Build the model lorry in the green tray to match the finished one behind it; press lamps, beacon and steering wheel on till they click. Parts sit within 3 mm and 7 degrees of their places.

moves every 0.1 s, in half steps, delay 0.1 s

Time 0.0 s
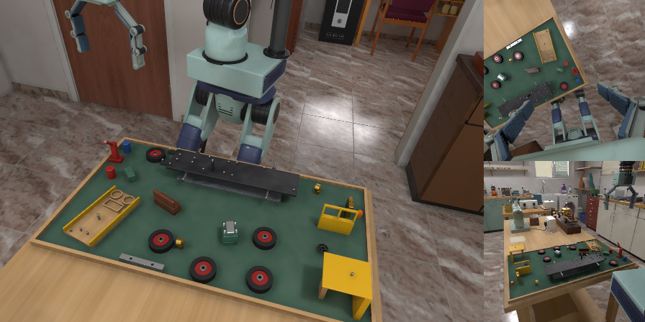C540 R435578421500600500411500545138e481485492

hold
B500502502
B502508508
B504515516
B505522523
B506527528
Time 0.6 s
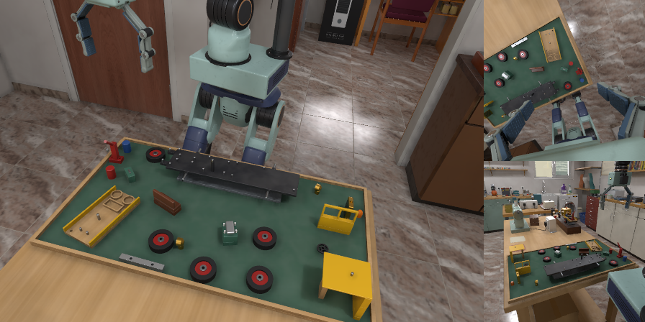C540 R442578416500600500409500542138e484485490

B506531531
B506532533
B506532533
B506530531
B506526527
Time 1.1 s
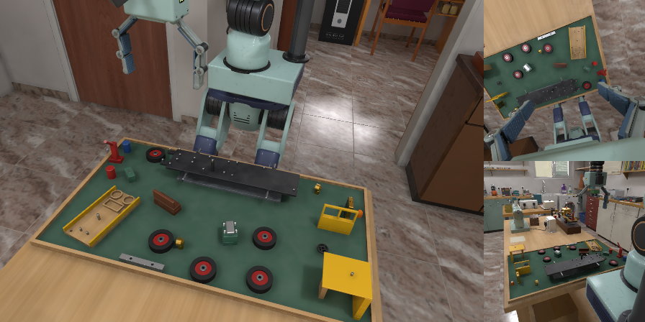C540 R469578400500600500405500531138e502485478

B505520521
B503513514
B501506506
hold
hold
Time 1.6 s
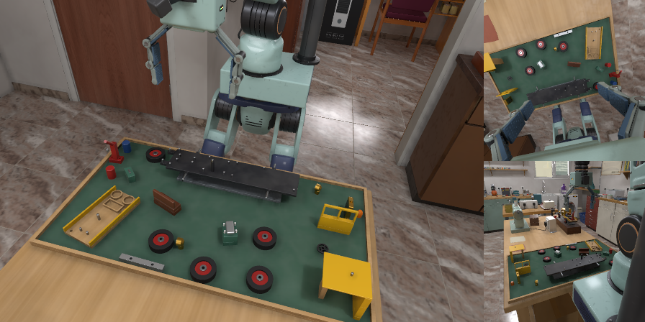C540 R483578393500600500403499526138e512485473

hold
hold
R491496497500502500500
R480496495500504500490
R457528487500506500500
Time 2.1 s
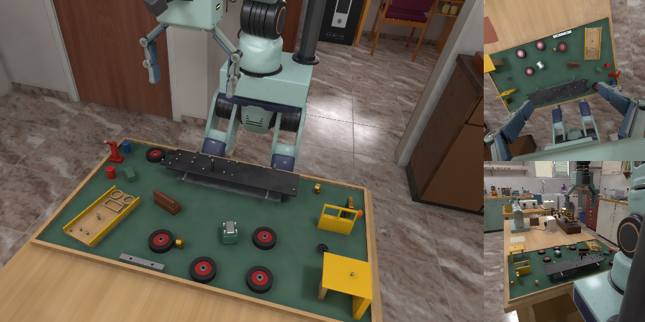C540 R481577393500600500404500527138e512485473

R436564481500508500482
R424588479500510500500
R419596479499510501493
R420598478499510501500
R420598478497510500490
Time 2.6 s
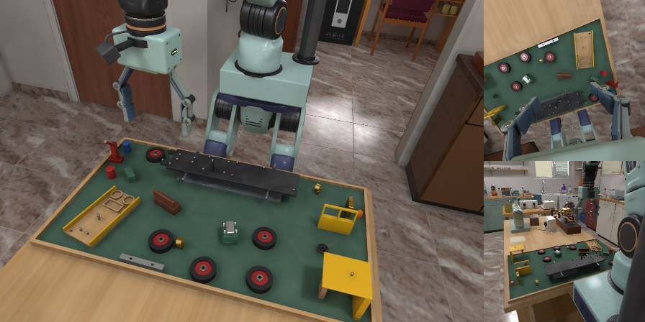C540 R462598388500600501406500535112e502491460

R423600477497508500500
R421600479499508501489
R423600477499508501500
R427598479497508503500
R434590483497508503500
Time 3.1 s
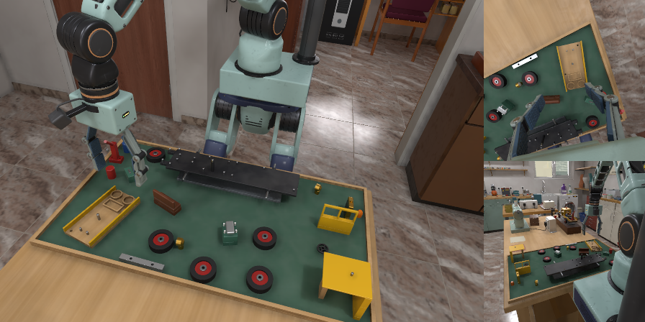C540 R441625382501600501409500542096e486507443

R446576485497508503500
R463554490499506501500
R478534491499504501500
R491514495
hold
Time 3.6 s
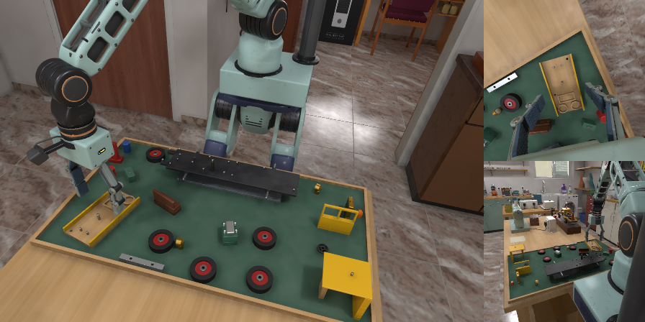C540 R430641379500600501412500547096e476521435

hold
R500500500
hold
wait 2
R500512497499502499500
R503524494
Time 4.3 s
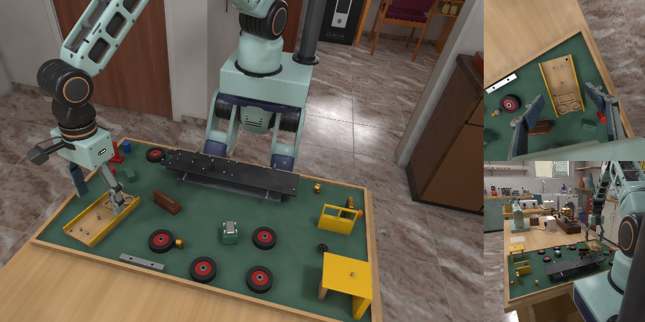C540 R430641379500600500412500547096e476521435

R501532496
R501530499
R500524500
R500514500
R500508500
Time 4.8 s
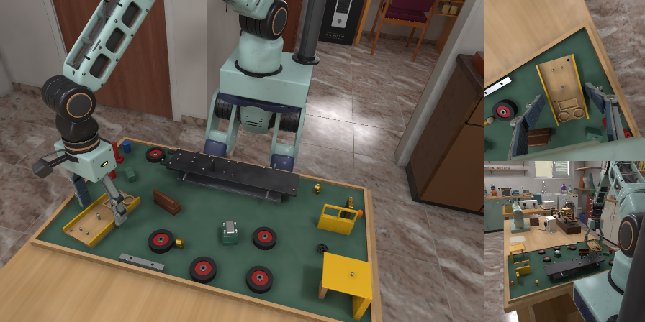C540 R430649378500600500412500548096e475525433

hold
hold
R500498500500500500473
hold
R500500500
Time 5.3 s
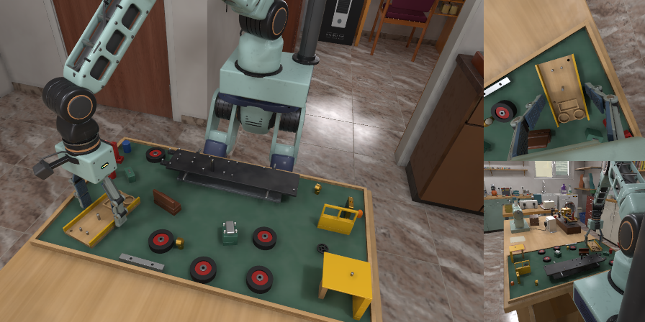C540 R430649378500600500412500548092e474526432

hold
hold
hold
hold
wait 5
R499486501
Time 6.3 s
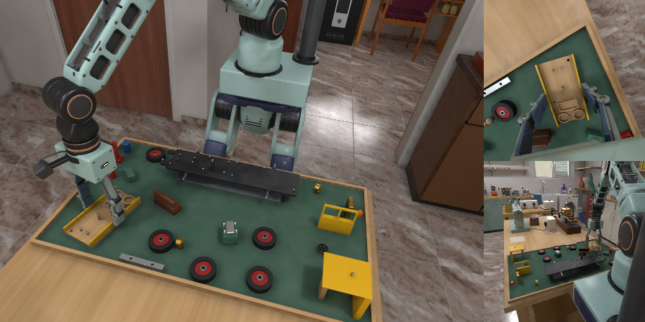C540 R430649378500600500412500548079e474526432

R500464500500498500500
R504436501499492501500
R514420505500484500500
R554424515500462500500
R596440526501442501500
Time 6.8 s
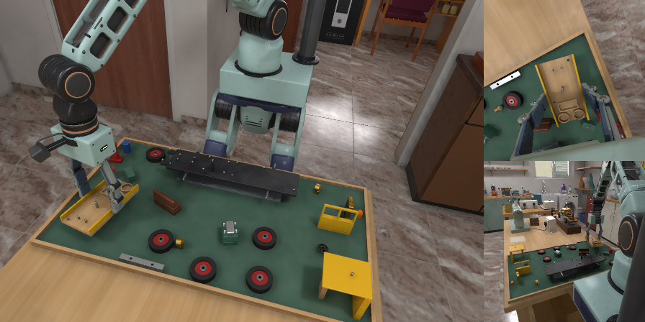C540 R432637379500600499409500542079e477518437

R622454534501434501500
R629464535503434500500
R630474536503436497500
R626480535503440497500
R629486535501440499500
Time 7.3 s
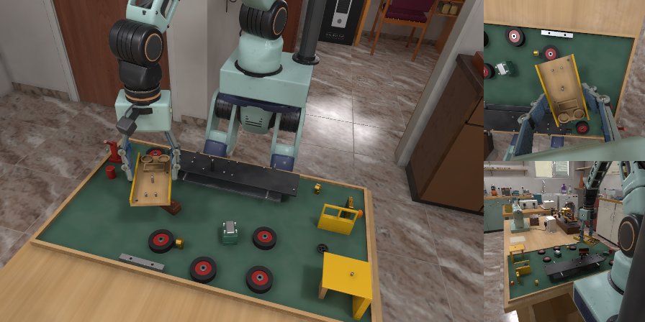C540 R463625387499600499401499484079e492499450

R629490535503442500500
R630494536503440500500
R630498536501438499500
R630506536501438499500
R626514535501438499500
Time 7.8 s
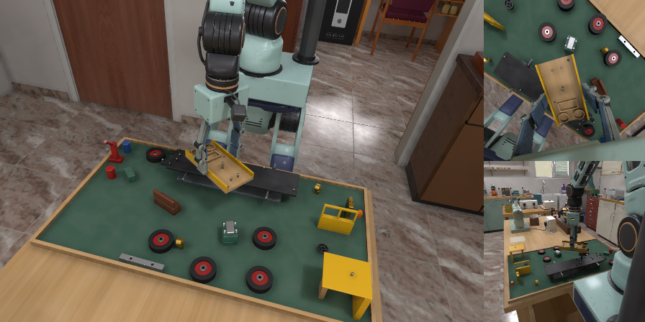C540 R499623397499600499427499432079e506490460

R612528530501440499500
R592538525501446499500
R560540518500460497500
R530534509500476497500
R510520504500488497500
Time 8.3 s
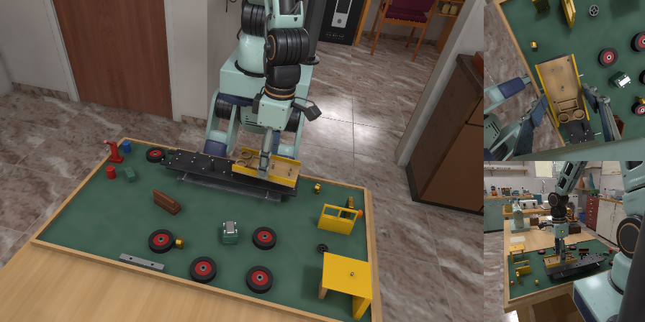C540 R526630405499600500470500405079e512490457

R501506499
R499500499500500500500
hold
hold
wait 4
R501504501
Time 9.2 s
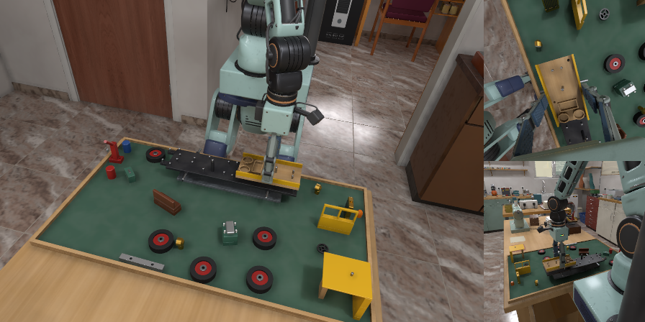C540 R527633405500600500475500403079e511492454

R500506503500502500500
R500508503
R500508500
R500506500
R500504500
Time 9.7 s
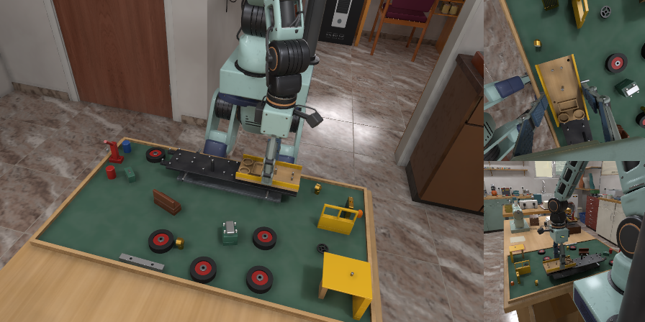C540 R527635406500600500474500403079e511492453

R500506500
R500506500
R500508500
R501510501
R501510501
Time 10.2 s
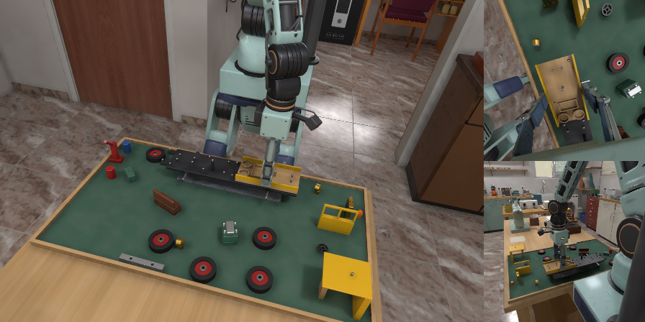C540 R527637406500600500474500403079e511493452

hold
R500500500
hold
hold
hold
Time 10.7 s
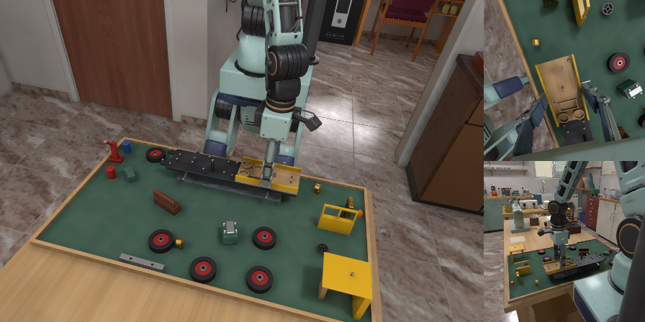C540 R527637406500600500474500403079e511493451

hold
hold
R500500500500500500511
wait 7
R501498499
hold
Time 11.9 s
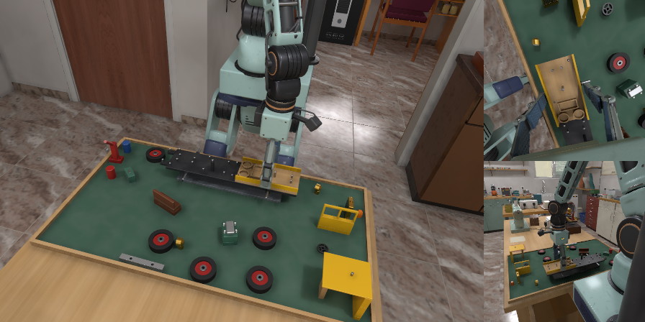C540 R527637406500600500474500403090e511493451

hold
hold
R500486500500504500500
R500470494500510500495
R497462468500528500500
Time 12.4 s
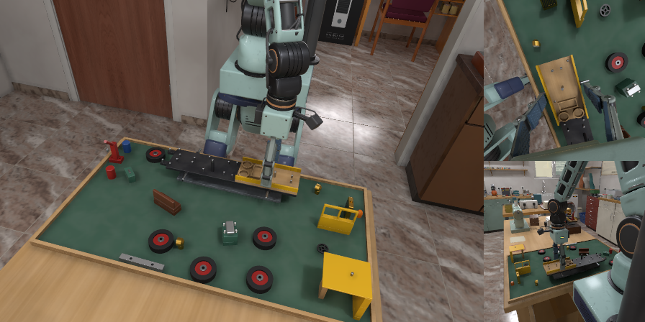C540 R527635405500600500472500404090e512493452

R495464438500548500491
R491480413501562501500
R489498400500570500492
R489516394500570500500
R489526397500568500500
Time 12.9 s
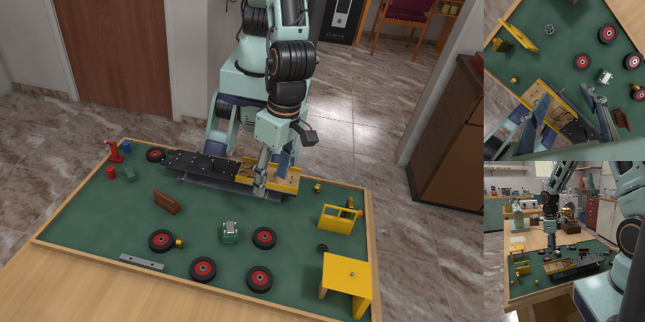C540 R525629384500600500427500431071e513496447

R491536415497558500500
R493538437497548500500
R497534459497534500500
R499528480497520500500
R500516494497510500500
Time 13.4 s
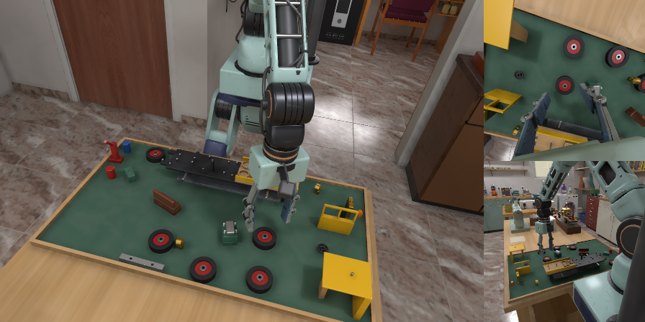C540 R523639366500600501404500471071e516508430

hold
hold
hold
hold
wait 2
R499514501
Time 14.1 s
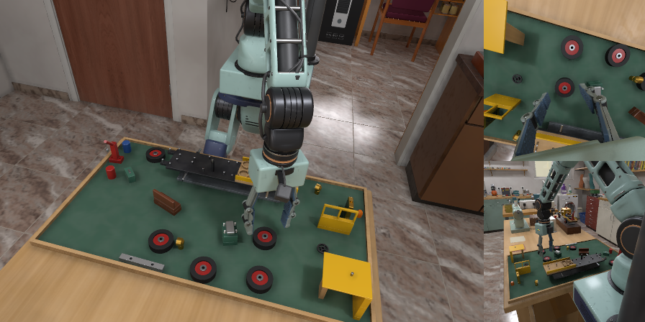C540 R523640366500600500404500473071e516509430

R499528501
R497536500
R499534499
R500528500
R500516500
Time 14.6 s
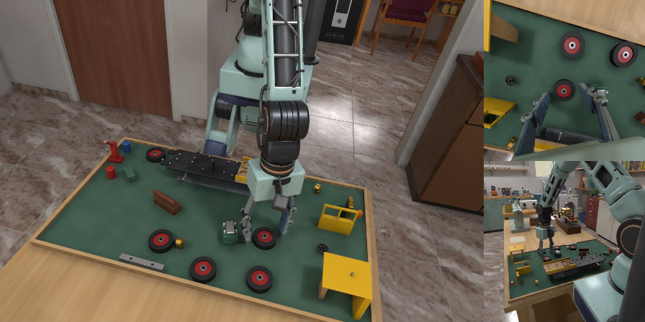C540 R523647366500600500404500473071e516513426

R500508500
R500502500
hold
R500500500500500500471
R500500500
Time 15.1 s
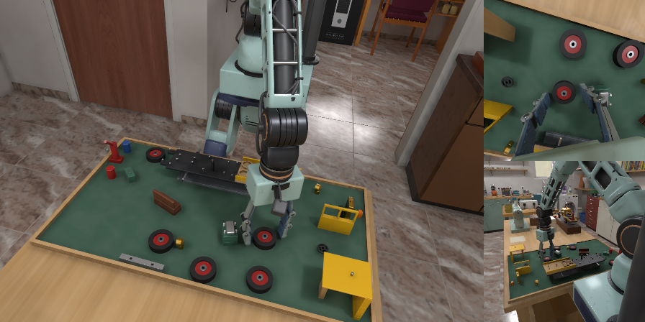C540 R523649366500600500404500473071e516514425

hold
hold
hold
hold
hold
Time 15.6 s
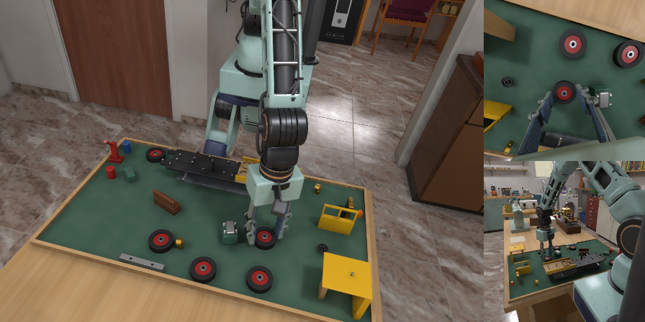C540 R523649366500600500404500473053e516514425

hold
R500484500
R502462504
R504436520
R507420539
R514420565
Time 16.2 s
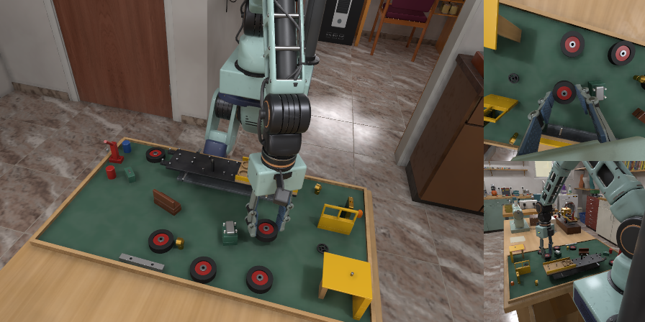C540 R523641368500600499404500473052e516509430

R518430590501500501500
R521448607
R523468611
R519490600
R514508582
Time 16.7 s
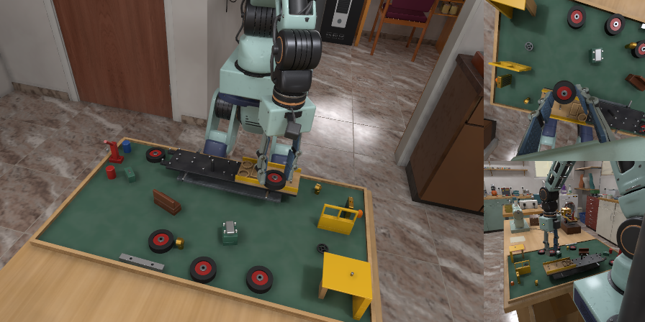C540 R528625392499600498404499473052e519491454

R509522555
R505524527
R503516508
hold
hold
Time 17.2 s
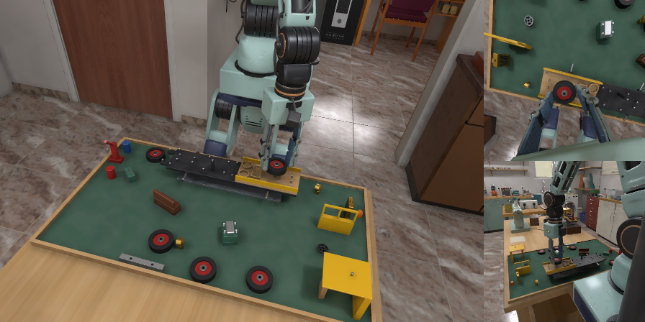C540 R530629405499600500404499473052e521489458

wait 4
R497502500
R497504500
R500506500
R500506500
R500506500
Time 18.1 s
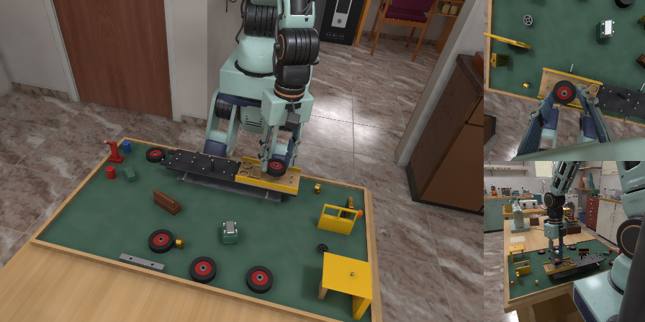C540 R530629405500600500404500473052e520490458

R500506500
R500506500
R500506500
R500508500
R500512500
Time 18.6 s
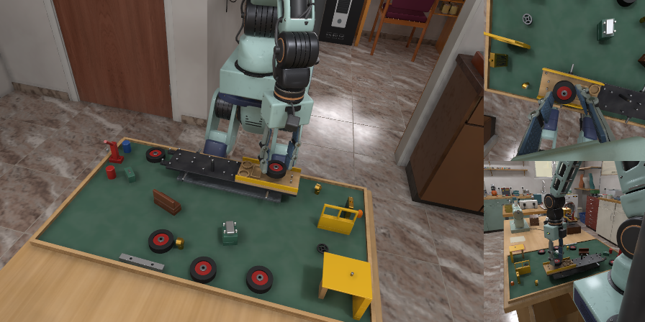C540 R530631405500600500404500473052e520490456

R500512500
R500510500
R500510500
R500512500
R500512500
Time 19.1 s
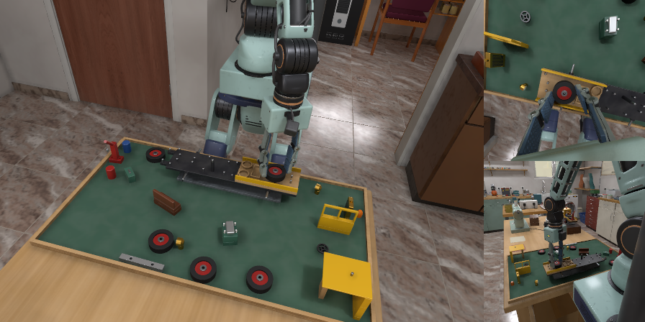C540 R530634405500600500404499473052e521491454

R499508499
R500500500
hold
hold
hold
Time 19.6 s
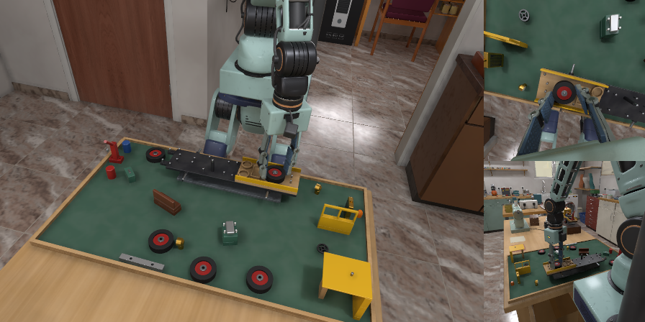C540 R530635405500600500404500473052e521492453

hold
hold
R499500499500500500511
hold
hold
hold
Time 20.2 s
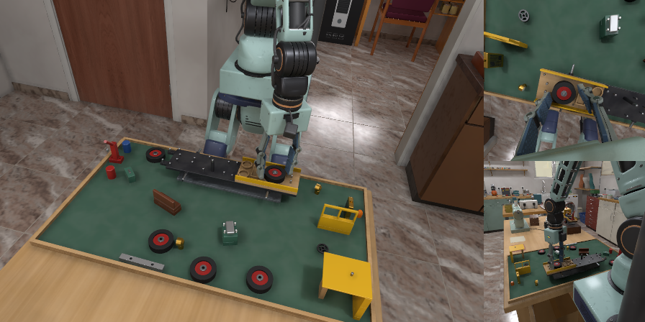C540 R530635405500600500404500473064e521492453

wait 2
R499482501500502500500
R490462505500504500497
R458450516500508500500
R423450527501514499494
R397464535501516499500
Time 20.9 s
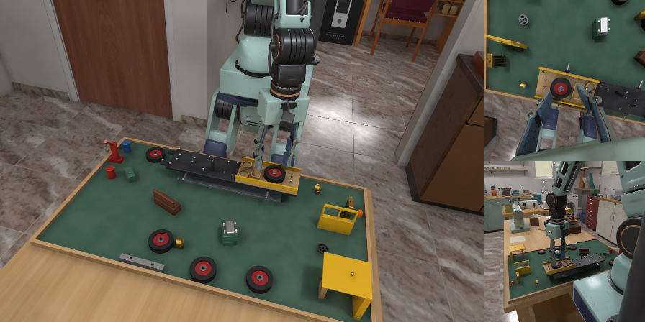C540 R526628406499600500403499477061e519489460

R383482541500518500496
R380496544501518501500
R380502544501516501496
R377506544501516501500
R377512544501516501496
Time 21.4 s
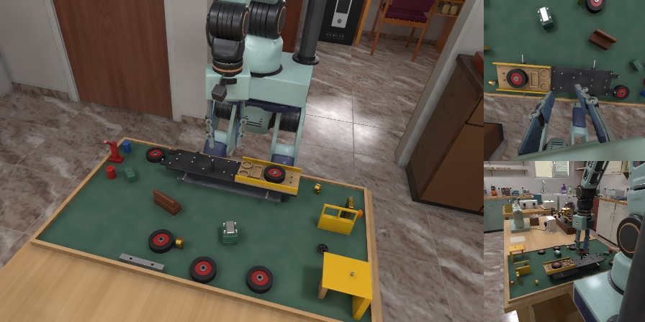C540 R495623417501600500400501493049e512485471

R379516543500514503500
R376520543500514503497
R379522543501516501500
R379526543501516501497
R381530540500516503500
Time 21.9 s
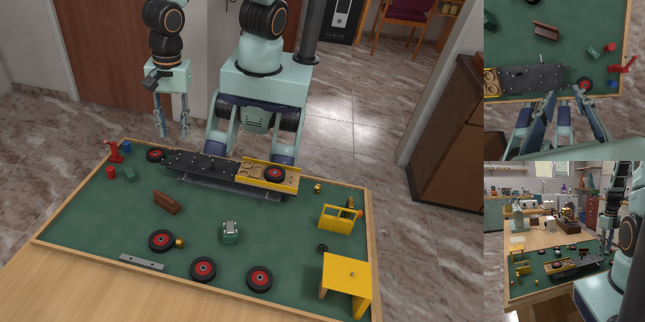C540 R461628430501600500400501507041e499489468

R383532541500516503500
R394536538500516503500
R415536530500514503500
R444532519500512503500
R471526508500508503500
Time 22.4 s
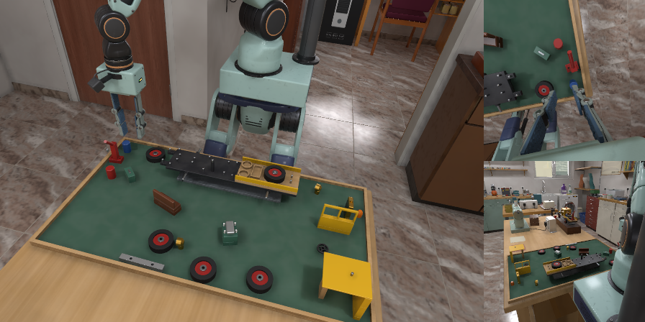C540 R432637440501600500402501522038e480498465

R487516502
hold
hold
hold
hold
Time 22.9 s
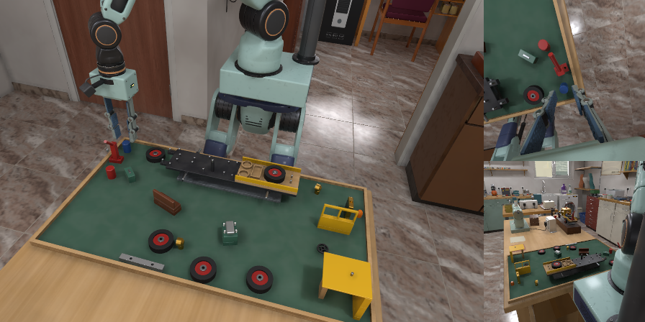C540 R428640441500600500403500525038e476500464

hold
hold
R500510497
R498522496
R498530496
R500528500
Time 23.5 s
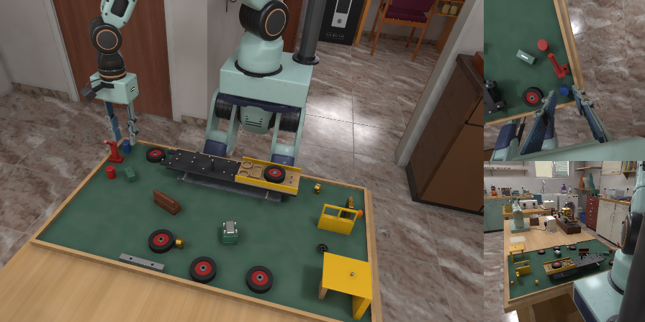C540 R427643441500600500403500525038e475501463

R500522500
R500514500
R500506500
hold
R500500500500500500477
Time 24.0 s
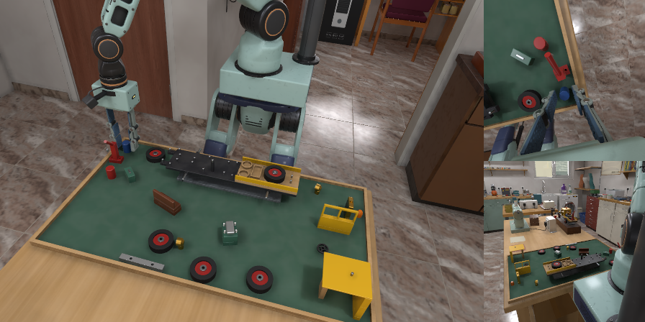C540 R428648441500600500403500525038e472504461

hold
hold
hold
hold
hold
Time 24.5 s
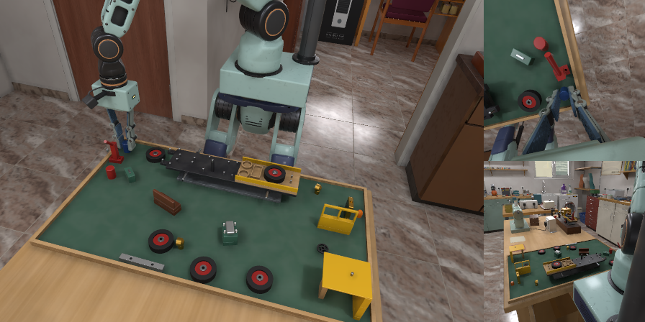C540 R428648441500600500403500525021e472504461

hold
R500500500500500500490
hold
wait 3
R504482498
R513464495
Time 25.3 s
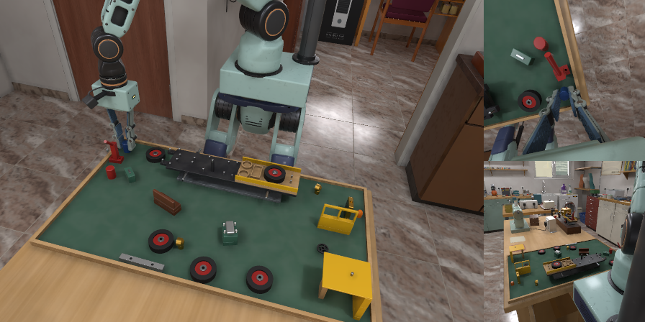C540 R428648441500600500403500525020e472504461

R542450484497500500500
R571446470494500500500
R592444460494500503500
R606450456496500502500
R613458452496500499500
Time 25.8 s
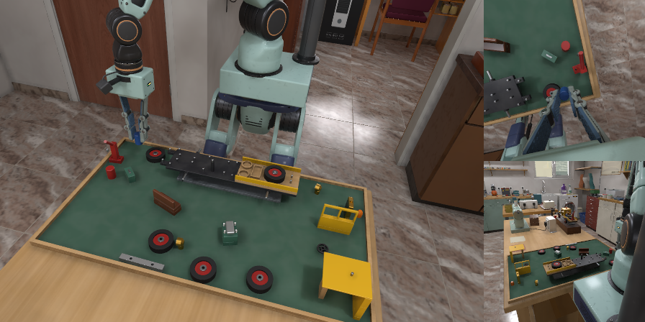C540 R441635435498600496403499525020e487494465

R613464452494500497500
R613468452493500499500
R616472452494498500500
R618476449494498500500
R616484452494500497500
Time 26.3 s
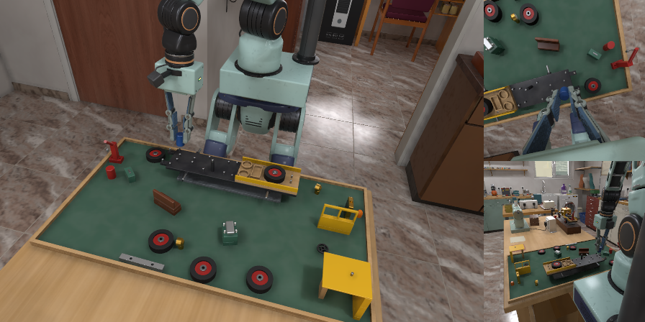C540 R473625422497600491403499525020e507486472

R617490450494500497500
R613498452494500500500
R600514457494500500500
R585528464493500499500
R551534477
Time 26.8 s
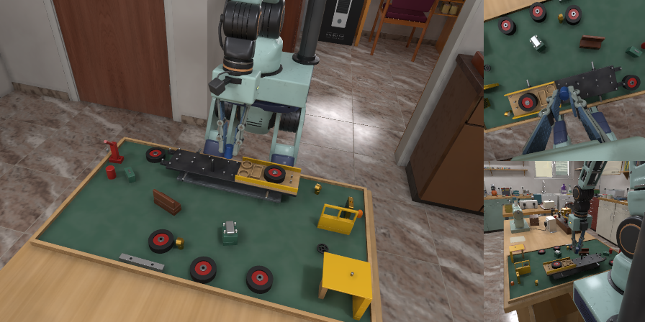C540 R504623409495599486403499525020e517485472

R524532489
R506520497499500499500
hold
hold
hold
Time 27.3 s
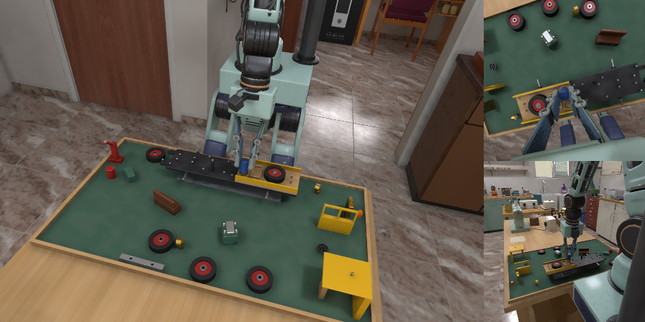C540 R511630406496599484403500525020e518487465

R500500500
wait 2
R500502500
R501508501499500501500
R501510501
R501510501497498500500
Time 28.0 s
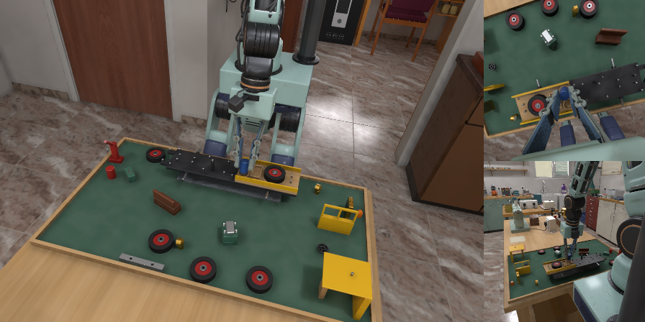C540 R511631406495598483403500525020e518487464

R500508500
R500504500
R500502503
R502500504503500500500
R500500503507500498500
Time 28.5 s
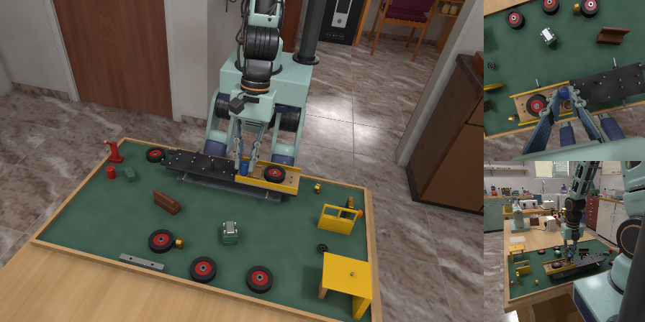C540 R511632406496598482403500525020e518488463

R500502500513500495500
R500504497518500495500
R500504497518500495500
R500506497517500497500
R500506497511500497500
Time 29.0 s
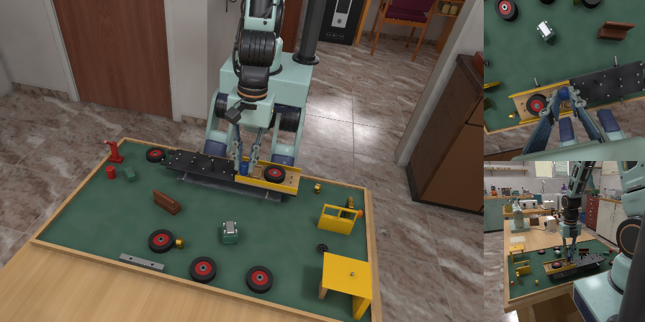C540 R511633405499600496403500525020e516489458

R500510497
hold
R500502500
hold
hold
R500502500500500500511
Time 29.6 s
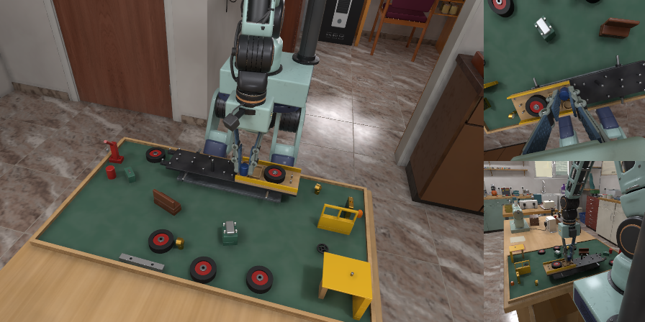C540 R511634405500600499403500525020e515491455

hold
hold
hold
hold
hold
R499484499
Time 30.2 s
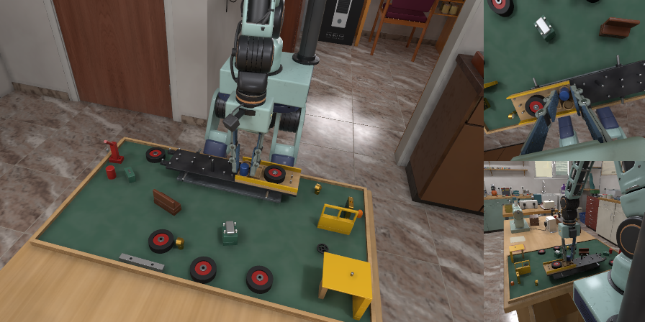C540 R511634405500600499403500525032e515491454

R499466499
R497444500
R489432500
R449442505500504500500
R404460509500508500500
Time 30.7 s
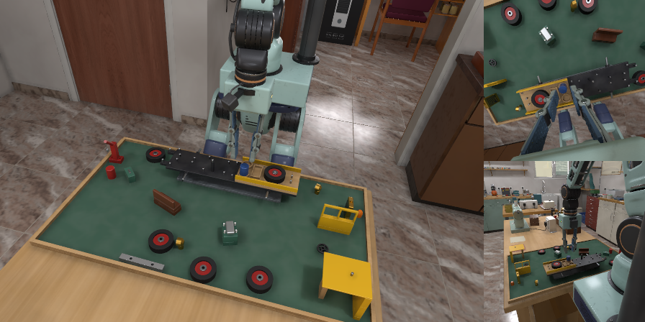C540 R508621405500600499403500525032e516487464

R382474510503508500500
R376480510503508500500
R373488510501506501500
R372492512499506501500
R376496513500506500500
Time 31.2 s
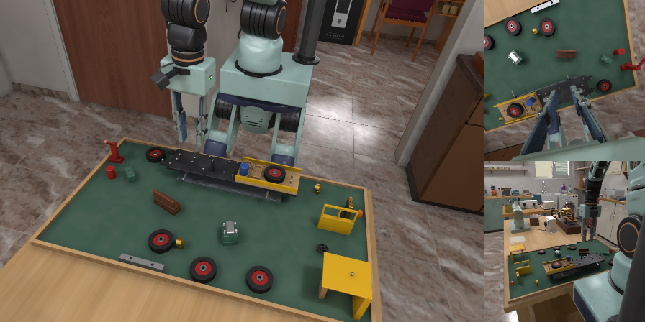C540 R475615408501600500405501532032e508487467

R372498512501508501503
R374506512500508503500
R374512512500506503500
R379524510500506503500
R384538510499508501500
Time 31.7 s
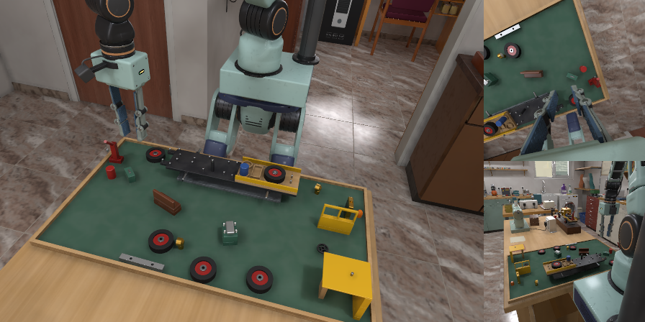C540 R441616411501600500407501538035e494493460

R417556507499506501500
R451568503500504503500
R482558499
R496542499
R503522500
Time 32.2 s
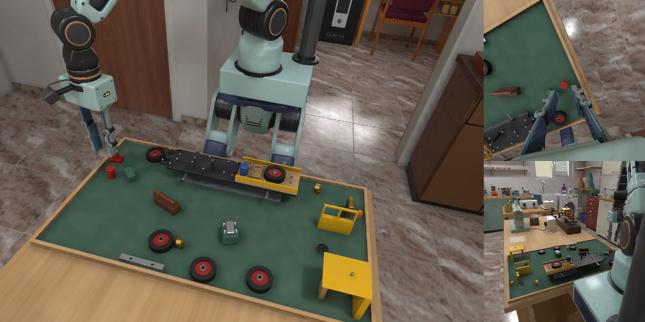C540 R424631413501600501409500542035e479504453

hold
R501500499
hold
hold
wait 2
R500514500
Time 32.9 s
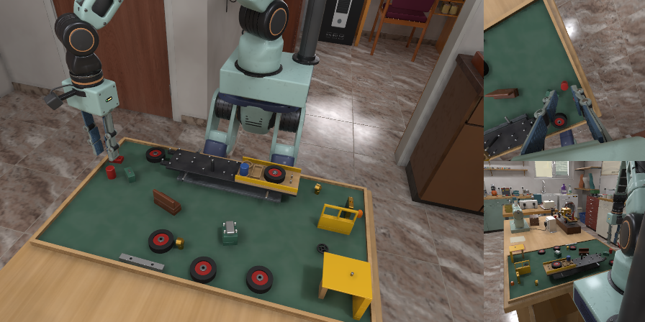C540 R424633413500600500409500542035e478505452

R500528500
R501542501
R500548500
R500546500
R500538500
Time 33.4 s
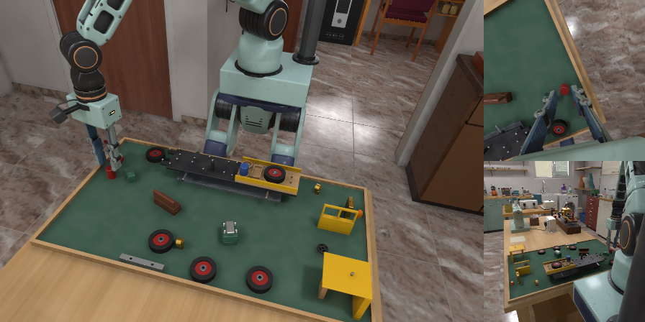C540 R425643413500600500409500541035e475509449

R500526500
R500516500
R500506500
hold
hold
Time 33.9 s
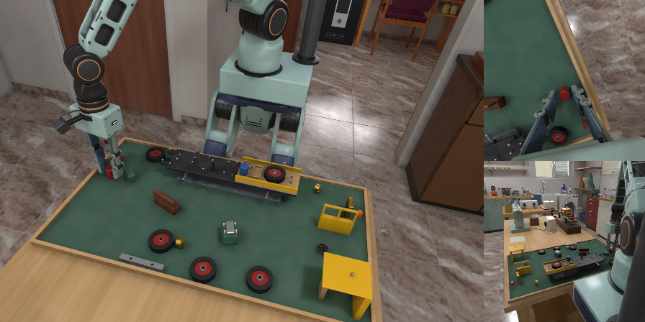C540 R425648413500600500409500541035e472513447

R500500500499500499480
hold
hold
hold
hold
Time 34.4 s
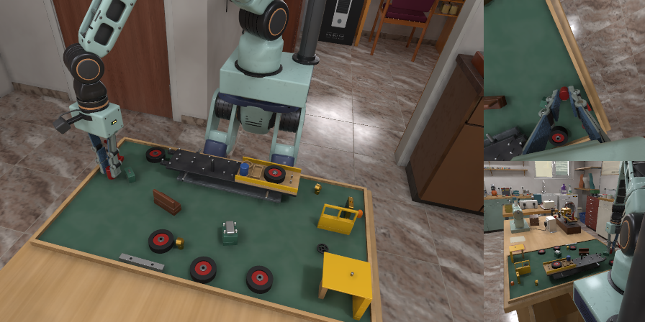C540 R425648413500600500409501541021e472512447

hold
R500500500500500500490
hold
hold
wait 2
R500482500
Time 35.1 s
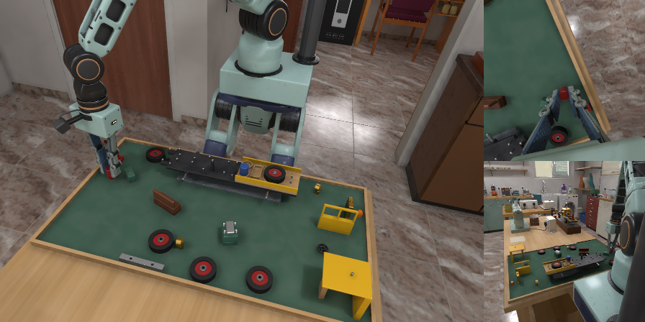C540 R425648413500600500409501541020e472512447

R500460500
R500436500
R500416500
R504396501
R513384501503498500500
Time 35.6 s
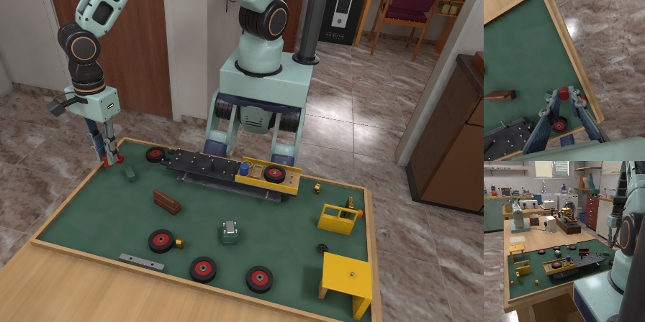C540 R425635413500600499409500542020e477506452

R543392501506496500500
R576412500507496498500
R606440500508494497500
R623468500507492495500
R629492499507492495500
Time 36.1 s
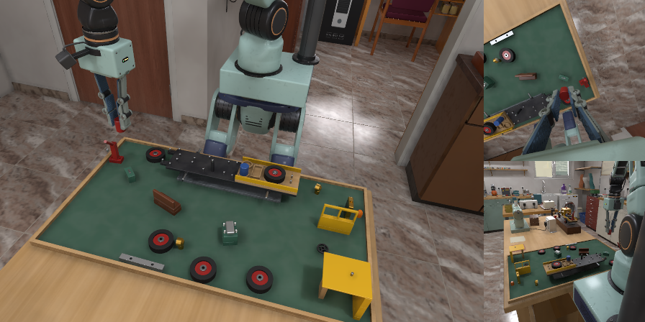C540 R440609413500600503408499539020e494492462

R629506499508494497500
R632516499508494497500
R632522499507494495500
R626528499507494495500
R625534501507494495500
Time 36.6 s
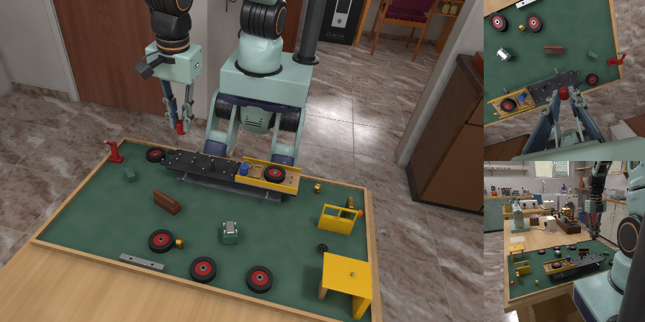C540 R475610413501600509405498533020e508487467

R620540500507494495500
R616546501505494494500
R600552500504494496500
R576552500504494496500
R541546500
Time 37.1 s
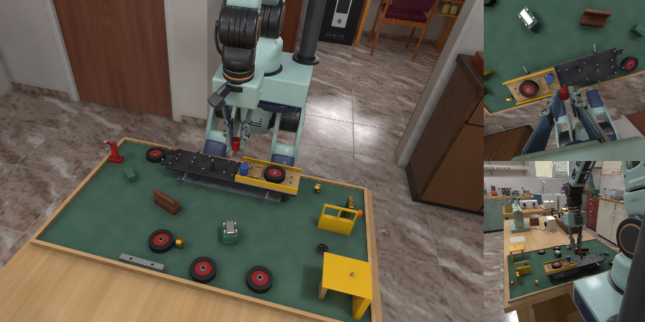C540 R507622413503599515404499527020e514488461

R514538499
R501518501
R500506500
hold
hold
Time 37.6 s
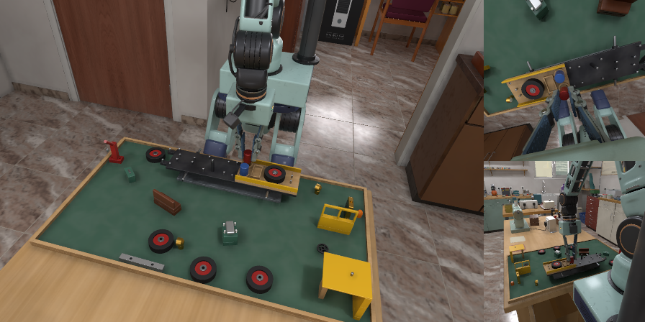C540 R513630413505599516403500525020e514491455

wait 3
R500502500
R499506501
R499510501
R499510501
R500506500
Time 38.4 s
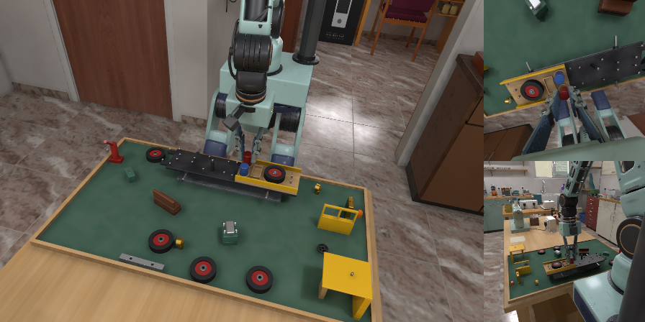C540 R513631413505599517403500525020e514492454

R500502497
R500502494499500501500
R498502496496500502500
R500500500492500503500
R500500503486500503500
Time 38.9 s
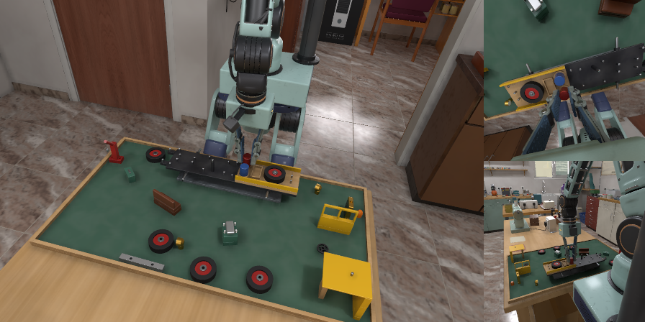C540 R513632412504599514403500525020e514492453

R502502504482498505500
R500502506483500506500
R500504506487500505500
R502506504493500502500
R500508503
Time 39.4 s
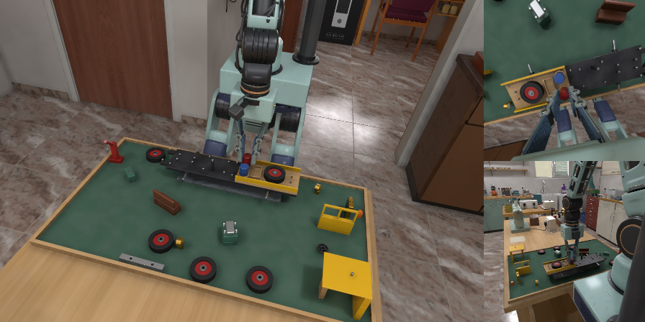C540 R513633414499600500403499525020e517489460

hold
hold
hold
R500500500500500500511
hold
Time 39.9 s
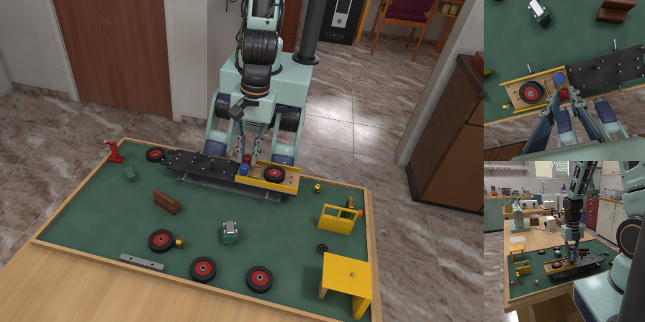C540 R513634414499600500403499525021e517489460

hold
hold
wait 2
R500480500
R500460494500498500504
R493456461500490500500
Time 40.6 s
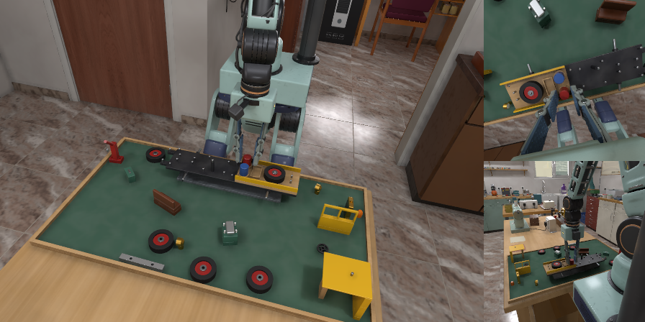C540 R513632414499600500403499525032e517488462

R483464421500482500509
R477486392501476499500
R474510381501476499506
R474526378500478500500
R476532382499478501500
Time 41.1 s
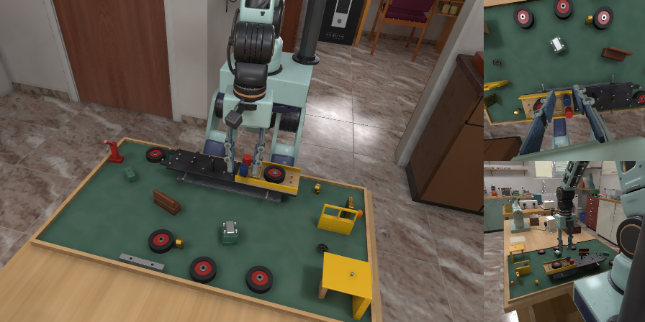C540 R508626392500600501400500509047e513492452

R477536392497478500500
R483536416499480499500
R490534449497488500500
R498530482497496500500
R500518497497498500500
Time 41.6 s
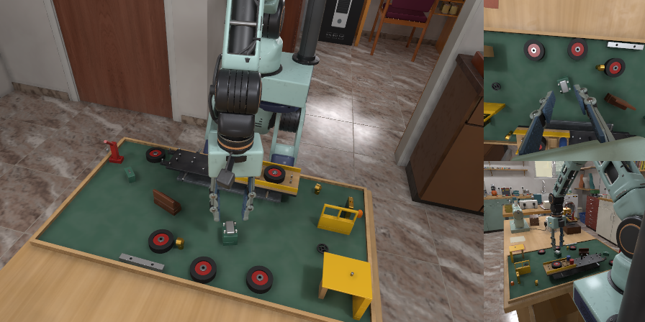C540 R503635367500600502400500491047e508507433

hold
hold
hold
hold
hold
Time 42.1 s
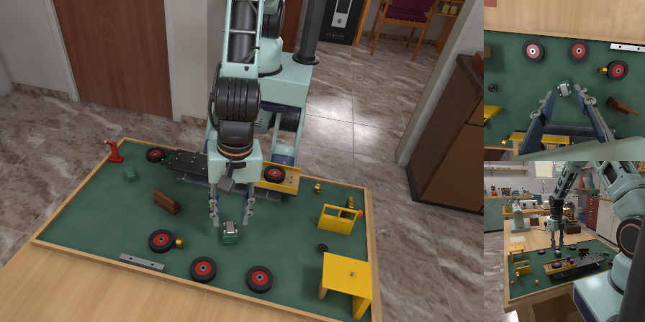C540 R503638367500600500400500490047e508509432

hold
R500516500
R500534500499500501500
R500544500
R501542501
R501532501
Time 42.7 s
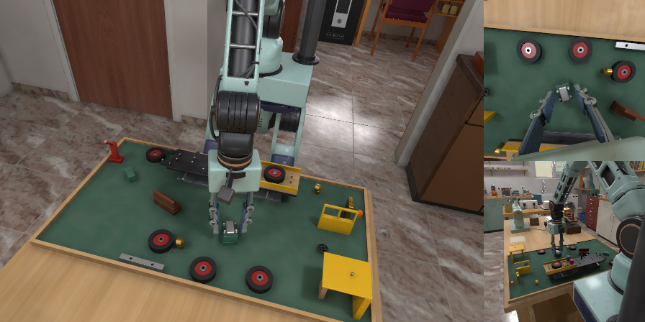C540 R503645367499600500400499490047e508511429

R500520500
R500510500
hold
R500500500
R500500500500500500474
hold
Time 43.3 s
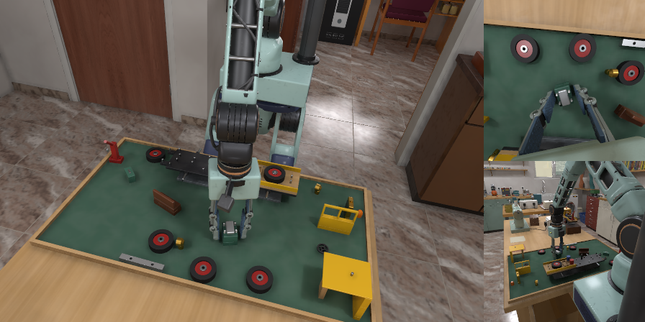C540 R503649367499600500401499490047e507514426

R500500500
hold
hold
hold
hold
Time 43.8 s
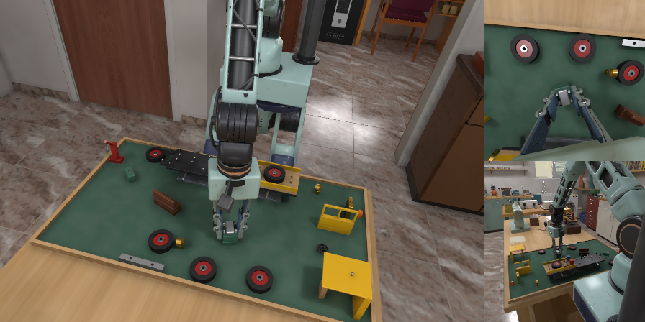C540 R503649367499600500401499490031e507514426

hold
R499482501500496500500
R495460509500488500500
R483440536500470500500
R468428563500452500500
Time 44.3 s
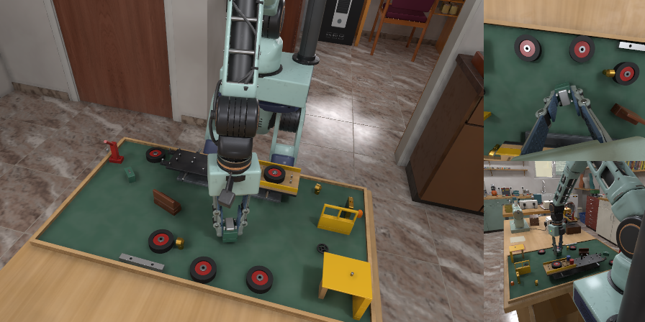C540 R503645368499600500401499486031e507511429

R458428587501444499500
R453436598503440500500
R449446605503436500500
R449456608503434500500
R445470612503432500500
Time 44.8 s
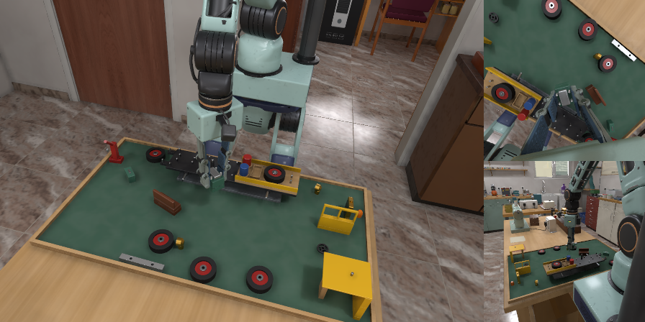C540 R491627391500600499422499438031e500494453

R445488610503432500500
R455518592503438500500
R469544566503448500500
R484548532501470501500
R493538510501488501500
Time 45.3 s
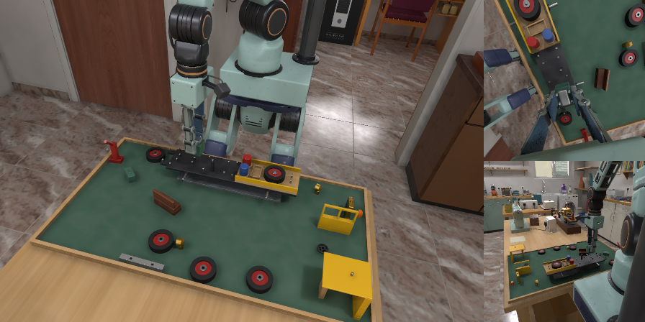C540 R479627417501600500470500405031e497489469

R501520501
hold
hold
hold
hold
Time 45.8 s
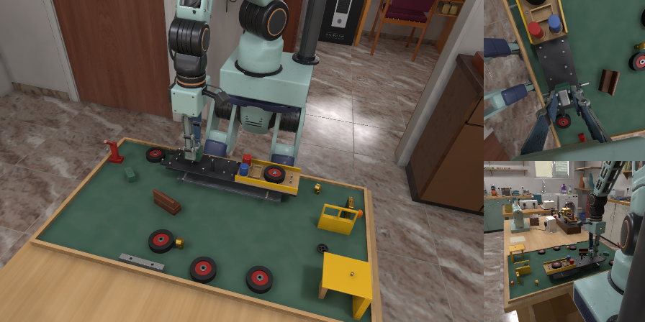C540 R478632418500600500475500403031e494491466

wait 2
R499502499
R497504500499502499500
R499506501
R500508500
R500508500
R500506500
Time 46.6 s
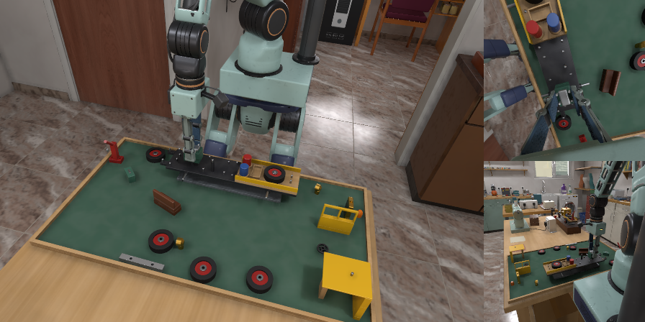C540 R478634418501600500474500403031e493491466

R500506500
R500506500
R500506500
R500508500
R500510500
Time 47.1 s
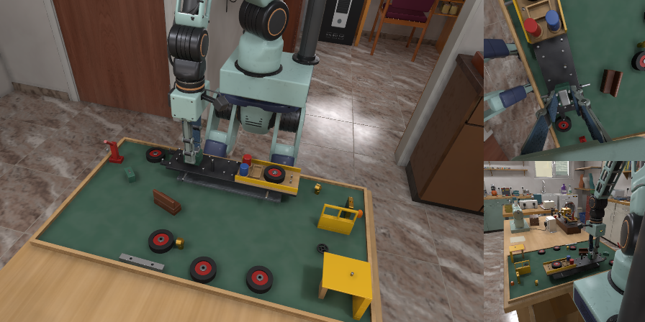C540 R478636418500600500474500403031e492492464

R500508500
hold
R500500500
hold
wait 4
R500500500500500500511
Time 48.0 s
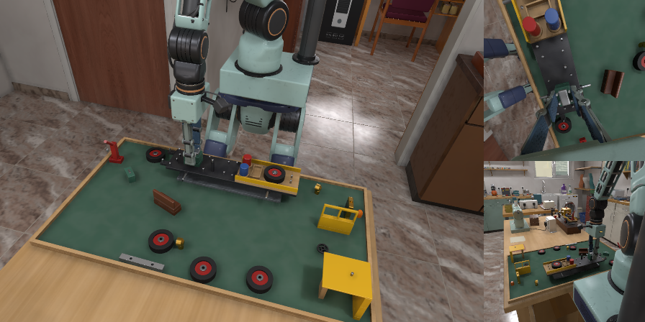C540 R478637418500600500474500403031e491493463

hold
hold
hold
hold
hold
R500484500
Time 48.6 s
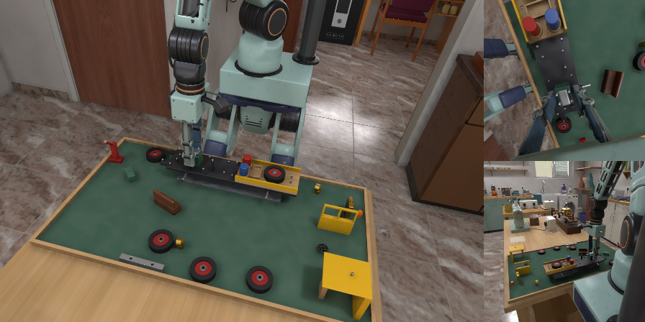C540 R478637418500600500474500403042e491493463

R500464500
R504438498
R514426491
R547440464
R583468437
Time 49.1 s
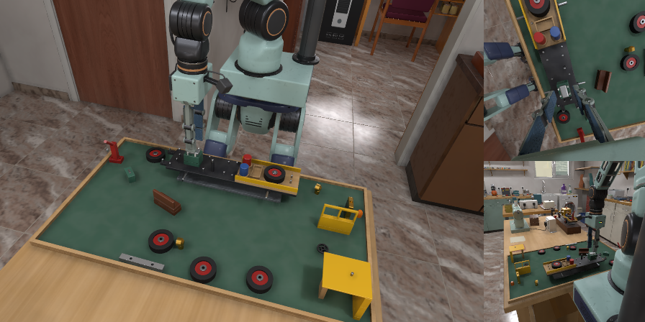C540 R480623416500600499474499403042e499488471

R603488421
R606502421
R607512419
R607516419
R605520422
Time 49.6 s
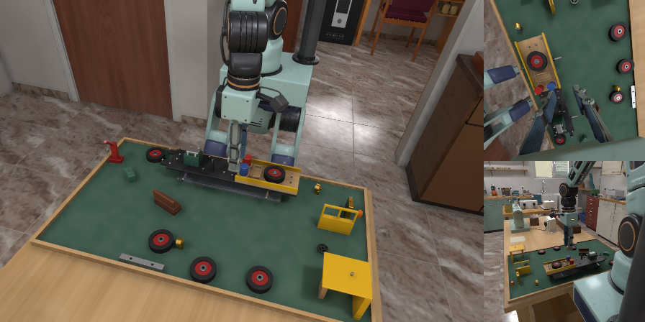C540 R509622395500600500474500403042e504490460

R605524422
R603530421499498499500
R602536423
R602544423
R595550427
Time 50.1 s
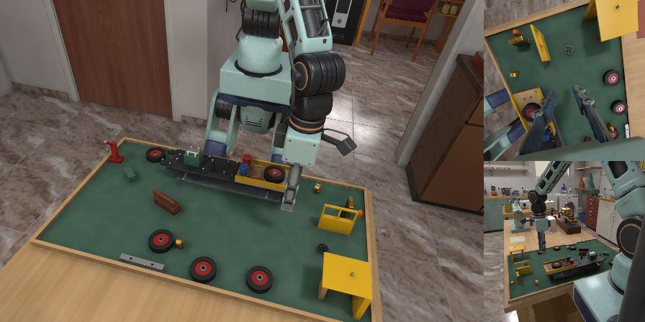C540 R537630374500600501475501403042e511502438

R581554436
R565558451
R540552469497500500500
R516540485
R503520494
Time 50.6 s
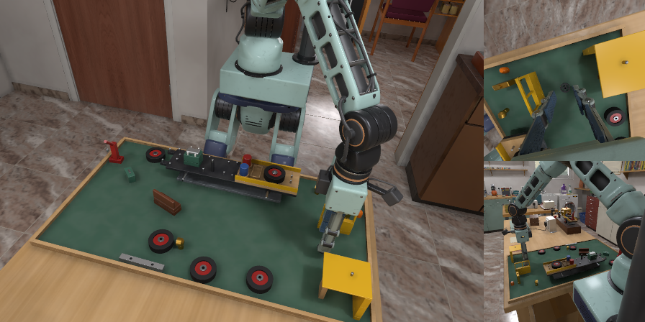C540 R555644361499600501475501403042e523519421

R499508499499500499500
hold
hold
hold
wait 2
R497510500
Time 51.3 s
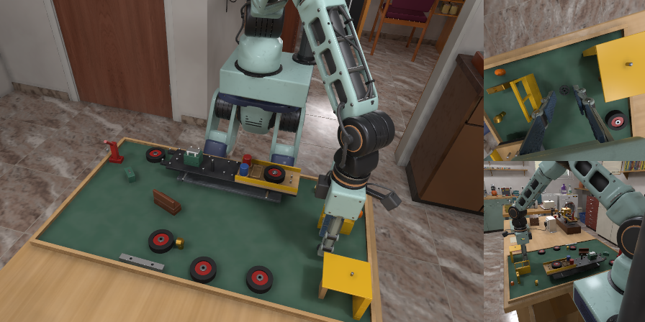C540 R555646360499600500475500403042e523521420

R494520500
R496522499
R499516499
R500508500
hold
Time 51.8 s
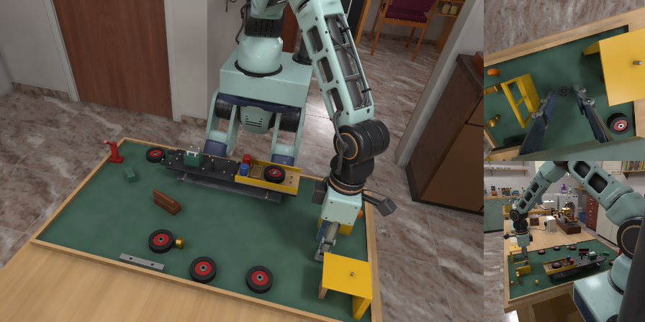C540 R555650360500600500475500403042e523523419

hold
R500500500499500499473
hold
hold
hold
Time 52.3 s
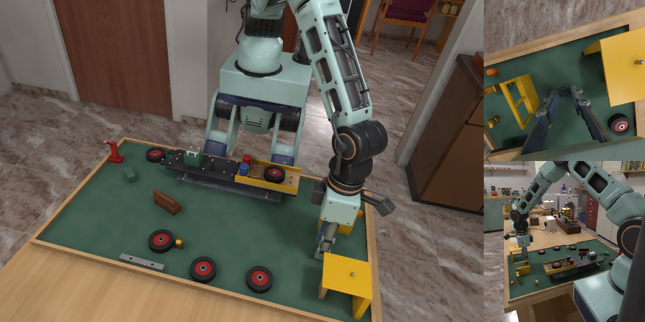C540 R555651360500600500475500403025e523523419

hold
hold
hold
hold
R500480500
R494458503
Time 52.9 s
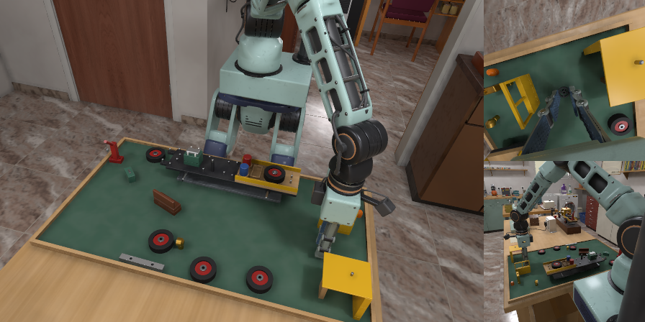C540 R555651360500600500475500403024e523523419

R470438524
R440432548
R418438565
R408452576
R401460580
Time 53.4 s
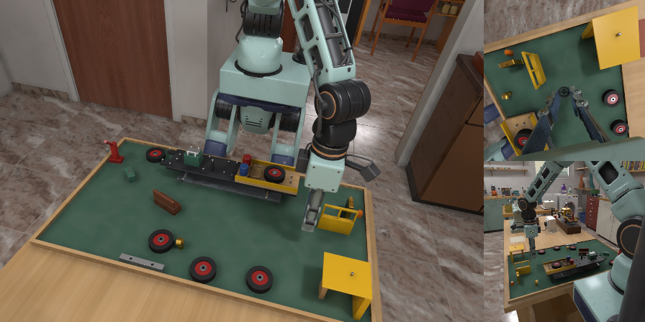C540 R543635369500600499475499403024e515508431

R398464580
R398470580
R397476582
R396480583
R400486579
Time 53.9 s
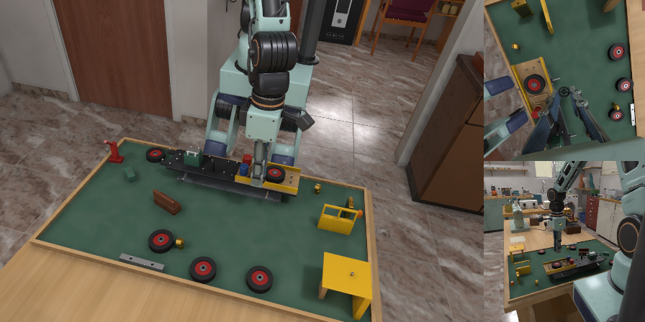C540 R515626391501600499475499403024e504493453

R408494573
R420502562
R446512540
R471518522
R488514510
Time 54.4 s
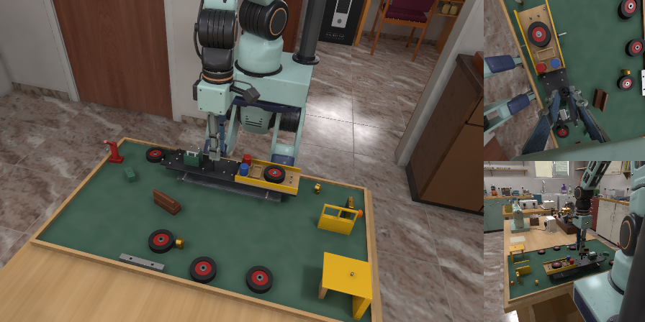C540 R493625409501600499475500403024e500489466

hold
R500500500
hold
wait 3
R500502500
R500506500
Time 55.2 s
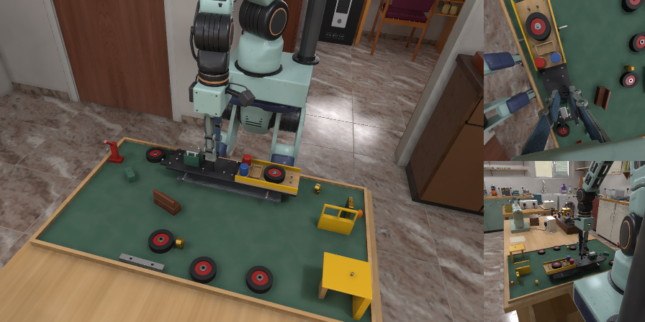C540 R491627410501600500475500403024e499489466

R500508500
R500508500
R500508500
R500506500
R499506499
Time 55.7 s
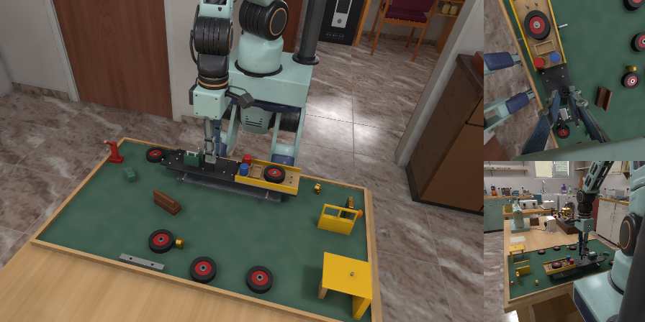C540 R491629410501600500475500403024e498490464

R499506499
R500500500
hold
hold
hold
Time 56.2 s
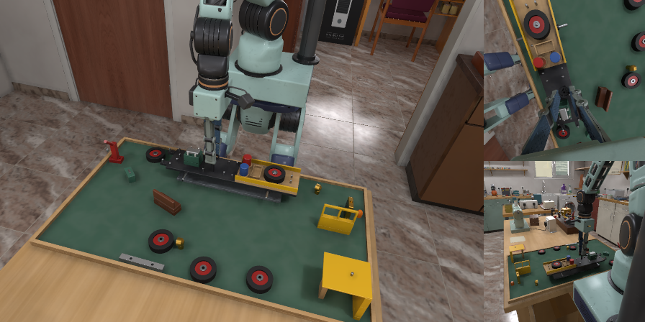C540 R491629410501600500475500403024e498490464

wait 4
R500500500501500501500
R501500499
R503500497
R500502497
R498502496
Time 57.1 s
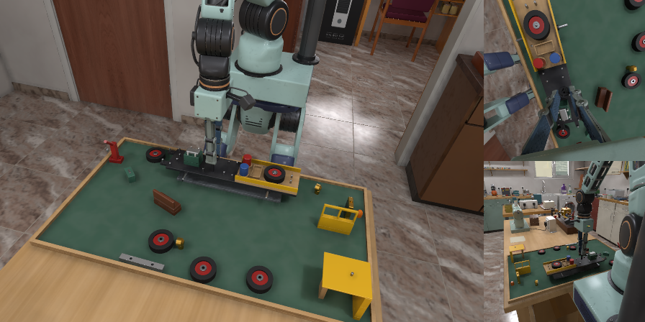C540 R491629410500600501475501403024e499490464

R497502497
R496502499
R497502503
R499502504
R500502506
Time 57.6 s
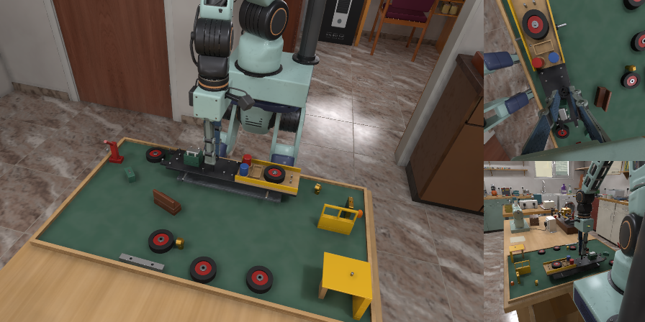C540 R491629410500600500475500403024e498490464

R502502504
R501504501
R501506499
R501510499
R500500500
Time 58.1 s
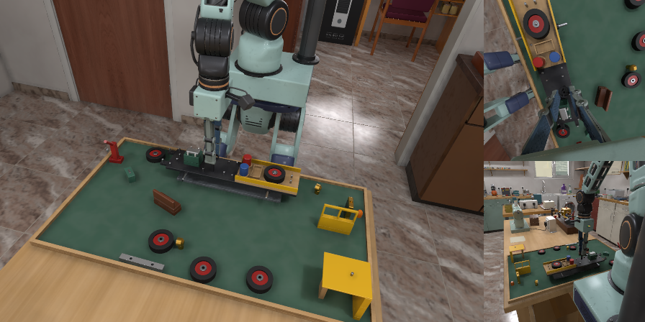C540 R491629410500600501475500403024e498490464

R501500499
hold
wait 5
R500498500
R500496500
R501498501499500499500
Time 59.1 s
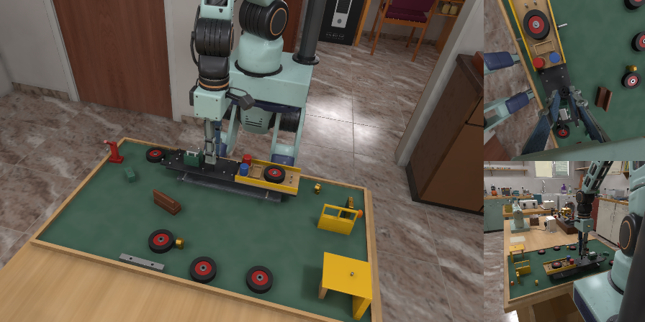C540 R491629410500600501475500403024e498490464

R501502501
R501506501
R501506499
R501506499
R500508500
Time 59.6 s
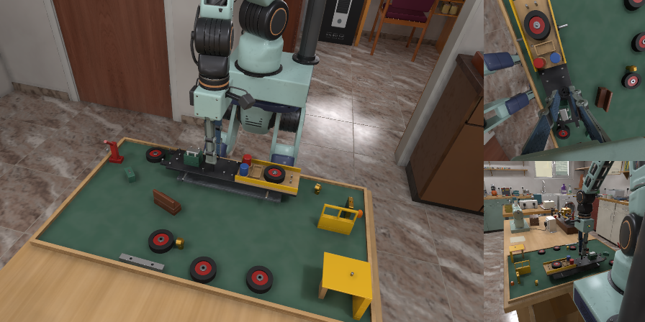C540 R491629410500600500475500403024e498490464

R500500500
hold
hold
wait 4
R500498500
R499496499
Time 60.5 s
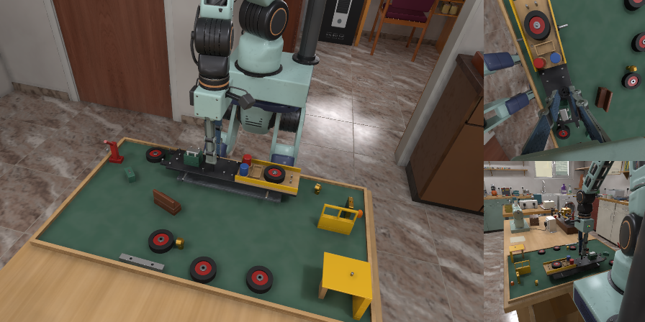C540 R491629410501600500475500403024e498490464

R497498500500502500500
R497502500
R497504500
R499506499
R500506500
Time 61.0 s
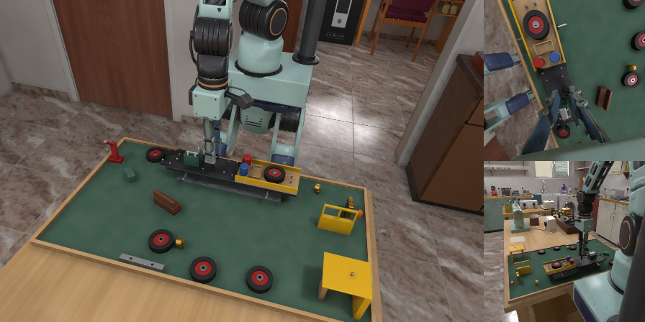C540 R491629410501600500474500403024e498490464

R500508500
R500500500
hold
hold
hold
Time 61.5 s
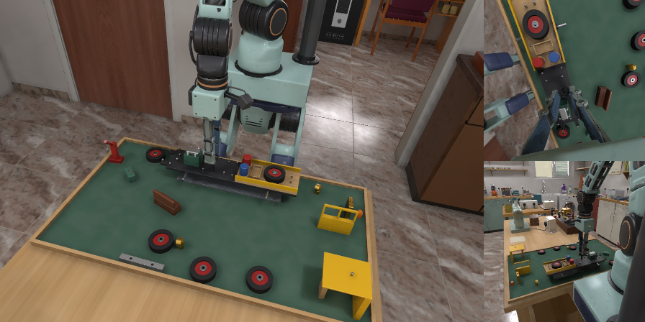C540 R491629410501600500474500403024e498490464

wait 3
R500498500
R500496500
R501498499501498499500
hold
R501506499
R500506500
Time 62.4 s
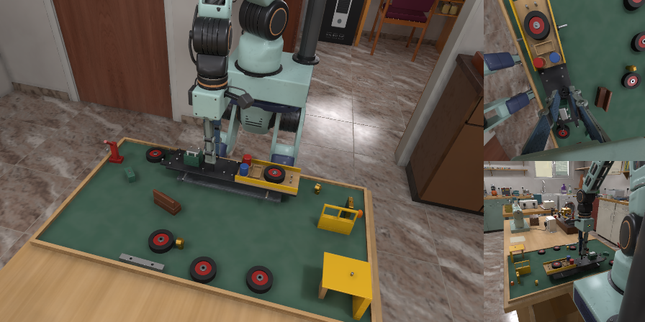C540 R491629410501600501475501403024e498490464

R500506500
R500508500
R500500500
hold
hold
hold
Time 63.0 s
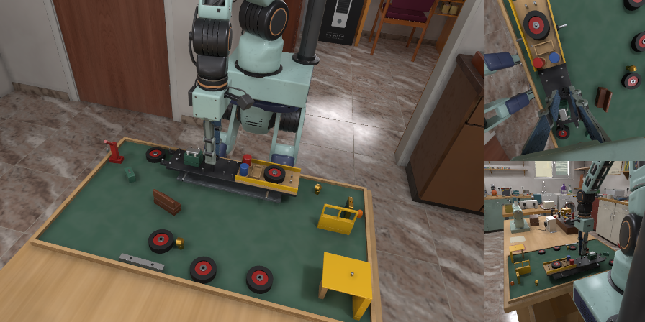C540 R491629410501600501475501403024e498490464

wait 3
R499498499
R500496500
R500498503499500501500
R500500506
R500502503
R500506500
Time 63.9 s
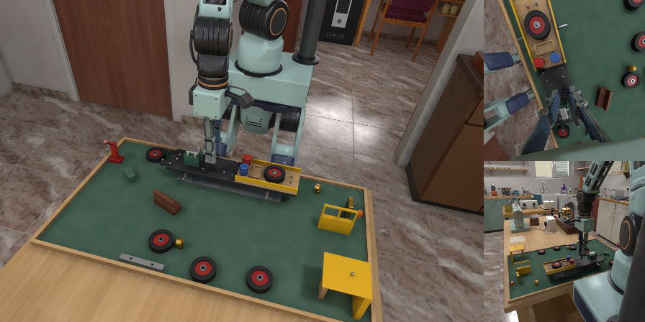C540 R491629410501600500475500403024e498490465

R500508500
R500500500
hold
hold
hold
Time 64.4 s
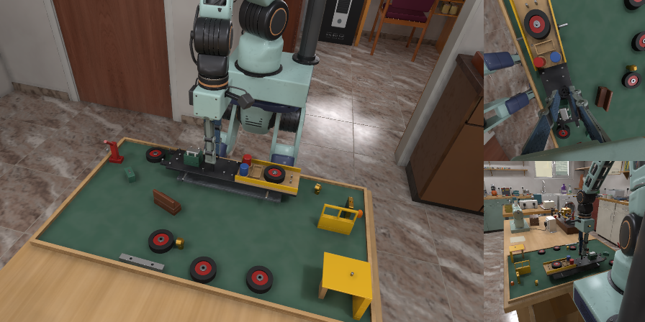C540 R491629410501600500475500403024e498490465

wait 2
R501496499
R501490499
R499490499501502501500
R499492499
R500496500500500500500
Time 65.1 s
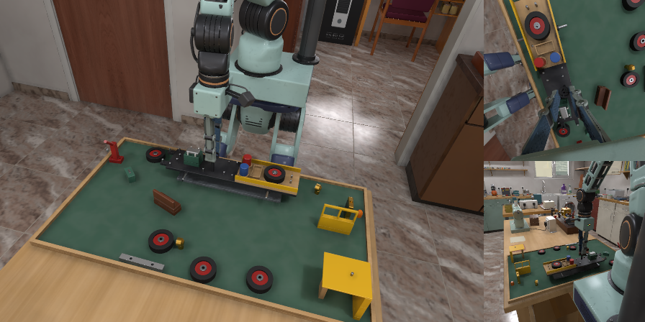C540 R491627410500600500474500403024e499489465

hold
hold
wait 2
R500502500
R500506500
R500510500
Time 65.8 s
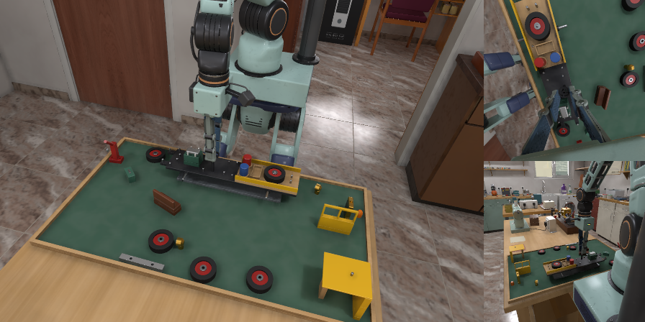C540 R491627410500600500474500403024e499489466

R500510500
R500506500
R500506500
R500506500
R500508500
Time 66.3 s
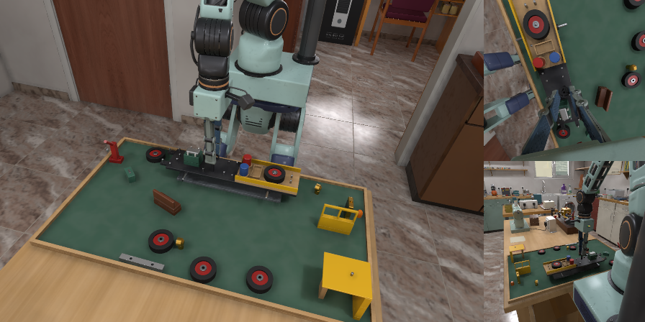C540 R491629410500600500474500403024e498490464

R500500500
hold
hold
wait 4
R501500501
R501500501499498499500
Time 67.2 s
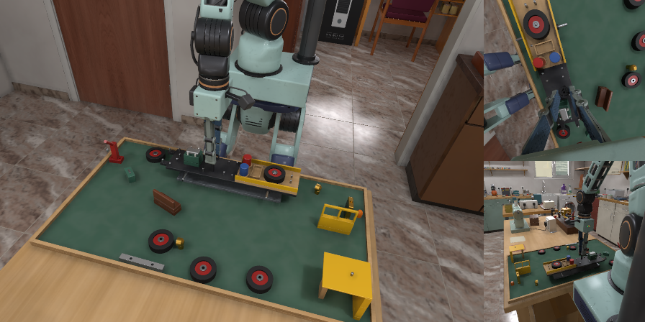C540 R491629410500600500474500403024e498490464

R503500500
R503500497
R501502496
R497502497
R496500499
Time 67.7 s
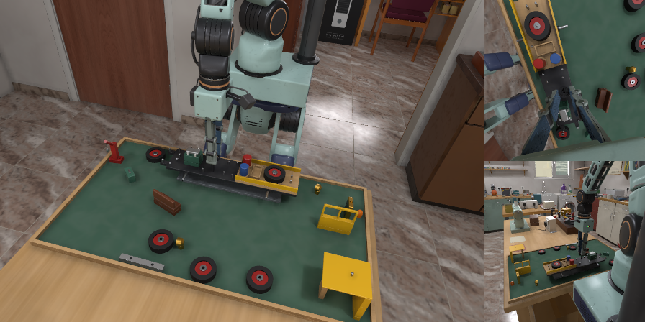C540 R492629410501600500475500403024e498490464

R494500500
R494502503
hold
R500502503
R503504503
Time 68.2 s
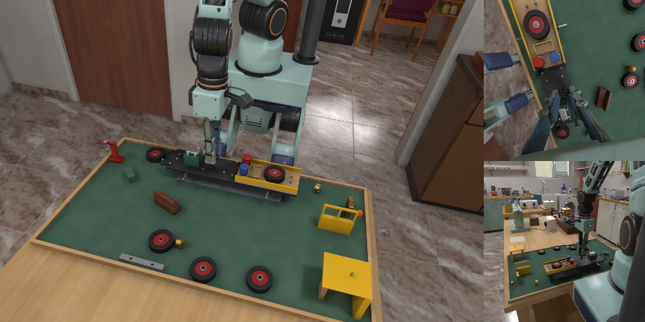C540 R491629410501600499475499403024e498490464

hold
R503506500
R503510500
R500500500500500500500
hold
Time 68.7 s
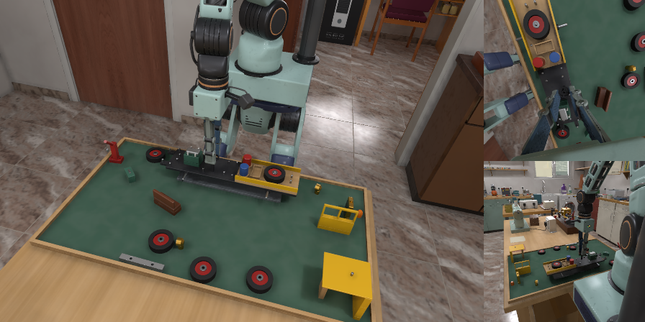C540 R491629410500600499475499403024e498490464

hold
hold
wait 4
R503498500
R503496500501500499500
R503498500
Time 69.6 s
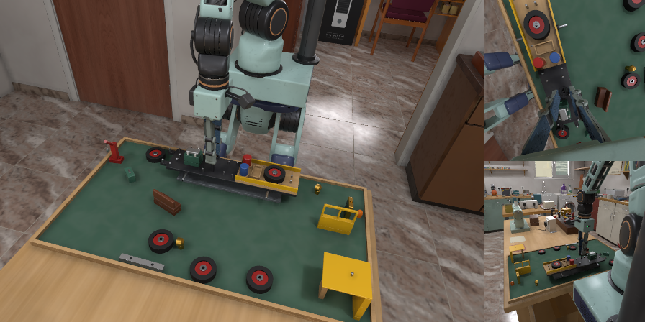C540 R491629410500600499475500403024e498490465

R501502499
R503506500
R500506500
R500506500
R499506501
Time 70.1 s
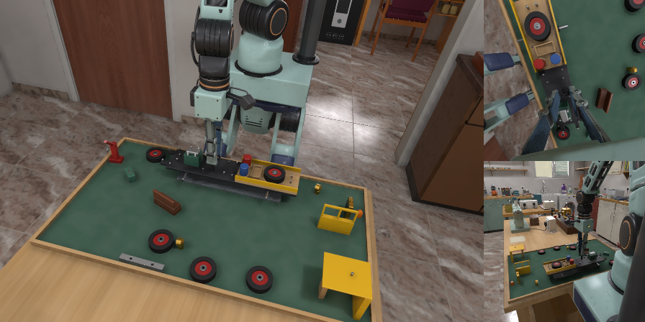C540 R492629410501600500475500403024e498490464

R499508501
R499506501501502501500
hold
R499502499
hold
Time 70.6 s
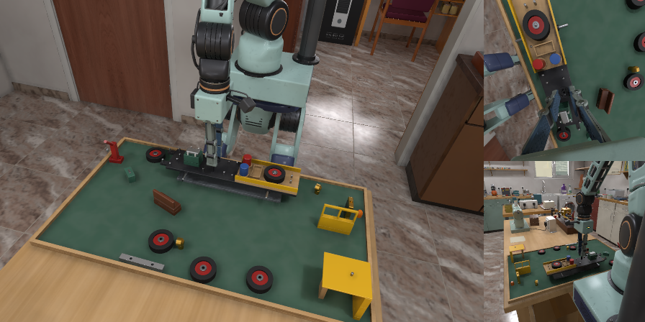C540 R492631410501600500474501403024e498491463

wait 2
R497504500
R497508500
R497514500
R499516499
R499518499
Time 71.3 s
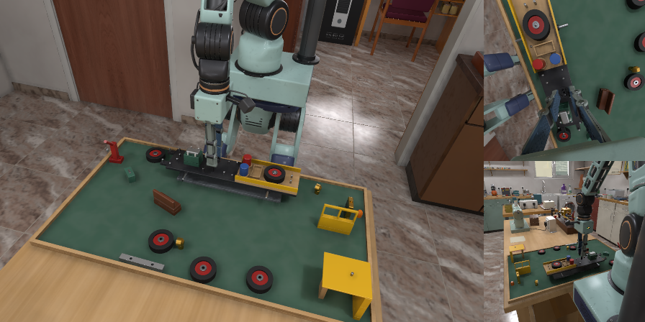C540 R492631410501600500474501403024e497491462

hold
hold
hold
R497520500
R497526500
R497530500
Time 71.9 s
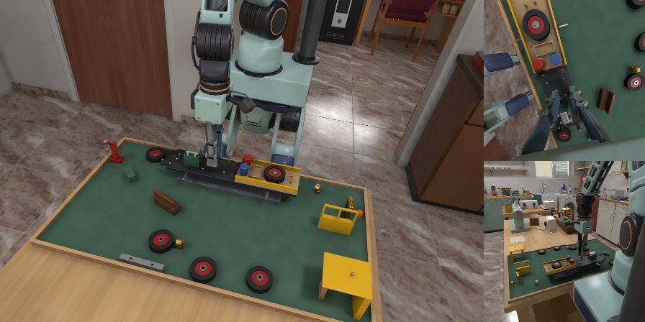C540 R492631410501600500474500403024e497491462

R499532499
R499534499
R499532499
hold
hold
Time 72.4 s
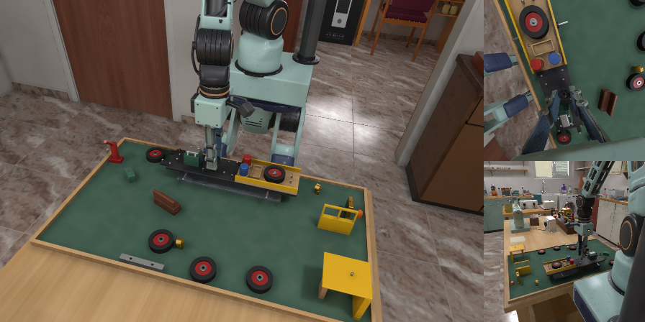C540 R492634410501600500474500403024e496492460

hold
R501512499500500500512
R501502499
R503498500
R501494501500500500500
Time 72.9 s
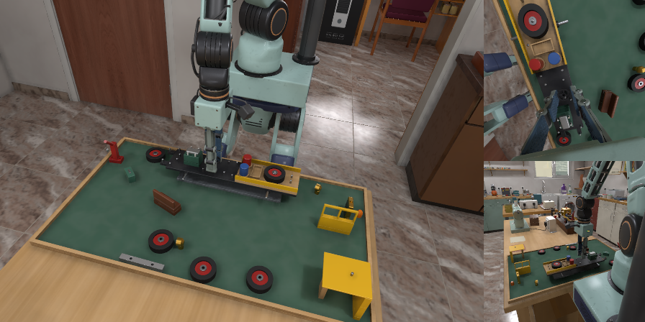C540 R492635410501600500474501403035e496493460

hold
R499500499
hold
hold
R497488500
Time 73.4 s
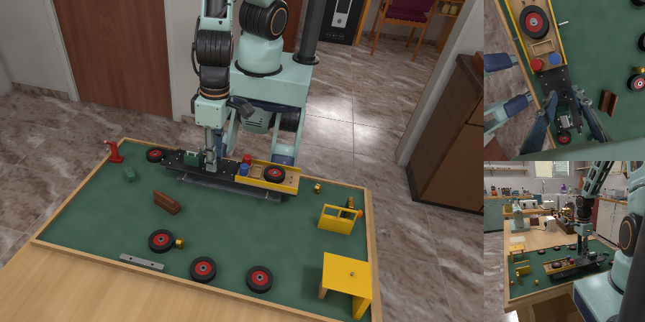C540 R492634410501600500474501403036e496492460

R494476500
R494476500
R497482500
R500490500
hold
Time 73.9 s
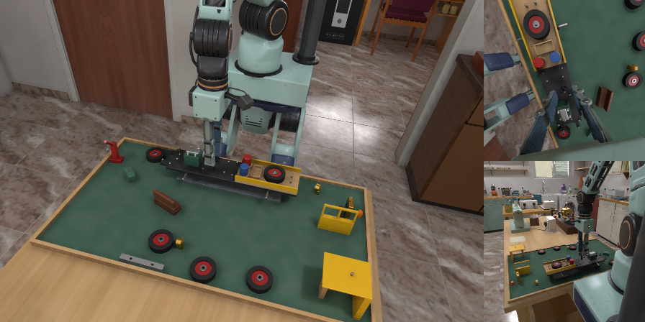C540 R491629410501600500474501403036e498490464

hold
R500502500500500500464
hold
hold
R500500500
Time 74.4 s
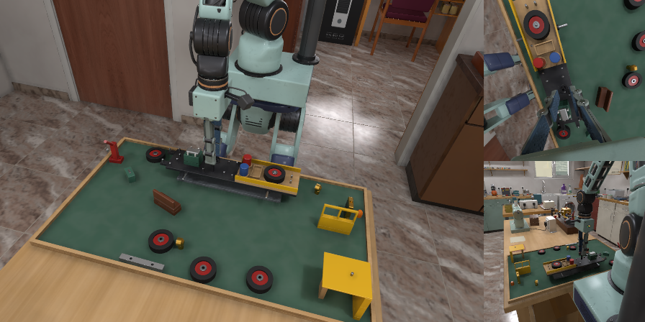C540 R491629410501600500474501403021e498490464

hold
hold
hold
hold
R500502500
R500508500
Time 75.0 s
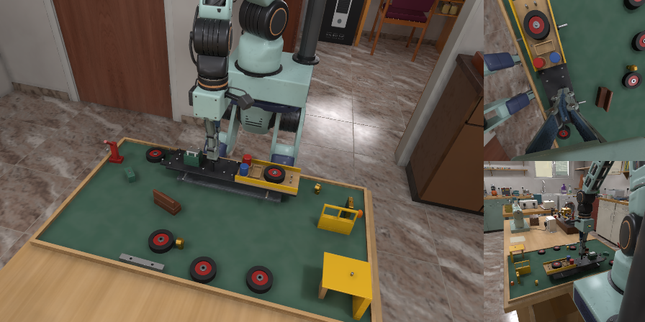C540 R491629410501600500474501403000e498490464

R500512500
R500512500501500499500
R500514500
R500518500
R500524500
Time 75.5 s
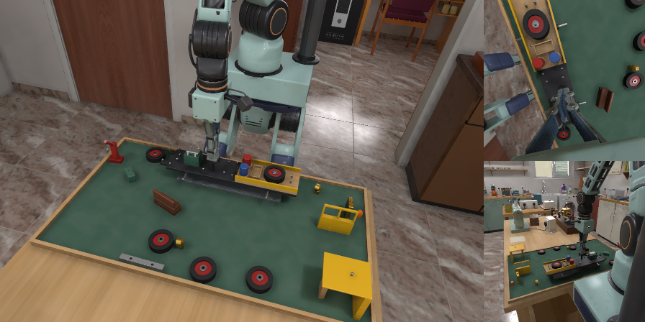C540 R491630410502600501474501403000e497491463

R500528500
R500502497
R499502499
hold
hold
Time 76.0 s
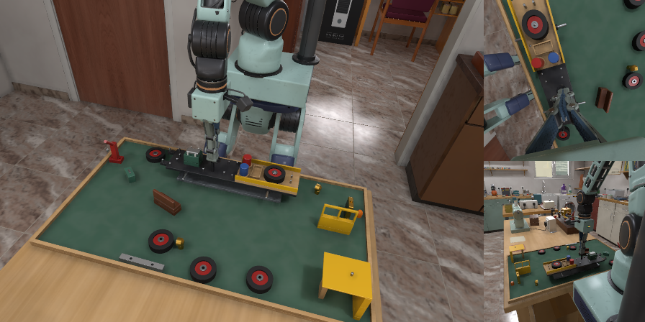C540 R491630410502600501474501403000e497491463

hold
hold
R501494501
R501486501500500500514
R501484501500500503500
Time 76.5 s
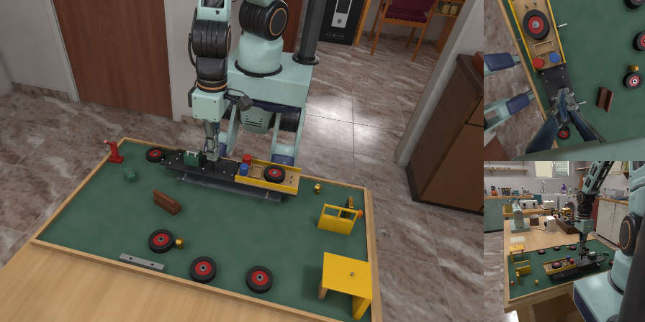C540 R491629410502600501474501403000e497491463

R501488501500498503540
R501492501499498501540
R500494503499500501531
hold
hold
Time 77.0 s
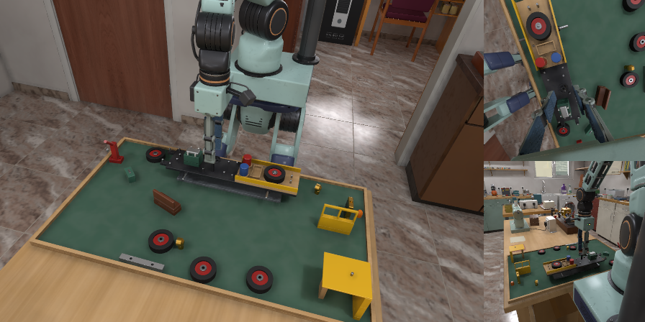C540 R491627411500600500475500403047e500489466

hold
R506506500500500500496
R511510500
R508514500
R503518500
R500516500
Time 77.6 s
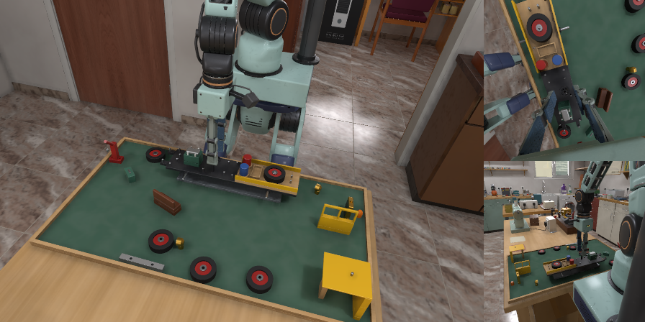C540 R493628411500600500475500403042e500490465

R500510500
R500506500
hold
hold
R500500500500500500472
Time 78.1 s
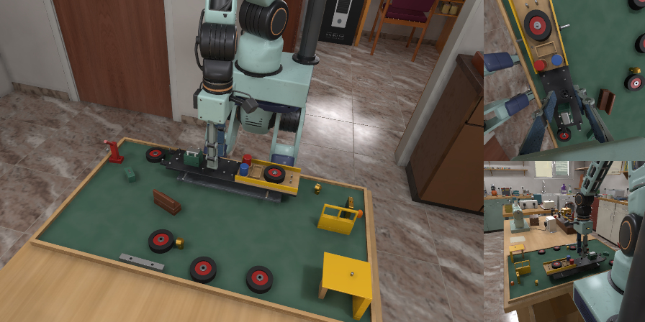C540 R493631410500600500475500403042e499491463

hold
hold
hold
hold
hold
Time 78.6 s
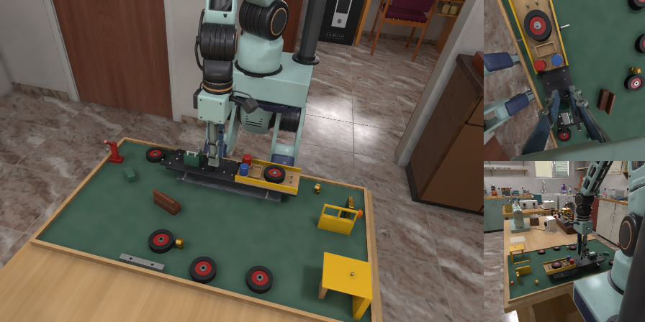C540 R493631410500600500475500403024e499491463

hold
hold
R500498500
R500494500
R500490500
R499488499
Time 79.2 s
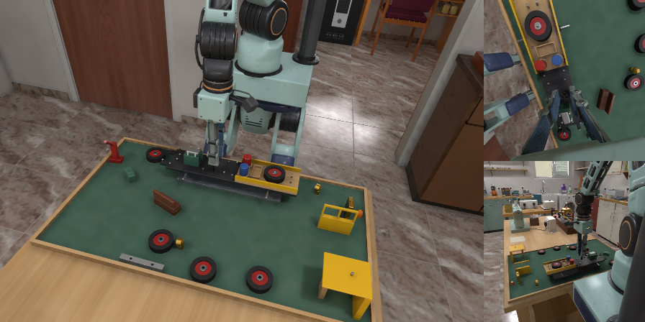C540 R493630410500600500475500403024e499490463

R499488499
R500490500
R500492500
R494492500
R490494499
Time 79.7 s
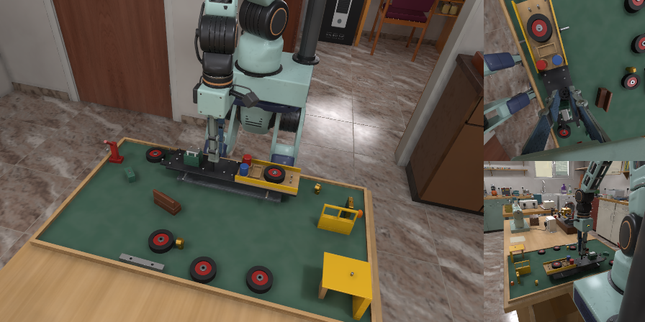C540 R493628410500600500475500403024e500489465

R490498499501502499500
hold
hold
R500500500
hold
hold
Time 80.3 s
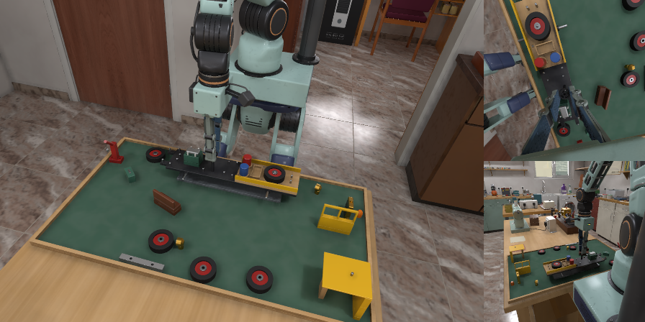C540 R491627410500600501474501403024e499489465

R500502500
R501506499499498501500
R503508500
R501508501
R500508500
R500506500
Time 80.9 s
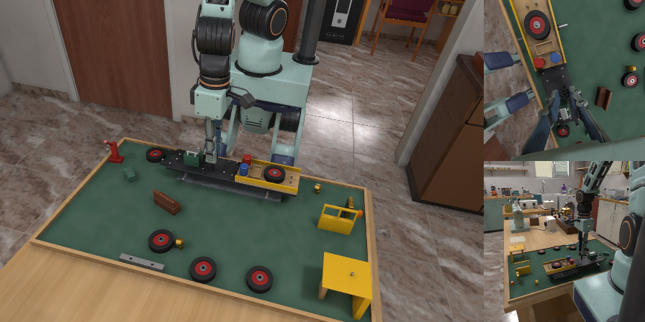C540 R491629410500600500475500403024e499490465

R500506500
R500506500
R500506500
R500508500
R500506500
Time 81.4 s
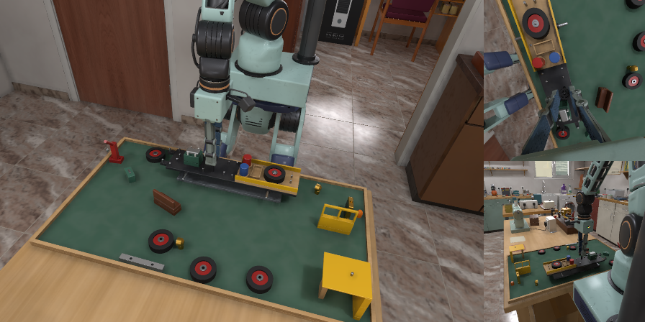C540 R491630410500600500475500403024e498490463

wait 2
R500502500
R500506500
R500510500
R500516500
R500520500
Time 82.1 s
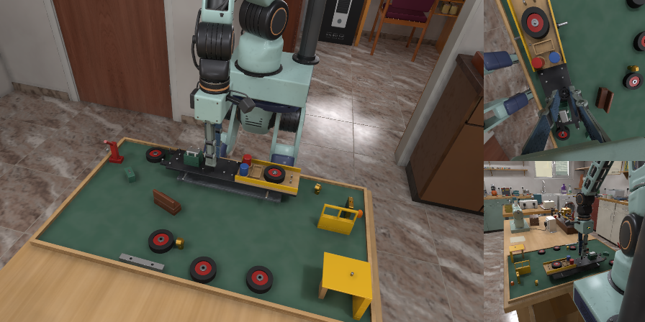C540 R491631410499600500475500403024e498491462

hold
hold
R500502500
hold
hold
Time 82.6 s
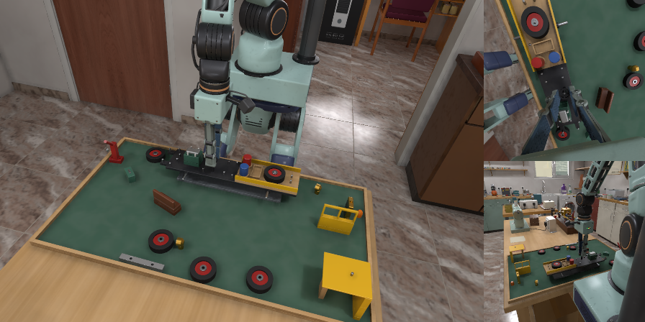C540 R491631410500600500475500403024e498491463

hold
hold
hold
R500502500500500500512
hold
hold
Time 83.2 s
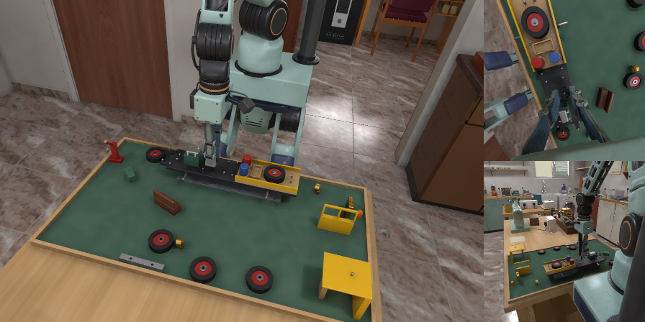C540 R491631410500600500475500403026e498491462

hold
hold
hold
R499484499500506500500
R496468496500518500507
R487466488500542500500
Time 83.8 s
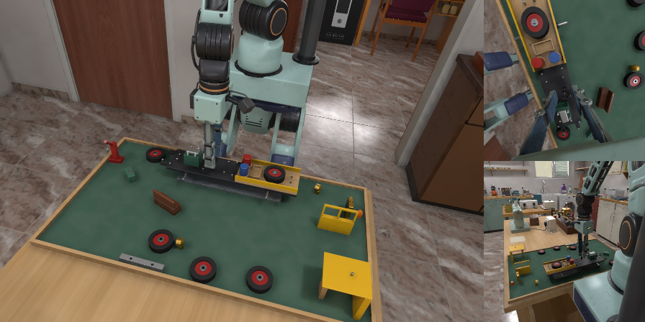C540 R491630410500600500473500404036e498490463

R474472478500562500517
R465484470500574500500
R459496468500580500515
R458504466500582500500
R456510465500582500515
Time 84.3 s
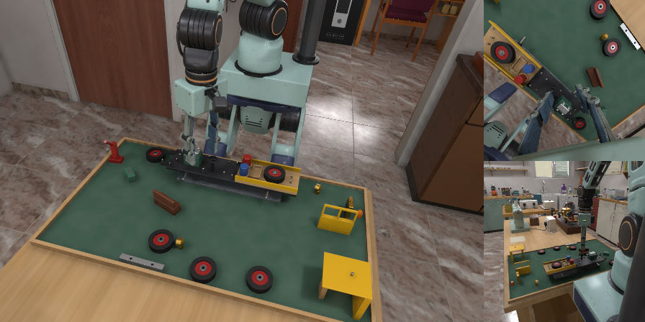C540 R484624404500600500424500435060e500490462

R455516464500582500500
R455520464500582500514
R456526465499582501500
R459530468499578501500
R465534470499572501500
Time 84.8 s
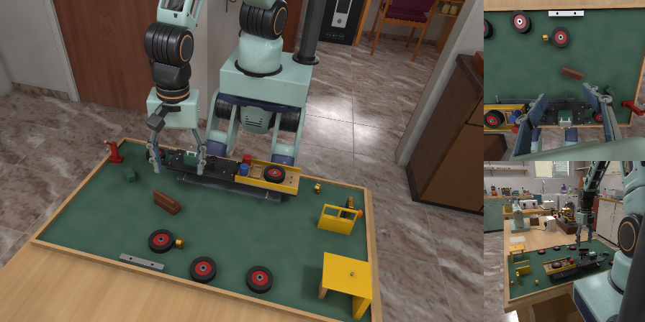C540 R471629394500600501400500508084e496497451

R472536477499562501500
R484530485499546501500
R491524492499528501500
R497512497499514501500
R500504500
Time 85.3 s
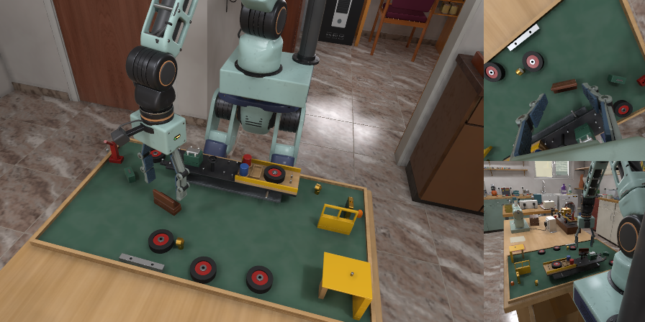C540 R465637388500600501417499556084e494504441

hold
hold
hold
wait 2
R499520501
R499538501500500497500
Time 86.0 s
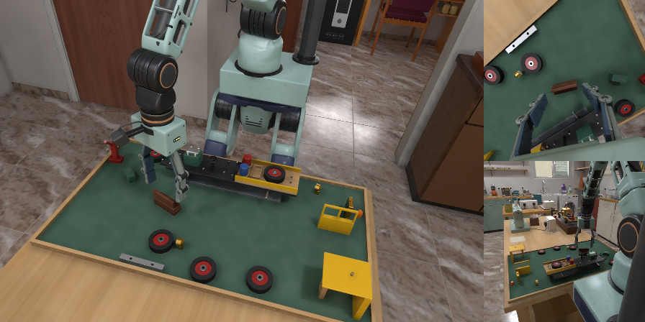C540 R465638388499600500419499558084e495504441

R500548500
R500548500
R500538500
R500524500
hold
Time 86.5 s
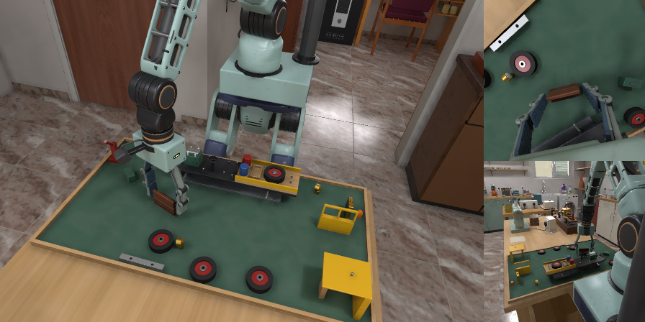C540 R465649389501600500419500558084e491510436

hold
R500500500499500501473
hold
hold
hold
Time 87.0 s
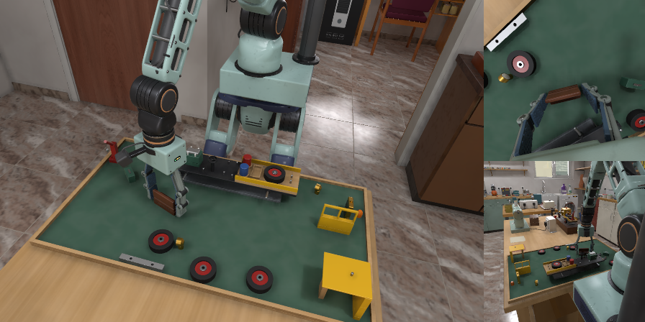C540 R465651389500600500419500558077e491511435

hold
hold
hold
hold
R500486500
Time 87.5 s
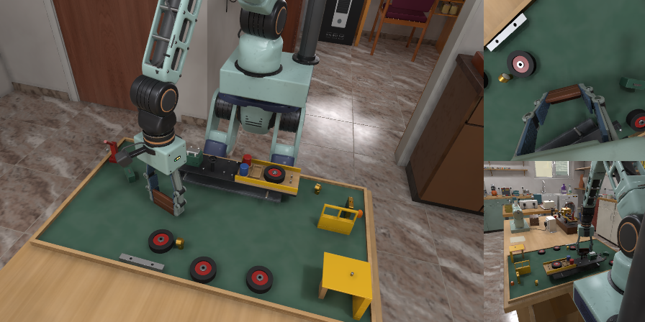C540 R465650389500600500419500558067e491511435

R500470500
R503450503500492500500
R509438505501478499500
R522434515501456499500
R536442526501436501500
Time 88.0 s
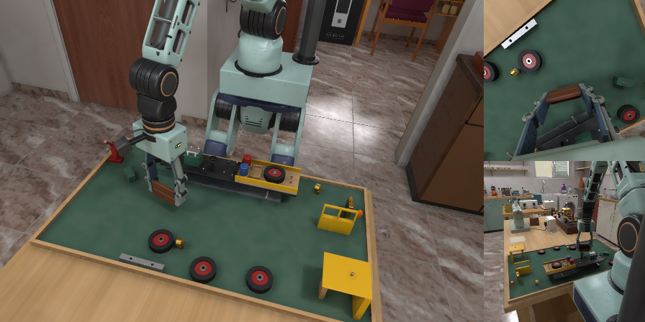C540 R466640389500600499414500552067e493505441

R548452531501426501500
R552458535500424500500
R554464536501424499500
R555468538501424499500
R557474536503424500500
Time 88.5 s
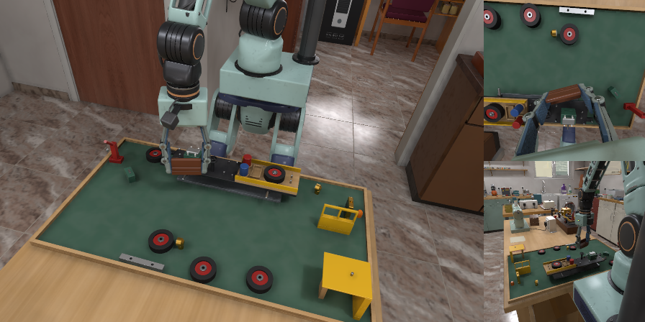C540 R478627398500600499401500486067e498494456

R555478538501426499500
R555484538501422499500
R554488536500422500500
R552498532500424500500
R544510529501428499500
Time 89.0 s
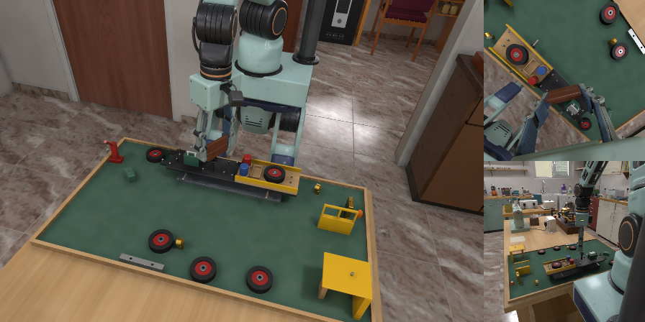C540 R494622408500600500437499423067e505487467

R526536519501448499500
R513558509501468499500
R504556501500484500500
R501540501
R501520501
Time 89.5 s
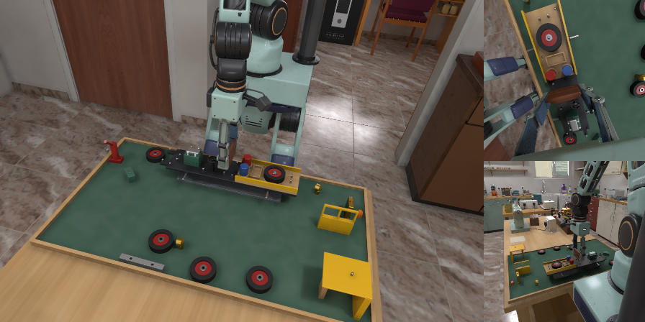C540 R500632412500600501475501403067e502490463

hold
hold
hold
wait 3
R497502500
R496504499500502500500
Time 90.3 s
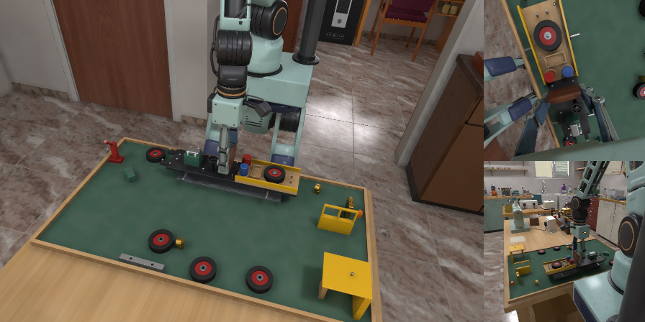C540 R500634413500600500475500403067e501491460

R497506500
R500506500
R500506500
R500506500
R500506500
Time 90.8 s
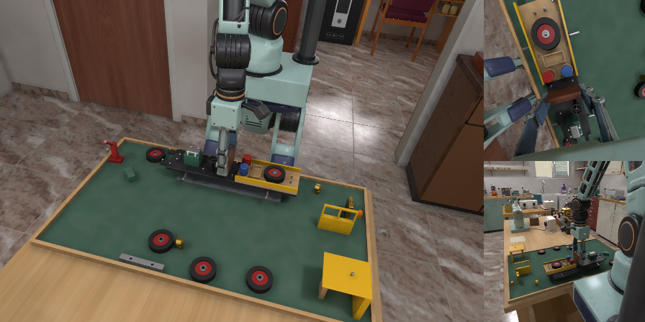C540 R500636412500600500474500403067e501491459

R500506500
R500508500
R500508500
R500510500
R500508500
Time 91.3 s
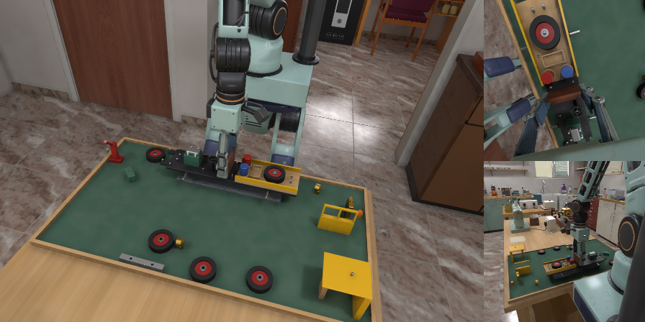C540 R500638412500600500474500403067e500492457

hold
R500500500
hold
hold
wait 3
R500500500499500499511
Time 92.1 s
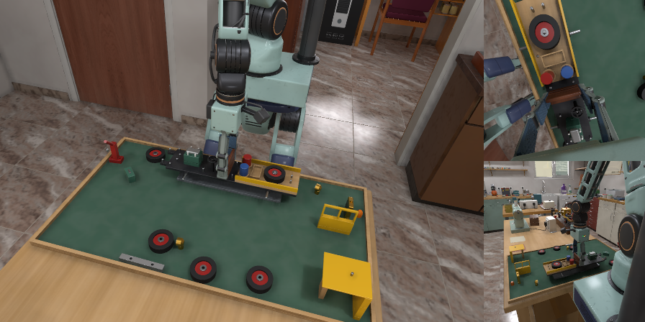C540 R500639412500600500474500403067e500493457

hold
hold
R500500500
hold
hold
R500484500
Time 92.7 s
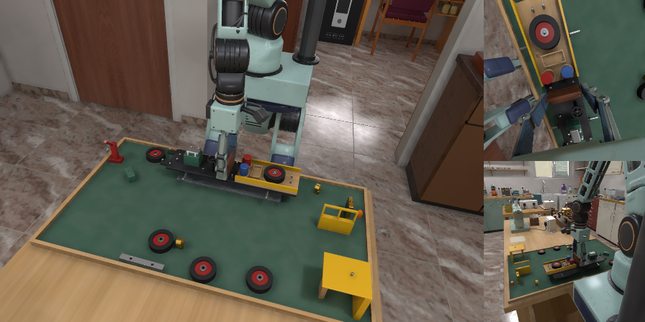C540 R500639412500600500474500403078e500493457

R500466500
R500444500500502500500
R507430495503508500503
R539438479503534500500
R575456458501560499506
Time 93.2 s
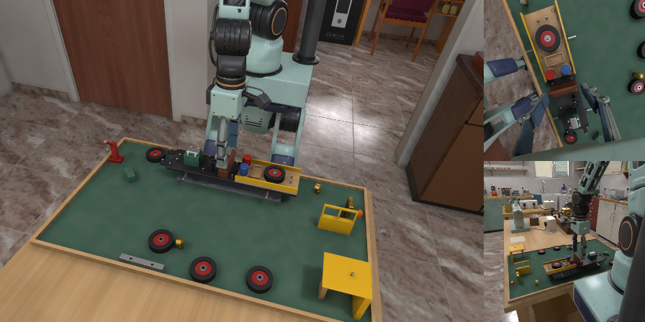C540 R500627412500600500472500404078e504488466

R600478442500572500500
R609492438500572500500
R611504436501568499500
R608508436500566497505
R608512436499566499500
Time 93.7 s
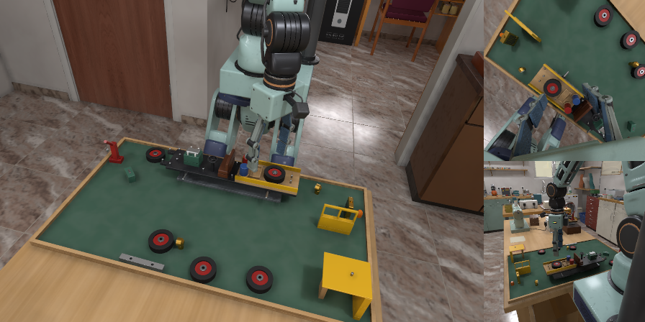C540 R526621397500600501421500439084e514490458

R609514438499568499503
R608518439499568499500
R603520442499568499500
R586520451499562499500
R564520464499552499500
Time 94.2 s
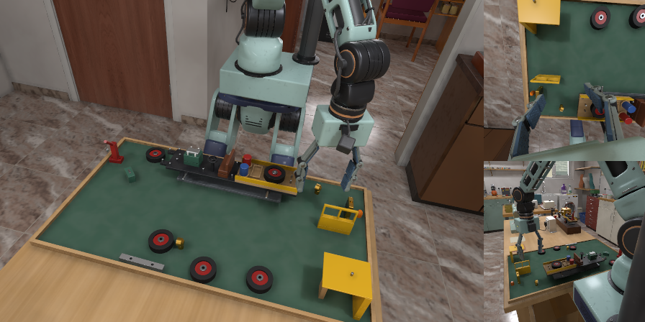C540 R556626380500600501400500499092e529499442

R536522479499534499500
R511524494499514499500
R497516500
hold
R500500500
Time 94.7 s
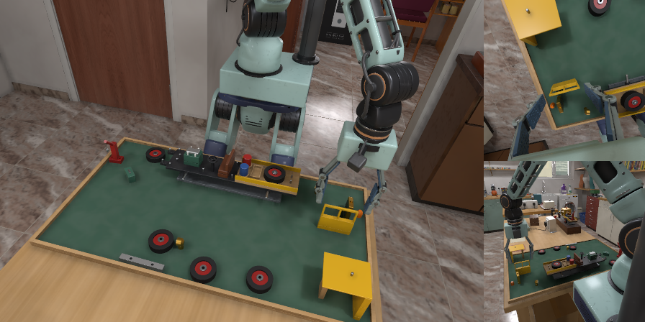C540 R565631375500600500403500526092e536505436

hold
hold
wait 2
R500514500
R501530499500498500500
R501544499
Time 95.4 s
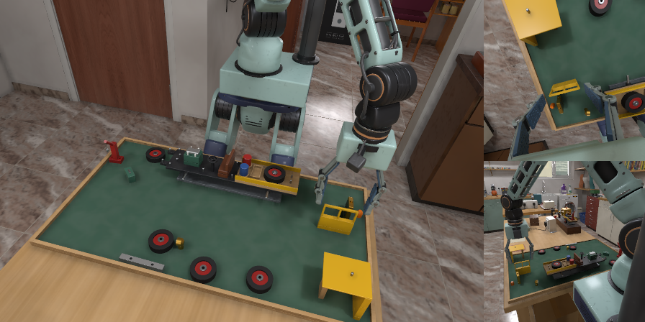C540 R565632375500600500403500526092e536505436

R500550500
R500546500
R500538500
R500526500
R500518500
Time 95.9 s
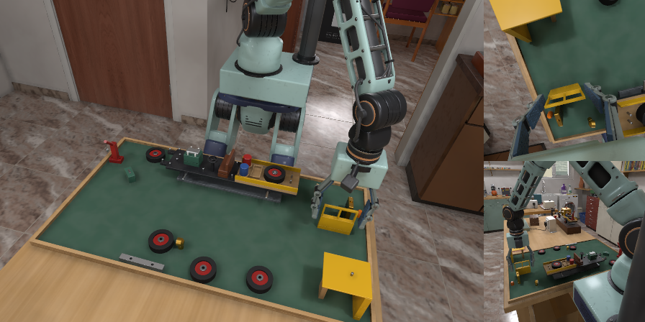C540 R565644375500600500403500525092e538511430

R500508500
hold
hold
R500500500500500500472
R500500500
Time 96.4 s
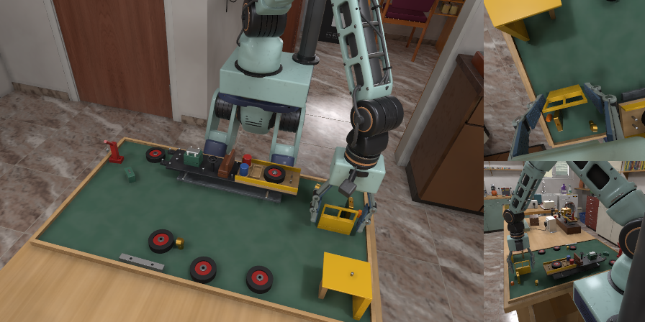C540 R565647375500600500403500525092e539512429

hold
hold
hold
hold
hold
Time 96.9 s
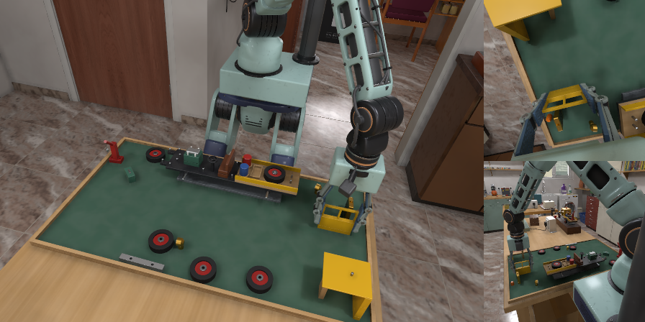C540 R565647375500600500403500525075e539512429

hold
R500480500500502500500
R494458503500508500500
R478432512500520500500
R458412521500532500500
R432412535500542500500
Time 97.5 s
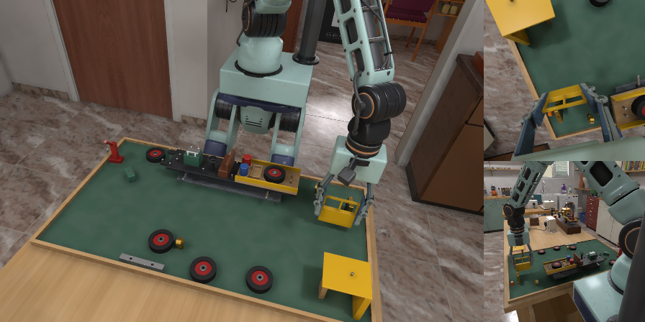C540 R563638376500600500405500532075e537507434

R411428546503550500500
R397444552503556500500
R390456557503558500500
R388468559501558501500
R388476559501556501500
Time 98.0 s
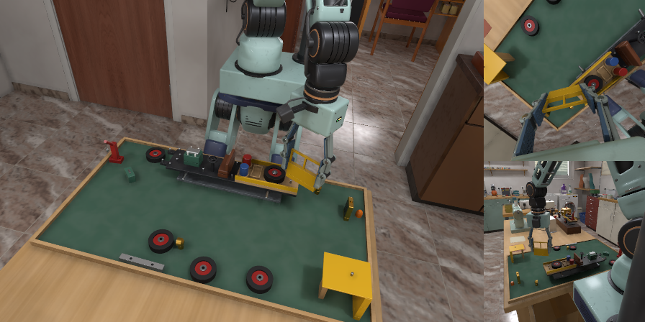C540 R539619389501600499431501572075e527491455

R386482558503556500500
R382486560503558500500
R382492560501560501500
R385498560501562501500
R389504558503564503500
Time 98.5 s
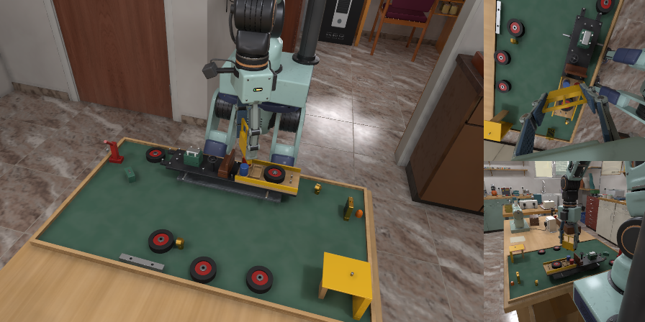C540 R507614405501600499480501598075e519485470

R397516552503564503500
R438548532501544501500
R476576511501520501500
R496572499
R500552500
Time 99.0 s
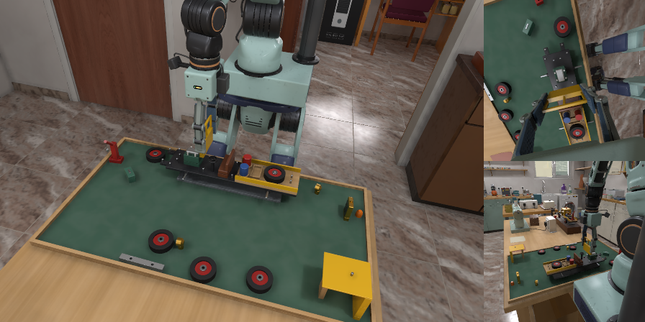C540 R486624416501600500525500597075e514487466

R501524501
R500506500
R500500500
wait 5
R500502500
R500506500
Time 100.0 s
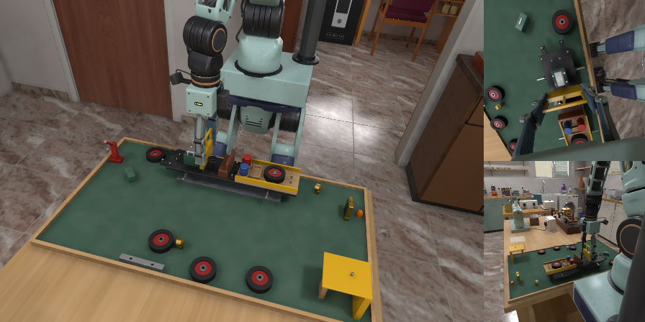C540 R487631416500600500525500597075e513489460

R500508500
R500506500
R500506500
R500506500
R500506500
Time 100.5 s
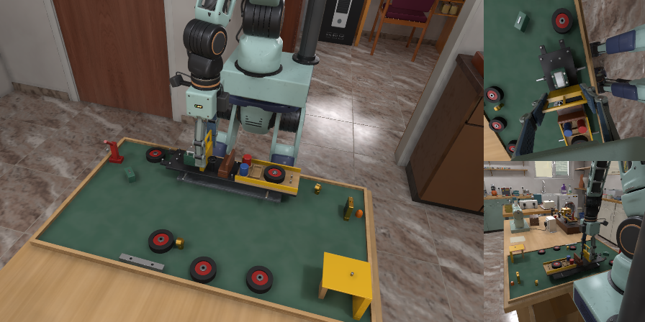C540 R487632416500600500525500597075e512490458

R500508500
R500510500
R500510500
R500508500
R500500500
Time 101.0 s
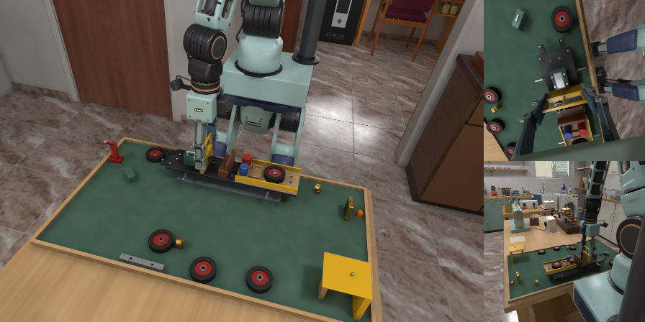C540 R487634416500600500525500597075e512491456

hold
hold
hold
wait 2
R500500500500500500511
hold
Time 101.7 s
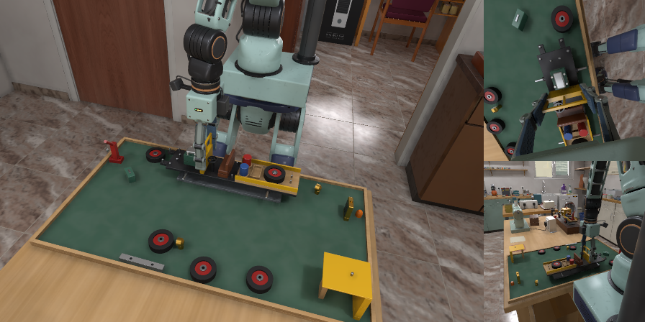C540 R487634416500600500525500597075e512491457

hold
hold
hold
hold
R500484500
R500464500
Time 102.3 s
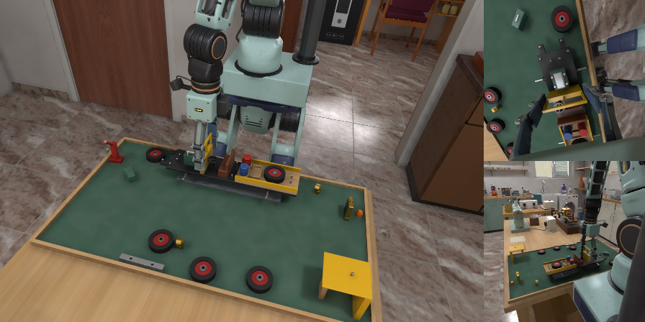C540 R487634416500600500525500597086e512491457

R500442500
R496424499500496500496
R476408497501486501500
R447412495501474501486
R413456493501462499500
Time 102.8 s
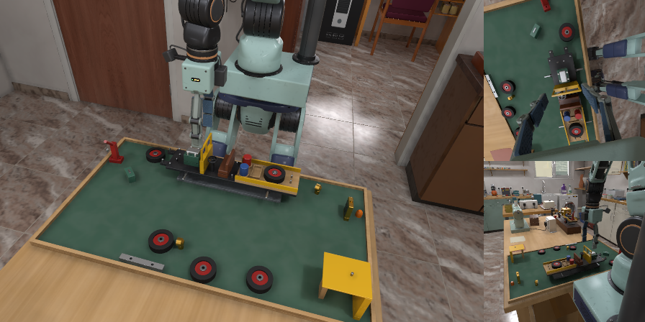C540 R483614415500600499518501598080e515485471

R387508493501452499488
R381550493501452501500
R388568494500458503490
R395580495500460503500
R402586494499462501500
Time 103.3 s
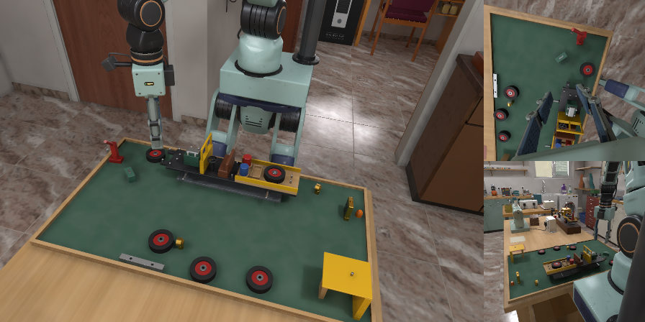C540 R454621414500600501477500597056e503491460

R419584496499466501500
R439576498499472501500
R463558499499480501500
R483540498499488501500
R493520499
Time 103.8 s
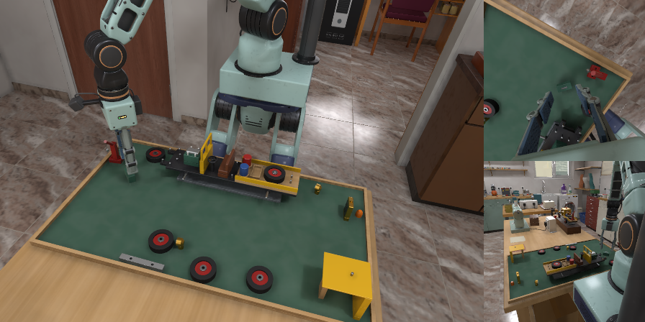C540 R437641413501600501452500588056e484504447

R497506500499498501500
R500500500
hold
hold
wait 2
R500514500
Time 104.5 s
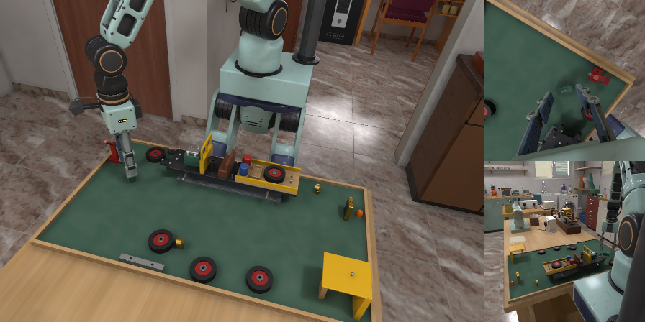C540 R437643413500600500451500587056e482506447

R500524500
R500524500
R500518500
R500510500
hold
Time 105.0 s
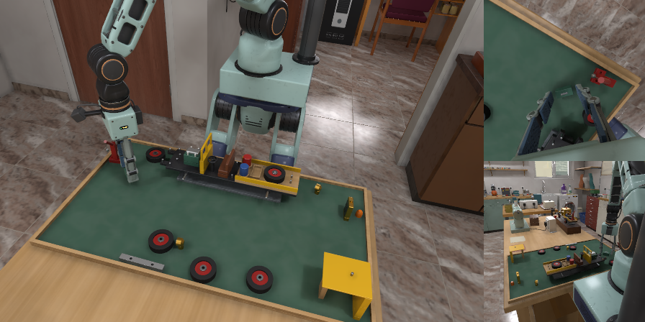C540 R437647413500600500451500587056e481508445

hold
R500500500500500503477
R500500500
R500500500500500500500
hold
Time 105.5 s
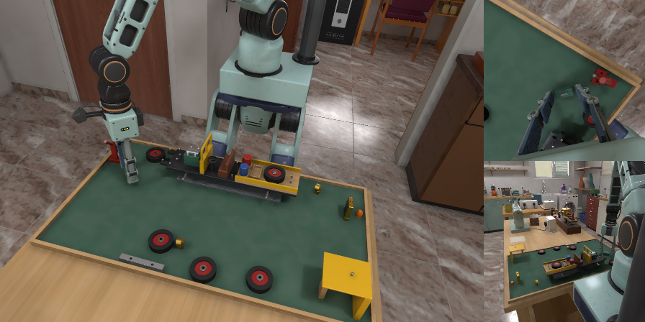C540 R437648413499600500451499587049e481508444

R500500500
hold
hold
R500500500500500500490
hold
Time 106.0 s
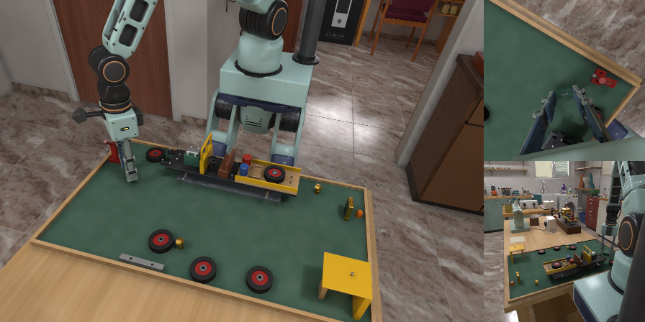C540 R437648413499600500451499587039e481508444

hold
hold
hold
R503482500500502500500
R511462500501506501500
R537440499503514503500
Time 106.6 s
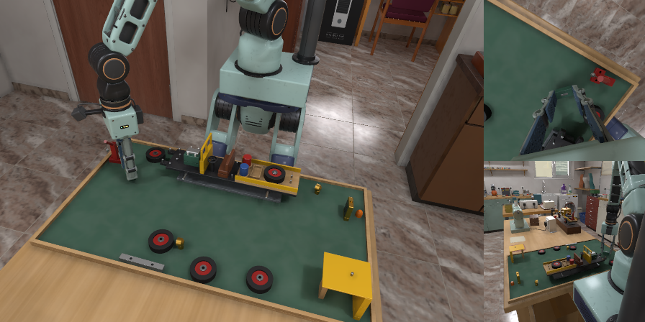C540 R437645413499600500452499588039e482508445

R561426496503520503500
R585418494503524506500
R597422492503526506500
R602430493504524504500
R607432493504524504500
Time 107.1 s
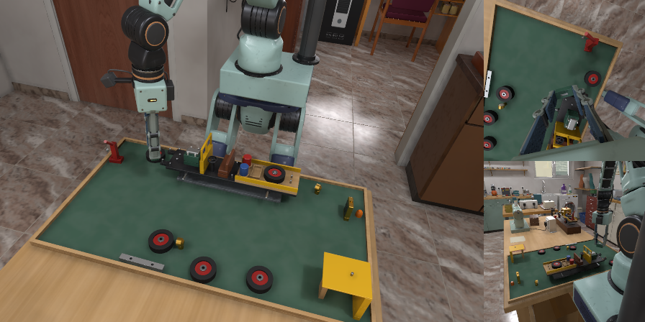C540 R458625411494600502471496596039e502494453

R610438493504526504500
R614442491504526504500
R617452491503526506500
R620462491503528506500
R624478490505530507500
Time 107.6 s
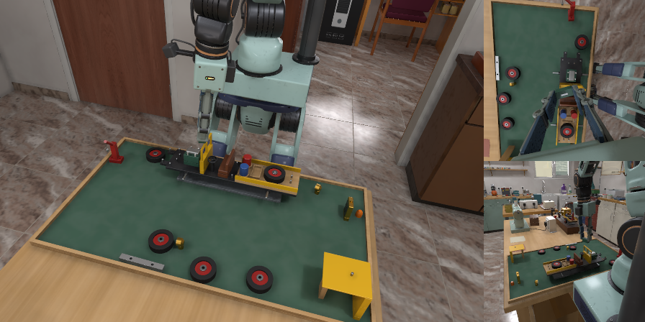C540 R489609409490599506495493600039e519486469

R624498490502530507500
R614534491502530507500
R592566495500526506500
R558586494500518503500
R528586499499512501500
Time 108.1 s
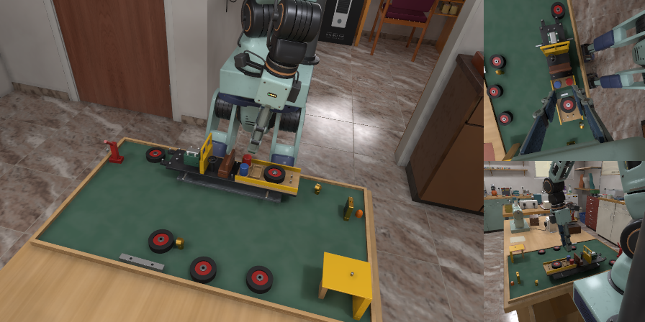C540 R518617407484598511522492597039e529487465

R510568501
R501542501499502499500
R499520501
hold
hold
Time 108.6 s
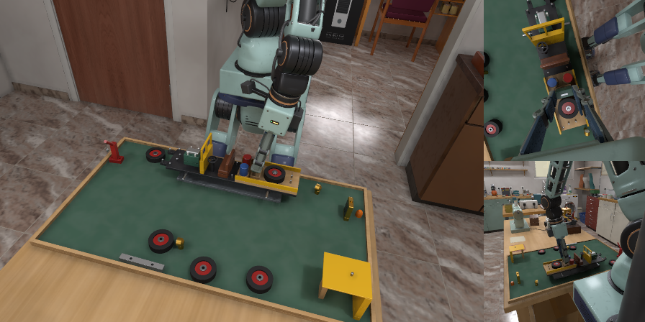C540 R520630407484598512526493596039e534492454

hold
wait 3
R499504499
R499508499
R501510499
R500508500
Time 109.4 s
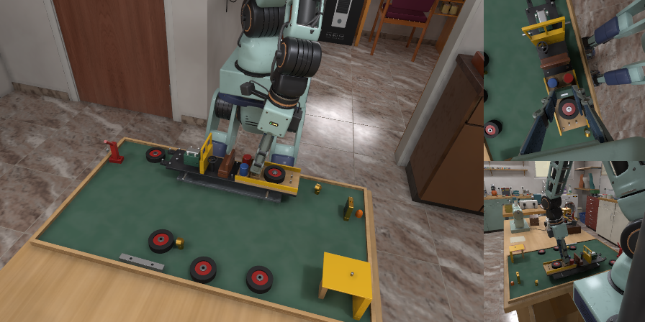C540 R520631407484598512526493596039e534493453

R501506499
R503504497
R503502494499500499500
R501500496496500496500
R500500497493500493500
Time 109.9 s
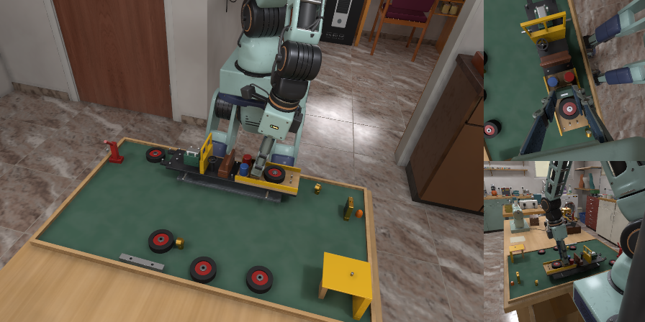C540 R520632406485598511526493596039e534493452

R497502500490500488500
R496502502488500483500
R496504502488500483500
R496504502490500488500
R496508502
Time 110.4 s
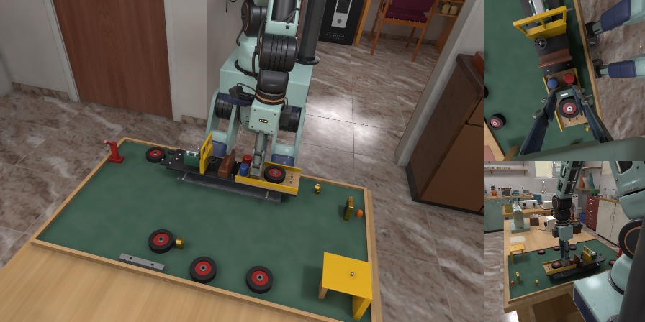C540 R519633407498600501525499597039e527491456

R499508501
hold
R500502500
hold
hold
R500502500500500500511
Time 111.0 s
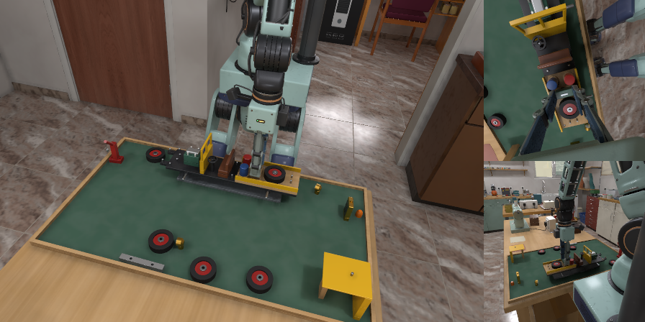C540 R519634407499600500525500597039e526491456

hold
hold
hold
hold
hold
R500482500
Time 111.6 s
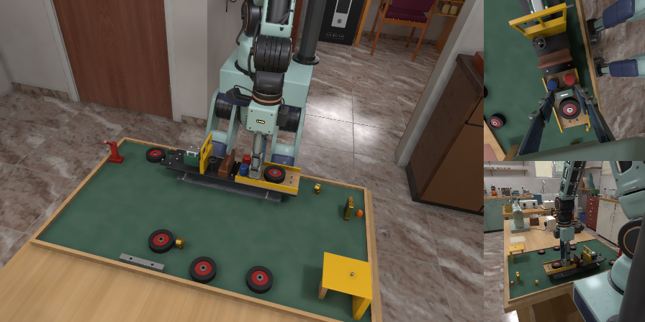C540 R519634407499600500525500597050e525491455

R504464493500500500503
R520450470
R537448442500500500510
R552458415
R559476402500500500512
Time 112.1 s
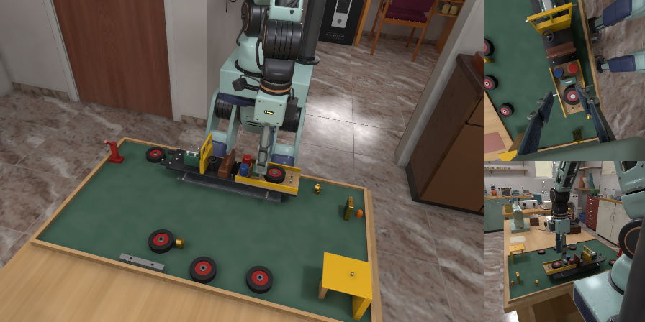C540 R523624400499600500525501597059e527489460

R564490393
R567498393501500499509
R565504394
R564508396499500499508
R564512396
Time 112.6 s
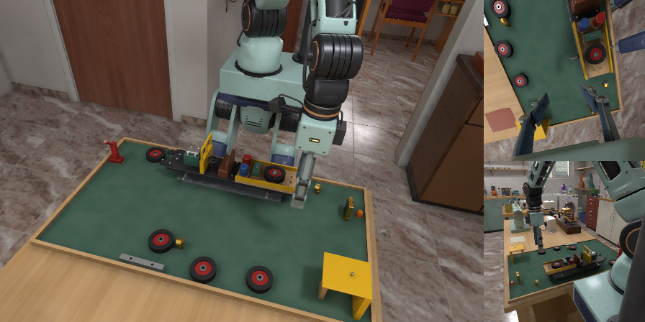C540 R541621372499600501525499597077e535500442

R564516393497500500509
R561520396
R560520400
R555520409
R545520425
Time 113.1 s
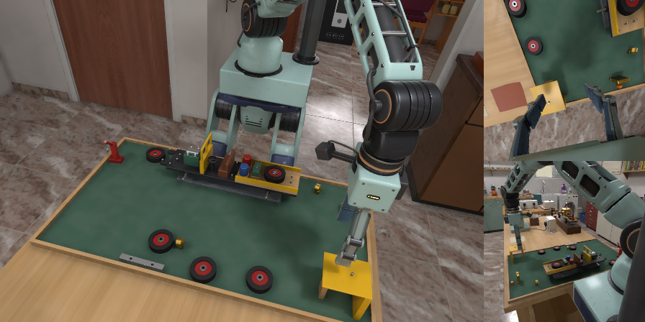C540 R558625344498600501525499597092e544522423

R529518448
R516512468
R508506483
hold
R500500500
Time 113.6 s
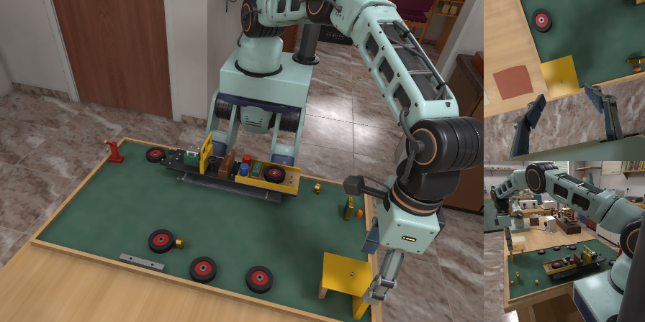C540 R566629331499600501525500597092e547540414

hold
hold
hold
hold
R500516500
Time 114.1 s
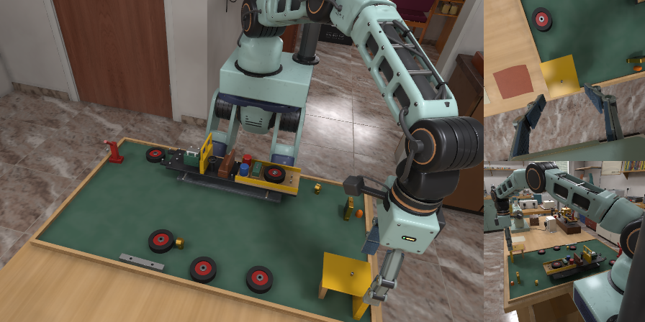C540 R566629331499600500525500597092e547539414

R500532500500498497500
R500540500
R499540501500500500500
R501532501
R500520500
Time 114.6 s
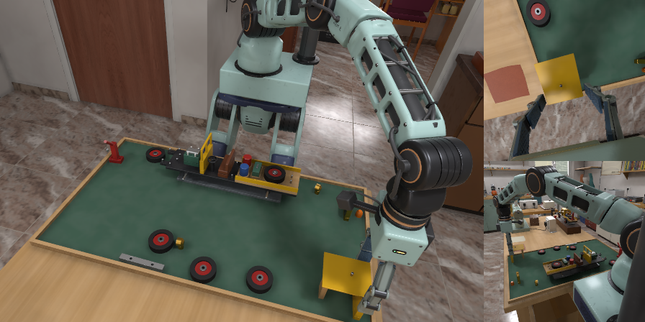C540 R566638331500600500524500597092e547542413

R499508499
hold
hold
R500500500500500500473
hold
hold
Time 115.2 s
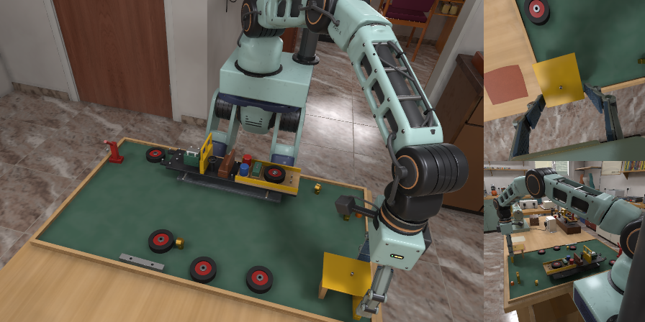C540 R566639331500600500524500597092e547543413

hold
hold
hold
hold
hold
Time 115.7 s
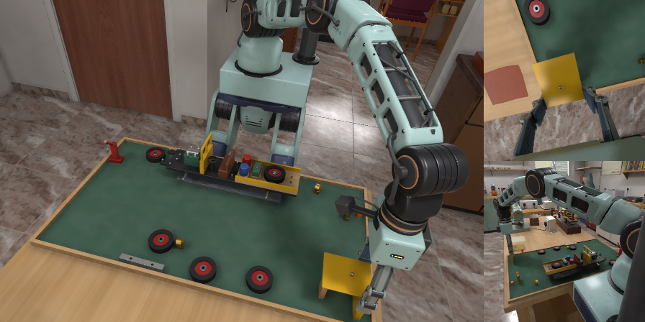C540 R566639331500600500524500597075e547543413

R499480501
R496456504
R485424522
R469404542
R450402566e468382561
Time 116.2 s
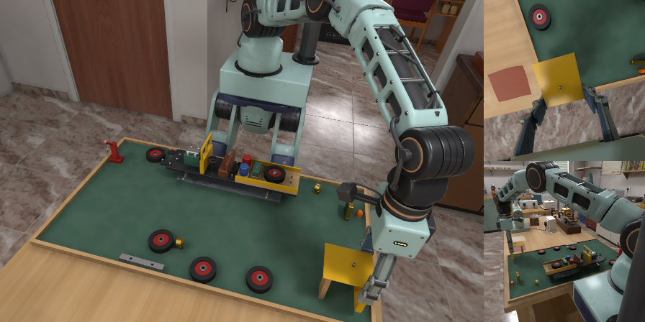C540 R565631333500600500524500597075e547536416

R437416583
R430432593
R425444599
R419456605
R416466608
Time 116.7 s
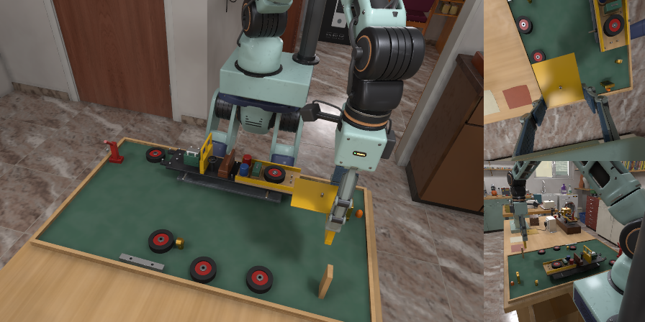C540 R548609355500600499525501597075e537505436

R416476608
R414484611
R415496609
R415508609
R419524605
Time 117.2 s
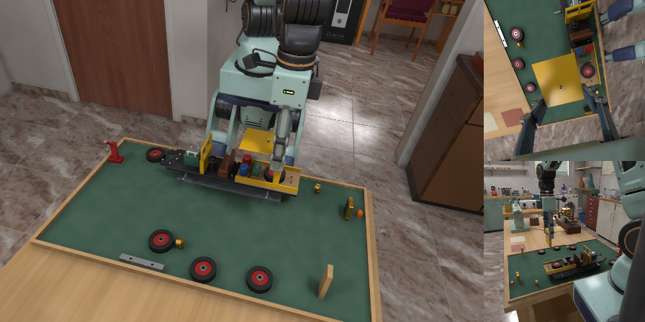C540 R524603385501600499525501597075e526488461

R422540602
R435562585
R451574561
R473566532
R486550515
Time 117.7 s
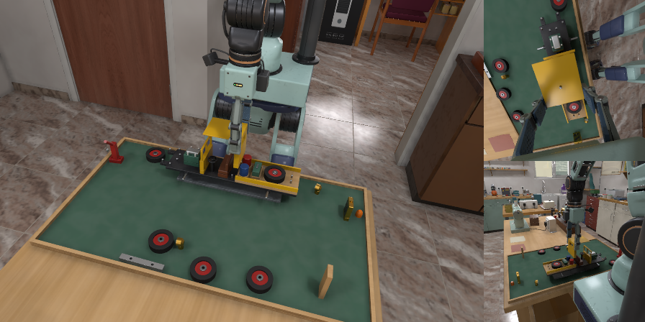C540 R506617409501600500525500597075e520485470

R496526504
hold
hold
hold
hold
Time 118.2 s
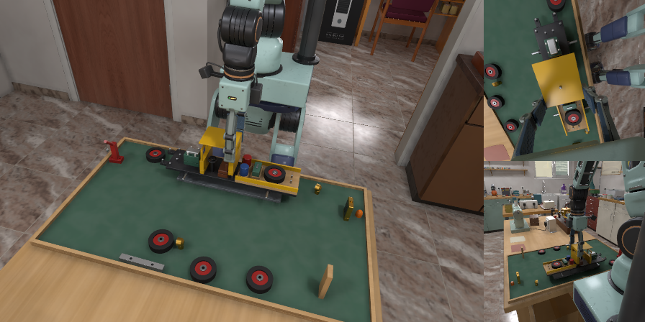C540 R504623411500600500525499597075e520486466

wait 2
R500502500
R501504499
R501506499
R501506499
R500506500
R500506500
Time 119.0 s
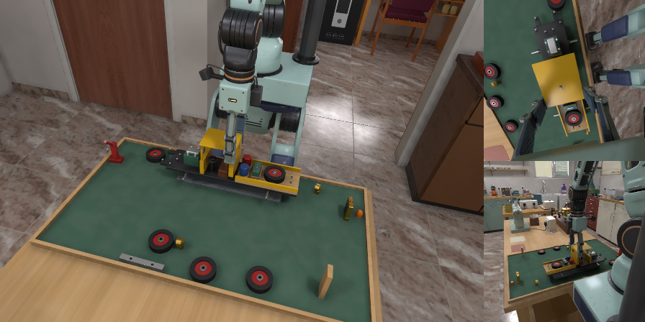C540 R504625411500600500525499597075e520487464

R500506500
R500506500
R501510499
R501510499
R500510500
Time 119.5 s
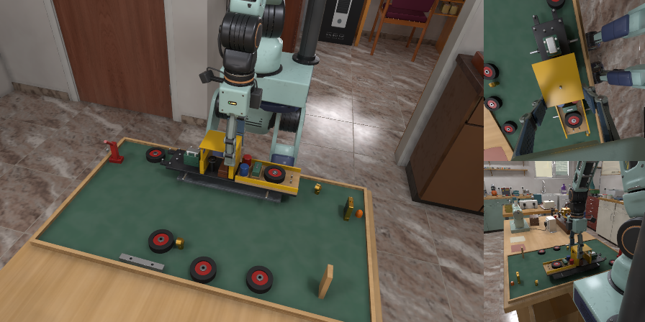C540 R504626411500600501525499597075e520487463

R499508499
R500500500
hold
hold
hold
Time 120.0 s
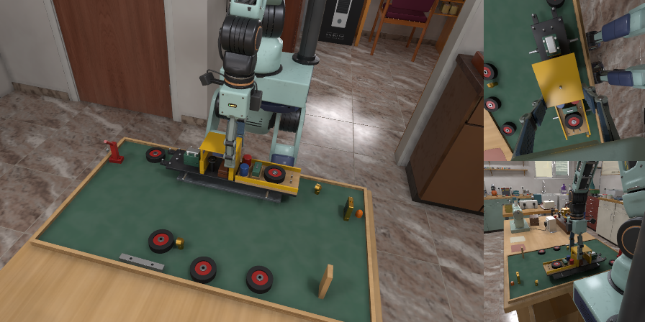C540 R504627411500600501525499597075e520488462

hold
hold
R500500500500500500511
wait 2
R500500500
hold
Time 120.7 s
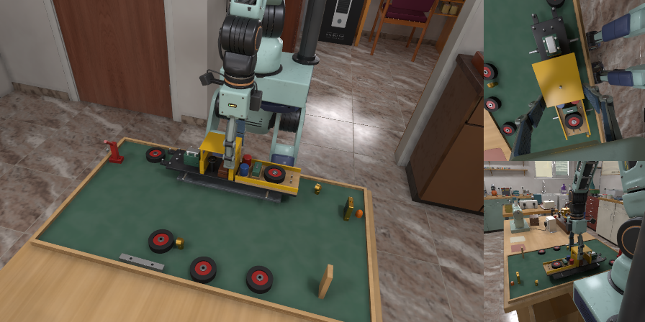C540 R504627411500600501525499597086e520488462

hold
R500480500
R497456500499498501500
R480430504499484501500
R459416509500466500486
R424428517500448500500
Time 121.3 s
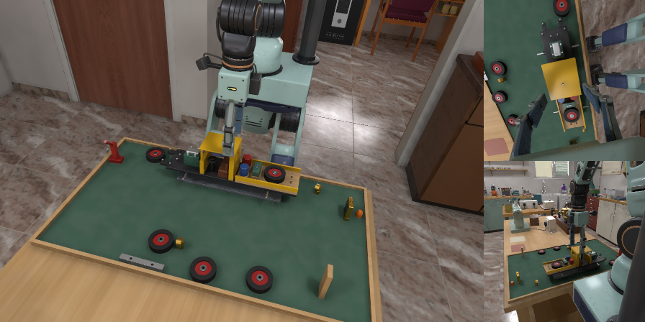C540 R501616412500600500516500599086e520485470

R396452524500436500474
R379480527503432500500
R372500529501432501483
R375516529501434501500
R377524530500436503485
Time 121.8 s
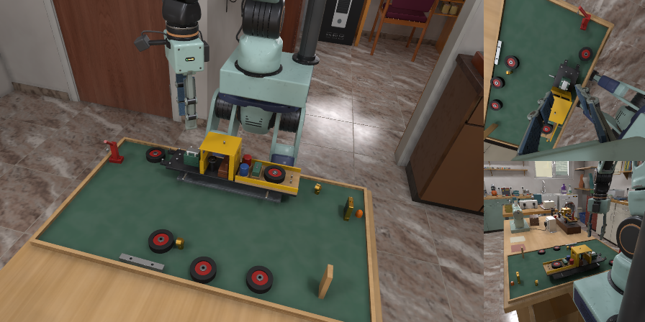C540 R472608418501600500457501590049e514484476

R375534529500436503500
R379540527500436503486
R379548527500436503500
R385552527500436503500
R403552522499442501500
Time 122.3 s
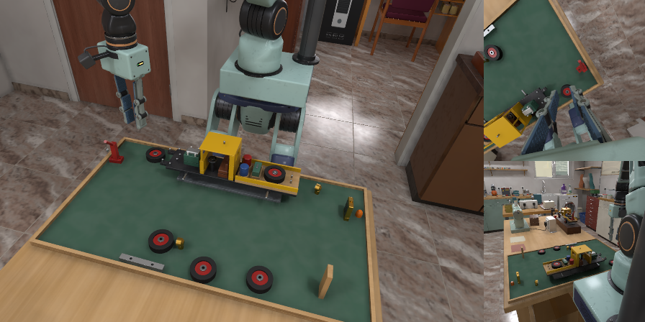C540 R439618426501600500413501550029e498491463

R421550517499448501500
R449542510499460504500
R473532505499474504500
R490518502500486503500
R497506500
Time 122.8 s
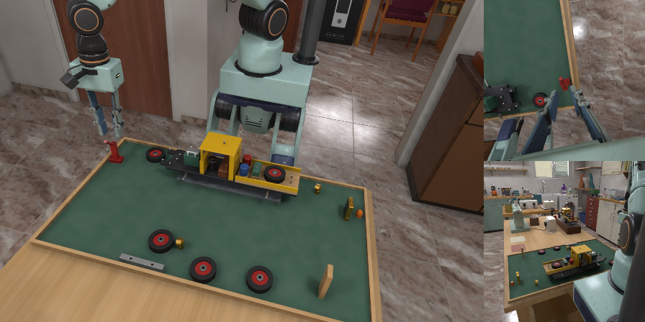C540 R423629430500600500401500514029e481499459

hold
hold
hold
hold
hold
R500514500
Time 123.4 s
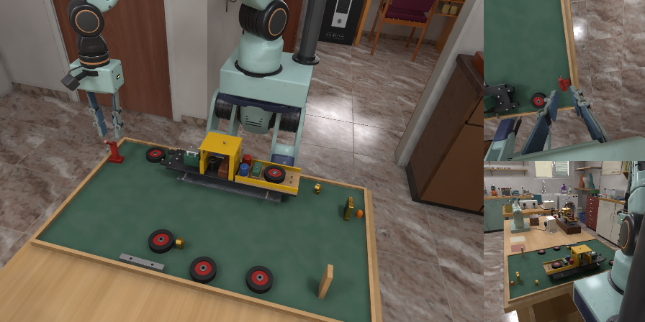C540 R423630430499600500401499513029e481500459

R500530500
R500544497
R500548497
R500544500
R500538503
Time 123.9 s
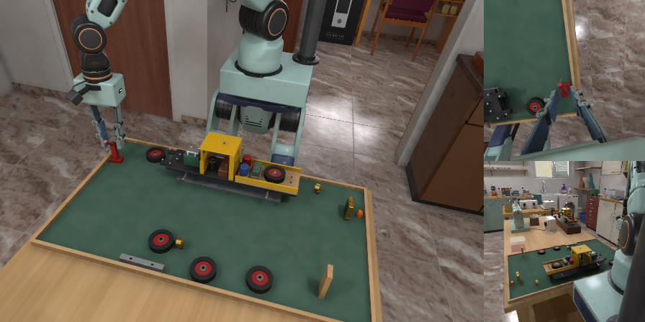C540 R423639429500600500401500513029e477504456

R500526500
R500516500
R500506500
R500502500
R500500500500500497471
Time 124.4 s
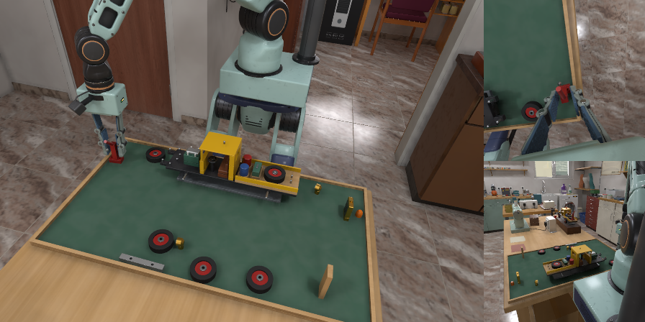C540 R423645430499600500401499513029e474507454

hold
R500500500500500500500
hold
hold
hold
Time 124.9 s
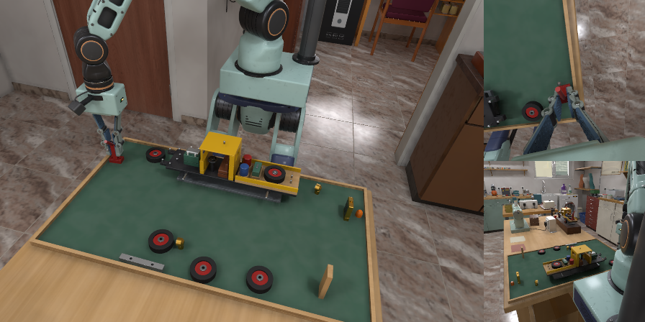C540 R423645429500600500401500513013e473507454

hold
hold
R500480500
R503456500500498500500
R518428498500488500500
R539410493500478500500
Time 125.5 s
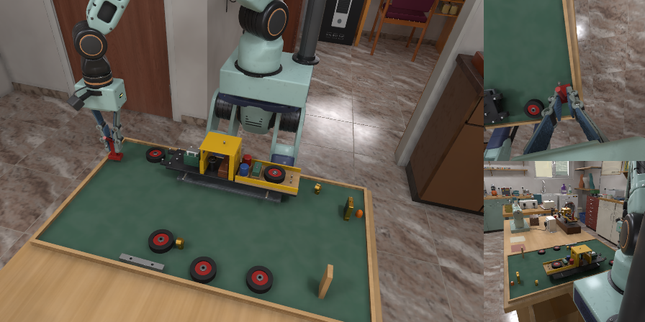C540 R423640429500600500401500512013e476504456

R567406483500470500500
R593418477501464499500
R605434475503462500500
R612446473501462499500
R619454471501462499500
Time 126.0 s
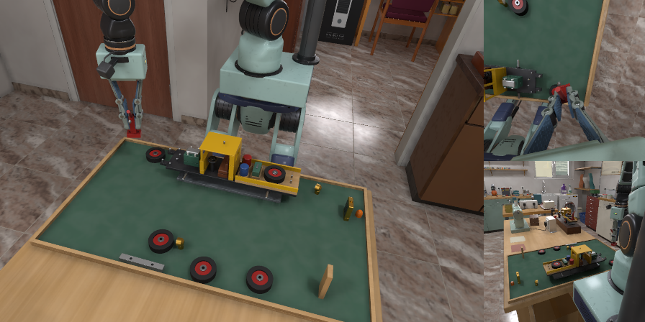C540 R443618425499600500401499484013e495490467

R619464471501462499500
R623472470500462497500
R623478470500462497500
R623484470501462499500
R626490470501462499500
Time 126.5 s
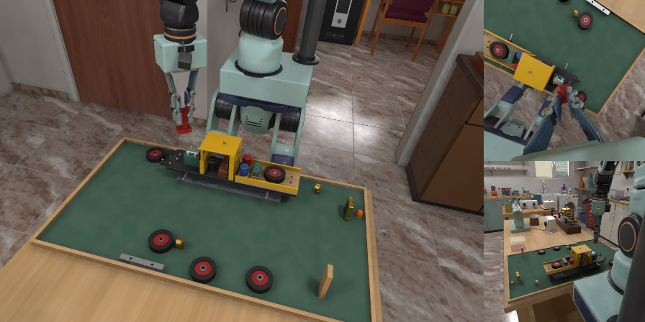C540 R476608417499600500414499449013e512484478

R625496471500462497500
R626502470500462497500
R628510468500460497500
R626518467500460497500
R622532468500460497500
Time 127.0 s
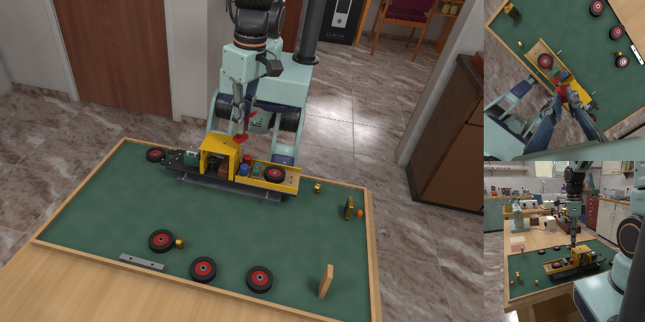C540 R511607409499600500438499421013e518483478

R615546473500460497500
R593558477499464499500
R567566483497470497500
R539560490498480496500
R518548495499488499500
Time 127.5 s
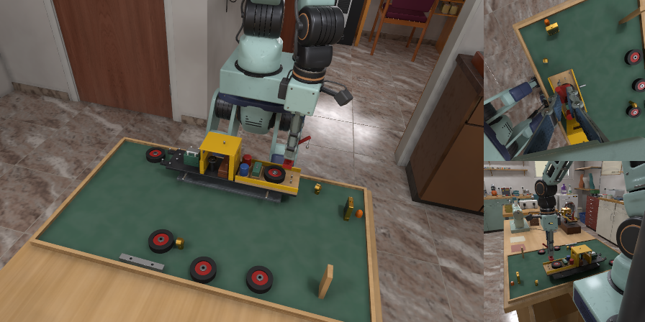C540 R539620402499600500469500405013e521488462

R503526497
hold
hold
hold
hold
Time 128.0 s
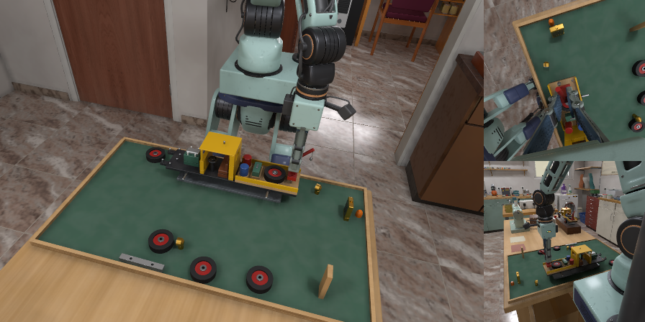C540 R541627402499600499474499403013e521490456

R500500500
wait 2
R500502500501500499500
R501504501
R500506503501500499500
R500508503
R500508500
R500506500
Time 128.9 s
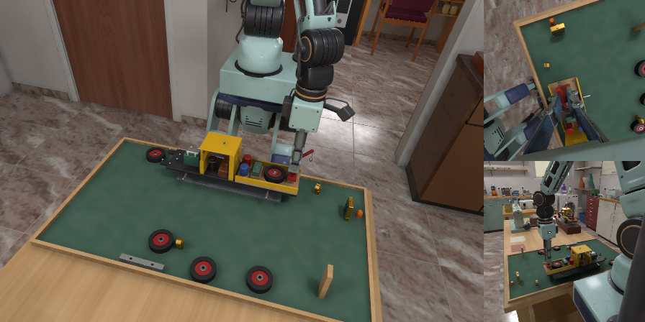C540 R541628402500600500474500403013e521491455

R500506500
R500506500
R500508500
R500510500
R500510500
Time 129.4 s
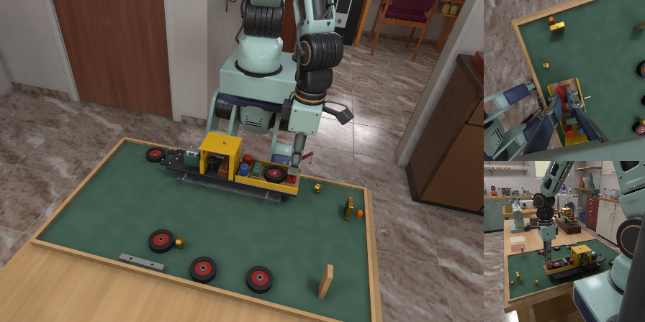C540 R541630402500600500474500403013e521492454

R500508500
R500500500
hold
hold
hold
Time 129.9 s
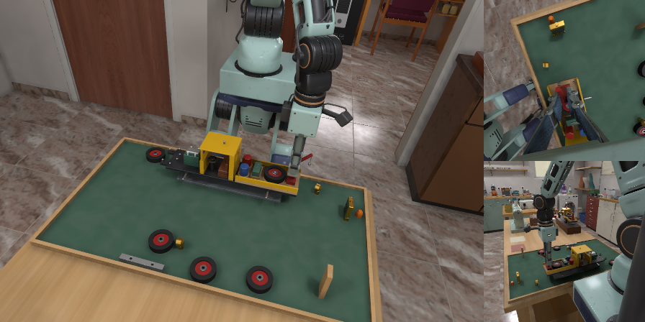C540 R541631402500600500474500403013e521492453

hold
hold
R500500500500500500510
hold
hold
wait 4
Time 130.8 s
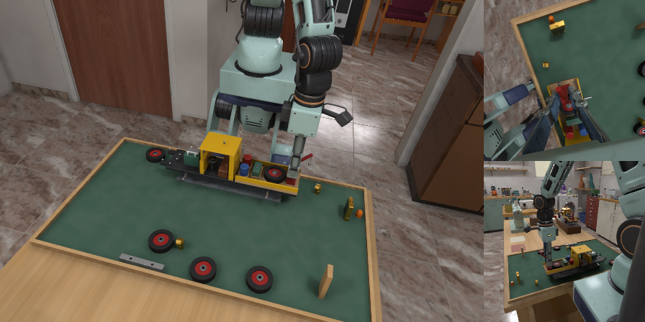C540 R541631402500600500474500403023e521492453

hold
R500482500
R501462499
R500440500
R501424501
R508406497
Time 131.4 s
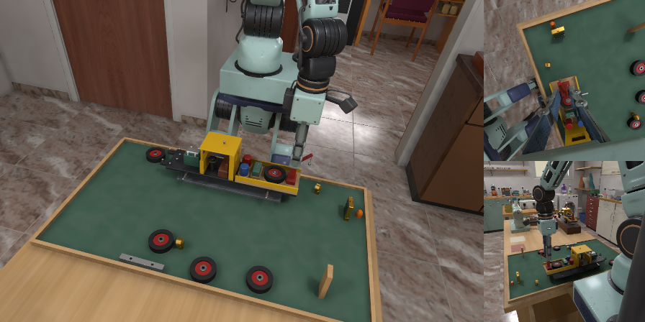C540 R541621402500600500474500403023e520489459

R522406491501500501503
R557460479
R591524470501500501506
R602562464
R602572466499498499509
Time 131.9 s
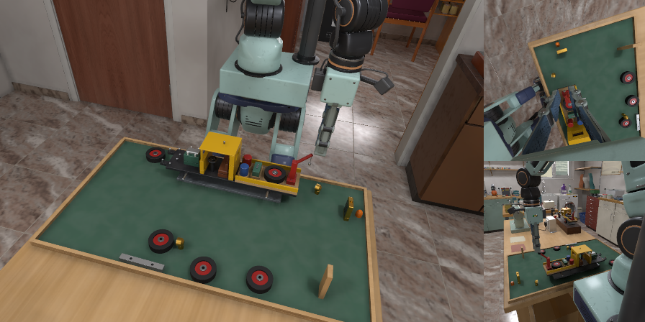C540 R555611397499600501474500403025e523488462

R595574468
R591576470
R580570473
R564560478
R540544486499500499500
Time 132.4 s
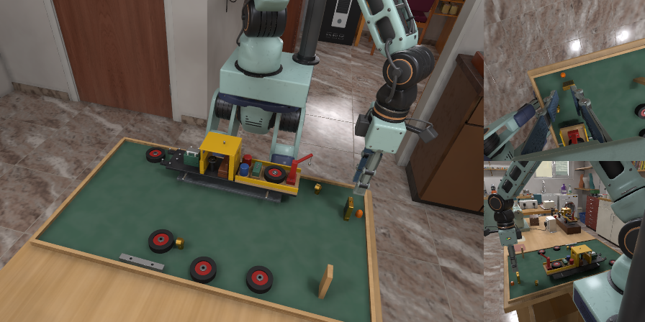C540 R579631389499600501475500403032e536501440

R524530492
R511514497
hold
hold
R500500500
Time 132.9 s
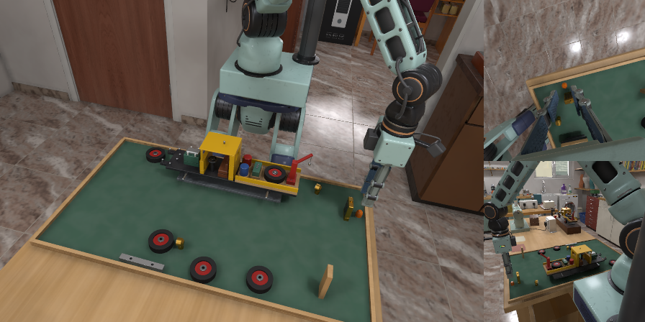C540 R584636387499600500475500403032e541507435

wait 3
R500514500
R500530500
R500542500
R500548500
R500546500
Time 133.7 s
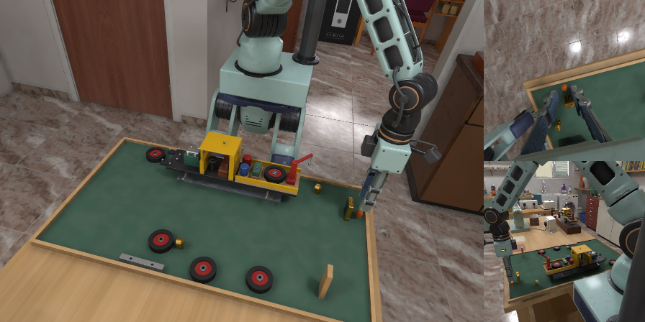C540 R584642387500600500475500403032e542509433

R500536500
R500524500
R500516500
hold
hold
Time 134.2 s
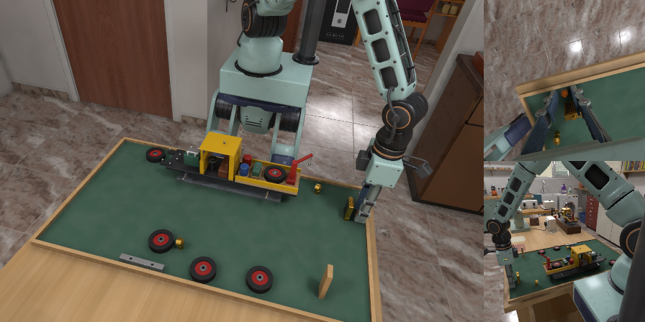C540 R584651387500600500475500403032e544514429

R500500500500502500475
R500500500
hold
hold
hold
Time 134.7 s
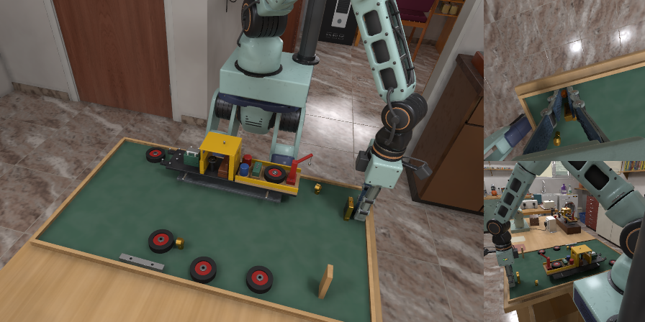C540 R584651387500600500474500403015e544515429

hold
hold
hold
R500482500
R500462500
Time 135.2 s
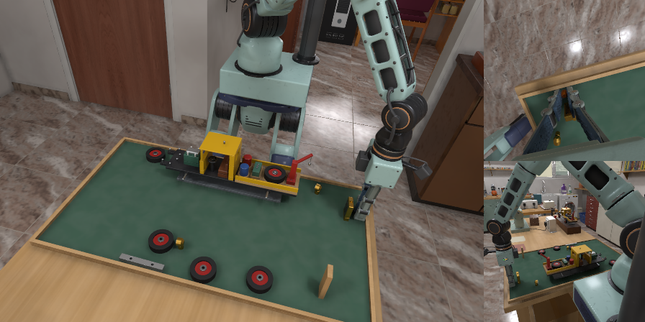C540 R584651387499600500474500403015e544514429

R500436500
R496414502
R482394505
R464386510
R437392518
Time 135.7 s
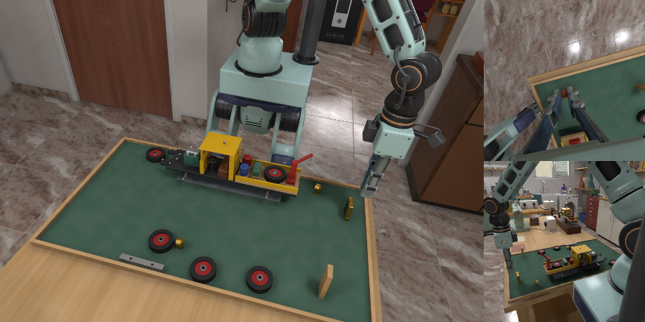C540 R581628388500600499474499403015e538504438

R410412526
R391432532
R378454537
R374474536
R370488538
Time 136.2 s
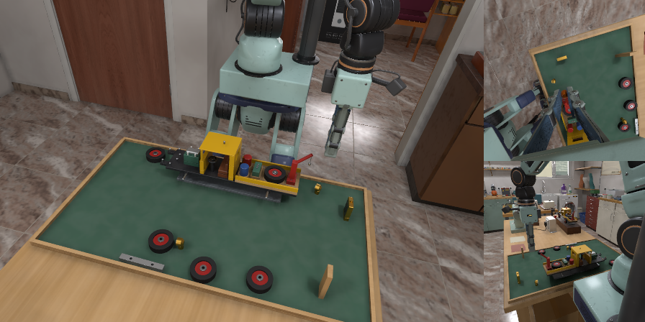C540 R554608396501600499474500403015e524489460

R367498540501498501500
R367506540
R370514538
R375518537
R385522535
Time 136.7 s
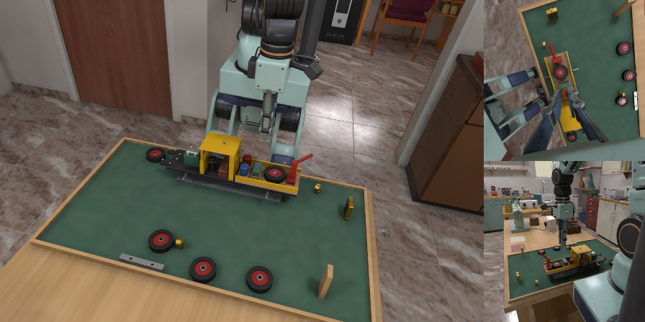C540 R518609407501600500475500403015e518484475

R402524529
R430522520
R459516511
R482508505
hold
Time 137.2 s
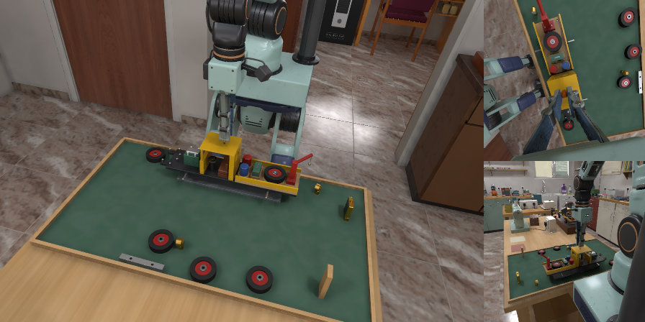C540 R498614413501600500475500403015e513484475

hold
hold
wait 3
R500502500
R500506500501502501500
R499508501
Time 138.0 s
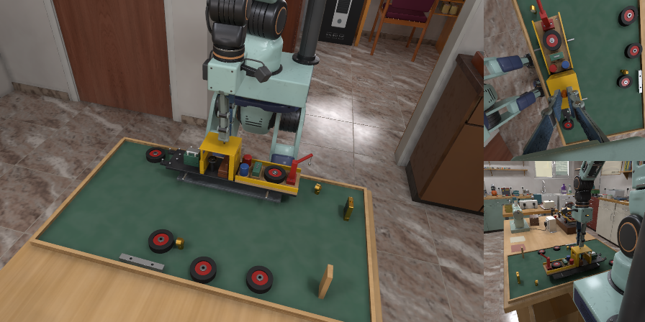C540 R498615413500600500475500403015e513484475

R499508499
R500506500
R500506500
R500506500
R500506500
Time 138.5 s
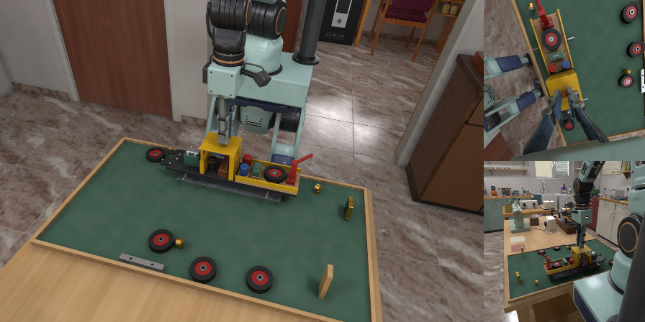C540 R498617413500600501474501403015e512485473

R500506500
R500506500
R500506500
hold
hold
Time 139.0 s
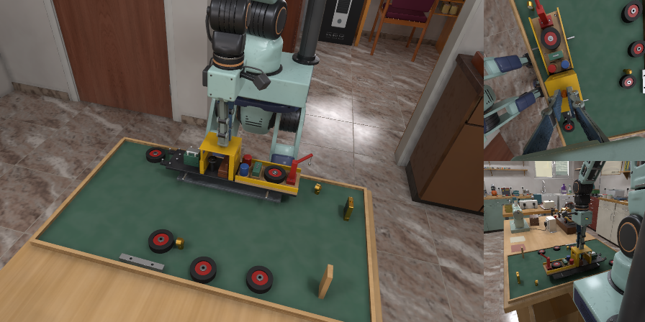C540 R498618413500600501474501403015e512485472

hold
R500502500
R500508500
R500512500
R500514500
hold
R500514500
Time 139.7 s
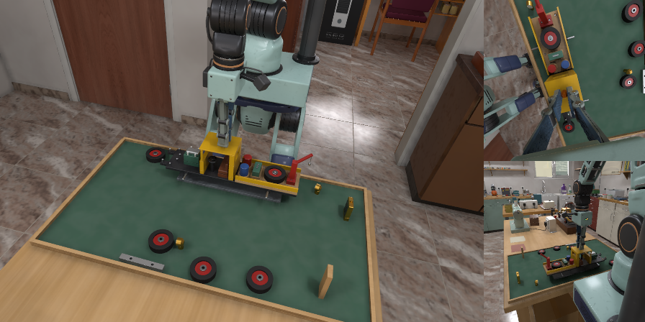C540 R498619413499600501474501403015e511485471

hold
hold
R501508499500500500511
R501502499
R501500499
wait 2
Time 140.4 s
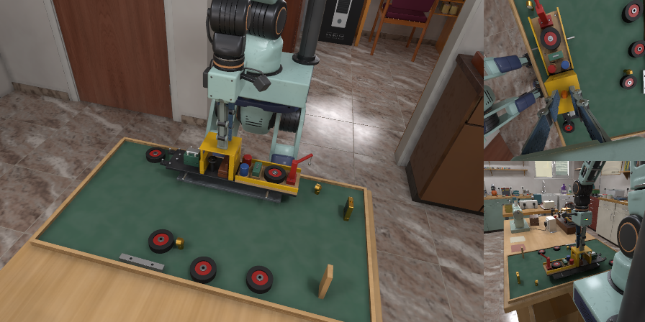C540 R498619413500600501474501403026e512485471

hold
hold
R500484500
R499466499500502500500
R494450492500512500500
R486448476500524500521
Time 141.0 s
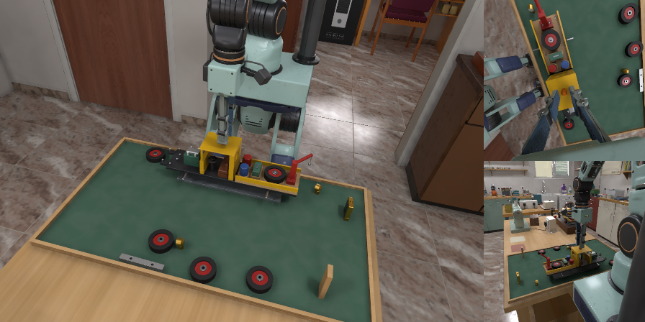C540 R498614412499600501472500404026e513485474

R467472445500546500500
R446500411500566500540
R435526396501570499500
R434538395500568500536
R434546395499566501500
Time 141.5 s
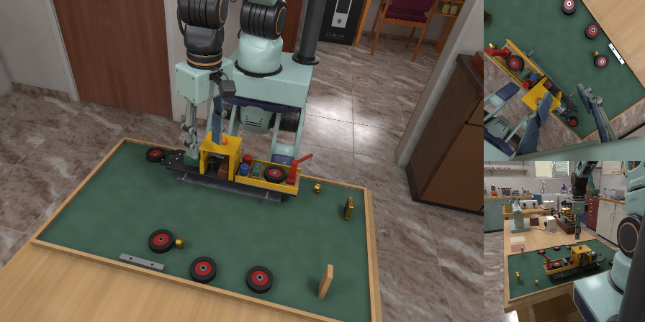C540 R486612392500600502429501430068e507489463

R435552396499564501525
R437558398497562500500
R440562403496560502523
R443570409497560503500
R447576413497558503500
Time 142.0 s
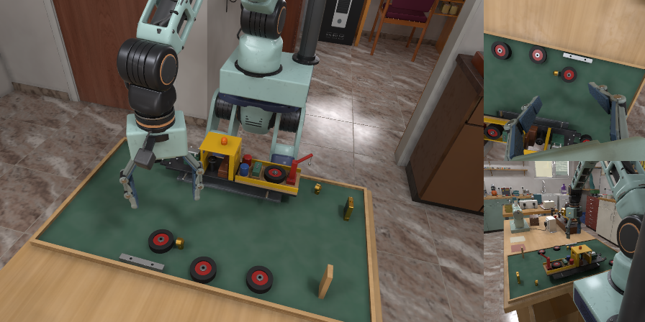C540 R468627365500600502401501483112e497508435

R453580424496554502500
R464576442496546502500
R479560467496530502500
R490542485497518503500
R497522494
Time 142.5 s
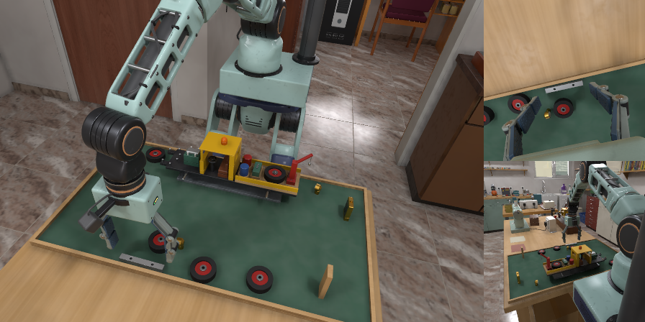C540 R459646349500600502403500524112e492532418

R500508497497502500500
hold
hold
hold
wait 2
R500512500
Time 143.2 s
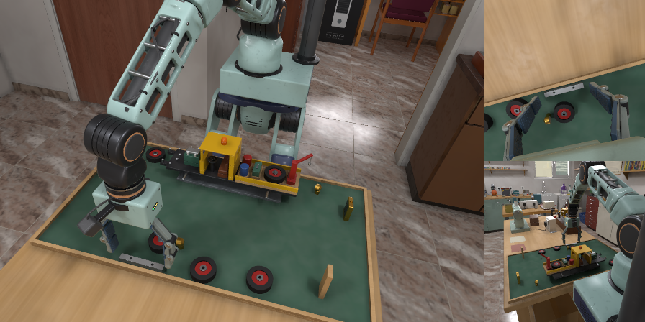C540 R459647349500600500403500526112e492534418

R503522500
R501524499
R500518500
hold
R500502500
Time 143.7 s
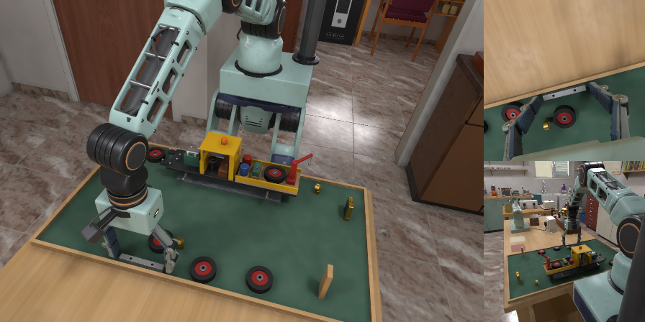C540 R459652349500600500403500526112e492537417

R500500500500500500473
hold
hold
hold
hold
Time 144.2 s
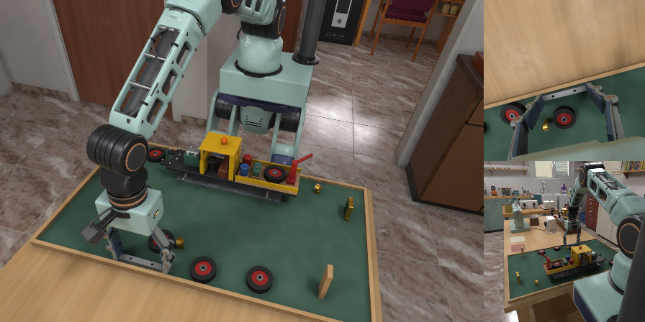C540 R459652349500600500403500526096e492537417

hold
hold
hold
R500484503500504500500
R500466511500514500500
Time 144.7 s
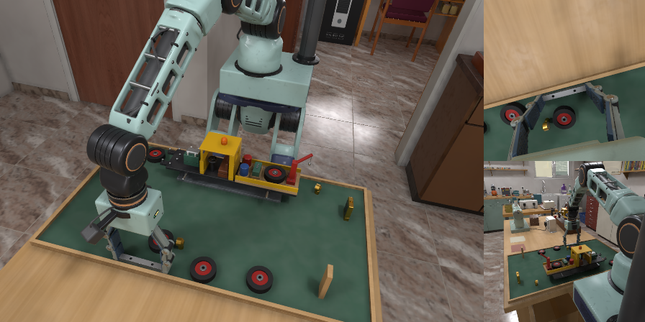C540 R459652349500600500404500526095e492537417

R502452540500532500500
R503448573501550499500e530420536
R504452596501560499500e533414547
R503458612503564500500
R503466620503566500500
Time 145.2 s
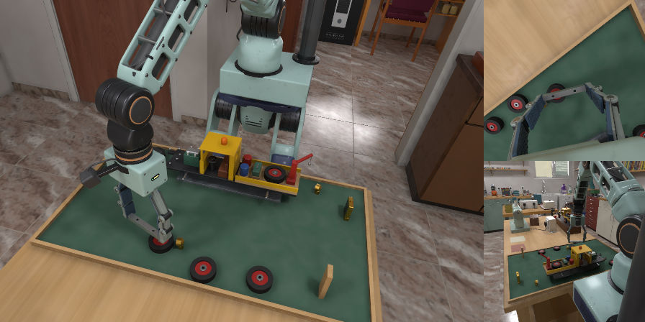C540 R459639366500600499423500563095e497520425

R503472617503564500500
R503478620503564500500
R502482622503564500500
R502488622501566499500
R503494617501566499500
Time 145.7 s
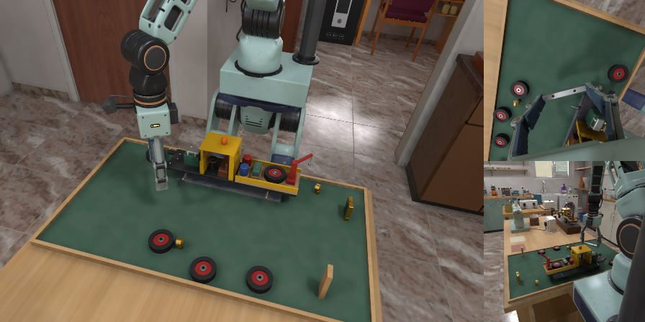C540 R460633400499600499474501597095e504501441

R503504603504560498500
R502512583504552498500
R501516552503538500500
R500516527501524501500
R499512510501512501500
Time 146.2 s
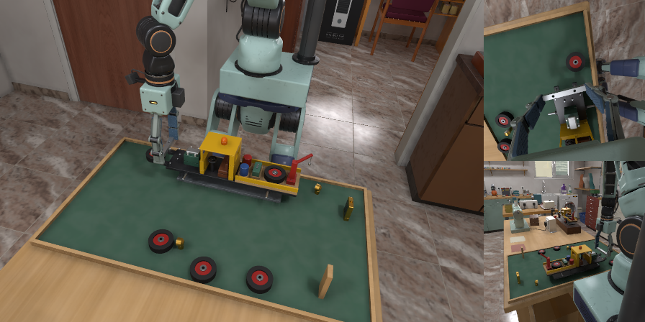C540 R461635422500600500522500598095e506495450

hold
hold
hold
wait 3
R500502500499500499500
R499506499
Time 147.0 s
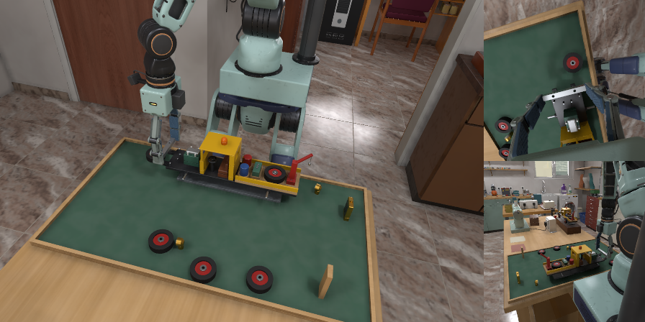C540 R461636422500600500525500597095e506495449

R499508499
R500506500
R500506500
R500506500
R500506500
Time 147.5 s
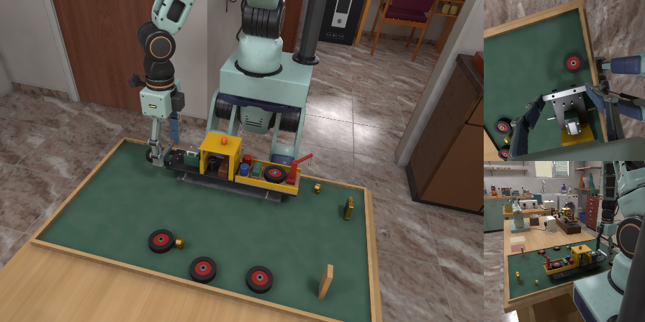C540 R460638422500600500525500597095e504496448

R500506500
R500510500
R500510500
R500510500
R500508500
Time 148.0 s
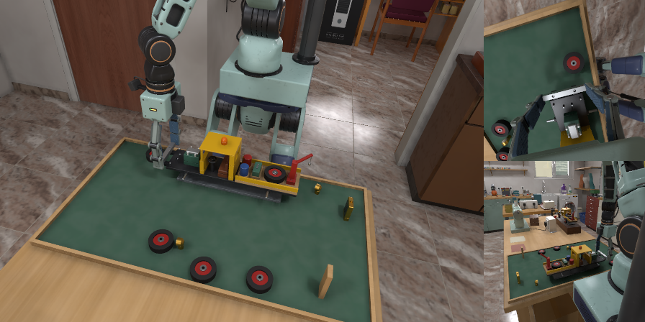C540 R460640422500600500525500597095e503497447

R500500500
hold
hold
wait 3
R500500500500500500511
hold
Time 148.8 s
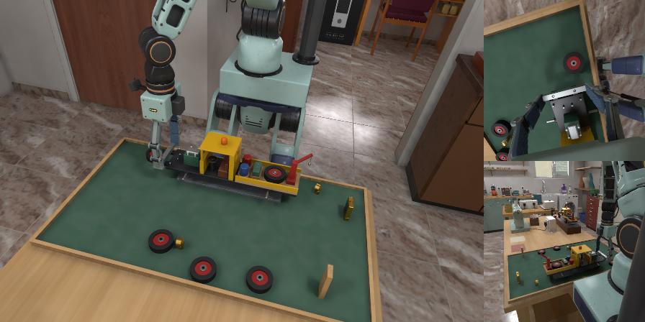C540 R460640422500600500525500597095e503497447

hold
hold
hold
hold
R500480497
R503460491500500500488
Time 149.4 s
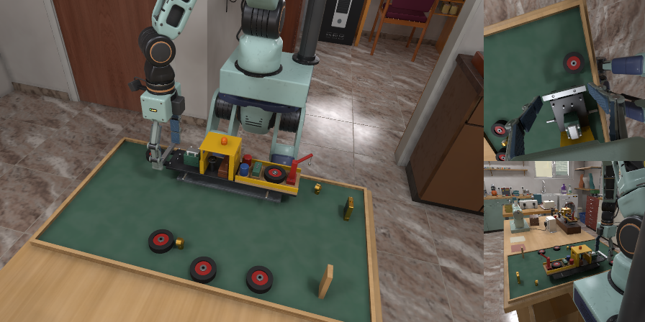C540 R460640422500600500525500597106e503497447

R511444461
R518442424500498500468
R527460394501496499500
R531486381501494499472
R532504369500494500500
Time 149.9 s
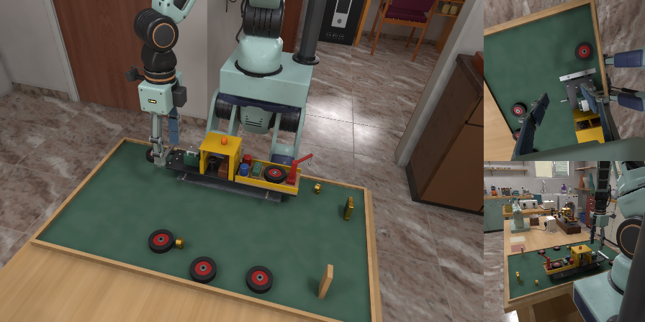C540 R464627408500600500524500597073e511495448

R532516371499496501469
R532528374499496501500
R531536381499496499487
R526542396499496499500
R522546411497496500500
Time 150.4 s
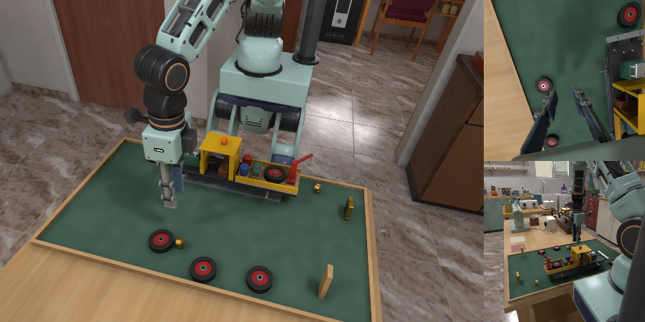C540 R473632373500600501519499598034e515510429

R513540444
R507532469
R502518489
hold
hold
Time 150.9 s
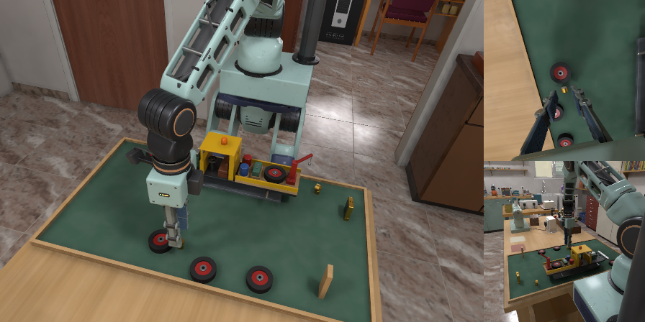C540 R477641359500600501517499598034e515521420

hold
hold
hold
hold
R499510501
R499522501
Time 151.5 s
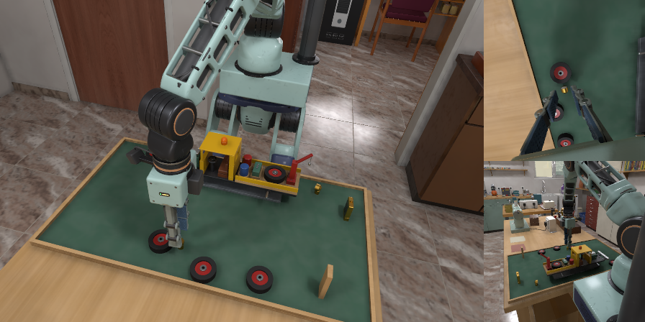C540 R476641359500600500517500598034e515521420

R500528500501500501500
R500526500
R500520500
R500514500
hold
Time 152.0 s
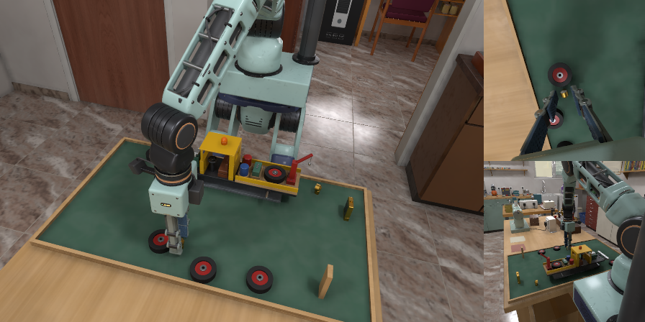C540 R476648359499600501517499598034e514524418

hold
R499500501500500500474
hold
R500500500
hold
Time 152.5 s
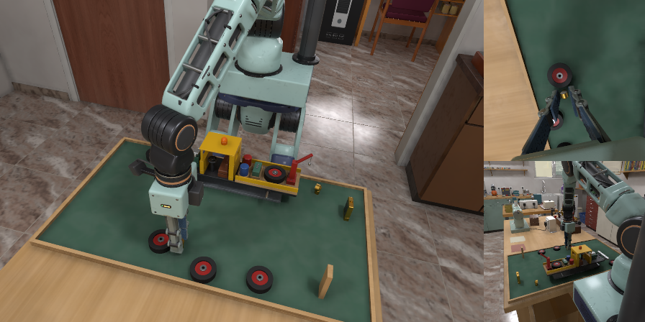C540 R476648359499600501517500598018e514525418

hold
hold
hold
hold
R500482500
R499460504
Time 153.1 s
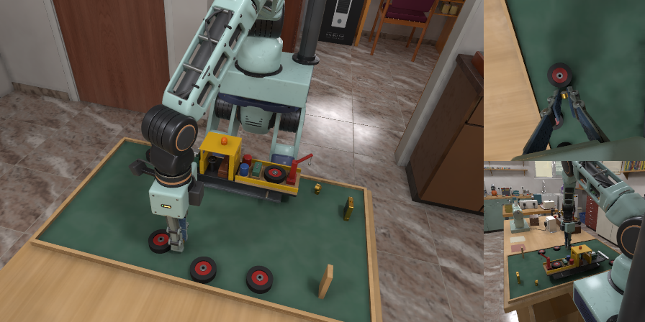C540 R476648359499600501517499598016e514525418

R495436520
R490424540500502500500
R483432571500504500500
R477452599501504499500
R473472611501504499500
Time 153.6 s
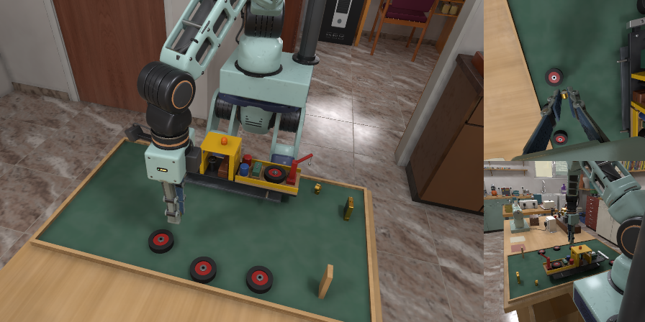C540 R474632368499600500519501598016e516511428

R470488617503506500500
R470500617503506500500
R470506614
R475510600503504500500
R480512580
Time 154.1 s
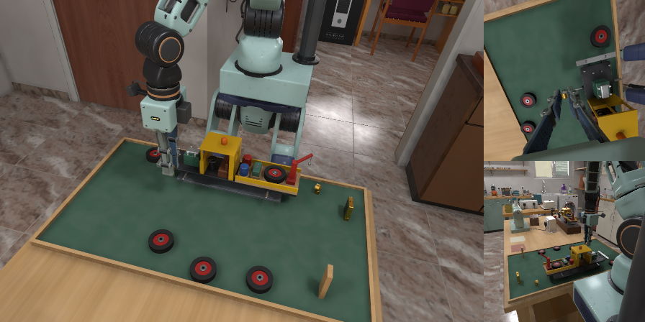C540 R466629400500600499523501597016e512498444

R485514554501502501500
R490512532500502500500
R495506514
R499502504
hold
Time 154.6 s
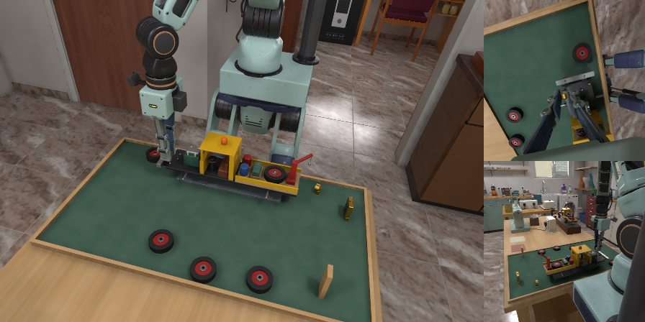C540 R463632414500600500525500597016e508495449

hold
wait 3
R500502500
R500504500501502501500
R500506500
R500508500
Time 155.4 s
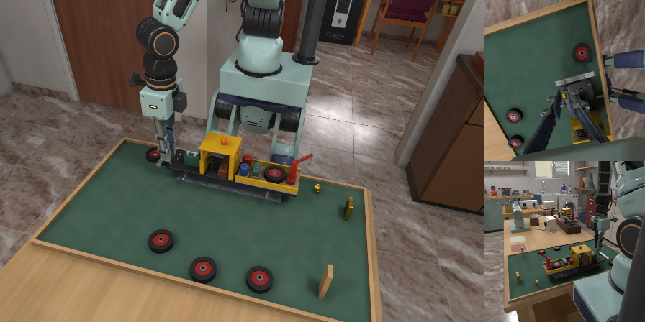C540 R463633414499600500526500597016e509496448

R500508500
R500506500
R501506501
R501506501
R500508500
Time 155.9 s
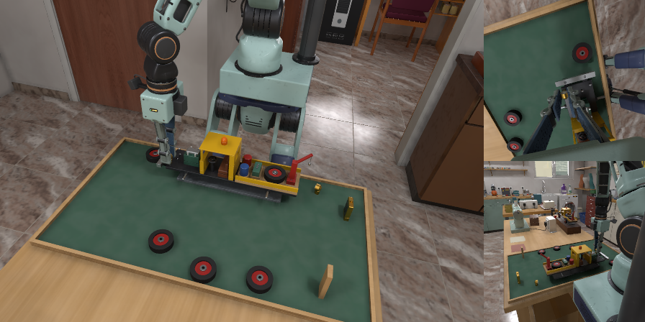C540 R463634414499600501526500597016e508497447

R500508500
R500506500
hold
hold
hold
R500504500
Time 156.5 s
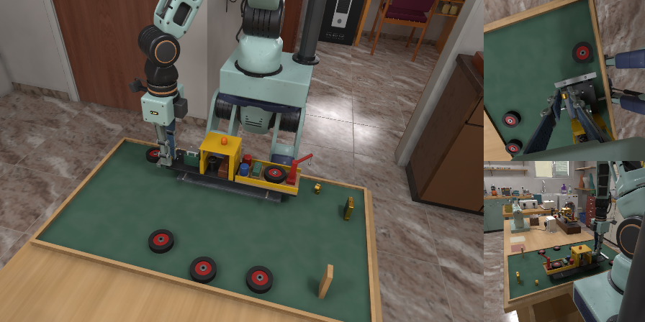C540 R463636414499600501526500597016e508497446

R500510500
R500512500
R500516500
hold
hold
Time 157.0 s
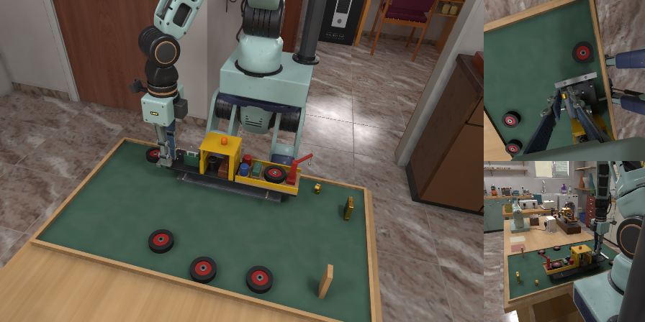C540 R463637414499600500526500597016e507498445

R500508500500500500512
R500502500
R500500500
hold
hold
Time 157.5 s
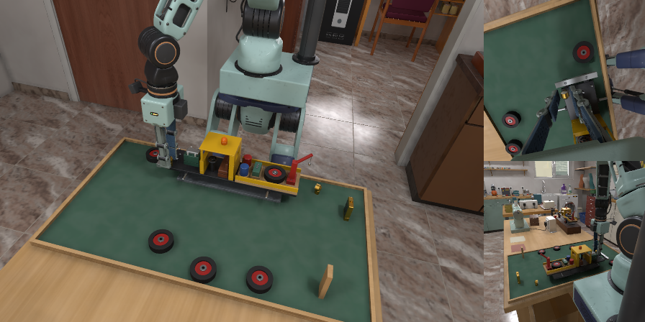C540 R463637413499600500526500597028e507497446

hold
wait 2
R500478500
R504454498500502500500
R528430496500504500500
R555418496500506500500
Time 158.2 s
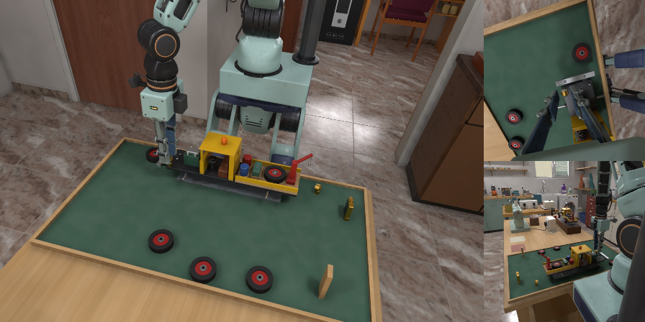C540 R463631413499600500527500596028e509495449

R585422494500508500500
R609432492501510499503
R618444490501510499500
R624454490501510499500
R630460489501510499500
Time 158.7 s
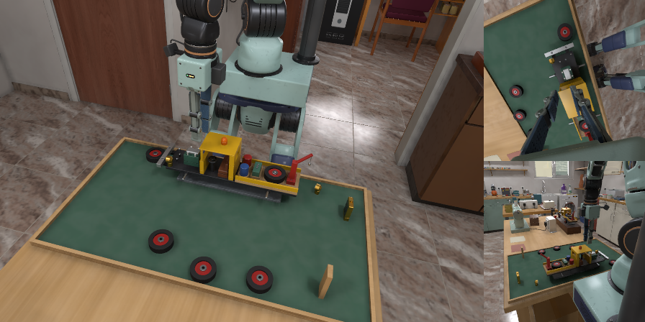C540 R487612411499600499534501594031e521485470

R630466489501510499500
R627474490501510499500
R633478489500510497500
R631484491500510497503
R630490489500510497500e516504485
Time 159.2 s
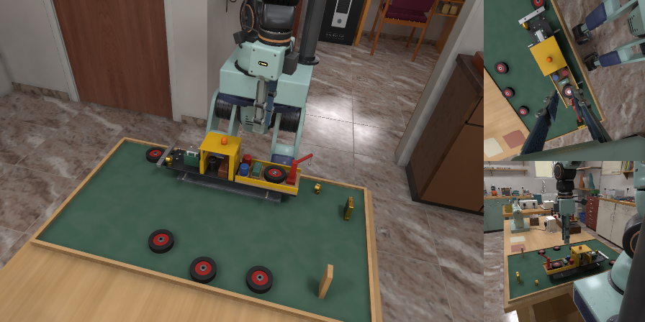C540 R523603409499600500543501590031e524483481

R631502488503510497500
R624518487501510496500
R603554492500508497500
R571586494500508497500
R538602497
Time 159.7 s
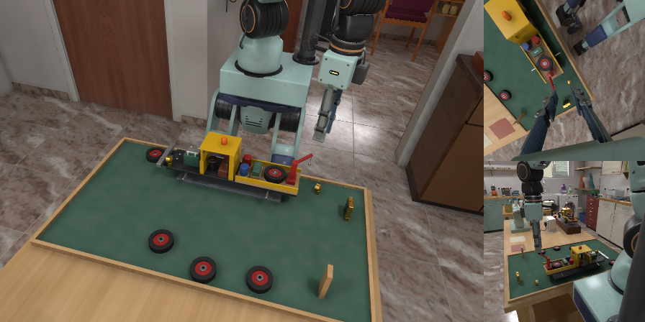C540 R556607406499600500551500586034e532485472

R510600498
R499580501
R497556500
R497528500
R497510500
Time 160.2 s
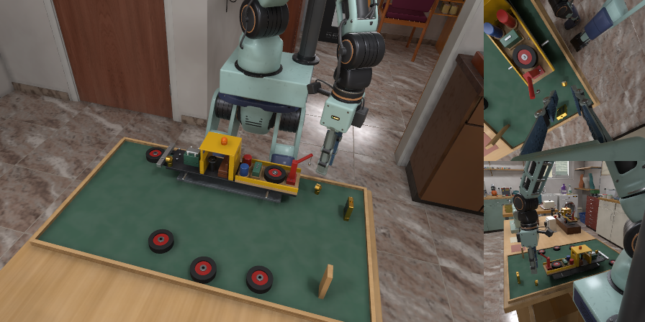C540 R561630406500600501553499585034e542492458

hold
hold
hold
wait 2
R501516501499496501500
R501534501499492501500
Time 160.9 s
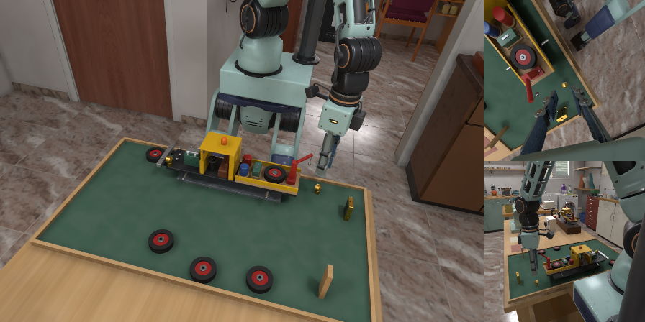C540 R560631406500600500553500585034e542492457

R501548501
R500554500
R500552500
R500542500
R500530500
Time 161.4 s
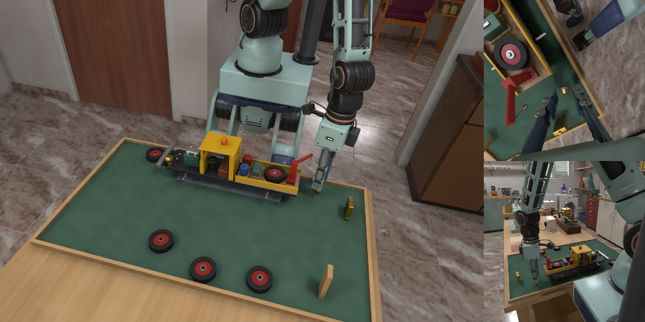C540 R560644406499600500550500587034e546498449

R500518500
R500508500
hold
R499500499500500500474
hold
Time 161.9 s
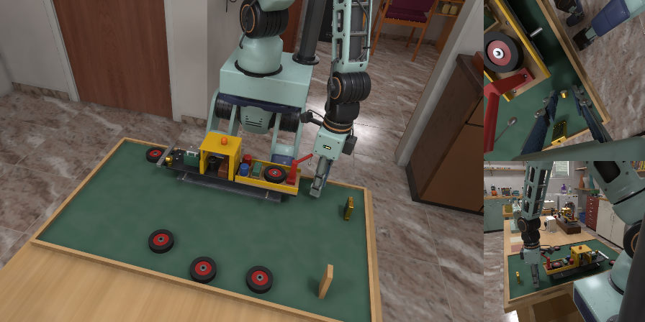C540 R561648406499600500550500587034e548501445

R500500500
hold
hold
hold
hold
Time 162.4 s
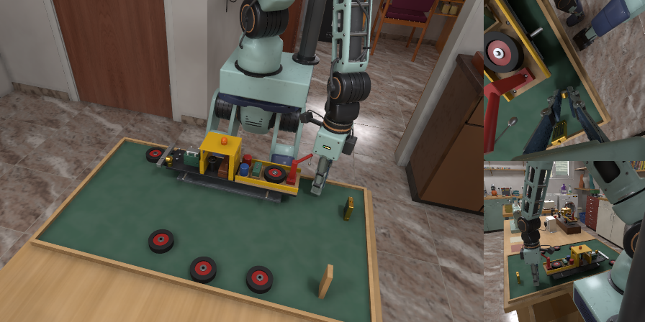C540 R560649406499600500550500587016e548501445

hold
R500480500
R500456500
R500430500
R500414500
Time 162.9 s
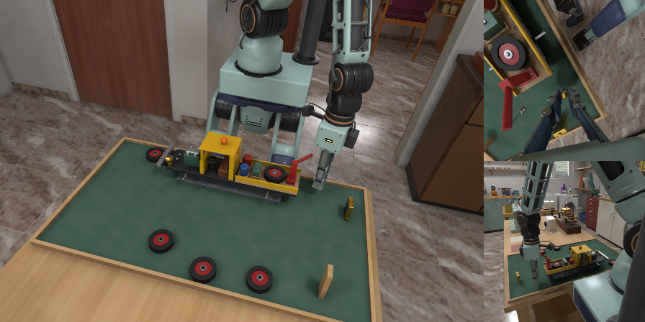C540 R560642406500600500550501587016e546498449

R500394500
R496378502
R473382508501496501500
R444398513501492501500
R412426522501492501500
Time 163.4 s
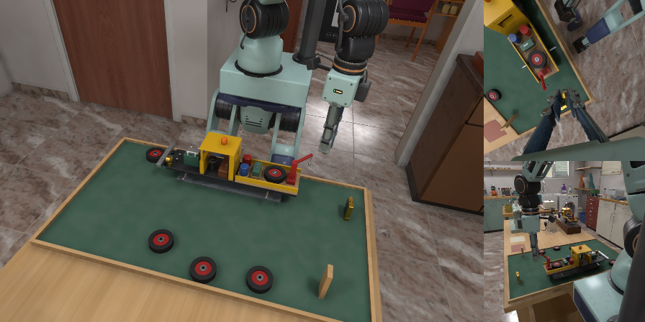C540 R557612407500600499548501588016e536487469

R389456528501492501500
R375476532501490501500
R372488532501490501500
R372498532501492501500
R368506533503492503500
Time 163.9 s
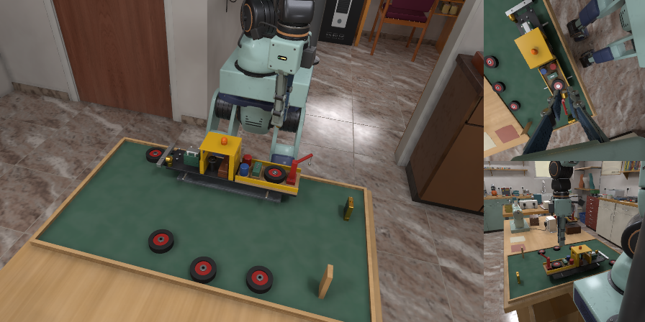C540 R525602415501600499540501592016e522482486

R372514532502492504500
R375522532500490503500
R377532533500490503500
R377542530500492503500
R384556528502492504500
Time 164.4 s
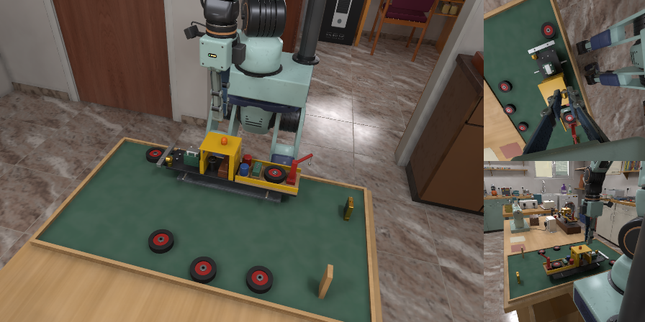C540 R491608424501600499533500595016e518482488

R393568527502492504500e477516413
R413578520500492503500
R437582515
R465568508500496503500
R485550505
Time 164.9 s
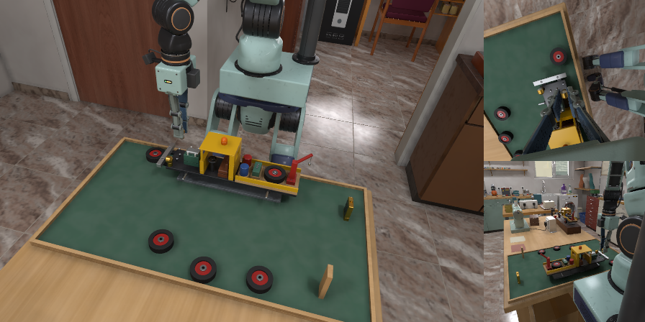C540 R468627429501600500527500596016e511487465

R496528502
hold
R500500500
hold
hold
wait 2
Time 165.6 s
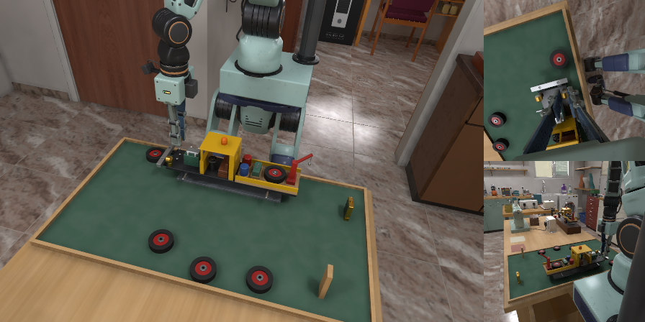C540 R467632429499600500526500597016e508490459

R500502500
R499506499
R498508496500498500500
R500508497
R500506500
R500506503
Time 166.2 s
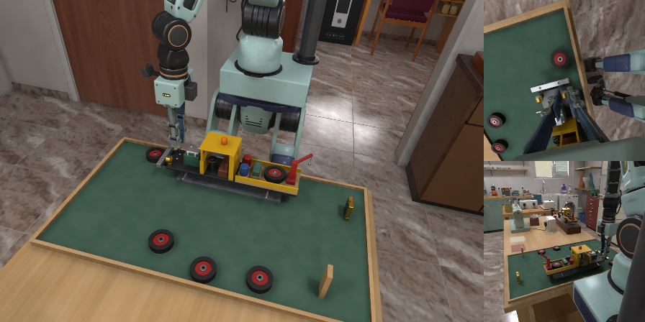C540 R467634429499600500525500597016e507491458

R500506500
R500506500
R500506500
R500506500
R500506500
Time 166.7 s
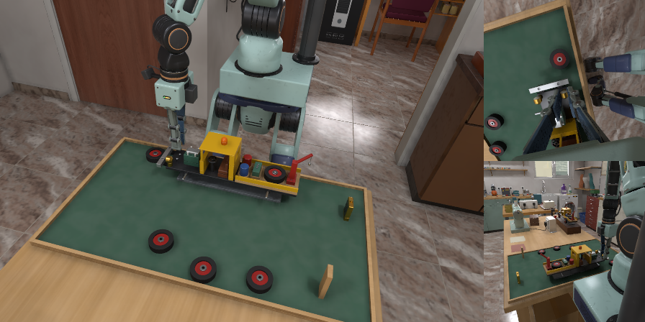C540 R467635429499600500525500597016e506491456

hold
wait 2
R500502500
R500508500
R500512500
R500516500
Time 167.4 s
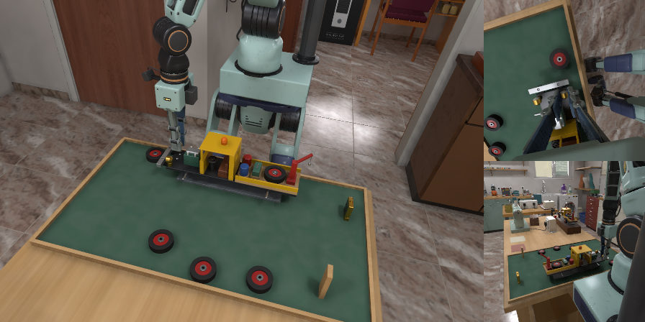C540 R467636429499600500525500597016e506492456

R500516500
hold
hold
R500508500500500500512
R500502500
R500500500
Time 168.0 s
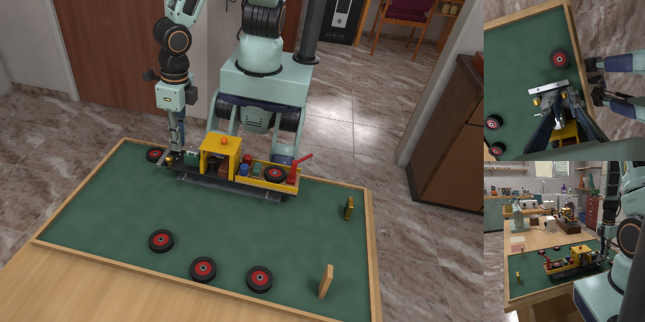C540 R467637429499600500525500597017e506492455

hold
hold
hold
hold
R500480500
R506458500
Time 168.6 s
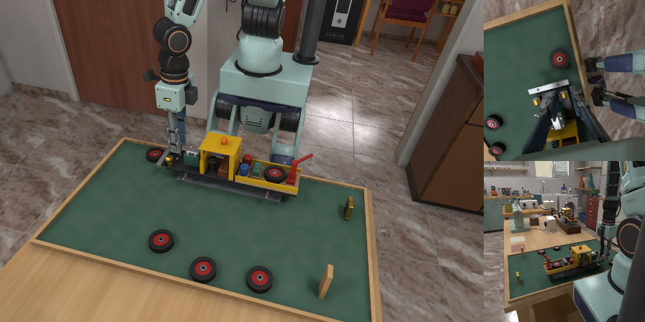C540 R467637429499600500525500597028e506492456

R525432491
R546416483500498500504
R571414473
R592424465501500499507
R605438458501500499500
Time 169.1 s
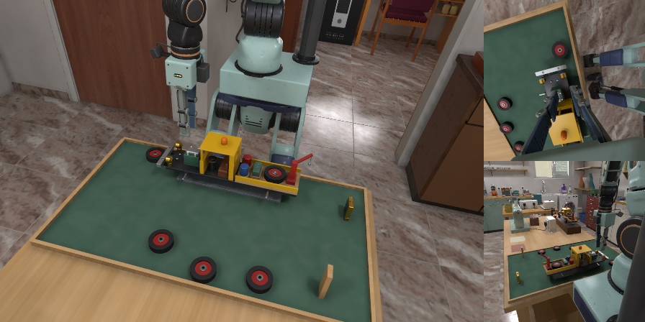C540 R477618426499600499524501597032e516484473

R610450458501500499504
R617460456
R617470456501498499503
R621478452
R620486453500500497503
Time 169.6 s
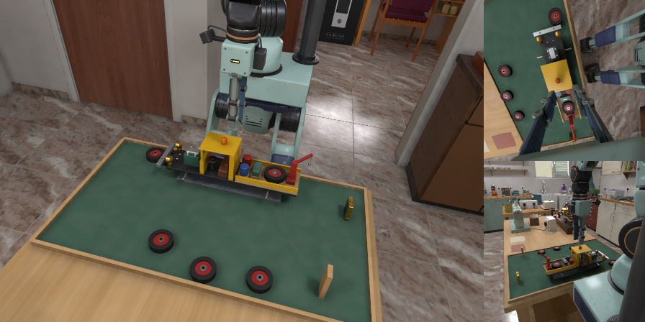C540 R507605414499600500524500597043e520482483

R621494454
R623502453500498497503
R623512453
R620520453499498499503
R617532456
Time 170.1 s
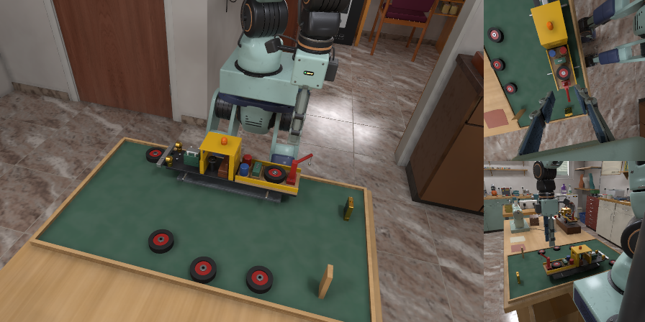C540 R540604401499600501523500597049e529485472

R614546456
R605564458
R592580463
R566588473498500496500
R542590484
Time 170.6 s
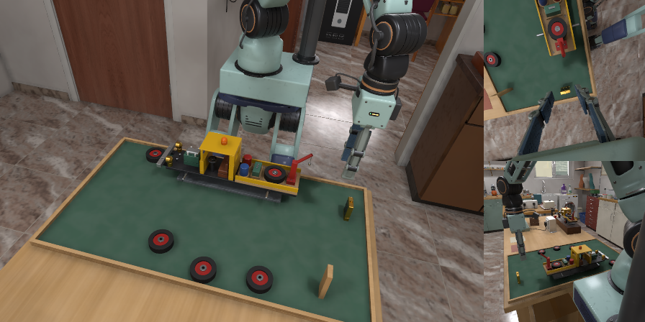C540 R570618389498600500522500597052e544495454

R522576491
R510554495
R501526499
hold
hold
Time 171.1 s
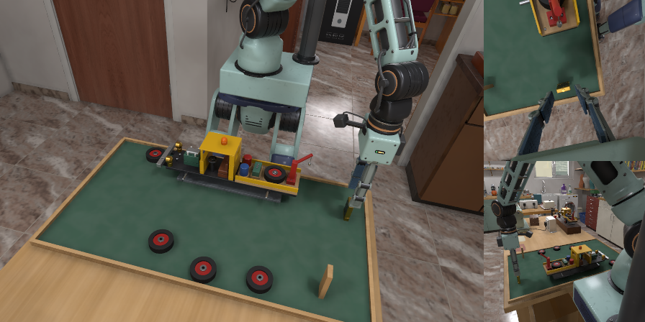C540 R576635387500600500522500598052e551503444

hold
hold
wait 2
R499514499
R497526497
R497532497
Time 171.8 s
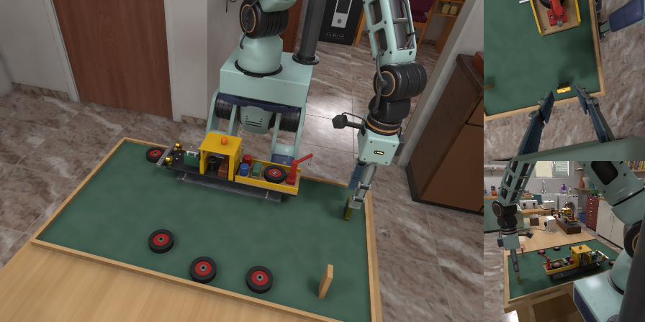C540 R576636387500600500522500598052e551503444

R499530499
R500524500
R500516500
hold
hold
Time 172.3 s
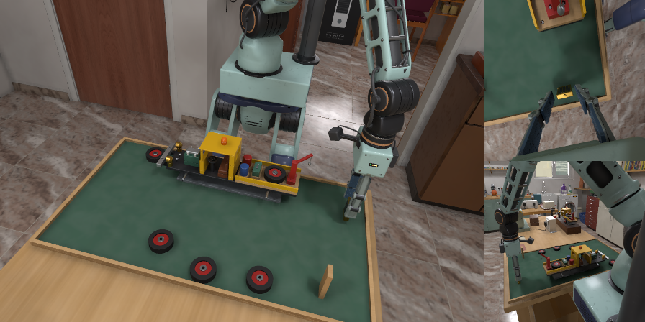C540 R575643387500600500522500598052e553507440

R500500500500500500473
hold
hold
hold
hold
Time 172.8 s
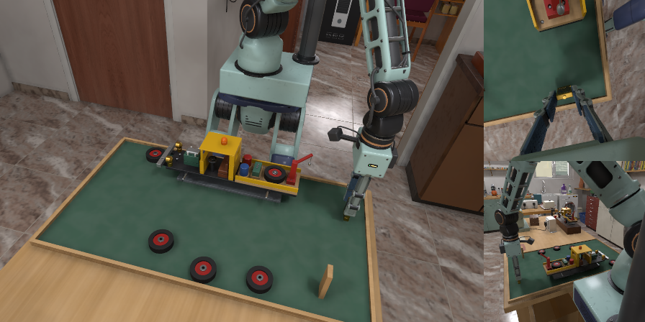C540 R575643387500600500522500598036e553507440

hold
hold
hold
R500486500
R500468500
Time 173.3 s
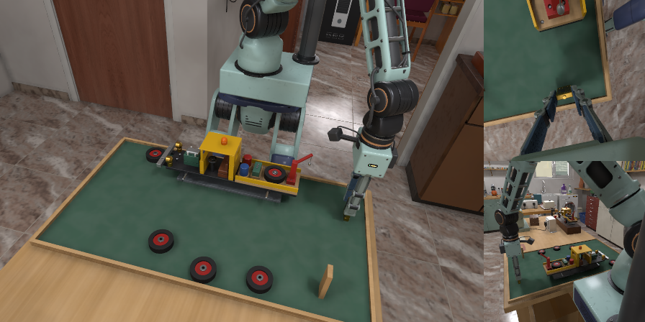C540 R575643387500600500522500598035e553507440

R499442501
R494420500
R479402505
R461392513
R437392521501500501500
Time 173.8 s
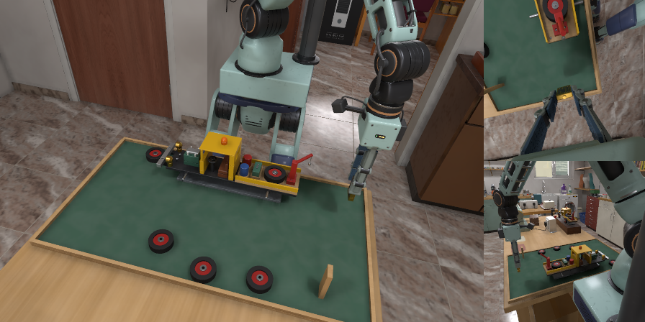C540 R572623388500600499522501597035e548498449

R419406526
R403422528
R394434532501502501500
R385446535
R381458537
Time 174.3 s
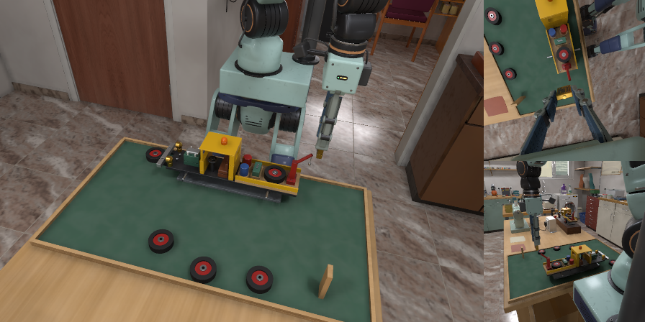C540 R548600396500600499523501597035e532486468

R378470537
R378480537
R375488537
R375498537501502501500
R374510539
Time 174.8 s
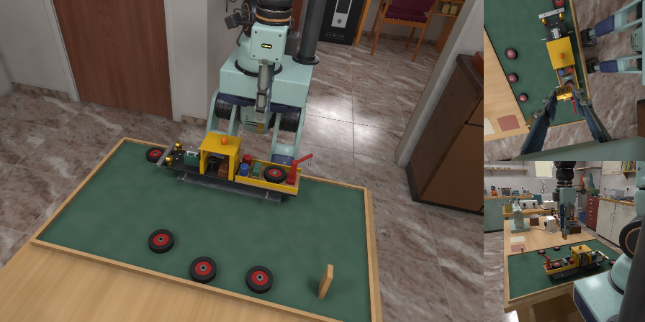C540 R514593406501600500523500597035e521482483

R378520537
R382534536
R384548534
R394566532500502503500
R406582528
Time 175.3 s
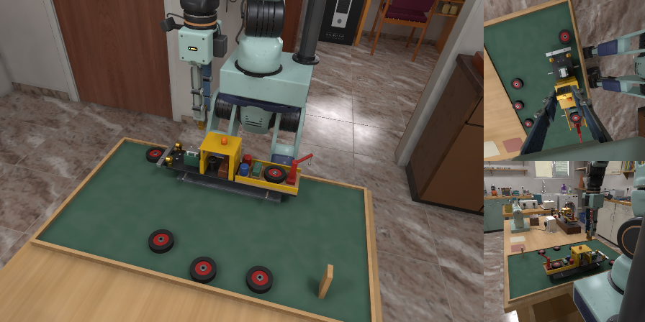C540 R482602416501600500524500597035e518483481

R429592521
R452592513
R476578505
R492554500e490520455
R499528501e498512476
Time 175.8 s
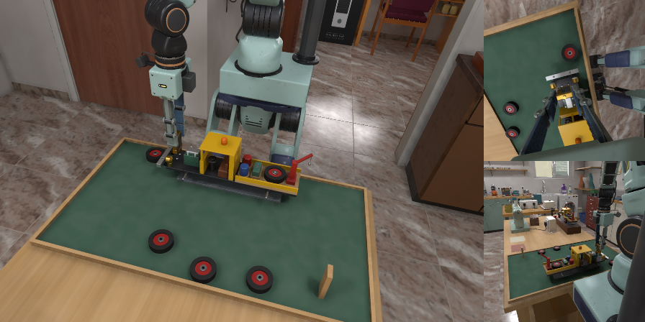C540 R467625420500600500525500597035e511489461

hold
hold
hold
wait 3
R500502500
R501506501500502497500
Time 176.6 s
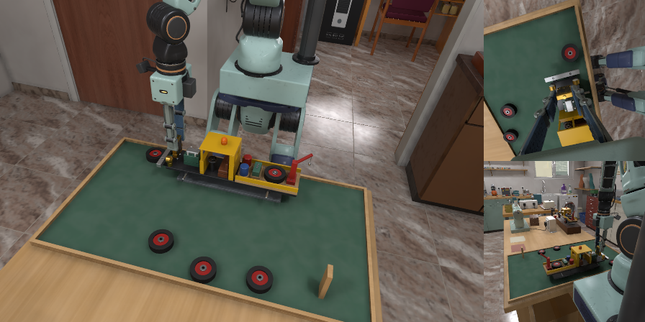C540 R467627420500600500525500597035e511490458

R500508503
R499508501
R500506500500502500500
R500506500
R500506500
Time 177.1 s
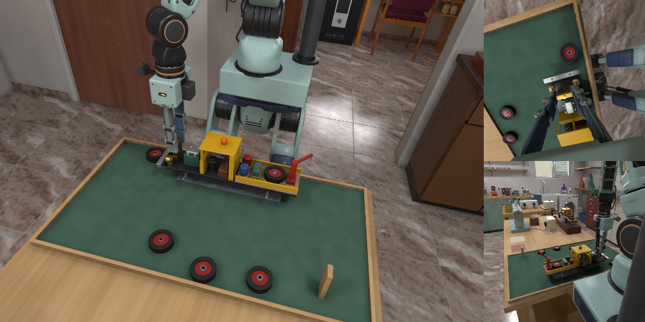C540 R467629420501600500526500596035e510491456

R500506500
R500508500
R500508500
R500510500
R500508500
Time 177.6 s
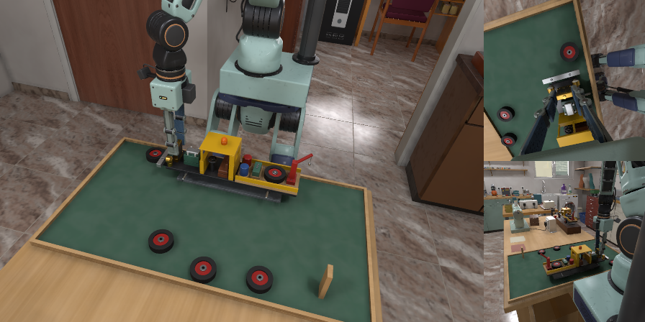C540 R467631421501600500526500597035e509492455

hold
R500500500
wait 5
R500500500500500500511
hold
hold
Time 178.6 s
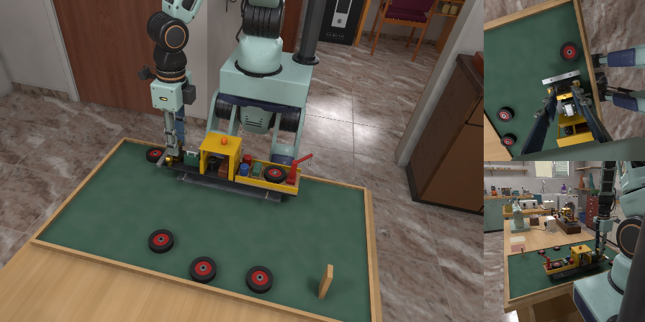C540 R467631421501600500526500596037e509492455

hold
hold
hold
R500486500
R500468500
R501448496499496501500
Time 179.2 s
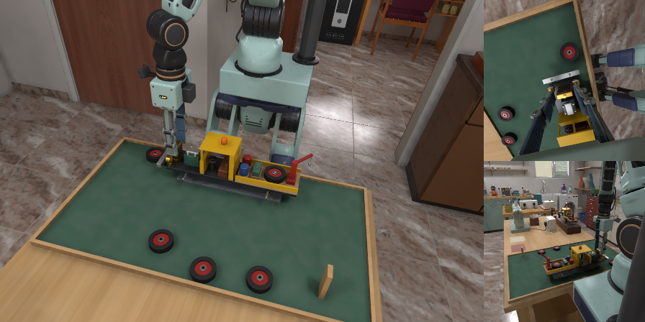C540 R467629421501600500526500596046e509492455

R501438487496490507506
R498450452489474520500
R499474412483460533511
R501508390483456539500
R500534383485454540506
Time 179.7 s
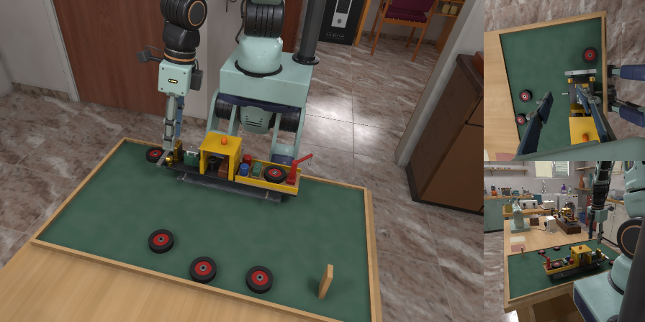C540 R467618407484598488502512599058e516487465

R500550385487458540500
R501558387490460540506
R503564391493462543500
R500566400493466543500
R499558412496470540500
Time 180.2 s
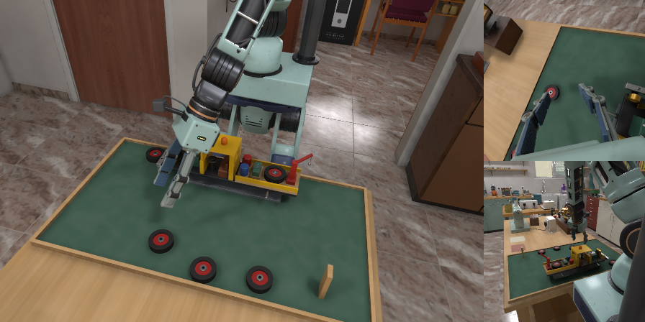C540 R468633376457585470460512591069e533501439

R499550431497474535500
R500538453497480530500
R499524475498486523500
R497510489
R497504497
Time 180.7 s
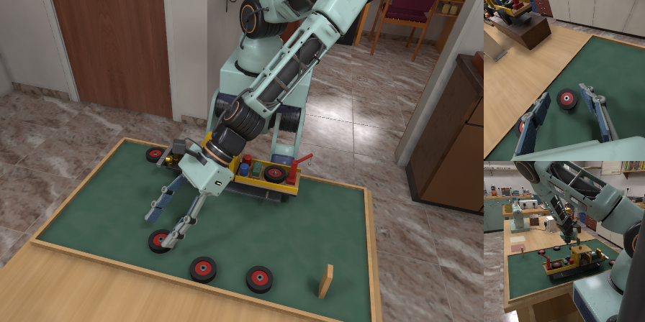C540 R468643362443571459442500581069e558529424

hold
hold
hold
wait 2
R500510500
R499522501501500501500
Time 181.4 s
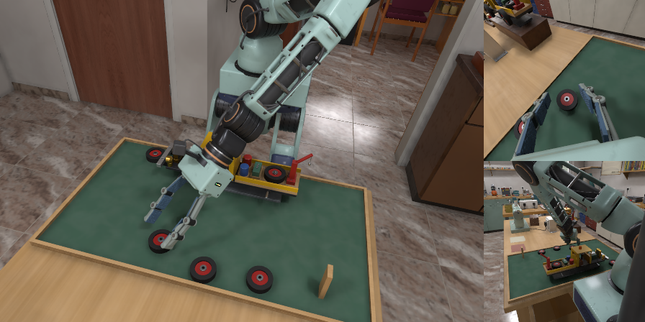C540 R467643362443571458442501581069e559530424

R499528501
R500526500
R500520500
R500512500
R500504500
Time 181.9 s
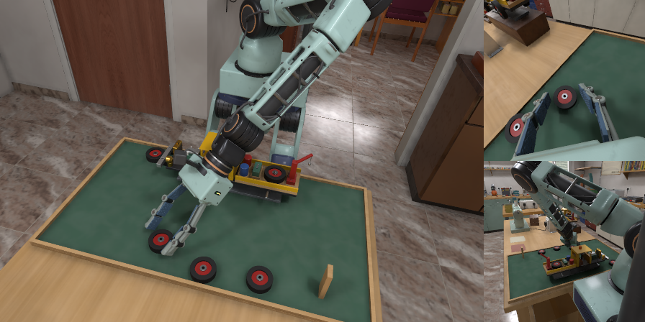C540 R467649362442571459442500581069e560536421

hold
R500500500500500500473
hold
hold
hold
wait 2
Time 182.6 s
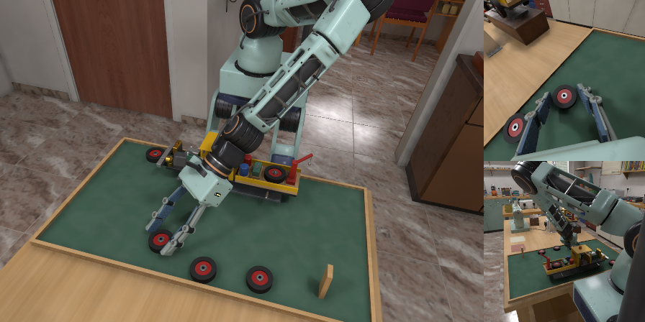C540 R467650362442570459442500581056e560537421

hold
hold
hold
hold
R501486501504498498500
R509472503513496495500
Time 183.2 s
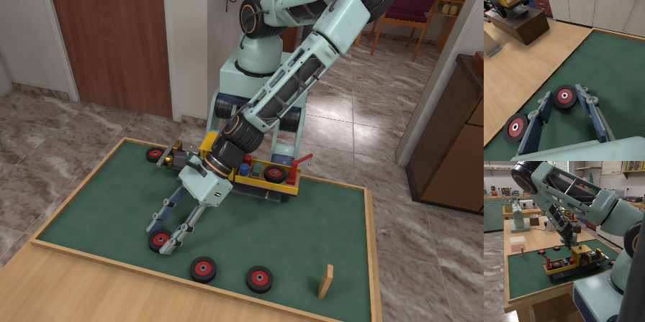C540 R467650362442571459442500581053e560537421

R532466510532494486500
R554468515552488480500
R573472518563484471500
R587478521567482466500
R596484523565478462500
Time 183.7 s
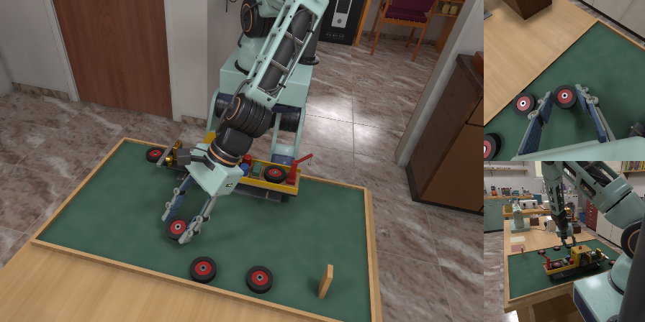C540 R478643366456588483434481572053e539515427

R600492527564478458500
R602500529563478452500
R602504529562480451500
R600508530560480447500
R593510529557482447500
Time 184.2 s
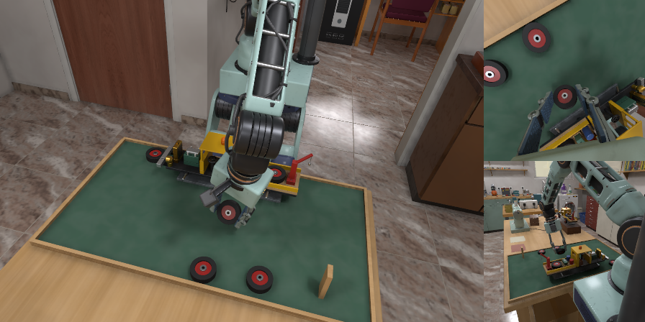C540 R505640373490594534413476542053e520522419

R572510526549486450500
R553512522538490459500
R532516521523494475500
R516520521510498490500
R506512514503500497500
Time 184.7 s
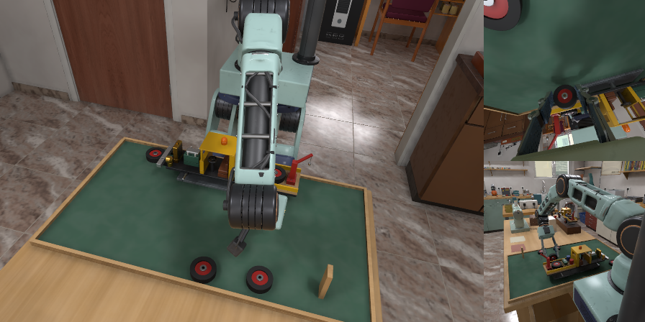C540 R522643379516572568403498525053e514548407

hold
hold
hold
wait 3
R500500503
R502502504
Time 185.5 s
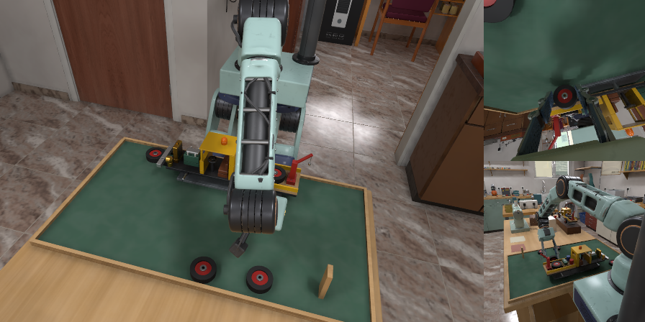C540 R523645381517571569403499525053e514549407

R500500506
R502500507
R502500507
R503500506
R502498504
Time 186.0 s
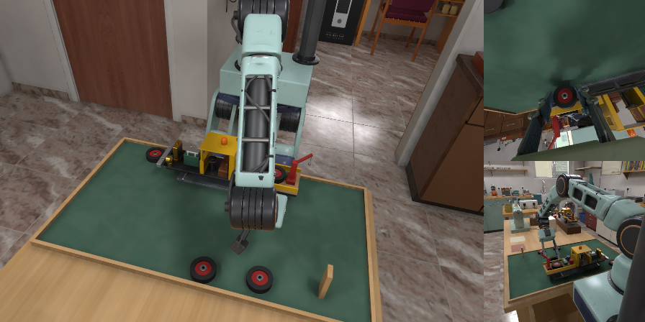C540 R523645383517571569403499525053e514547408

R502498504
R502500507
R502500510
R503500511
R503500511
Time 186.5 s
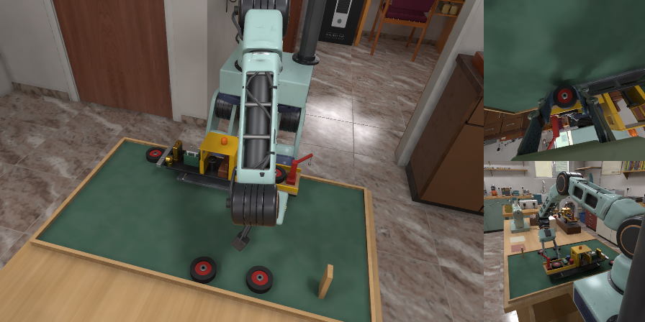C540 R523645385517571569403499525053e514545408

R503500511
R503500511
R502500510
R503500511
R503500508
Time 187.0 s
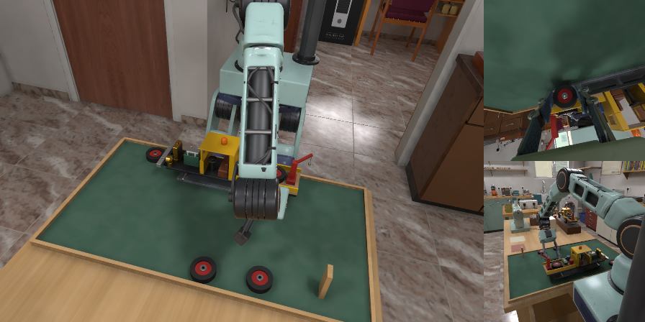C540 R524645388517571569403499525053e514542409

R502500504
hold
hold
R500500503500500500511
R500500500
hold
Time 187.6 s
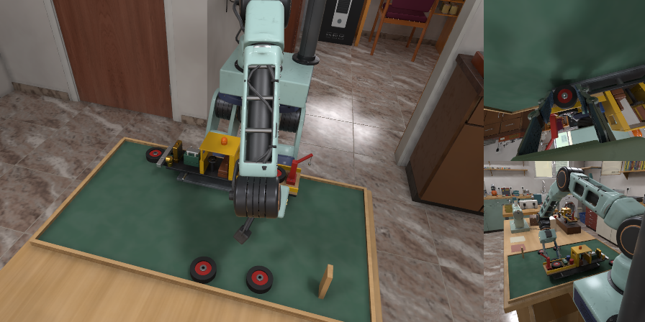C540 R524645388517571569403499525055e514541410

hold
hold
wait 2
R498490490
R493478478
R489462465497498497500
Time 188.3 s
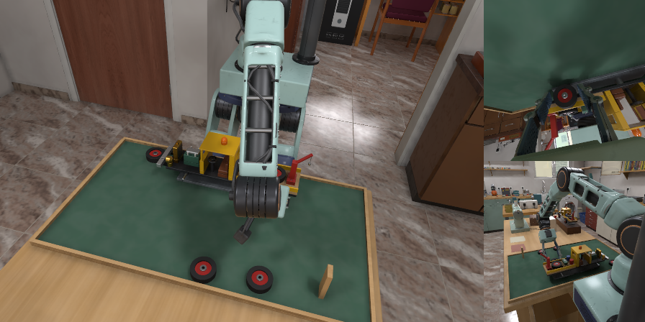C540 R524644387517571569403499525064e514541410

R480446457490498496500
R456430468473494491500
R430422490457490485503
R412428522448488485503
R406444546446486485500
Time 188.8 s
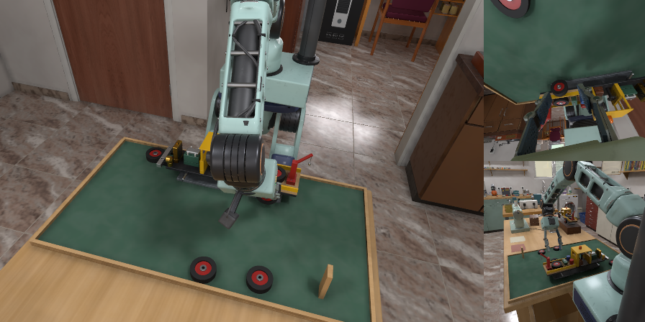C540 R514628379519582554402510519064e508527417

R405458564446484488500
R404468574447484489504
R404478580447484492500
R407486583449484493500
R408494587449484496500
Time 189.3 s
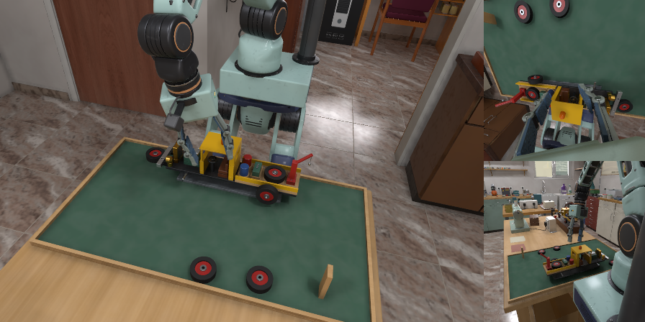C540 R488617397525596510404526495068e496495454

R410500588449484496500
R413510588450486498500
R414518587450486500503
R420532584451486503500
R424546582451486506500e407536559
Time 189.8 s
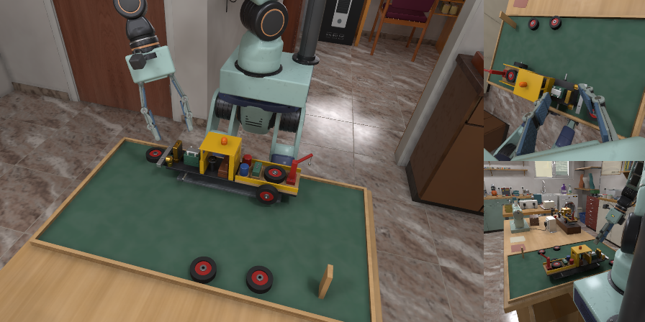C540 R464618421530589467407520470068e488489479

R437560567456488506500
R454570550465492506500
R474562528476496505500
R489548512486498503500
R499524501494498503500
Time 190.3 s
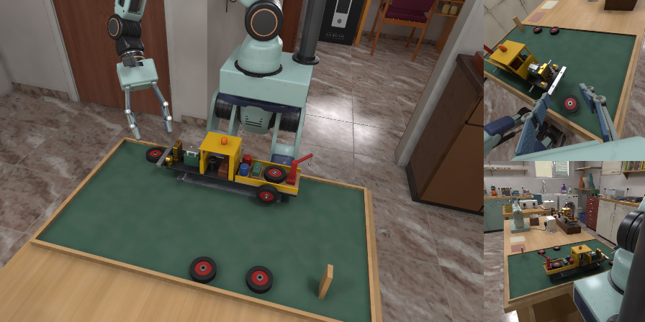C540 R449634437531572438409503458071e461504495

R500510500
hold
R500500500
hold
hold
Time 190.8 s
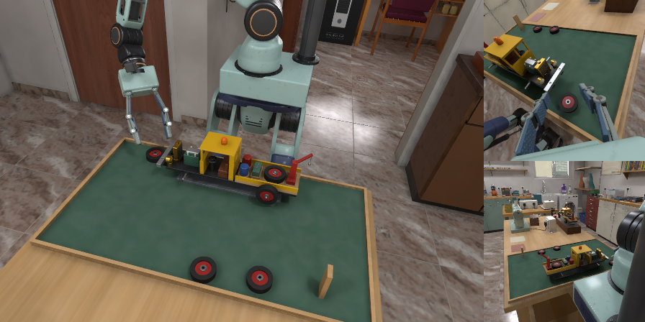C540 R449638437531571437410501457071e458507497

hold
R500520500
R500538500
R500548500
R499548501
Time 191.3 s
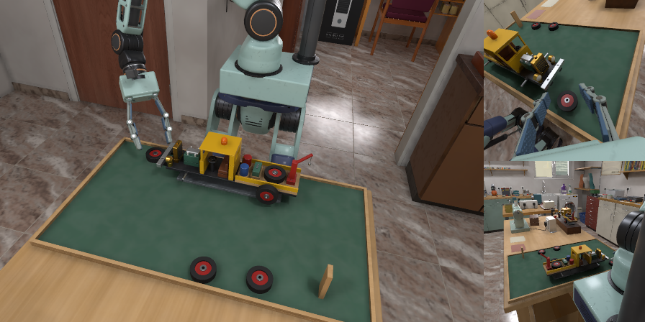C540 R448643437531571437410501457071e455511497

R500538500
R500524500
R500510500
hold
hold
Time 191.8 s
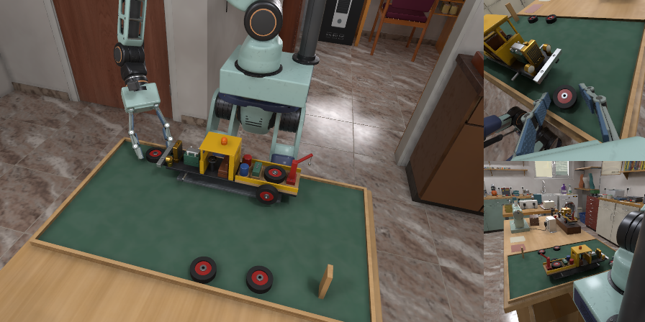C540 R448651437531571437410501457071e449518498

R500500500500500500472
hold
hold
hold
hold
hold
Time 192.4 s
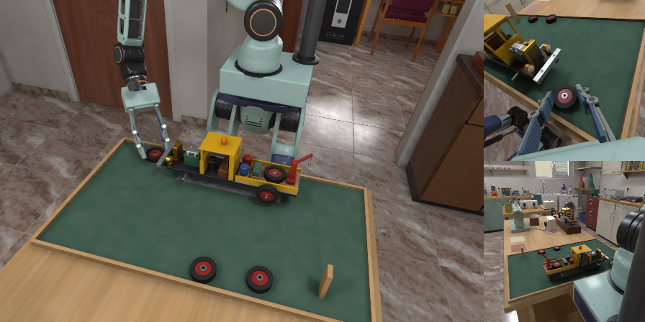C540 R448651437531571437410501457053e449518498

hold
hold
R500482500
R500458500
R500434500
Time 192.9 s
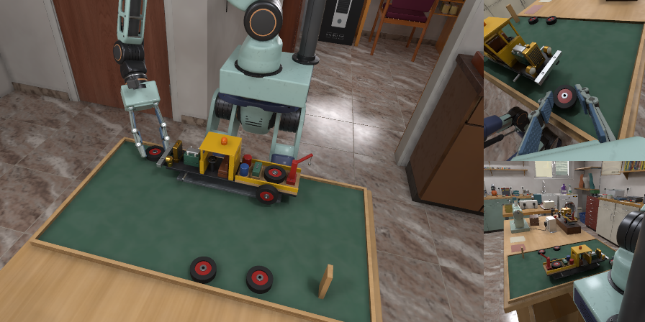C540 R448648437531571437410501457052e450516498

R501416499503500500500
R503396494510502498500
R506388484523504496500
R515424460539506493500
R523462437553510492500
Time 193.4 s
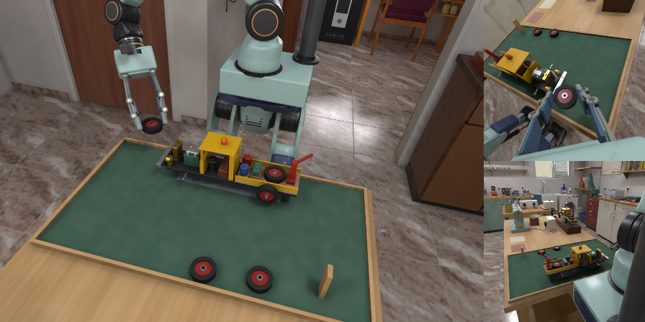C540 R449622434529579446408507460052e472496492

R525486425562514495500
R528500420566518499500
R529516418564518502500
R533530411570522504500
R539540408572524507500
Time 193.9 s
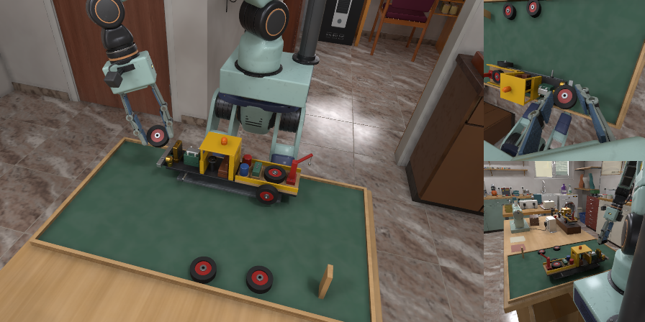C540 R457621414528596495405527485052e484494466

R541550415573522513500
R537556428567520516500
R536560441564518516500
R534564460560516518500
R530564482550514516500
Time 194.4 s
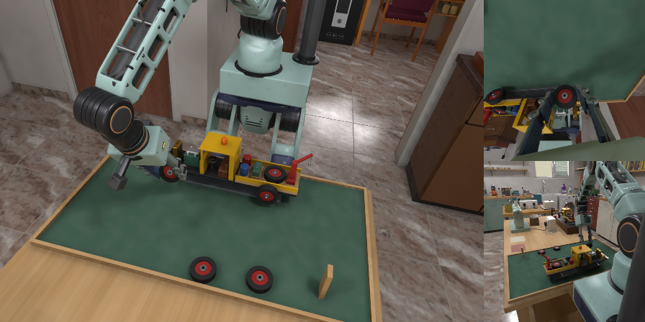C540 R467635393520583553402512518052e488525425

R523550505533508511500
R512532517517504505500
R505514510506502503500
R500504503500502500500
R500500500
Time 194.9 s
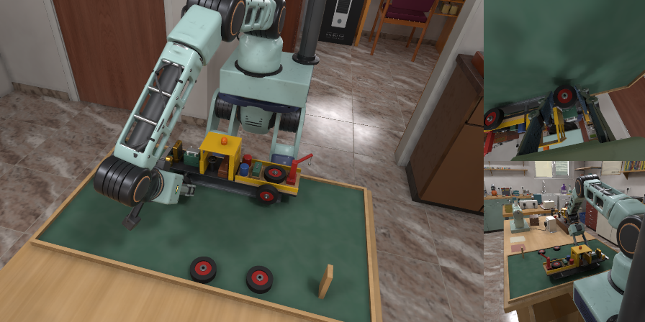C540 R471645394516571569403498524052e492548412

hold
hold
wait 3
R502500504
R502500507
R502498507
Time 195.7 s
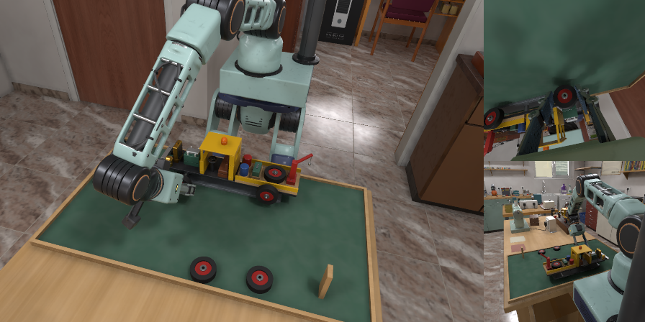C540 R471645394517571569403499525052e492547412

R502498507
R502500507
R500500506
R500500506
R502500507
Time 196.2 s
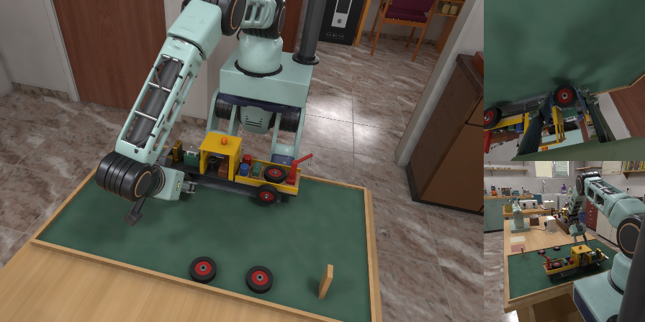C540 R471644396517571569403499525052e492545413

R503500508
R505500510
R503500511
R503500511
R503500511
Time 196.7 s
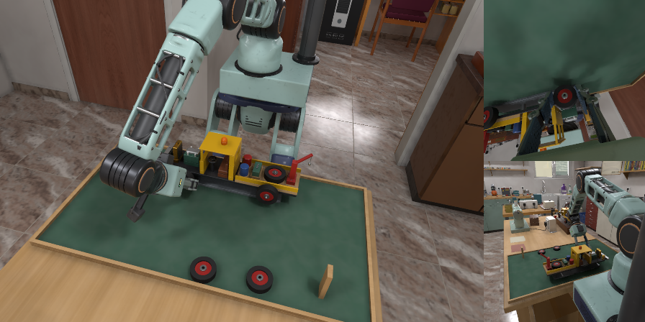C540 R472645399517571568403499525052e492543414

R503498511
R503498511
R502500510
hold
hold
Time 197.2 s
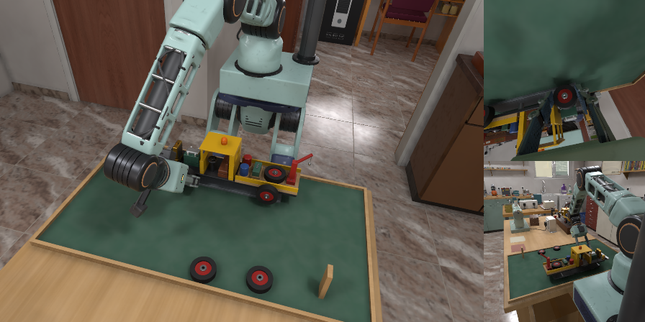C540 R473644401517571568403499525052e493540415

R501500501500500500512
R500500500
hold
hold
hold
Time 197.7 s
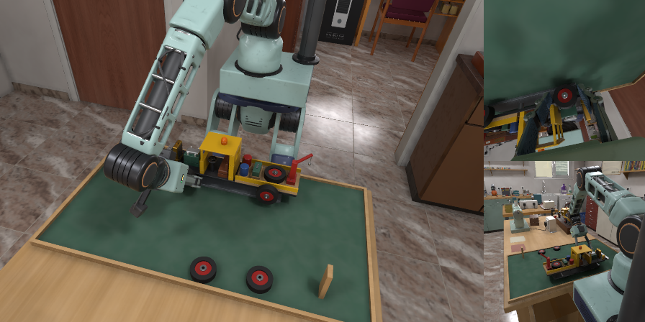C540 R473644401517571568403499525064e493540415

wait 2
R498486485499502501500
R494470465495508506500
R496456434488522516500
R501446405483536525500
R510446384478548529500
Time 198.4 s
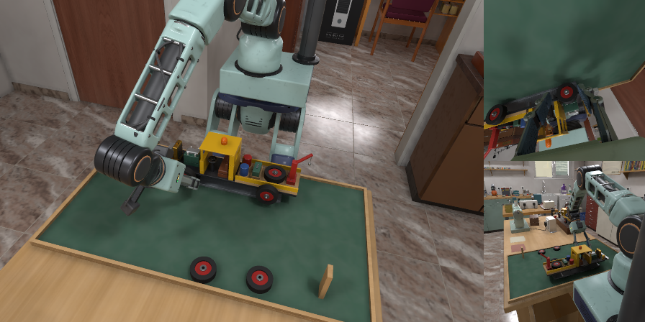C540 R472638393518575563406495533064e493539415

R519456376477556528500
R525466370476564526500
R526472369474570525503
R532476366472574518500
R536482367472574512500
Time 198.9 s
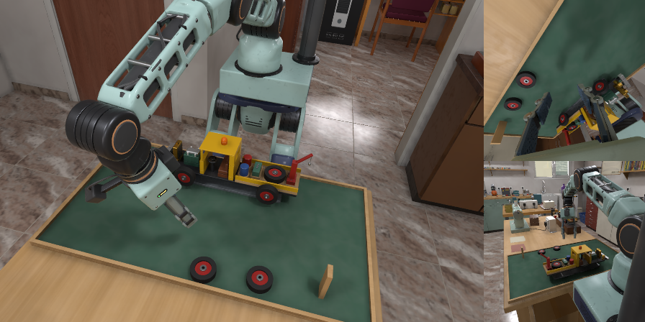C540 R477627359522591534440485579064e496541413

R535488371475574507500
R536488370475578501500
R536492375474578495500
R538492377474578490500
R537494381475576483503
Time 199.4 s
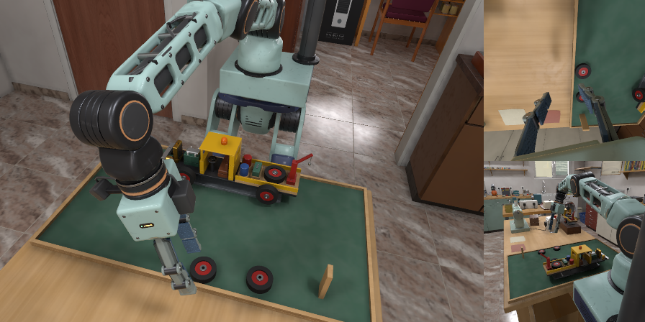C540 R487622324527596494508504600067e498546411

R534496387476572475500
R537498390476572470500
R536500397476570467500
R531500414479564464500
R522500438482552467500
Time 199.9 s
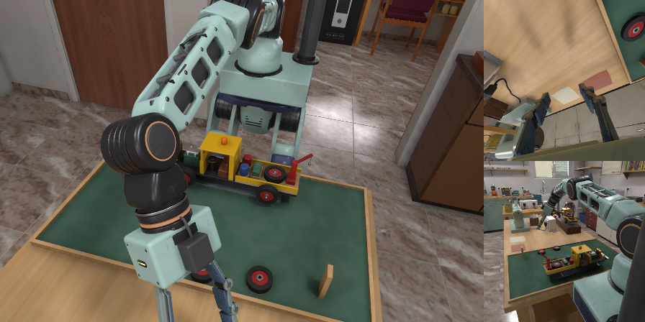C540 R498621294531584455571511569070e502549409

R513502463486538474500
R508502483489524482500
R503502494494512492500
hold
R500502500
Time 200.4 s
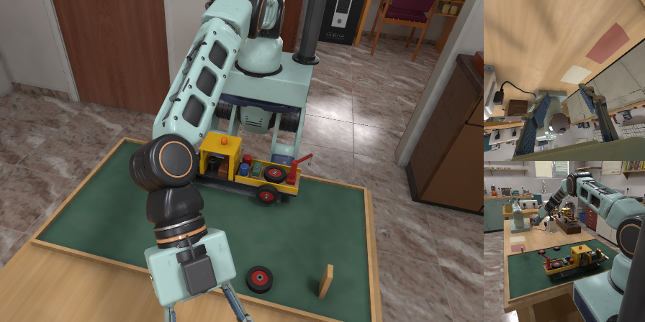C540 R502621285530571437590500544070e502545410

hold
B499500500
B493500500
B482501500
R500498503499500499500 B468502501
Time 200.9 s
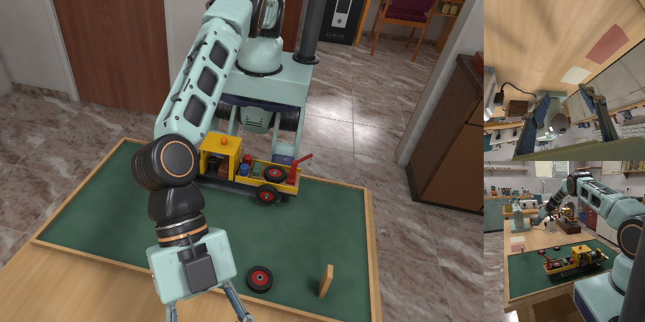C540 R502622286530571437590500543070e503545411

B456502501
R501498501500500500500 B447502501
B442502501
R500500500 B440503501
B439503501
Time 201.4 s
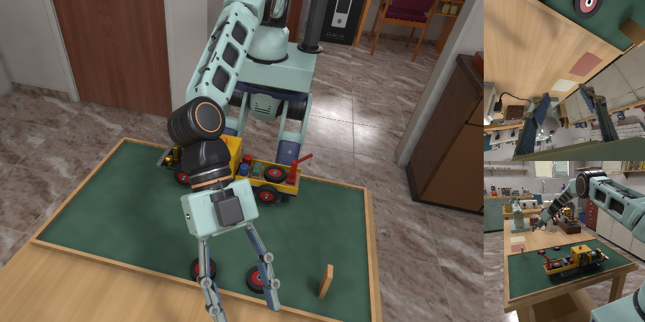C540 R511621312531571437590500544070e510545434

B443502501
B449502501
B460502501
B471501501
B483501500
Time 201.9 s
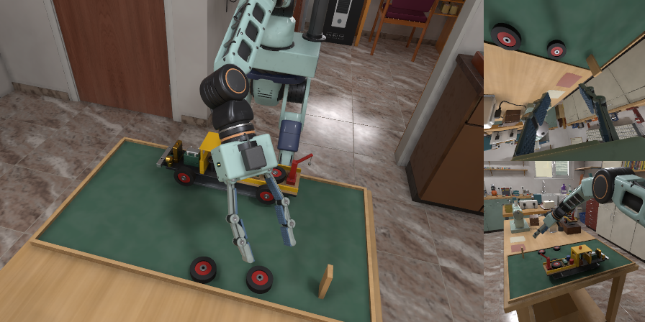C540 R520621339531571437590500544070e519545463

hold
hold
hold
hold
hold
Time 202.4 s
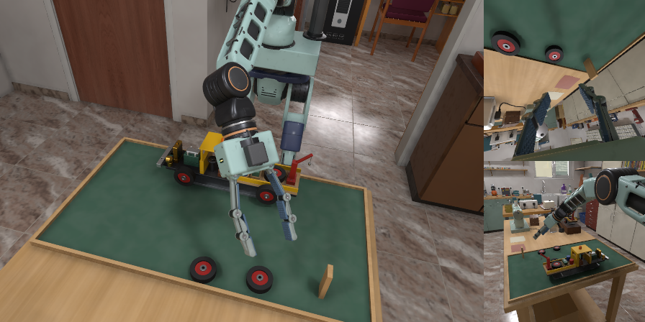C540 R520621341531571437590500544070e520545467

hold
R502510510
R503524517
R500550511
R494574500
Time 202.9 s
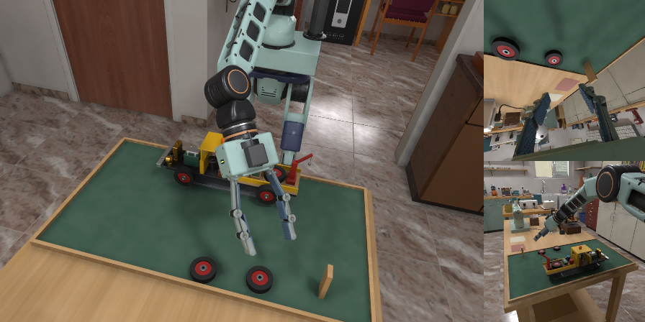C540 R521625344531571437590500544070e520544467

R491584492500502500500
R491568489
R494548492
R494532495
R497514497
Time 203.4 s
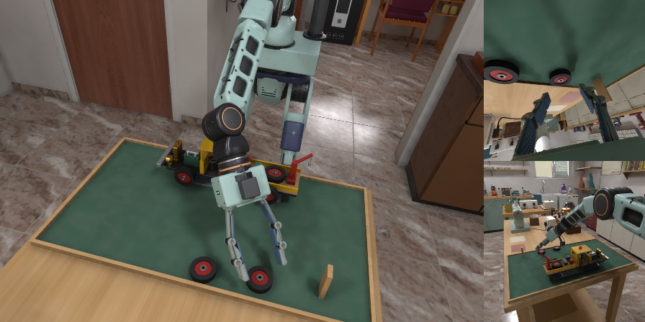C540 R519643342531571437590500544070e517557464

R500504500
hold
hold
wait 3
R500510500
R500520500
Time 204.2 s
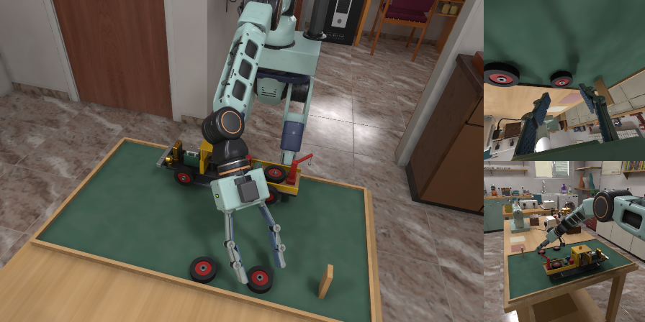C540 R519644342531571436590500543070e517559464

R500526500
R500524500
R500520500
R500514500
hold
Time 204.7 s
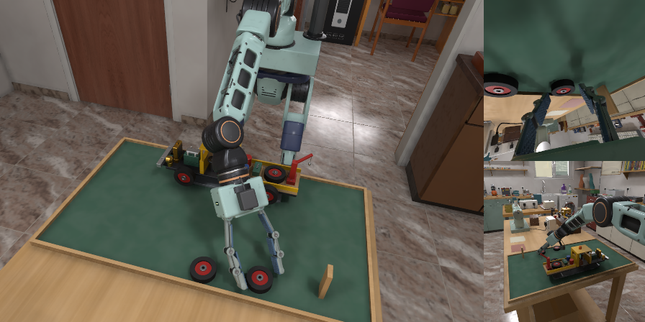C540 R519650342531571437590500543070e517563464

hold
R500500500500500500472
hold
hold
hold
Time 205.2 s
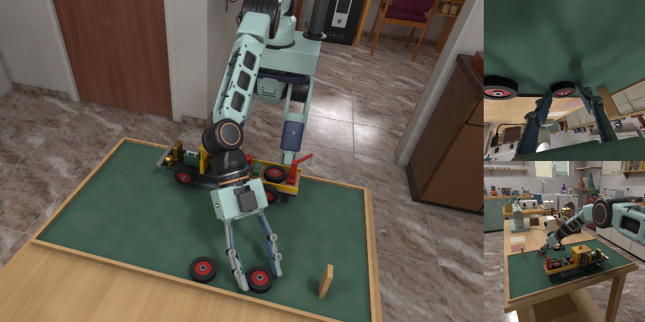C540 R519651342531571437590500543057e517564464

hold
hold
hold
hold
R500482500
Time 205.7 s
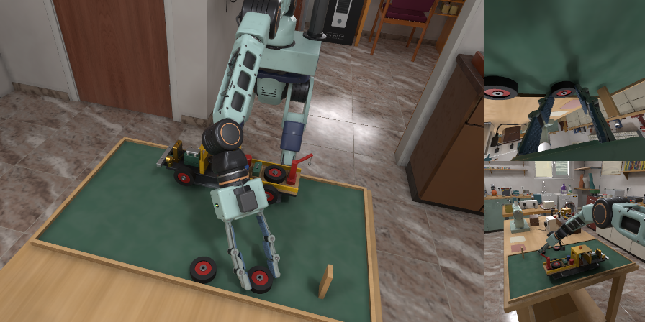C540 R519651342531571437590500543052e517564464

R500462500
R500436500
R501418501501498501500
R498396511500492511500
R497386527500482524500
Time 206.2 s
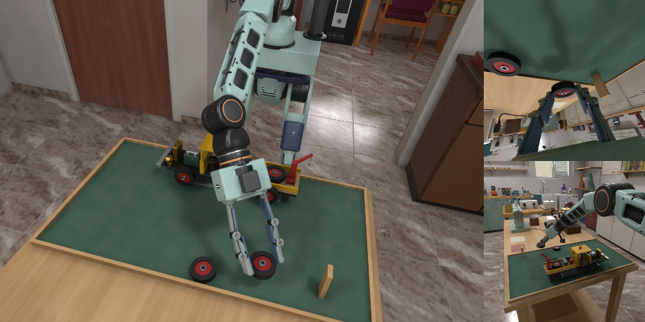C540 R519635342530571437590502545052e518554465

R491392554501472537500
R486406583502464545500
R480428607503458549500
R476446620505454551500
R475466624505452548500
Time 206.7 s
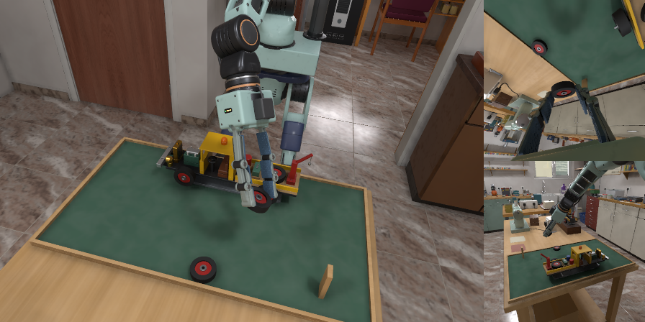C540 R515609363519580444565533569052e524522478

R475478627505450545500
R474488631503448544500
R472496630502448542500
R471506628502448542500
R471512628500448541500
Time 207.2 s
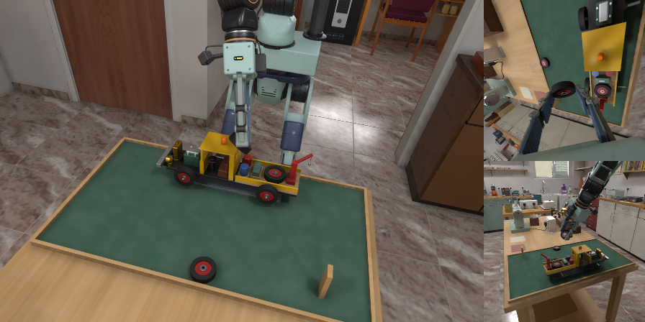C540 R507604398508586449509550586052e524498501

R469520627497446541500
R469524621497448541500
R475524592498460531500
R483520563498472523500
R485520549499478518500
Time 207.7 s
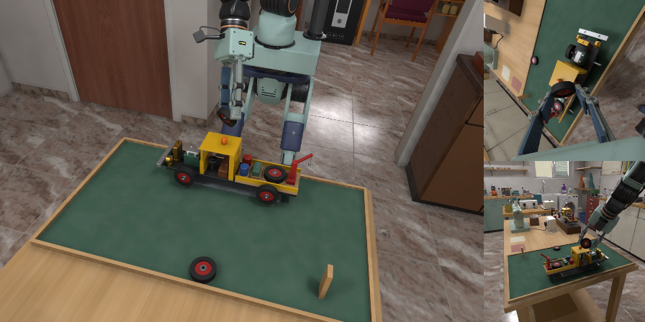C540 R500609428500585448455546576052e520488523

R486520547496478519500
R485520546496478519500
R483520542496480519500
R485524540496480519500
R484524537496480519500
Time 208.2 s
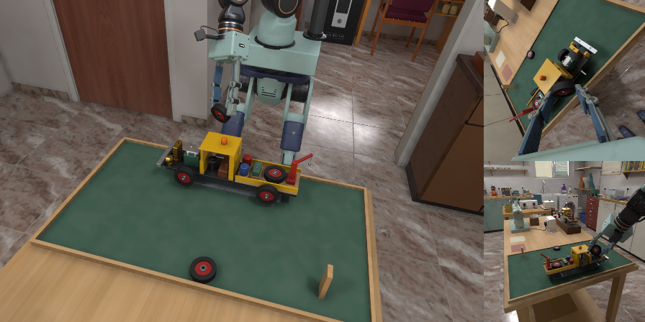C540 R496615440495583445433538563052e510488533

R484524535495480520500
R486524536495480520500
R479538535494476527500
R466572531490464543500
R461594513491460548500
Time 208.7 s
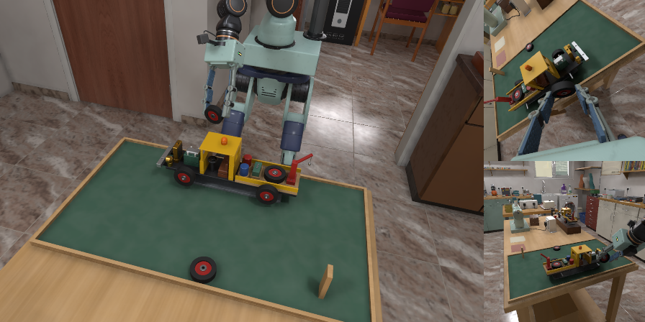C540 R490624450489578438413522544052e492495542

R470592480492470539500e392612452
R480574460498484523500e433590440
R487554464500494511500e465560446
R492532476e486530465
R497512489e497512486
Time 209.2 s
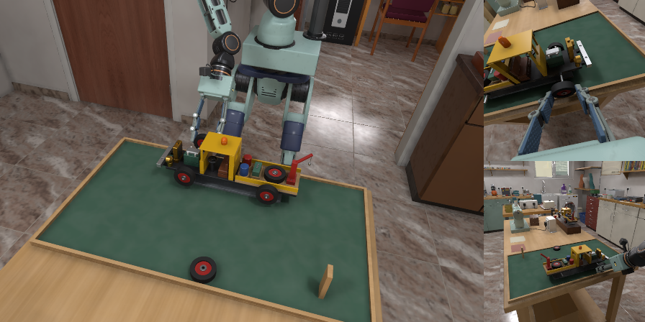C540 R484644444483571432403501525052e466521532

hold
hold
hold
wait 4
R498498496
R495498493500498500500
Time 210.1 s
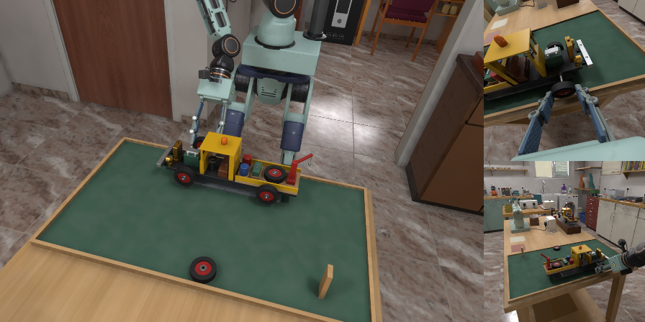C540 R484645443483571432403501525052e466522530

R497500492
R497500492
R498500493
R497500494
R497500494
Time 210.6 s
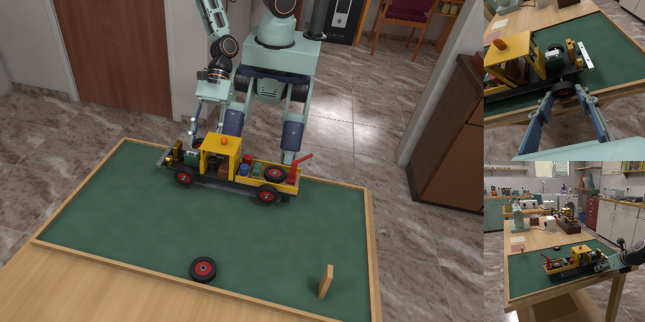C540 R483645441484571432403501524052e466522529

R498500493
R497500489
R500500500
hold
hold
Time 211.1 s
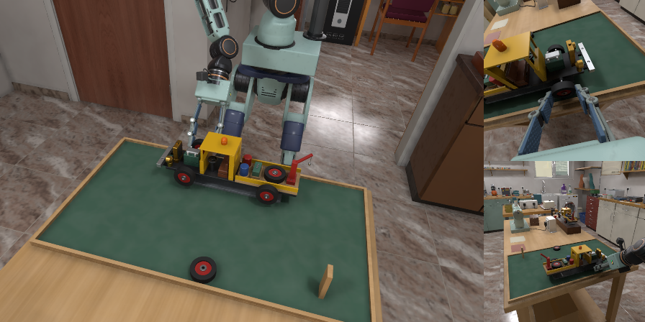C540 R483645440484571432403501524052e467522529

hold
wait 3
R501500499
R503500497501502501500
hold
R499502499500500500500
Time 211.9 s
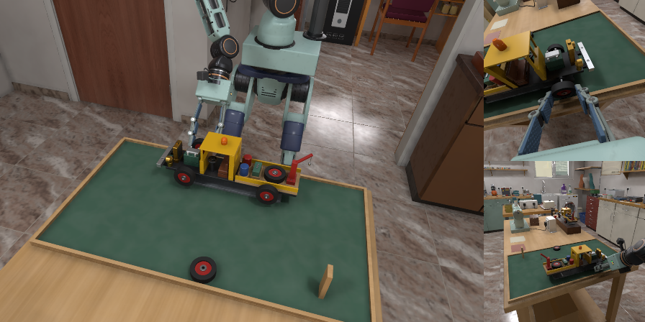C540 R483645440483571432403500525052e467522528

hold
R497502500
R496500499
R496498499
R499498499
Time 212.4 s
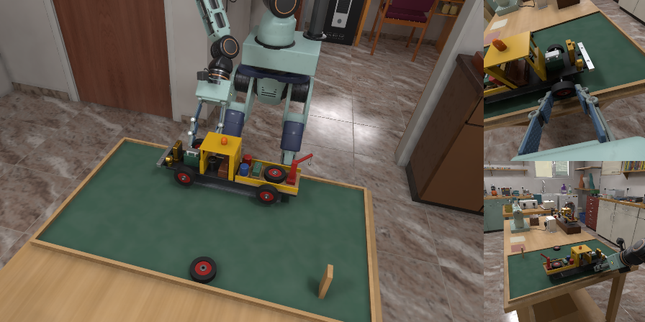C540 R483645440483571432403500525052e467522528

R500498497
hold
R501500499
R501502499
R500502497
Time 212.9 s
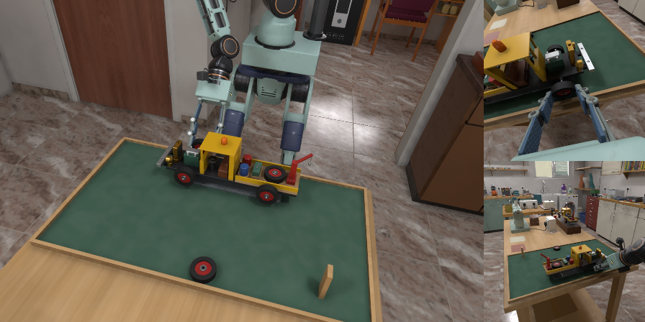C540 R483645440483571432403500525052e467521528

R497500497
R498500496
R498500493
R497500489
R497500489
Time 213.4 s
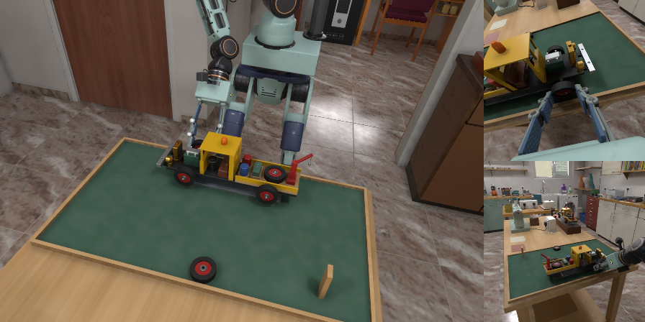C540 R482645439483571432403500525052e467522527

R497500489
R497500489
R497500489
R498500490
R497500492
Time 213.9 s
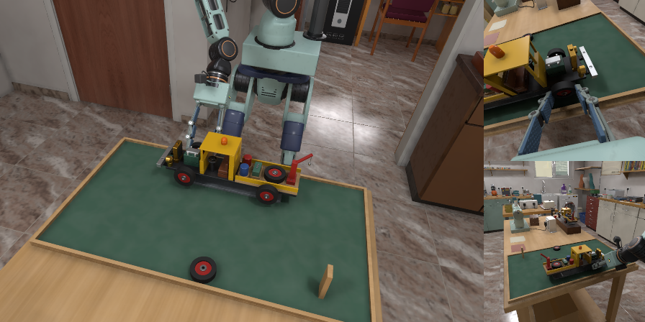C540 R481645436483571432403500525052e468522525

R497500492
R500500500500500500500
hold
hold
hold
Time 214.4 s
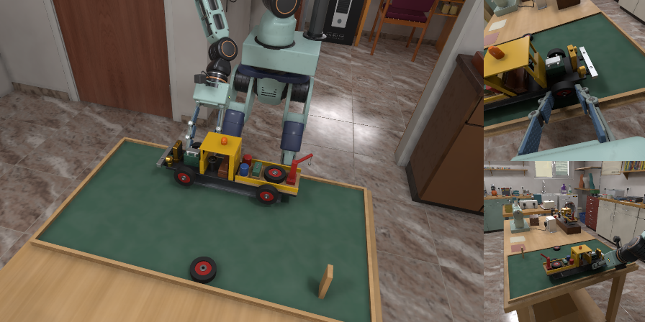C540 R481645435483572432403500525052e468522525

hold
hold
R499500499500500500512
hold
hold
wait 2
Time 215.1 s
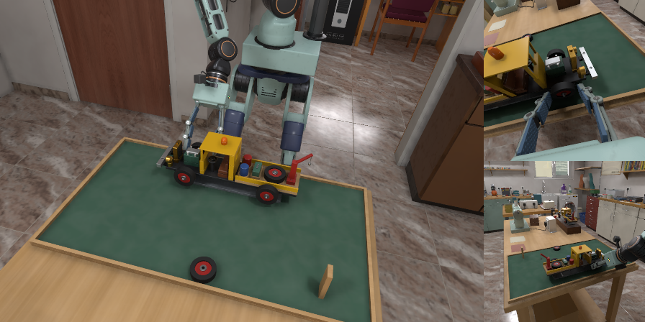C540 R481645435483572432403500525064e468522525

hold
R503486514
R508466529500498503500
R516436542503486517500
R521414539508472529500
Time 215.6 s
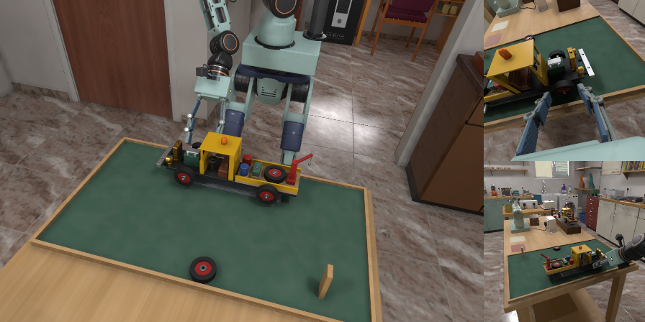C540 R482640440482571432403498523064e470517528

R523402510514460543500
R520406475518450555500
R518418443521446560500
R513428422521448557503e608462466
R511442409519452553500e574484462
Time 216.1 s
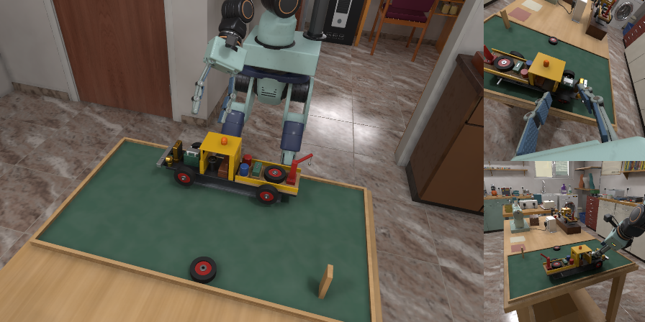C540 R488615435478572434414453478064e504492529

R508454406519454550500e556496454
R507466416517458546500e548504454
R506476429514466538500e545506454
R506484437512472531500e546508453
R505486439512472528500e556512451
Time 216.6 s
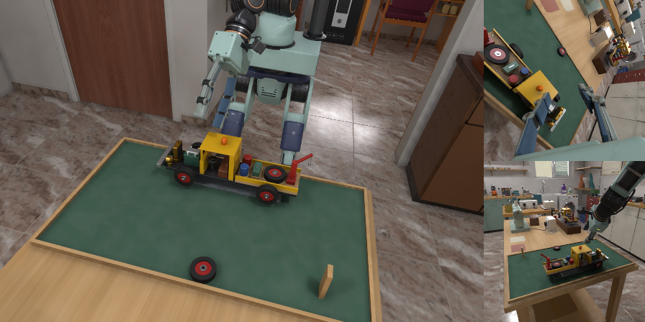C540 R489605412473572436454432443067e520490517

R503488440512474528500e566516449
R504492443511476526500e574522446
R504494446511476526500e580528446
R504492443511476526500e572532449
R501492443509478525503e556536454
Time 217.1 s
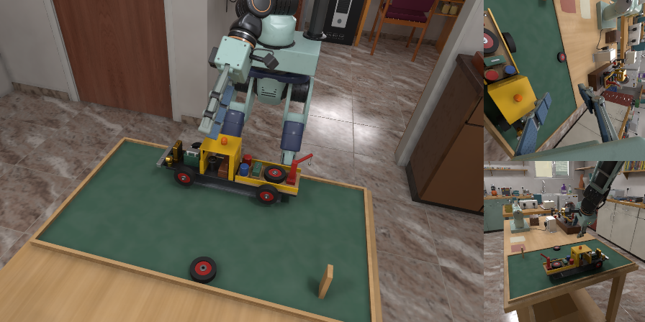C540 R491602396471572438488433427067e540496503

R500498421514468535500
R501504390523454549500
R504516375526448554500
R501528375528448556500e521610413
R498548384527450553500e504620416
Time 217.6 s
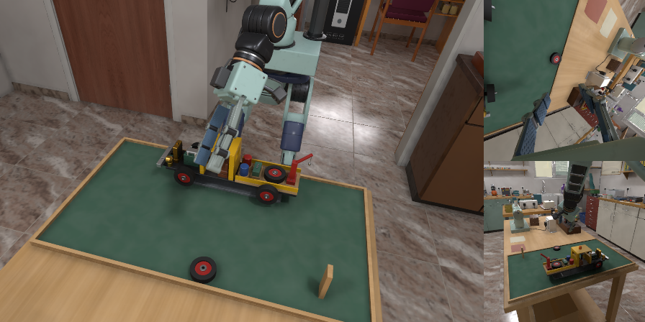C540 R491603369466572440543455422070e554514484

R502570392526450549500e483622427
R497594415524454544500e465612443
R496610445518464536500e462596459
R497610470508478521500
R498606490502490507500
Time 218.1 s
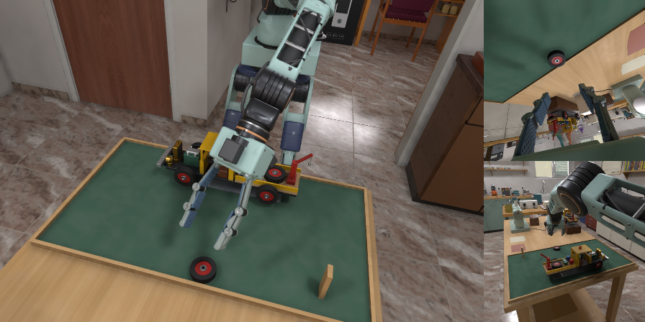C540 R492626346460571442581499442070e550547465

R499584499499496501500
R497558500
R499530501
R497512503
hold
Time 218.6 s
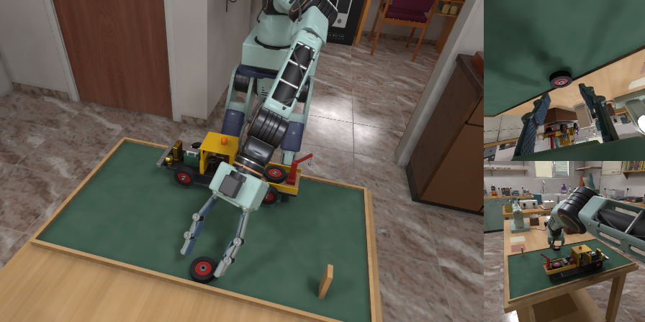C540 R492643345460570441583500444070e548559462

R500500500
hold
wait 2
R500510500
R499520501500502500500
R499528501
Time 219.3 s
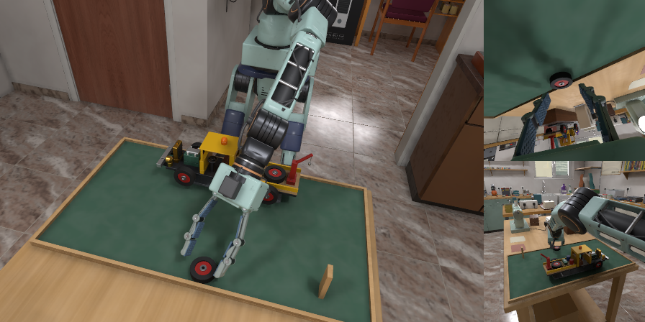C540 R492645346460570441583500444070e548559462

R501526499
R500520500
R499512501
R500506500
hold
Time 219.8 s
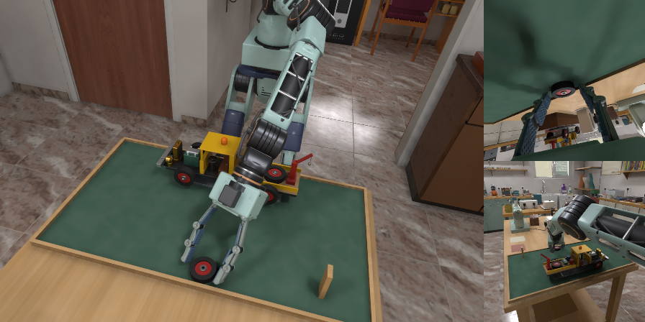C540 R492650346460570441582500443070e548564462

R500500500
R500500500500500500472
hold
R500500500
hold
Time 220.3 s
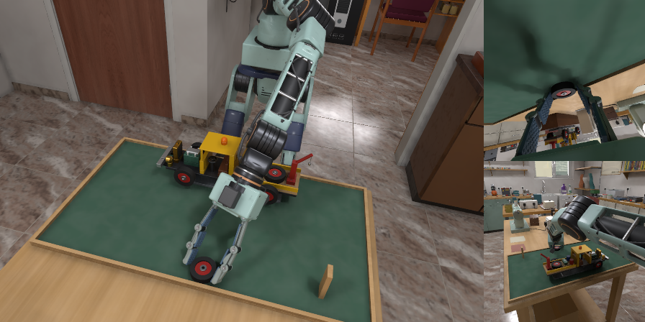C540 R492650346460570442582500443054e548564462

hold
hold
hold
hold
R500478503498502496500
R503454508495508490500
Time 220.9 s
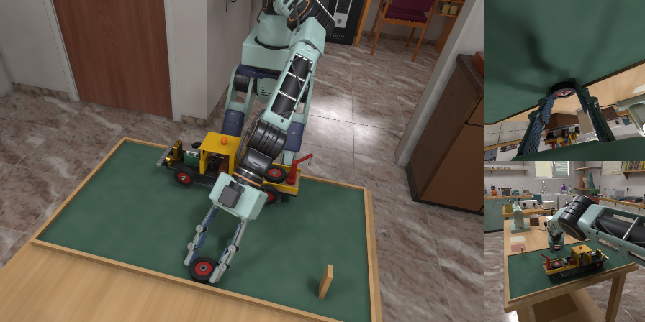C540 R492650346460570442582500443052e548564462

R515430531486522476500
R528414556479538464500
R539416585474546454500e549368551
R546434603473550450500
R548450613473554447500
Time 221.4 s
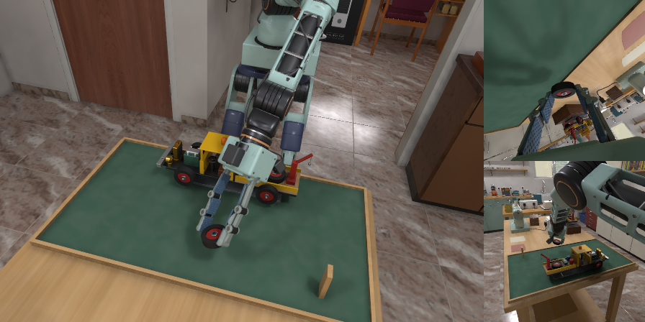C540 R497631357464571439562470428052e555538469

R554458621471556443500
R554472621474556443500
R553482623475556442500
R553490623474556440500e434418578
R556494622475558439500e428432575
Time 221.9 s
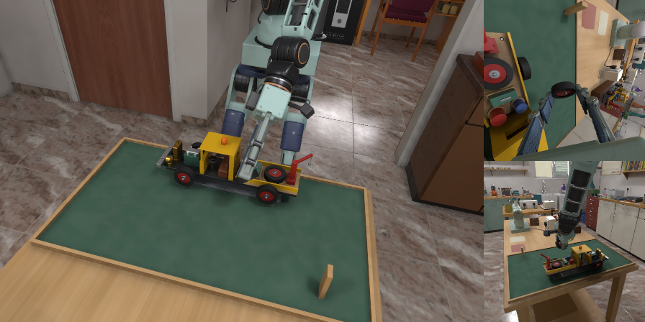C540 R512621390469571437495432427052e551506491

R555500617476558437500
R554510613476558437500
R552520606476556437500
R549530594478556439500
R545544578479558437500
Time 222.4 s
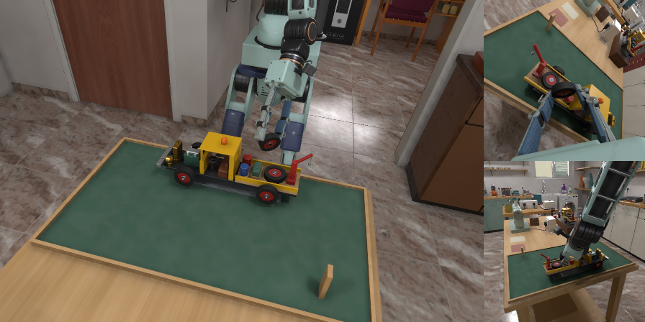C540 R527622422476571434425443466052e537494507

R538556557479556437500
R525574523484550441500
R511580491487542450500
R499570475490530466500e446572426
R495546470495514482500e460554452
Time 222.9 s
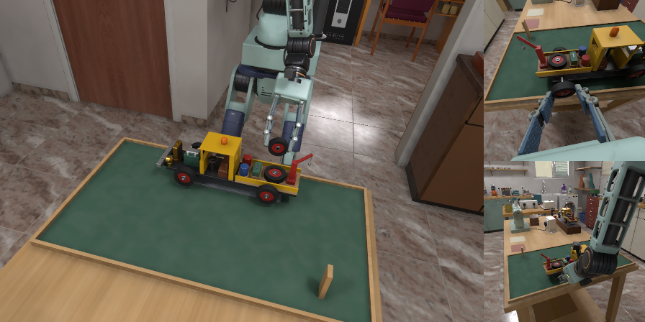C540 R535639433481571432402491518052e527504493

R497522483497504492500e481524480
R498506496e494508495
hold
hold
hold
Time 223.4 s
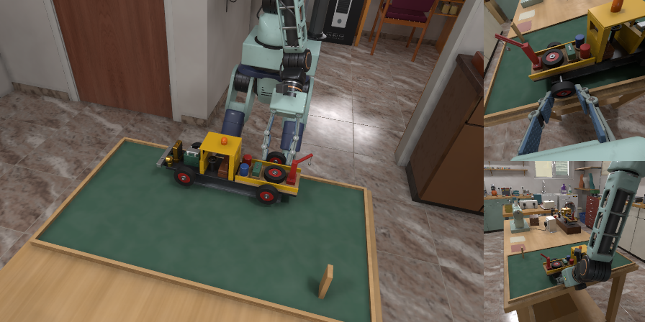C540 R534645429483571431403500524052e522512486

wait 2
R499500499
R498498496501502499500
R497498494
R498498493
R498500493
R500500494
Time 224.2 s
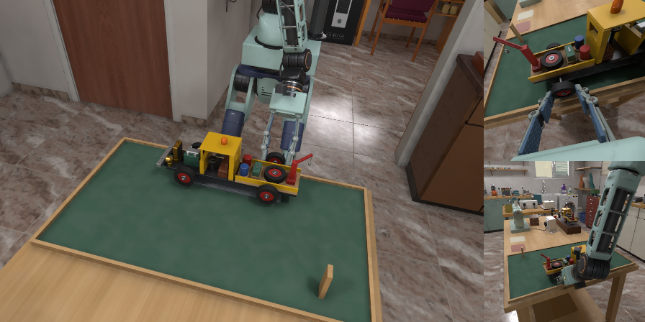C540 R534645428483571432403501525052e522511487

R500500494
R500500494
R498500493
R495500490
R495500490
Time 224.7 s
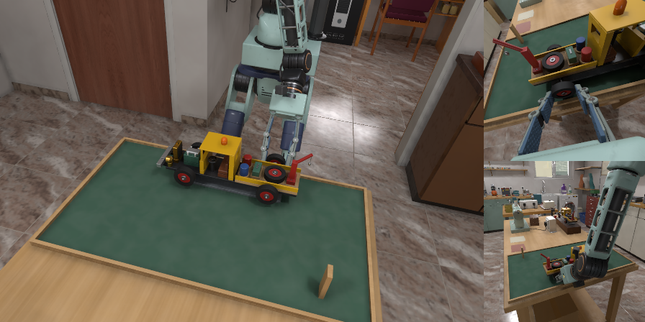C540 R534645426483571432403501525052e522511487

R495498490
R497498489
R495500487
R495500487
R495500490
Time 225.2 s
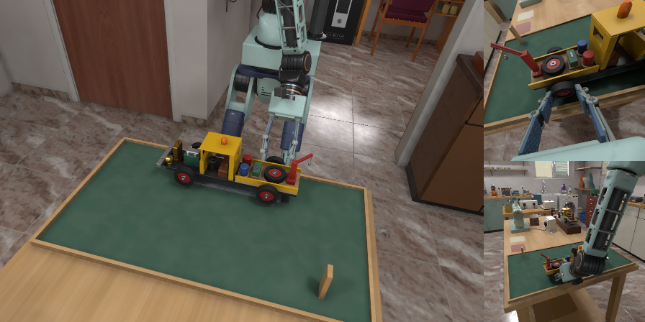C540 R533645423483571432403501525052e522511486

R497500492
R497500494
hold
hold
R499500499500500500512
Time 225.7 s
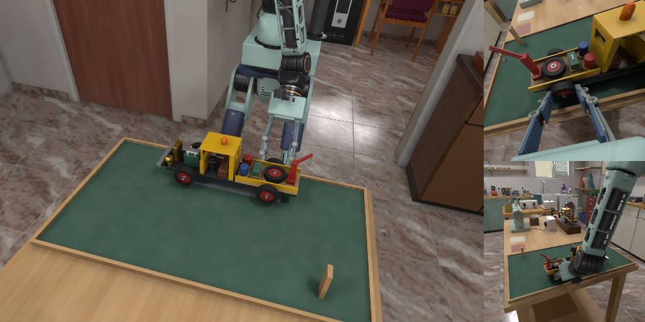C540 R533645422483571432403501525052e521512486

hold
hold
hold
hold
hold
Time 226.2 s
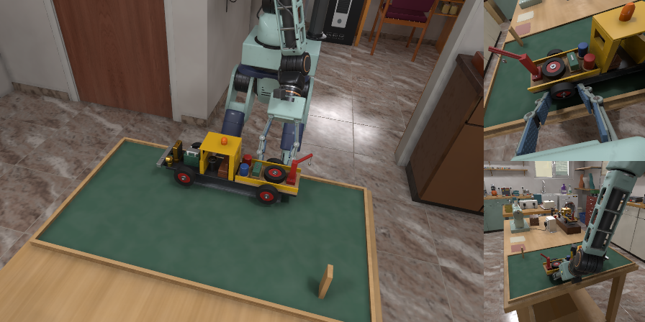C540 R532645422483571432403501525064e521512486

hold
hold
R503488511
R507472522504500498518
R508444535513500498500
R509426538520500496540
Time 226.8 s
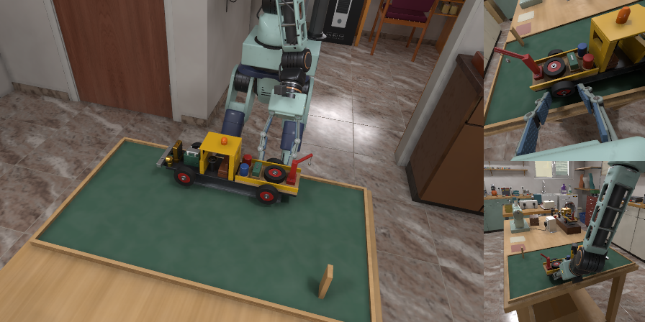C540 R533642424483572433403501525066e522508489

R507438528517500497538
R503462511511500497500
R502474504510500498500
R500474506510500498500
R503474508508500497500
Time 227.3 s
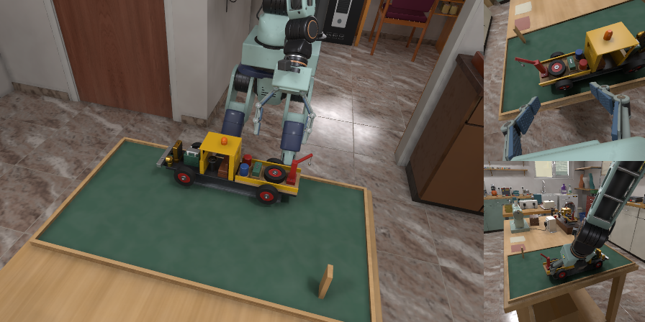C540 R534628430485581443403500525114e531493508

R500474508507502498500
R499474507508502500500
R500474506508500500500
R502474504507500498524
R500474503508500497500
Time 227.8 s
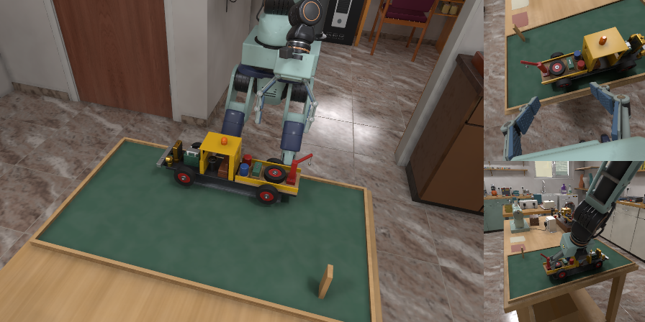C540 R535620432487585449403500525114e538488518

R500474503511500497500
R500476506511500497500
R503474506511500497500
R503474506511498497500
R502476507513498498500
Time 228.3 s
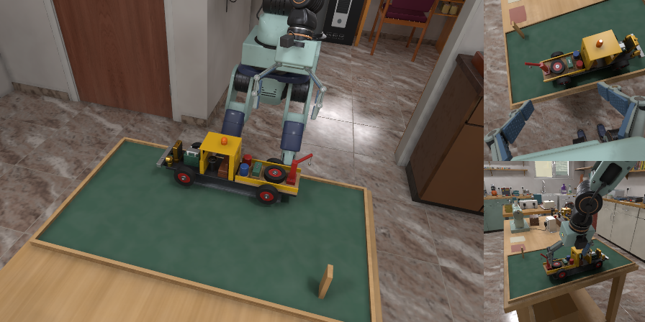C540 R535613433489590457403500526138e533486524

R500480506514500497500
R503484503513500495500
hold
hold
hold
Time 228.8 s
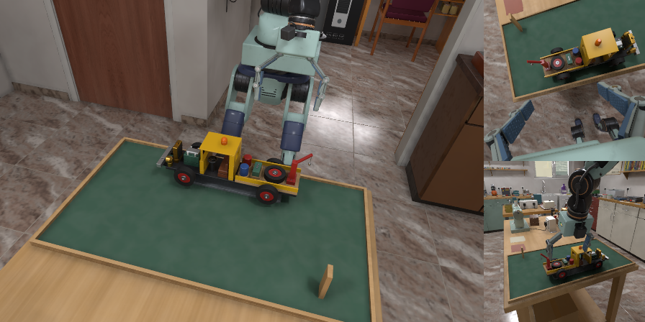C540 R535608434492594466403501525138e530486525

hold
hold
hold
hold
hold
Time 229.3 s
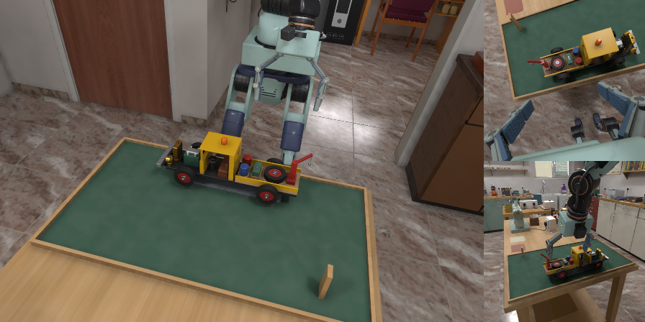C540 R535608434492594466403501525138e530486525

hold
hold
hold
hold
hold
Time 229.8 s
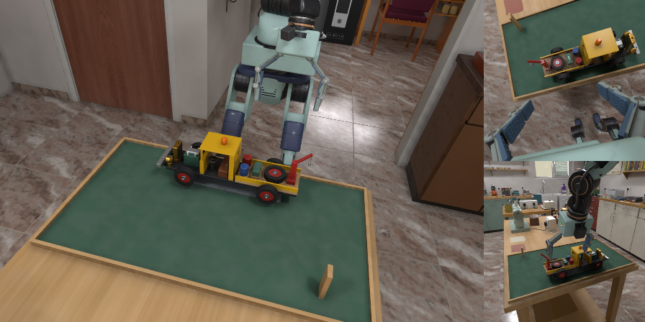C540 R535608434492594466403501525138e530486525

done
